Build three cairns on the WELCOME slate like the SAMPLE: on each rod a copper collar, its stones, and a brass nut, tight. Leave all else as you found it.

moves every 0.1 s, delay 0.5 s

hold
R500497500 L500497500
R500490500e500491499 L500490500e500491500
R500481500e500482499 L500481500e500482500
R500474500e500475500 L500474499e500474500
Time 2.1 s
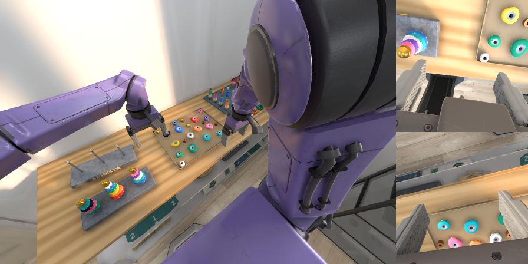C550 R537614336500600500418500443094e521508272 L454604328500600500582500557094e415543254 E465549

R500475499e500473501 L500474499e500474500
R500480499e500478502 L500480499e499479500
L500490500
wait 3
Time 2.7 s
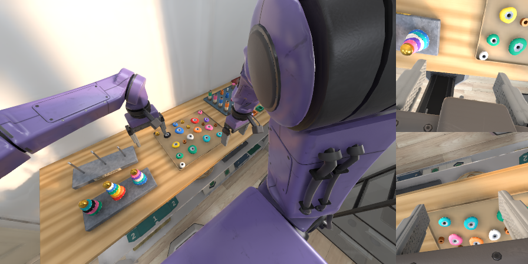C550 R537614337500600500418500443094e521507271 L454603328500600500582500557094e415542254 E465549

hold
R500500500
B500500503
B500500509
B500500517
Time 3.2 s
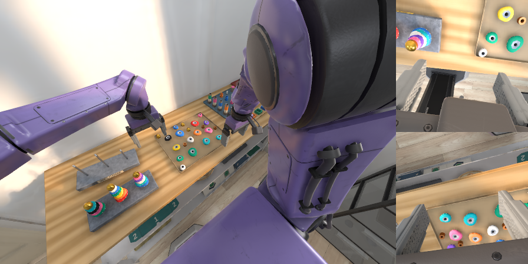C550 R537614336500600500418500443094e521508272 L454604328500600500582500557094e415544254 E465549

B500500526
B500500534
R499499500 B500500541
R499499500 L499500499 B500500547
B500500554
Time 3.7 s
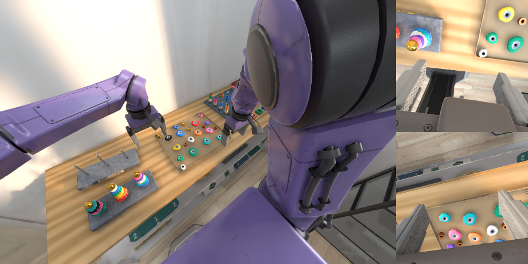C550 R537615336500600500418500443094e520508272 L454604328500600500582500557094e414543253 E465549

R499500500 B500500560
L499499499 B500500565
B500500570
B500500575
L499500500 B500500579
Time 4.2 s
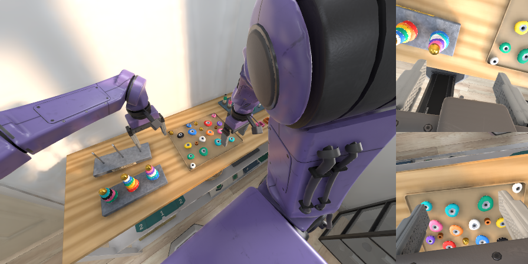C550 R537614337500600500418500443094e519508272 L454604328500600500582500557094e414543252 E465549

R499499499 B500500582
B500500584
B500500586
B500500586
R500500500 L500499499 B500500587
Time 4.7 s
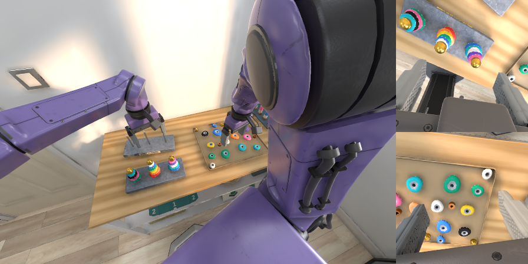C550 R537614337500600500418500443094e521508272 L454604328500600500582500557094e414543254 E465549

B500500586
B500500585
B500500583
B500500580
B500500577
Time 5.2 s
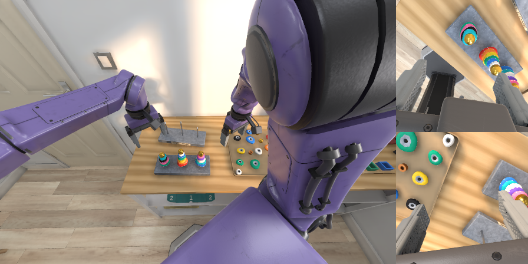C550 R536614337500600500418500443094e521508272 L454604328500600500582500557094e415543254 E465549

B500500572
L501500500 B500500567
B500500562
R501500499 B500500556
B500500550
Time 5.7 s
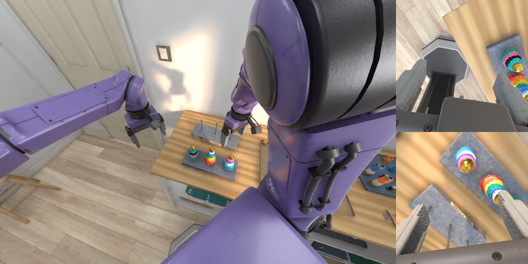C550 R536614337500600500418500443094e519508272 L453604328500600500582500557094e414543251 E465549

B500500543
R501500500 L501500500 B500500536
B500500528
R502500500 B500500520
B500500512
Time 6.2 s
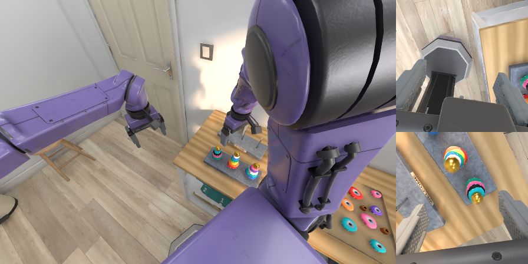C550 R536614337500600500418500443094e520508272 L454604328500600500582500557094e414543252 E465549

L502500500 B500500503
B503500491
B507500475
R501500501 L501500502 B512500458
B516499445
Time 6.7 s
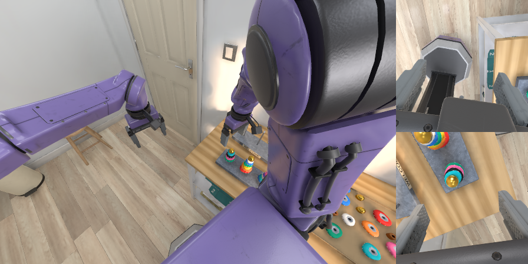C550 R537614337500600500418500443094e521508272 L454604328500600500582500557094e415543254 E465549

R502501502 B519499435
B520499429
L501500500 B521499428
B520499430
B519499436
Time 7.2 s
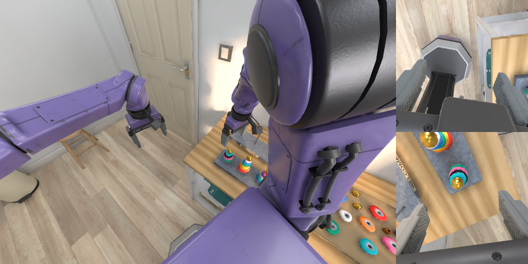C550 R537614337500600500418500443094e521508273 L454604329500600500582500557094e415544255 E465549

B516499445
L500499499 B512499459
B507500475
R499499498
L498499497
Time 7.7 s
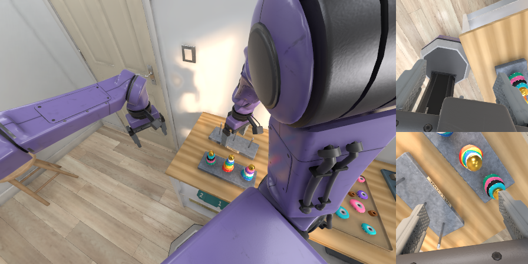C550 R537614337500600500418500443094e521508272 L454604329500600500582500557094e415544254 E465549

R498499498
hold
hold
hold
hold
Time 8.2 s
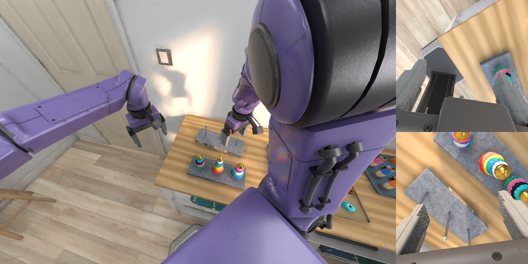C550 R537615336500600500418500443094e521508271 L454604328500600500582500557094e415543254 E465549

hold
E496500
E476501
E446502
E414503
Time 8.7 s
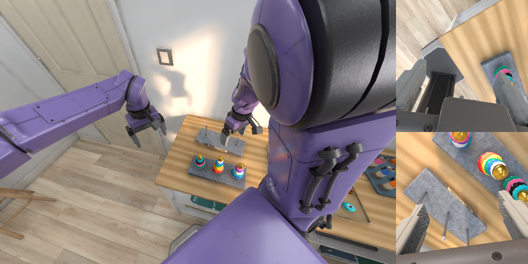C550 R537614336500600500418500443094e521508272 L454604328500600500582500557094e415543254 E465549

E395504
E396504
E418503
hold
hold
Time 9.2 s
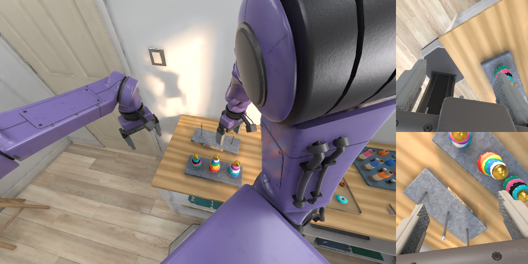C550 R528614339500600500423500437094e517508273 L446604324500600500577500563094e413543247 E461549

hold
hold
hold
hold
hold
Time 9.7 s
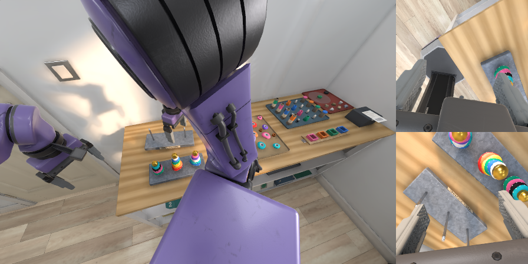C551 R473614340500600500461500408094e494508277 L407603289500600500539500592094e414543206 E433550

R509500502499500499500
R519500504499499497500
R537501508497498492500
R551502511496497488500
R561503512494497484500
R564504513493497481500e481506521
R564505513493496479500e476509524
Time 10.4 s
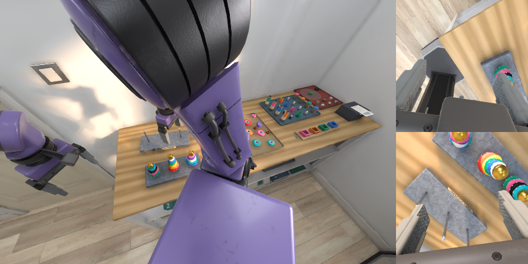C551 R472614340500600500462500407094e493508277 L406603288500600500538500593094e414543204 E432550

R563505513493496478500e473512526
R563507513493496478500e473514530
R563509513494496479500e472517535
R562515513495496480500e473520540
R558520513495496482500
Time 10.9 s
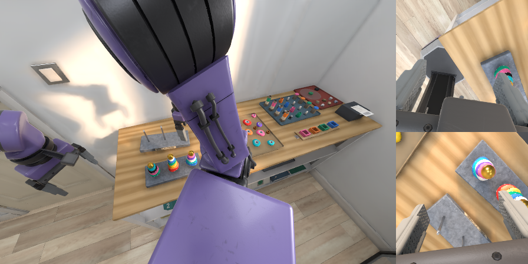C551 R494615345519598493466500406094e489509285 L406603288500600500538500593094e414543204 E432550

R544523510497497486500
R528522506498498490500
R514516503
R506508500500499497500
hold
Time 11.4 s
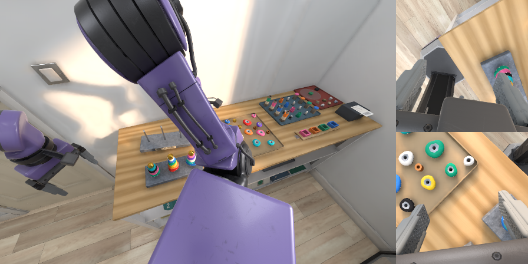C551 R520619350547587485471499404094e479515300 L406603288500600500538500593094e414543204 E432550

hold
R500500500
hold
R503503502500500500460
R508510505500499501460
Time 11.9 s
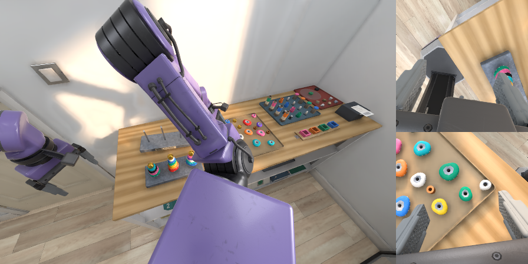C551 R530626352556581484473500404094e475521308 L406604288500600500538500593094e414543204 E432550

R517520512500498502460
R528532519501497504500
R536541524502496505500
R540546526502495507460
R541547527502494507480
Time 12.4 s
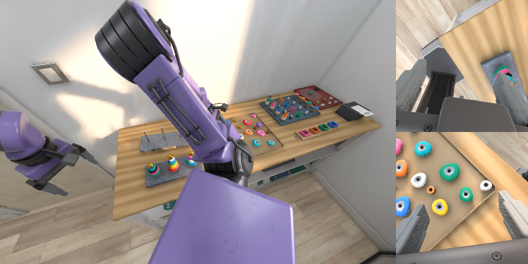C551 R531627352557581484474500404094e475521310 L406604288500600500538500593094e414543204 E432550

R541547527502494507500
R537542524502495506500
R530534519
R520523513502498502500
R511512507
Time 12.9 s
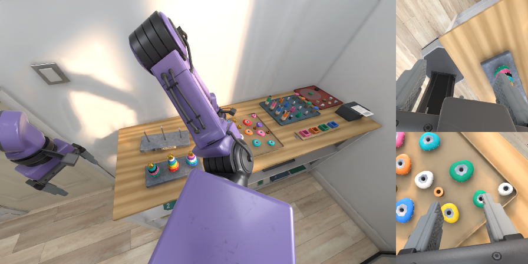C551 R543641360552585488478499402036e485528331 L406604288500600500538500593094e414543204 E432550

hold
hold
hold
hold
R499509500
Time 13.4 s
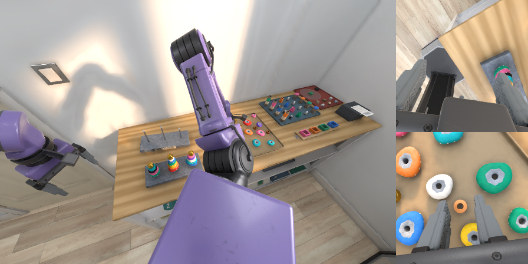C551 R555656368547588491483499401034e495536344 L406603288500600500538500593094e414543204 E432550

R498517500
R498522500
R498521500
R499515500
R500510500
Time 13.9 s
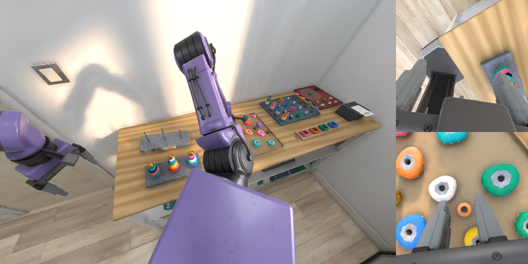C551 R556657369547588492483500401034e497537345 L406604288500600500538500593094e414543204 E432550

hold
hold
hold
R500500500500500501466
hold
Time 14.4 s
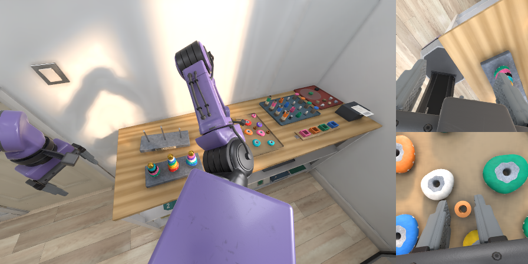C551 R556665369547588492483500401034e496544349 L406604288500600500538500593094e414543204 E432550

hold
hold
hold
hold
R500491500
R498480499
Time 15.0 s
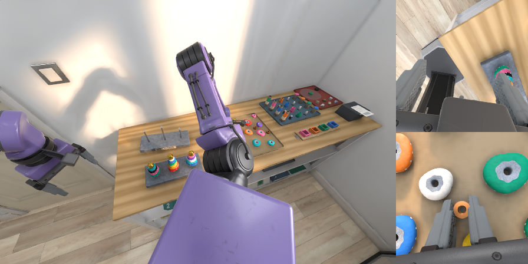C551 R556666369546588492483500401021e497544349 L406604288500600500538500593094e414543204 E432550

R490469499
R479463498
R463461497
R451463497500501499500
R442467496e465479460
R438470496499502500500e467483460
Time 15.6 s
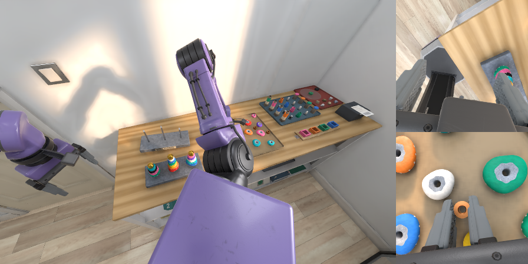C551 R555662369546589492484500401021e497542348 L406604288500600500538500593094e414543204 E432550

R436473496499502500500e471485461
R435475495e477487463
R435476495499502500500e480490465
R435477495
R434479496500502501500
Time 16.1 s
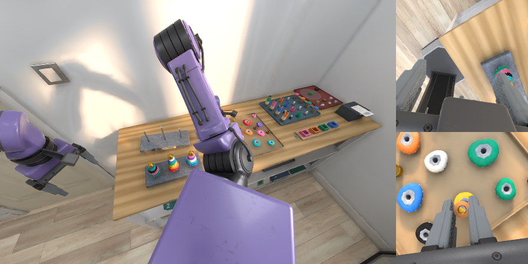C551 R536646368547588493483501401021e485529331 L406603288500600500538500593094e414543204 E432550

R433480496500502501500
R432481496500502501500
R432481495499502500500
R432483495499502500500
R431484495499502500500
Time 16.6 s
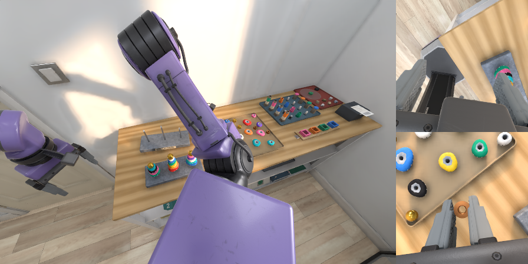C551 R511636367547588491481500402021e477525319 L406603288500600500538500593094e414543204 E432550

R431486496500502501500e485511491
R431487496500502501500
R431489495
R430490495500502500500
R430493495
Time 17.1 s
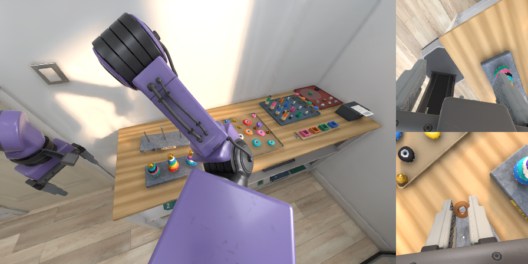C551 R481628365546588490478500403021e470525309 L406603288500600500538500593094e414543204 E432550

R431497496500502500500
R432505496
R436512496
R451519497499501501500
R469522498
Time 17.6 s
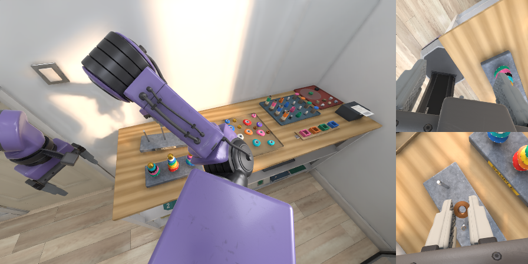C551 R455623363546588489476501403021e465529307 L406603288500600500538500593094e414543204 E432550

R485518499
R495510500
hold
hold
hold
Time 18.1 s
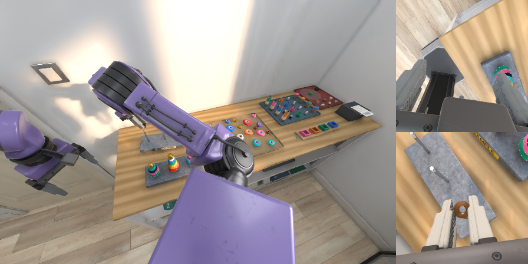C551 R430626362546588488474500403021e458543313 L407603288500600500538500593094e414543204 E432550

hold
R500502502
R500505504
R500507504
R500508504
R500508502
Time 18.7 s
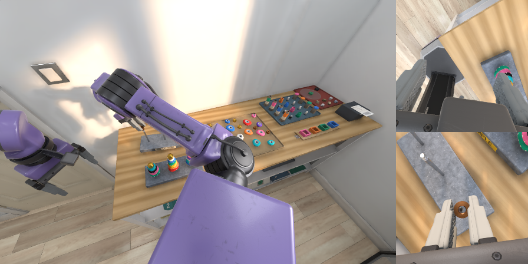C551 R427630362545588487474500404021e457547315 L406603288500600500538500593094e414543204 E432550

R500508501
R500508500
R500511500
R500520500e495512499
R500530500
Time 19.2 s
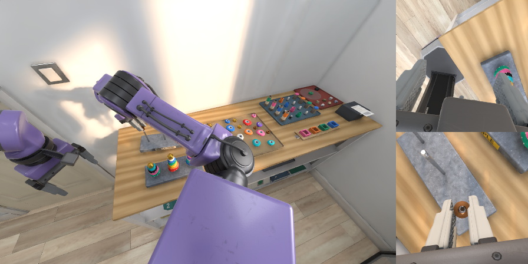C551 R427632363545588487474500404021e456549316 L406603288500600500538500593094e414543204 E432550

R500541500
R500548500
R500548500
R500542500
R500531500501500501500
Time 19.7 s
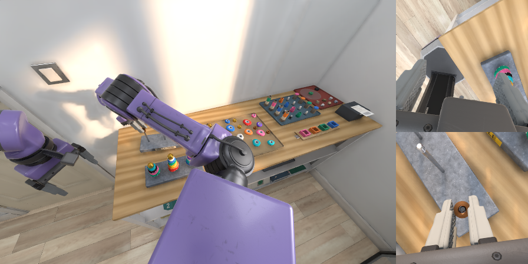C551 R427638363545588487474499404021e455554317 L406603288500600500538500593094e414543204 E432550

R500520500
hold
hold
hold
R500500500500500500518
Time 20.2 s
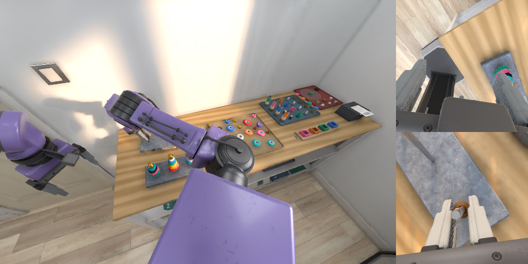C551 R427655363546588487474499404021e453564319 L406604288500600500538500593094e414543204 E432550

hold
hold
hold
R500498499
R500490499
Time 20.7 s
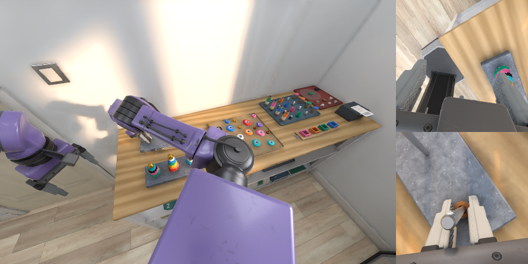C551 R427660363545588488474500404021e453568320 L406604288500600500538500593094e414543204 E432550

R500478499
R500460500
R502446500500500500526
R511439502500501500500e508456490
R523440505500502499500e512454489
R539450509500503499500e515455490
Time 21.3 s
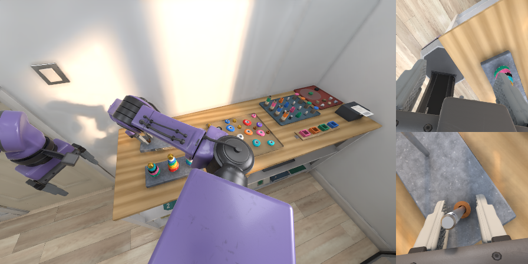C551 R427659363545588488474500404039e453567319 L406604288500600500538500593094e414543204 E432550

R551462512499504499500e519457494
R561476514499504500500e519463497
R566486516500504500500
R568493516500504499500
R568498516500505499500
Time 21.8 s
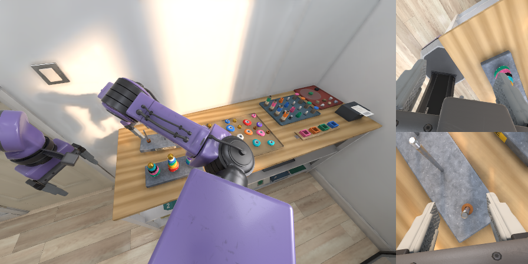C551 R431636364545589488472500404065e457547315 L406603288500600500538500593094e414543205 E432550

R568502515500505499500
R568505516500505500500
R568507516500505500500
R568509516500505499500e515497518
R567511515500505499500e514500520
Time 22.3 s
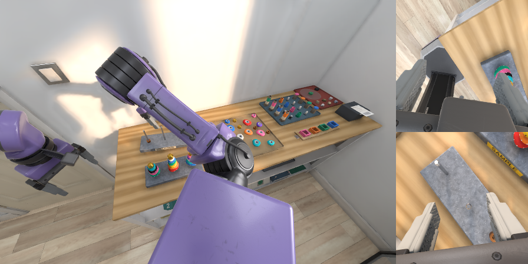C551 R456628370544589485467500406065e465534315 L406603288500600500538500593094e414543204 E432550

R567512515500505499500e515503522
R566514515500505500500
R566515515500505500500
R566517515501505500500
R566518515501505499500
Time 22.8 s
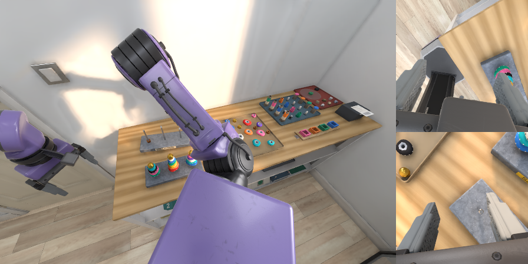C551 R482630376543589481461500408065e471531321 L406603288500600500538500593094e414543204 E432550

R565520515501505499500
R564521515500505499500
R563523515500504500500
R563525515500504500500
R561529515501503500500
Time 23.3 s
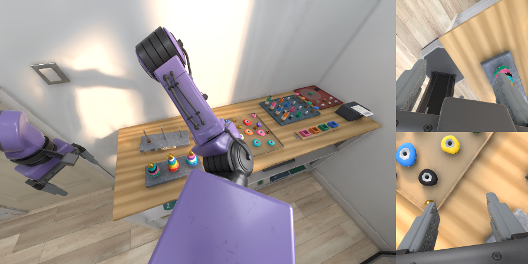C551 R510636383541588478454499411065e479533331 L406603288500600500538500593094e414543204 E432550

R558531514501503499500
R545530511501502499500
R530526508
R515517505
R506508502501500500500
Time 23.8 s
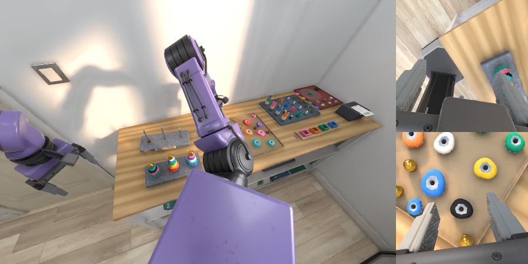C551 R539646389539588474447499415065e495542347 L406603288500600500538500593094e414543204 E432550

hold
hold
R500500500
hold
R500505500
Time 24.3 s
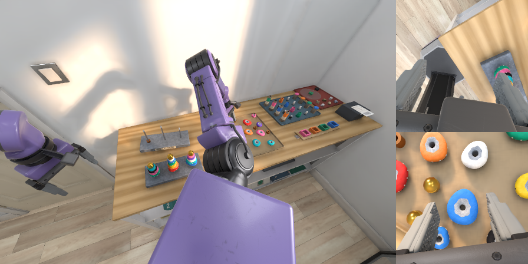C551 R554656393539588474445499416065e503550353 L406603288500600500538500593094e414543204 E432550

R500512500
R501519500
R501521500
R501518500e500515505
R500513500
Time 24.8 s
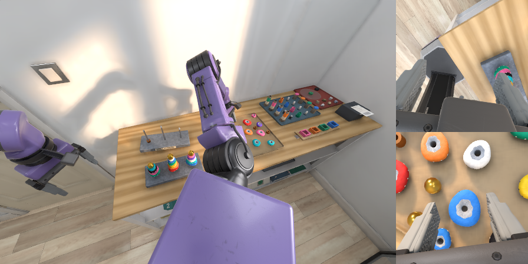C551 R554657393539588474445500416065e503551354 L406603288500600500538500593094e414543204 E432550

R499507500
hold
hold
hold
R501500500500500500460
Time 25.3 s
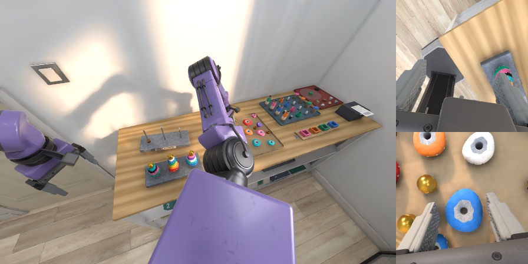C551 R555664393539588474445500417065e504556355 L406603288500600500538500593094e414543204 E432550

R500500500500500500460
R500500500500500500460
R500500500500500500490
R500500500500500500490
R500500500500500500490
hold
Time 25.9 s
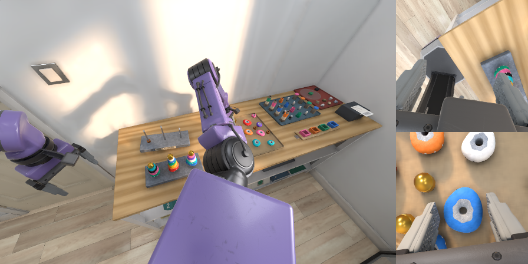C551 R555666393539588474445500416052e504557356 L406604288500600500538500593094e414543204 E432550

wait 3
R500490500
R498480499
R490469497
R478462494
R463461490
R451463488
R443468486499501500500
R439471485
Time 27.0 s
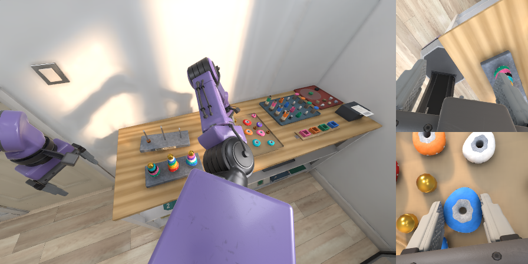C551 R554662393539588474445500416050e503554354 L406604288500600500538500593094e414543204 E432550

R437473484
R436475484500501500500
R435476484
R434478484
R433479484499501500500e476491472
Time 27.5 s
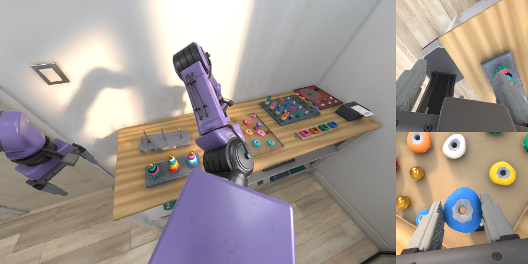C551 R540649390539588475445501416050e493543347 L406604288500600500538500593094e414543204 E432550

R433481483e477493473
R433482483e479495475
R433483483e482496477
R433484484e484499480
R433485483500501501500e485501482
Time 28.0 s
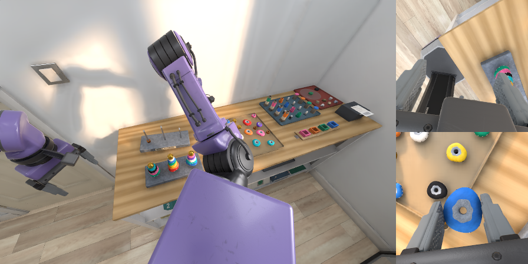C551 R513638384539588475444501417050e482534335 L406604288500600500538500593094e414543204 E432550

R432486484e485504485
R432487483
R432489483499501500500
R432491483
R431494483
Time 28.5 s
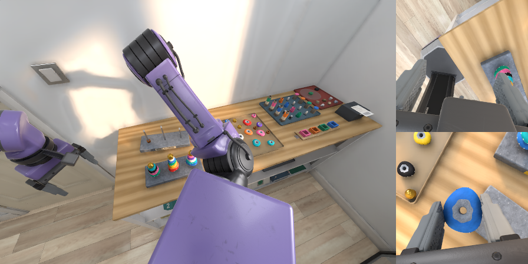C551 R486630377539588474444501417050e473532324 L406603288500600500538500593094e414543204 E432550

R431498483
R433505483
R437512485500501501500
R452519488
R469523493
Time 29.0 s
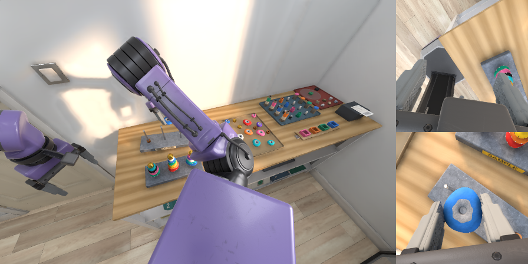C551 R458625370539588473443500418050e467535319 L406603288500600500538500593094e414543204 E432550

R486518497
R495510499
hold
hold
hold
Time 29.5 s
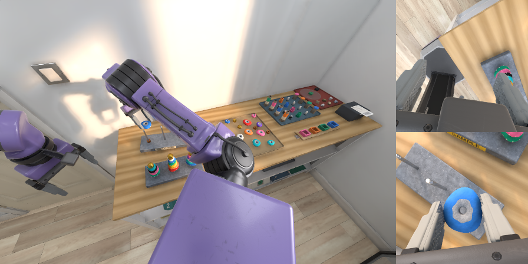C551 R431627364539588473442500418050e460546320 L407603288500600500538500593094e414543204 E432550

hold
R500502500
R500505500
R500509499
R500512499
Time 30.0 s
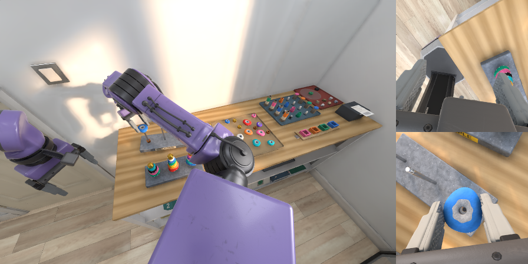C551 R427632363538588473442500419050e459550321 L406603288500600500538500593094e414543204 E432550

R500519500e494513499
R500526500
R500535500
R500541500
R500541500
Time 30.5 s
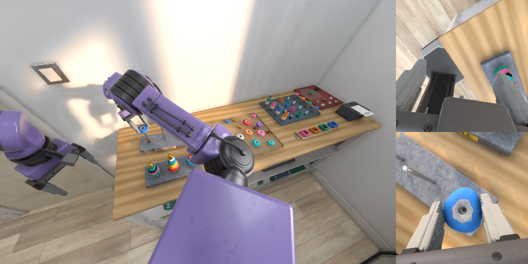C551 R427634363538588473442500419050e459551321 L406603288500600500538500593094e414543204 E432550

R500536500
R500527500
R500517500
R500509499
hold
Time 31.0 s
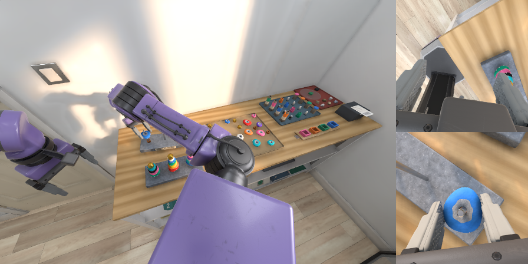C551 R427647363538588472442500419050e456559322 L406603288500600500538500593094e414543204 E432550

hold
hold
R500500500500500500512
hold
hold
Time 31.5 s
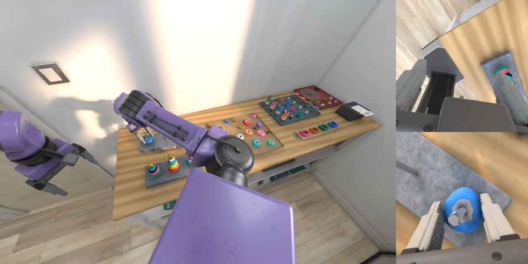C551 R427656363538588473442500419050e456566324 L406603288500600500538500593094e414543204 E432550

R500492500
R500482500
R500464500
R501447500500500500503
R507437499
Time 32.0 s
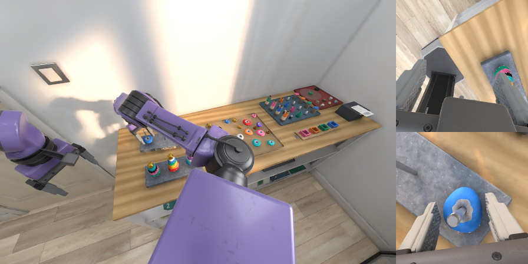C551 R427656363538588473442500419062e456566324 L406603288500600500538500593094e414543204 E432550

R517436499e511451486
R534447499e513450483
R551461500
R563476500500501499500
R570487500
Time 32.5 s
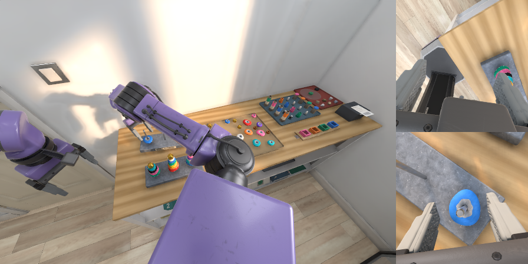C551 R428641363538589473442500419065e457555322 L406604288500600500538500593094e414543204 E432550

R572496500
R573501500e516477493
R573505500499501499500e514482496
R572508500e513486499
R572510500e514488504
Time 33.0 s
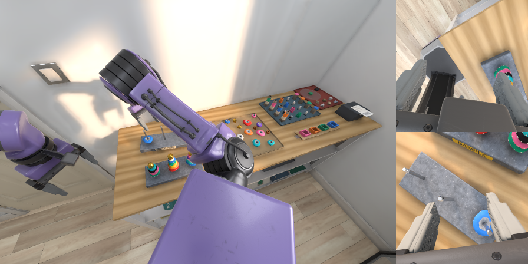C551 R447625363537589473441500419065e464535315 L406603288500600500538500593094e414543204 E432550

R572512500500501500500e514491507
R572513500
R572514499
R571515500500501499500
R571516500
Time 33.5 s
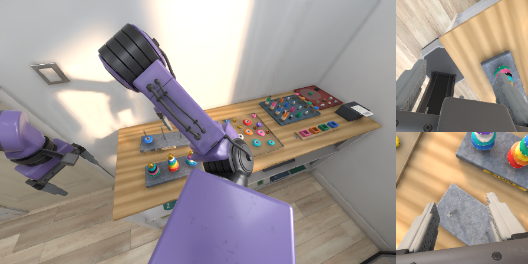C551 R474627363537588472440500420065e469528314 L406603288500600500538500593094e414543204 E432550

R571517500
R571517500501501499500
R570518500
R570518500e523511531
R570519500e525513533
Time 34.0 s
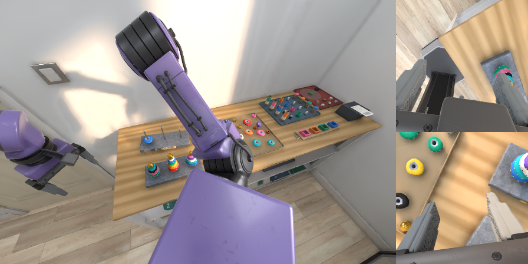C551 R507633363537588471439499421065e478525320 L406603288500600500538500593094e414543204 E432550

R571520500500501499500e529515534
R571520500e534517534
R571521501e538519532
R570521501e540521530
R570521501e543522528
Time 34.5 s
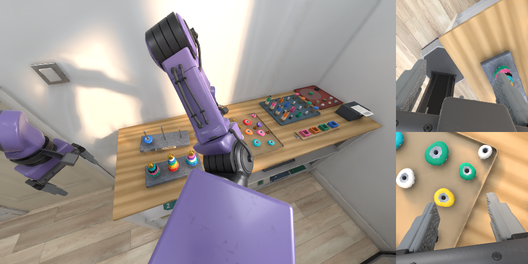C551 R532640363536588471438500422065e485527330 L406603288500600500538500593094e414543204 E432550

R570521500501500499500e545524525
R570521500e546526522
R561519500
R549515500
R531510501501500499500
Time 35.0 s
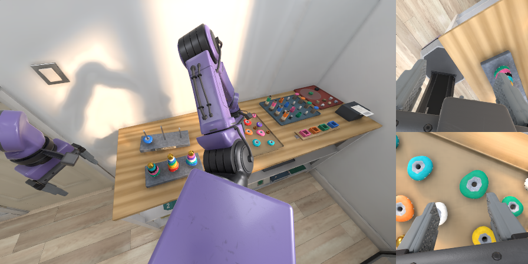C551 R564649363536588470437499422065e504535346 L406603288500600500538500593094e414543204 E432550

R517505500
hold
R502500500500500500500
hold
hold
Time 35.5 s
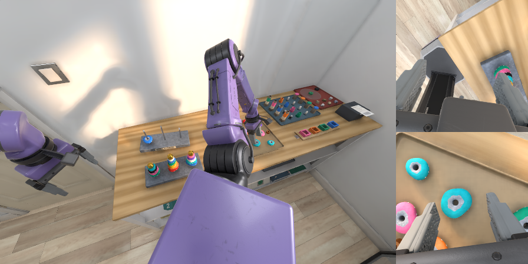C551 R587657363536588470437500423065e519544352 L406603288500600500538500593094e414543204 E432550

R500500500
R500502500
R500509500
R500517500
R500521500
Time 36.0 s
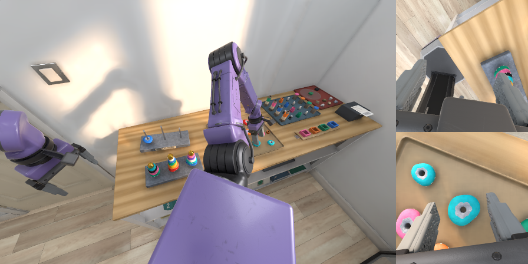C551 R589657363536588470437500423065e521545353 L406603288500600500538500593094e414543204 E432550

R500519501
R500514501
R500509500
hold
hold
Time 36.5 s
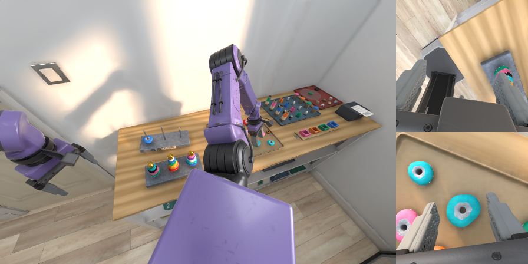C551 R589662363536588470437500423065e522548354 L406603288500600500538500593094e414543204 E432550

hold
R500500500500500500460
R500500500500500500460
R500500500500500500490
R500500499500500500490
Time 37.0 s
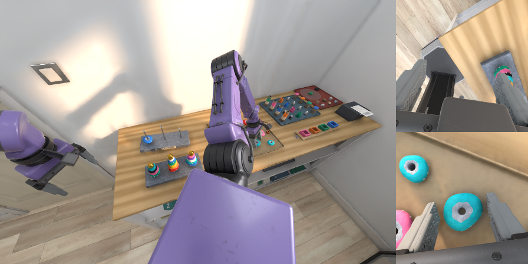C551 R589666363536588470436500423065e523551355 L406603288500600500538500593094e414543204 E432550

R500500499500500500490
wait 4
R498492500
R494483500
R479473500
R462467499500501500500
R447466499
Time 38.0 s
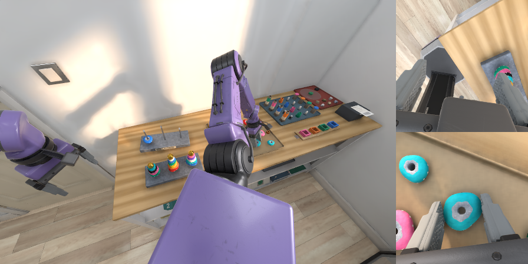C551 R589666363536588470436500423050e523551355 L406603288500600500538500593094e414543204 E432550

R439469499
R435472499500501500500
R434475499
R433477499499502500500
R432478499
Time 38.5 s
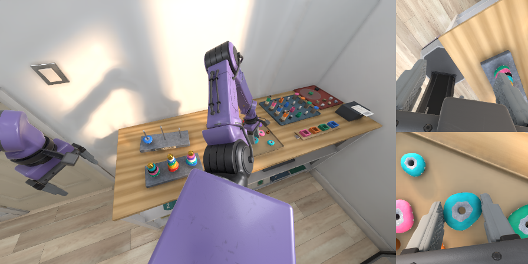C551 R581657363536588470436500423050e517545353 L406603288500600500538500593094e414543204 E432550

R432479499499502500500
R431480499
R431481499500502501500e469488469
R431481499e471491469
R431482499500502501500
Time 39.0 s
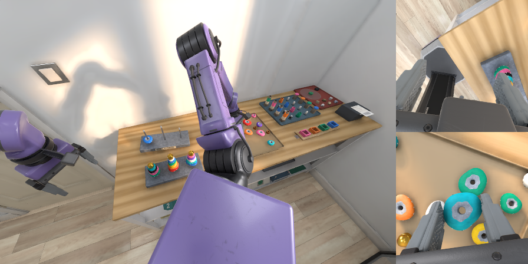C551 R554646363536588470435501424050e499533343 L406603288500600500538500593094e414543204 E432550

R430483499499502500500
R430484499499502500500
R429484499
R430485499500502501500
R429486499500502501500
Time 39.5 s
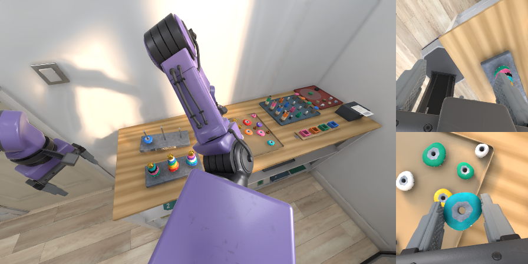C551 R526638363536588469434501425050e485527330 L406603288500600500538500593094e414543204 E432550

R429487499500502501500
R429488499e485508491
R429489500499502501500e484511494
R428490500
R428491499500502500500
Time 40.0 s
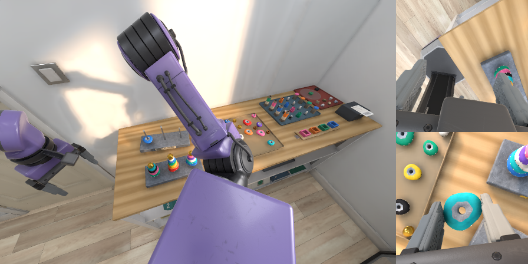C551 R497631363535588468432501427050e476525319 L406603288500600500538500593094e414543204 E432550

R428493499
R428495499500502501500
R428499499
R429505500
R433511500500501501500
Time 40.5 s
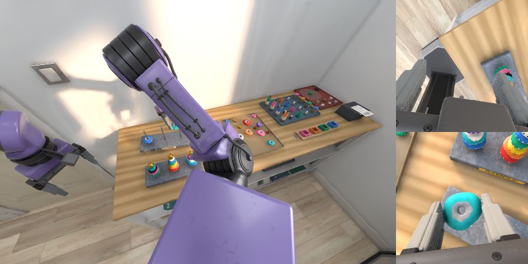C551 R468626363534588467431500428050e470529315 L406603288500600500538500593094e414543204 E432550

R449518500
R466521500
R483516500
R493509500
hold
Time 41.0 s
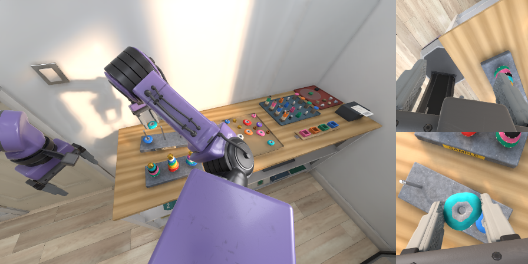C551 R436626362534588467429500429050e463541320 L406603288500600500538500593094e414543204 E432550

hold
hold
R500502500
R500505501
R500508501e496508499
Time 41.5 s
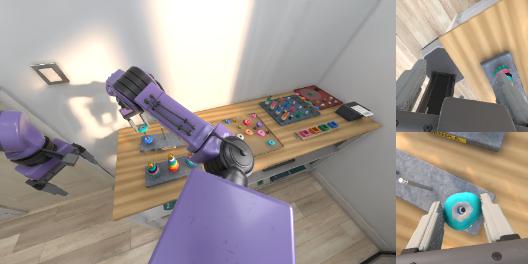C551 R427632362533588467429500430050e460550323 L406604288500600500538500593094e414543204 E432550

R500512500
R500522500
R499533500
R500541500
R500543500
R500534500
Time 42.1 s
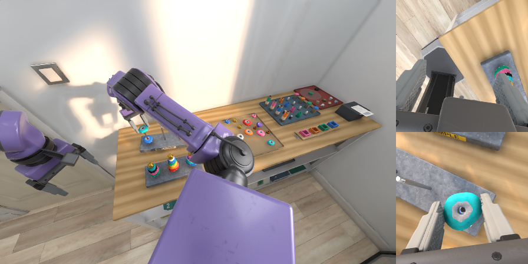C551 R427634363533588467429500430050e460551323 L406603288500600500538500593094e414543204 E432550

R500522500
hold
hold
hold
R500500500
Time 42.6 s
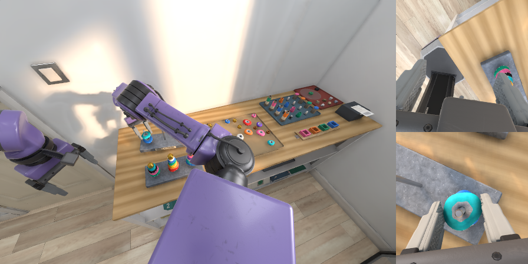C551 R427648363533588466429500430050e458559324 L406603288500600500538500593094e414543204 E432550

hold
hold
R500500500500500500512
hold
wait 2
R500494499
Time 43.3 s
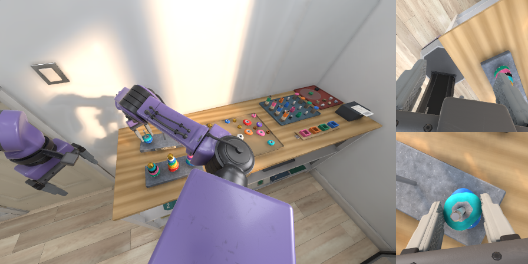C551 R427652363533588467429500430050e457563325 L406603288500600500538500593094e414543204 E432550

R500484499
R500468499
R501451500
R509441501500501500493e508459490
R524441502500502500500e513452488
R542452503500503499500
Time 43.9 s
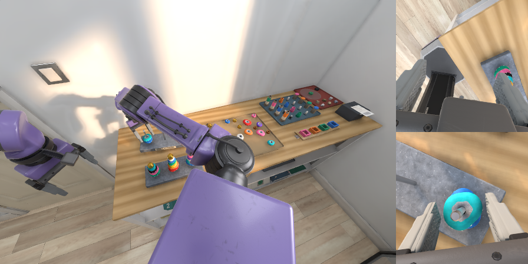C551 R427651363533588466429500430062e457562325 L406603288500600500538500593094e414543204 E432550

R556468504500503499500
R566483506499504499500
R570494506499504500500
R572502507499504500500e517477498
R572506506500504499500
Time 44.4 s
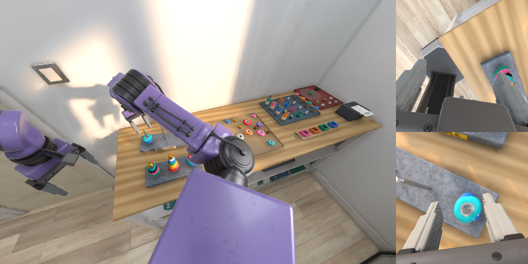C551 R431631363532589467428500431055e462545321 L406603288500600500538500593094e414543204 E432550

R572510506500505499500
R571512506500505499500
R571514506500505500500
R570516506500505499500e514498515
R569517506500505499500e514501518
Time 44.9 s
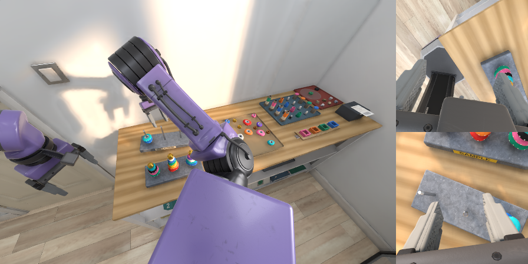C551 R455625365530588464425499434055e468533319 L406603288500600500538500593094e414543204 E432550

R569518506500505499500e514505521
R568519506501505500500
R568520506501505500500
R568521506500505499500
R568521506500505499500
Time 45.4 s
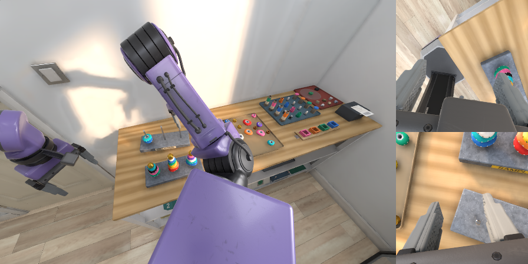C551 R487631368527588462419499441055e476529325 L406603288500600500538500593094e414543204 E432550

R568522506500504499500
R568522506501504500500
R568523506501504500500e531521529
R568523506501504500500
R567524506500504499500
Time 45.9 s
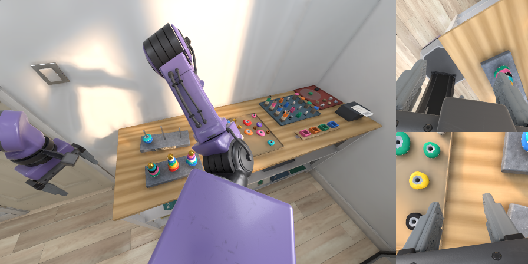C551 R516639371525588460415499447055e485533336 L406603288500600500538500593094e414543204 E432550

R567524506500503499500
R560523506
R549519505501501499500
R533513504501501499500
R517506502
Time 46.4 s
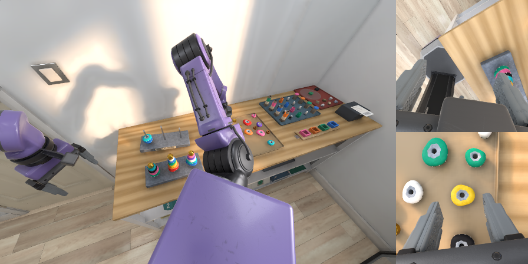C551 R541648373522588458412499452055e496540346 L406603288500600500538500593094e414543204 E432550

hold
hold
hold
hold
R500508500
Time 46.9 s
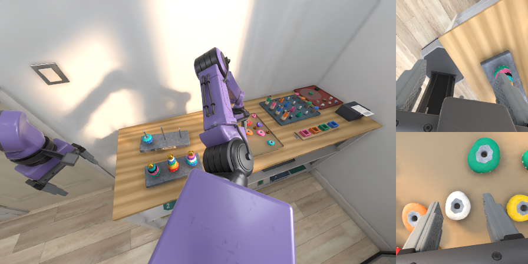C551 R565657375521588457410500455055e511550355 L406603288500600500538500593094e414543204 E432550

R500516500
R500521499
R500521500
R500516500
R500511500
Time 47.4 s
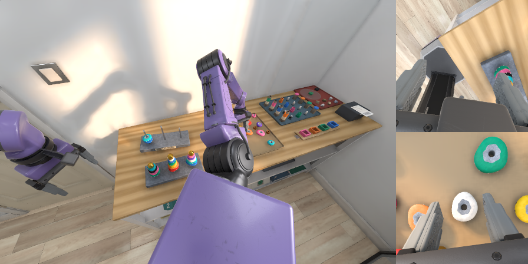C551 R566657375521588458410500455055e512551355 L406603288500600500538500593094e414543204 E432550

hold
hold
hold
R500500500500500501460
R500500500500500501460
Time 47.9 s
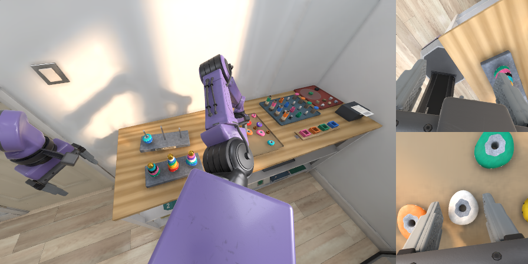C551 R566665375521588458411500455055e514556357 L406603288500600500538500593094e414543204 E432550

R500500500500500500460
R500500500500500500490
R500500500500500500490
R500500500500500500490
hold
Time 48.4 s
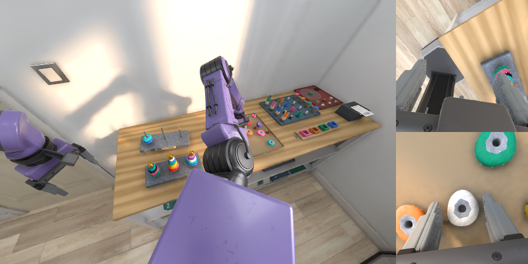C551 R566666375521588458410500455041e515556357 L406603288500600500538500593094e414543204 E432550

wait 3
R498491499
R494481499
R478470498
R462465496
R447464495
R439466494
R435469494500501500500e460472474
R434472493e462475473
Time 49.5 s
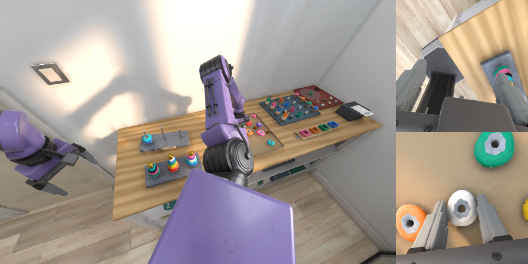C551 R565662374521588458410500455041e512552355 L406603288500600500538500593094e414543204 E432550

R433474493e465478472
R432476493499501501500e470480472
R431477493
R431478493
R430479494
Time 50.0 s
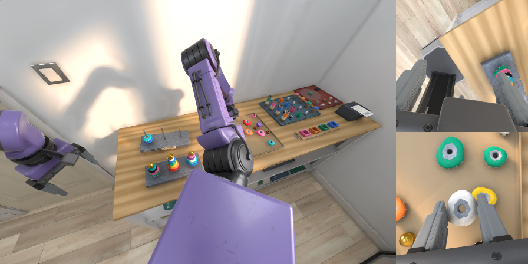C551 R545650373521588458410501455041e499541348 L406603288500600500538500593094e414543204 E432550

R430480494
R430481494500501500500
R430482493e481496479
R429483493e482498481
R429484493499501501500e483501484
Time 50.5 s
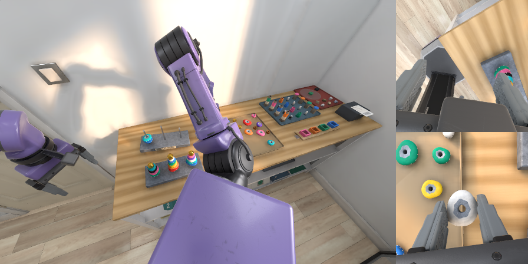C551 R517639371521588458410500456041e486533336 L406603288500600500538500593094e414543204 E432550

R429485493
R429486494
R428488494
R428490493500501500500
R428493493
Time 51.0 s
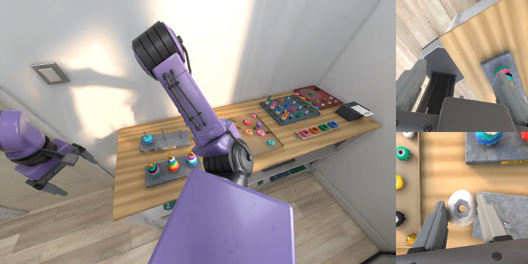C551 R486631368521588458410501457041e476530325 L406603288500600500538500593094e414543204 E432550

R428496493e483522502
R429503494e481530505
R433510494e481536508
R448518495e484535509
R466521497500501501500e488529507
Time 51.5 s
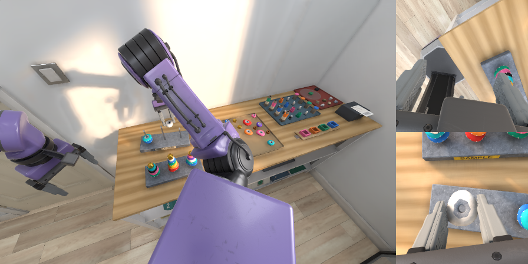C551 R456626365520588458409501458041e470533323 L406604288500600500538500593094e414543204 E432550

R483517498
hold
R499503500
hold
hold
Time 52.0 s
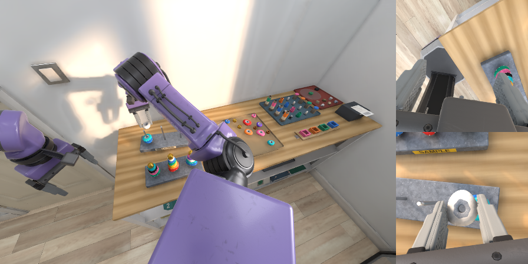C551 R429628363521588457409501458041e463546325 L407603288500600500538500593094e414543204 E432550

hold
R500503500
R500505500
R500509499
R500512500
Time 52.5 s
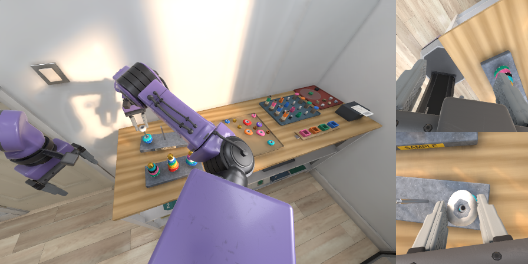C551 R427632363519588457409500459041e462548326 L406603288500600500538500593094e414543204 E432550

R500519500
R500525500
R500530500
R500531500
R500525500
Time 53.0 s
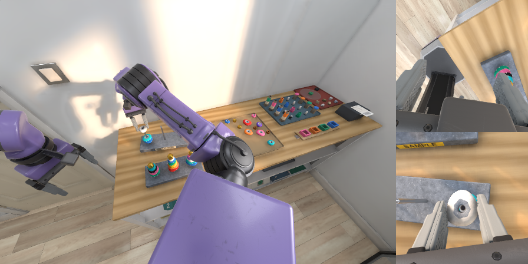C551 R427634363520588457409500459041e462550326 L406603288500600500538500593094e414543204 E432550

R500518500
hold
R500504499
hold
hold
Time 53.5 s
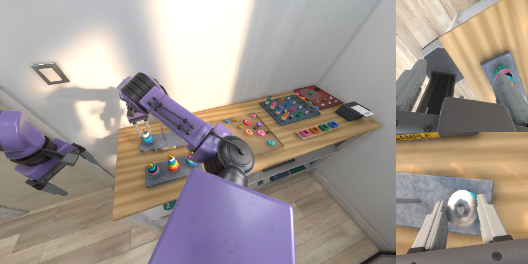C551 R427646363520588457409500459041e461557328 L406603288500600500538500593094e414543204 E432550

R500500500
hold
R500500500500500500512
hold
hold
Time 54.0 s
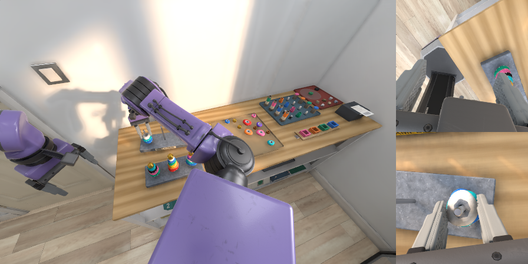C551 R426648363520588457409500459041e460558328 L406603288500600500538500593094e414543204 E432550

hold
R500494500
R500484500
R502469500500499500500
R506453501e507469492
R518447503500497500500e510462491
R535451507500495500500e515458491
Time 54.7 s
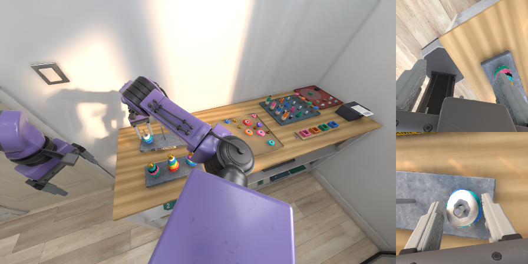C551 R426648363520588457409500459053e460558328 L406603288500600500538500593094e414543204 E432550

R552464510499493500500e518461493
R563477513499492500500e518466495
R569488515499491499500e518473497
R571495515500491499500e516479499
R571500515500490499500e515483501
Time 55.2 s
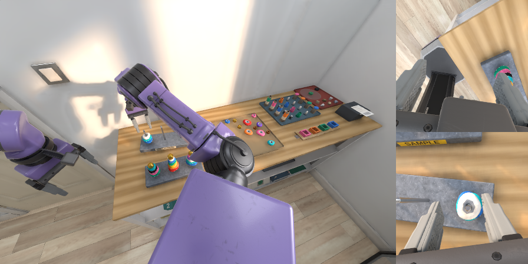C551 R431631364520589458410500456053e464546325 L406603288500600500538500593094e414543204 E432550

R571503514500489500500e514487502
R572506515500488500500
R572508515500488499500
R572509515500488499500
R571511515500487499500
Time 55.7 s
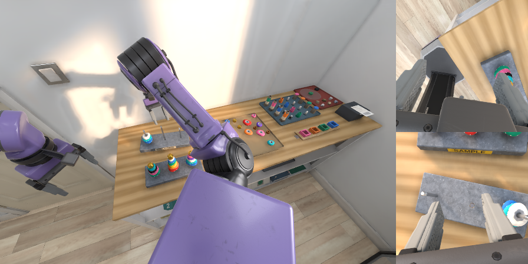C551 R459625370525588461416500446053e471534324 L406603288500600500538500593094e414543204 E432550

R571512515500487499500
R571513516500486499500
R571514516501486499500e514503516
R571514516501486500500e516505518
R570515515501486500500
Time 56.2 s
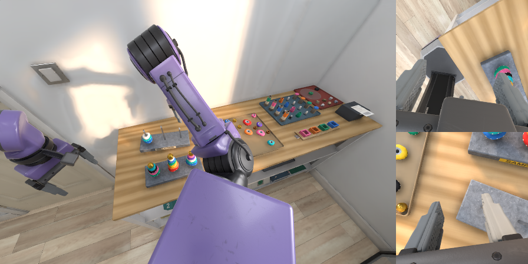C551 R485627375531588465425499434053e476531326 L406603288500600500538500593094e414543204 E432550

R570515515500486499500
R570516516500487499500
R570516516500487499500
R570517516501487500500
R570517516501487499500
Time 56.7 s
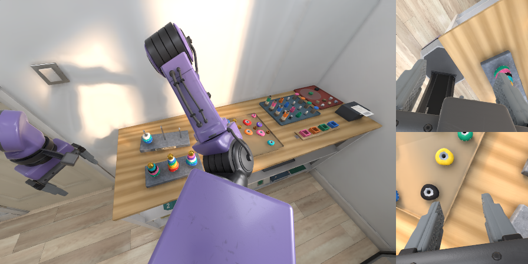C551 R514633382537588471439499421053e483531333 L406603288500600500538500593094e414543204 E432550

R570518516501487499500
R570518515501487499500
R569518516501488500500
R569519515500489499500
R569519515500490499500
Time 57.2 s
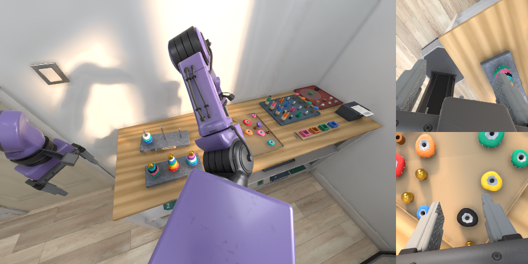C551 R546640389542588479456499410053e497535344 L406603288500600500538500593094e414543204 E432550

R569520515501490499500
R569520516501490500500
R569520515501491499500
R562518514501493499500
R550515511501495499500
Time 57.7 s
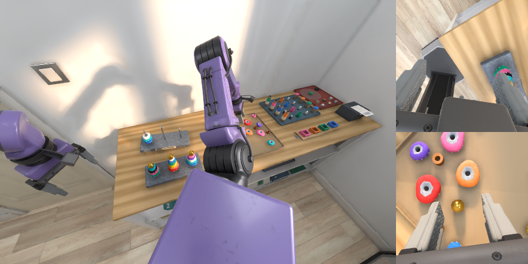C551 R574648395545588485471499404053e513543352 L406603288500600500538500593094e414543204 E432550

R534510507501496499500
R519505504
hold
hold
hold
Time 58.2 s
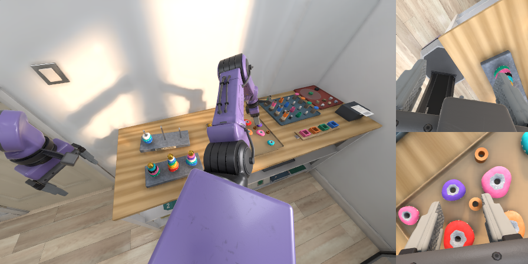C551 R600656401546588491481499402053e531555355 L406603288500600500538500593094e414543204 E432550

R500500500500500500500
hold
hold
R499507500
R499515500
R499520499
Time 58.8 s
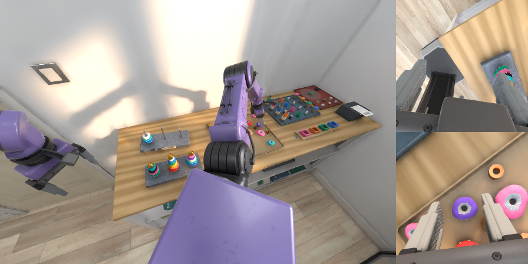C551 R605657402547588492484500401053e534558356 L406603288500600500538500593094e414543204 E432550

R500520499
R500516500
R500510500
R500505500
hold
hold
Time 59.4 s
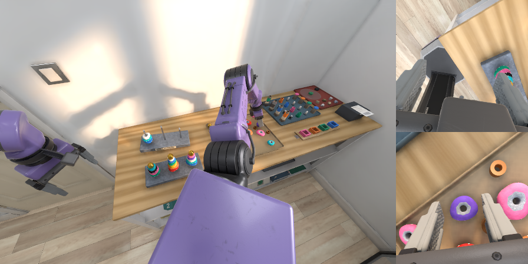C551 R604663401546588492483500401053e535562356 L406603288500600500538500593094e414543204 E432550

R500500500500500500460
R500500499500500500460
R499500500500500500460
hold
hold
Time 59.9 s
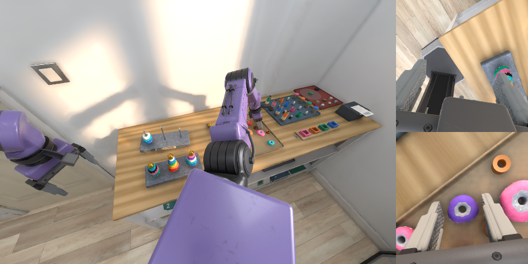C551 R604665402547588492484500401053e536564356 L406603288500600500538500593094e414543204 E432550

R500500500
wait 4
R499491499
R495480498
R482467496
R466460492
R452460489500501500500
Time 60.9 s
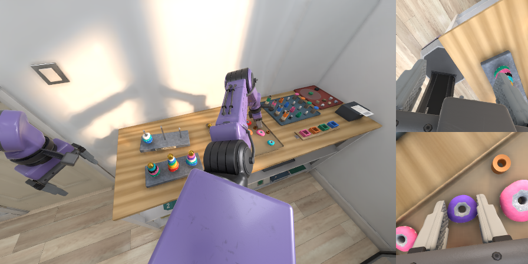C551 R604665402547588492484500401040e536564356 L406603288500600500538500593094e414543204 E432550

R443464487
R439470486
R437474486499501500500
R436477485
R434478485499502501500
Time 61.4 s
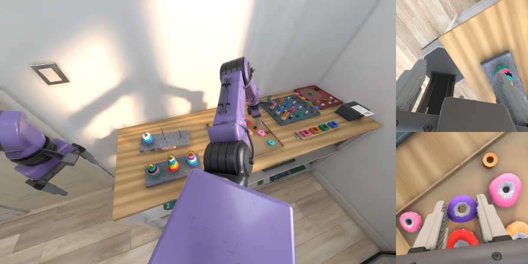C551 R597655400547588493484500401040e531556355 L406603288500600500538500593094e414543204 E432550

R434479485
R433481485
R433482485499502500500
R433483484
R433484485e461488471
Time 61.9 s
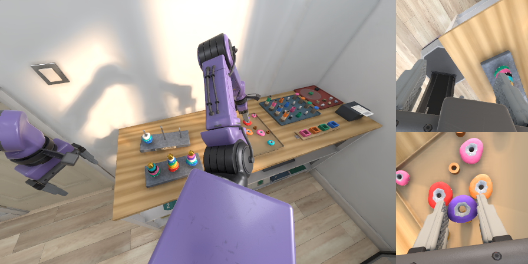C551 R572643395547588492483501402040e512539350 L406603288500600500538500593094e414543204 E432550

R433485485500502500500
R433486485
R432487484
R432488484499502501500
R432488484
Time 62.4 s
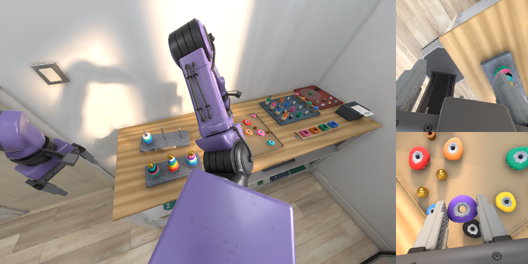C551 R542635388546588491480500402040e492529337 L406603288500600500538500593094e414543204 E432550

R432489485
R431489485500501500500
R431490485500502500500
R431491485e479506479
R431492485
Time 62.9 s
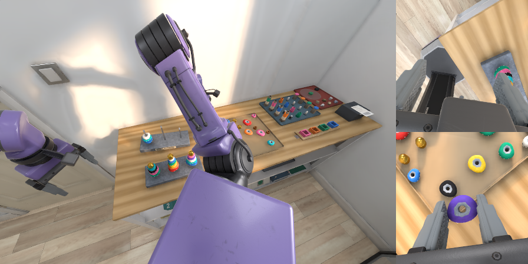C551 R517630383546588490478501402040e481527327 L406603288500600500538500593094e414543204 E432550

R431494485499501500500
R431495484
R431496484499502501500
R431497485
R431498485
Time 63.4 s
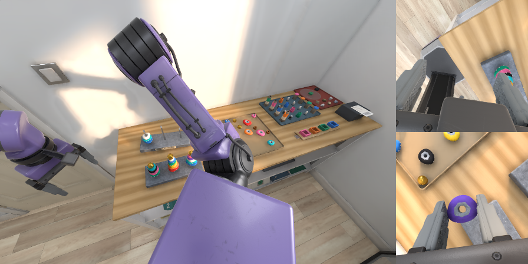C551 R486625376546588490476501403040e471527315 L406603288500600500538500593094e414543204 E432550

R431501485500501500500
R431504485e481527501
R433510485500501500500e480533504
R437515486
R451521489500501501500
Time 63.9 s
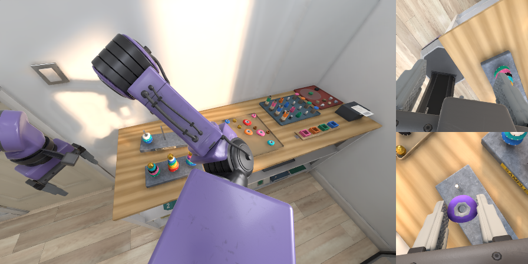C551 R458623370546588488475500403040e465532312 L406603288500600500538500593094e414543204 E432550

R468522493
R484517496
hold
hold
hold
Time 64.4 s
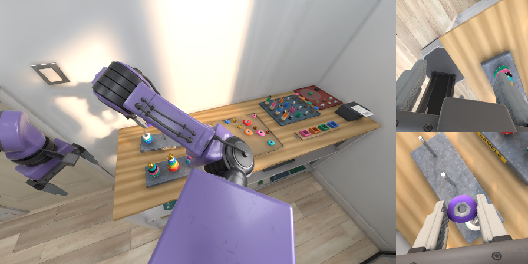C551 R431628364546588488474500403040e457546314 L407604288500600500538500593094e414543204 E432550

hold
hold
R501503501
R501505500
R501509500
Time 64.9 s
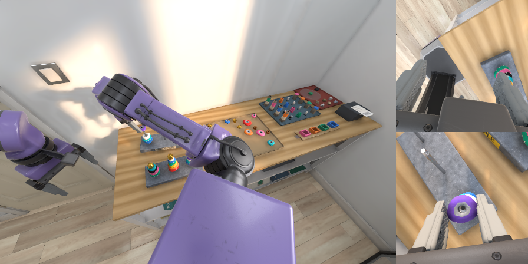C551 R427632363545588488473500404040e455550315 L406604288500600500538500593094e414543204 E432550

R500512500
R500522500
R500529500
R500528500
R500520500
R500511500
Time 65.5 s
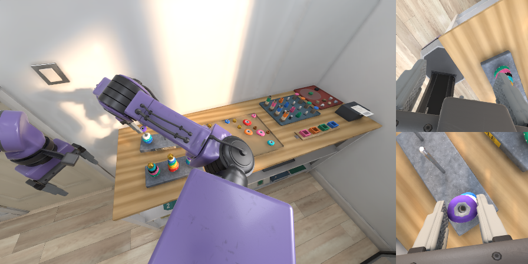C551 R427634363545588487473500404040e455551315 L406604288500600500538500593094e414543204 E432550

hold
hold
hold
hold
R500501499500500500512
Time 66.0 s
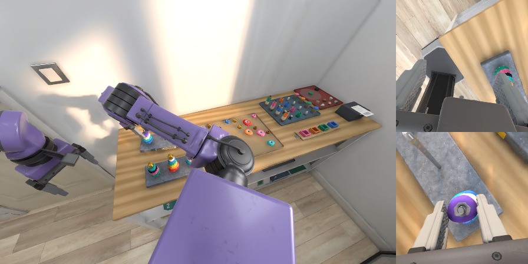C551 R427644363545588487473500404040e454557316 L407604288500600500538500593094e414543204 E432550

hold
hold
hold
R500493500
R500483500
R507470502500506500489
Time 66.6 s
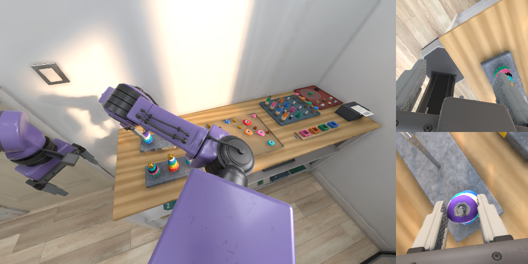C551 R427644363545588488473500404052e454557317 L406604288500600500538500593094e414543204 E432550

R519458505500516500500e512470501
R538456510500528500500
R555463515500537500500
R568476519499545500500
R573488521499550500500
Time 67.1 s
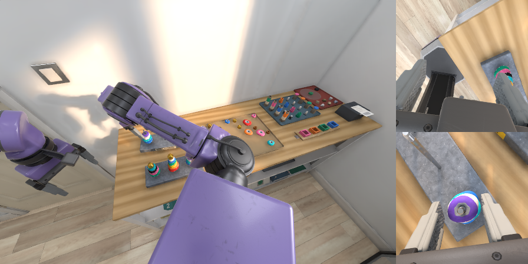C551 R427640363545588487472500404050e455554316 L406604288500600500538500593094e414543204 E432550

R574496521499554500500e535479529
R571501521499557499500e536485529
R568504521500558499500e537489529
R565506521500559499500e539491529
R562508522500559500500e540493527
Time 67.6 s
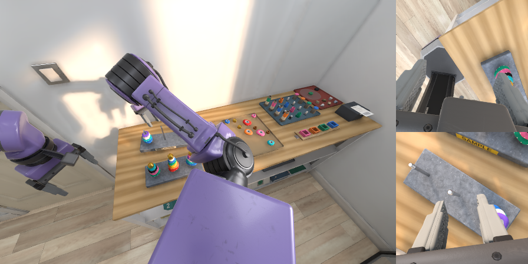C551 R449627370532589466428500431041e466539322 L406603288500600500538500593094e414543204 E432550

R560509523500559500500e540495525
R559510523500558500500e539497522
R558510524500558500500e538498519
R558511524500559500500e537499517
R558511525500559499500e535501515
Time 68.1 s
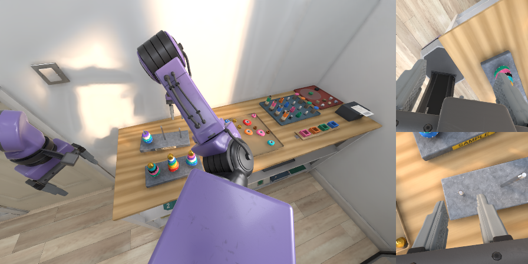C551 R477628379496588453400500508041e481534334 L406603288500600500538500593094e414543204 E432550

R559512526500559499500e533502513
R560513527500559499500e531503511
R561513528501559500500e529505510
R562514528501559500500e526506509
R564514528501559500500e524508509
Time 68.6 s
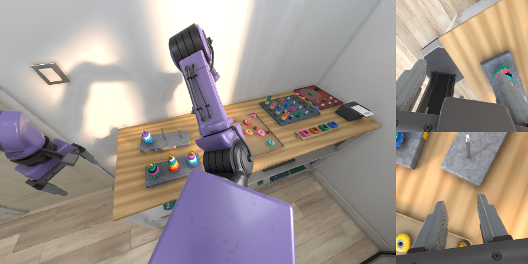C551 R499632388464588469434500575041e495533341 L406603288500600500538500593094e414543204 E432550

R567515527500559499500e521509509
R569515528500559499500e520511509
R571516528500559499500e518515510
R574517529501559499500e517519511
R578518528501558499500e517523513
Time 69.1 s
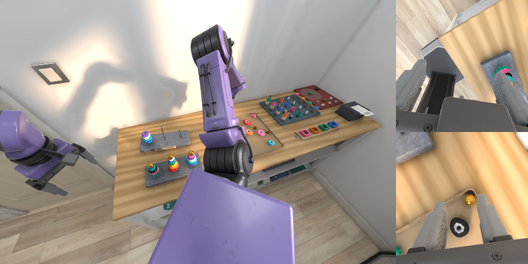C551 R527638400454588510523500597041e510535347 L406603288500600500538500593094e414543204 E432550

R581519528501557499500e518528514
R583520527501555499500
R582520527501551499500
R581520526501546499500
R571518523501537499500
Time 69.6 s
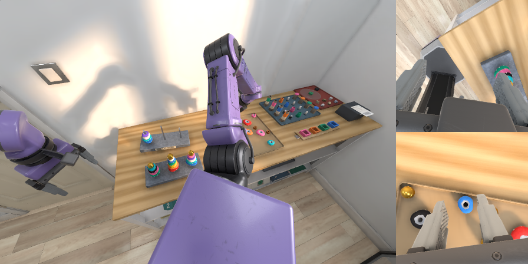C551 R554644411474588539584501554041e517540350 L406603288500600500538500593094e414543204 E432550

R556514518501527499500
R536508512501516499500
R518503507
hold
R500499502500501499500
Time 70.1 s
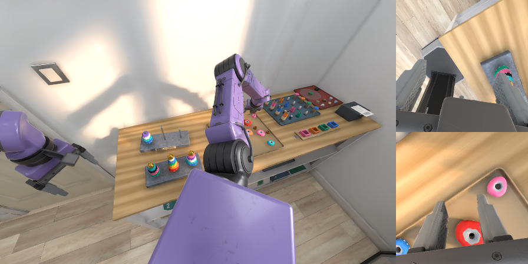C551 R591654422510589545597501477041e529558356 L406604288500600500538500593094e414543204 E432550

R499499502500500499500
hold
hold
R500501500496502502497
R501502500493505503500
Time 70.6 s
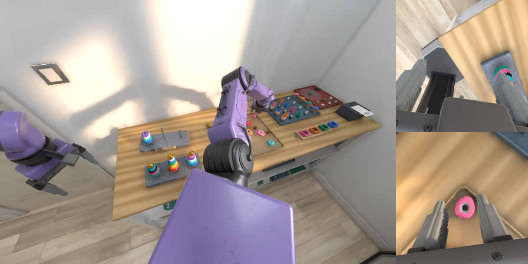C551 R600657425517588544593501463041e534565357 L406604288500600500538500593094e414543204 E432550

R502503500490508504500
R502504500490509504500
R502509499493507503500
R501513499
R501517499499501501500
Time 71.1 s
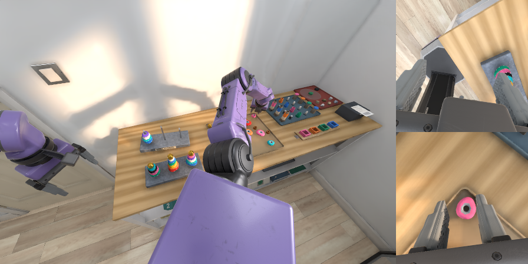C551 R600657425517589542593500462038e534565357 L406604288500600500538500593094e414543204 E432550

R500517500
R500514500
R500510500
R500505500
hold
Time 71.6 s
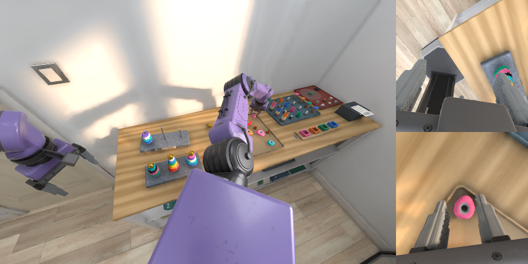C551 R601660425516594531589500454038e537570357 L406604288500600500538500593094e414543204 E432550

hold
R500500499500500500462
hold
hold
hold
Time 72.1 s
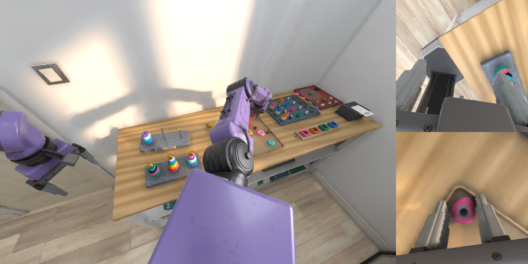C551 R601665425516594531589500454038e540573356 L406604288500600500538500593094e414543204 E432550

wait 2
R498492499
R494484498500499500500
R480474494500496500500
R464470488500492500500
R450468483500489500500
R442470480499487500500
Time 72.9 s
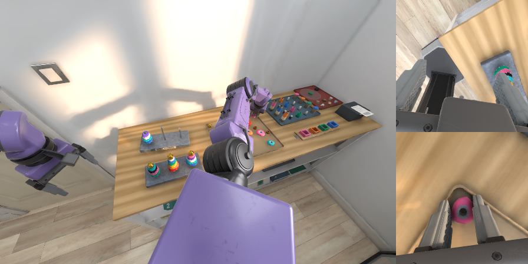C551 R601665425516594531589500454031e540573356 L406604288500600500538500593094e414543204 E432550

R438474478499486500500
R437477478499484500500
R435479478499483500500e460459482
R435480478499482501500e462462479
R434481477499481501500e464465477
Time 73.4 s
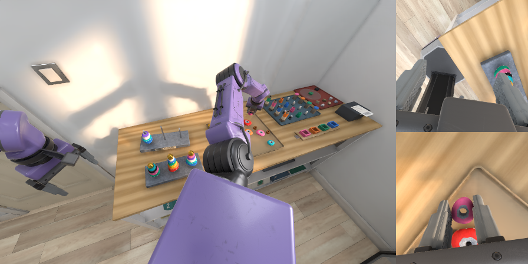C551 R587653421513594533593500464031e525558357 L406604288500600500538500593094e414543204 E432550

R433482477499480501500
R433482477500479500500
R433483477500478500500
R433484477499477500500
R433484477499477501500e473477468
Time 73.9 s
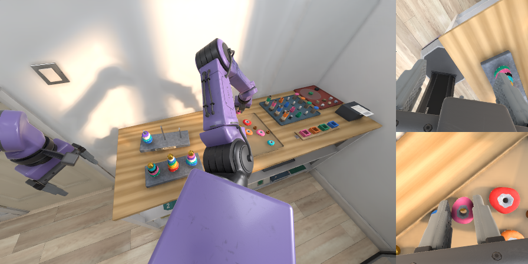C551 R563645413506594534599500484031e511543352 L406603288500600500538500593094e414543204 E432550

R433485477499477501500
R432485476499476501500
R432486476500476500500
R432486476500476500500
R432487476500476500500e479488466
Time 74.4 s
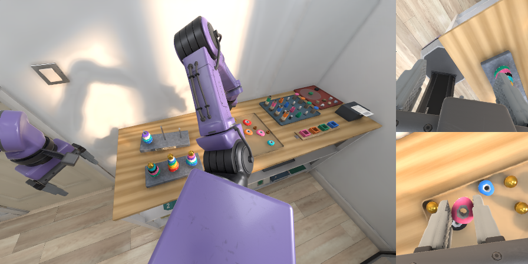C551 R533637402494594534598499518031e496528337 L406604288500600500538500593094e414543204 E432550

R432488476499476501500e479491467
R432489475499477501500
R433489475499477500500
R432489475500478500500
R432490475500478500500
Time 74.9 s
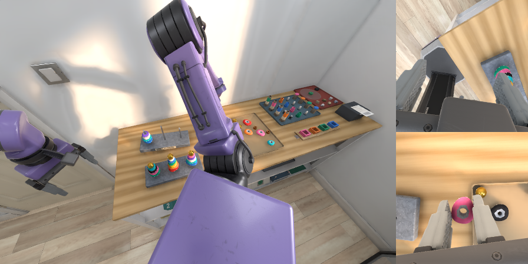C551 R505631393484594531587499549031e487520323 L406603288500600500538500593094e414543204 E432550

R433491475500479501500e485500473
R433492476499480501500
R433494476499481501500
R433496475499482500500
R433497475500483500500
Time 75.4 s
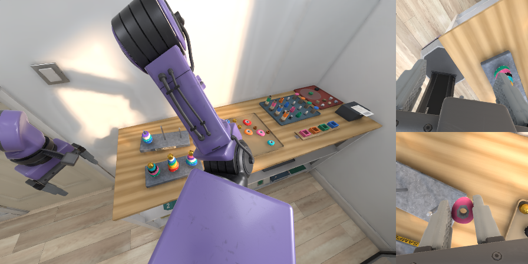C551 R480627384476594524569499572031e481518312 L406603288500600500538500593094e414543204 E432550

R434500475500484501500e484510483
R435505476500485501500
R439512477500487501500e485513496
R452517482500490500500e491510506
R468520488500493500500
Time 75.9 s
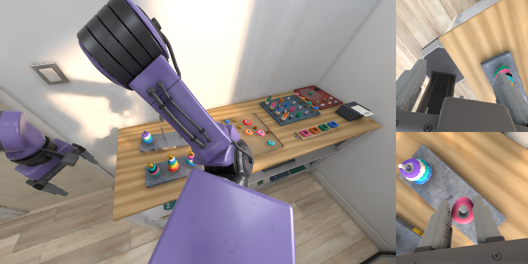C551 R449624373470594515544500590031e473520300 L406604288500600500538500593094e414543204 E432550

R484515495
R494508498500498501500
hold
hold
hold
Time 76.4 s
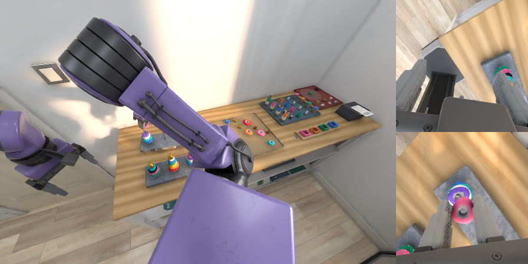C551 R428628365468594510529500596031e468524297 L407603288500600500538500593094e414543204 E432550

hold
R500503500
R500506500
R500509500
R500511500
R500514500
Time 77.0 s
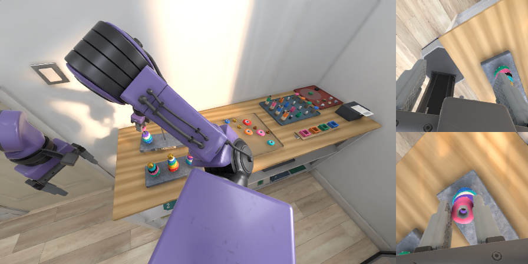C551 R425631364467594509526500597031e467525300 L406603288500600500538500593094e414543204 E432550

R501515500
R501514500
R500512500
R500508500
hold
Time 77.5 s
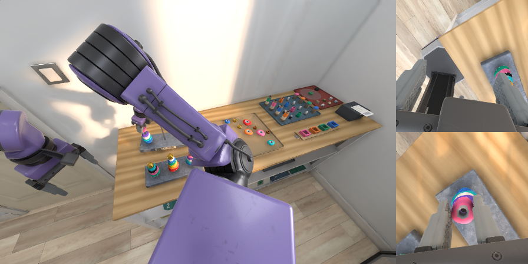C551 R425635364467594509526500597031e466526302 L406603288500600500538500593094e414543204 E432550

hold
hold
R500500500500500500512
hold
hold
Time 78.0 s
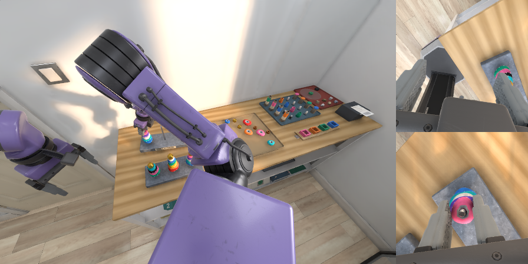C551 R425639364467594509526500596031e465528304 L406603288500600500538500593094e414543204 E432550

hold
R500495500
R500486500
R507476501500499500496
R519469503500496499500e513484490
R536471507499492498500e518482497
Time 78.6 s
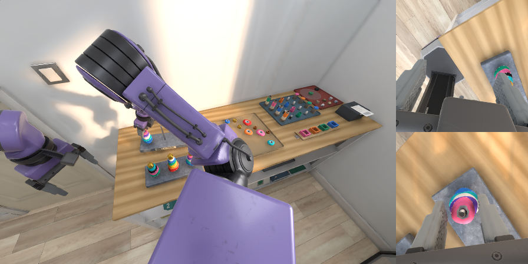C551 R425639364467594509526500596043e465528304 L406603288500600500538500593094e414543204 E432550

R551480511499488497500
R562491514499486496500
R567500515499484496500
R568505515500483496500
R568508514500481495500e520497528
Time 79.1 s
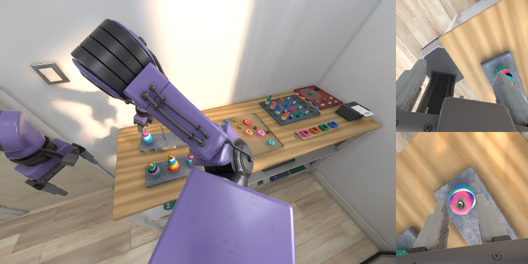C551 R428632365467594508524500597039e468525302 L407603288500600500538500593094e414543204 E432550

R568511514500480495500e517501528
R568512514500479494500
R568514514501478494500
R567514515501478494500
R567515515502477494500
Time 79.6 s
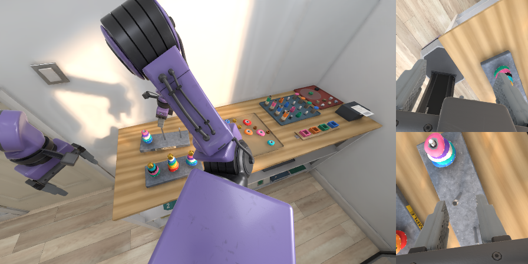C551 R454629370471596501503500600039e478519308 L406603288500600500538500593094e414543204 E432550

R567515515502477494500
R566516515503477494500
R566516515503477495500e518513528
R566517516503477495500e520514528
R566517516503477495500
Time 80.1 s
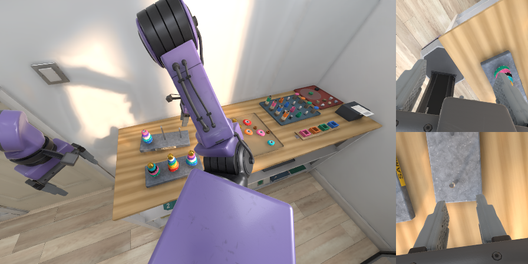C551 R485635377480598493469500595039e488520323 L406603288500600500538500593094e414543204 E432550

R566518516504477495500
R566518516504478495500
R566518516504479496500
R566519516504480496500
R566519517505481497500
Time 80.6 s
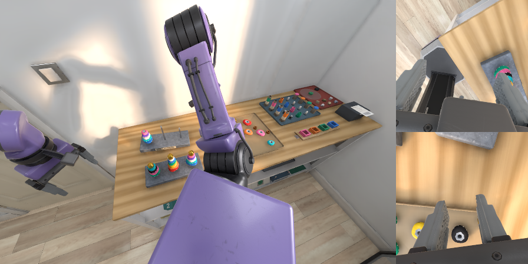C551 R509641382488599492442500581039e495524333 L406603288500600500538500593094e414543204 E432550

R566520517505482497500
R565520517504483497500
R565520516504485497500e536528516
R558518515503488498500e528530515
R547514512503491499500e520526512
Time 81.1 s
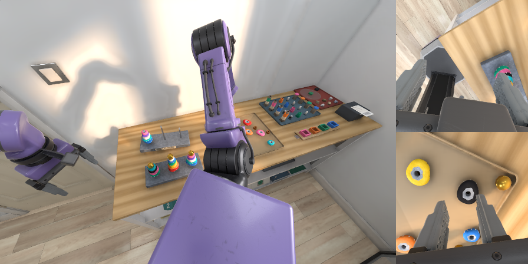C551 R540650390496600495418500557039e511533345 L406603288500600500538500593094e414543204 E432550

R531509509502494499500
R516504505
hold
hold
hold
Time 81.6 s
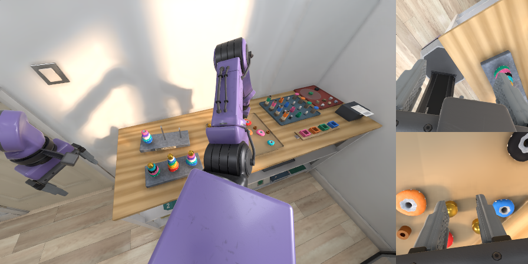C551 R565658396499600498408500539039e525544352 L406603288500600500538500593094e414543204 E432550

R500500500
hold
R500500500500496500500
R500501500500492500500
R500501500500488500500
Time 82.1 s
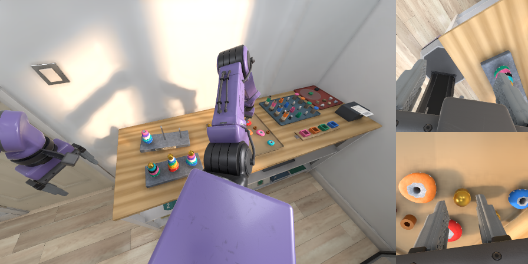C551 R569659397500600500407500536039e527547353 L406604288500600500538500593094e414543204 E432550

R500502500500485500500e498503501
R500502500500485500500
R500503500500487500500
R500507500500491500500
R500513500
R500517500
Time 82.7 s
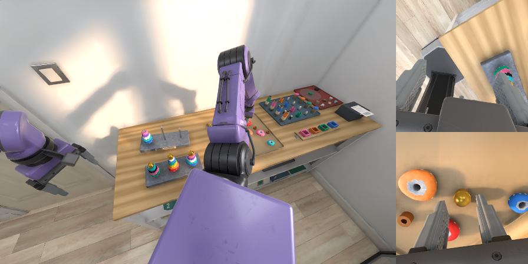C551 R569659397500600500403500525039e527547353 L406604288500600500538500593094e414543204 E432550

R500518500
R500515500
R500510500
hold
R500502500
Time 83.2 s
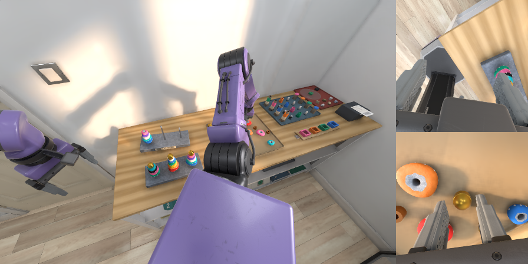C551 R569662397500600500401500513039e528548354 L406603288500600500538500593094e414543204 E432550

hold
R500500499500500500461
hold
hold
hold
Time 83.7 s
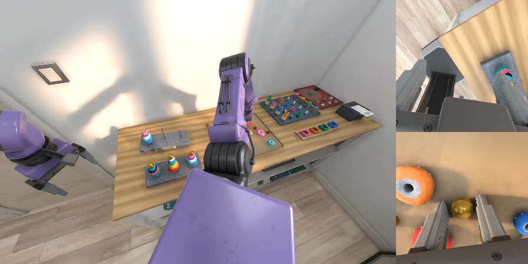C551 R569667397500600500401500513039e530552355 L406603288500600500538500593094e414543204 E432550

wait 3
R498491500500498500500
R494482499500495500500
R478471495501484500500
R461465490500473500500
R444463486500460500500
R435464484499451500500e468456476
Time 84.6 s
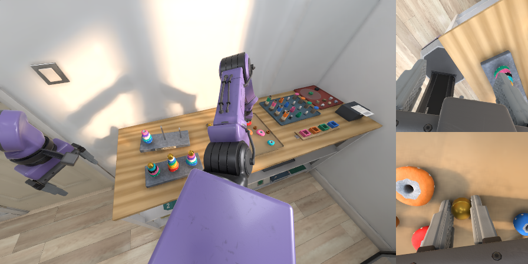C551 R569667397500600500401500513026e529551354 L406603288500600500538500593094e414543204 E432550

R433469483499446500500e471460474
R435473484499443500500e476465473
R438477484499442501500e482469473
R440479485499442501500
R442480486500442501500e483478476
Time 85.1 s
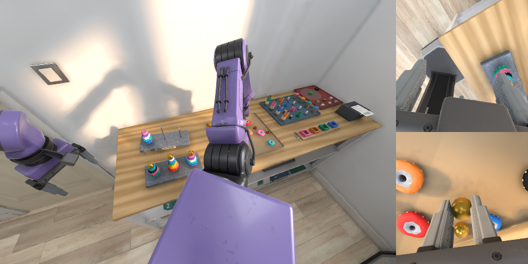C551 R556655394500600500402501480026e520536348 L406603288500600500538500593094e414543204 E432550

R444481487500442500500e483481477
R445483487500442500500e487483479
R446484487499442500500e493485480
R447485487499443500500e497487482
R448485487500443500500e492489483
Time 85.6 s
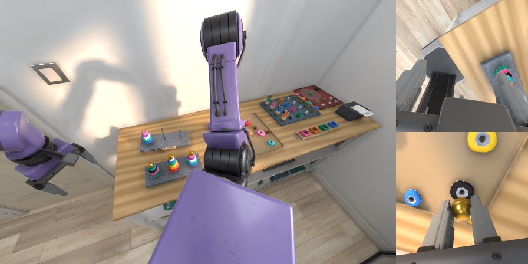C551 R530645388500600500448500415026e511523337 L406603288500600500538500593094e414543204 E432550

R448485487500443501500e492490485
R448486487500442501500e494492488
R447487487499442501500
R447487487500442500500
R447488488500443500500
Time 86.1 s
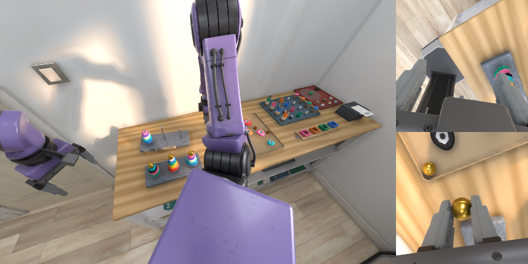C551 R509638383501600500521500402026e508518330 L406603288500600500538500593094e414543204 E432550

R446488487500443501500
R444489486500443501500
R443489486500443501500e498505507
R440490486500443500500e494508510
R438492485500443500500e494513515
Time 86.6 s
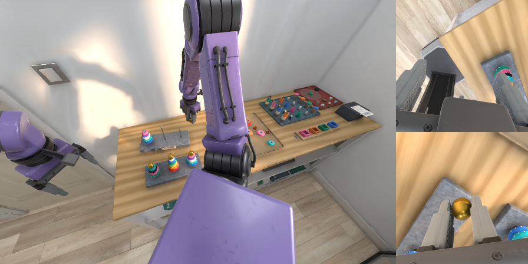C551 R487633378500600500587500450026e505515325 L406604288500600500538500593094e414543204 E432550

R433493484500443501500e490517519
R430496483499444501500
R428503483499447501500e477529525
R430511483500452501500e476538531
R446518487500464501500e482539530
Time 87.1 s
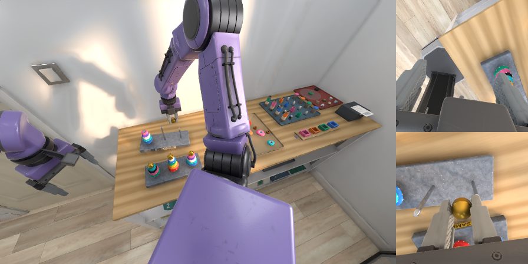C551 R464628372500600500595499531026e505516327 L406604288500600500538500593094e414543204 E432550

R465520492500476501500e490534525
R484516497500488501500
R495509498500495501500
hold
hold
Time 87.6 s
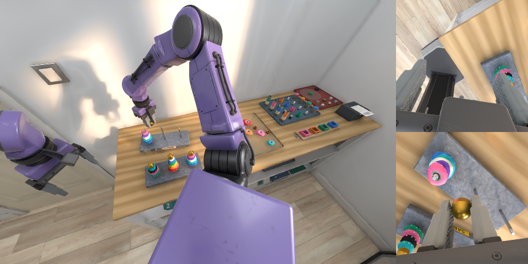C551 R432629365501600500538500592026e496529339 L406603288500600500538500593094e414543204 E432550

hold
R500500500
R500502500
R500505500e501505505
R500507500e502508507
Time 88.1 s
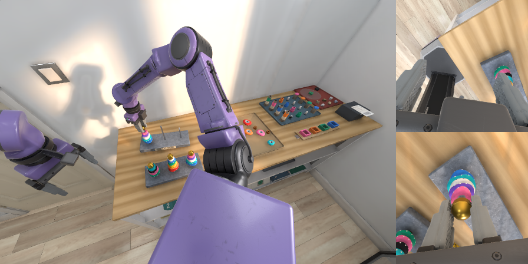C551 R426633363500600500523500597026e495535342 L406603288500600500538500593094e414543204 E432550

R500509500e502509508
R500508500500513500500e498504502
R500504500500537500500
R500501500500559500500
R500501500500572500500
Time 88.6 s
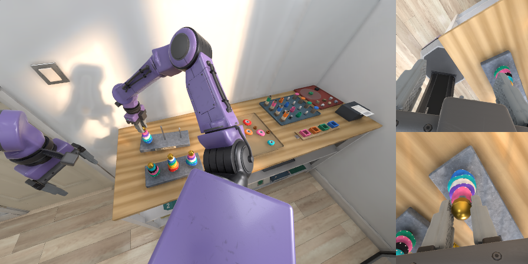C551 R426634363500600500523500597026e495535343 L406603288500600500538500593094e414543204 E432550

R500501500500576500500
R500501500500577500500
R500501500500577500500
R500501500500577499500
R500501500500577499500
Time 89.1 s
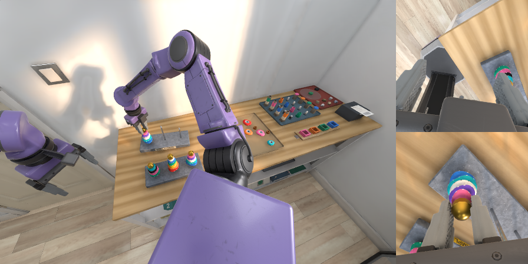C551 R426637364500600500562500578026e491534341 L406604288500600500538500593094e414543204 E432550

R500501500500577499500
R500501500500577499500
R500501500500578499500
R500501500500578499500e476501471
R500501500500577499500
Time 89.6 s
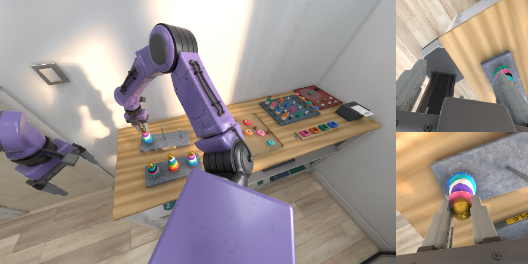C551 R426637364500600500598500479026e482529330 L406604288500600500538500593094e414543204 E432550

R500501500500577500500
R500501500500577500500
R500501500500577500500
R500501500500577500500
R500501500500577500500
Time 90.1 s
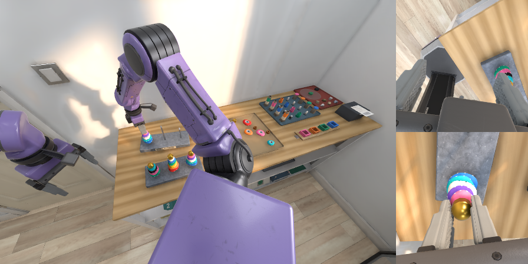C551 R426637364500600500534500406026e475528322 L406603288500600500538500593094e414543204 E432550

R500501500500577500500e482510479
R500501500500577500500
R500501500500577500500
R500501500500577500500
R500501500500577500500
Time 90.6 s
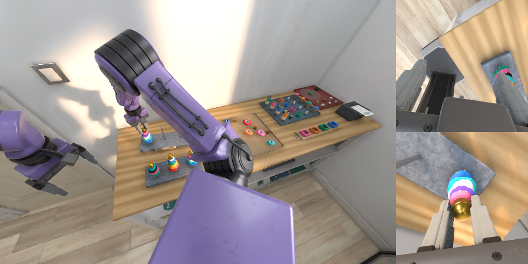C551 R426637364500600500423500436026e466530310 L406603288500600500538500593094e414543204 E432550

R500501500500578500500e489512486
R500501500500578500500
R500501500500578500500e494507492
R500500500500577500500
R500500500500577500500
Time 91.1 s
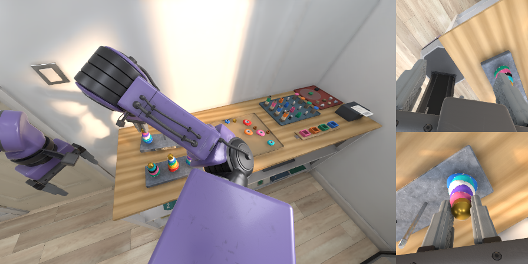C551 R426637364500600500405500530026e461534304 L406604288500600500538500593094e414543204 E432550

R500500500500577500500
R500500500500564500500
R500500500500540500500
R500500500500518500500
hold
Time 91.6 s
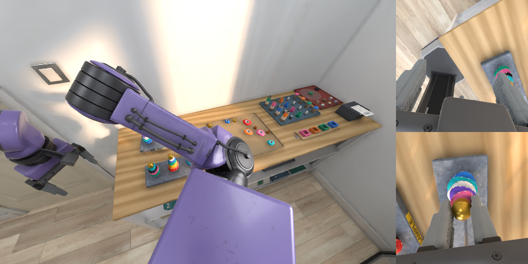C551 R426637363500600500496500600026e457538299 L406603288500600500538500593094e414543204 E432550

hold
hold
R500501500500500500510
R500501500500500500508
R500500500500496500500
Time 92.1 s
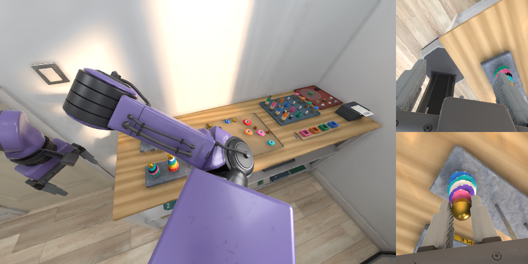C551 R426637364500600500560500580026e456539298 L406603288500600500538500593094e414543204 E432550

R500499500500475500500
R500499500500451500500e504495505
R500499500500433500500
R500500500500426500500
R500500500500423500500e508491510
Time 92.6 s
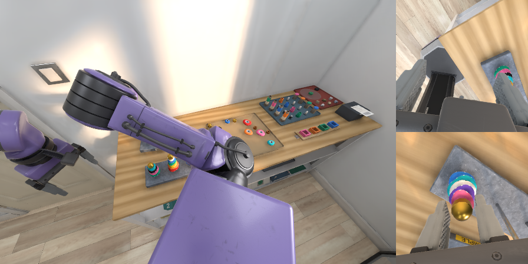C551 R426637363500600500561500580034e456539298 L406603288500600500538500593094e414543204 E432550

R500500500500422500500
R501500500500422500500
R500499500500423500500
R500499500500423500500e512490515
R500500500500423500500
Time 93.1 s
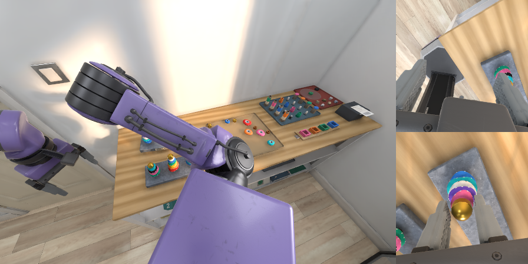C551 R426637364500600500489500599034e458536301 L406603288500600500538500593094e414543204 E432550

R500500500500422500500
R500500499500422500500
R500499499500422500500
R500500499500422500500e515494519
R500500500500423500500
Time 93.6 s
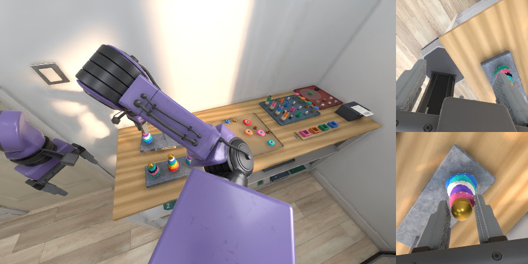C551 R426637364500600500410500544034e462533306 L406603288500600500538500593094e414543204 E432550

R500500500500423499500
R500499500500423500500
R500499500500422500500
R500500500500422500500
R500500500500423500500
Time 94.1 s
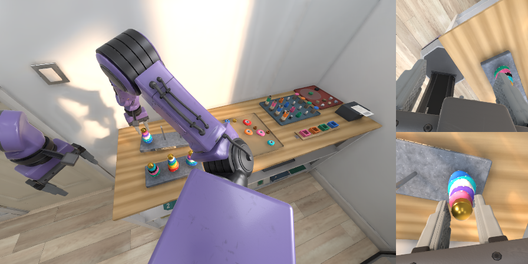C551 R426637363500600500422500438034e469529314 L406603288500600500538500593094e414543204 E432550

R500500500500423500500
R500500500500423500500
R500500500500423500500
R500499500500423500500
R500499500500423501500
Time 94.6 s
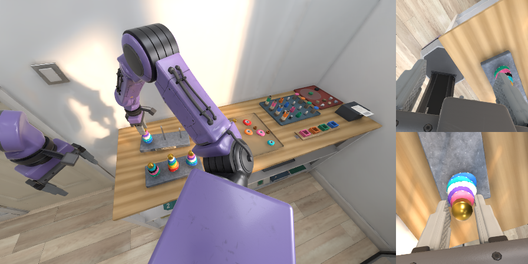C551 R426637363500600500522500402034e476528323 L406603288500600500538500593094e414543204 E432550

R500499500500423501500
R500500500500423500500
R500500500500423500500
R500500500500423500500
R500500500500427500500
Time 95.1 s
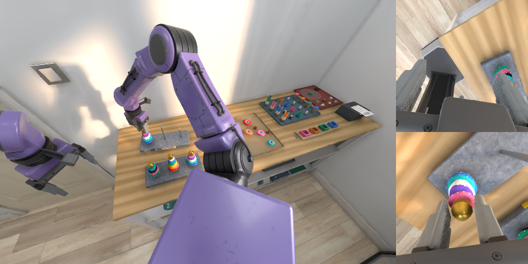C551 R426637363501600500597499477034e486531335 L406603288500600500538500593094e414543204 E432550

R500500500500447500500
R500500500500471500466
R500500500
hold
hold
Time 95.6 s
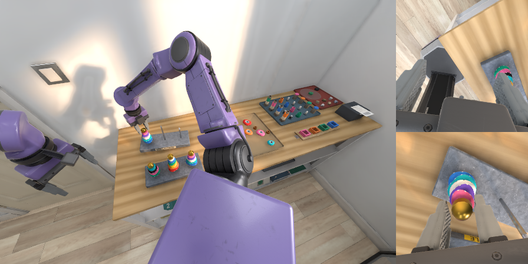C551 R426637363500600500563500577034e495538345 L406603288500600500538500593094e414543204 E432550

R500500500500504500500
R500500500500525500500
R500500500500549500500
R500500500500568500500
R500500500500575500500
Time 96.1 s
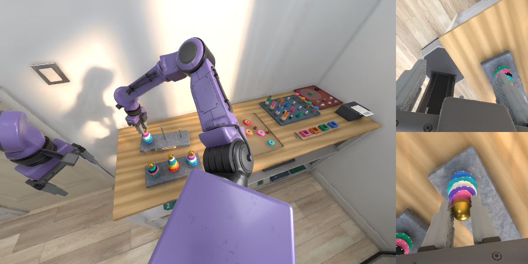C551 R426637364500600500521500598026e498542348 L406603288500600500538500593094e414543204 E432550

R500500500500577500500
R500500500500577500500
R500500500500578500500
R500500500500578499500
R500500500500578499500
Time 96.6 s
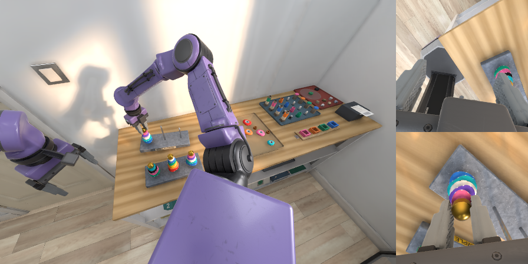C551 R426637364500600500561500580026e495538345 L406603288500600500538500593094e414543204 E432550

R500500500500577499500
R500500500501577499500
R500500500501577499500
R500500500500577499500
R500500500500577500500
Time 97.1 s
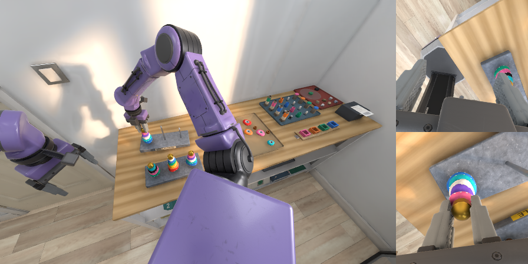C551 R426637364500600499595500469026e485530333 L406603288500600500538500593094e414543204 E432550

R500500500500577500500
R500500500500577500500
R500500500500578500500e478505474
R500500500500578500500
R500500500500578500500
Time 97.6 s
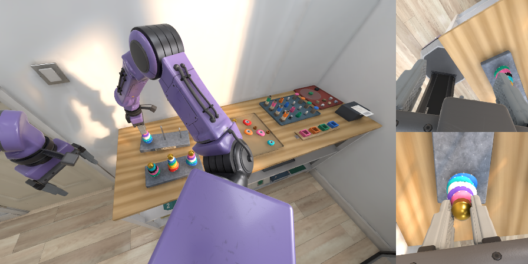C551 R426637363500600500525500403026e477528324 L406603288500600500538500593094e414543204 E432550

R500500500500577500500
R500500500500577500500
R500500500500577500500
R500500500500577500500
R500500500500578499500e485512482
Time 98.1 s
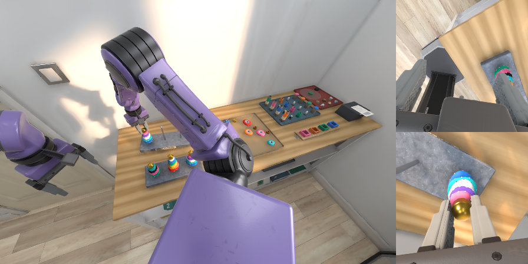C551 R426637363500600500417500444026e467530312 L406603288500600500538500593094e414543204 E432550

R500500500500578499500
R500500500500578499500
R500500500500577500500
R500500500500577500500e490511487
R500500500500577500500
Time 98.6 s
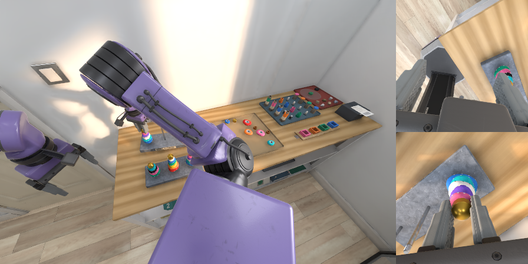C551 R426637363500600500413500550026e461534305 L406604288500600500538500593094e414543204 E432550

R500500500500574499500
R500500500500553499500
R500500500500529499500
hold
hold
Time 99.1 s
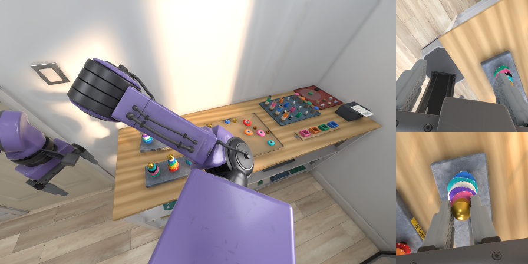C551 R426638363499600500507500600026e457538299 L406604288500600500538500593094e414543204 E432550

hold
hold
R500500500501500500510
R500500500501500500509
hold
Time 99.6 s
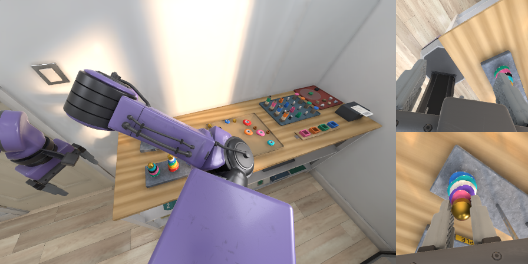C551 R426638363500600500561500579026e455540298 L406604288500600500538500593094e414543204 E432550

R500500500500500500500
R500500500500487500500
R500500500500463500500e503497504
R500500500500440500500
R500499500500428500500
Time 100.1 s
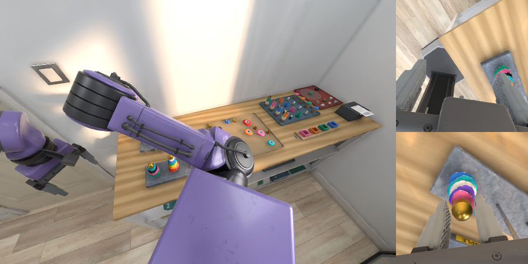C551 R426638363500600500561500579035e455540297 L406604288500600500538500593094e414543204 E432550

R501499500500424500500e508491510
R500500500500423500500
R500500500500422500500
R500500500500422500500
R500499500500422500500e511490514
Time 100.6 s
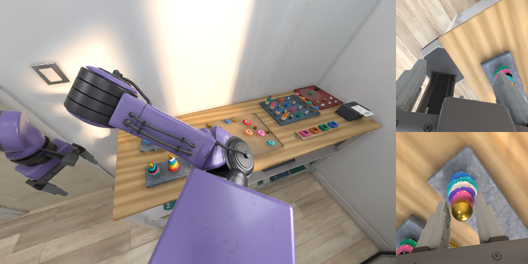C551 R426637364500600500511500599035e457538299 L406603288500600500538500593094e414543204 E432550

R500500500500423500500
R500500500500423500500
R500500500500423500500
R500500499500422499500
R500499500500422500500e515493519
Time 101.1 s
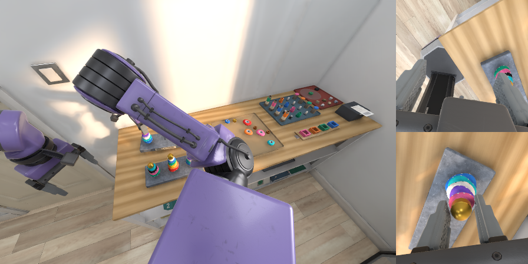C551 R426637364500600500416500554035e461533305 L406603288500600500538500593094e414543204 E432550

R500500500500422500500
R500499500500423500500
R500500499500423500500
R500500500500423500500
R500500500500422500500
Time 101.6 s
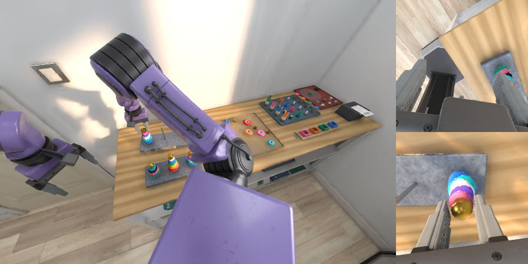C551 R426638364500600500410500457035e466531311 L406603288500600500538500593094e414543204 E432550

R500500500500422500500
R500499500500422500500
R500499500500423500500
R500500500500423500500
R500500500500423500500
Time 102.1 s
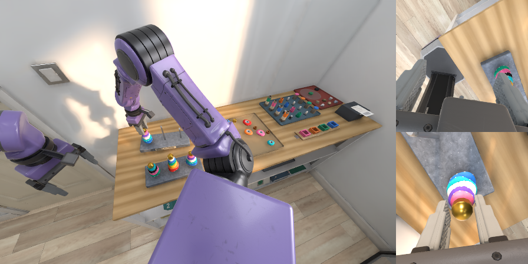C551 R426638364500600500499500400035e473528320 L406603288500600500538500593094e414543204 E432550

R500500500500423500500
R500499500500423501500
R500500500500423501500
R500500500500423501500
R500500500500423500500
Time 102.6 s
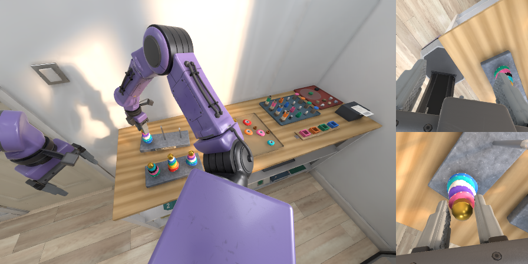C551 R426638364500600500590500456035e483530331 L406603288500600500538500593094e414543204 E432550

R500500500500423500500
R500500500500436500500
R500500500500460500500
R500499499500482500466
hold
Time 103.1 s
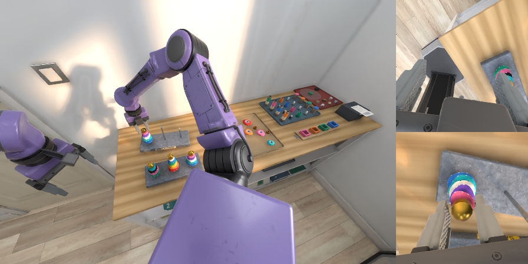C551 R426637364500600500579500562035e492535342 L406603288500600500538500593094e414543204 E432550

R501500500
hold
R501500500500514500500
R501500500500537500500
R501500500500560500500
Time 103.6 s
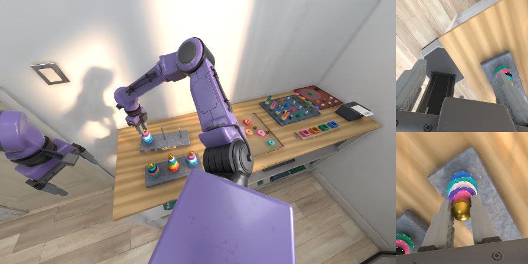C551 R426637363500600500522500598026e498542348 L406603288500600500538500593094e414543204 E432550

R501500500500572500500
R501500500500577500500
R500500500500578500500
R500500500500578499500
R500500500500578499500
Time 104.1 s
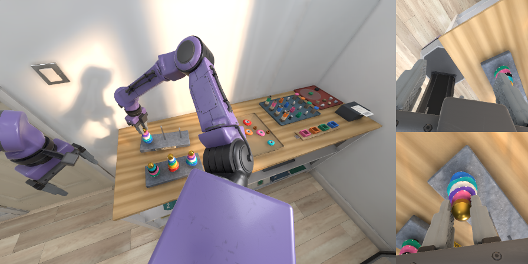C551 R426638364500600500551500586026e496539346 L406604288500600500538500593094e414543204 E432550

R500500500500578499500
R500500500500577499500
R500500500500577499500
R500500500500577499500e474494470
R500500500500577499500
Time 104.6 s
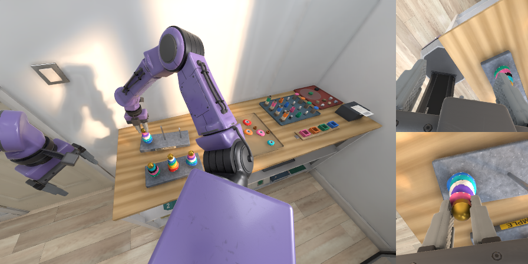C551 R426638364499600500600501503026e489533338 L406603288500600500538500593094e414543204 E432550

R500500500500578499500
R499500500500578499500
R499500500500577499500
R499500500500577499500
R499500501501577500500
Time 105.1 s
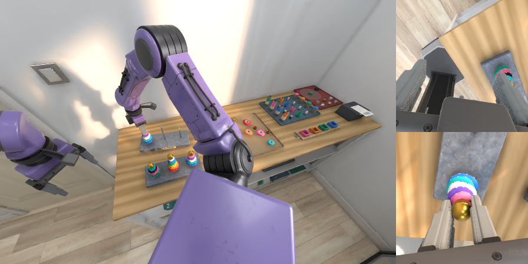C551 R426638364499600499546500411026e479529327 L406603288500600500538500593094e414543204 E432550

R499500501501578500500
R499500501501578500500
R500500501501577500500
R500500501500577499500e483511478
R500500501500577499500
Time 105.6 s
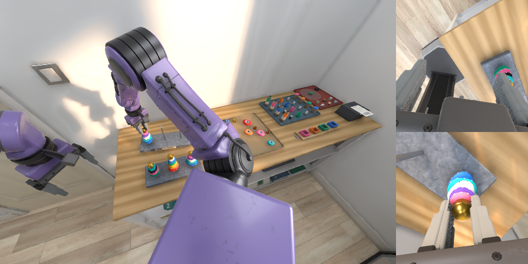C551 R426638363500600499432499427026e469530315 L406604288500600500538500593094e414543204 E432550

R500500501500578499500
R500500501501578499500
R500500501501577499500
R500500501500577499500
R500500501500577500500e490511487
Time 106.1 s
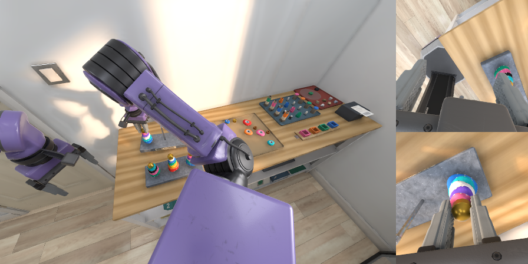C551 R426638363500600499405500530026e462533306 L406604288500600500538500593094e414543204 E432550

R501500501500578500500
R501500501500578500500
R501500500500564499500
R501500500500540499500
hold
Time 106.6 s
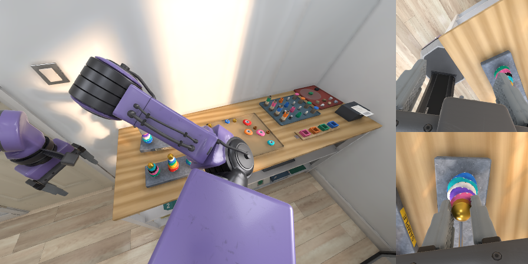C551 R426638363500600500474500597026e458536302 L406603288500600500538500593094e414543204 E432550

hold
hold
hold
hold
hold
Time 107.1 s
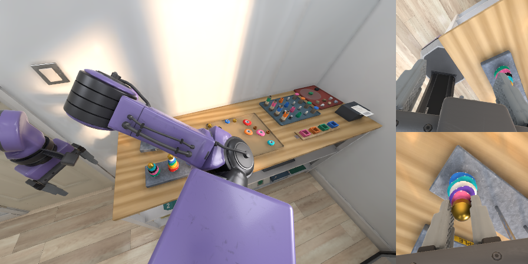C551 R426638364500600500559500581026e456540298 L406603288500600500538500593094e414543204 E432550

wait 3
R501499500500500500510
R501499500500500500509
hold
hold
R500500499500487500500
R500500499501463500500e501498501
R500500500500441500500e507491509
R500500500500428500500
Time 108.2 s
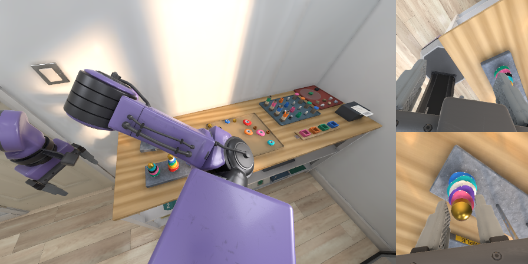C551 R426638364500600500561500580035e456539298 L406603288500600500538500593094e414543204 E432550

R500500500500424500500
R500500500500423500500
R500499500500423500500
R500499500500422500500
R500499500500422500500
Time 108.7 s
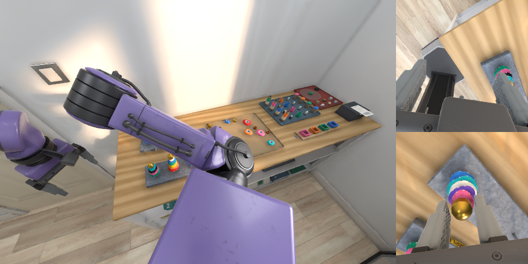C551 R426638363500600500532500595035e456539299 L406603288500600500538500593094e414543204 E432550

R500500500500422500500
R500500500500423500500
R500500500500423500500
R500500500500423500500
R500500499500422500500
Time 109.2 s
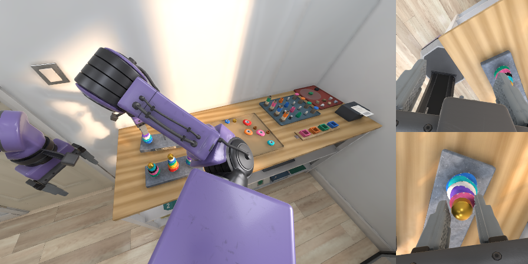C551 R426638364500600500430500571035e461534305 L406604288500600500538500593094e414543204 E432550

R500500499500422500500
R500500500500422500500
R500499500500423500500
R500499500500423500500
R500499500500423500500
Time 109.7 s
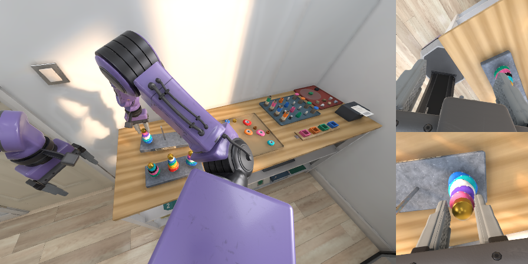C551 R426638364500600500410500457035e470529316 L406604288500600500538500593094e414543204 E432550

R500500500500423500500
R500500500500423500500
R500500500500423500500
R500500500500423500500
R500500500500423500500
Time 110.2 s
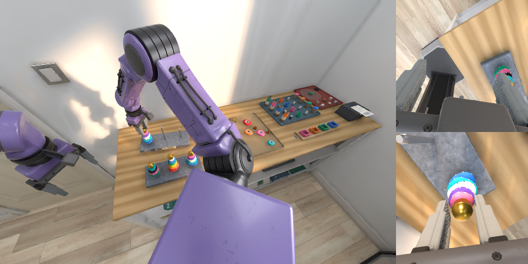C551 R426638363500600500488500401035e477528324 L406604288500600500538500593094e414543204 E432550

R500500500500422500500
R500500500500422500500
R500500500500423501500
R500500500500423501500
R500500500500423500500
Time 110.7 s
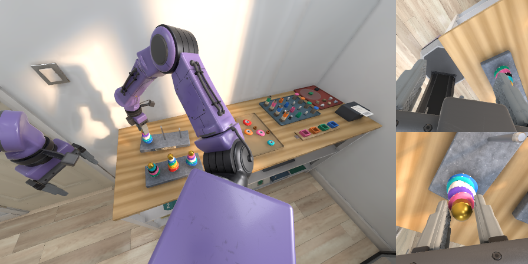C551 R426638363500600500584500446035e486531335 L406604288500600500538500593094e414543204 E432550

R500500500500423500500
R500499500500436500500
R500500500500460500500
R500499500500482500466
hold
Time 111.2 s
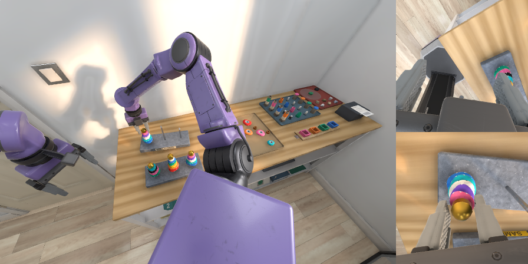C551 R426638363500600500579500562035e497540347 L406604288500600500538500593094e414543204 E432550

hold
hold
R500500500500513500500
R500500500500535500500
R500500500500556500500
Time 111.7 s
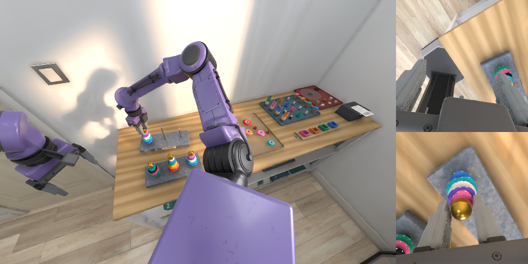C551 R426638363500600500522500597026e500545350 L406604288500600500538500593094e414543204 E432550

R500500500500568500500
R500500500500571500500
R500500500501572500500
R501500500501572500500
R501500500501573499500
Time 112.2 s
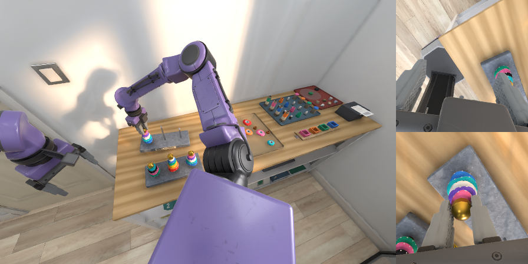C551 R426638363500600500534500594026e499544350 L406604288500600500538500593094e414543204 E432550

R501500500500573499500
R501500500500573499500
R501500500500572499500
R501500500500572499500
R501500500500572499500
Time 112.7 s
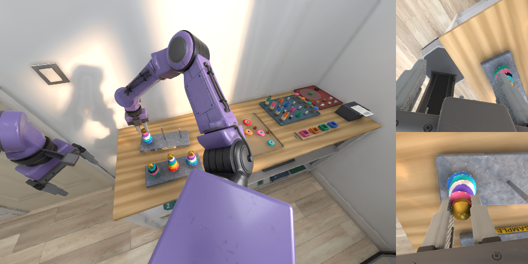C551 R426638363500600500598501522026e492536342 L406604288500600500538500593094e414543204 E432550

R501500500500573499500
R501500500500573499500
R501500500500573500500
R501500500500572500500
R501500500500572499500
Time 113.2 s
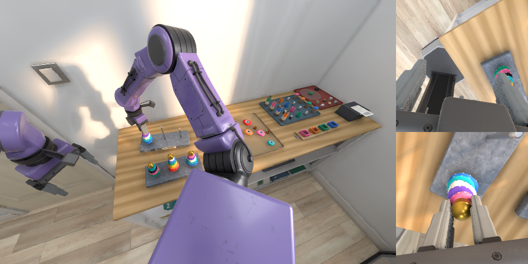C551 R426638363500600500559500419026e482529330 L406604288500600500538500593094e414543204 E432550

R501500500500572499500
R501500500500573499500
R501500500500573500500
R501500500501573499500
R501500500500572499500
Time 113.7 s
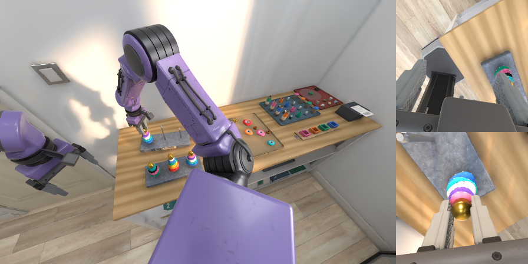C551 R426638363499600500459500409026e473529320 L407604288500600500538500593094e414543204 E432550

R501500500500572499500
R500500500500572500500
R500500500500573499500
R500499500500573499500
R500500500500573499500e486512482
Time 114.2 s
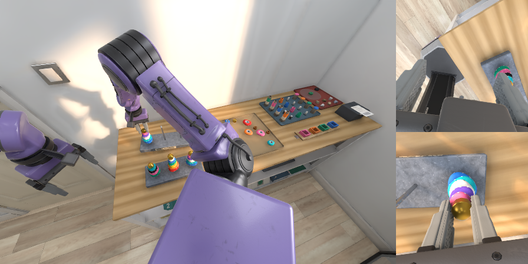C551 R426638363500600500400500490026e466531311 L407604288500600500538500593094e414543204 E432550

R500500500501573500500
R500500500500573500500
R500500500500561500500
R500500500500539500500
hold
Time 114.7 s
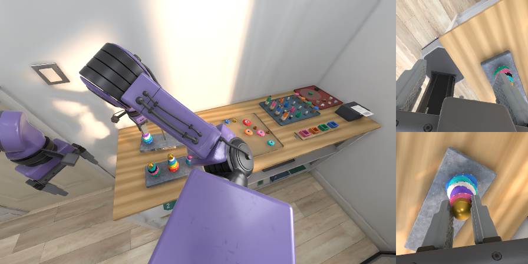C551 R426638363500600499433500574027e462533306 L406604288500600500538500593094e414543204 E432550

hold
hold
hold
hold
hold
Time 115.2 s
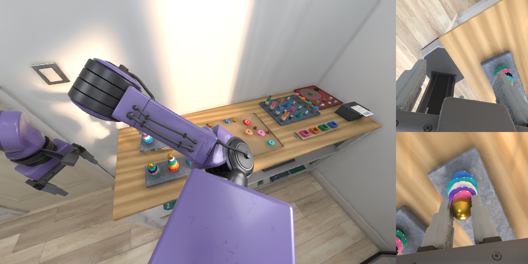C551 R426638363500600500520500598027e458537301 L406603288500600500538500593094e414543204 E432550

R500500500500501500512
hold
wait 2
R500495500
R500486500
R503477499500499500496
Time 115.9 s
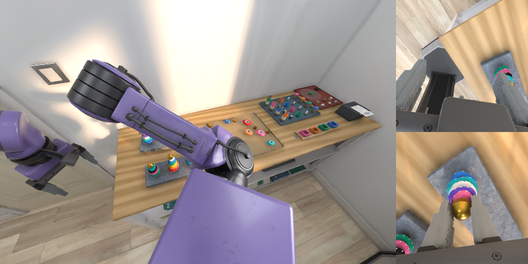C551 R426638363500600500523500597034e458537301 L406603288500600500538500593094e414543204 E432550

R509472497500497501500
R524473494501494501500
R543480491501489502500e527466492
R561488489500483503500e535462495
R572496489500479504500
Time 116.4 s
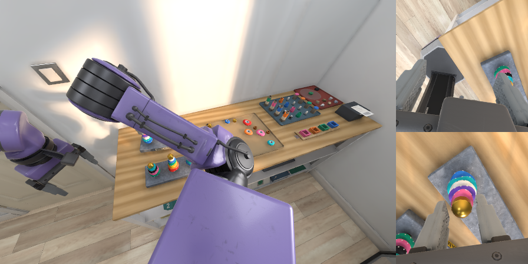C551 R426636363500600500524500597038e458536300 L406603288500600500538500593094e414543204 E432550

R577501490499475505500
R579504493499473505500e542471513
R579506495499471505500e545475521
R579507498499469505500e549479528
R578509500498467506500e554484535
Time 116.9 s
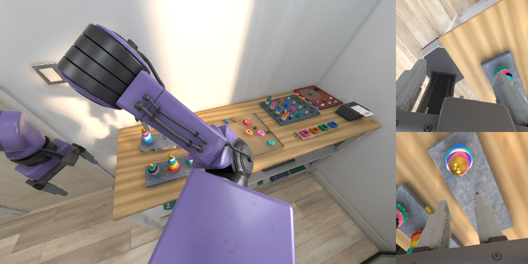C551 R444627360496600500506500600034e470522297 L406603288500600500538500593094e414543205 E432550

R579510502497465506500e546492536
R579512504496465506500e530502535
R579512506496464505500e513510536
R579512509495463505500e505517540
R579511512495462504500e510520544
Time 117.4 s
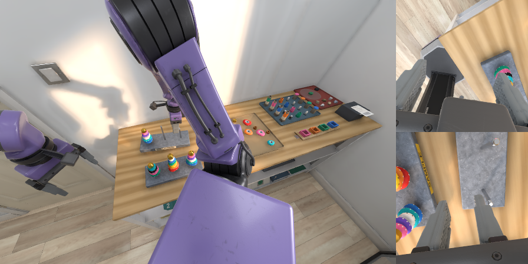C551 R473628359489599497470500595034e485513303 L406603288500600500538500593094e414543204 E432550

R580512515494462503500e513526547
R581513517494462503500e520528547
R582514519493463502500
R581514521493464501500
R580514523493464500500
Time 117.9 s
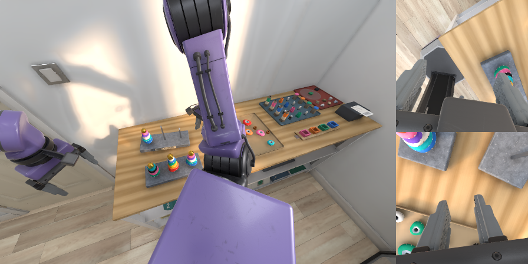C551 R509634361484597482423499564034e500514322 L407604288500600500538500593094e414543204 E432550

R580515525493465499500
R579515527494466499500
R578516530494468498500
R577517533495470498500
R576519535495472497500
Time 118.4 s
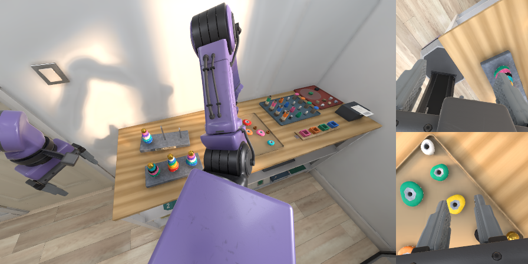C551 R538639367492594468402499521034e508524337 L406603288500600500538500593094e414543204 E432550

R574521537496474497500
R570523538496476496500
R559523534498481496500e529558511
R543522526499486497500e522551507
R527517516500492498500e515535502
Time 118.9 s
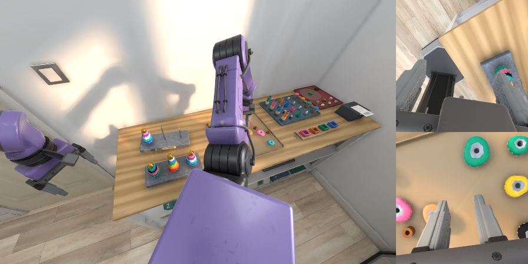C551 R572647380511591459404498471034e526544352 L406603288500600500538500593094e414543204 E432550

hold
R506502504
R502499502501499499500
hold
hold
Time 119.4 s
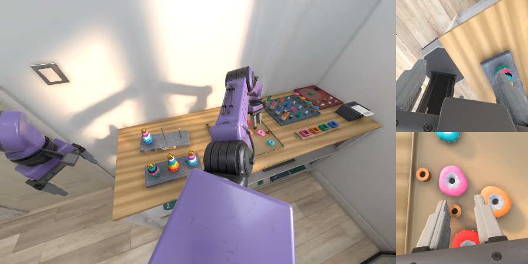C551 R594656392523588459415498448034e538566356 L406603288500600500538500593094e414543204 E432550

R500508501
R501516501
R501521501
R501521500
R500516500
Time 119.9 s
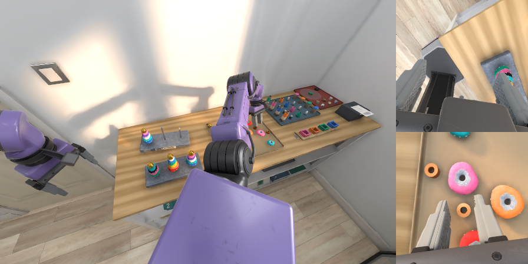C551 R596657393525588460416500446034e539567356 L406603288500600500538500593094e414543204 E432550

R500510500
R500505500
hold
hold
R500500499500500500466
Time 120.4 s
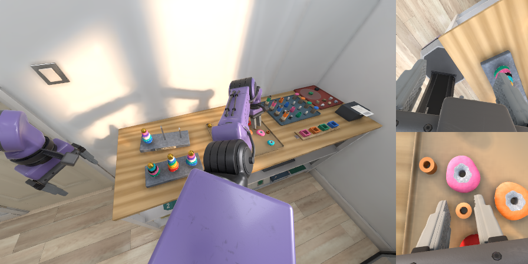C551 R596664394525588460416500446034e542573355 L406603288500600500538500593094e414543204 E432550

hold
hold
hold
hold
hold
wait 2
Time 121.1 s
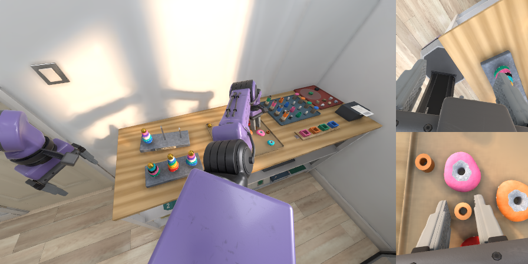C551 R596666394525588460416500446034e542574355 L406603288500600500538500593094e414543204 E432550

hold
hold
R499499500
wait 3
R499492500
R495483499
R481474496
R464470493
R449469490
R441472488
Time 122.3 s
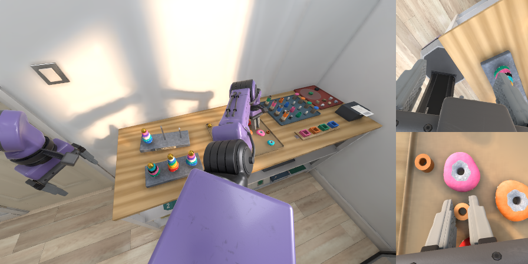C551 R596666394525588460416500446021e542573355 L406603288500600500538500593094e414543204 E432550

R437475487499500500500
R436478487
R435480487
R434481487
R434482486
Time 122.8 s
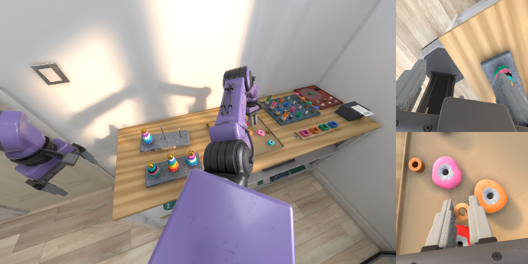C551 R586656392526589461416500446021e533561356 L406603288500600500538500593094e414543204 E432550

R434482486
R434483486499499501500
R433484487
R433484487
R433485487500500500500
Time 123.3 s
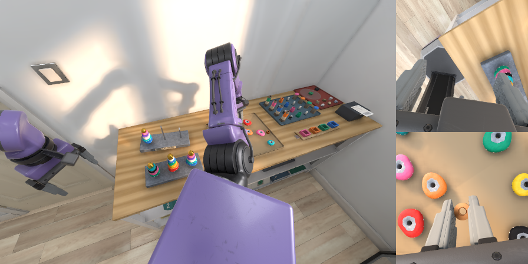C551 R560647387526588461416501446021e516544352 L406603288500600500538500593094e414543204 E432550

R433485487500500500500
R433486487
R433486487
R433487487
R433487487
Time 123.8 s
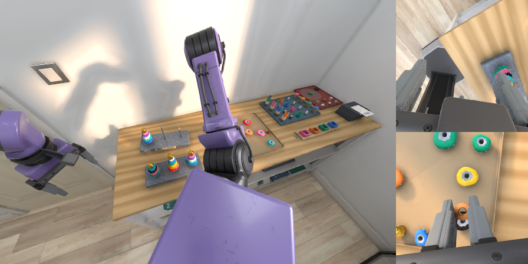C551 R530639381526588461417500445021e499533343 L406603288500600500538500593094e414543204 E432550

R433487487499499501500
R433488487
R433489487
R433490487500500500500
R434490487
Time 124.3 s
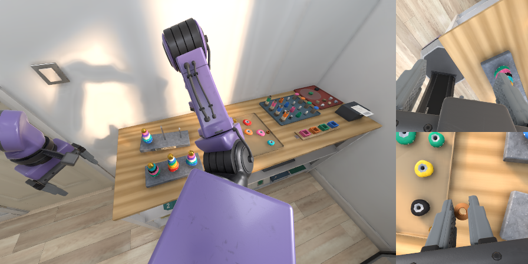C551 R502634376527588461417501444021e489529334 L406603288500600500538500593094e414543204 E432550

R434491487
R436493487
R446498489
R460502492
R477503495500500501500
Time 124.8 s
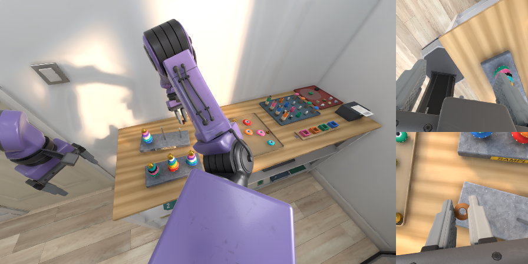C551 R474629371527588461417500444021e480530329 L406603288500600500538500593094e414543204 E432550

hold
hold
hold
hold
hold
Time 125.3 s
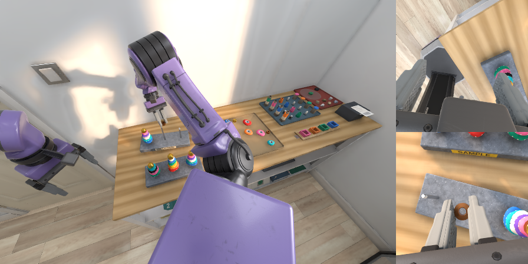C551 R452628367527588461417501444021e474534327 L407603288500600500538500593094e414543204 E432550

R500502500
R501505500
R501508500
R501512500
R500523500
R500536500
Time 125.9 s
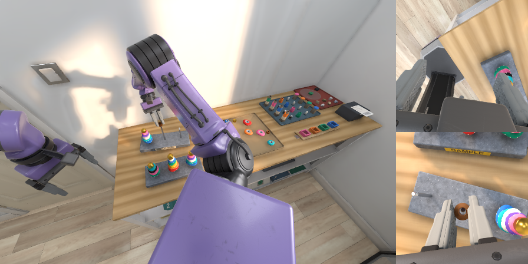C551 R450628366526588461417500444021e473534327 L406603288500600500538500593094e414543204 E432550

R500550500
R499558500
R500557500
R500550500
R500535500e491525504
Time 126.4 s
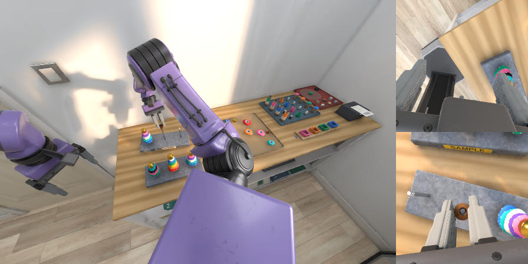C551 R450634366527588461417500444021e472537328 L406603288500600500538500593094e414543204 E432550

R500522500e494516502
R500510500
R500504500
hold
hold
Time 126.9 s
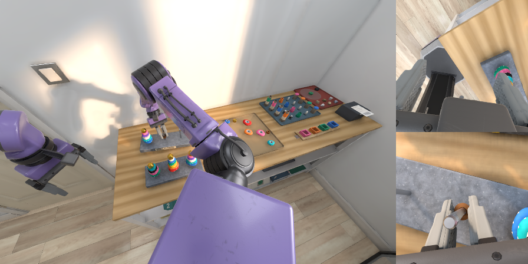C551 R450656366527588461417500444021e468550333 L406603288500600500538500593094e414543204 E432550

hold
R500500500500500500518
hold
hold
hold
R500494499
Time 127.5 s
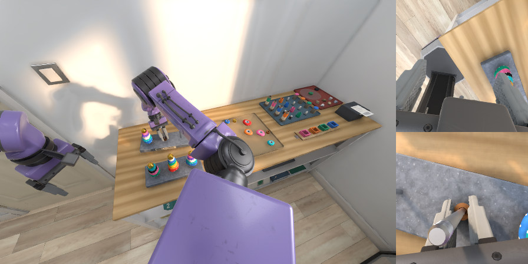C551 R450660366526588461417500444021e466554334 L406604288500600500538500593094e414543204 E432550

R500485499
R500470500
R500453500
R501441500
R501434500
R503438500500499499525
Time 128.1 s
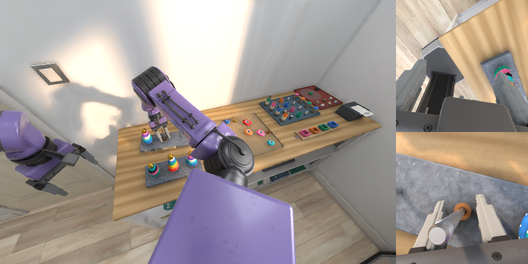C551 R450659366526588461417500444039e467553334 L406604288500600500538500593094e414543204 E432550

R507448501
R519464505e513478492
R536480510e516483498
R552493515e518487504
R561502518e521490509
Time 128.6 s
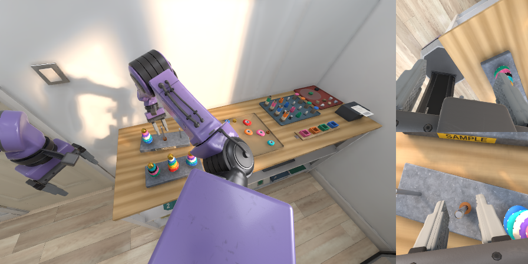C551 R450638366526589461417500444044e472538329 L406604288500600500538500593094e414543204 E432550

R565507519499499500500e521493512
R565510519
R565512518500499500500
R565513518
R565514518501499500500
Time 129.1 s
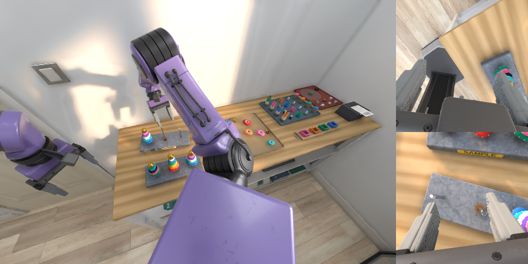C551 R460626369527588462418500443064e477531328 L407603288500600500538500593094e414543204 E432550

R565515519500498499500
R564515519
R564516518500498499500
R564516518
R564516518
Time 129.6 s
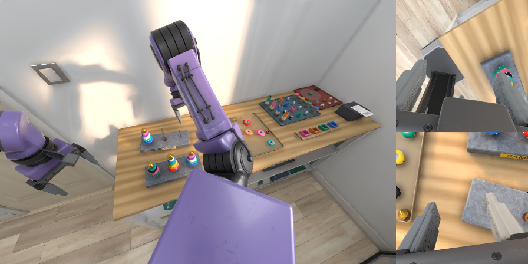C551 R490631378527588461418499442064e488530335 L406604288500600500538500593094e414543204 E432550

R565516518501499500500
R564517519501498500500
R564518519
R563518519
R564518518
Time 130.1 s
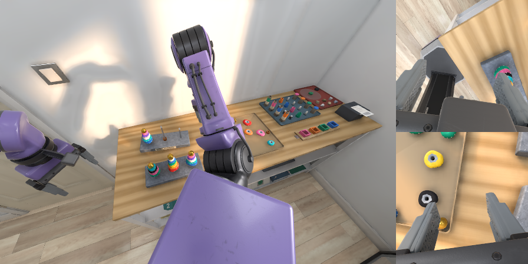C551 R517638385528588461420499441064e499535344 L406604288500600500538500593094e414543204 E432550

R564518518501499499500
R564518518
R564518519501498499500
R563518519
R563519519
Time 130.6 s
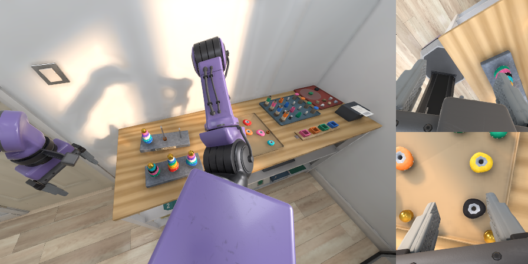C551 R543645393528588462420499439064e512544352 L406604288500600500538500593094e414543204 E432550

R556517517
R546514514
R531509510
hold
hold
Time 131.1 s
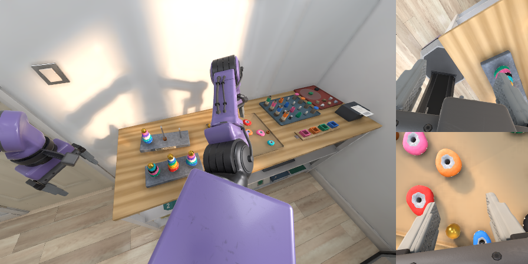C551 R570653400529588463421500438064e527560357 L406604288500600500538500593094e414543204 E432550

hold
R500499500
hold
R500501500
R500508500
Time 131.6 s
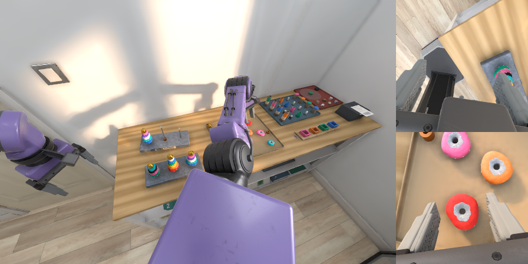C551 R585657405529588463422500438064e537572357 L406604288500600500538500593094e414543204 E432550

R501516500
R501520500
R501520500
R501515500500499500500
R500510500
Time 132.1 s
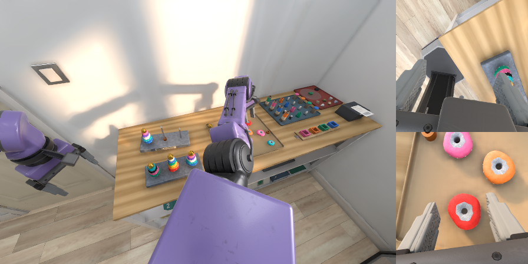C551 R585657405530588463422500438064e538572357 L406604288500600500538500593094e414543204 E432550

R500505500
hold
hold
R500500500500500500460
R500500500500500500460
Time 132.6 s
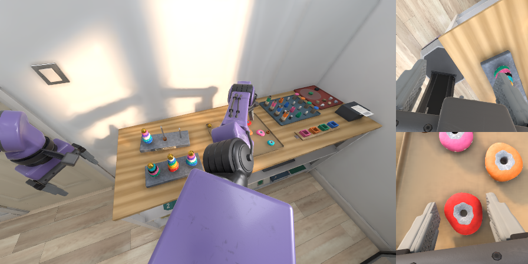C551 R585664405530588463422500438064e541578356 L406604288500600500538500593094e414543204 E432550

R500500500500500500460
R500500500500500500490
R500500500500500500490
R500500500500500500490
hold
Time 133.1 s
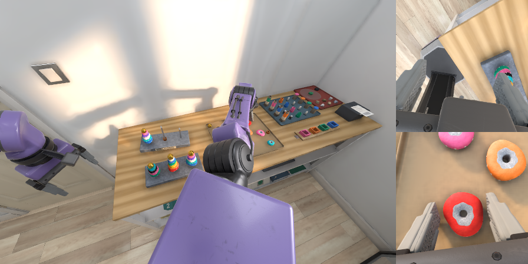C551 R586666405530588463422500437051e542580355 L406604288500600500538500593094e414543204 E432550

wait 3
R498491499
R494482498
R479472494
R464466489500501500500
R450464484
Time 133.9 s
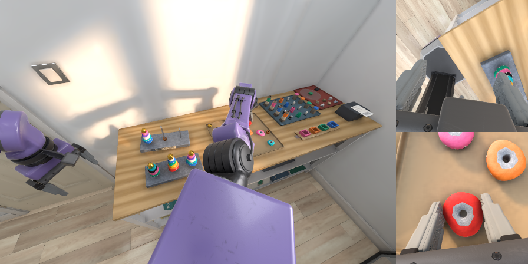C551 R586666405530588463422500437051e543580355 L406604288500600500538500593094e414543204 E432550

R443466481
R438470480
R436473480499502500500
R435476480
R434477480
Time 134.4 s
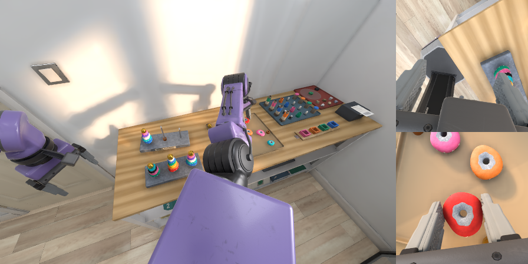C551 R576656403530588464422501437051e529563358 L406604288500600500538500593094e414543204 E432550

R434478479499501501500
R433479480
R433480479499501501500
R432481480499502500500
R432481480
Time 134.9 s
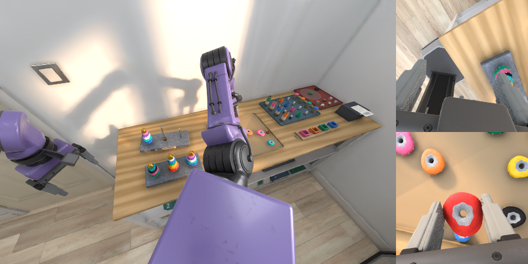C551 R550645395530588463421501439051e511545352 L406604288500600500538500593094e414543204 E432550

R432482480
R432483479500501501500
R432483479
R432484479499501501500
R431485480499501500500
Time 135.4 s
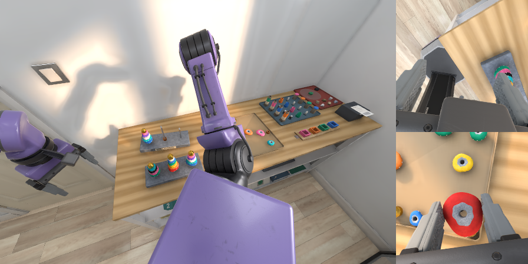C551 R525637387529588463420501440051e500536345 L406604288500600500538500593094e414543204 E432550

R431486480499501500500
R431487480
R431489479500501501500
R431491479
R432494479
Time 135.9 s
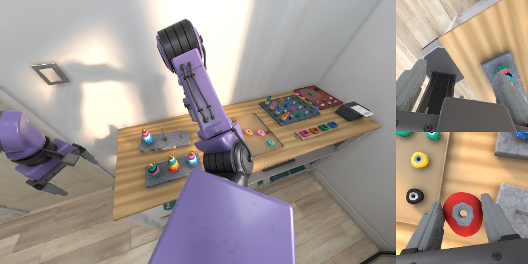C551 R495630378528588462419500441051e487529334 L406604288500600500538500593094e414543204 E432550

R434497480499501500500
R447504484
R461509489
R479509494
hold
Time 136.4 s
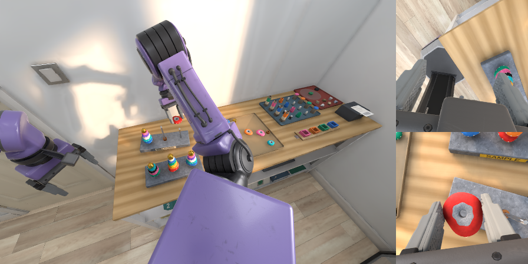C551 R469626371527588462418501442051e480529328 L406604288500600500538500593094e414543204 E432550

hold
R500500499
hold
hold
R500502500
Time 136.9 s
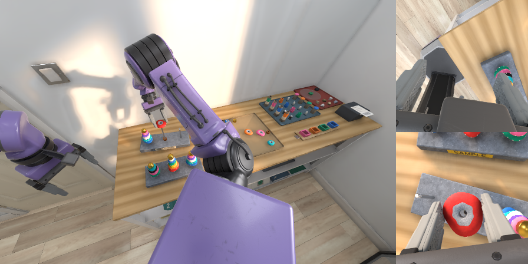C551 R451628366527588461418500443051e473534326 L407604288500600500538500593094e414543204 E432550

R500505500
R500509500
R500512500
R500521500
R500531500
R500543500
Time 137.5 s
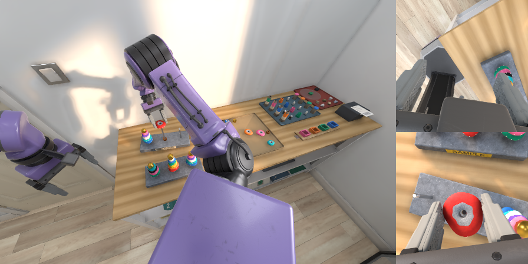C551 R451628365527588461418500443051e472535326 L406604288500600500538500593094e414543204 E432550

R500550500e487530508
R500549500
R500543500501500501500
R500531500
R500520500
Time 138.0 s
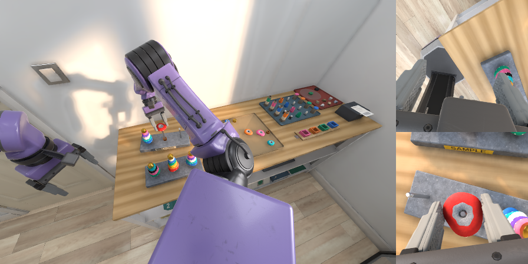C551 R451635366527588461418500443051e471538328 L406604288500600500538500593094e414543204 E432550

hold
hold
hold
R500500500
hold
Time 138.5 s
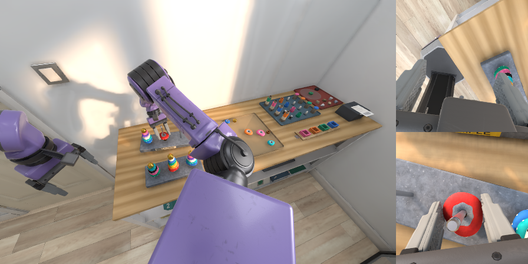C551 R451654366527588461418500443051e467551332 L406603288500600500538500593094e414543204 E432550

hold
R500500500500500500512
hold
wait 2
R500495499
R500486499
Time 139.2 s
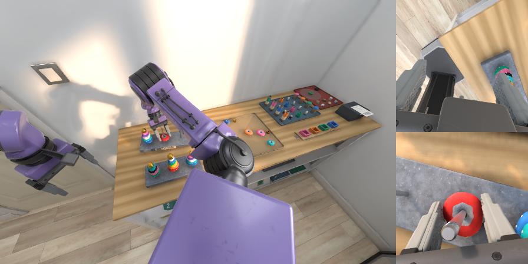C551 R451656366527588461418500443051e466551332 L406603288500600500538500593094e414543204 E432550

R500470499
R501453500
R500441500
R501437500
R506444500e513469486
R515457502
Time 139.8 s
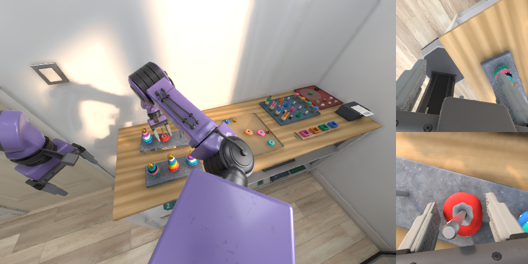C551 R451654365527588461418500443063e467548331 L406603288500600500538500593094e414543204 E432550

R530474504
R547489507
R559500508
R566506509
R567510509500501499500
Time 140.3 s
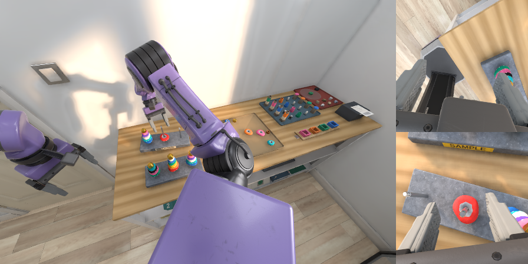C551 R451633366526589462418500443063e472536327 L406603288500600500538500593094e414543204 E432550

R567512509
R566514510
R566515510
R566516510500500500500e518503516
R566516509
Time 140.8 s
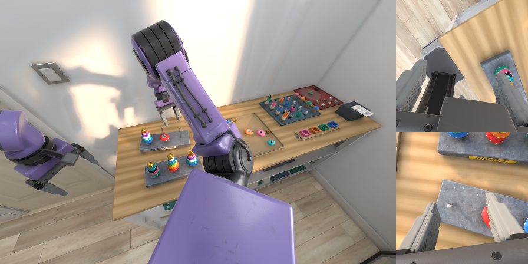C551 R473627369526588461418500443063e481527327 L406603288500600500538500593094e414543204 E432550

R566516509
R566517509500501499500
R566517509
R566518509
R565518510
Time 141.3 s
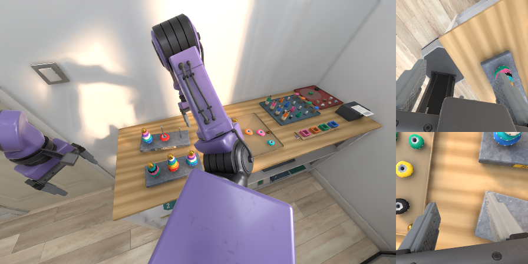C551 R497633372526588461417500444063e488527332 L406603288500600500538500593094e414543204 E432550

R565518510501500500500
R565519510
R565519509
R565519510
R565519510501501499500
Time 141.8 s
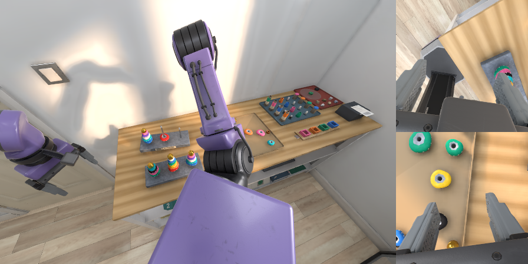C551 R528641376526588460416500445063e500533343 L406603288500600500538500593094e414543204 E432550

R565520510
R565520510
R558518509
R546514507
R530509505
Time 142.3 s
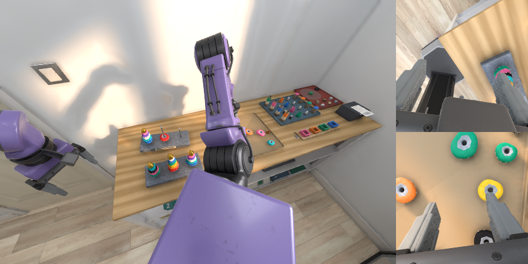C551 R555649380525588460416499445063e514542351 L406603288500600500538500593094e414543204 E432550

R516504503
hold
hold
hold
hold
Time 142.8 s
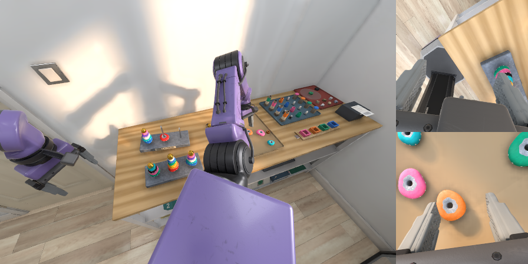C551 R579656383525588460416500446063e527553355 L406603288500600500538500593094e414543204 E432550

R499501501500496500500
R499502501500492500500
R499503502500489500500
R499504501500489500500
R499508501500492500500
R499513501
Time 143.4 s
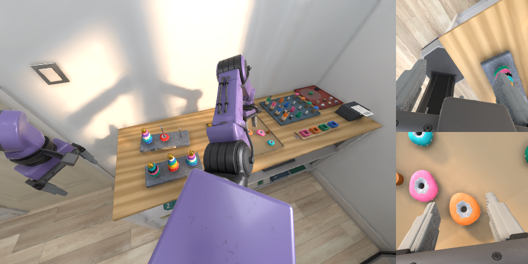C551 R581657384525588461416500446063e528554356 L406603288500600500538500593094e414543204 E432550

R500517500
R501518500
R500515500
R500510500
hold
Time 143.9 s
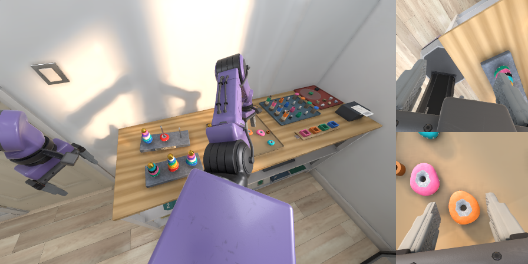C551 R581659385530588464424500435063e527554356 L406603288500600500538500593094e414543204 E432550

R500502499
hold
R500500500500500500460
R500500500500500500460
R500500500500500500460
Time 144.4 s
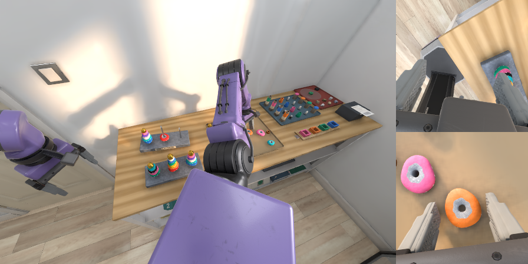C551 R581665385531588464424500435063e528558357 L406603288500600500538500593094e414543204 E432550

R500500500500500500490
R500500500500500500490
R500500500500500500490
hold
hold
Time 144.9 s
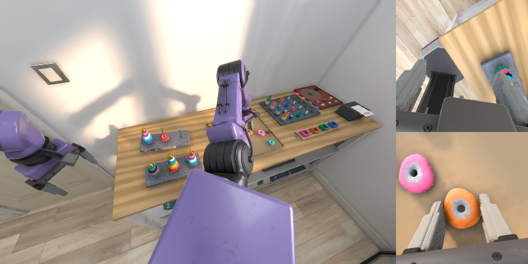C551 R581666385531588464424500435046e528558357 L406603288500600500538500593094e414543204 E432550

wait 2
R499492499
R495483499
R482472497
R466467495
R451465493500501500500
R443468492
R439471491499502500500
R438474490
R437476490499502500500
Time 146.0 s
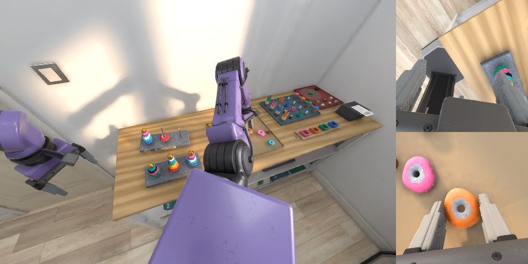C551 R578660384531588465424500435046e523551355 L406603288500600500538500593094e414543204 E432550

R436477490
R435478490499502501500
R435479490499502501500
R435480490
R434481491500502500500
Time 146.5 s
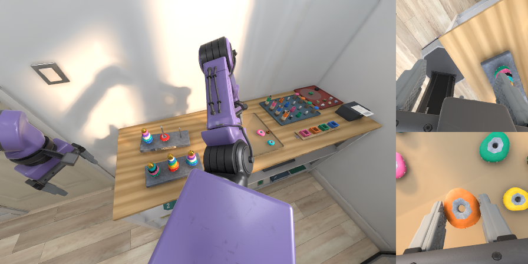C551 R555647381530588464423501436046e508538348 L406603288500600500538500593094e414543204 E432550

R434482490500502500500
R434482490500503500500
R434483490
R434484490499502501500
R433485491499502501500
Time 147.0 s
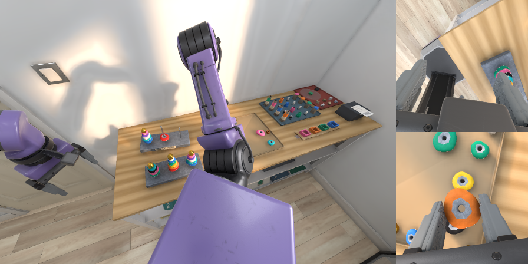C551 R531639378530588463422500438046e498531341 L406603288500600500538500593094e414543204 E432550

R433485491
R433486491500502500500
R433487490
R433489490500502501500
R432491490
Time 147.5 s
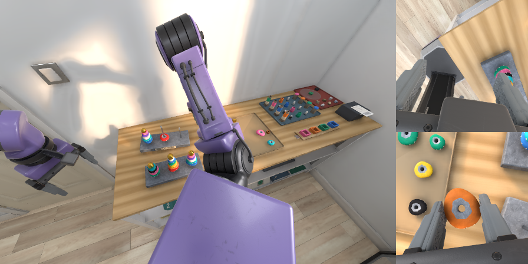C551 R501631374529588463420501440046e487527331 L406603288500600500538500593094e414543204 E432550

R433494490
R436498491500501500500
R448505492e480518499
R464510495e483517501
R480509497500501501500e490511501
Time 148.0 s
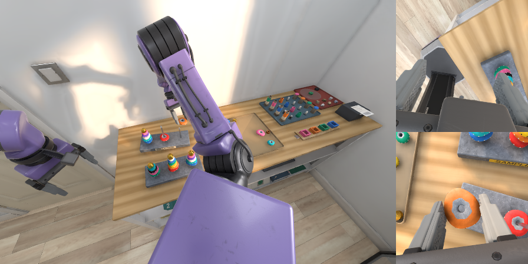C551 R476626370528588462419501442046e481528327 L406603288500600500538500593094e414543204 E432550

hold
hold
R500500500
hold
hold
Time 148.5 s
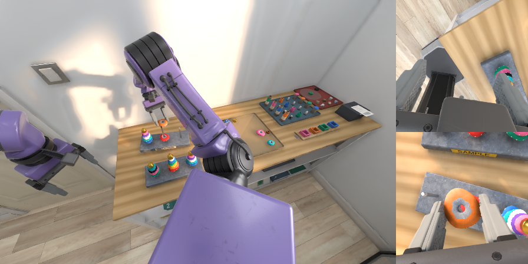C551 R452627367528588462418501443046e473534326 L407603288500600500538500593094e414543204 E432550

R500502500
R500505500
R500509500
R500512500
R500519500
R500526500
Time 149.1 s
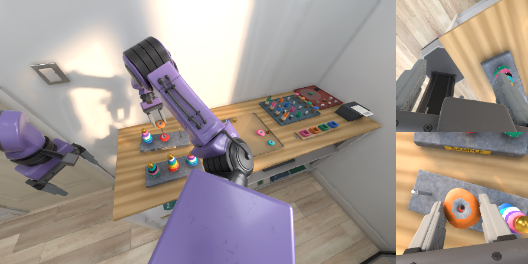C551 R450628367527588462418500443046e472535326 L406603288500600500538500593094e414543204 E432550

R501536500
R501541500
R501541500
R500536500
R500526500
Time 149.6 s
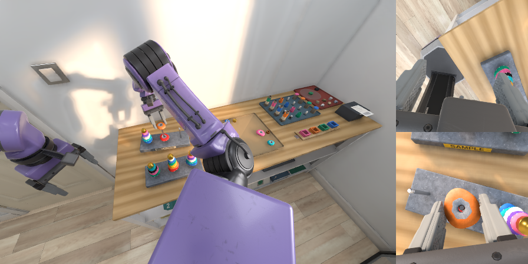C551 R450632367527588462418500443046e471538327 L406603288500600500538500593094e414543204 E432550

R500517499
R500509500
hold
hold
hold
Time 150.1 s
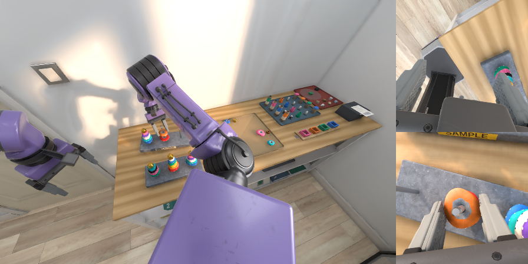C551 R450649367527588461418500443046e467548331 L406603288500600500538500593094e414543204 E432550

R500500499500500500512
hold
hold
hold
R500494500
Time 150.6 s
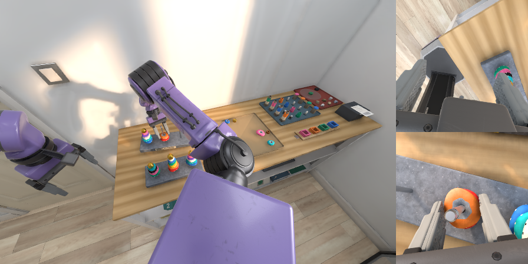C551 R450652367527588462418500443046e467550332 L406603288500600500538500593094e414543204 E432550

R500485500
R500469500e504481492
R500452500e507472489
R501442500e511467487
R502441499e513468488
R513454499499500499503e515471490
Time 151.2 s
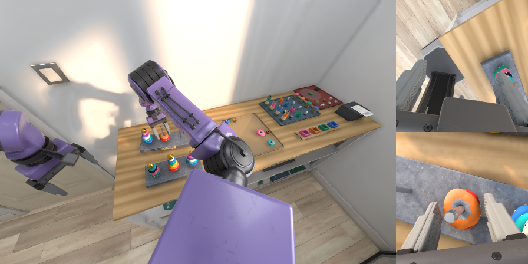C551 R450651367527588462418500443058e467548331 L406603288500600500538500593094e414543204 E432550

R530471500e516475493
R548490501e517478496
R560504501e518482499
R566513500500501500500e518486503
R567518500e517491506
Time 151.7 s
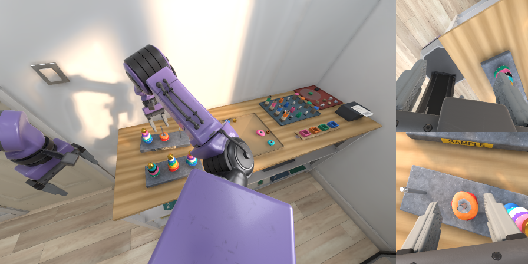C551 R450634367526589462418500443058e470538328 L406603288500600500538500593094e414543204 E432550

R567520500500501500500e516495509
R567522500
R566523500
R566525500500501499500
R566525500
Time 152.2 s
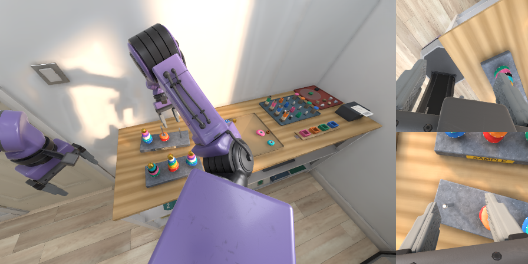C551 R468629367526588461418500443061e477529326 L406604288500600500538500593094e414543204 E432550

R565526500
R565526500
R565527500
R565527500500501500500
R565527500
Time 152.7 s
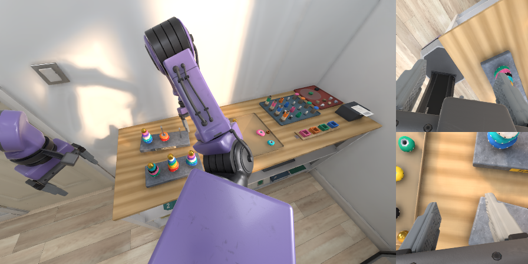C551 R499639367526588460417499445061e486529333 L406603288500600500538500593094e414543204 E432550

R558525501
R547520500501500499500
R531513501
R516507500
hold
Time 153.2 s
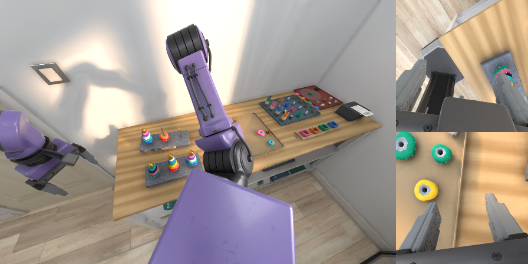C551 R523649367525588460416499445061e494533341 L406603288500600500538500593094e414543204 E432550

hold
hold
hold
R500507501
R499515501
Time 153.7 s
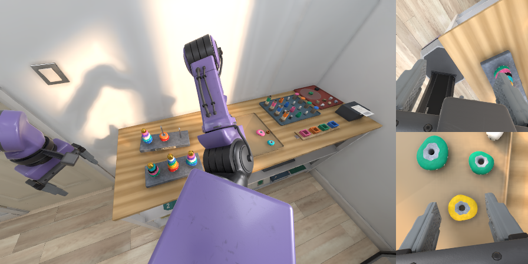C551 R541657367525588460416500446061e502540348 L406603288500600500538500593094e414543204 E432550

R499521501
R500521500
R500516500
R501510500
R500505500
hold
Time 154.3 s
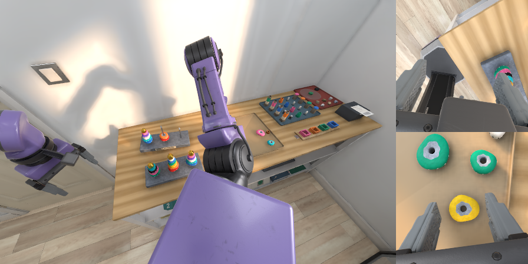C551 R541659368526588460416500446061e503541349 L406603288500600500538500593094e414543204 E432550

hold
R500500500500500500460
R500500500500500500460
R500499500500500500460
hold
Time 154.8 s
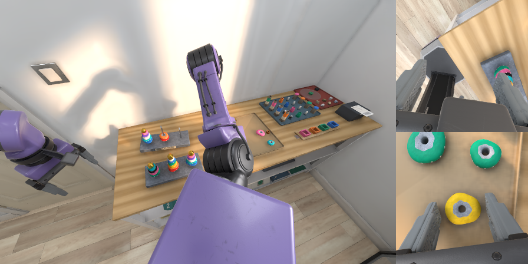C551 R541665368526588460416500446061e504546352 L406603288500600500538500593094e414543204 E432550

R500499499500500500460
R500500499500500500490
R500500500500500500490
R500500500500500500490
hold
hold
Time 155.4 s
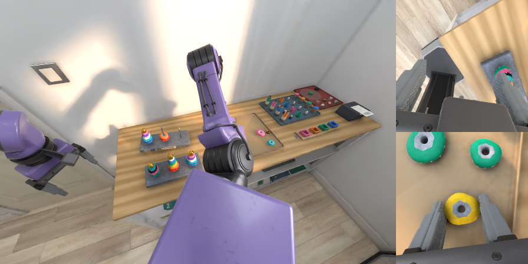C551 R542666368526588460416500446046e504546352 L406603288500600500538500593094e414543204 E432550

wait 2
R498490500
R494479500
R480467500
R464460499
R450458498
R442460498
R438463499499499500500e472478470
R436467499e474482471
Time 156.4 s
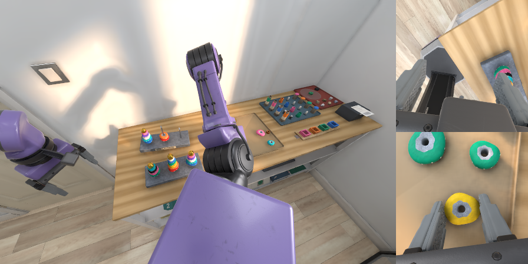C551 R540662368525588461416500446046e502542349 L406603288500600500538500593094e414543204 E432550

R435469499e476485473
R434471499
R433472499500499501500
R433474498
R432475499
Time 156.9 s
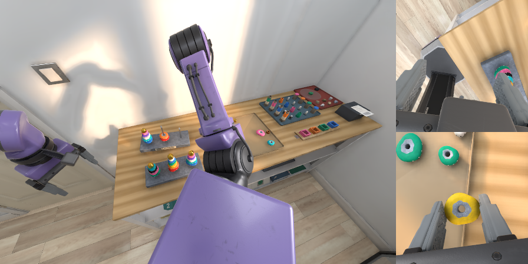C551 R519645367526588461416501445046e491530337 L406603288500600500538500593094e414543204 E432550

R431477499
R431479499499499500500
R431481498
R430486499
R432491499e479518499
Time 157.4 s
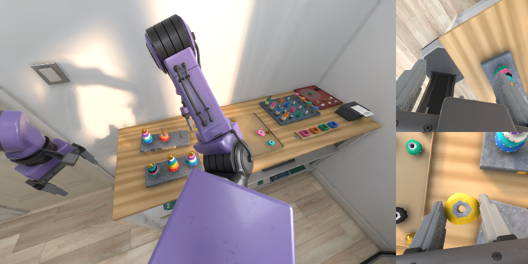C551 R492634367526588461417500444046e483526328 L406603288500600500538500593094e414543204 E432550

R445501499
R461508499
R479510499
hold
hold
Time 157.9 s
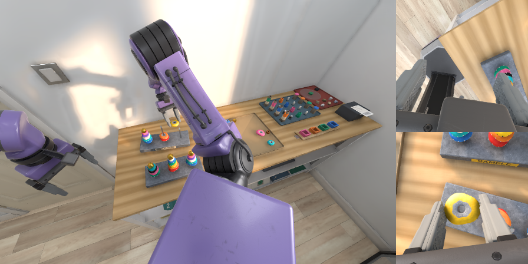C551 R463626367527588461418500443046e475530325 L406603288500600500538500593094e414543204 E432550

hold
hold
hold
R500503500
R500506500
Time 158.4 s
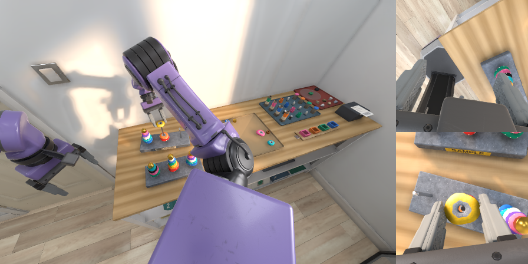C551 R450628366527588461417500444046e472536326 L407604288500600500538500593094e414543204 E432550

R500509500
R500512500
R500522500
R500533500
R500541500
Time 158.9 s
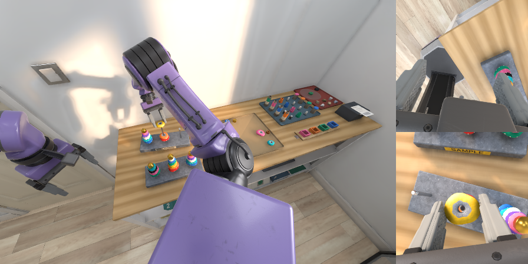C551 R450629367527588461417500444046e471536326 L406604288500600500538500593094e414543204 E432550

R500542500
R500533500
R500522500
hold
R500504499
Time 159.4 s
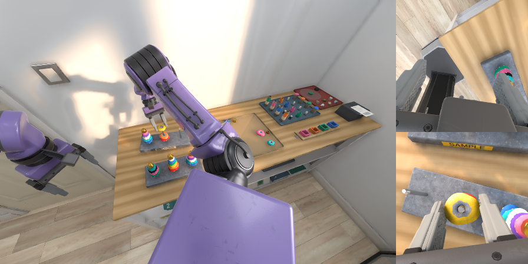C551 R450637367527588461418500443046e470540328 L406604288500600500538500593094e414543204 E432550

hold
hold
R500500500500500500512
hold
hold
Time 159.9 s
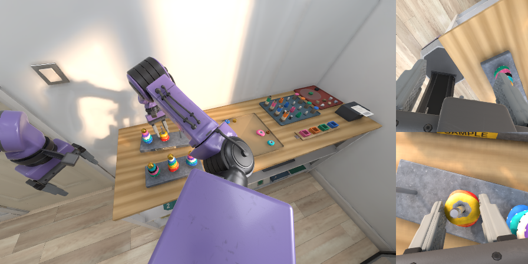C551 R450648367527588461417500444046e467547331 L406604288500600500538500593094e414543204 E432550

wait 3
R500498500
R500491500
R500480500
R500463500e506478489
R503450499500500500496
R513449496500502500500
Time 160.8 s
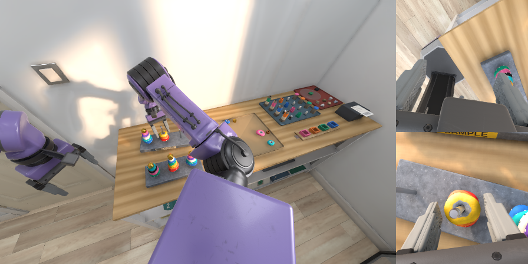C551 R450648367527588461417500444058e467547331 L406604288500600500538500593094e414543204 E432550

R527458493500505500500
R543475490500507500500
R555490488500509500500
R562503487499511499500
R563510486499512499500e518483498
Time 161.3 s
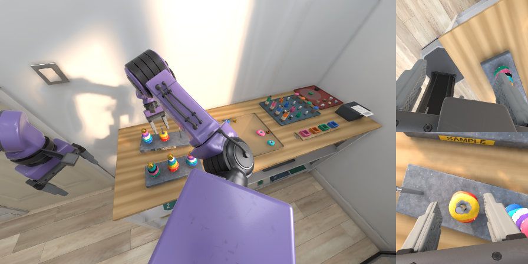C551 R450636367526588461417500444054e470538327 L406603288500600500538500593094e414543204 E432550

R563515486500513499500e516489502
R562518486500514500500e516492505
R561520486500515500500
R561522486500515500500
R560523487500515499500
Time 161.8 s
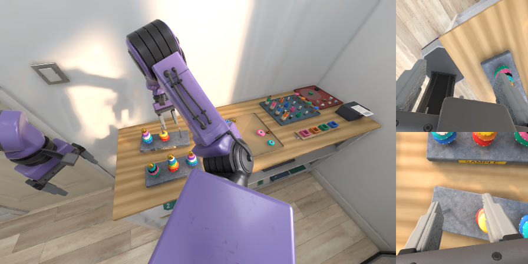C551 R469628362521588458411500454054e480526324 L406603288500600500538500593094e414543204 E432550

R560524487500514499500
R559524487500514499500
R559525487500514500500
R559526487500513500500
R559526487500512499500
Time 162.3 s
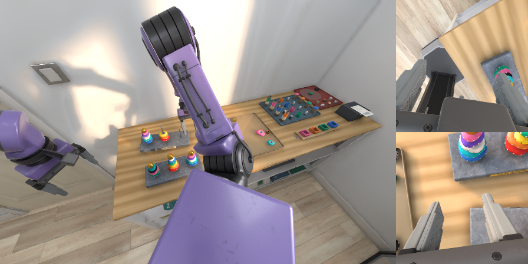C551 R493635357513588455404499471054e486524327 L406603288500600500538500593094e414543204 E432550

R559527488500511499500e528520527
R556526488501510499500e528522525
R547522490501507499500
R536516493501504499500
R521510496500502500500
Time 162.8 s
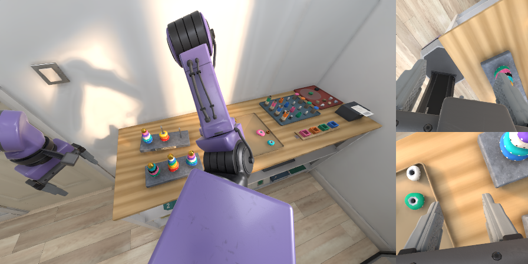C551 R520647351502588453400499494054e499528339 L406603288500600500538500593094e414543204 E432550

R509504498500501500500
R502501499
R500500500
hold
hold
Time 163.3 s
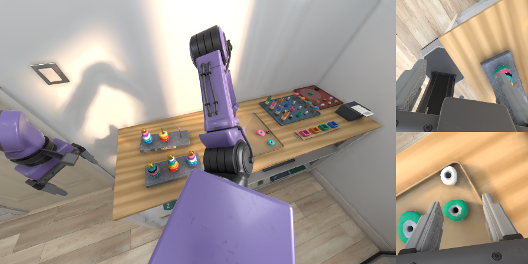C551 R540656347497588453400500505054e509536347 L406603288500600500538500593094e414543204 E432550

R500508501
R500516501
R500521500
R500520500
R500515500
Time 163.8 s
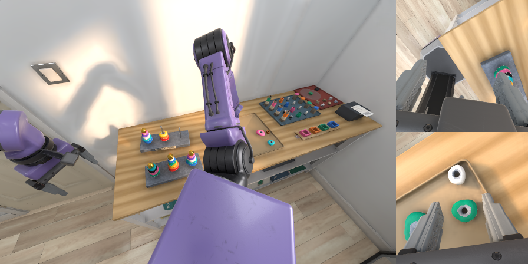C551 R541657347497588453400500506054e509536347 L406603288500600500538500593094e414543204 E432550

R500510500
hold
hold
R500501500
R500500500500500500460
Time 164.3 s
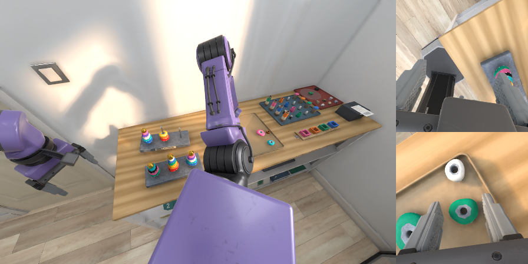C551 R541664347497588453400500506054e511540350 L406603288500600500538500593094e414543204 E432550

R500500500500500500460
R500500500500500500460
R500500500500500500490
R500500500500500500490
R500500500500500500490
hold
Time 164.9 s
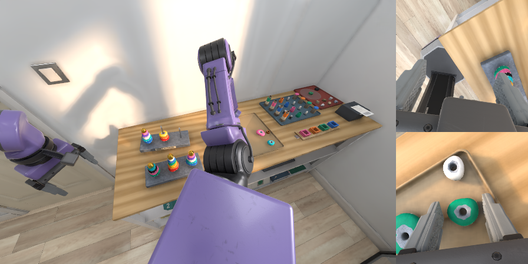C551 R541666347497588453400500506040e512542351 L406603288500600500538500593094e414543204 E432550

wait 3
R499491500
R495482500
R483470503
R470463505
R457461508500501500500
R449463509
R444466510
R443468511
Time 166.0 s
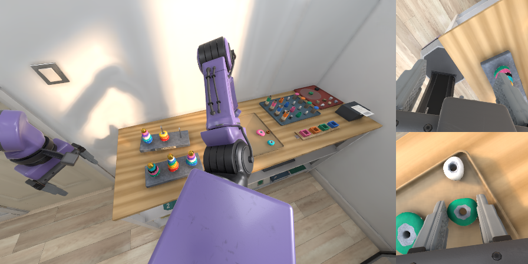C551 R541662347497588453400500506040e510538349 L406603288500600500538500593094e414543204 E432550

R442471511
R441472512
R440474512500501501500
R439475512e482492481
R439476512
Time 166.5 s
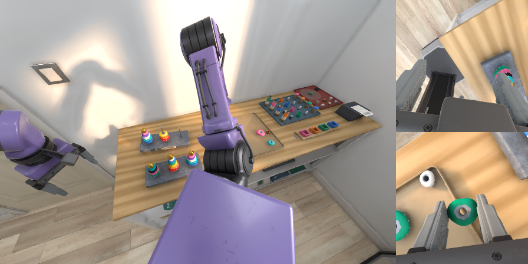C551 R524648351497589454400500507040e501529340 L406603288500600500538500593094e414543204 E432550

R438477512499501500500
R438479512
R438480512500501500500
R438482512500501501500
R437484513
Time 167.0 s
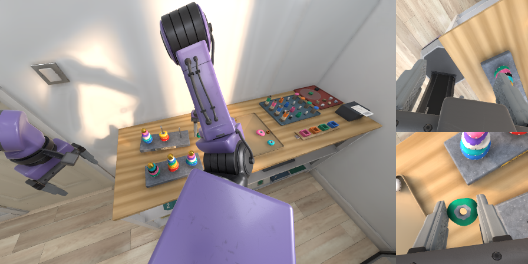C551 R500637356497589454400500507040e492522330 L406603288500600500538500593094e414543204 E432550

R437489512500501501500e483514503
R439495512
R451503509
R466509507500501501500
R483509504
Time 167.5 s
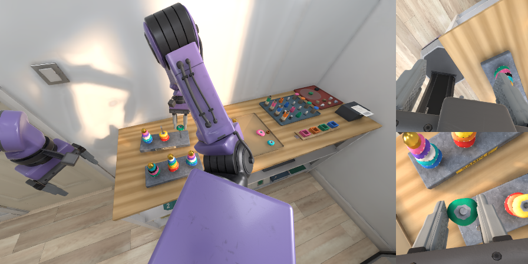C551 R474628361497588453400501508040e486523325 L406604288500600500538500593094e414543204 E432550

hold
hold
hold
hold
hold
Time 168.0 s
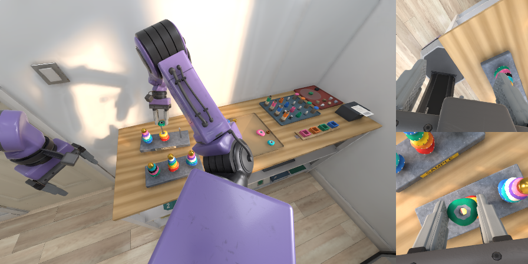C551 R452626365497588453400501509040e480529328 L407603288500600500538500593094e414543204 E432550

R500503500
R500505500
R500509500
R500512500
R500519500
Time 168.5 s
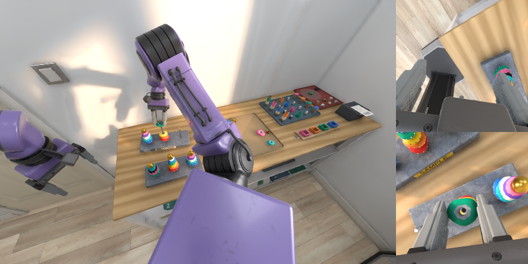C551 R450628366495588453400500509040e479530329 L406603288500600500538500593094e414543204 E432550

R500525500
R500530500
R500531500
R500526500
R500518500e493511502
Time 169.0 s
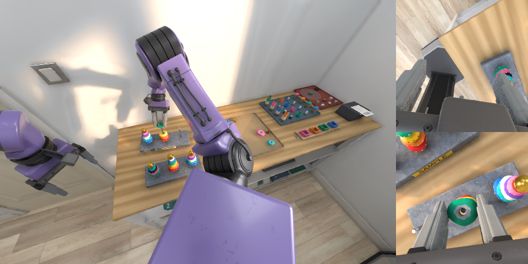C551 R450630366496588453400500509040e478532330 L406603288500600500538500593094e414543204 E432550

Re495506500
hold
hold
hold
R500500499500500500512
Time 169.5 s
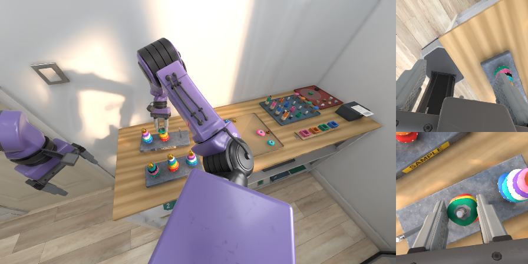C551 R449642366496588453400500509040e476538333 L406603288500600500538500593094e414543204 E432550

hold
hold
R500500500
R500495500
R500486500
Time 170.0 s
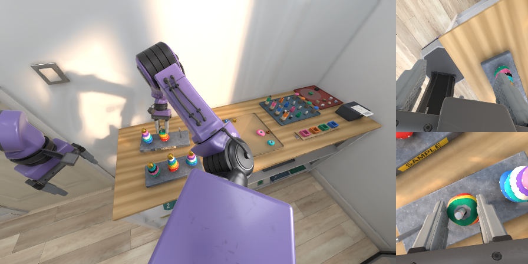C551 R450644366495588453400500509040e475540333 L406603288500600500538500593094e414543204 E432550

R500472500
R500457500
R506453502500499500493
R516460506
R530476512501497499500
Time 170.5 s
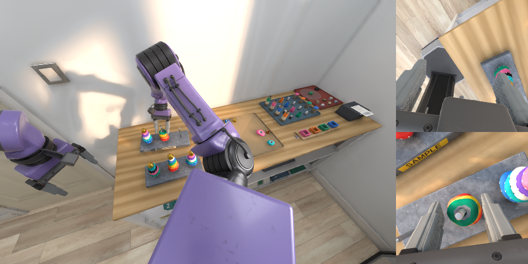C551 R450643366495588453400500509052e475539333 L406603288500600500538500593094e414543204 E432550

R545492519501495499500e513494505
R556504523501493499500
R561511525502491500500
R562515525502490500500
R562517525503490500500
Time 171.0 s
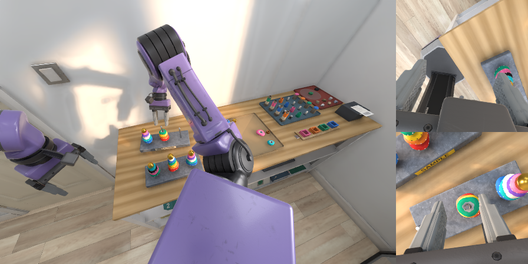C551 R452628367496588454400500509045e479531330 L406603288500600500538500593094e414543205 E432550

R562518525503489500500
R562519526503489500500
R562520526503488500500
R562521526503488500500e515518520
R561522526504488500500e516519520
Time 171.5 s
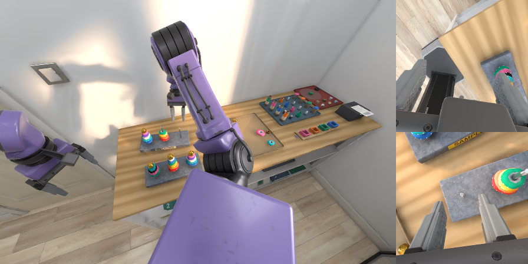C551 R475630376501590456400500498045e486530334 L406603288500600500538500593094e414543204 E432550

R561522526504488500500
R560522526504488500500
R560523526503488500500
R561523526503489500500
R560524525503490500500
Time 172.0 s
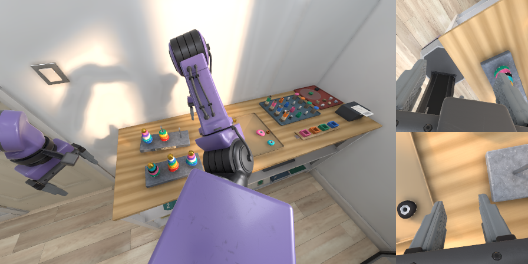C551 R504639388508591460402499480045e495537344 L406603288500600500538500593094e414543204 E432550

R560524525503491501500
R559524525503492501500
R553521523502493500500
R543517519502495500500
R528511512
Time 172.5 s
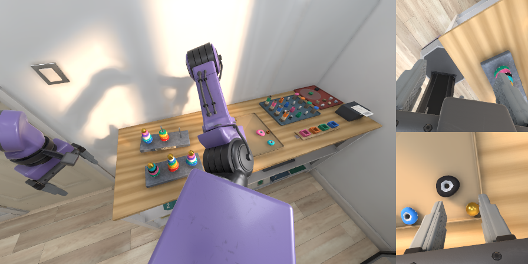C551 R526648398513593465406500465045e503545351 L406603288500600500538500593094e414543204 E432550

R514506507
hold
R501500501
hold
hold
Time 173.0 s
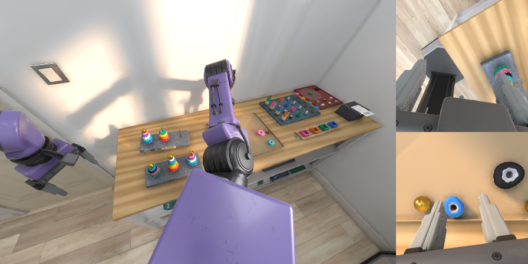C551 R548657407515594468410499456045e517558357 L406603288500600500538500593094e414543204 E432550

R500508500
R500516500
R500521500
R500520500
R500515500
R500510500
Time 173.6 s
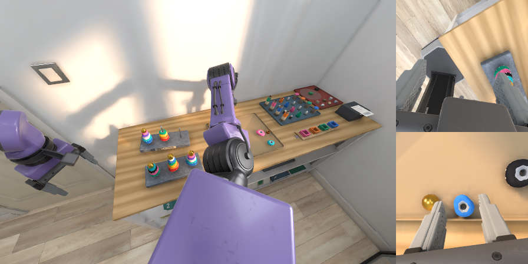C551 R551658408515594469410500456045e520561358 L406603288500600500538500593094e414543204 E432550

R500505500
hold
hold
R500500500500499500460
R500500500500499500460
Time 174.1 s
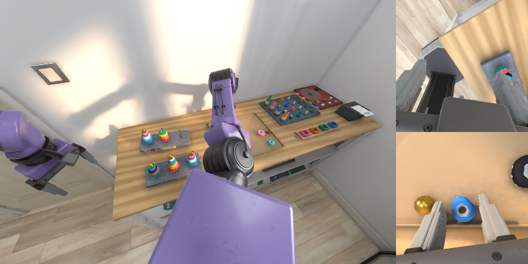C551 R551665408515594469410500456045e522566359 L406603288500600500538500593094e414543204 E432550

R500500500500500500463
hold
hold
hold
R499491499
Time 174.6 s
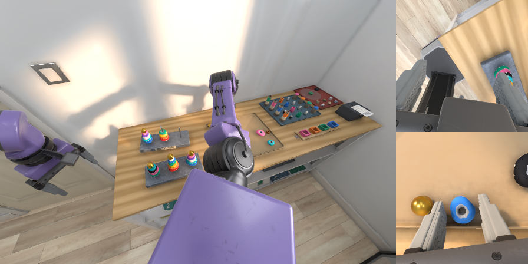C551 R551666408515594469410500455037e522567359 L406603288500600500538500593094e414543204 E432550

R495482498
R482471493
R469464486
R456462481
R449463477
R445467476
R443470475499501500500
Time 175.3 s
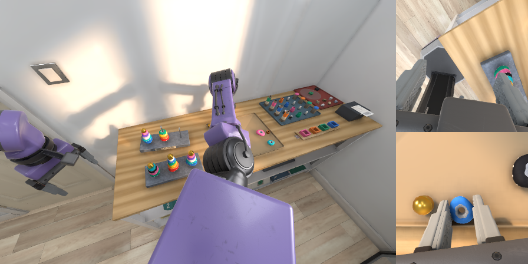C551 R550664408515594469410500456031e521565359 L406603288500600500538500593094e414543204 E432550

R442473475
R441474475e467471474
R440475475e468474473
R440476474e470477472
R440478474499501500500e473479472
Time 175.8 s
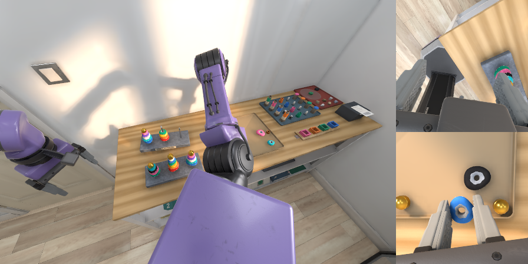C551 R531648400516594470410501455031e505544351 L406603288500600500538500593094e414543204 E432550

R440479474e475482472
R439480474
R438481474500501501500
R438482473
R438483474
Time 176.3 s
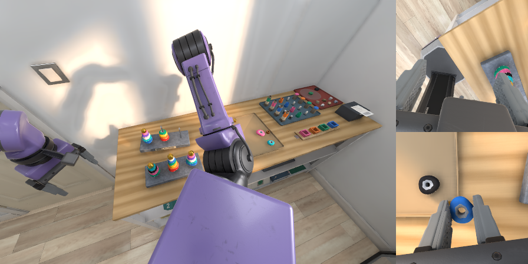C551 R507638390515594470410501456031e492533340 L406603288500600500538500593094e414543204 E432550

R439485473499501500500
R438487474
R438491474
R440496475
R452504479
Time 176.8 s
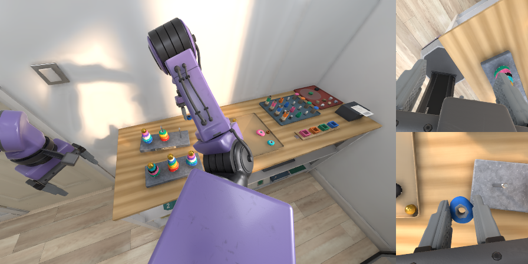C551 R482630380515594470410501457031e483527329 L406604288500600500538500593094e414543204 E432550

R467509485e485509493
R482509492
hold
hold
hold
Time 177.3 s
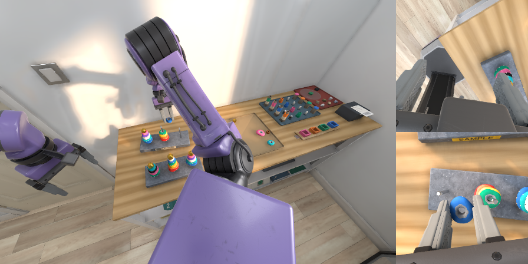C551 R459626370515594469409501458031e476527322 L406603288500600500538500593094e414543204 E432550

hold
R501503500
R500506500
R500509500
R500512500
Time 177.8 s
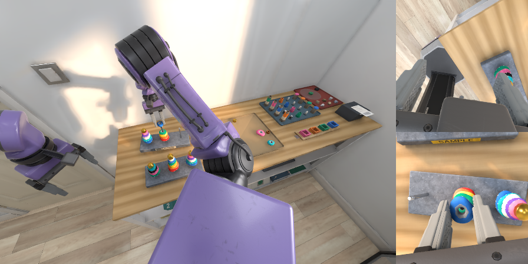C551 R450628366514594469409500458031e472530321 L406603288500600500538500593094e414543204 E432550

R500521500
R500529500
R500528500
R500521500
hold
hold
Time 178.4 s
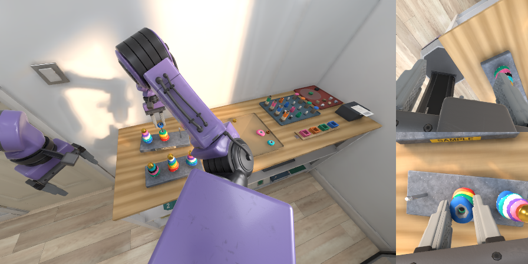C551 R450632366515594469409500458031e471532322 L406603288500600500538500593094e414543204 E432550

hold
R500500500
hold
hold
R500500500500500500512
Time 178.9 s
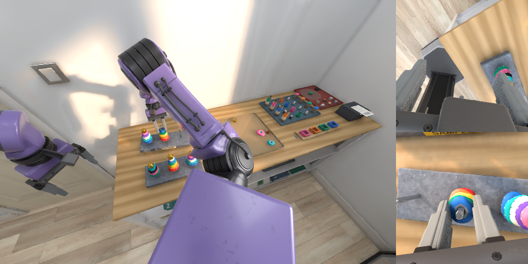C551 R450641366515594469409500458031e470536324 L406603288500600500538500593094e414543204 E432550

hold
hold
hold
R500495500
R500486500
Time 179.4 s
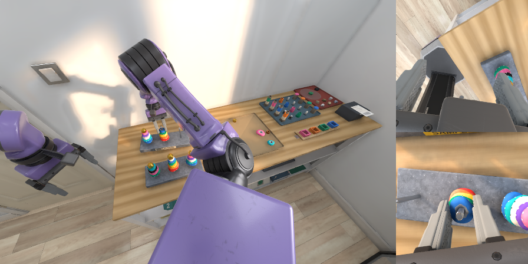C551 R450641366515594469409500458031e470536325 L406603288500600500538500593094e414543204 E432550

R501474500
R502463499
R510463496500502500489e512477486
R525472490499503500500e514476485
R541487484499506499500
R553500480498507499500
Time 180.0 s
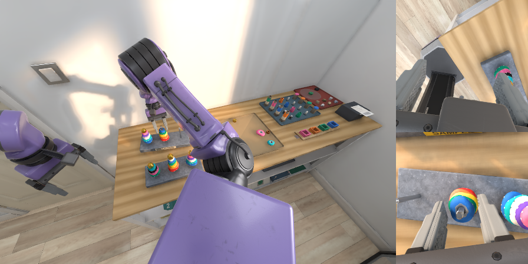C551 R450638366515594469409500458043e471534323 L406603288500600500538500593094e414543204 E432550

R559509479498509499500
R561514478497510499500
R560517477497512499500e515490502
R560518477497512499500e514494505
R559519477497513499500
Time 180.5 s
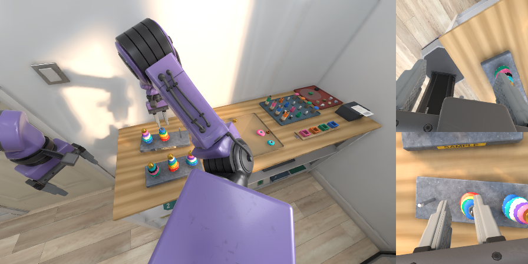C551 R456627364513594468408500461032e475526319 L406603288500600500538500593094e414543204 E432550

R559520477497513499500
R559521478497513499500
R559522478497513499500
R559523478497513499500
R559523478497513499500
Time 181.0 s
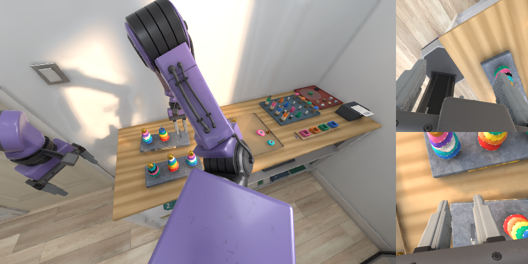C551 R484633354508592463403500477032e484520319 L406603288500600500538500593094e414543204 E432550

R558523478497512499500e523514531
R558523478497511499500e526517532
R558524478497510499500e529520532
R558524479498509500500e534522531
R552522481498508500500
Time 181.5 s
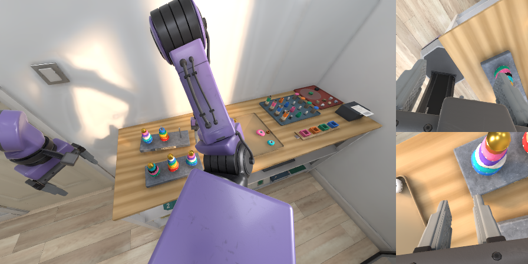C551 R508642345501591458400499496032e493521329 L406603288500600500538500593094e414543204 E432550

R542517485499506500500
R528512490
R514506495500501499500
hold
R501500500
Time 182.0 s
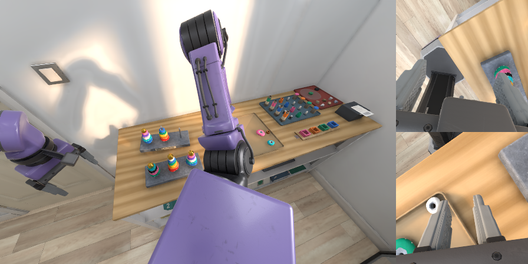C551 R530652336495589454401500511032e503527339 L406603288500600500538500593094e414543204 E432550

hold
hold
R500508502500504500500
R500516503500507500500
R500521503500507500500
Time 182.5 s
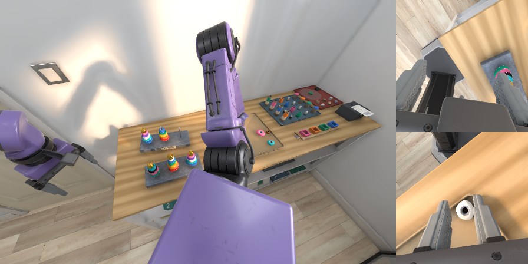C551 R541656332492588454401500516032e511532345 L406603288500600500538500593094e414543204 E432550

R500520502
R500516501
R500510500
hold
R500502500
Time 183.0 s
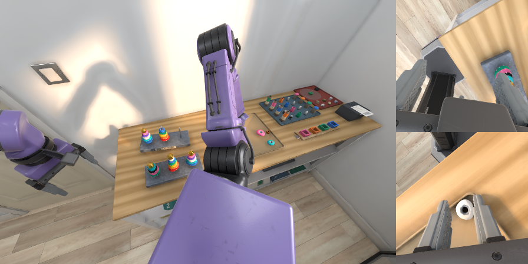C551 R541658333491588454402500520032e512534347 L406603288500600500538500593094e414543205 E432550

R500501500
R500500500500500500469
R500500500
hold
hold
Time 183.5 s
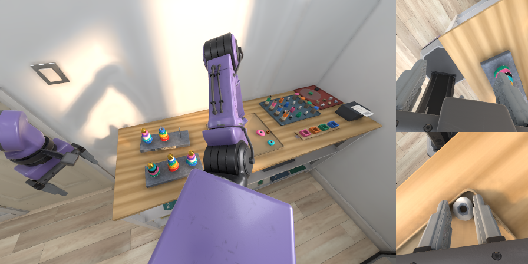C551 R541665333489588454403500523032e516539350 L406603288500600500538500593094e414543204 E432550

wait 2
R499491500
R496482501
R483471506
R469465510500501500500
R456464515
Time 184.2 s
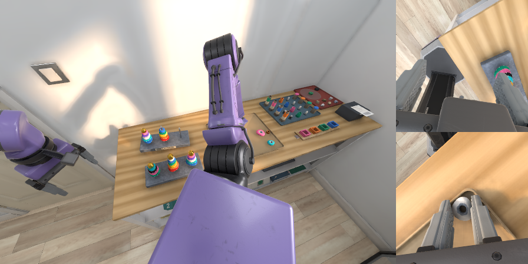C551 R541665333489588454403500523027e516539350 L406603288500600500538500593094e414543204 E432550

R448466517
R444470519
R443472520
R442475521500501501500
R441476521
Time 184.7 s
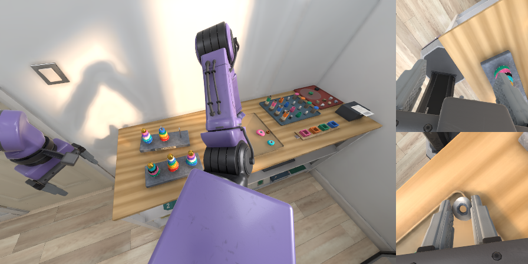C551 R533654336489589455403500524027e508530343 L406603288500600500538500593094e414543204 E432550

R440477521e481492480
R439478521500501501500e482494483
R439479522e483497487
R439480522500501501500
R439481522
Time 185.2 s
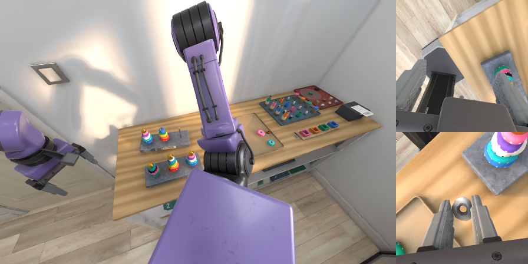C551 R512643344489588455403501524027e498523333 L406603288500600500538500593094e414543204 E432550

R439482522500501501500
R438483522
R438484522500502500500
R438486522e484514505
R441488521e483517507
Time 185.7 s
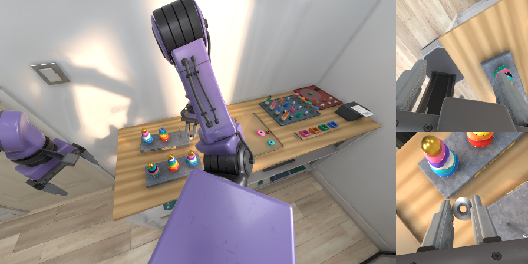C551 R487635353489589455403500525027e491520326 L406604288500600500538500593094e414543204 E432550

R451494517e485517508
R464499512e489515508
R479502507e494510506
Re497505503
hold
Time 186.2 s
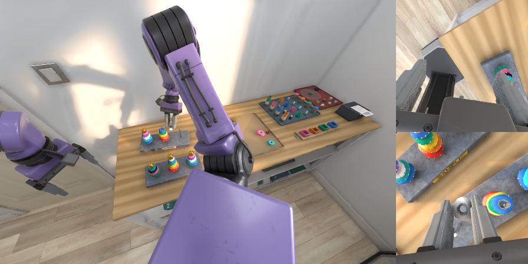C551 R462628362489589455404501526027e485523326 L406604288500600500538500593094e414543204 E432550

R500500500500500501500
hold
hold
hold
R500502500
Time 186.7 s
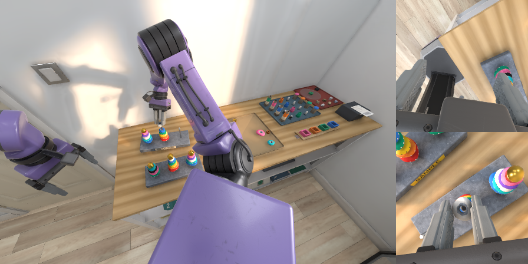C551 R449627366488588455404500527027e481528328 L406603288500600500538500593094e414543204 E432550

R500505500
R500508500
R500511500
R500513500
R500515500
R501515500
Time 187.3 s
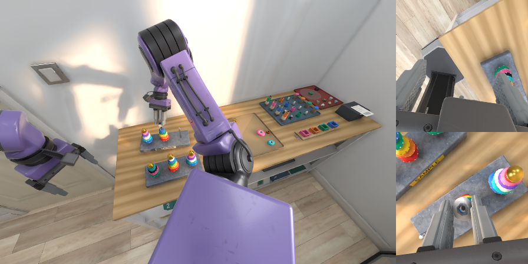C551 R449628366487588455404500527027e481529329 L406603288500600500538500593094e414543204 E432550

R501512500
R500508500
hold
hold
hold
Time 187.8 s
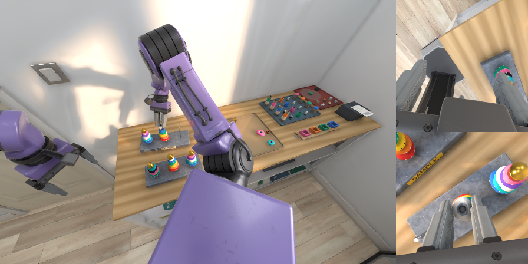C551 R449632366487588455404500526027e480531330 L406603288500600500538500593094e414543204 E432550

R500500500500500500512
hold
hold
hold
R500498499
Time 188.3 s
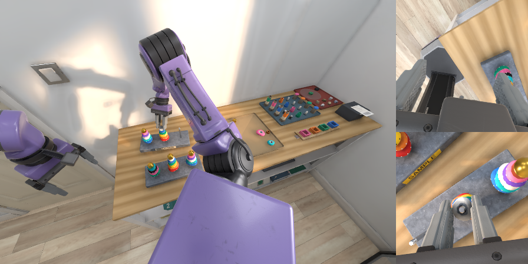C551 R450635366487588455404500527027e479533331 L406603288500600500538500593094e414543204 E432550

R500491499
R502482500
R511478504501500500500
R523480509502499499500
R540488515503499499500e511490499
R553498520504498498500
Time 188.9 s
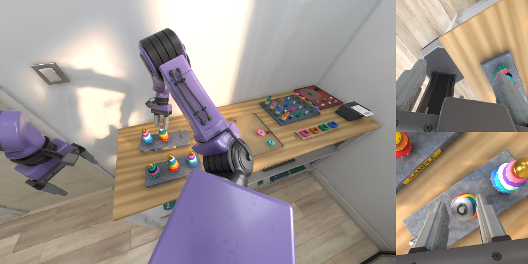C551 R450635366487588455404500527039e479533331 L406603288500600500538500593094e414543204 E432550

R561506524505497498500
R563511525507497498500
R564514525507496498500
R564515524508497498500
R564516525509496498500
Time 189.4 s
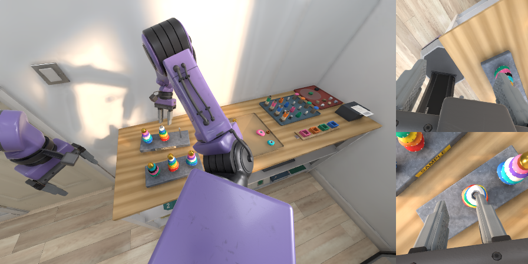C551 R460628371489590458403500526039e484528330 L406603288500600500538500593094e414543205 E432550

R563517525509496498500
R563518525509496498500e513509515
R563519525510496498500e514511516
R563519525510496497500e517512517
R562520525510496497500e522513518
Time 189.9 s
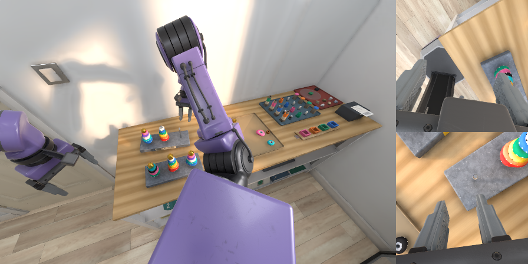C551 R487634381492594466402499521039e491528335 L406604288500600500538500593094e414543204 E432550

R562520525510496498500e525514519
R562520526510496498500
R562520525509496499500
R562520525509496499500
R562521525509497499500
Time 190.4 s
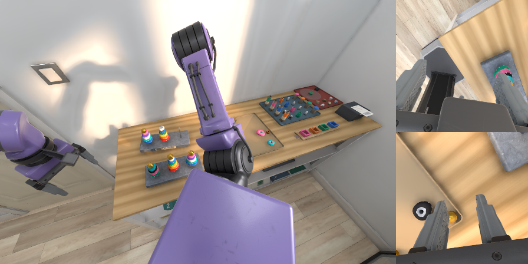C551 R510641390496597477401500516039e496532341 L406603288500600500538500593094e414543204 E432550

R562521525508497499500
R561521525507497499500
R559520524507497499500
R549517520
R537513515504499499500
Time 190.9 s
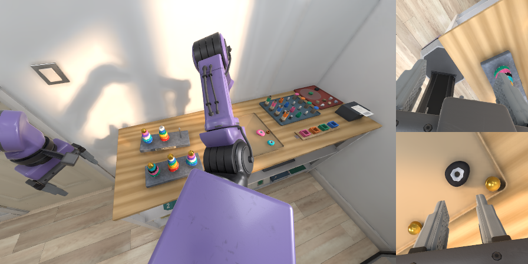C551 R536649401498599490401499510039e508538349 L406603288500600500538500593094e414543204 E432550

R521508509
hold
hold
hold
hold
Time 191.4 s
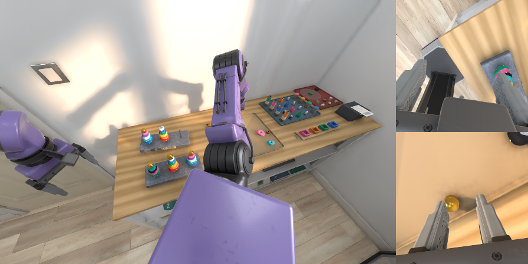C551 R561658411499600498400500506039e526552355 L406603288500600500538500593094e414543204 E432550

hold
R500500500500496500500
R500500500500492500500
R500501500500487500500
R500502500500485500500
R500502500500485500500
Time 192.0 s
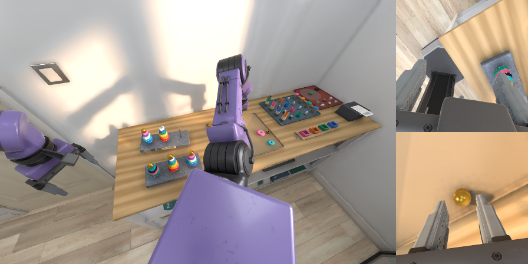C551 R564659412500600500400500506039e527553356 L406603288500600500538500593094e414543204 E432550

R500503500501486500500
R500507500
R500513499500495500500
R499517500
R500518500
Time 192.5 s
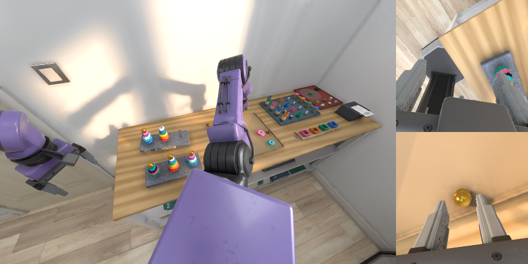C551 R564659412500600500400500492039e528554355 L406603288500600500538500593094e414543204 E432550

R500515500
R500510500
hold
hold
hold
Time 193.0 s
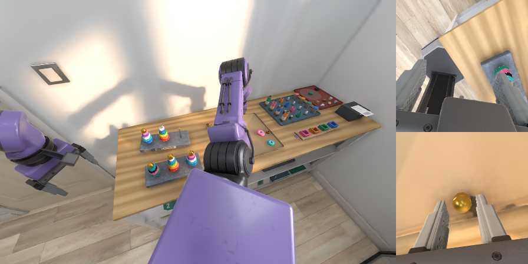C551 R564664412500600500402500481039e530556356 L406603288500600500538500593094e414543204 E432550

R500500499500500500462
hold
hold
hold
hold
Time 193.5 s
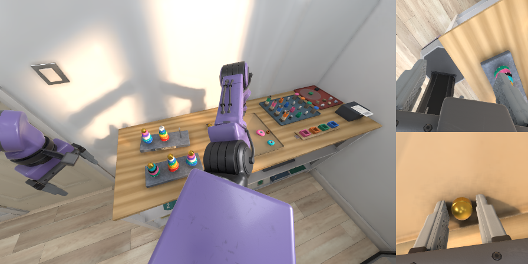C551 R564667412500600500402500481039e531559356 L406603288500600500538500593094e414543204 E432550

hold
R499490500500498500500
R496478498500493500500
R481463493500479500500
R465454485500465500500
R450454480500452500500
R444460477500446500500e473449476
R443468477499442500500e471459477
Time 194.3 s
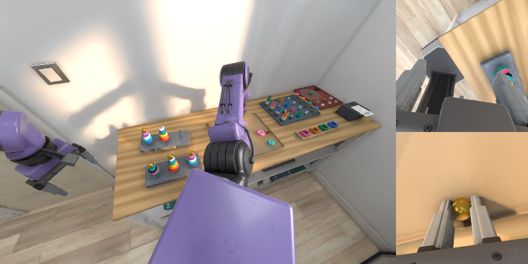C551 R564666412500600500402500480026e530556356 L406603288500600500538500593094e414543204 E432550

R445475477499441500500e475465477
R446479478499441500500e479470477
R447482479499441500500e481474478
R449483480499441500500e485477479
R451484480499440500500e485480480
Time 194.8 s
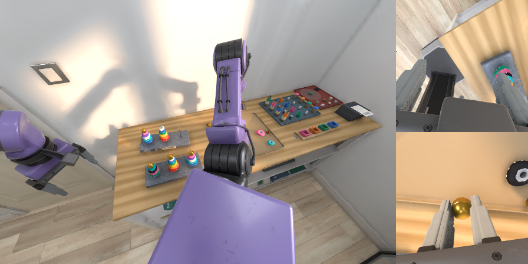C551 R550651407500600501422501437026e522540350 L406603288500600500538500593094e414543205 E432550

R451486480500440501500e487482480
R452487481500441501500
R452488481500441501500e490485481
R452488481500441500500e492487483
R452488480500441500500e494488484
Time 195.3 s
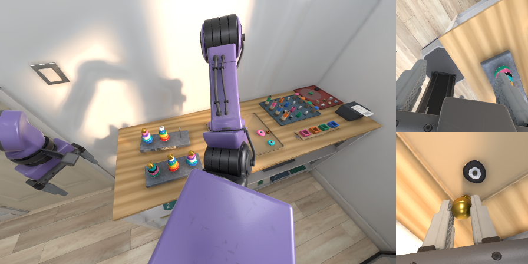C551 R525641397501600500504500400026e511525339 L406603288500600500538500593094e414543204 E432550

R451489480499441500500
R451489480499441500500
R450490480500441500500
R448490479500442501500
R446491478500442501500
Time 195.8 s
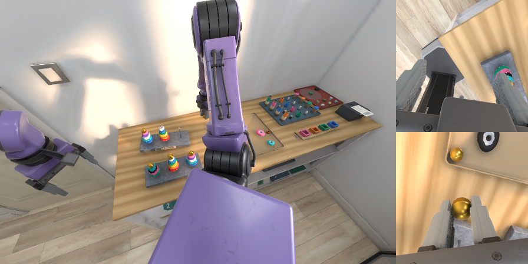C551 R505636389500600500579500438026e507519331 L406603288500600500538500593094e414543204 E432550

R442491477499442501500
R439491476500442500500
R434493474500444500500e499509512
R433495473500448500500e502516521
R443499477499459501500e504520525
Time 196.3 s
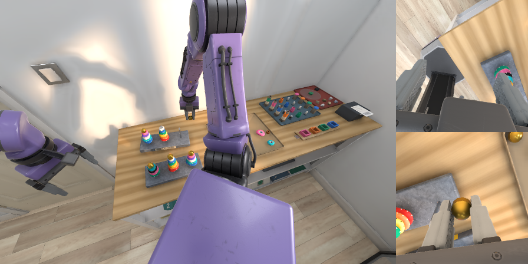C551 R484632381500600500598500519026e509516328 L406603288500600500538500593094e414543204 E432550

R458502484499472501500e503519523
R477503492500485501500e502513515
hold
R497500498
hold
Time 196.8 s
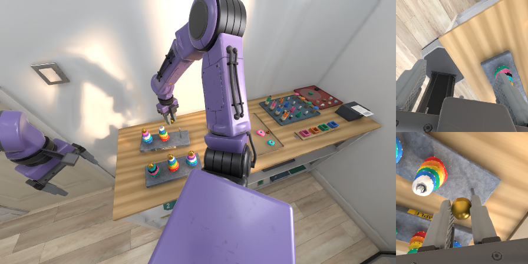C551 R461629371501600500559499581026e508518331 L406603288500600500538500593094e414543204 E432550

hold
hold
R501503500
R501507500e502506506
R501509500e503508509
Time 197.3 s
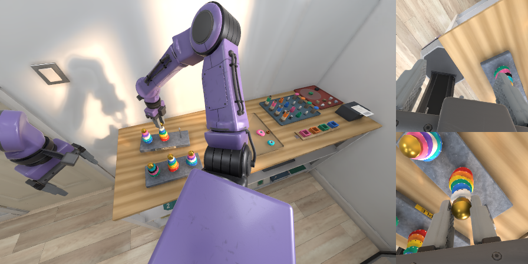C551 R450630367500600500536500593026e509523337 L406603288500600500538500593094e414543204 E432550

R500509500500504500500e502508508
R500506500500525500500e492499498
R500503500500549500500e481491486
R500501500500567500500e469484475
R500501500500574500500
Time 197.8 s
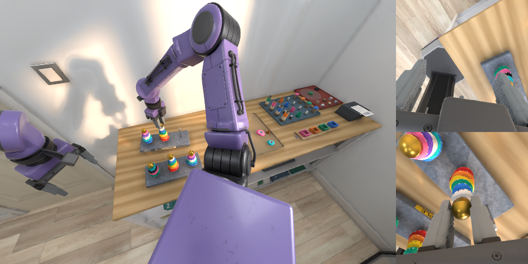C551 R450631367500600500537500593026e509524337 L406603288500600500538500593094e414543204 E432550

R500501500500577500500
R500501500500577500500
R500501500500578499500e466494472
R500501500500578499500
R500501500500578499500
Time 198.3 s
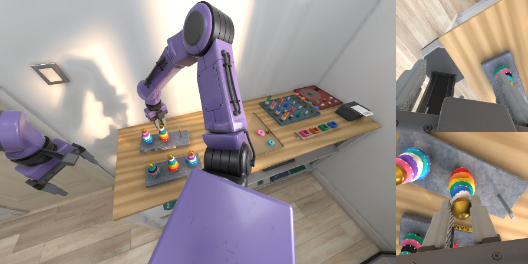C551 R450633367500600500586500552026e502522333 L406603288500600500538500593094e414543205 E432550

R500501500500577499500
R500501500500577499500e468504474
R500501500500577499500
R500501500500577499500
R500501500500577499500
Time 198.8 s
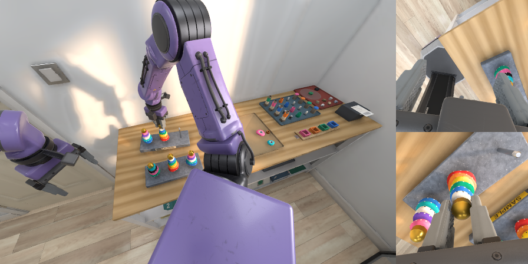C551 R450633367499600499589500455026e491519324 L406603288500600500538500593094e414543204 E432550

R501501500500577500500
R501501500500578500500
R501501500500578500500
R500501500500578500500
R500501500499577500500
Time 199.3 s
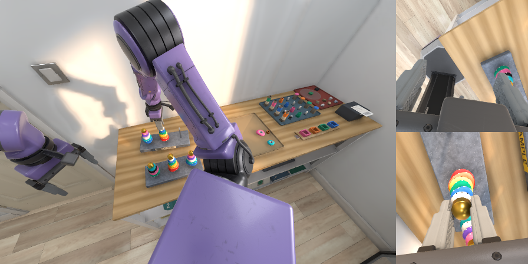C551 R449633367500600500499500400026e479520314 L406603288500600500538500593094e414543204 E432550

R500501500499577500500e481514485
R500501500500577500500
R500501500500577500500
R500501500500577500500
R500501500500578500500e486513489
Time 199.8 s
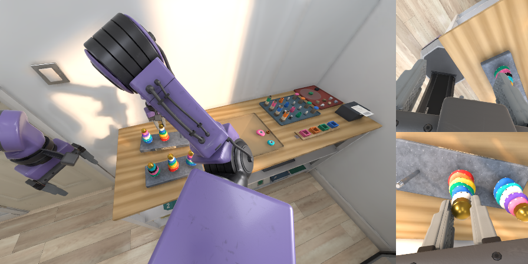C551 R450633367500600500405500468026e469525305 L406603288500600500538500593094e414543204 E432550

R500501500500578500500e491508493
R500501500500578500500
R500501500500577500500e500500500
R500501500500577500500
R500501500500577500500
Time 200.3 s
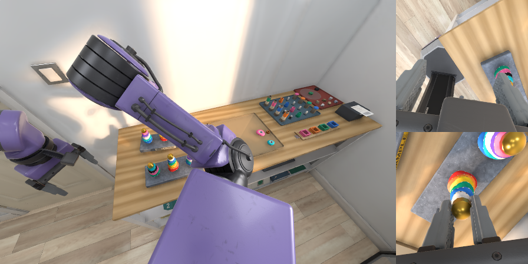C551 R450633367500600500422500563026e464529301 L406603288500600500538500593094e414543204 E432550

R500501500500574500500
R500501500500553500500
R500501500500529500500
hold
hold
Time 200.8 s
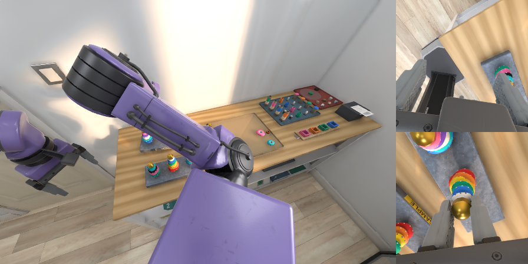C551 R450633367500600500523500597026e461531299 L406603288500600500538500593094e414543205 E432550

hold
hold
R500501500500499500510
R500501500500499500509
hold
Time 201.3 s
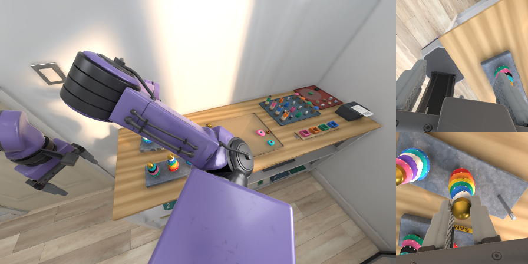C551 R450633367500600500573500569026e460533297 L406603288500600500538500593094e414543204 E432550

R500500500500500500500
R500499500500487500500
R500499500500463500500
R500498500500441500500e507492506
R500499500500428500500
R500499500500424500500
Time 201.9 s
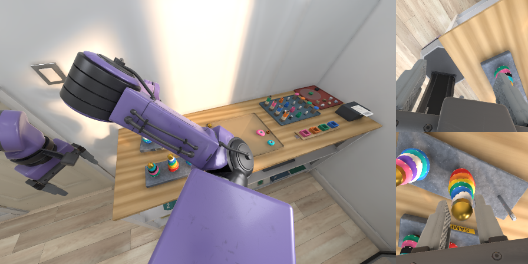C551 R450633367500600500572500569035e460533297 L406603288500600500538500593094e414543204 E432550

R500500500500422500500e512489511
R500500500500422500500
R500500500500422500500
R500500500500422500500e516489513
R500500499500422500500
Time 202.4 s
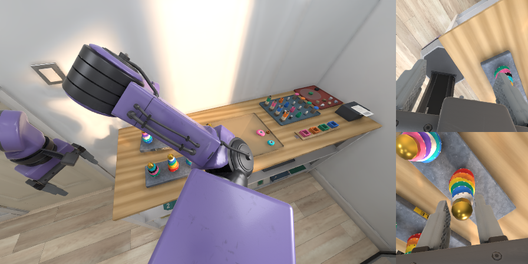C551 R450633367500600500516500599035e463530300 L406603288500600500538500593094e414543204 E432550

R501499499500422500500
R500499500500423500500
R500499500500423500500
R500500500500423500500
R500500500500422500500e522492520
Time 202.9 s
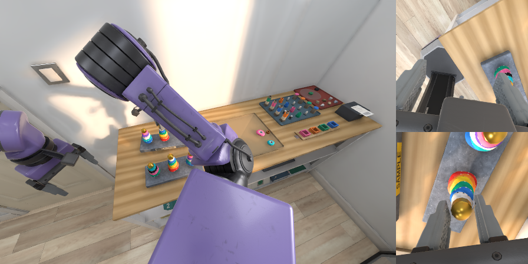C551 R450633367500600500418500557035e469525305 L406603288500600500538500593094e414543204 E432550

R500500500500422500500
R499500500500423500500
R500500500500423500500
R500500500500423500500
R500500500500423500500
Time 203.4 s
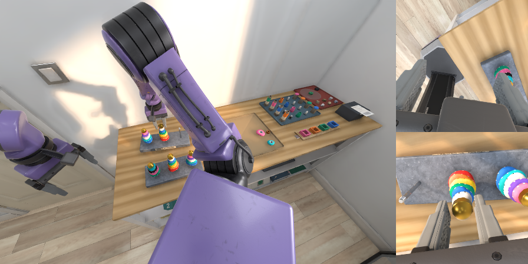C551 R450633367500600500413500451035e479520314 L406603288500600500538500593094e414543204 E432550

R500500499500423500500
R500499500500423500500
R500500500500423500500
R500500500500422500500
R500500500500423501500
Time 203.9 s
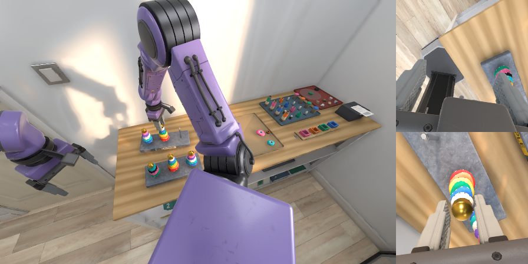C551 R450633367500600500506500400035e490519323 L406604288500600500538500593094e414543204 E432550

R500500500500423501500
R500500500500423501500
R500500500500423500500
R500500500501423500500
R500500500501423500500
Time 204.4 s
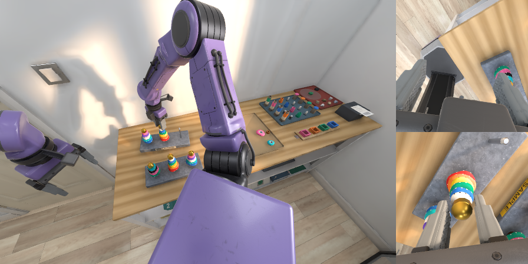C551 R450633367500600499593499462035e503523335 L406604288500600500538500593094e414543204 E432550

R500500500500436500500
R500499500500460500500
R500500500500482500466
hold
hold
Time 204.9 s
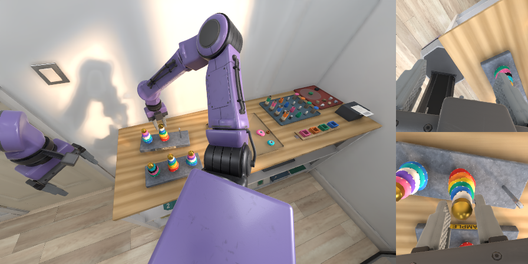C551 R450633367500600500581500558035e514530343 L406604288500600500538500593094e414543204 E432550

R500500500
R500500500500514500500
R500500500500537500500
R500500500500560500500
R500500500500572500500
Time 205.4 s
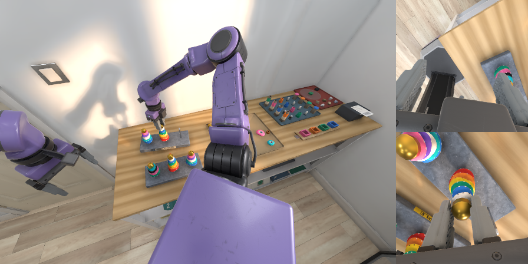C551 R450633367500600500536500593026e519536348 L406604288500600500538500593094e414543204 E432550

R500500500500577500500
R500500500500577500500
R500500500500577500500
R500500500500577499500
R500500500500577499500
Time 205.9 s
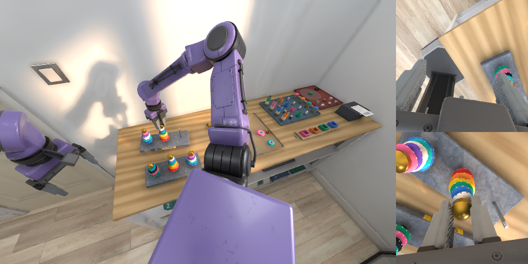C551 R449633367500600500564500577026e516532345 L406604288500600500538500593094e414543204 E432550

R500500500500578499500
R500500500500578499500
R500500500500578499500
R500500500500577499500
R500500500500577499500
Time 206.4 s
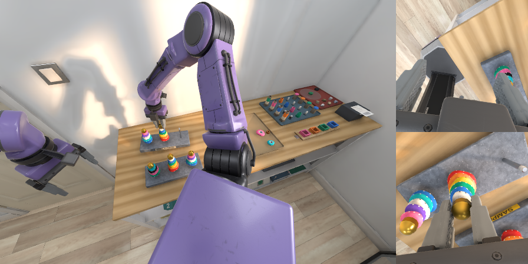C551 R450633367499600499597500476026e504523335 L406604288500600500538500593094e414543204 E432550

R500500500500577500500
R500500500500577500500
R500500500500577500500
R500500500500577499500
R500500500500577499500
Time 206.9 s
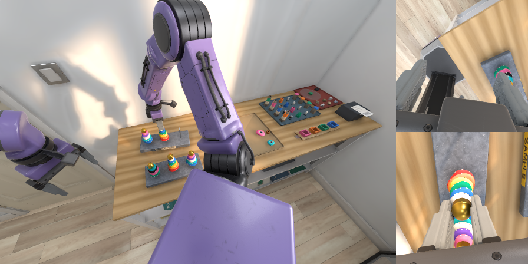C551 R450633367500600500509500400026e488519322 L406604288500600500538500593094e414543204 E432550

R500500500500577499500e473511476
R500500500501577500500
R500500500501578499500
R500500500501578499500
R500500500500578500500
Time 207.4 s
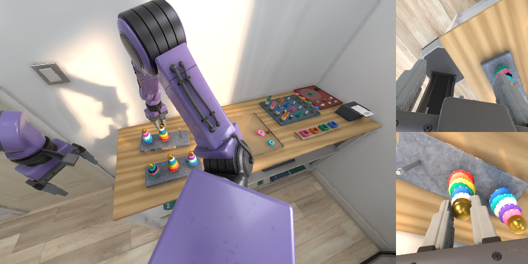C551 R450633367500600500415500448026e477521312 L406604288500600500538500593094e414543204 E432550

R500500500500577500500
R500500500500577500500e483513486
R500500500500577500500
R500500500500578499500
R500500500500578499500e487513489
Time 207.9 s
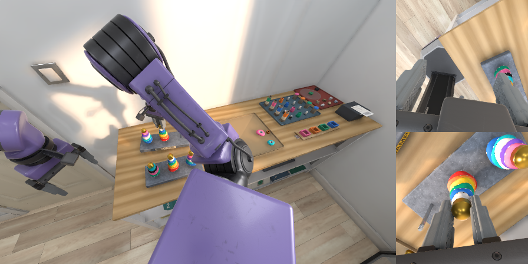C551 R450633367500600500410500544026e469525306 L406603288500600500538500593094e414543204 E432550

R500500500500578500500
R500500500500564500500
R500500500501540500500
hold
hold
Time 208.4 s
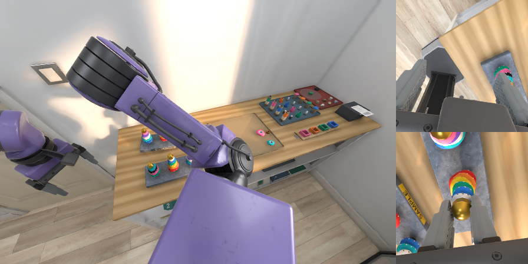C551 R450633367500600500512500599026e462531299 L406603288500600500538500593094e414543204 E432550

hold
hold
R500500500500500500510
R500500500500500500509
hold
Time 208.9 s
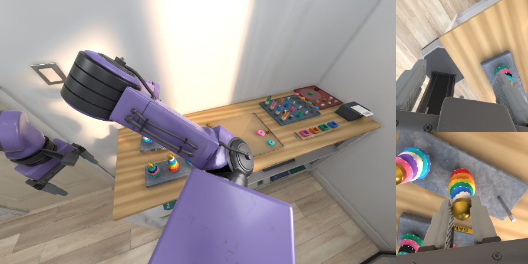C551 R450633367500600500572500570026e460533298 L406603288500600500538500593094e414543204 E432550

hold
R500499500500496500500
R500499500500475500500e501499501
R500499500500452500500
R501500500500433500500
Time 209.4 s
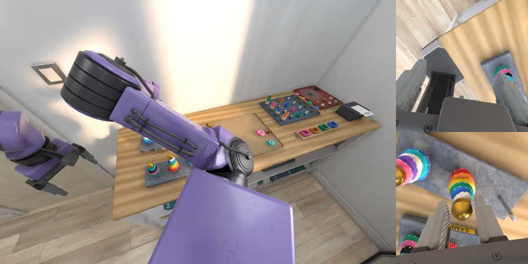C551 R450633367500600500572500569035e460533298 L406603288500600500538500593094e414543204 E432550

R501500500500425500500e509490508
R501500500500423500500
R500500499500422500500
R500500499500422500500
R500500500500422500500
R500500500500423500500e516489513
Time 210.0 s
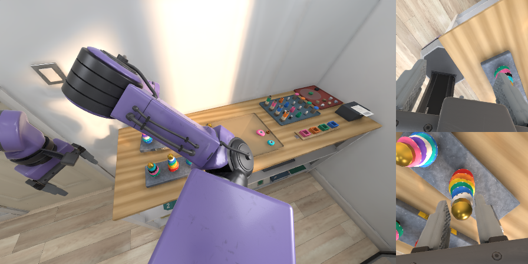C551 R450633367500600500527500596035e462530300 L406603288500600500538500593094e414543204 E432550

R500500500500423500500
R500499500500423500500
R500499500500422500500
R500500500500422500500
R500500500500422500500e522491519
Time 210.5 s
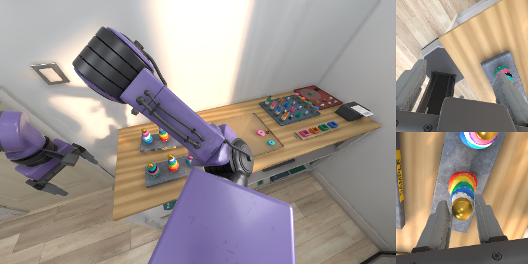C551 R450633367500600500433500574035e467526304 L406604288500600500538500593094e414543204 E432550

R500500500500423500500
R500500500500423500500
R499500499500423500500
R500500499500422500500
R500499500500423500500
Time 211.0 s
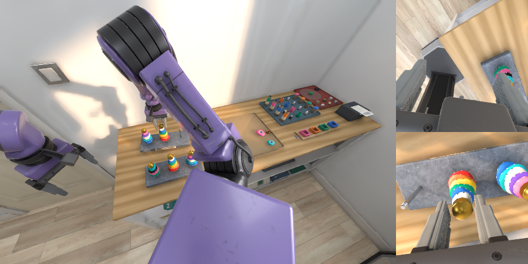C551 R450633367500600500408500461035e477521312 L406603288500600500538500593094e414543204 E432550

R500499500500423500500
R500500500500423500500
R500500500500423500500e529505524
R500500500500423500500
R500500500500423500500
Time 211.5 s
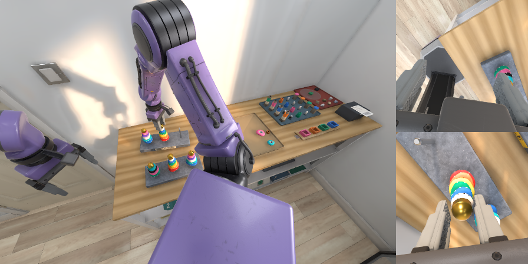C551 R450633367500600500495500400035e488519322 L406603288500600500538500593094e414543204 E432550

R500500500500423500500
R500500500500422500500
R500500500500422501500
R500500500500423501500
R500500500500423500500
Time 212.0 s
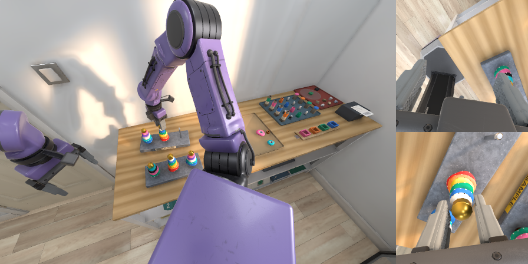C551 R450633367500600500588500452035e501522333 L406603288500600500538500593094e414543204 E432550

R500500500500427500500
R500499500500448500500
R500500500500472500465
hold
R500500500
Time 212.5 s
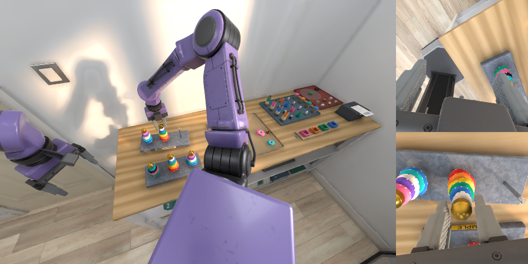C551 R450633367500600500581500558035e514530343 L406603288500600500538500593094e414543204 E432550

hold
R500500500500504500500
R500500500500525500500
R500500500500549500500
R500500500500567500500
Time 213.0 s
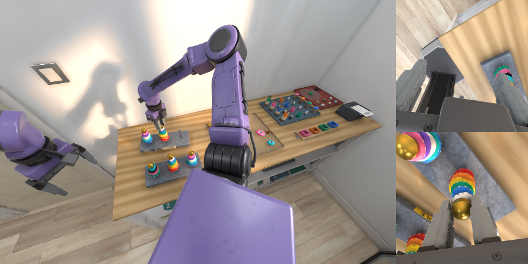C551 R450633367500600500537500593026e519535347 L406603288500600500538500593094e414543204 E432550

R500500500500575500500
R500500500500577499500
R500500500500578499500
R500500500500578499500
R500500500500577499500
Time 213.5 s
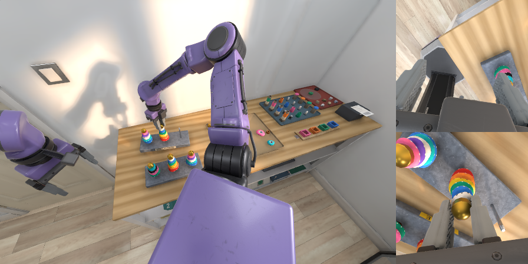C551 R449633367500600500565500576026e514530344 L406603288500600500538500593094e414543204 E432550

R500500500500577499500
R500500500500577499500
R501500500500577499500
R501500500500577499500
R501500500500577499500
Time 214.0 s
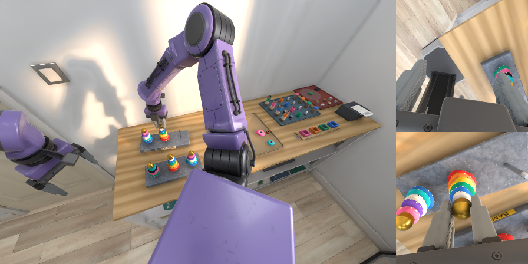C551 R450633367499600499597501476026e501522333 L406603288500600500538500593094e414543204 E432550

R500500500500577499500
R500500500500577499500
R500500500500578499500
R500500500500578499500
R500500500500577500500
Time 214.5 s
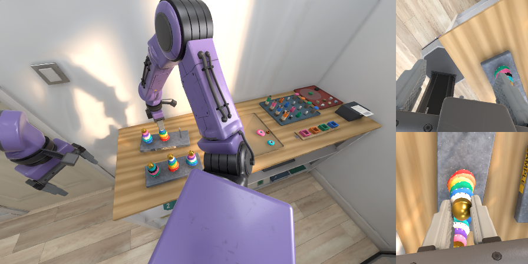C551 R450633367499600500532500405026e491519324 L406603288500600500538500593094e414543204 E432550

R500500500500577500500e474510477
R500500500501577500500
R500500500500577499500
R500500500500577499500
R500500500500578499500
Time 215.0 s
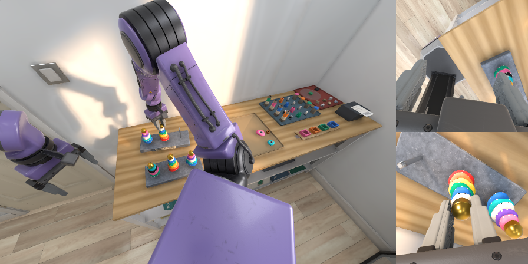C551 R450633367500600500421500439026e477521313 L406603288500600500538500593094e414543204 E432550

R500500500500578499500
R500500500500578499500e482513484
R500500500500577500500
R500500500500577500500
R500500500500577499500e487512488
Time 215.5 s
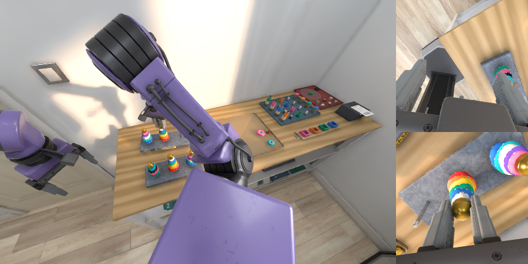C551 R450633367500600500410500544026e468525305 L406603288500600500538500593094e414543204 E432550

R500500500500578499500
R500500500500574499500
R500500500501553500500
R500500500501529500500
hold
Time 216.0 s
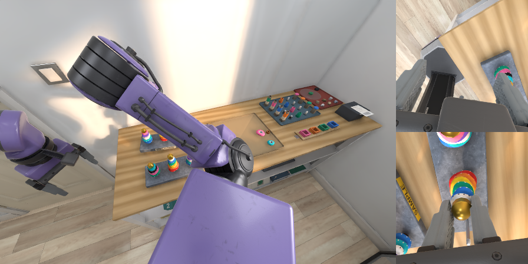C551 R450634367500600500489500599026e463530301 L406603288500600500538500593094e414543204 E432550

hold
hold
hold
R500500500500500500510
R500500500500500500508
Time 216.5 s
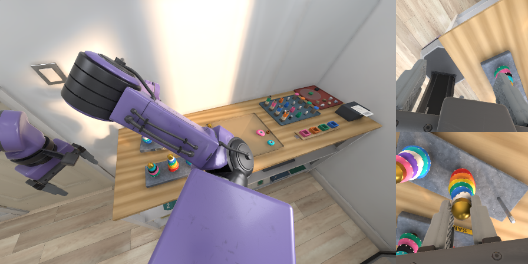C551 R450634367500600500571500571026e460533298 L406603288500600500538500593094e414543204 E432550

hold
hold
R500499500500486499500e499501499
R500499500500463500500
R500499500500441500500
R500500500500428500500e508491507
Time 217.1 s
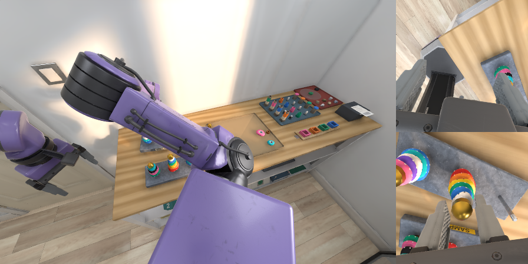C551 R450634367500600500573500569034e460533298 L406604288500600500538500593094e414543204 E432550

R501500499500423500500
R501500500500422500500
R500500500500422500500e513489511
R500500500500423500500
R500500500500423500500
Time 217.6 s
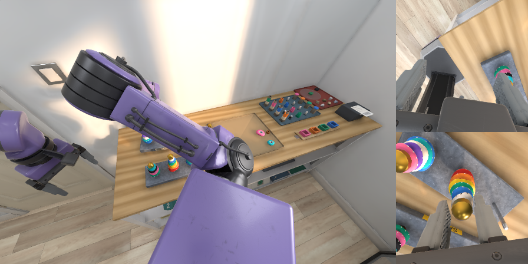C551 R450634367500600500537500593034e462531299 L406604288500600500538500593094e414543204 E432550

R500500500500423500500e516488514
R500500500500422500500
R500499500500422500500
R500499499500422500500
R500499500500423500500e522491519
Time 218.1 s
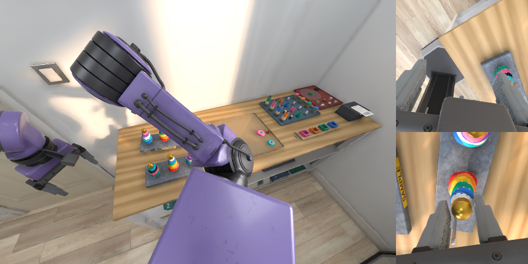C551 R450634367500600500441500581034e465528303 L406603288500600500538500593094e414543204 E432550

R500500500500423500500
R500500500500422500500
R500500500500422500500
R500500500500422500500
R500500500500423500500
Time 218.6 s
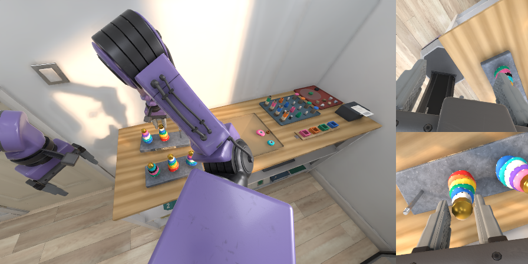C551 R450634367500600500404500472034e475522311 L406604288500600500538500593094e414543204 E432550

R500500499500423500500e526499523
R500499499500423500500
R500500499500423500500
R500500500500423500500
R500500500500423500500
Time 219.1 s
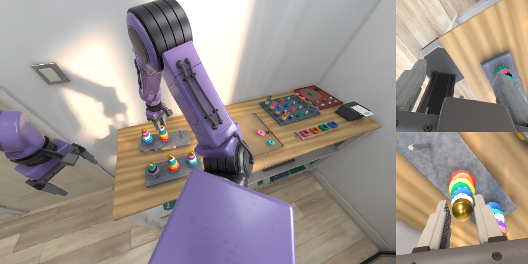C551 R450634367500600500473500404034e484519319 L406603288500600500538500593094e414543204 E432550

R500500501500423500500
R500500500500423500500
R500500500500423500500
R500499500500423501500
R500500500500423501500
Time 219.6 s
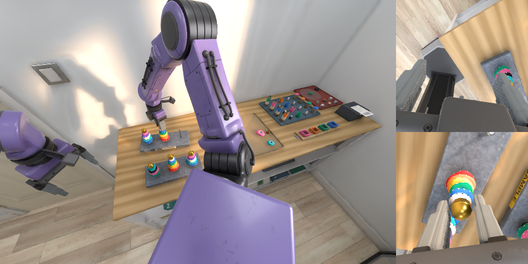C551 R450634367500600500582500442034e499521331 L406604288500600500538500593094e414543204 E432550

R500500500500423501500
R500500500500436500500
R500500500500460500500
R500500500500482500466
hold
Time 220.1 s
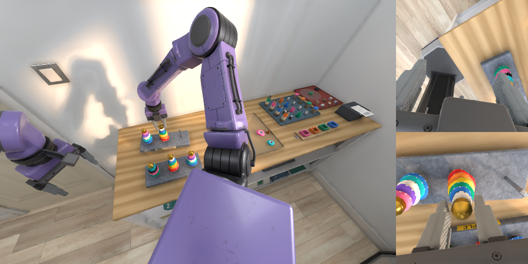C551 R450634367500600500587500549034e512529342 L406604288500600500538500593094e414543204 E432550

hold
hold
R500500500501513500500
R500500500500535500500
R500500500500556500500
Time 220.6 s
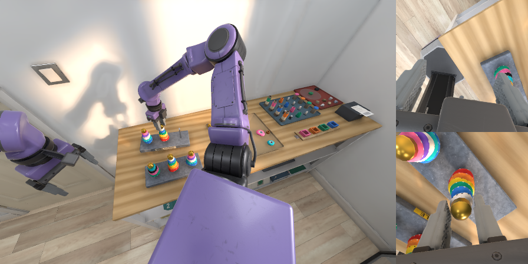C551 R450634367500600499537500593026e518535347 L406604288500600500538500593094e414543204 E432550

R500500500500567500500
R500500500500571499500
R500500500500572499500
R500500500500573499500
R500500500501573499500
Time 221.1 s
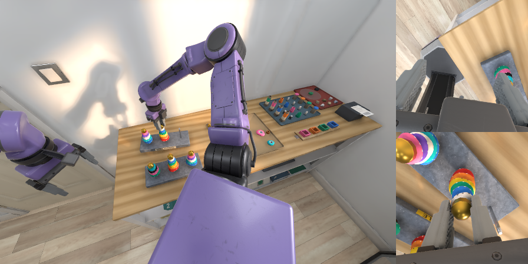C551 R450634367500600499555501583026e515531345 L406604288500600500538500593094e414543204 E432550

R500500500501572499500
R500499500500572499500
R501499500500572499500
R501499500500572499500
R501499500500572499500
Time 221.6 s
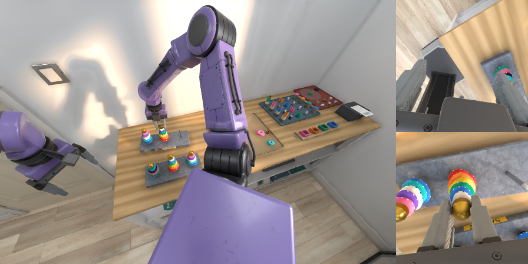C551 R450634367499600499600501496026e503523335 L406604288500600500538500593094e414543204 E432550

R501499500500572499500
R501499500500572499500
R501499500500572499500
R501499500500572500500e472505476
R501499500500572500500
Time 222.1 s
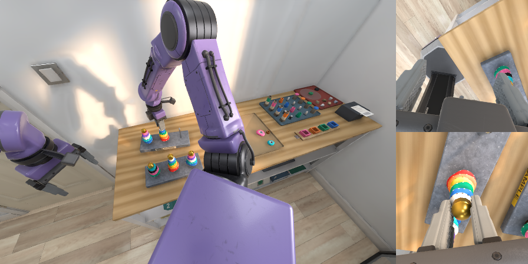C551 R450634367499600500546500411026e491519324 L407604288500600500538500593094e414543204 E432550

R501499500500572500500
R501499500500573499500
R501499500500573499500
R501499500500573499500
R500499500500572499500
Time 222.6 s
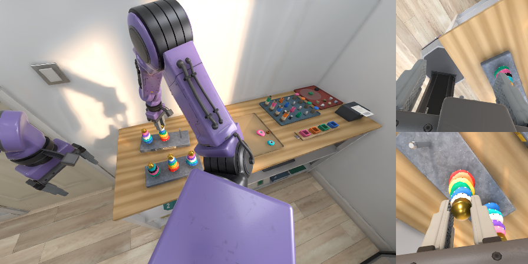C551 R450634367500600500446500416026e480520315 L407604288500600500538500593094e414543204 E432550

R500499500501572499500e480512482
R500499500501572499500
R500499500501572500500e482513483
R500499500500573500500
R500499500500573500500
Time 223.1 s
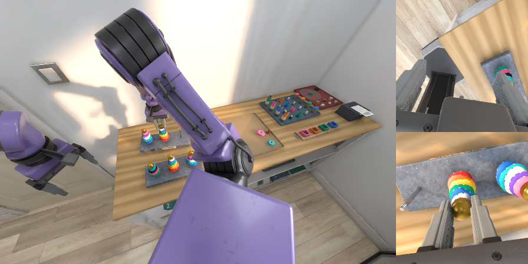C551 R450634367500600499400500505026e471524307 L407604288500600500538500593094e414543204 E432550

R500500500500573500500
R500500500500573500500e488512489
R500500500500561500500
R500500500501539500500
hold
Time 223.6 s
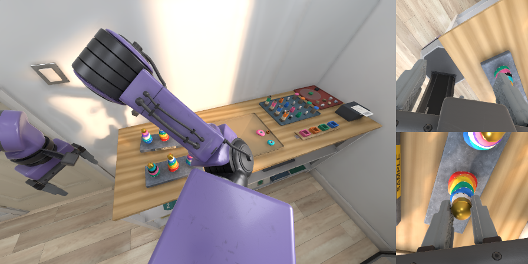C551 R450634367500600500444500583027e465528302 L406603288500600500538500593094e414543204 E432550

hold
hold
hold
R500500500500501500513
hold
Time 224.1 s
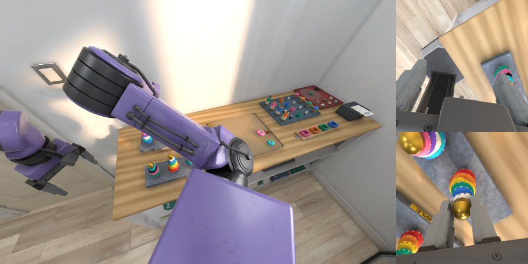C551 R450634367500600500531500595026e461532299 L406603288500600500538500593094e414543204 E432550

hold
hold
R500498500
R500490500e505493500
R501481500500499500492e511485500
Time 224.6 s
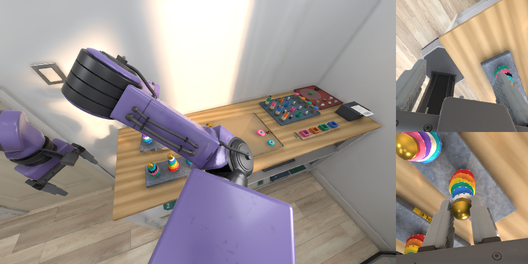C551 R450634367500600500537500593039e461532298 L406603288500600500538500593094e414543204 E432550

R506474500500497500500e515481498
R514473501500494500500
R533480504500488502500
R552490506501481503500
R568500508501473504500
R575506509501467505500
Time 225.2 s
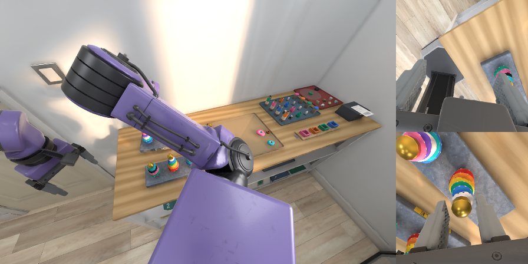C551 R450630367500600500536500593031e463529298 L407604288500600500538500593094e414543204 E432550

R577510509500462505500e544480537
R577513507499459506500e549485542
R577515507498456506500e554490545
R577516506497453506500
R577517506497450506500e552504545
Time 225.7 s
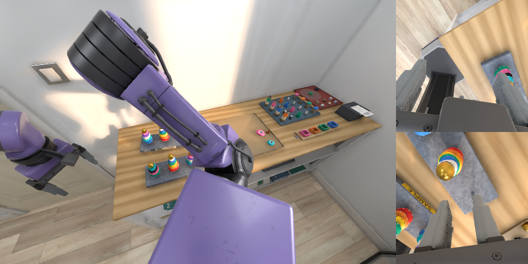C551 R468625370496600501513500599031e475519303 L406604288500600500538500593094e414543204 E432550

R578517506496449506500e539513544
R579517506495447505500e530520542
R579517506494447504500e523526542
R580517506493446503500e524529540
R581517507492446502500
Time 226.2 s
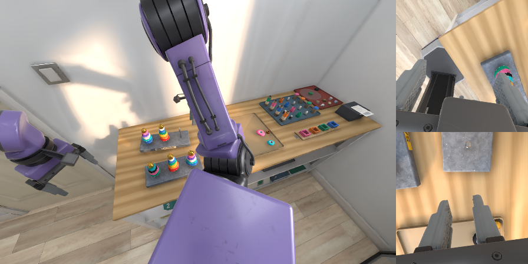C551 R496629373488599495460500592031e493515318 L406603288500600500538500593094e414543204 E432550

R583517507492446500500e523533534
R583517508492447499500e520534530
R584517508492448498500e519533526
R583517509493449497500
R583518510494451496500
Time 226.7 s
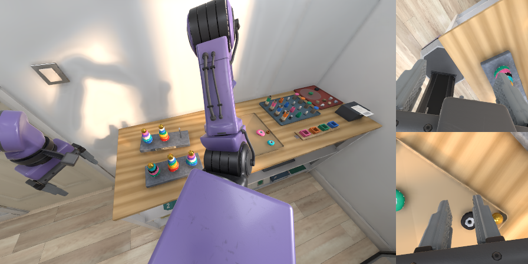C551 R528637375490597478408499540031e508522335 L406604288500600500538500593094e414543204 E432550

R583518511495454495500
R583518512495457494500
R582518513496460494500e524533513
R580518513497464494500e523535511
R576516513498468495500e523535509
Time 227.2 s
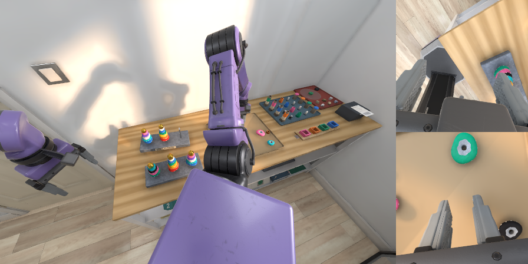C551 R562644377511594467406499466031e518536348 L406603288500600500538500593094e414543204 E432550

R562513511499476496500e521529505
R546509508500483497500e515522503
R526504506e508514502
R513500504
hold
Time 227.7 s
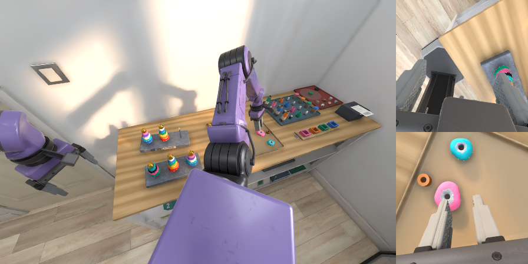C551 R596653381535590474442499418031e529549353 L406603288500600500538500593094e414543204 E432550

R501499501
hold
hold
R500500501500496499500
R500501501500492499500
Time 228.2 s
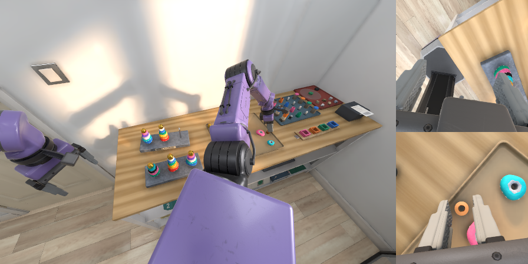C551 R614657384543589482463499407031e536558355 L406603288500600500538500593094e414543204 E432550

R500502501500489500500
R500503501500489500500
R501508500500492500500
R501514500
R500518500
R500518500
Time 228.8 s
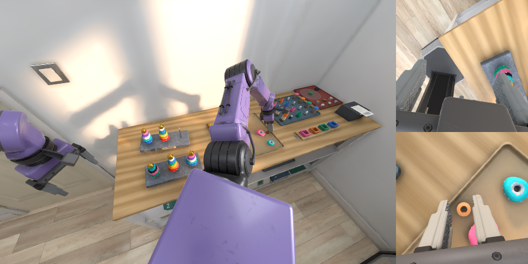C551 R614657385544588484466500406031e535558355 L406603288500600500538500593094e414543204 E432550

R500514500
R500510499
hold
hold
hold
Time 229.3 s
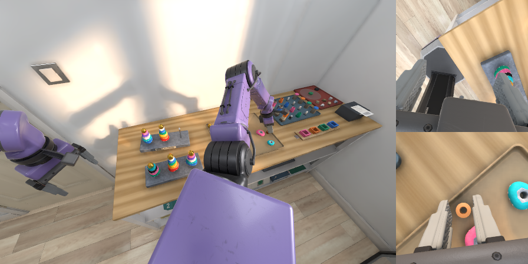C551 R615661385546588488476499403031e536559355 L406603288500600500538500593094e414543204 E432550

R500500500501500500470
hold
hold
hold
hold
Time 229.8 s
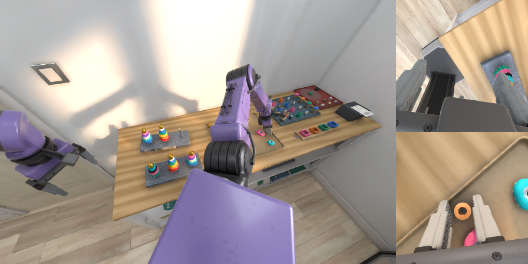C551 R615665385546588489476500403031e537561356 L406603288500600500538500593094e414543204 E432550

hold
R499490500
R495480499500501500500
R482467498500503500500
R466461495499505500500
R450462494499506500500
R440467493499507500500
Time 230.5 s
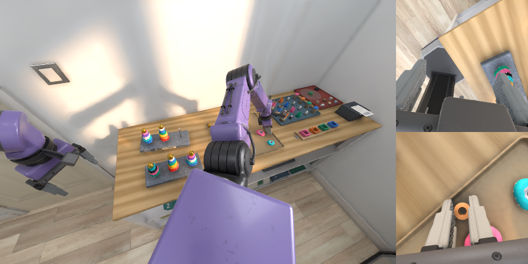C551 R615665385546588489476500403021e537561355 L406603288500600500538500593094e414543204 E432550

R435473492499509500500
R433478492499510501500
R432481492499511501500
R431483491500511501500
R431485491500512500500
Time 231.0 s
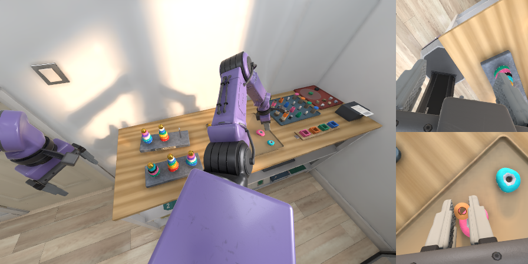C551 R606654384545588487472501404021e528550354 L406603288500600500538500593094e414543204 E432550

R430486491500512500500
R430488491499512500500
R429489491499513501500e461492480
R429490491499513501500
R429491491499513501500
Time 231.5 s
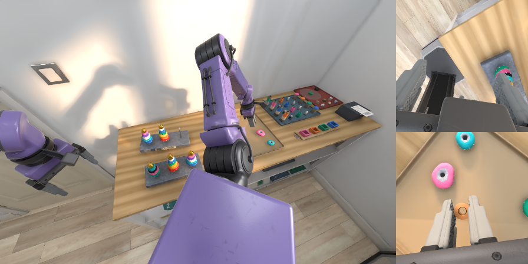C551 R575643381543588481458501409021e505537348 L406603288500600500538500593094e414543204 E432550

R429491492499513500500
R429492492499513500500
R429493492500512501500
R429494492500512501500
R428494492500511501500e479500482
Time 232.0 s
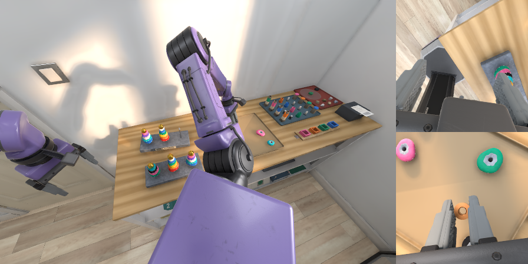C551 R549639378539588474444501417021e492534341 L406604288500600500538500593094e414543204 E432550

R428495492499511500500e480503483
R428496492499510500500e481504485
R428497492499510501500e484505488
R429499492500509501500
R431501492500508501500
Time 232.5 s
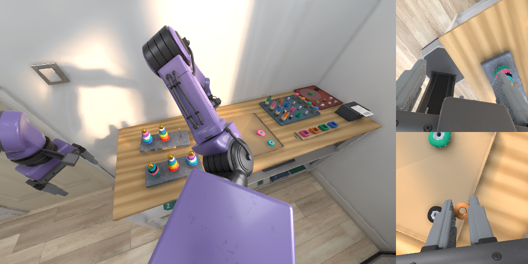C551 R517635374534588468430501429021e479532331 L406604288500600500538500593094e414543204 E432550

R442504494500506501500
R457506495
R475506497500503501500
hold
R497501499500501500500
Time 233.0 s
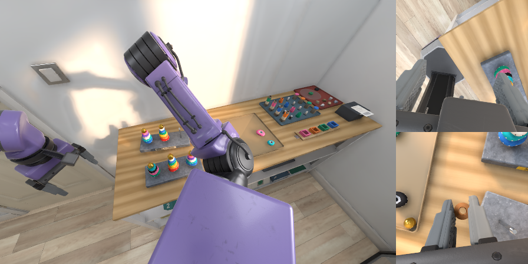C551 R491634372529588463421500438021e473534326 L406603288500600500538500593094e414543204 E432550

hold
hold
hold
R500502501
R500505501
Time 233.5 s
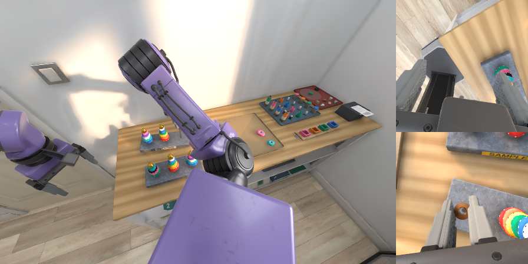C551 R474636370526588461418500443021e470536325 L406604288500600500538500593094e414543204 E432550

R500509501
R500512500
R500518500
R500526500
R500535500e492523510
R500540500e491527510
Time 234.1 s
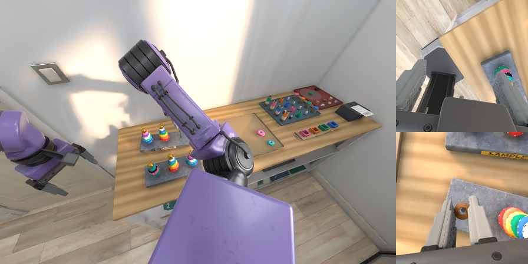C551 R474636370527588461418500443021e469537325 L406604288500600500538500593094e414543204 E432550

R500540500
R500535500
R500526500
R500517500
R500509500
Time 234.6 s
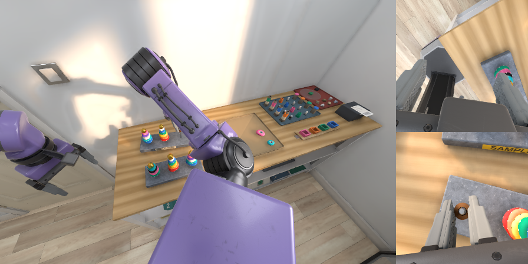C551 R474645370527588461418500443021e468542328 L406603288500600500538500593094e414543204 E432550

hold
hold
hold
R500500500500500500517
hold
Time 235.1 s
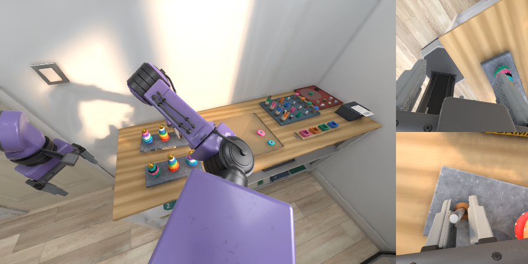C551 R474659370527588461418500443021e466552332 L406603288500600500538500593094e414543204 E432550

hold
hold
R500498499
R500489499
R500478500
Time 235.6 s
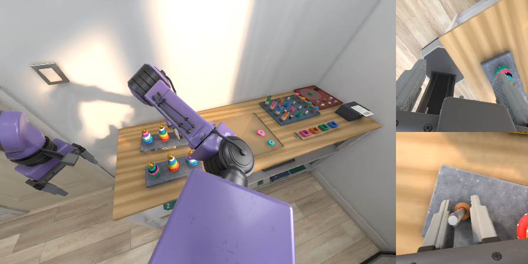C551 R474659370527588461417500443038e466552332 L406603288500600500538500593094e414543204 E432550

R500460500
R502447499500500500526e507467485
R510448497500501500500
R522458495499502500500
R540474492499505500500
R555488489499507500500
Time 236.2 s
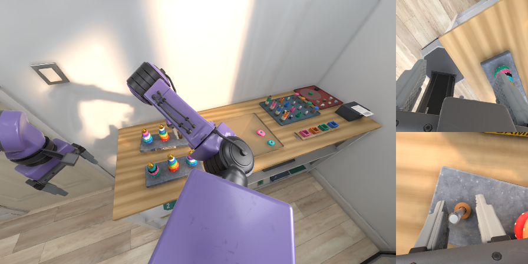C551 R474657370527588462418500443038e466550331 L406603288500600500538500593094e414543204 E432550

R565499487500508499500e515487504
R568505486500509499500e515492508
R569508485500510499500e516496513
R568510485500511500500e519499518
R568512485500512500500e521502521
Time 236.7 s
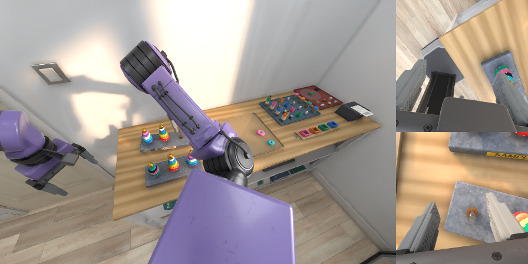C551 R480638369525589461416500445064e470536326 L407603288500600500538500593094e414543205 E432550

R568514486500512500500
R568516486500512499500
R567517486500511499500
R567518486500511499500
R566519486500510499500e536518530
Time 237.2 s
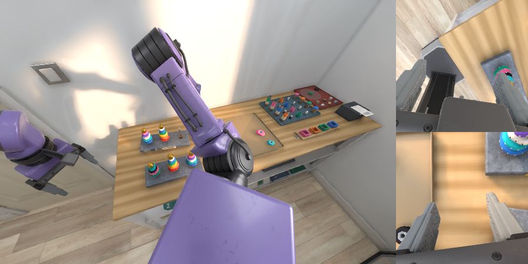C551 R507640363520588458410500457064e478532330 L406603288500600500538500593094e414543204 E432550

R566521486500509499500e538522529
R563523487500508499500e539525527
R552522490500506500500e535523522
R538520493500504500500
R522513496
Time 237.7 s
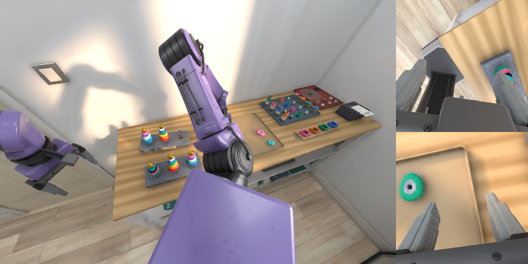C551 R538647357511588454403500475064e493537344 L406603288500600500538500593094e414543204 E432550

R510507498501501499500
hold
hold
hold
hold
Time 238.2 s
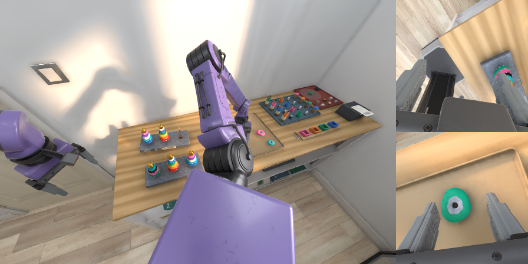C551 R559655352507588453401499484064e505545352 L406603288500600500538500593094e414543204 E432550

R499508500
R499516500
R499521500
R500520501
R500515500
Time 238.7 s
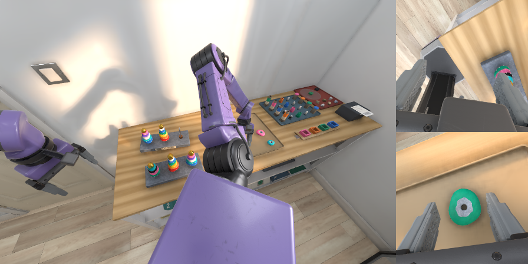C551 R562657352507588454401500485064e507546353 L406603288500600500538500593094e414543204 E432550

R500510500
hold
hold
hold
R500500500500500500460
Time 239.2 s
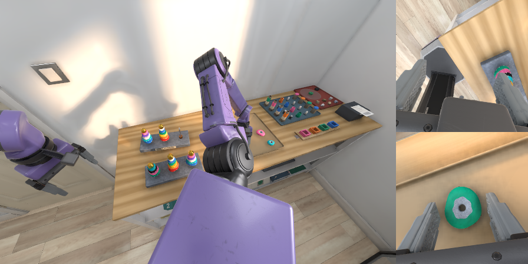C551 R561664352507588453401500485064e509550354 L406603288500600500538500593094e414543204 E432550

R500500500500500500460
R500500500500500500460
R500500500500500500490
R500500500500500500490
R500500500500500500490
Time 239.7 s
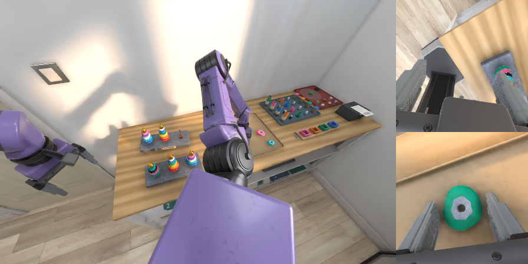C551 R561665352507588454401500485062e511551355 L406603288500600500538500593094e414543204 E432550

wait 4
R499491500
R495481501
R481469504
R466463506
R452462509500501500500
R443465511
R439469512499502500500e464476473
R437471513e467480473
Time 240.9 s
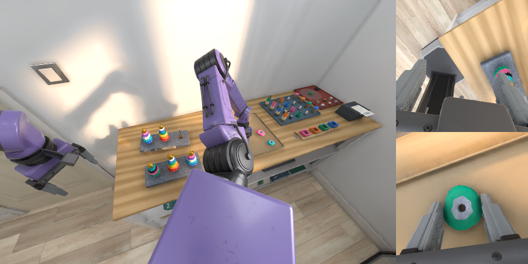C551 R560662352507588454401500485051e507548353 L406603288500600500538500593094e414543204 E432550

R436474512499502501500e471482474
R435476513e475484474
R435478513500502501500
R434479513
R434481513500502500500
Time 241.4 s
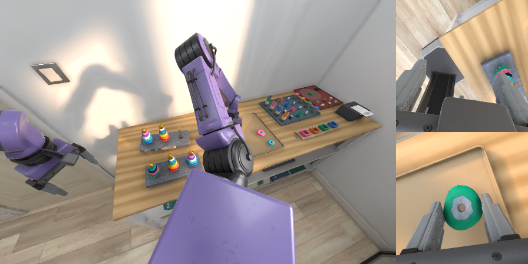C551 R540648357507588454401501486051e493536343 L406603288500600500538500593094e414543204 E432550

R433483514500502500500
R432485514499502501500e486499488
R432487514499502501500
R432492514
R434498513500502501500
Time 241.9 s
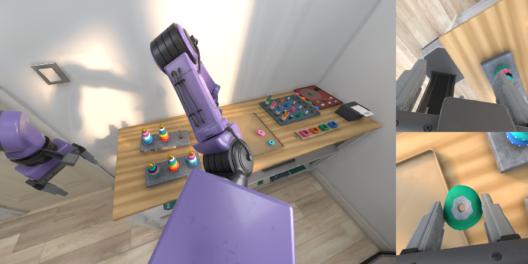C551 R513638362506588454401501488051e483530332 L406603288500600500538500593094e414543204 E432550

R447506510
R463511507
R481511504
hold
hold
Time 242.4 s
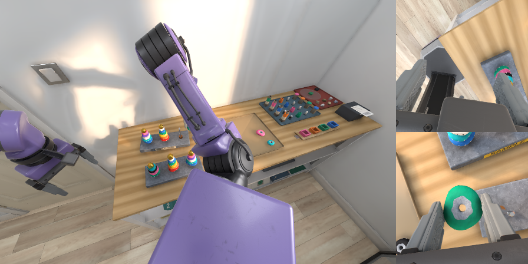C551 R485633368505588453400501491051e478532329 L406603288500600500538500593094e414543204 E432550

hold
hold
R500502500e496504499
R500506500e496505501
R500509500
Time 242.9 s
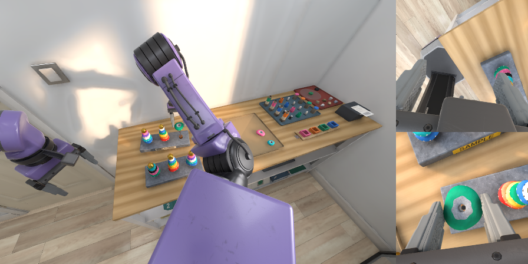C551 R473636370504588453400500492051e476535331 L406604288500600500538500593094e414543204 E432550

R500513500
R500522500
R500532500
R500541500
R500542500e493528512
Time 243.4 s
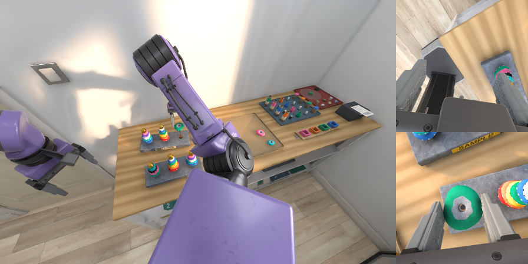C551 R473637371504588453400500492051e475536331 L406603288500600500538500593094e414543204 E432550

R500533500
R501522500
hold
hold
hold
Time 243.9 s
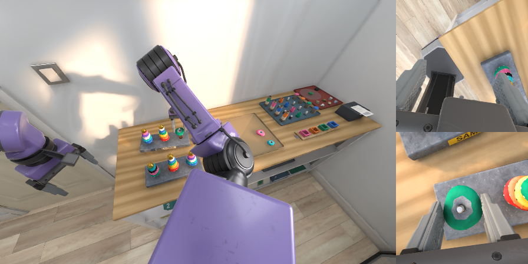C551 R473651371504588453400500492051e474544336 L406604288500600500538500593094e414543204 E432550

hold
hold
R499501500500500500512
hold
hold
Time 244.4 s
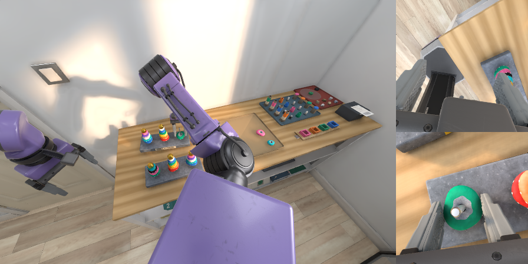C551 R473656371504588453400500492051e473548337 L406603288500600500538500593094e414543204 E432550

hold
R501494500
R501483499
R500467499
R500450499
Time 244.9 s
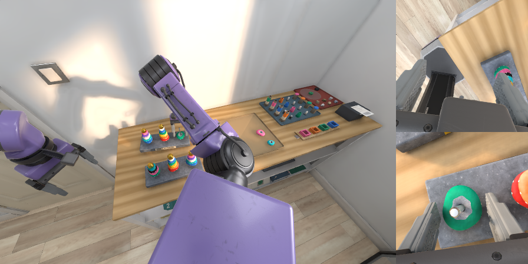C551 R473656371504588453400500492063e473548337 L406603288500600500538500593094e414543204 E432550

R504445500e508467483
R512451501
R527466502
R545481504
R561494506
R569502506e518499515
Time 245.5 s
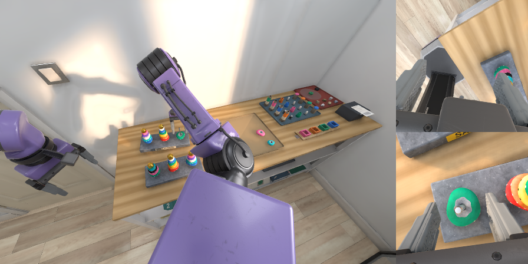C551 R473645371503588453400500492063e475539333 L406603288500600500538500593094e414543204 E432550

R572507506500501499500e519504518
R572509506500501499500e520507520
R571511506e523510522
R571512506e525513524
R571513507e527515524
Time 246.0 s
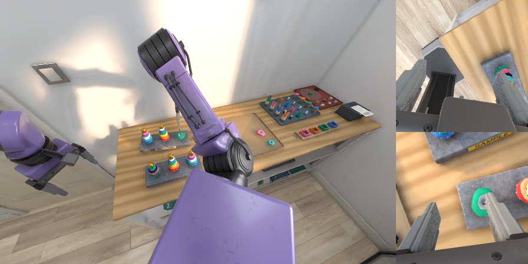C551 R489634372503588453400499492063e482533333 L406603288500600500538500593094e414543204 E432550

R571514506e529517525
R571515506500501499500e532519524
R571515506e535521524
R571516507e537524522
R571516507e540525520
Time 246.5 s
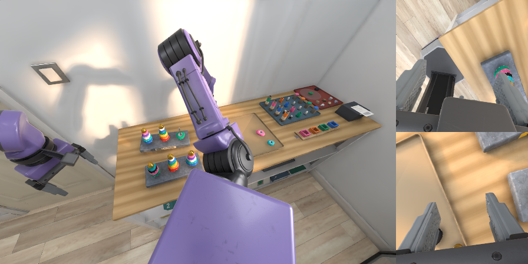C551 R518638375503588453400500493063e492537343 L406603288500600500538500593094e414543204 E432550

R571516507501500500500e542528518
R570516506
R570517506501501500500
R570518507
R570518507
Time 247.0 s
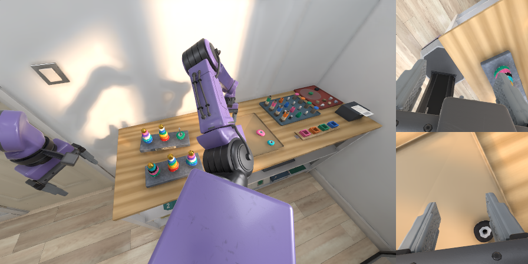C551 R545644377503588452400500494063e503544351 L406603288500600500538500593094e414543204 E432550

R570518507
R563516506
R551513505
R535509504501500499500
hold
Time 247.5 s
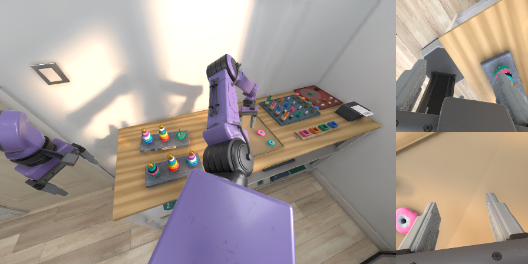C551 R574650380501588452400499495063e522556357 L406603288500600500538500593094e414543204 E432550

hold
R501500501
hold
hold
R500508500500504500500
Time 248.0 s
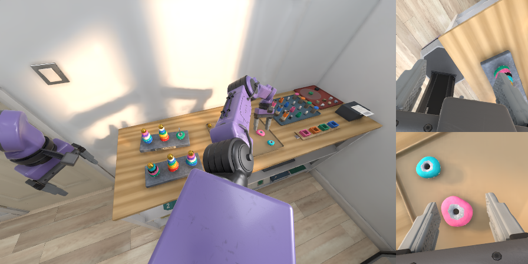C551 R598657382501588452400499495063e542573355 L406603288500600500538500593094e414543204 E432550

R500516499500507500500
R500522498500507500500
R500521499
R500516499
R500510500
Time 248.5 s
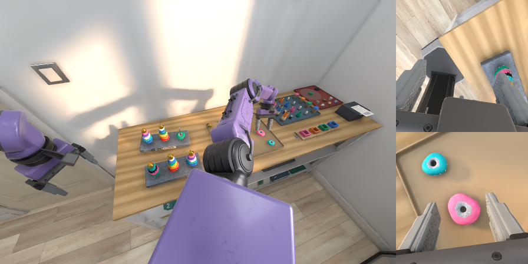C551 R600657382502588453400500496063e543574355 L406603288500600500538500593094e414543204 E432550

R500505500
hold
hold
R500500500500500500460
R500500500500500500460
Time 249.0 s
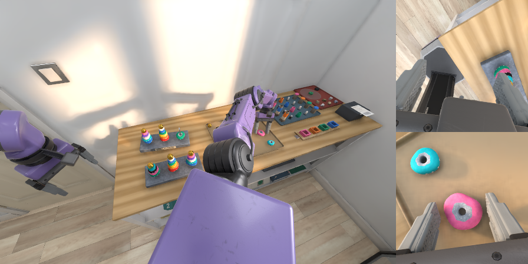C551 R600665382499588453400500502063e548580353 L406603288500600500538500593094e414543204 E432550

R500500500500500500460
R500500499500500500490
R500500499500500500490
R500500499500500500490
hold
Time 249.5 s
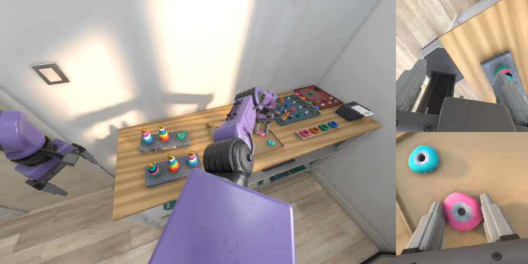C551 R600666382499588453400500503050e549581352 L406603288500600500538500593094e414543204 E432550

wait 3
R498491500
R494482500
R479472499
R463467496
R447466494500501500500
R439469493
R435473492
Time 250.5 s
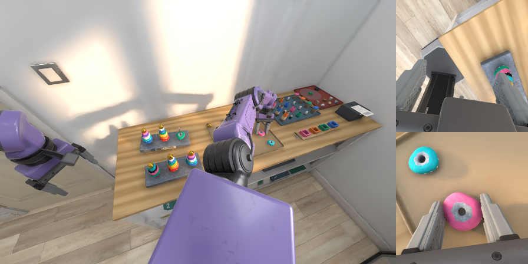C551 R599664382499588453400500503049e547579353 L406603288500600500538500593094e414543204 E432550

R433476492499501501500
R433478492
R431479493499502501500
R431480493
R431481493
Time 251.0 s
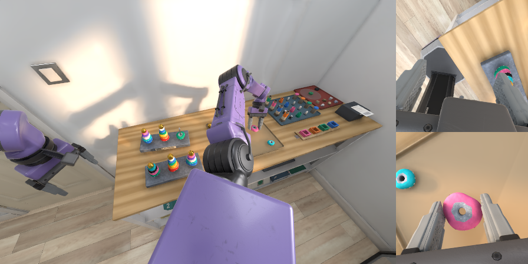C551 R580651380499589454400501503049e527559357 L406603288500600500538500593094e414543204 E432550

R431483493500501500500
R431484493500502500500
R430485493e464479477
R430485493e466482477
R430486493499501501500e469484476
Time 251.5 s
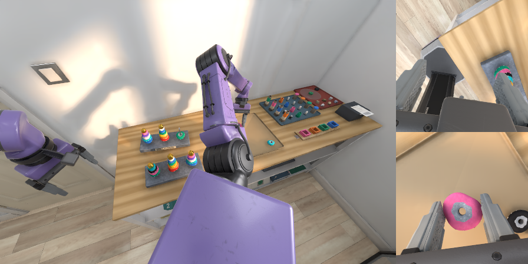C551 R555644378498588453400500505049e511547354 L406603288500600500538500593094e414543204 E432550

R430487492499501501500e473485476
R430489492499502501500e475488477
R430489493
R430491493
R429493493500501501500
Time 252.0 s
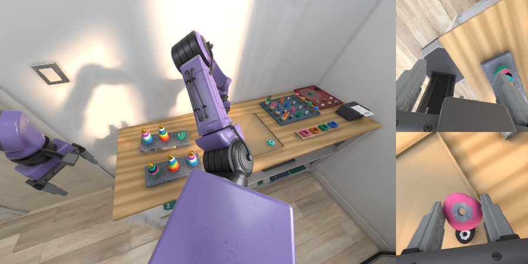C551 R523637374498589454400501506049e493536342 L406603288500600500538500593094e414543204 E432550

R429497493
R432501493e480503486
R445507494500501500500
R461511496
R479510498
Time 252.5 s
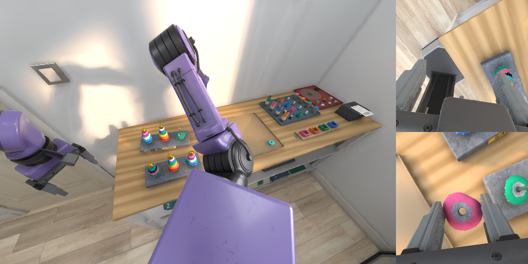C551 R494633372497588453400500508049e483532333 L406603288500600500538500593094e414543204 E432550

hold
R498502500
hold
hold
hold
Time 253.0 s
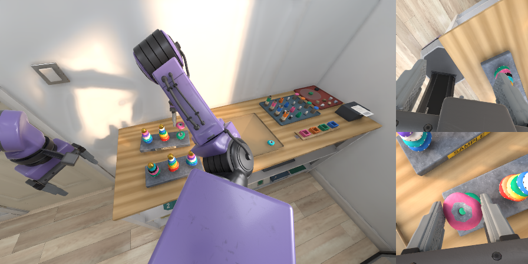C551 R473635369496588453400501509049e477534330 L407603288500600500538500593094e414543204 E432550

R500502500
R501505501
R501508500
R500511500
R500518500
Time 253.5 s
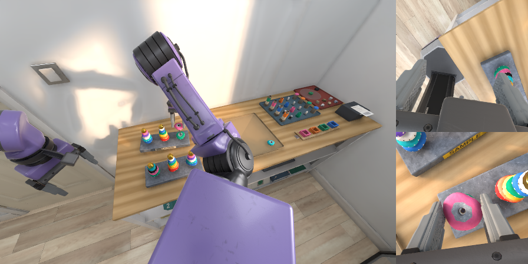C551 R473636369496588453400500509049e476534330 L406603288500600500538500593094e414543204 E432550

R500525500
R500531500
R500531500
R500525500e495516507
R500517500e496512504
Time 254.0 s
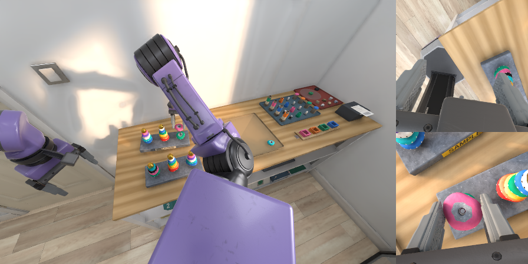C551 R473639370496588453400500509049e476536331 L406603288500600500538500593094e414543204 E432550

R500509500e497507502
R500504499
hold
hold
hold
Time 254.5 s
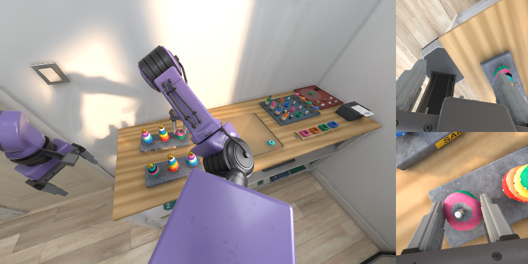C551 R473651369496588453400500509049e475543335 L406603288500600500538500593094e414543204 E432550

R500500500500500500512
hold
hold
hold
R500495500
R500487500
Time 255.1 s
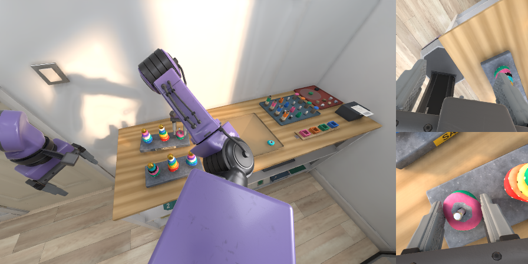C551 R473652370496588453400500509049e474544336 L406603288500600500538500593094e414543204 E432550

R501473500500500500495
R503457500
R512453503500499500500e510473487
R526460508500498500500e513479493
R542476513500497500500e515490504
R553493517499497500500e518500515
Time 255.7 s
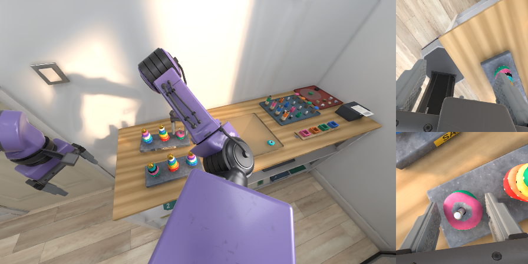C551 R473650370496588453400500509061e475542335 L406603288500600500538500593094e414543204 E432550

R559507519499496500500e518509522
R560516520500496500500
R559522519500496500500
R558525518500496499500
R558527518500495499500
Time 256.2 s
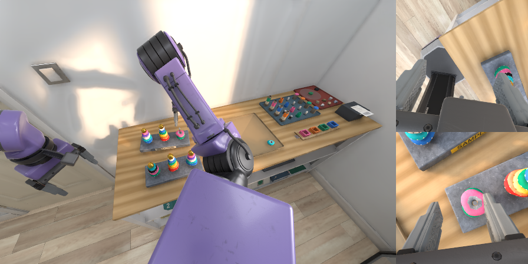C551 R480635372496589454400500508056e479534333 L406603288500600500538500593094e414543205 E432550

R557528519501495499500
R556530519501496500500
R555531518501497500500e527533524
R549528515501497500500
R539523512
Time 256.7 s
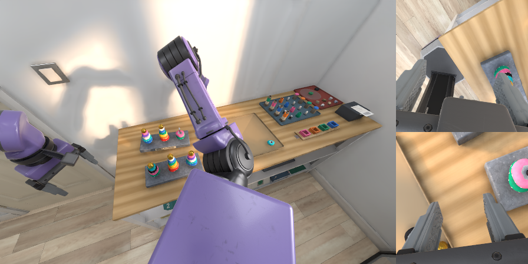C551 R506642381499588452400500502056e489542345 L406603288500600500538500593094e414543204 E432550

R525515508
R512508504
hold
hold
hold
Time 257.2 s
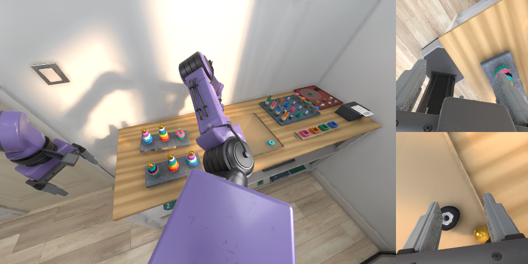C551 R527653387501588453400500497056e499553353 L406604288500600500538500593094e414543204 E432550

hold
R500508501
R499516501
R499521500
R500520500
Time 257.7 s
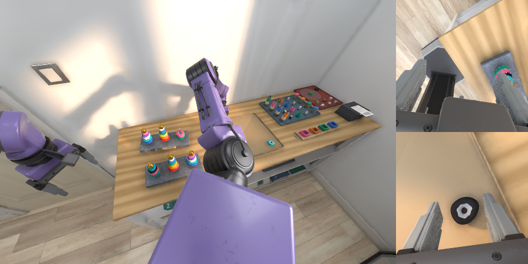C551 R533657389502588453400500496056e503557356 L406604288500600500538500593094e414543204 E432550

R500515500500500500500
R500510500
hold
hold
R500501500
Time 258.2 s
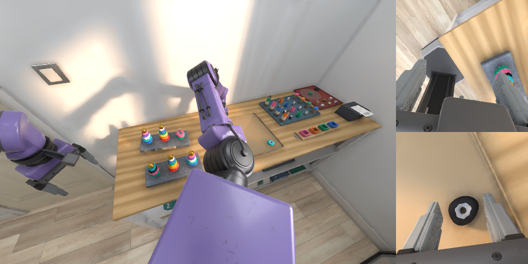C551 R533662389502588453400500496056e504561357 L406604288500600500538500593094e414543204 E432550

R500500500500500500460
R500500500500500500460
R500500500500500500460
R500500500500500500490
R500500499500500500490
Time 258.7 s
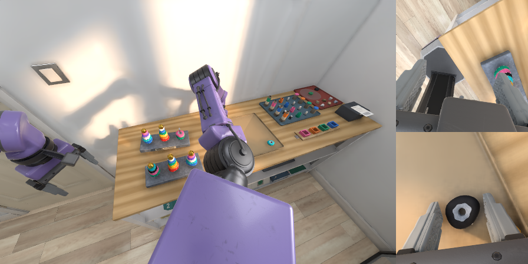C551 R533666390502588453400500496056e505563357 L406604288500600500538500593094e414543204 E432550

R500500499500500500490
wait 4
R500490500
R498480500
R490466497
R480458492
R466456488500499500500e471465481
R454460484
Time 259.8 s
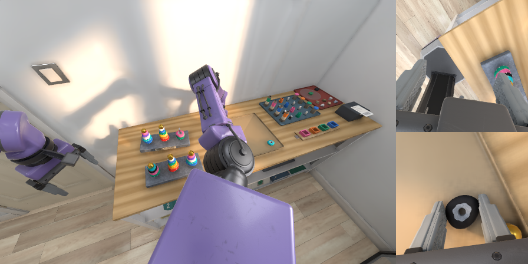C551 R533666389502588453400500496045e505563357 L406604288500600500538500593094e414543204 E432550

R445466481499499500500
R441470480499499500500
R439474479
R438477478499499500500
R437480478499499500500e473482471
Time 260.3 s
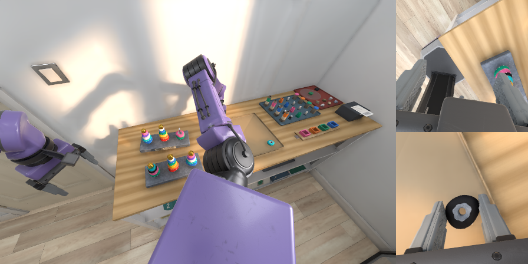C551 R526652387502589454400500495045e496550351 L406604288500600500538500593094e414543204 E432550

R436482478e474485471
R436485478
R438489479500499501500
R449496482
R462501487
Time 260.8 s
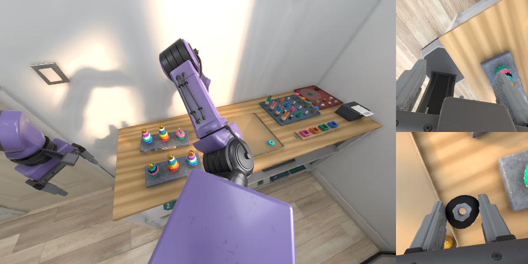C551 R501640379503588453400500494045e484538339 L406603288500600500538500593094e414543204 E432550

R479503492
R490503497499500500500
R497501499
hold
hold
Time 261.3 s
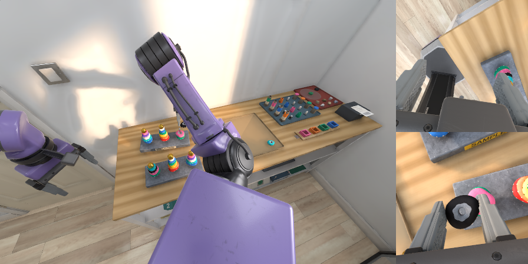C551 R479635371504588454400500492045e476535331 L407603288500600500538500593094e414543204 E432550

R500502500
R501505501
R501509501
R501513500
R500522500e494514505
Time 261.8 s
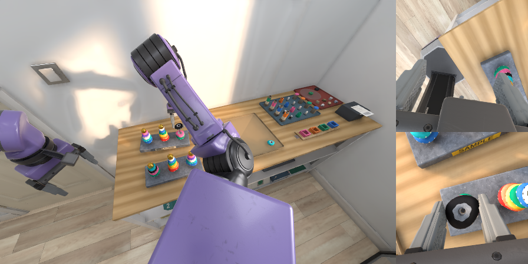C551 R473636369504588453400500492045e475535330 L406603288500600500538500593094e414543204 E432550

R500529500
R500528500
R500520500
R500510500
hold
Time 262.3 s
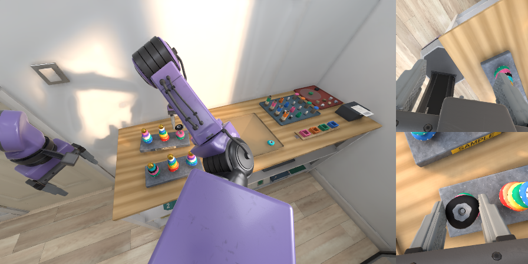C551 R473640369504588453400500492045e474538331 L406603288500600500538500593094e414543204 E432550

hold
hold
hold
R500500500500500500512
hold
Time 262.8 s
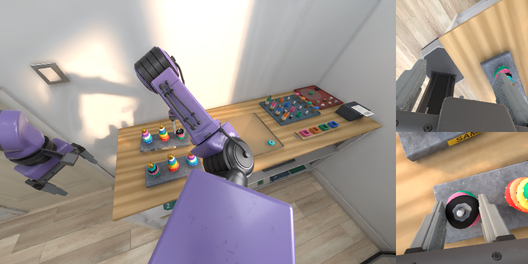C551 R473648369504588453400500492045e473542333 L406603288500600500538500593094e414543204 E432550

R500499500
R500491500
R500480500
R501468500
R505461499500500500497e506476486
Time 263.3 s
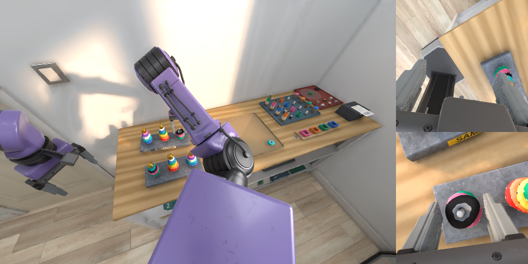C551 R473648369504588453400500492057e473543334 L406603288500600500538500593094e414543204 E432550

R519466498e508478489
R537476497e510482494
R553489497e514487501
R562497497e515492506
R566503497e516497510
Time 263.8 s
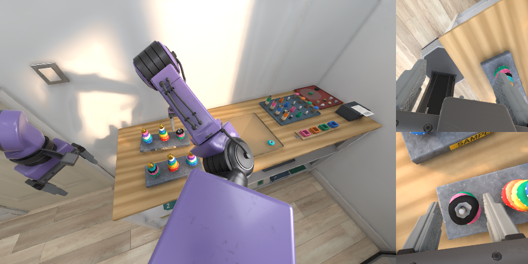C551 R473639370503588453400500492054e474537331 L406603288500600500538500593094e414543204 E432550

R568506497e516500514
R568508496e518503516
R568510496500501499500e519505519
R567511496e521508520
R567511497e522510522
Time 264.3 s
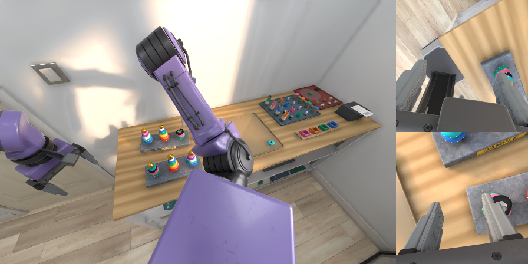C551 R494634369503588453400500492054e480532331 L406603288500600500538500593094e414543204 E432550

R567512497e524512522
R567512497e527514523
R567513496e530516523
R567513496501501500500e532518523
R567513497
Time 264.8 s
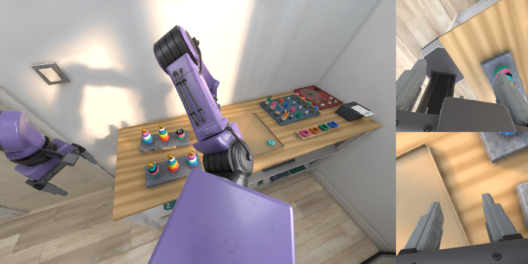C551 R519638367503588453400500493054e486533337 L406603288500600500538500593094e414543204 E432550

R567514497
R567514497
R567515497500500499500
R567515497
R567515497
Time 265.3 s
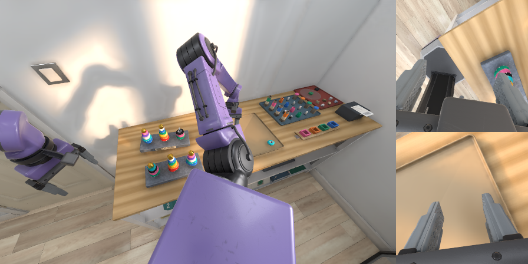C551 R550643366502588453400499495054e501541348 L406603288500600500538500593094e414543204 E432550

R567515497
R567515497
R566515497
R564515498501500499500
R553513498
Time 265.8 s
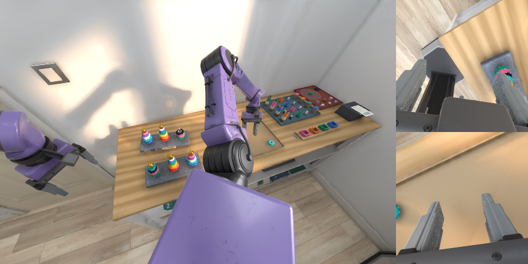C551 R578649364502588452400499495054e519551355 L406604288500600500538500593094e414543204 E432550

R540510499
R523506500
hold
hold
hold
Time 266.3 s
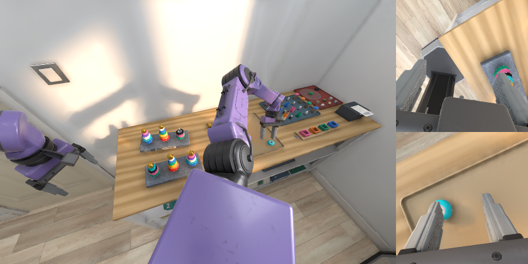C551 R602655363502588452400500495054e534563356 L406603288500600500538500593094e414543204 E432550

hold
hold
hold
R500508500
R500516501500501500500
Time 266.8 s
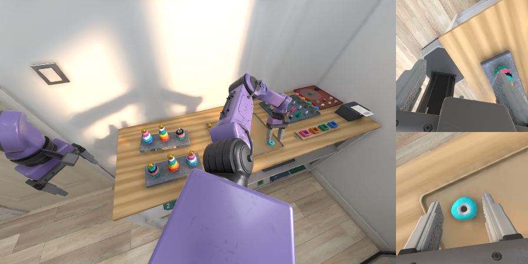C551 R610657363503588453400500495054e542570355 L406603288500600500538500593094e414543204 E432550

R501521500
R501521500
R500516500
R500511500
hold
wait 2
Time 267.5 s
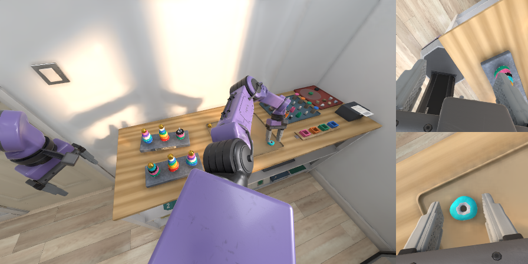C551 R610661363502588453400500496054e544572355 L406604288500600500538500593094e414543204 E432550

R500500500500500500460
R500500499500500500460
R500500499500500500460
R500500499500500500490
R500500500500500500490
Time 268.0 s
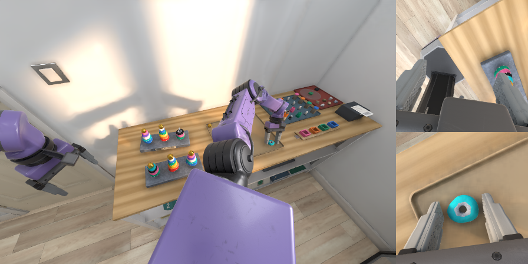C551 R610666363502588453400500496054e545575354 L406603288500600500538500593094e414543204 E432550

R500500500500500500490
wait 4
R499492500
R495483500
R480474501
R463470501
R448471502
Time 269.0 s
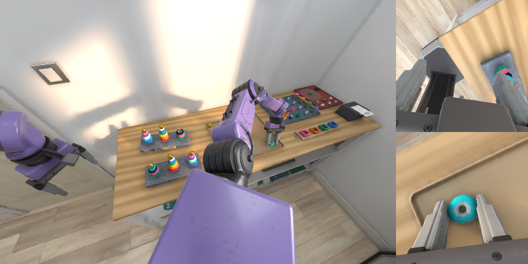C551 R610666363502588453400500496040e545575354 L406603288500600500538500593094e414543204 E432550

R440474502
R435478503499499501500
R434480503
R433482503
R433483502
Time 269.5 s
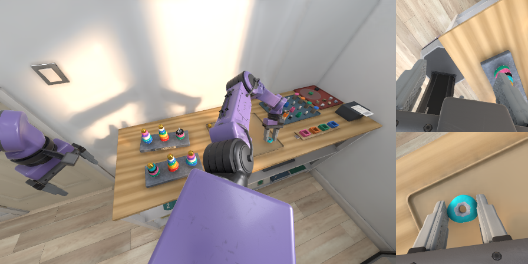C551 R601657364503589454400501496040e535564356 L406603288500600500538500593094e414543204 E432550

R432485502
R432486503
R432486503500499500500
R432487503e460480481
R432487503e462482479
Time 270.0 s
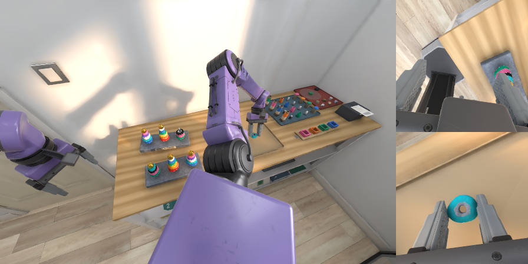C551 R577649365503588453400500495040e520551355 L406603288500600500538500593094e414543204 E432550

R431488503e466485479
R431488503499500501500e470486478
R431489503e472487479
R432490503e475489479
R432490503500499501500e477490480
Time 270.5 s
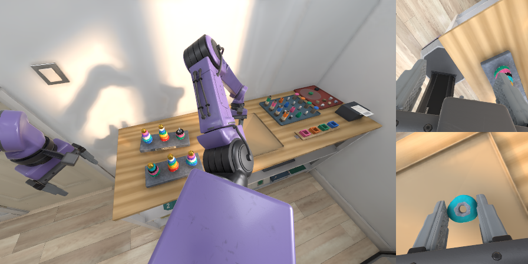C551 R546643366504589454400501494040e499539347 L406604288500600500538500593094e414543204 E432550

R431491503e479492480
R431491504e480494482
R431492503e482498484
R431493504e483500486
R432494503e484503489
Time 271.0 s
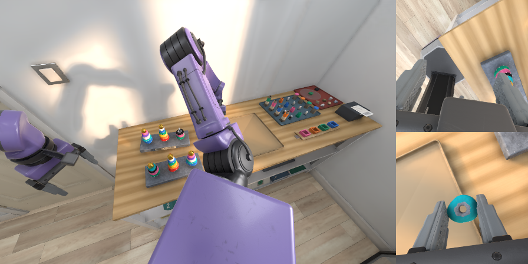C551 R521639368504588453400501493040e489534340 L406603288500600500538500593094e414543204 E432550

R434496503
R445500502
R459503502
R477503501
hold
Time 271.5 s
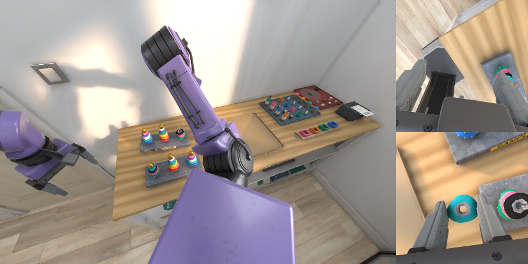C551 R492635369504588453400500492040e481532332 L406603288500600500538500593094e414543204 E432550

hold
hold
hold
R500503500
R500506501
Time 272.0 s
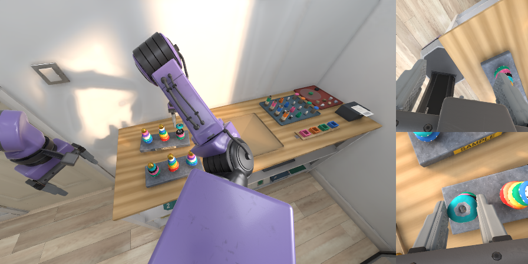C551 R474636370504588453400500492040e476535330 L407603288500600500538500593094e414543204 E432550

R500509501
R500511501
R500514500
R500515499
R500515499
R500512500
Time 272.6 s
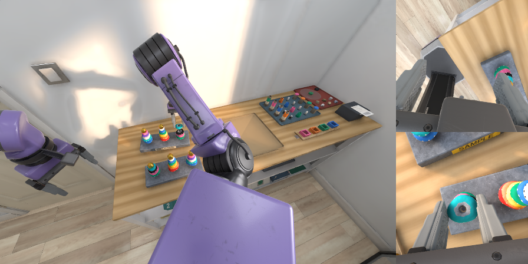C551 R473637370503588453400500493040e476535331 L406603288500600500538500593094e414543204 E432550

R500508500
hold
hold
hold
R500500500500500500512
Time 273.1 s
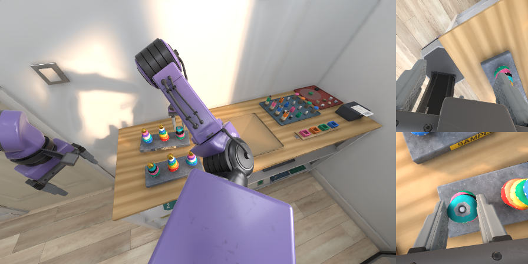C551 R473642370503588453400500492040e475538333 L406603288500600500538500593094e414543204 E432550

hold
hold
hold
R500495499
R500485499e499493494
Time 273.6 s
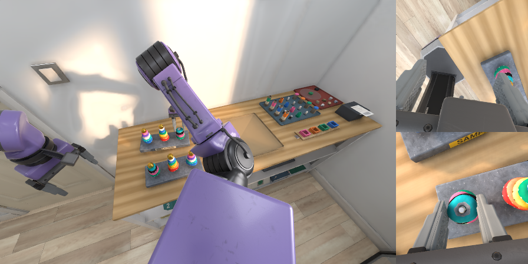C551 R473644370503588453400500493052e475540333 L406603288500600500538500593094e414543204 E432550

R506477503501495500483
R517474510504488500500
R534482520508476502500
R550495530512464504500
R558508536514454506500
R559517538515448508500e510496506
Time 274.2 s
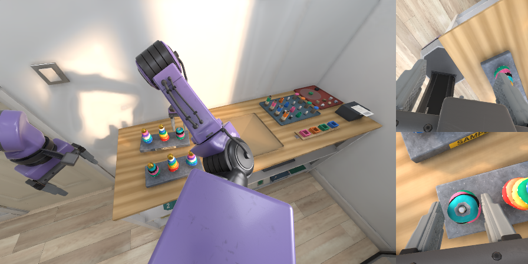C551 R473643370503588453400500493052e475539333 L406603288500600500538500593094e414543204 E432550

R556522538515446511500e520495512
R554525537514445513500
R553528535511446514500
R553533535509448515500
R547535530506456514500
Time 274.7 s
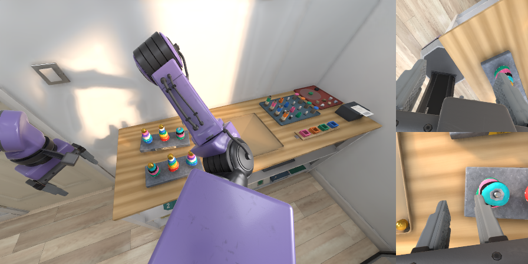C551 R490638380515594470413499451035e478534331 L406604288500600500538500593094e414543204 E432550

R535533522504468510500
R521524513503480506500
R509513506
hold
hold
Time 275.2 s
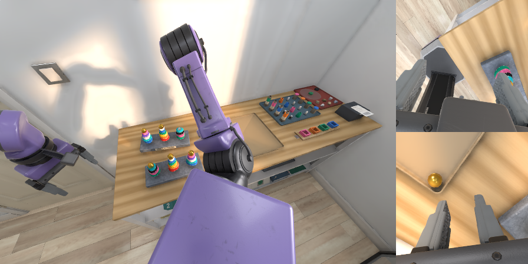C551 R512649396507600496471499404035e500533343 L406603288500600500538500593094e414543204 E432550

hold
hold
hold
hold
R500500499500496500500
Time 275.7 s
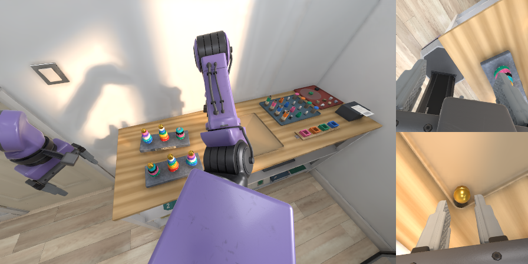C551 R519657400500600500494500400035e509537348 L406603288500600500538500593094e414543204 E432550

R500501499500492500500
R500502500500487500500
R500502500500485500500
R500502500500485500500
R500503500500487500500
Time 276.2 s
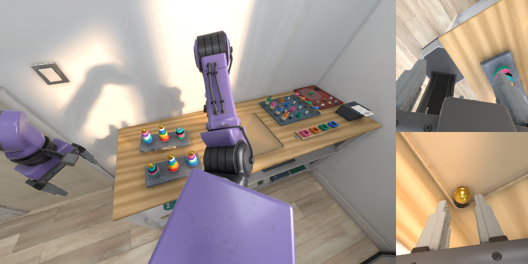C551 R519657400500600500494500400035e509537348 L406603288500600500538500593094e414543204 E432550

R500508500500491500500
R500513500
R500517500
R500518500
R500514500
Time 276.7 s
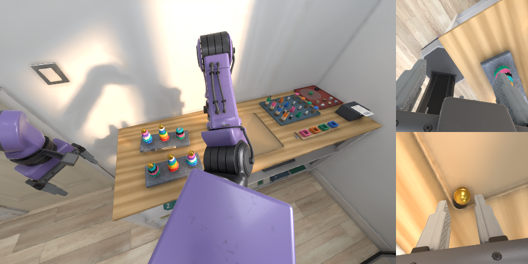C551 R519657400500600500511500401035e511537348 L406603288500600500538500593094e414543204 E432550

R500510499
hold
hold
hold
R500500500500500500465
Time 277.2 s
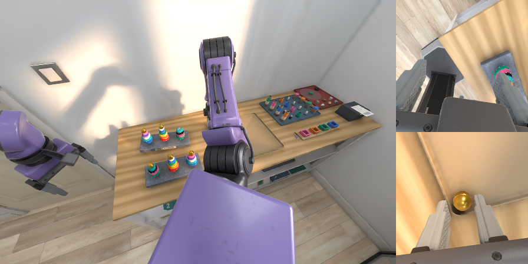C551 R519663400500600500518500402035e512541351 L406603288500600500538500593094e414543204 E432550

hold
hold
hold
hold
hold
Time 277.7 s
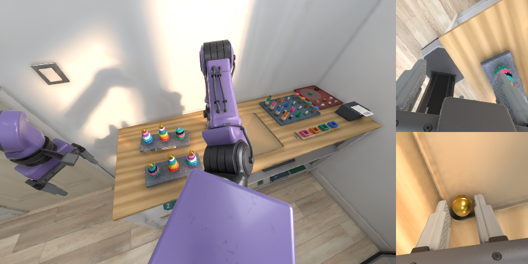C551 R519665400500600500518500402033e513542351 L406603288500600500538500593094e414543204 E432550

R502500497
R504500493
R506500490
R506500489
R504500492
R502500495499500500513
hold
R500500500
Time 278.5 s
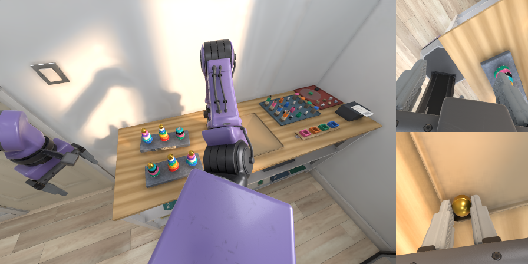C551 R520665399500600500518500402026e513542351 L406603288500600500538500593094e414543204 E432550

hold
R500500500
R500503500
R500507500
R500507500
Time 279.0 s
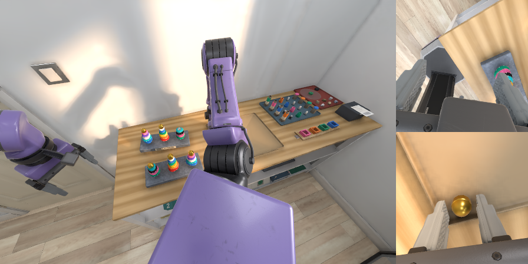C551 R521665396500600500518500402039e514540350 L406603288500600500538500593094e414543204 E432550

hold
hold
hold
R500500499501500500461
hold
R500500500
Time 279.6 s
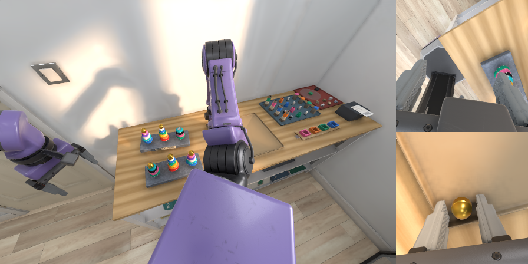C551 R521667397500600500518500402039e514542351 L406603288500600500538500593094e414543204 E432550

hold
hold
hold
R499490499500497500500
R496478498500492500500
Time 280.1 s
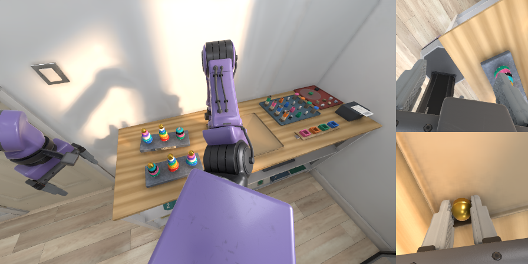C551 R521667397500600500518500402026e514542351 L406603288500600500538500593094e414543204 E432550

R484463492500477500500e492470481
R473454485500462500500
R463453479500449500500
R460458477499444500500
R459466477499441500500
R460471479499441500500
R460474479500441500500
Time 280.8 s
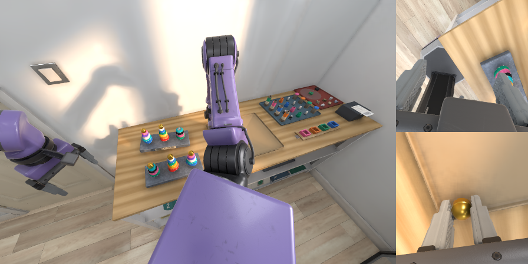C551 R518660395500600501533501405026e512534346 L406603288500600500538500593094e414543204 E432550

R459475478500441500500e506483482
R457476477500441500500e505486484
R454479475500441500500
R450483473500442500500
R449489472500446500500
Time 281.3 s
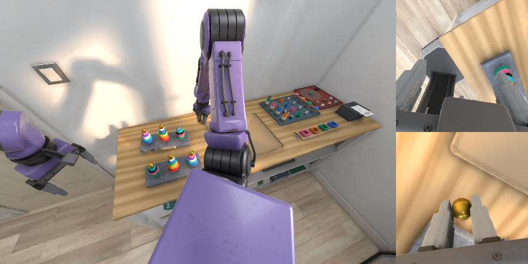C551 R502644386500600500591500459026e514522335 L406603288500600500538500593094e414543204 E432550

R457499477499457501500
R470509484499471501500
R484511491499485501500
hold
hold
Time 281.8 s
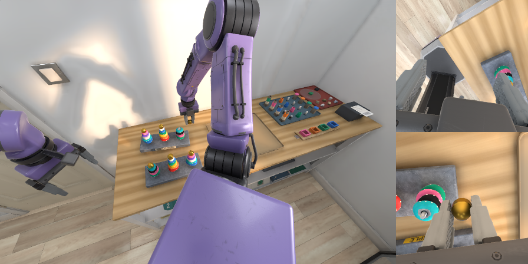C551 R485636378500600500594499534026e515518331 L406603288500600500538500593094e414543204 E432550

hold
hold
hold
R500503501
R500507501
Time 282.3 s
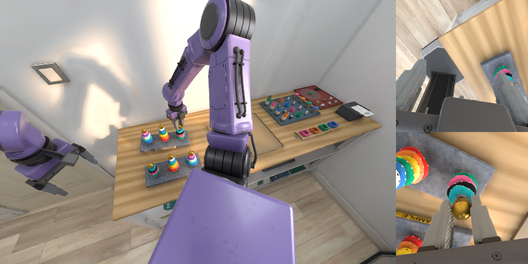C551 R473637371500600500571500570026e514519333 L406603288500600500538500593094e414543204 E432550

R500509500
R500509500501504500500
R500506500501524500500
R500503499500548500500
R500501500500567500500e466494484
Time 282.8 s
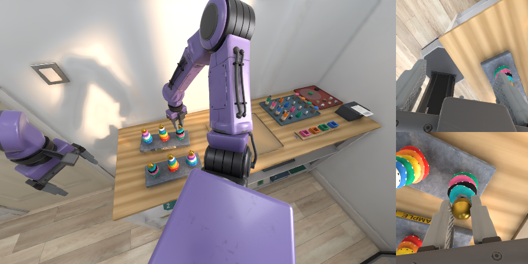C551 R473638371500600500571500570026e514520333 L406603288500600500538500593094e414543204 E432550

R500501500500575500500
R500501500500577499500
R500501500500577499500
R500501500500577499500
R500501500500578500500e465502482
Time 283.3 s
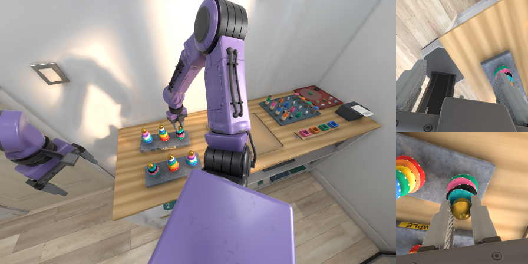C551 R473641371499600500590500544026e507519332 L406603288500600500538500593094e414543204 E432550

R500501500500578500500
R500501500500577500500
R500501500500577499500
R501501500500577499500e468510483
R500501500500577500500
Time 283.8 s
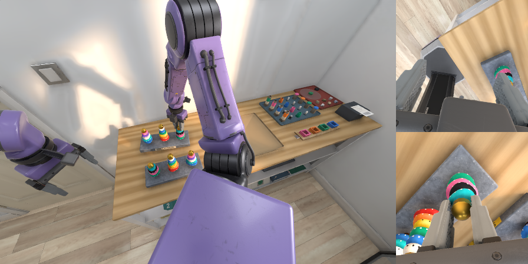C551 R473641371500600500585500448026e495518326 L406603288500600500538500593094e414543204 E432550

R500501500500577500500
R500501500500577500500e473513485
R500501500500578500500
R500501500500578500500
R500501500500577500500e479514488
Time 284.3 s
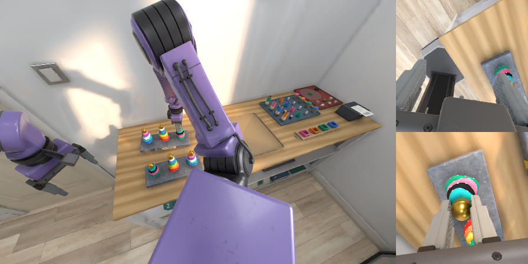C551 R473641371500600500490500400026e482521319 L406604288500600500538500593094e414543204 E432550

R500501499500577500500
R500501500500577500500e482514489
R500501500500578500500
R500501500500577500500e486513492
R500501500500577500500
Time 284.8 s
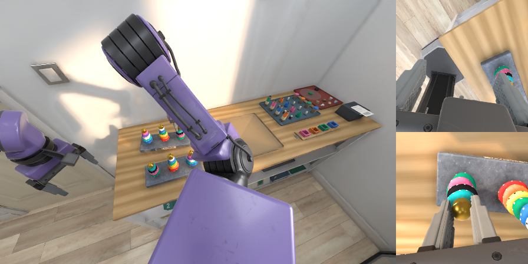C551 R473641371500600500403500476026e470527312 L406604288500600500538500593094e414543204 E432550

R500501500500577500500e489511493
R500501500500578500500
R500501500500578500500e490510494
R500501500500578500500
R500501500500577500500e492509495
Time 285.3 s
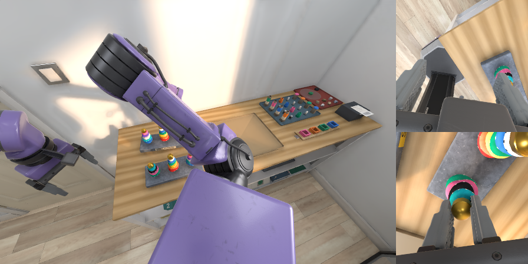C551 R473641371500600500436500577026e463532308 L406603288500600500538500593094e414543204 E432550

R500501500500577500500
R500501500500573500500e494507496
R500501500500553500500
R500501500500529500500
hold
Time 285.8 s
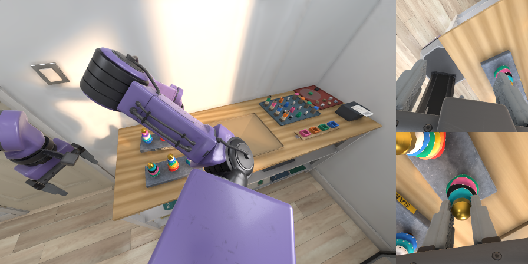C551 R473641371500600500531500595026e460535306 L406603288500600500538500593094e414543204 E432550

hold
hold
hold
R500501500500499500510
R500501500500499500509
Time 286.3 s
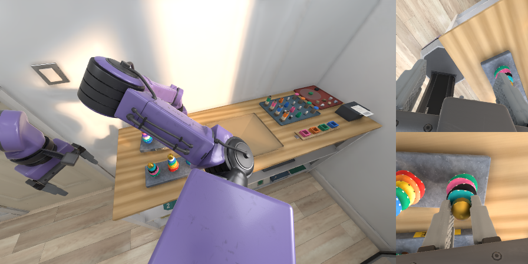C551 R473641371500600500594500534026e458537305 L406603288500600500538500593094e414543205 E432550

hold
hold
R500499500500487500500
R500498499500465500500e502497501
R500499500500444500500
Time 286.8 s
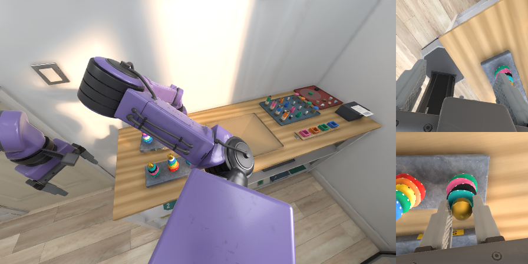C551 R473641371500600500594500533036e458537305 L406603288500600500538500593094e414543204 E432550

R500499500500433500500e504495502
R501500500500429500500
R500500500500428500500
R500500499500427500500e507492504
R500500499500427500500
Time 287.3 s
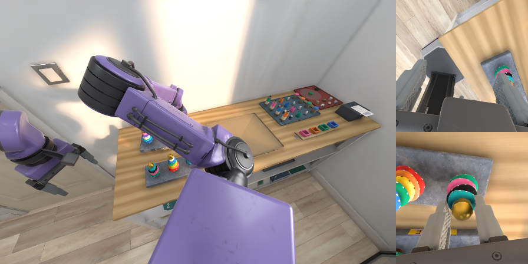C551 R473641371500600500580500560035e459536305 L406604288500600500538500593094e414543204 E432550

R500499500500427500500e507493504
R500499500500428500500
R500500500500428500500
R500500500500427500500e511490507
R501500500500427500500
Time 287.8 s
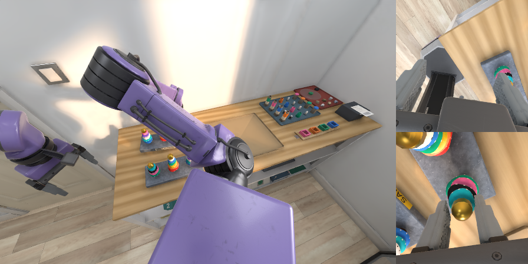C551 R473641371500600500489500599035e462533307 L406603288500600500538500593094e414543204 E432550

R500500500500427500500e512490508
R500500499500428500500
R500500500500428500500
R500500500500427500500e517489510
R500499500500427500500
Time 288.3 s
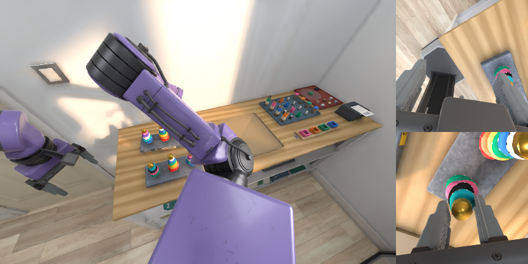C551 R473641371500600500413500549035e465530309 L406603288500600500538500593094e414543204 E432550

R500499500500427500500
R500500500500428500500
R500500500500428500500e522491513
R500500500500428500500
R500500500500428500500
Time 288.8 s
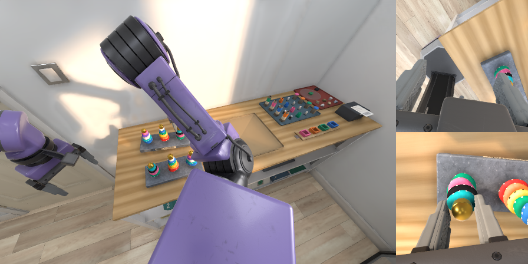C551 R473641371500600500420500440035e473525314 L406604288500600500538500593094e414543204 E432550

R500500499500428500500
R500499500500428500500
R500499499500427500500e527495514
R500500500500427500500
R500500500500428500500
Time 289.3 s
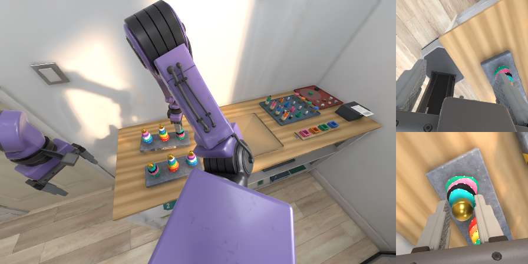C551 R473641371500600500501500400035e481521318 L406603288500600500538500593094e414543204 E432550

R500500500500428500500
R500500500500428501500e530501515
R500500500500440501500
R500500500500463500500
R500500499500483500466
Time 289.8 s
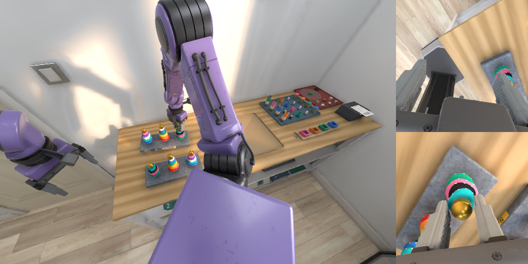C551 R473641371500600500592499461035e495519326 L406603288500600500538500593094e414543204 E432550

hold
hold
hold
R500500500500514500500
R500500500500536500500
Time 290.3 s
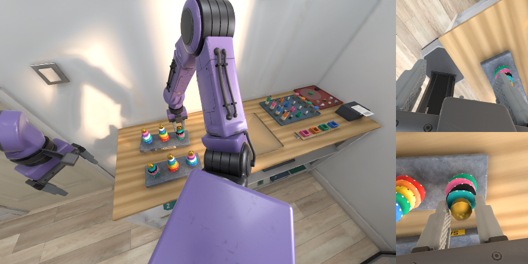C551 R473641371500600500595500532035e503519330 L406603288500600500538500593094e414543204 E432550

R500500500500557500500
R500500500500569500500
R500500500500573500500
R500500500500574499500e466501482
R500500500500574499500
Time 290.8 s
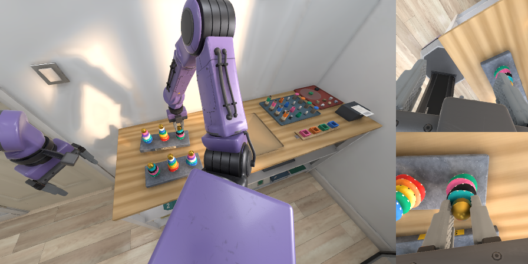C551 R473641371500600500596500527026e504519330 L406603288500600500538500593094e414543204 E432550

R500500500500574499500
R500500500500574499500
R500500500500573499500e469508482
R500500500500573499500
R500500500500573499500
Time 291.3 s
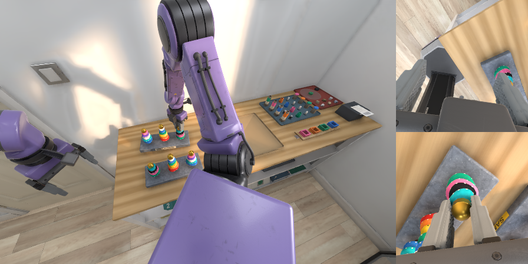C551 R473641371500600500576500434026e493519325 L406603288500600500538500593094e414543204 E432550

R500500500500574499500
R500500500500574500500e475512485
R500500500500574500500
R500500500500574500500
R500500500500574500500
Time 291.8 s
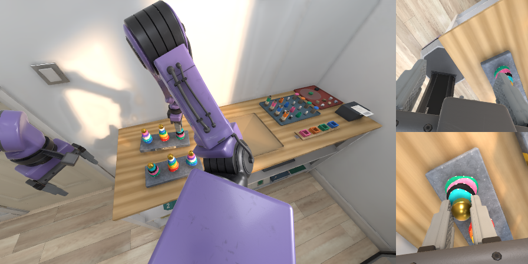C551 R473641371500600500469500405026e479522317 L406603288500600500538500593094e414543204 E432550

R500500500500574500500e482513488
R500500500500574500500
R500500500500574500500
R500500500500574500500e486511491
R500500500500574500500
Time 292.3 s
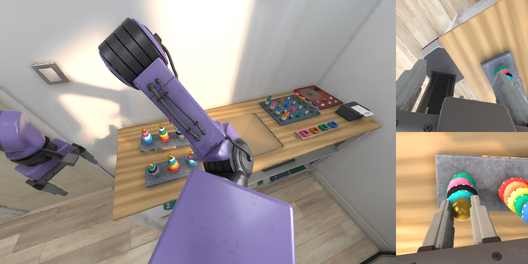C551 R473641371500600500404500471026e471526313 L406603288500600500538500593094e414543204 E432550

R500500500500574500500
R500500500500575499500e490509493
R500500500500575500500
R500500500500575500500e491510494
R500500500500574500500
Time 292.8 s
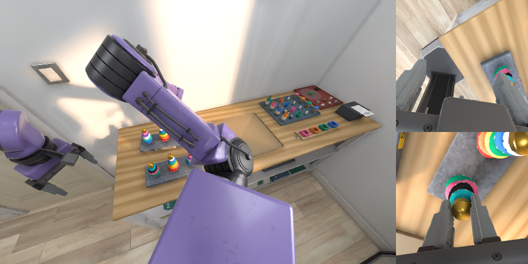C551 R473641371499600500429500570026e465531309 L406603288500600500538500593094e414543204 E432550

R500500500500574500500e492509495
R500500500500574500500
R500500500500574500500e494507496
R500500500500561500500
R500500500500539500500
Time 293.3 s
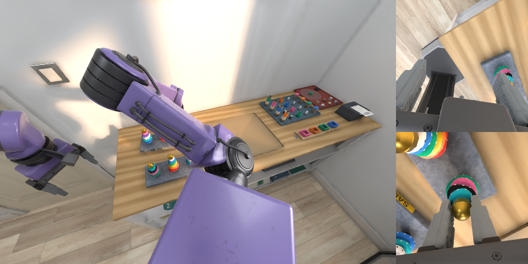C551 R473641371500600500528500596026e461534306 L406603288500600500538500593094e414543204 E432550

hold
hold
hold
hold
R500500500500500500510
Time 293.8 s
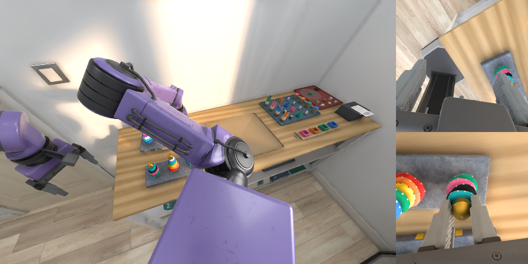C551 R473641371500600500597500525026e458538304 L406604288500600500538500593094e414543204 E432550

R500500500500500500509
R500500500500496500500
R500499499500475500500e501499500
R500499499500451500500
R500499499500433500500e504496503
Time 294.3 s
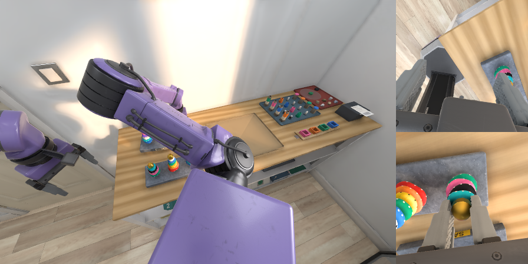C551 R473641371500600500598500520036e458538304 L406603288500600500538500593094e414543204 E432550

R500500500500425500500
R500500500500423500500e505495504
R500500500500422500500
R500500500500422500500e506493505
R500500500500422500500
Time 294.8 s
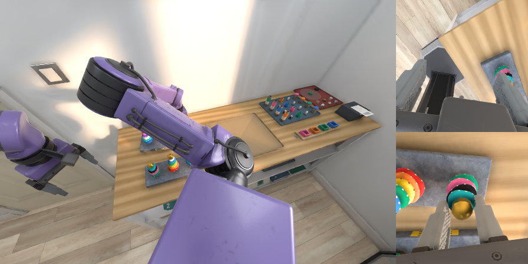C551 R473641371500600500581500559035e459536305 L406603288500600500538500593094e414543204 E432550

R500500500500423500500e508492506
R500500500500423500500
R501500500500423500500e510491506
R500500499500422500500
R501499500500422500500
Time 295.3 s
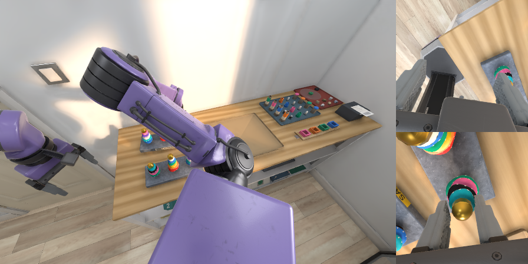C551 R473642371500600500482500598035e462534307 L406603288500600500538500593094e414543204 E432550

R500499500500422500500e514489509
R500499500500422500500
R500500500500422500500
R500500499500423500500e519488511
R500500500500423500500
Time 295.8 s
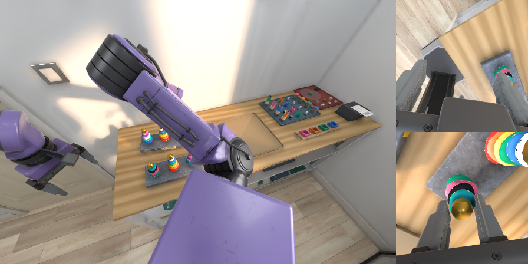C551 R473641371500600500407500538035e465530309 L406603288500600500538500593094e414543204 E432550

R500500500500423500500
R500500500500422500500e524489514
R500500500500422500500
R500500500500422500500
R500499500500423500500e527492515
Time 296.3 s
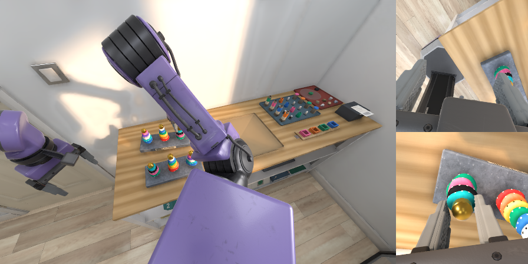C551 R473641371500600500434500425035e474524314 L406603288500600500538500593094e414543204 E432550

R500499500500423500500
R500500499500423500500
R500500499500423501500
R500500500500423501500e531498516
R500500500500423501500
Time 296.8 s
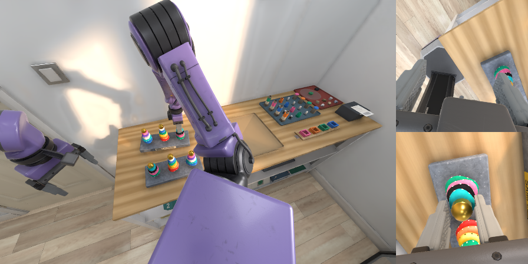C551 R473641371500600500528500404035e483521320 L406603288500600500538500593094e414543204 E432550

R500500500501422500500
R499500500501426500500
R500500500501447500500
R500500500500472500466
hold
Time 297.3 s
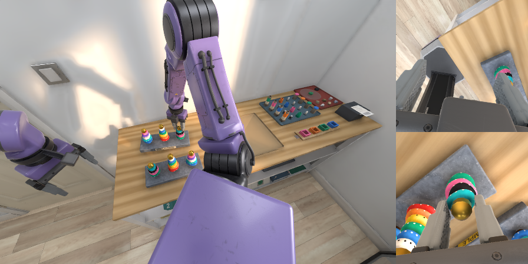C551 R473641371500600500599500483035e496519327 L406603288500600500538500593094e414543204 E432550

hold
hold
R500499500500504500500
R500499500500525500500
R500499500500549500500e476496487
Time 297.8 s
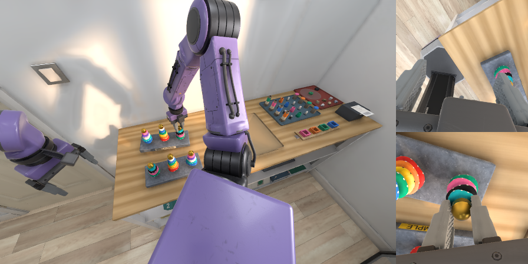C551 R473641371500600500580500560026e507520332 L406603288500600500538500593094e414543204 E432550

R500499500500568500500
R500499500500575500500
R500500500500577499500
R500500500500577499500e465501481
R500500500500577499500
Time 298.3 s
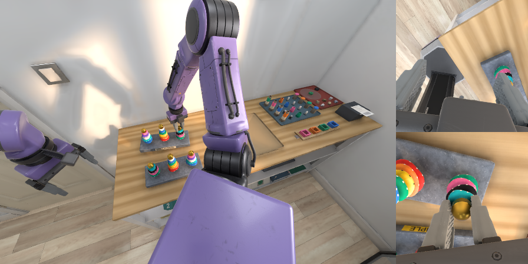C551 R473641371500600500588500548026e506520332 L406603288500600500538500593094e414543204 E432550

R500500500500577499500
R500499500500577499500
R501499500500577499500e468508482
R501499500500578500500
R500499500500577500500
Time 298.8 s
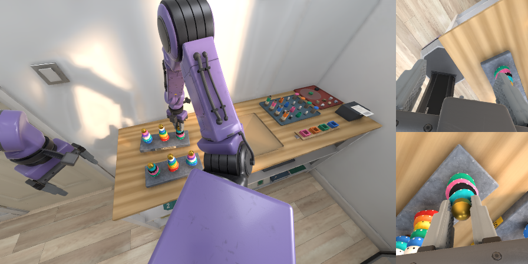C551 R473641371499600500577500436026e490519324 L406603288500600500538500593094e414543204 E432550

R500499500500577499500e472513483
R500499500500577499500
R500499500500578499500
R500500500501578499500e478513486
R500500500501578500500
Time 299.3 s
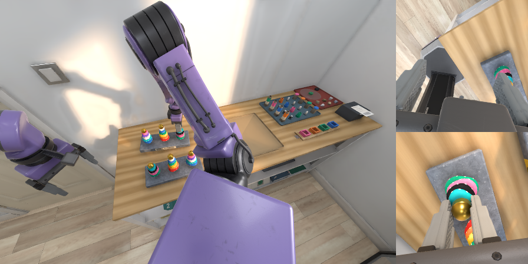C551 R473642371500600500487500401026e481522318 L407604288500600500538500593094e414543204 E432550

R500500500500577500500e481513488
R500500499500577500500
R500500499500577500500
R500500500500578500500e487511491
R500500500500578500500
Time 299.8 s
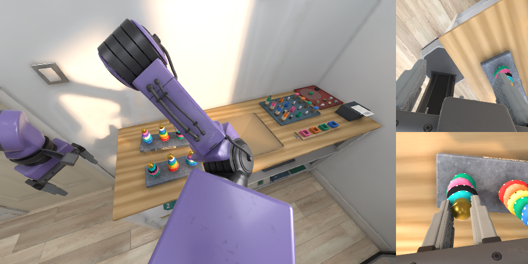C551 R473641371500600500405500468026e471526312 L406603288500600500538500593094e414543204 E432550

R500500500500578500500e488511492
R500500500500577499500
R500500500500577499500
R500500500500578500500e492508495
R500500500500578500500
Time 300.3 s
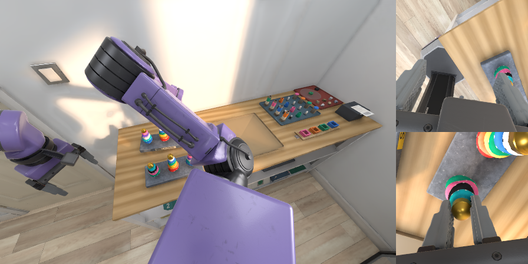C551 R473642371499600500438500579026e463532308 L406603288500600500538500593094e414543204 E432550

R500500500500578500500e493508495
R500500500500578500500
R500500500500574500500e494507495
R500499500500553500500
hold
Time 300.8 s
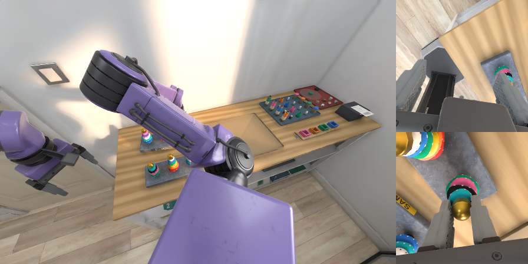C551 R473642371500600500544500590026e459536306 L406604288500600500538500593094e414543204 E432550

R500499500500510500500
hold
hold
hold
R500499500500500500510
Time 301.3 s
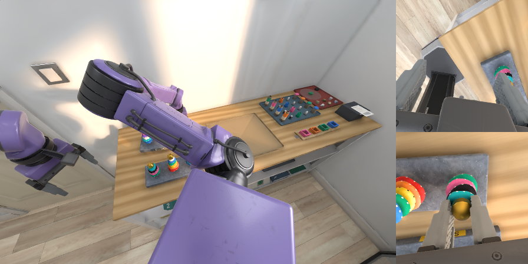C551 R473642371500600500597500522026e458538304 L406603288500600500538500593094e414543204 E432550

R500499500500500500509
hold
hold
R500500500500488500500
R500500500500465500500
R500500500500444500500e503496502
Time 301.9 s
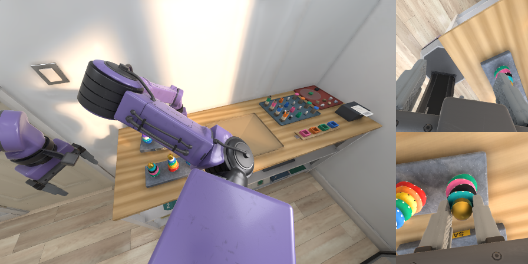C551 R473642371500600500598500520035e458538304 L406604288500600500538500593094e414543204 E432550

R500500499500433500500
R500500499500429500500e503496502
R500500499500428500500
R501500500500427500500e505495504
R500500500500427500500
R500500500500427500500e507493504
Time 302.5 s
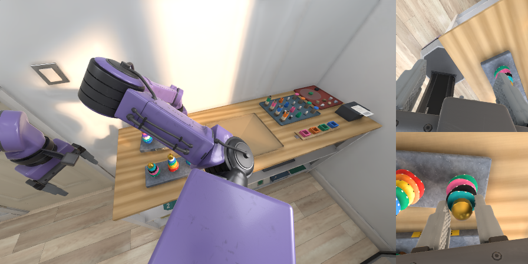C551 R473642371500600500587500549035e459537305 L406604288500600500538500593094e414543204 E432550

R500500500500428500500
R500500500500428500500e508492505
R500499500500428500500
R500500499500427500500e509491506
R500499500500427500500
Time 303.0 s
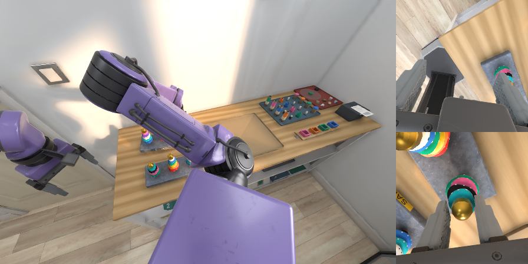C551 R473642371500600500492500600035e461534307 L406604288500600500538500593094e414543204 E432550

R501500500500427500500e511491508
R500500500500427500500
R500500500500427500500
R500500500500428500500e516489510
R500500500500428500500
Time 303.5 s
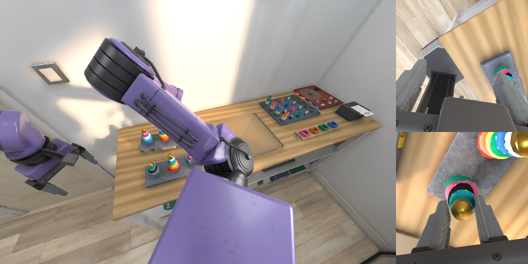C551 R473642371500600500410500543035e465530309 L406603288500600500538500593094e414543204 E432550

R500499500500428500500
R500499499500427500500
R500499500500427500500e521490512
R500500499500427500500
R500500500500428500500
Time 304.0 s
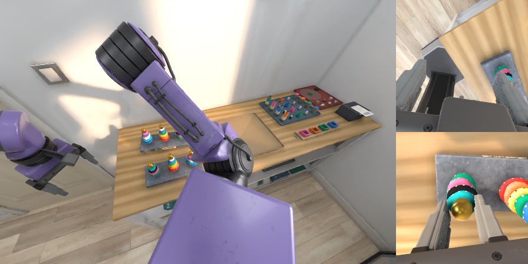C551 R473642371500600500418500443035e471526313 L406604288500600500538500593094e414543204 E432550

R500500500501428500500
R500500500501428500500
R500500500500428500500e526494514
R500500500500428500500
R500500500500428500500
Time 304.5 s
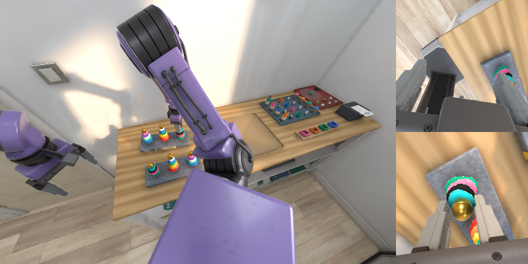C551 R473642371500600500498500400035e479522318 L406603288500600500538500593094e414543204 E432550

R500500500500428500500e528498515
R500500500500440500500
R500499500500462500500
R500499499500483500465
hold
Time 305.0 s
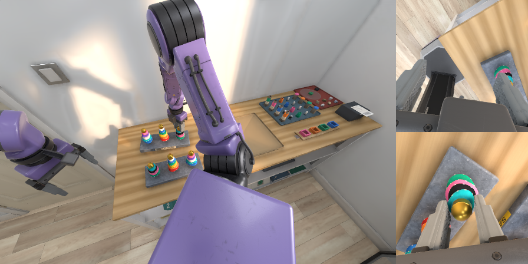C551 R473642371500600500585500448035e490519324 L406603288500600500538500593094e414543204 E432550

R500500499
hold
R500500499500513500500
R500500499500535500500
R500500499500556500500
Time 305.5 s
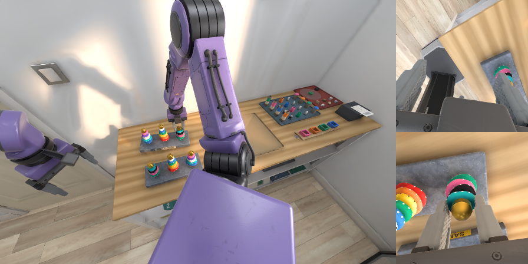C551 R473642371500600500598500520026e499519328 L406603288500600500538500593094e414543204 E432550

R500500499500568500500e471502484
R500500499500571500500
R500500499500572499500
R500500499500572499500
R500500499500572499500e469508483
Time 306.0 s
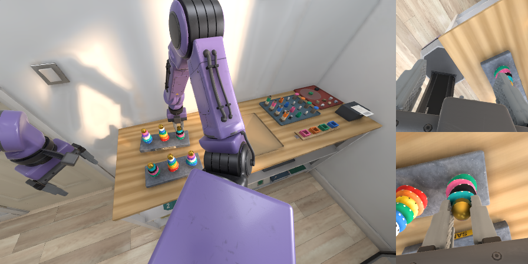C551 R473642371500600500600500499026e496519327 L406603288500600500538500593094e414543204 E432550

R500500499500572499500
R500500500500572500500
R500500500500572500500e473511485
R500500500500572500500
R500500500500572500500
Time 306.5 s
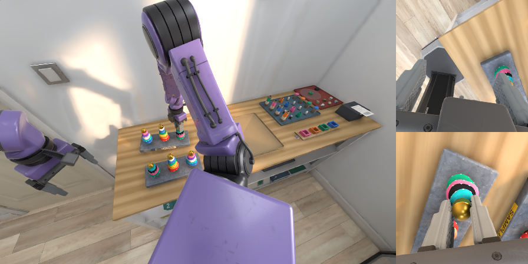C551 R473641371500600500559500419026e486520321 L406603288500600500538500593094e414543204 E432550

R500500500500572499500
R500500500500573499500e480513488
R500500500500573500500
R500500500500573500500e482513489
R500500500500572500500
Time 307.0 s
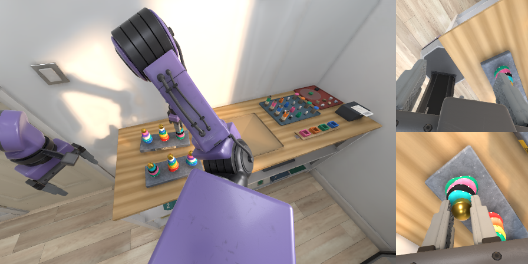C551 R473642371500600500451500413026e473525314 L406603288500600500538500593094e414543204 E432550

R500500500500572500500
R500500500500572499500e488511492
R500500500500573499500
R500500500500573499500e488511492
R500500500500573500500
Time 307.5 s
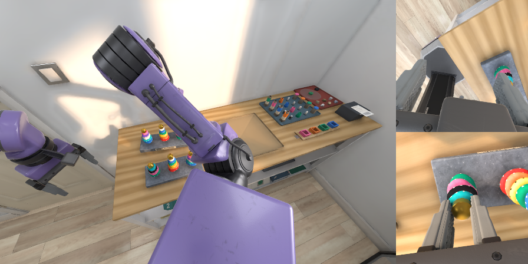C551 R473642371500600500400500499026e466530310 L406604288500600500538500593094e414543204 E432550

R500500500500572500500e491510494
R501500500500573500500
R501500500500573500500e492509494
R501500500500573500500
R501500500500573500500
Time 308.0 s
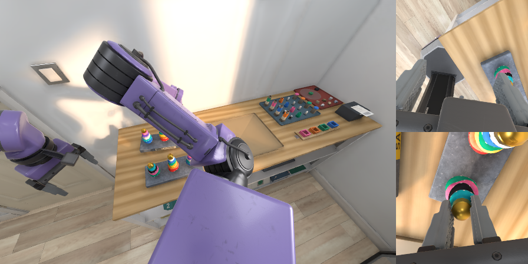C551 R473642371500600500449500586026e462534307 L406603288500600500538500593094e414543204 E432550

R500500500500573500500e495506496
R500500500500573500500
R500500500500561500500
R500500500500539500500
hold
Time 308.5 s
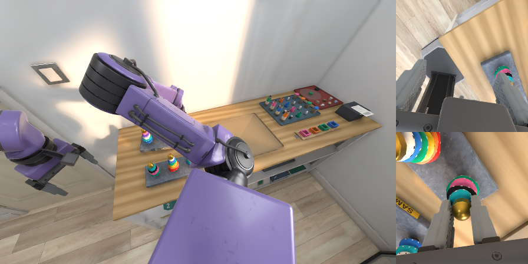C551 R473642371500600500540500592026e459536305 L406603288500600500538500593094e414543204 E432550

hold
hold
hold
R500500499500500500512
hold
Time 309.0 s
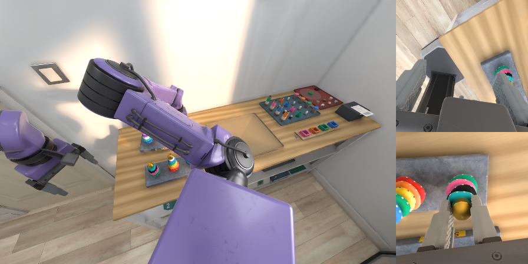C551 R473642371500600500597500525026e458538304 L406603288500600500538500593094e414543204 E432550

hold
R500500500
R500498500e498502499
R500492500e499499496
R501482500500499500540e502494492
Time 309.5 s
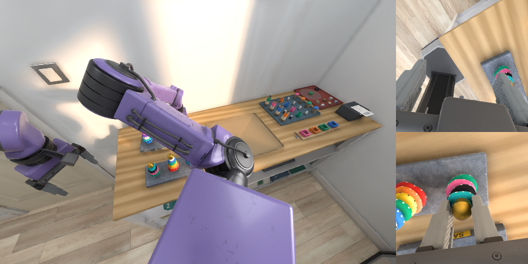C551 R473642371500600501598500520038e458538304 L406603288500600500538500593094e414543204 E432550

R503465501500492500540e507485487
R506449502500482500540e512478484
R513443504500468500524
R520444506500458500500
R528452508499451499500
R532458510499449499500e523477504
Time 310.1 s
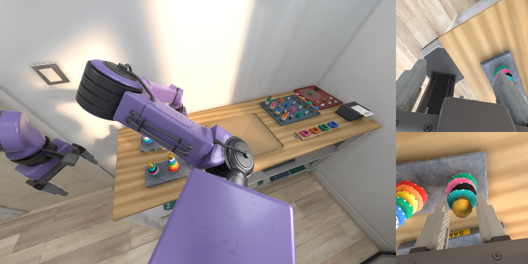C551 R473640371500600500598500520040e458537303 L406604288500600500538500593094e414543204 E432550

R537465512500449499500e523480509
R541469514500449500500e525481512
R546475515500450500500
R549481516500454500500
R542492513500464500500
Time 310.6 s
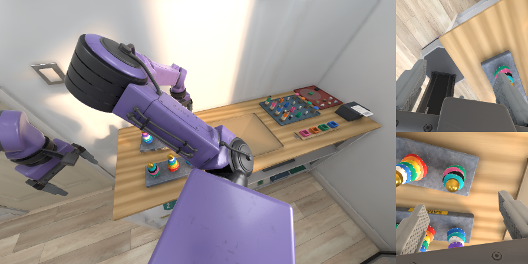C551 R480617373500600500575500567094e467525299 L406603288500600500538500593094e414543205 E432550

R530501510500476499500
R516504505500487499500
hold
hold
hold
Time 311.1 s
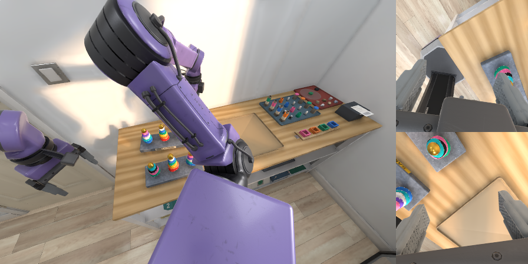C551 R496606379499600500519500598094e476518304 L406603288500600500538500593094e414543204 E432550

hold
hold
hold
R500500500
hold
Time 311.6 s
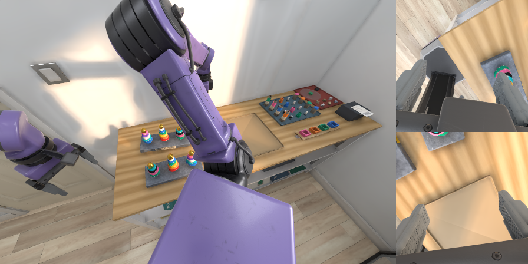C551 R504606381500600500497500600094e481516308 L406603288500600500538500593094e414543204 E432550

hold
hold
hold
hold
hold
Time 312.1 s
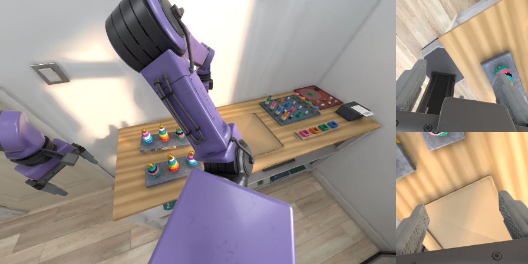C551 R504606381500600500497500600094e481517308 L406603288500600500538500593094e414543204 E432550

hold
hold
hold
hold
hold
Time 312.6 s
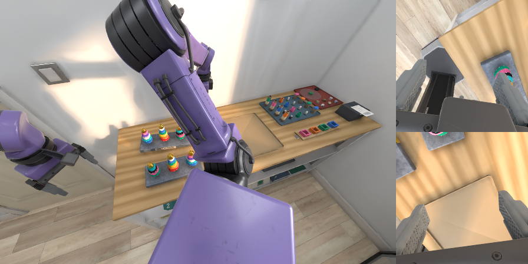C551 R504606381500600500497500600094e481517308 L406603288500600500538500593094e414543204 E432550

done
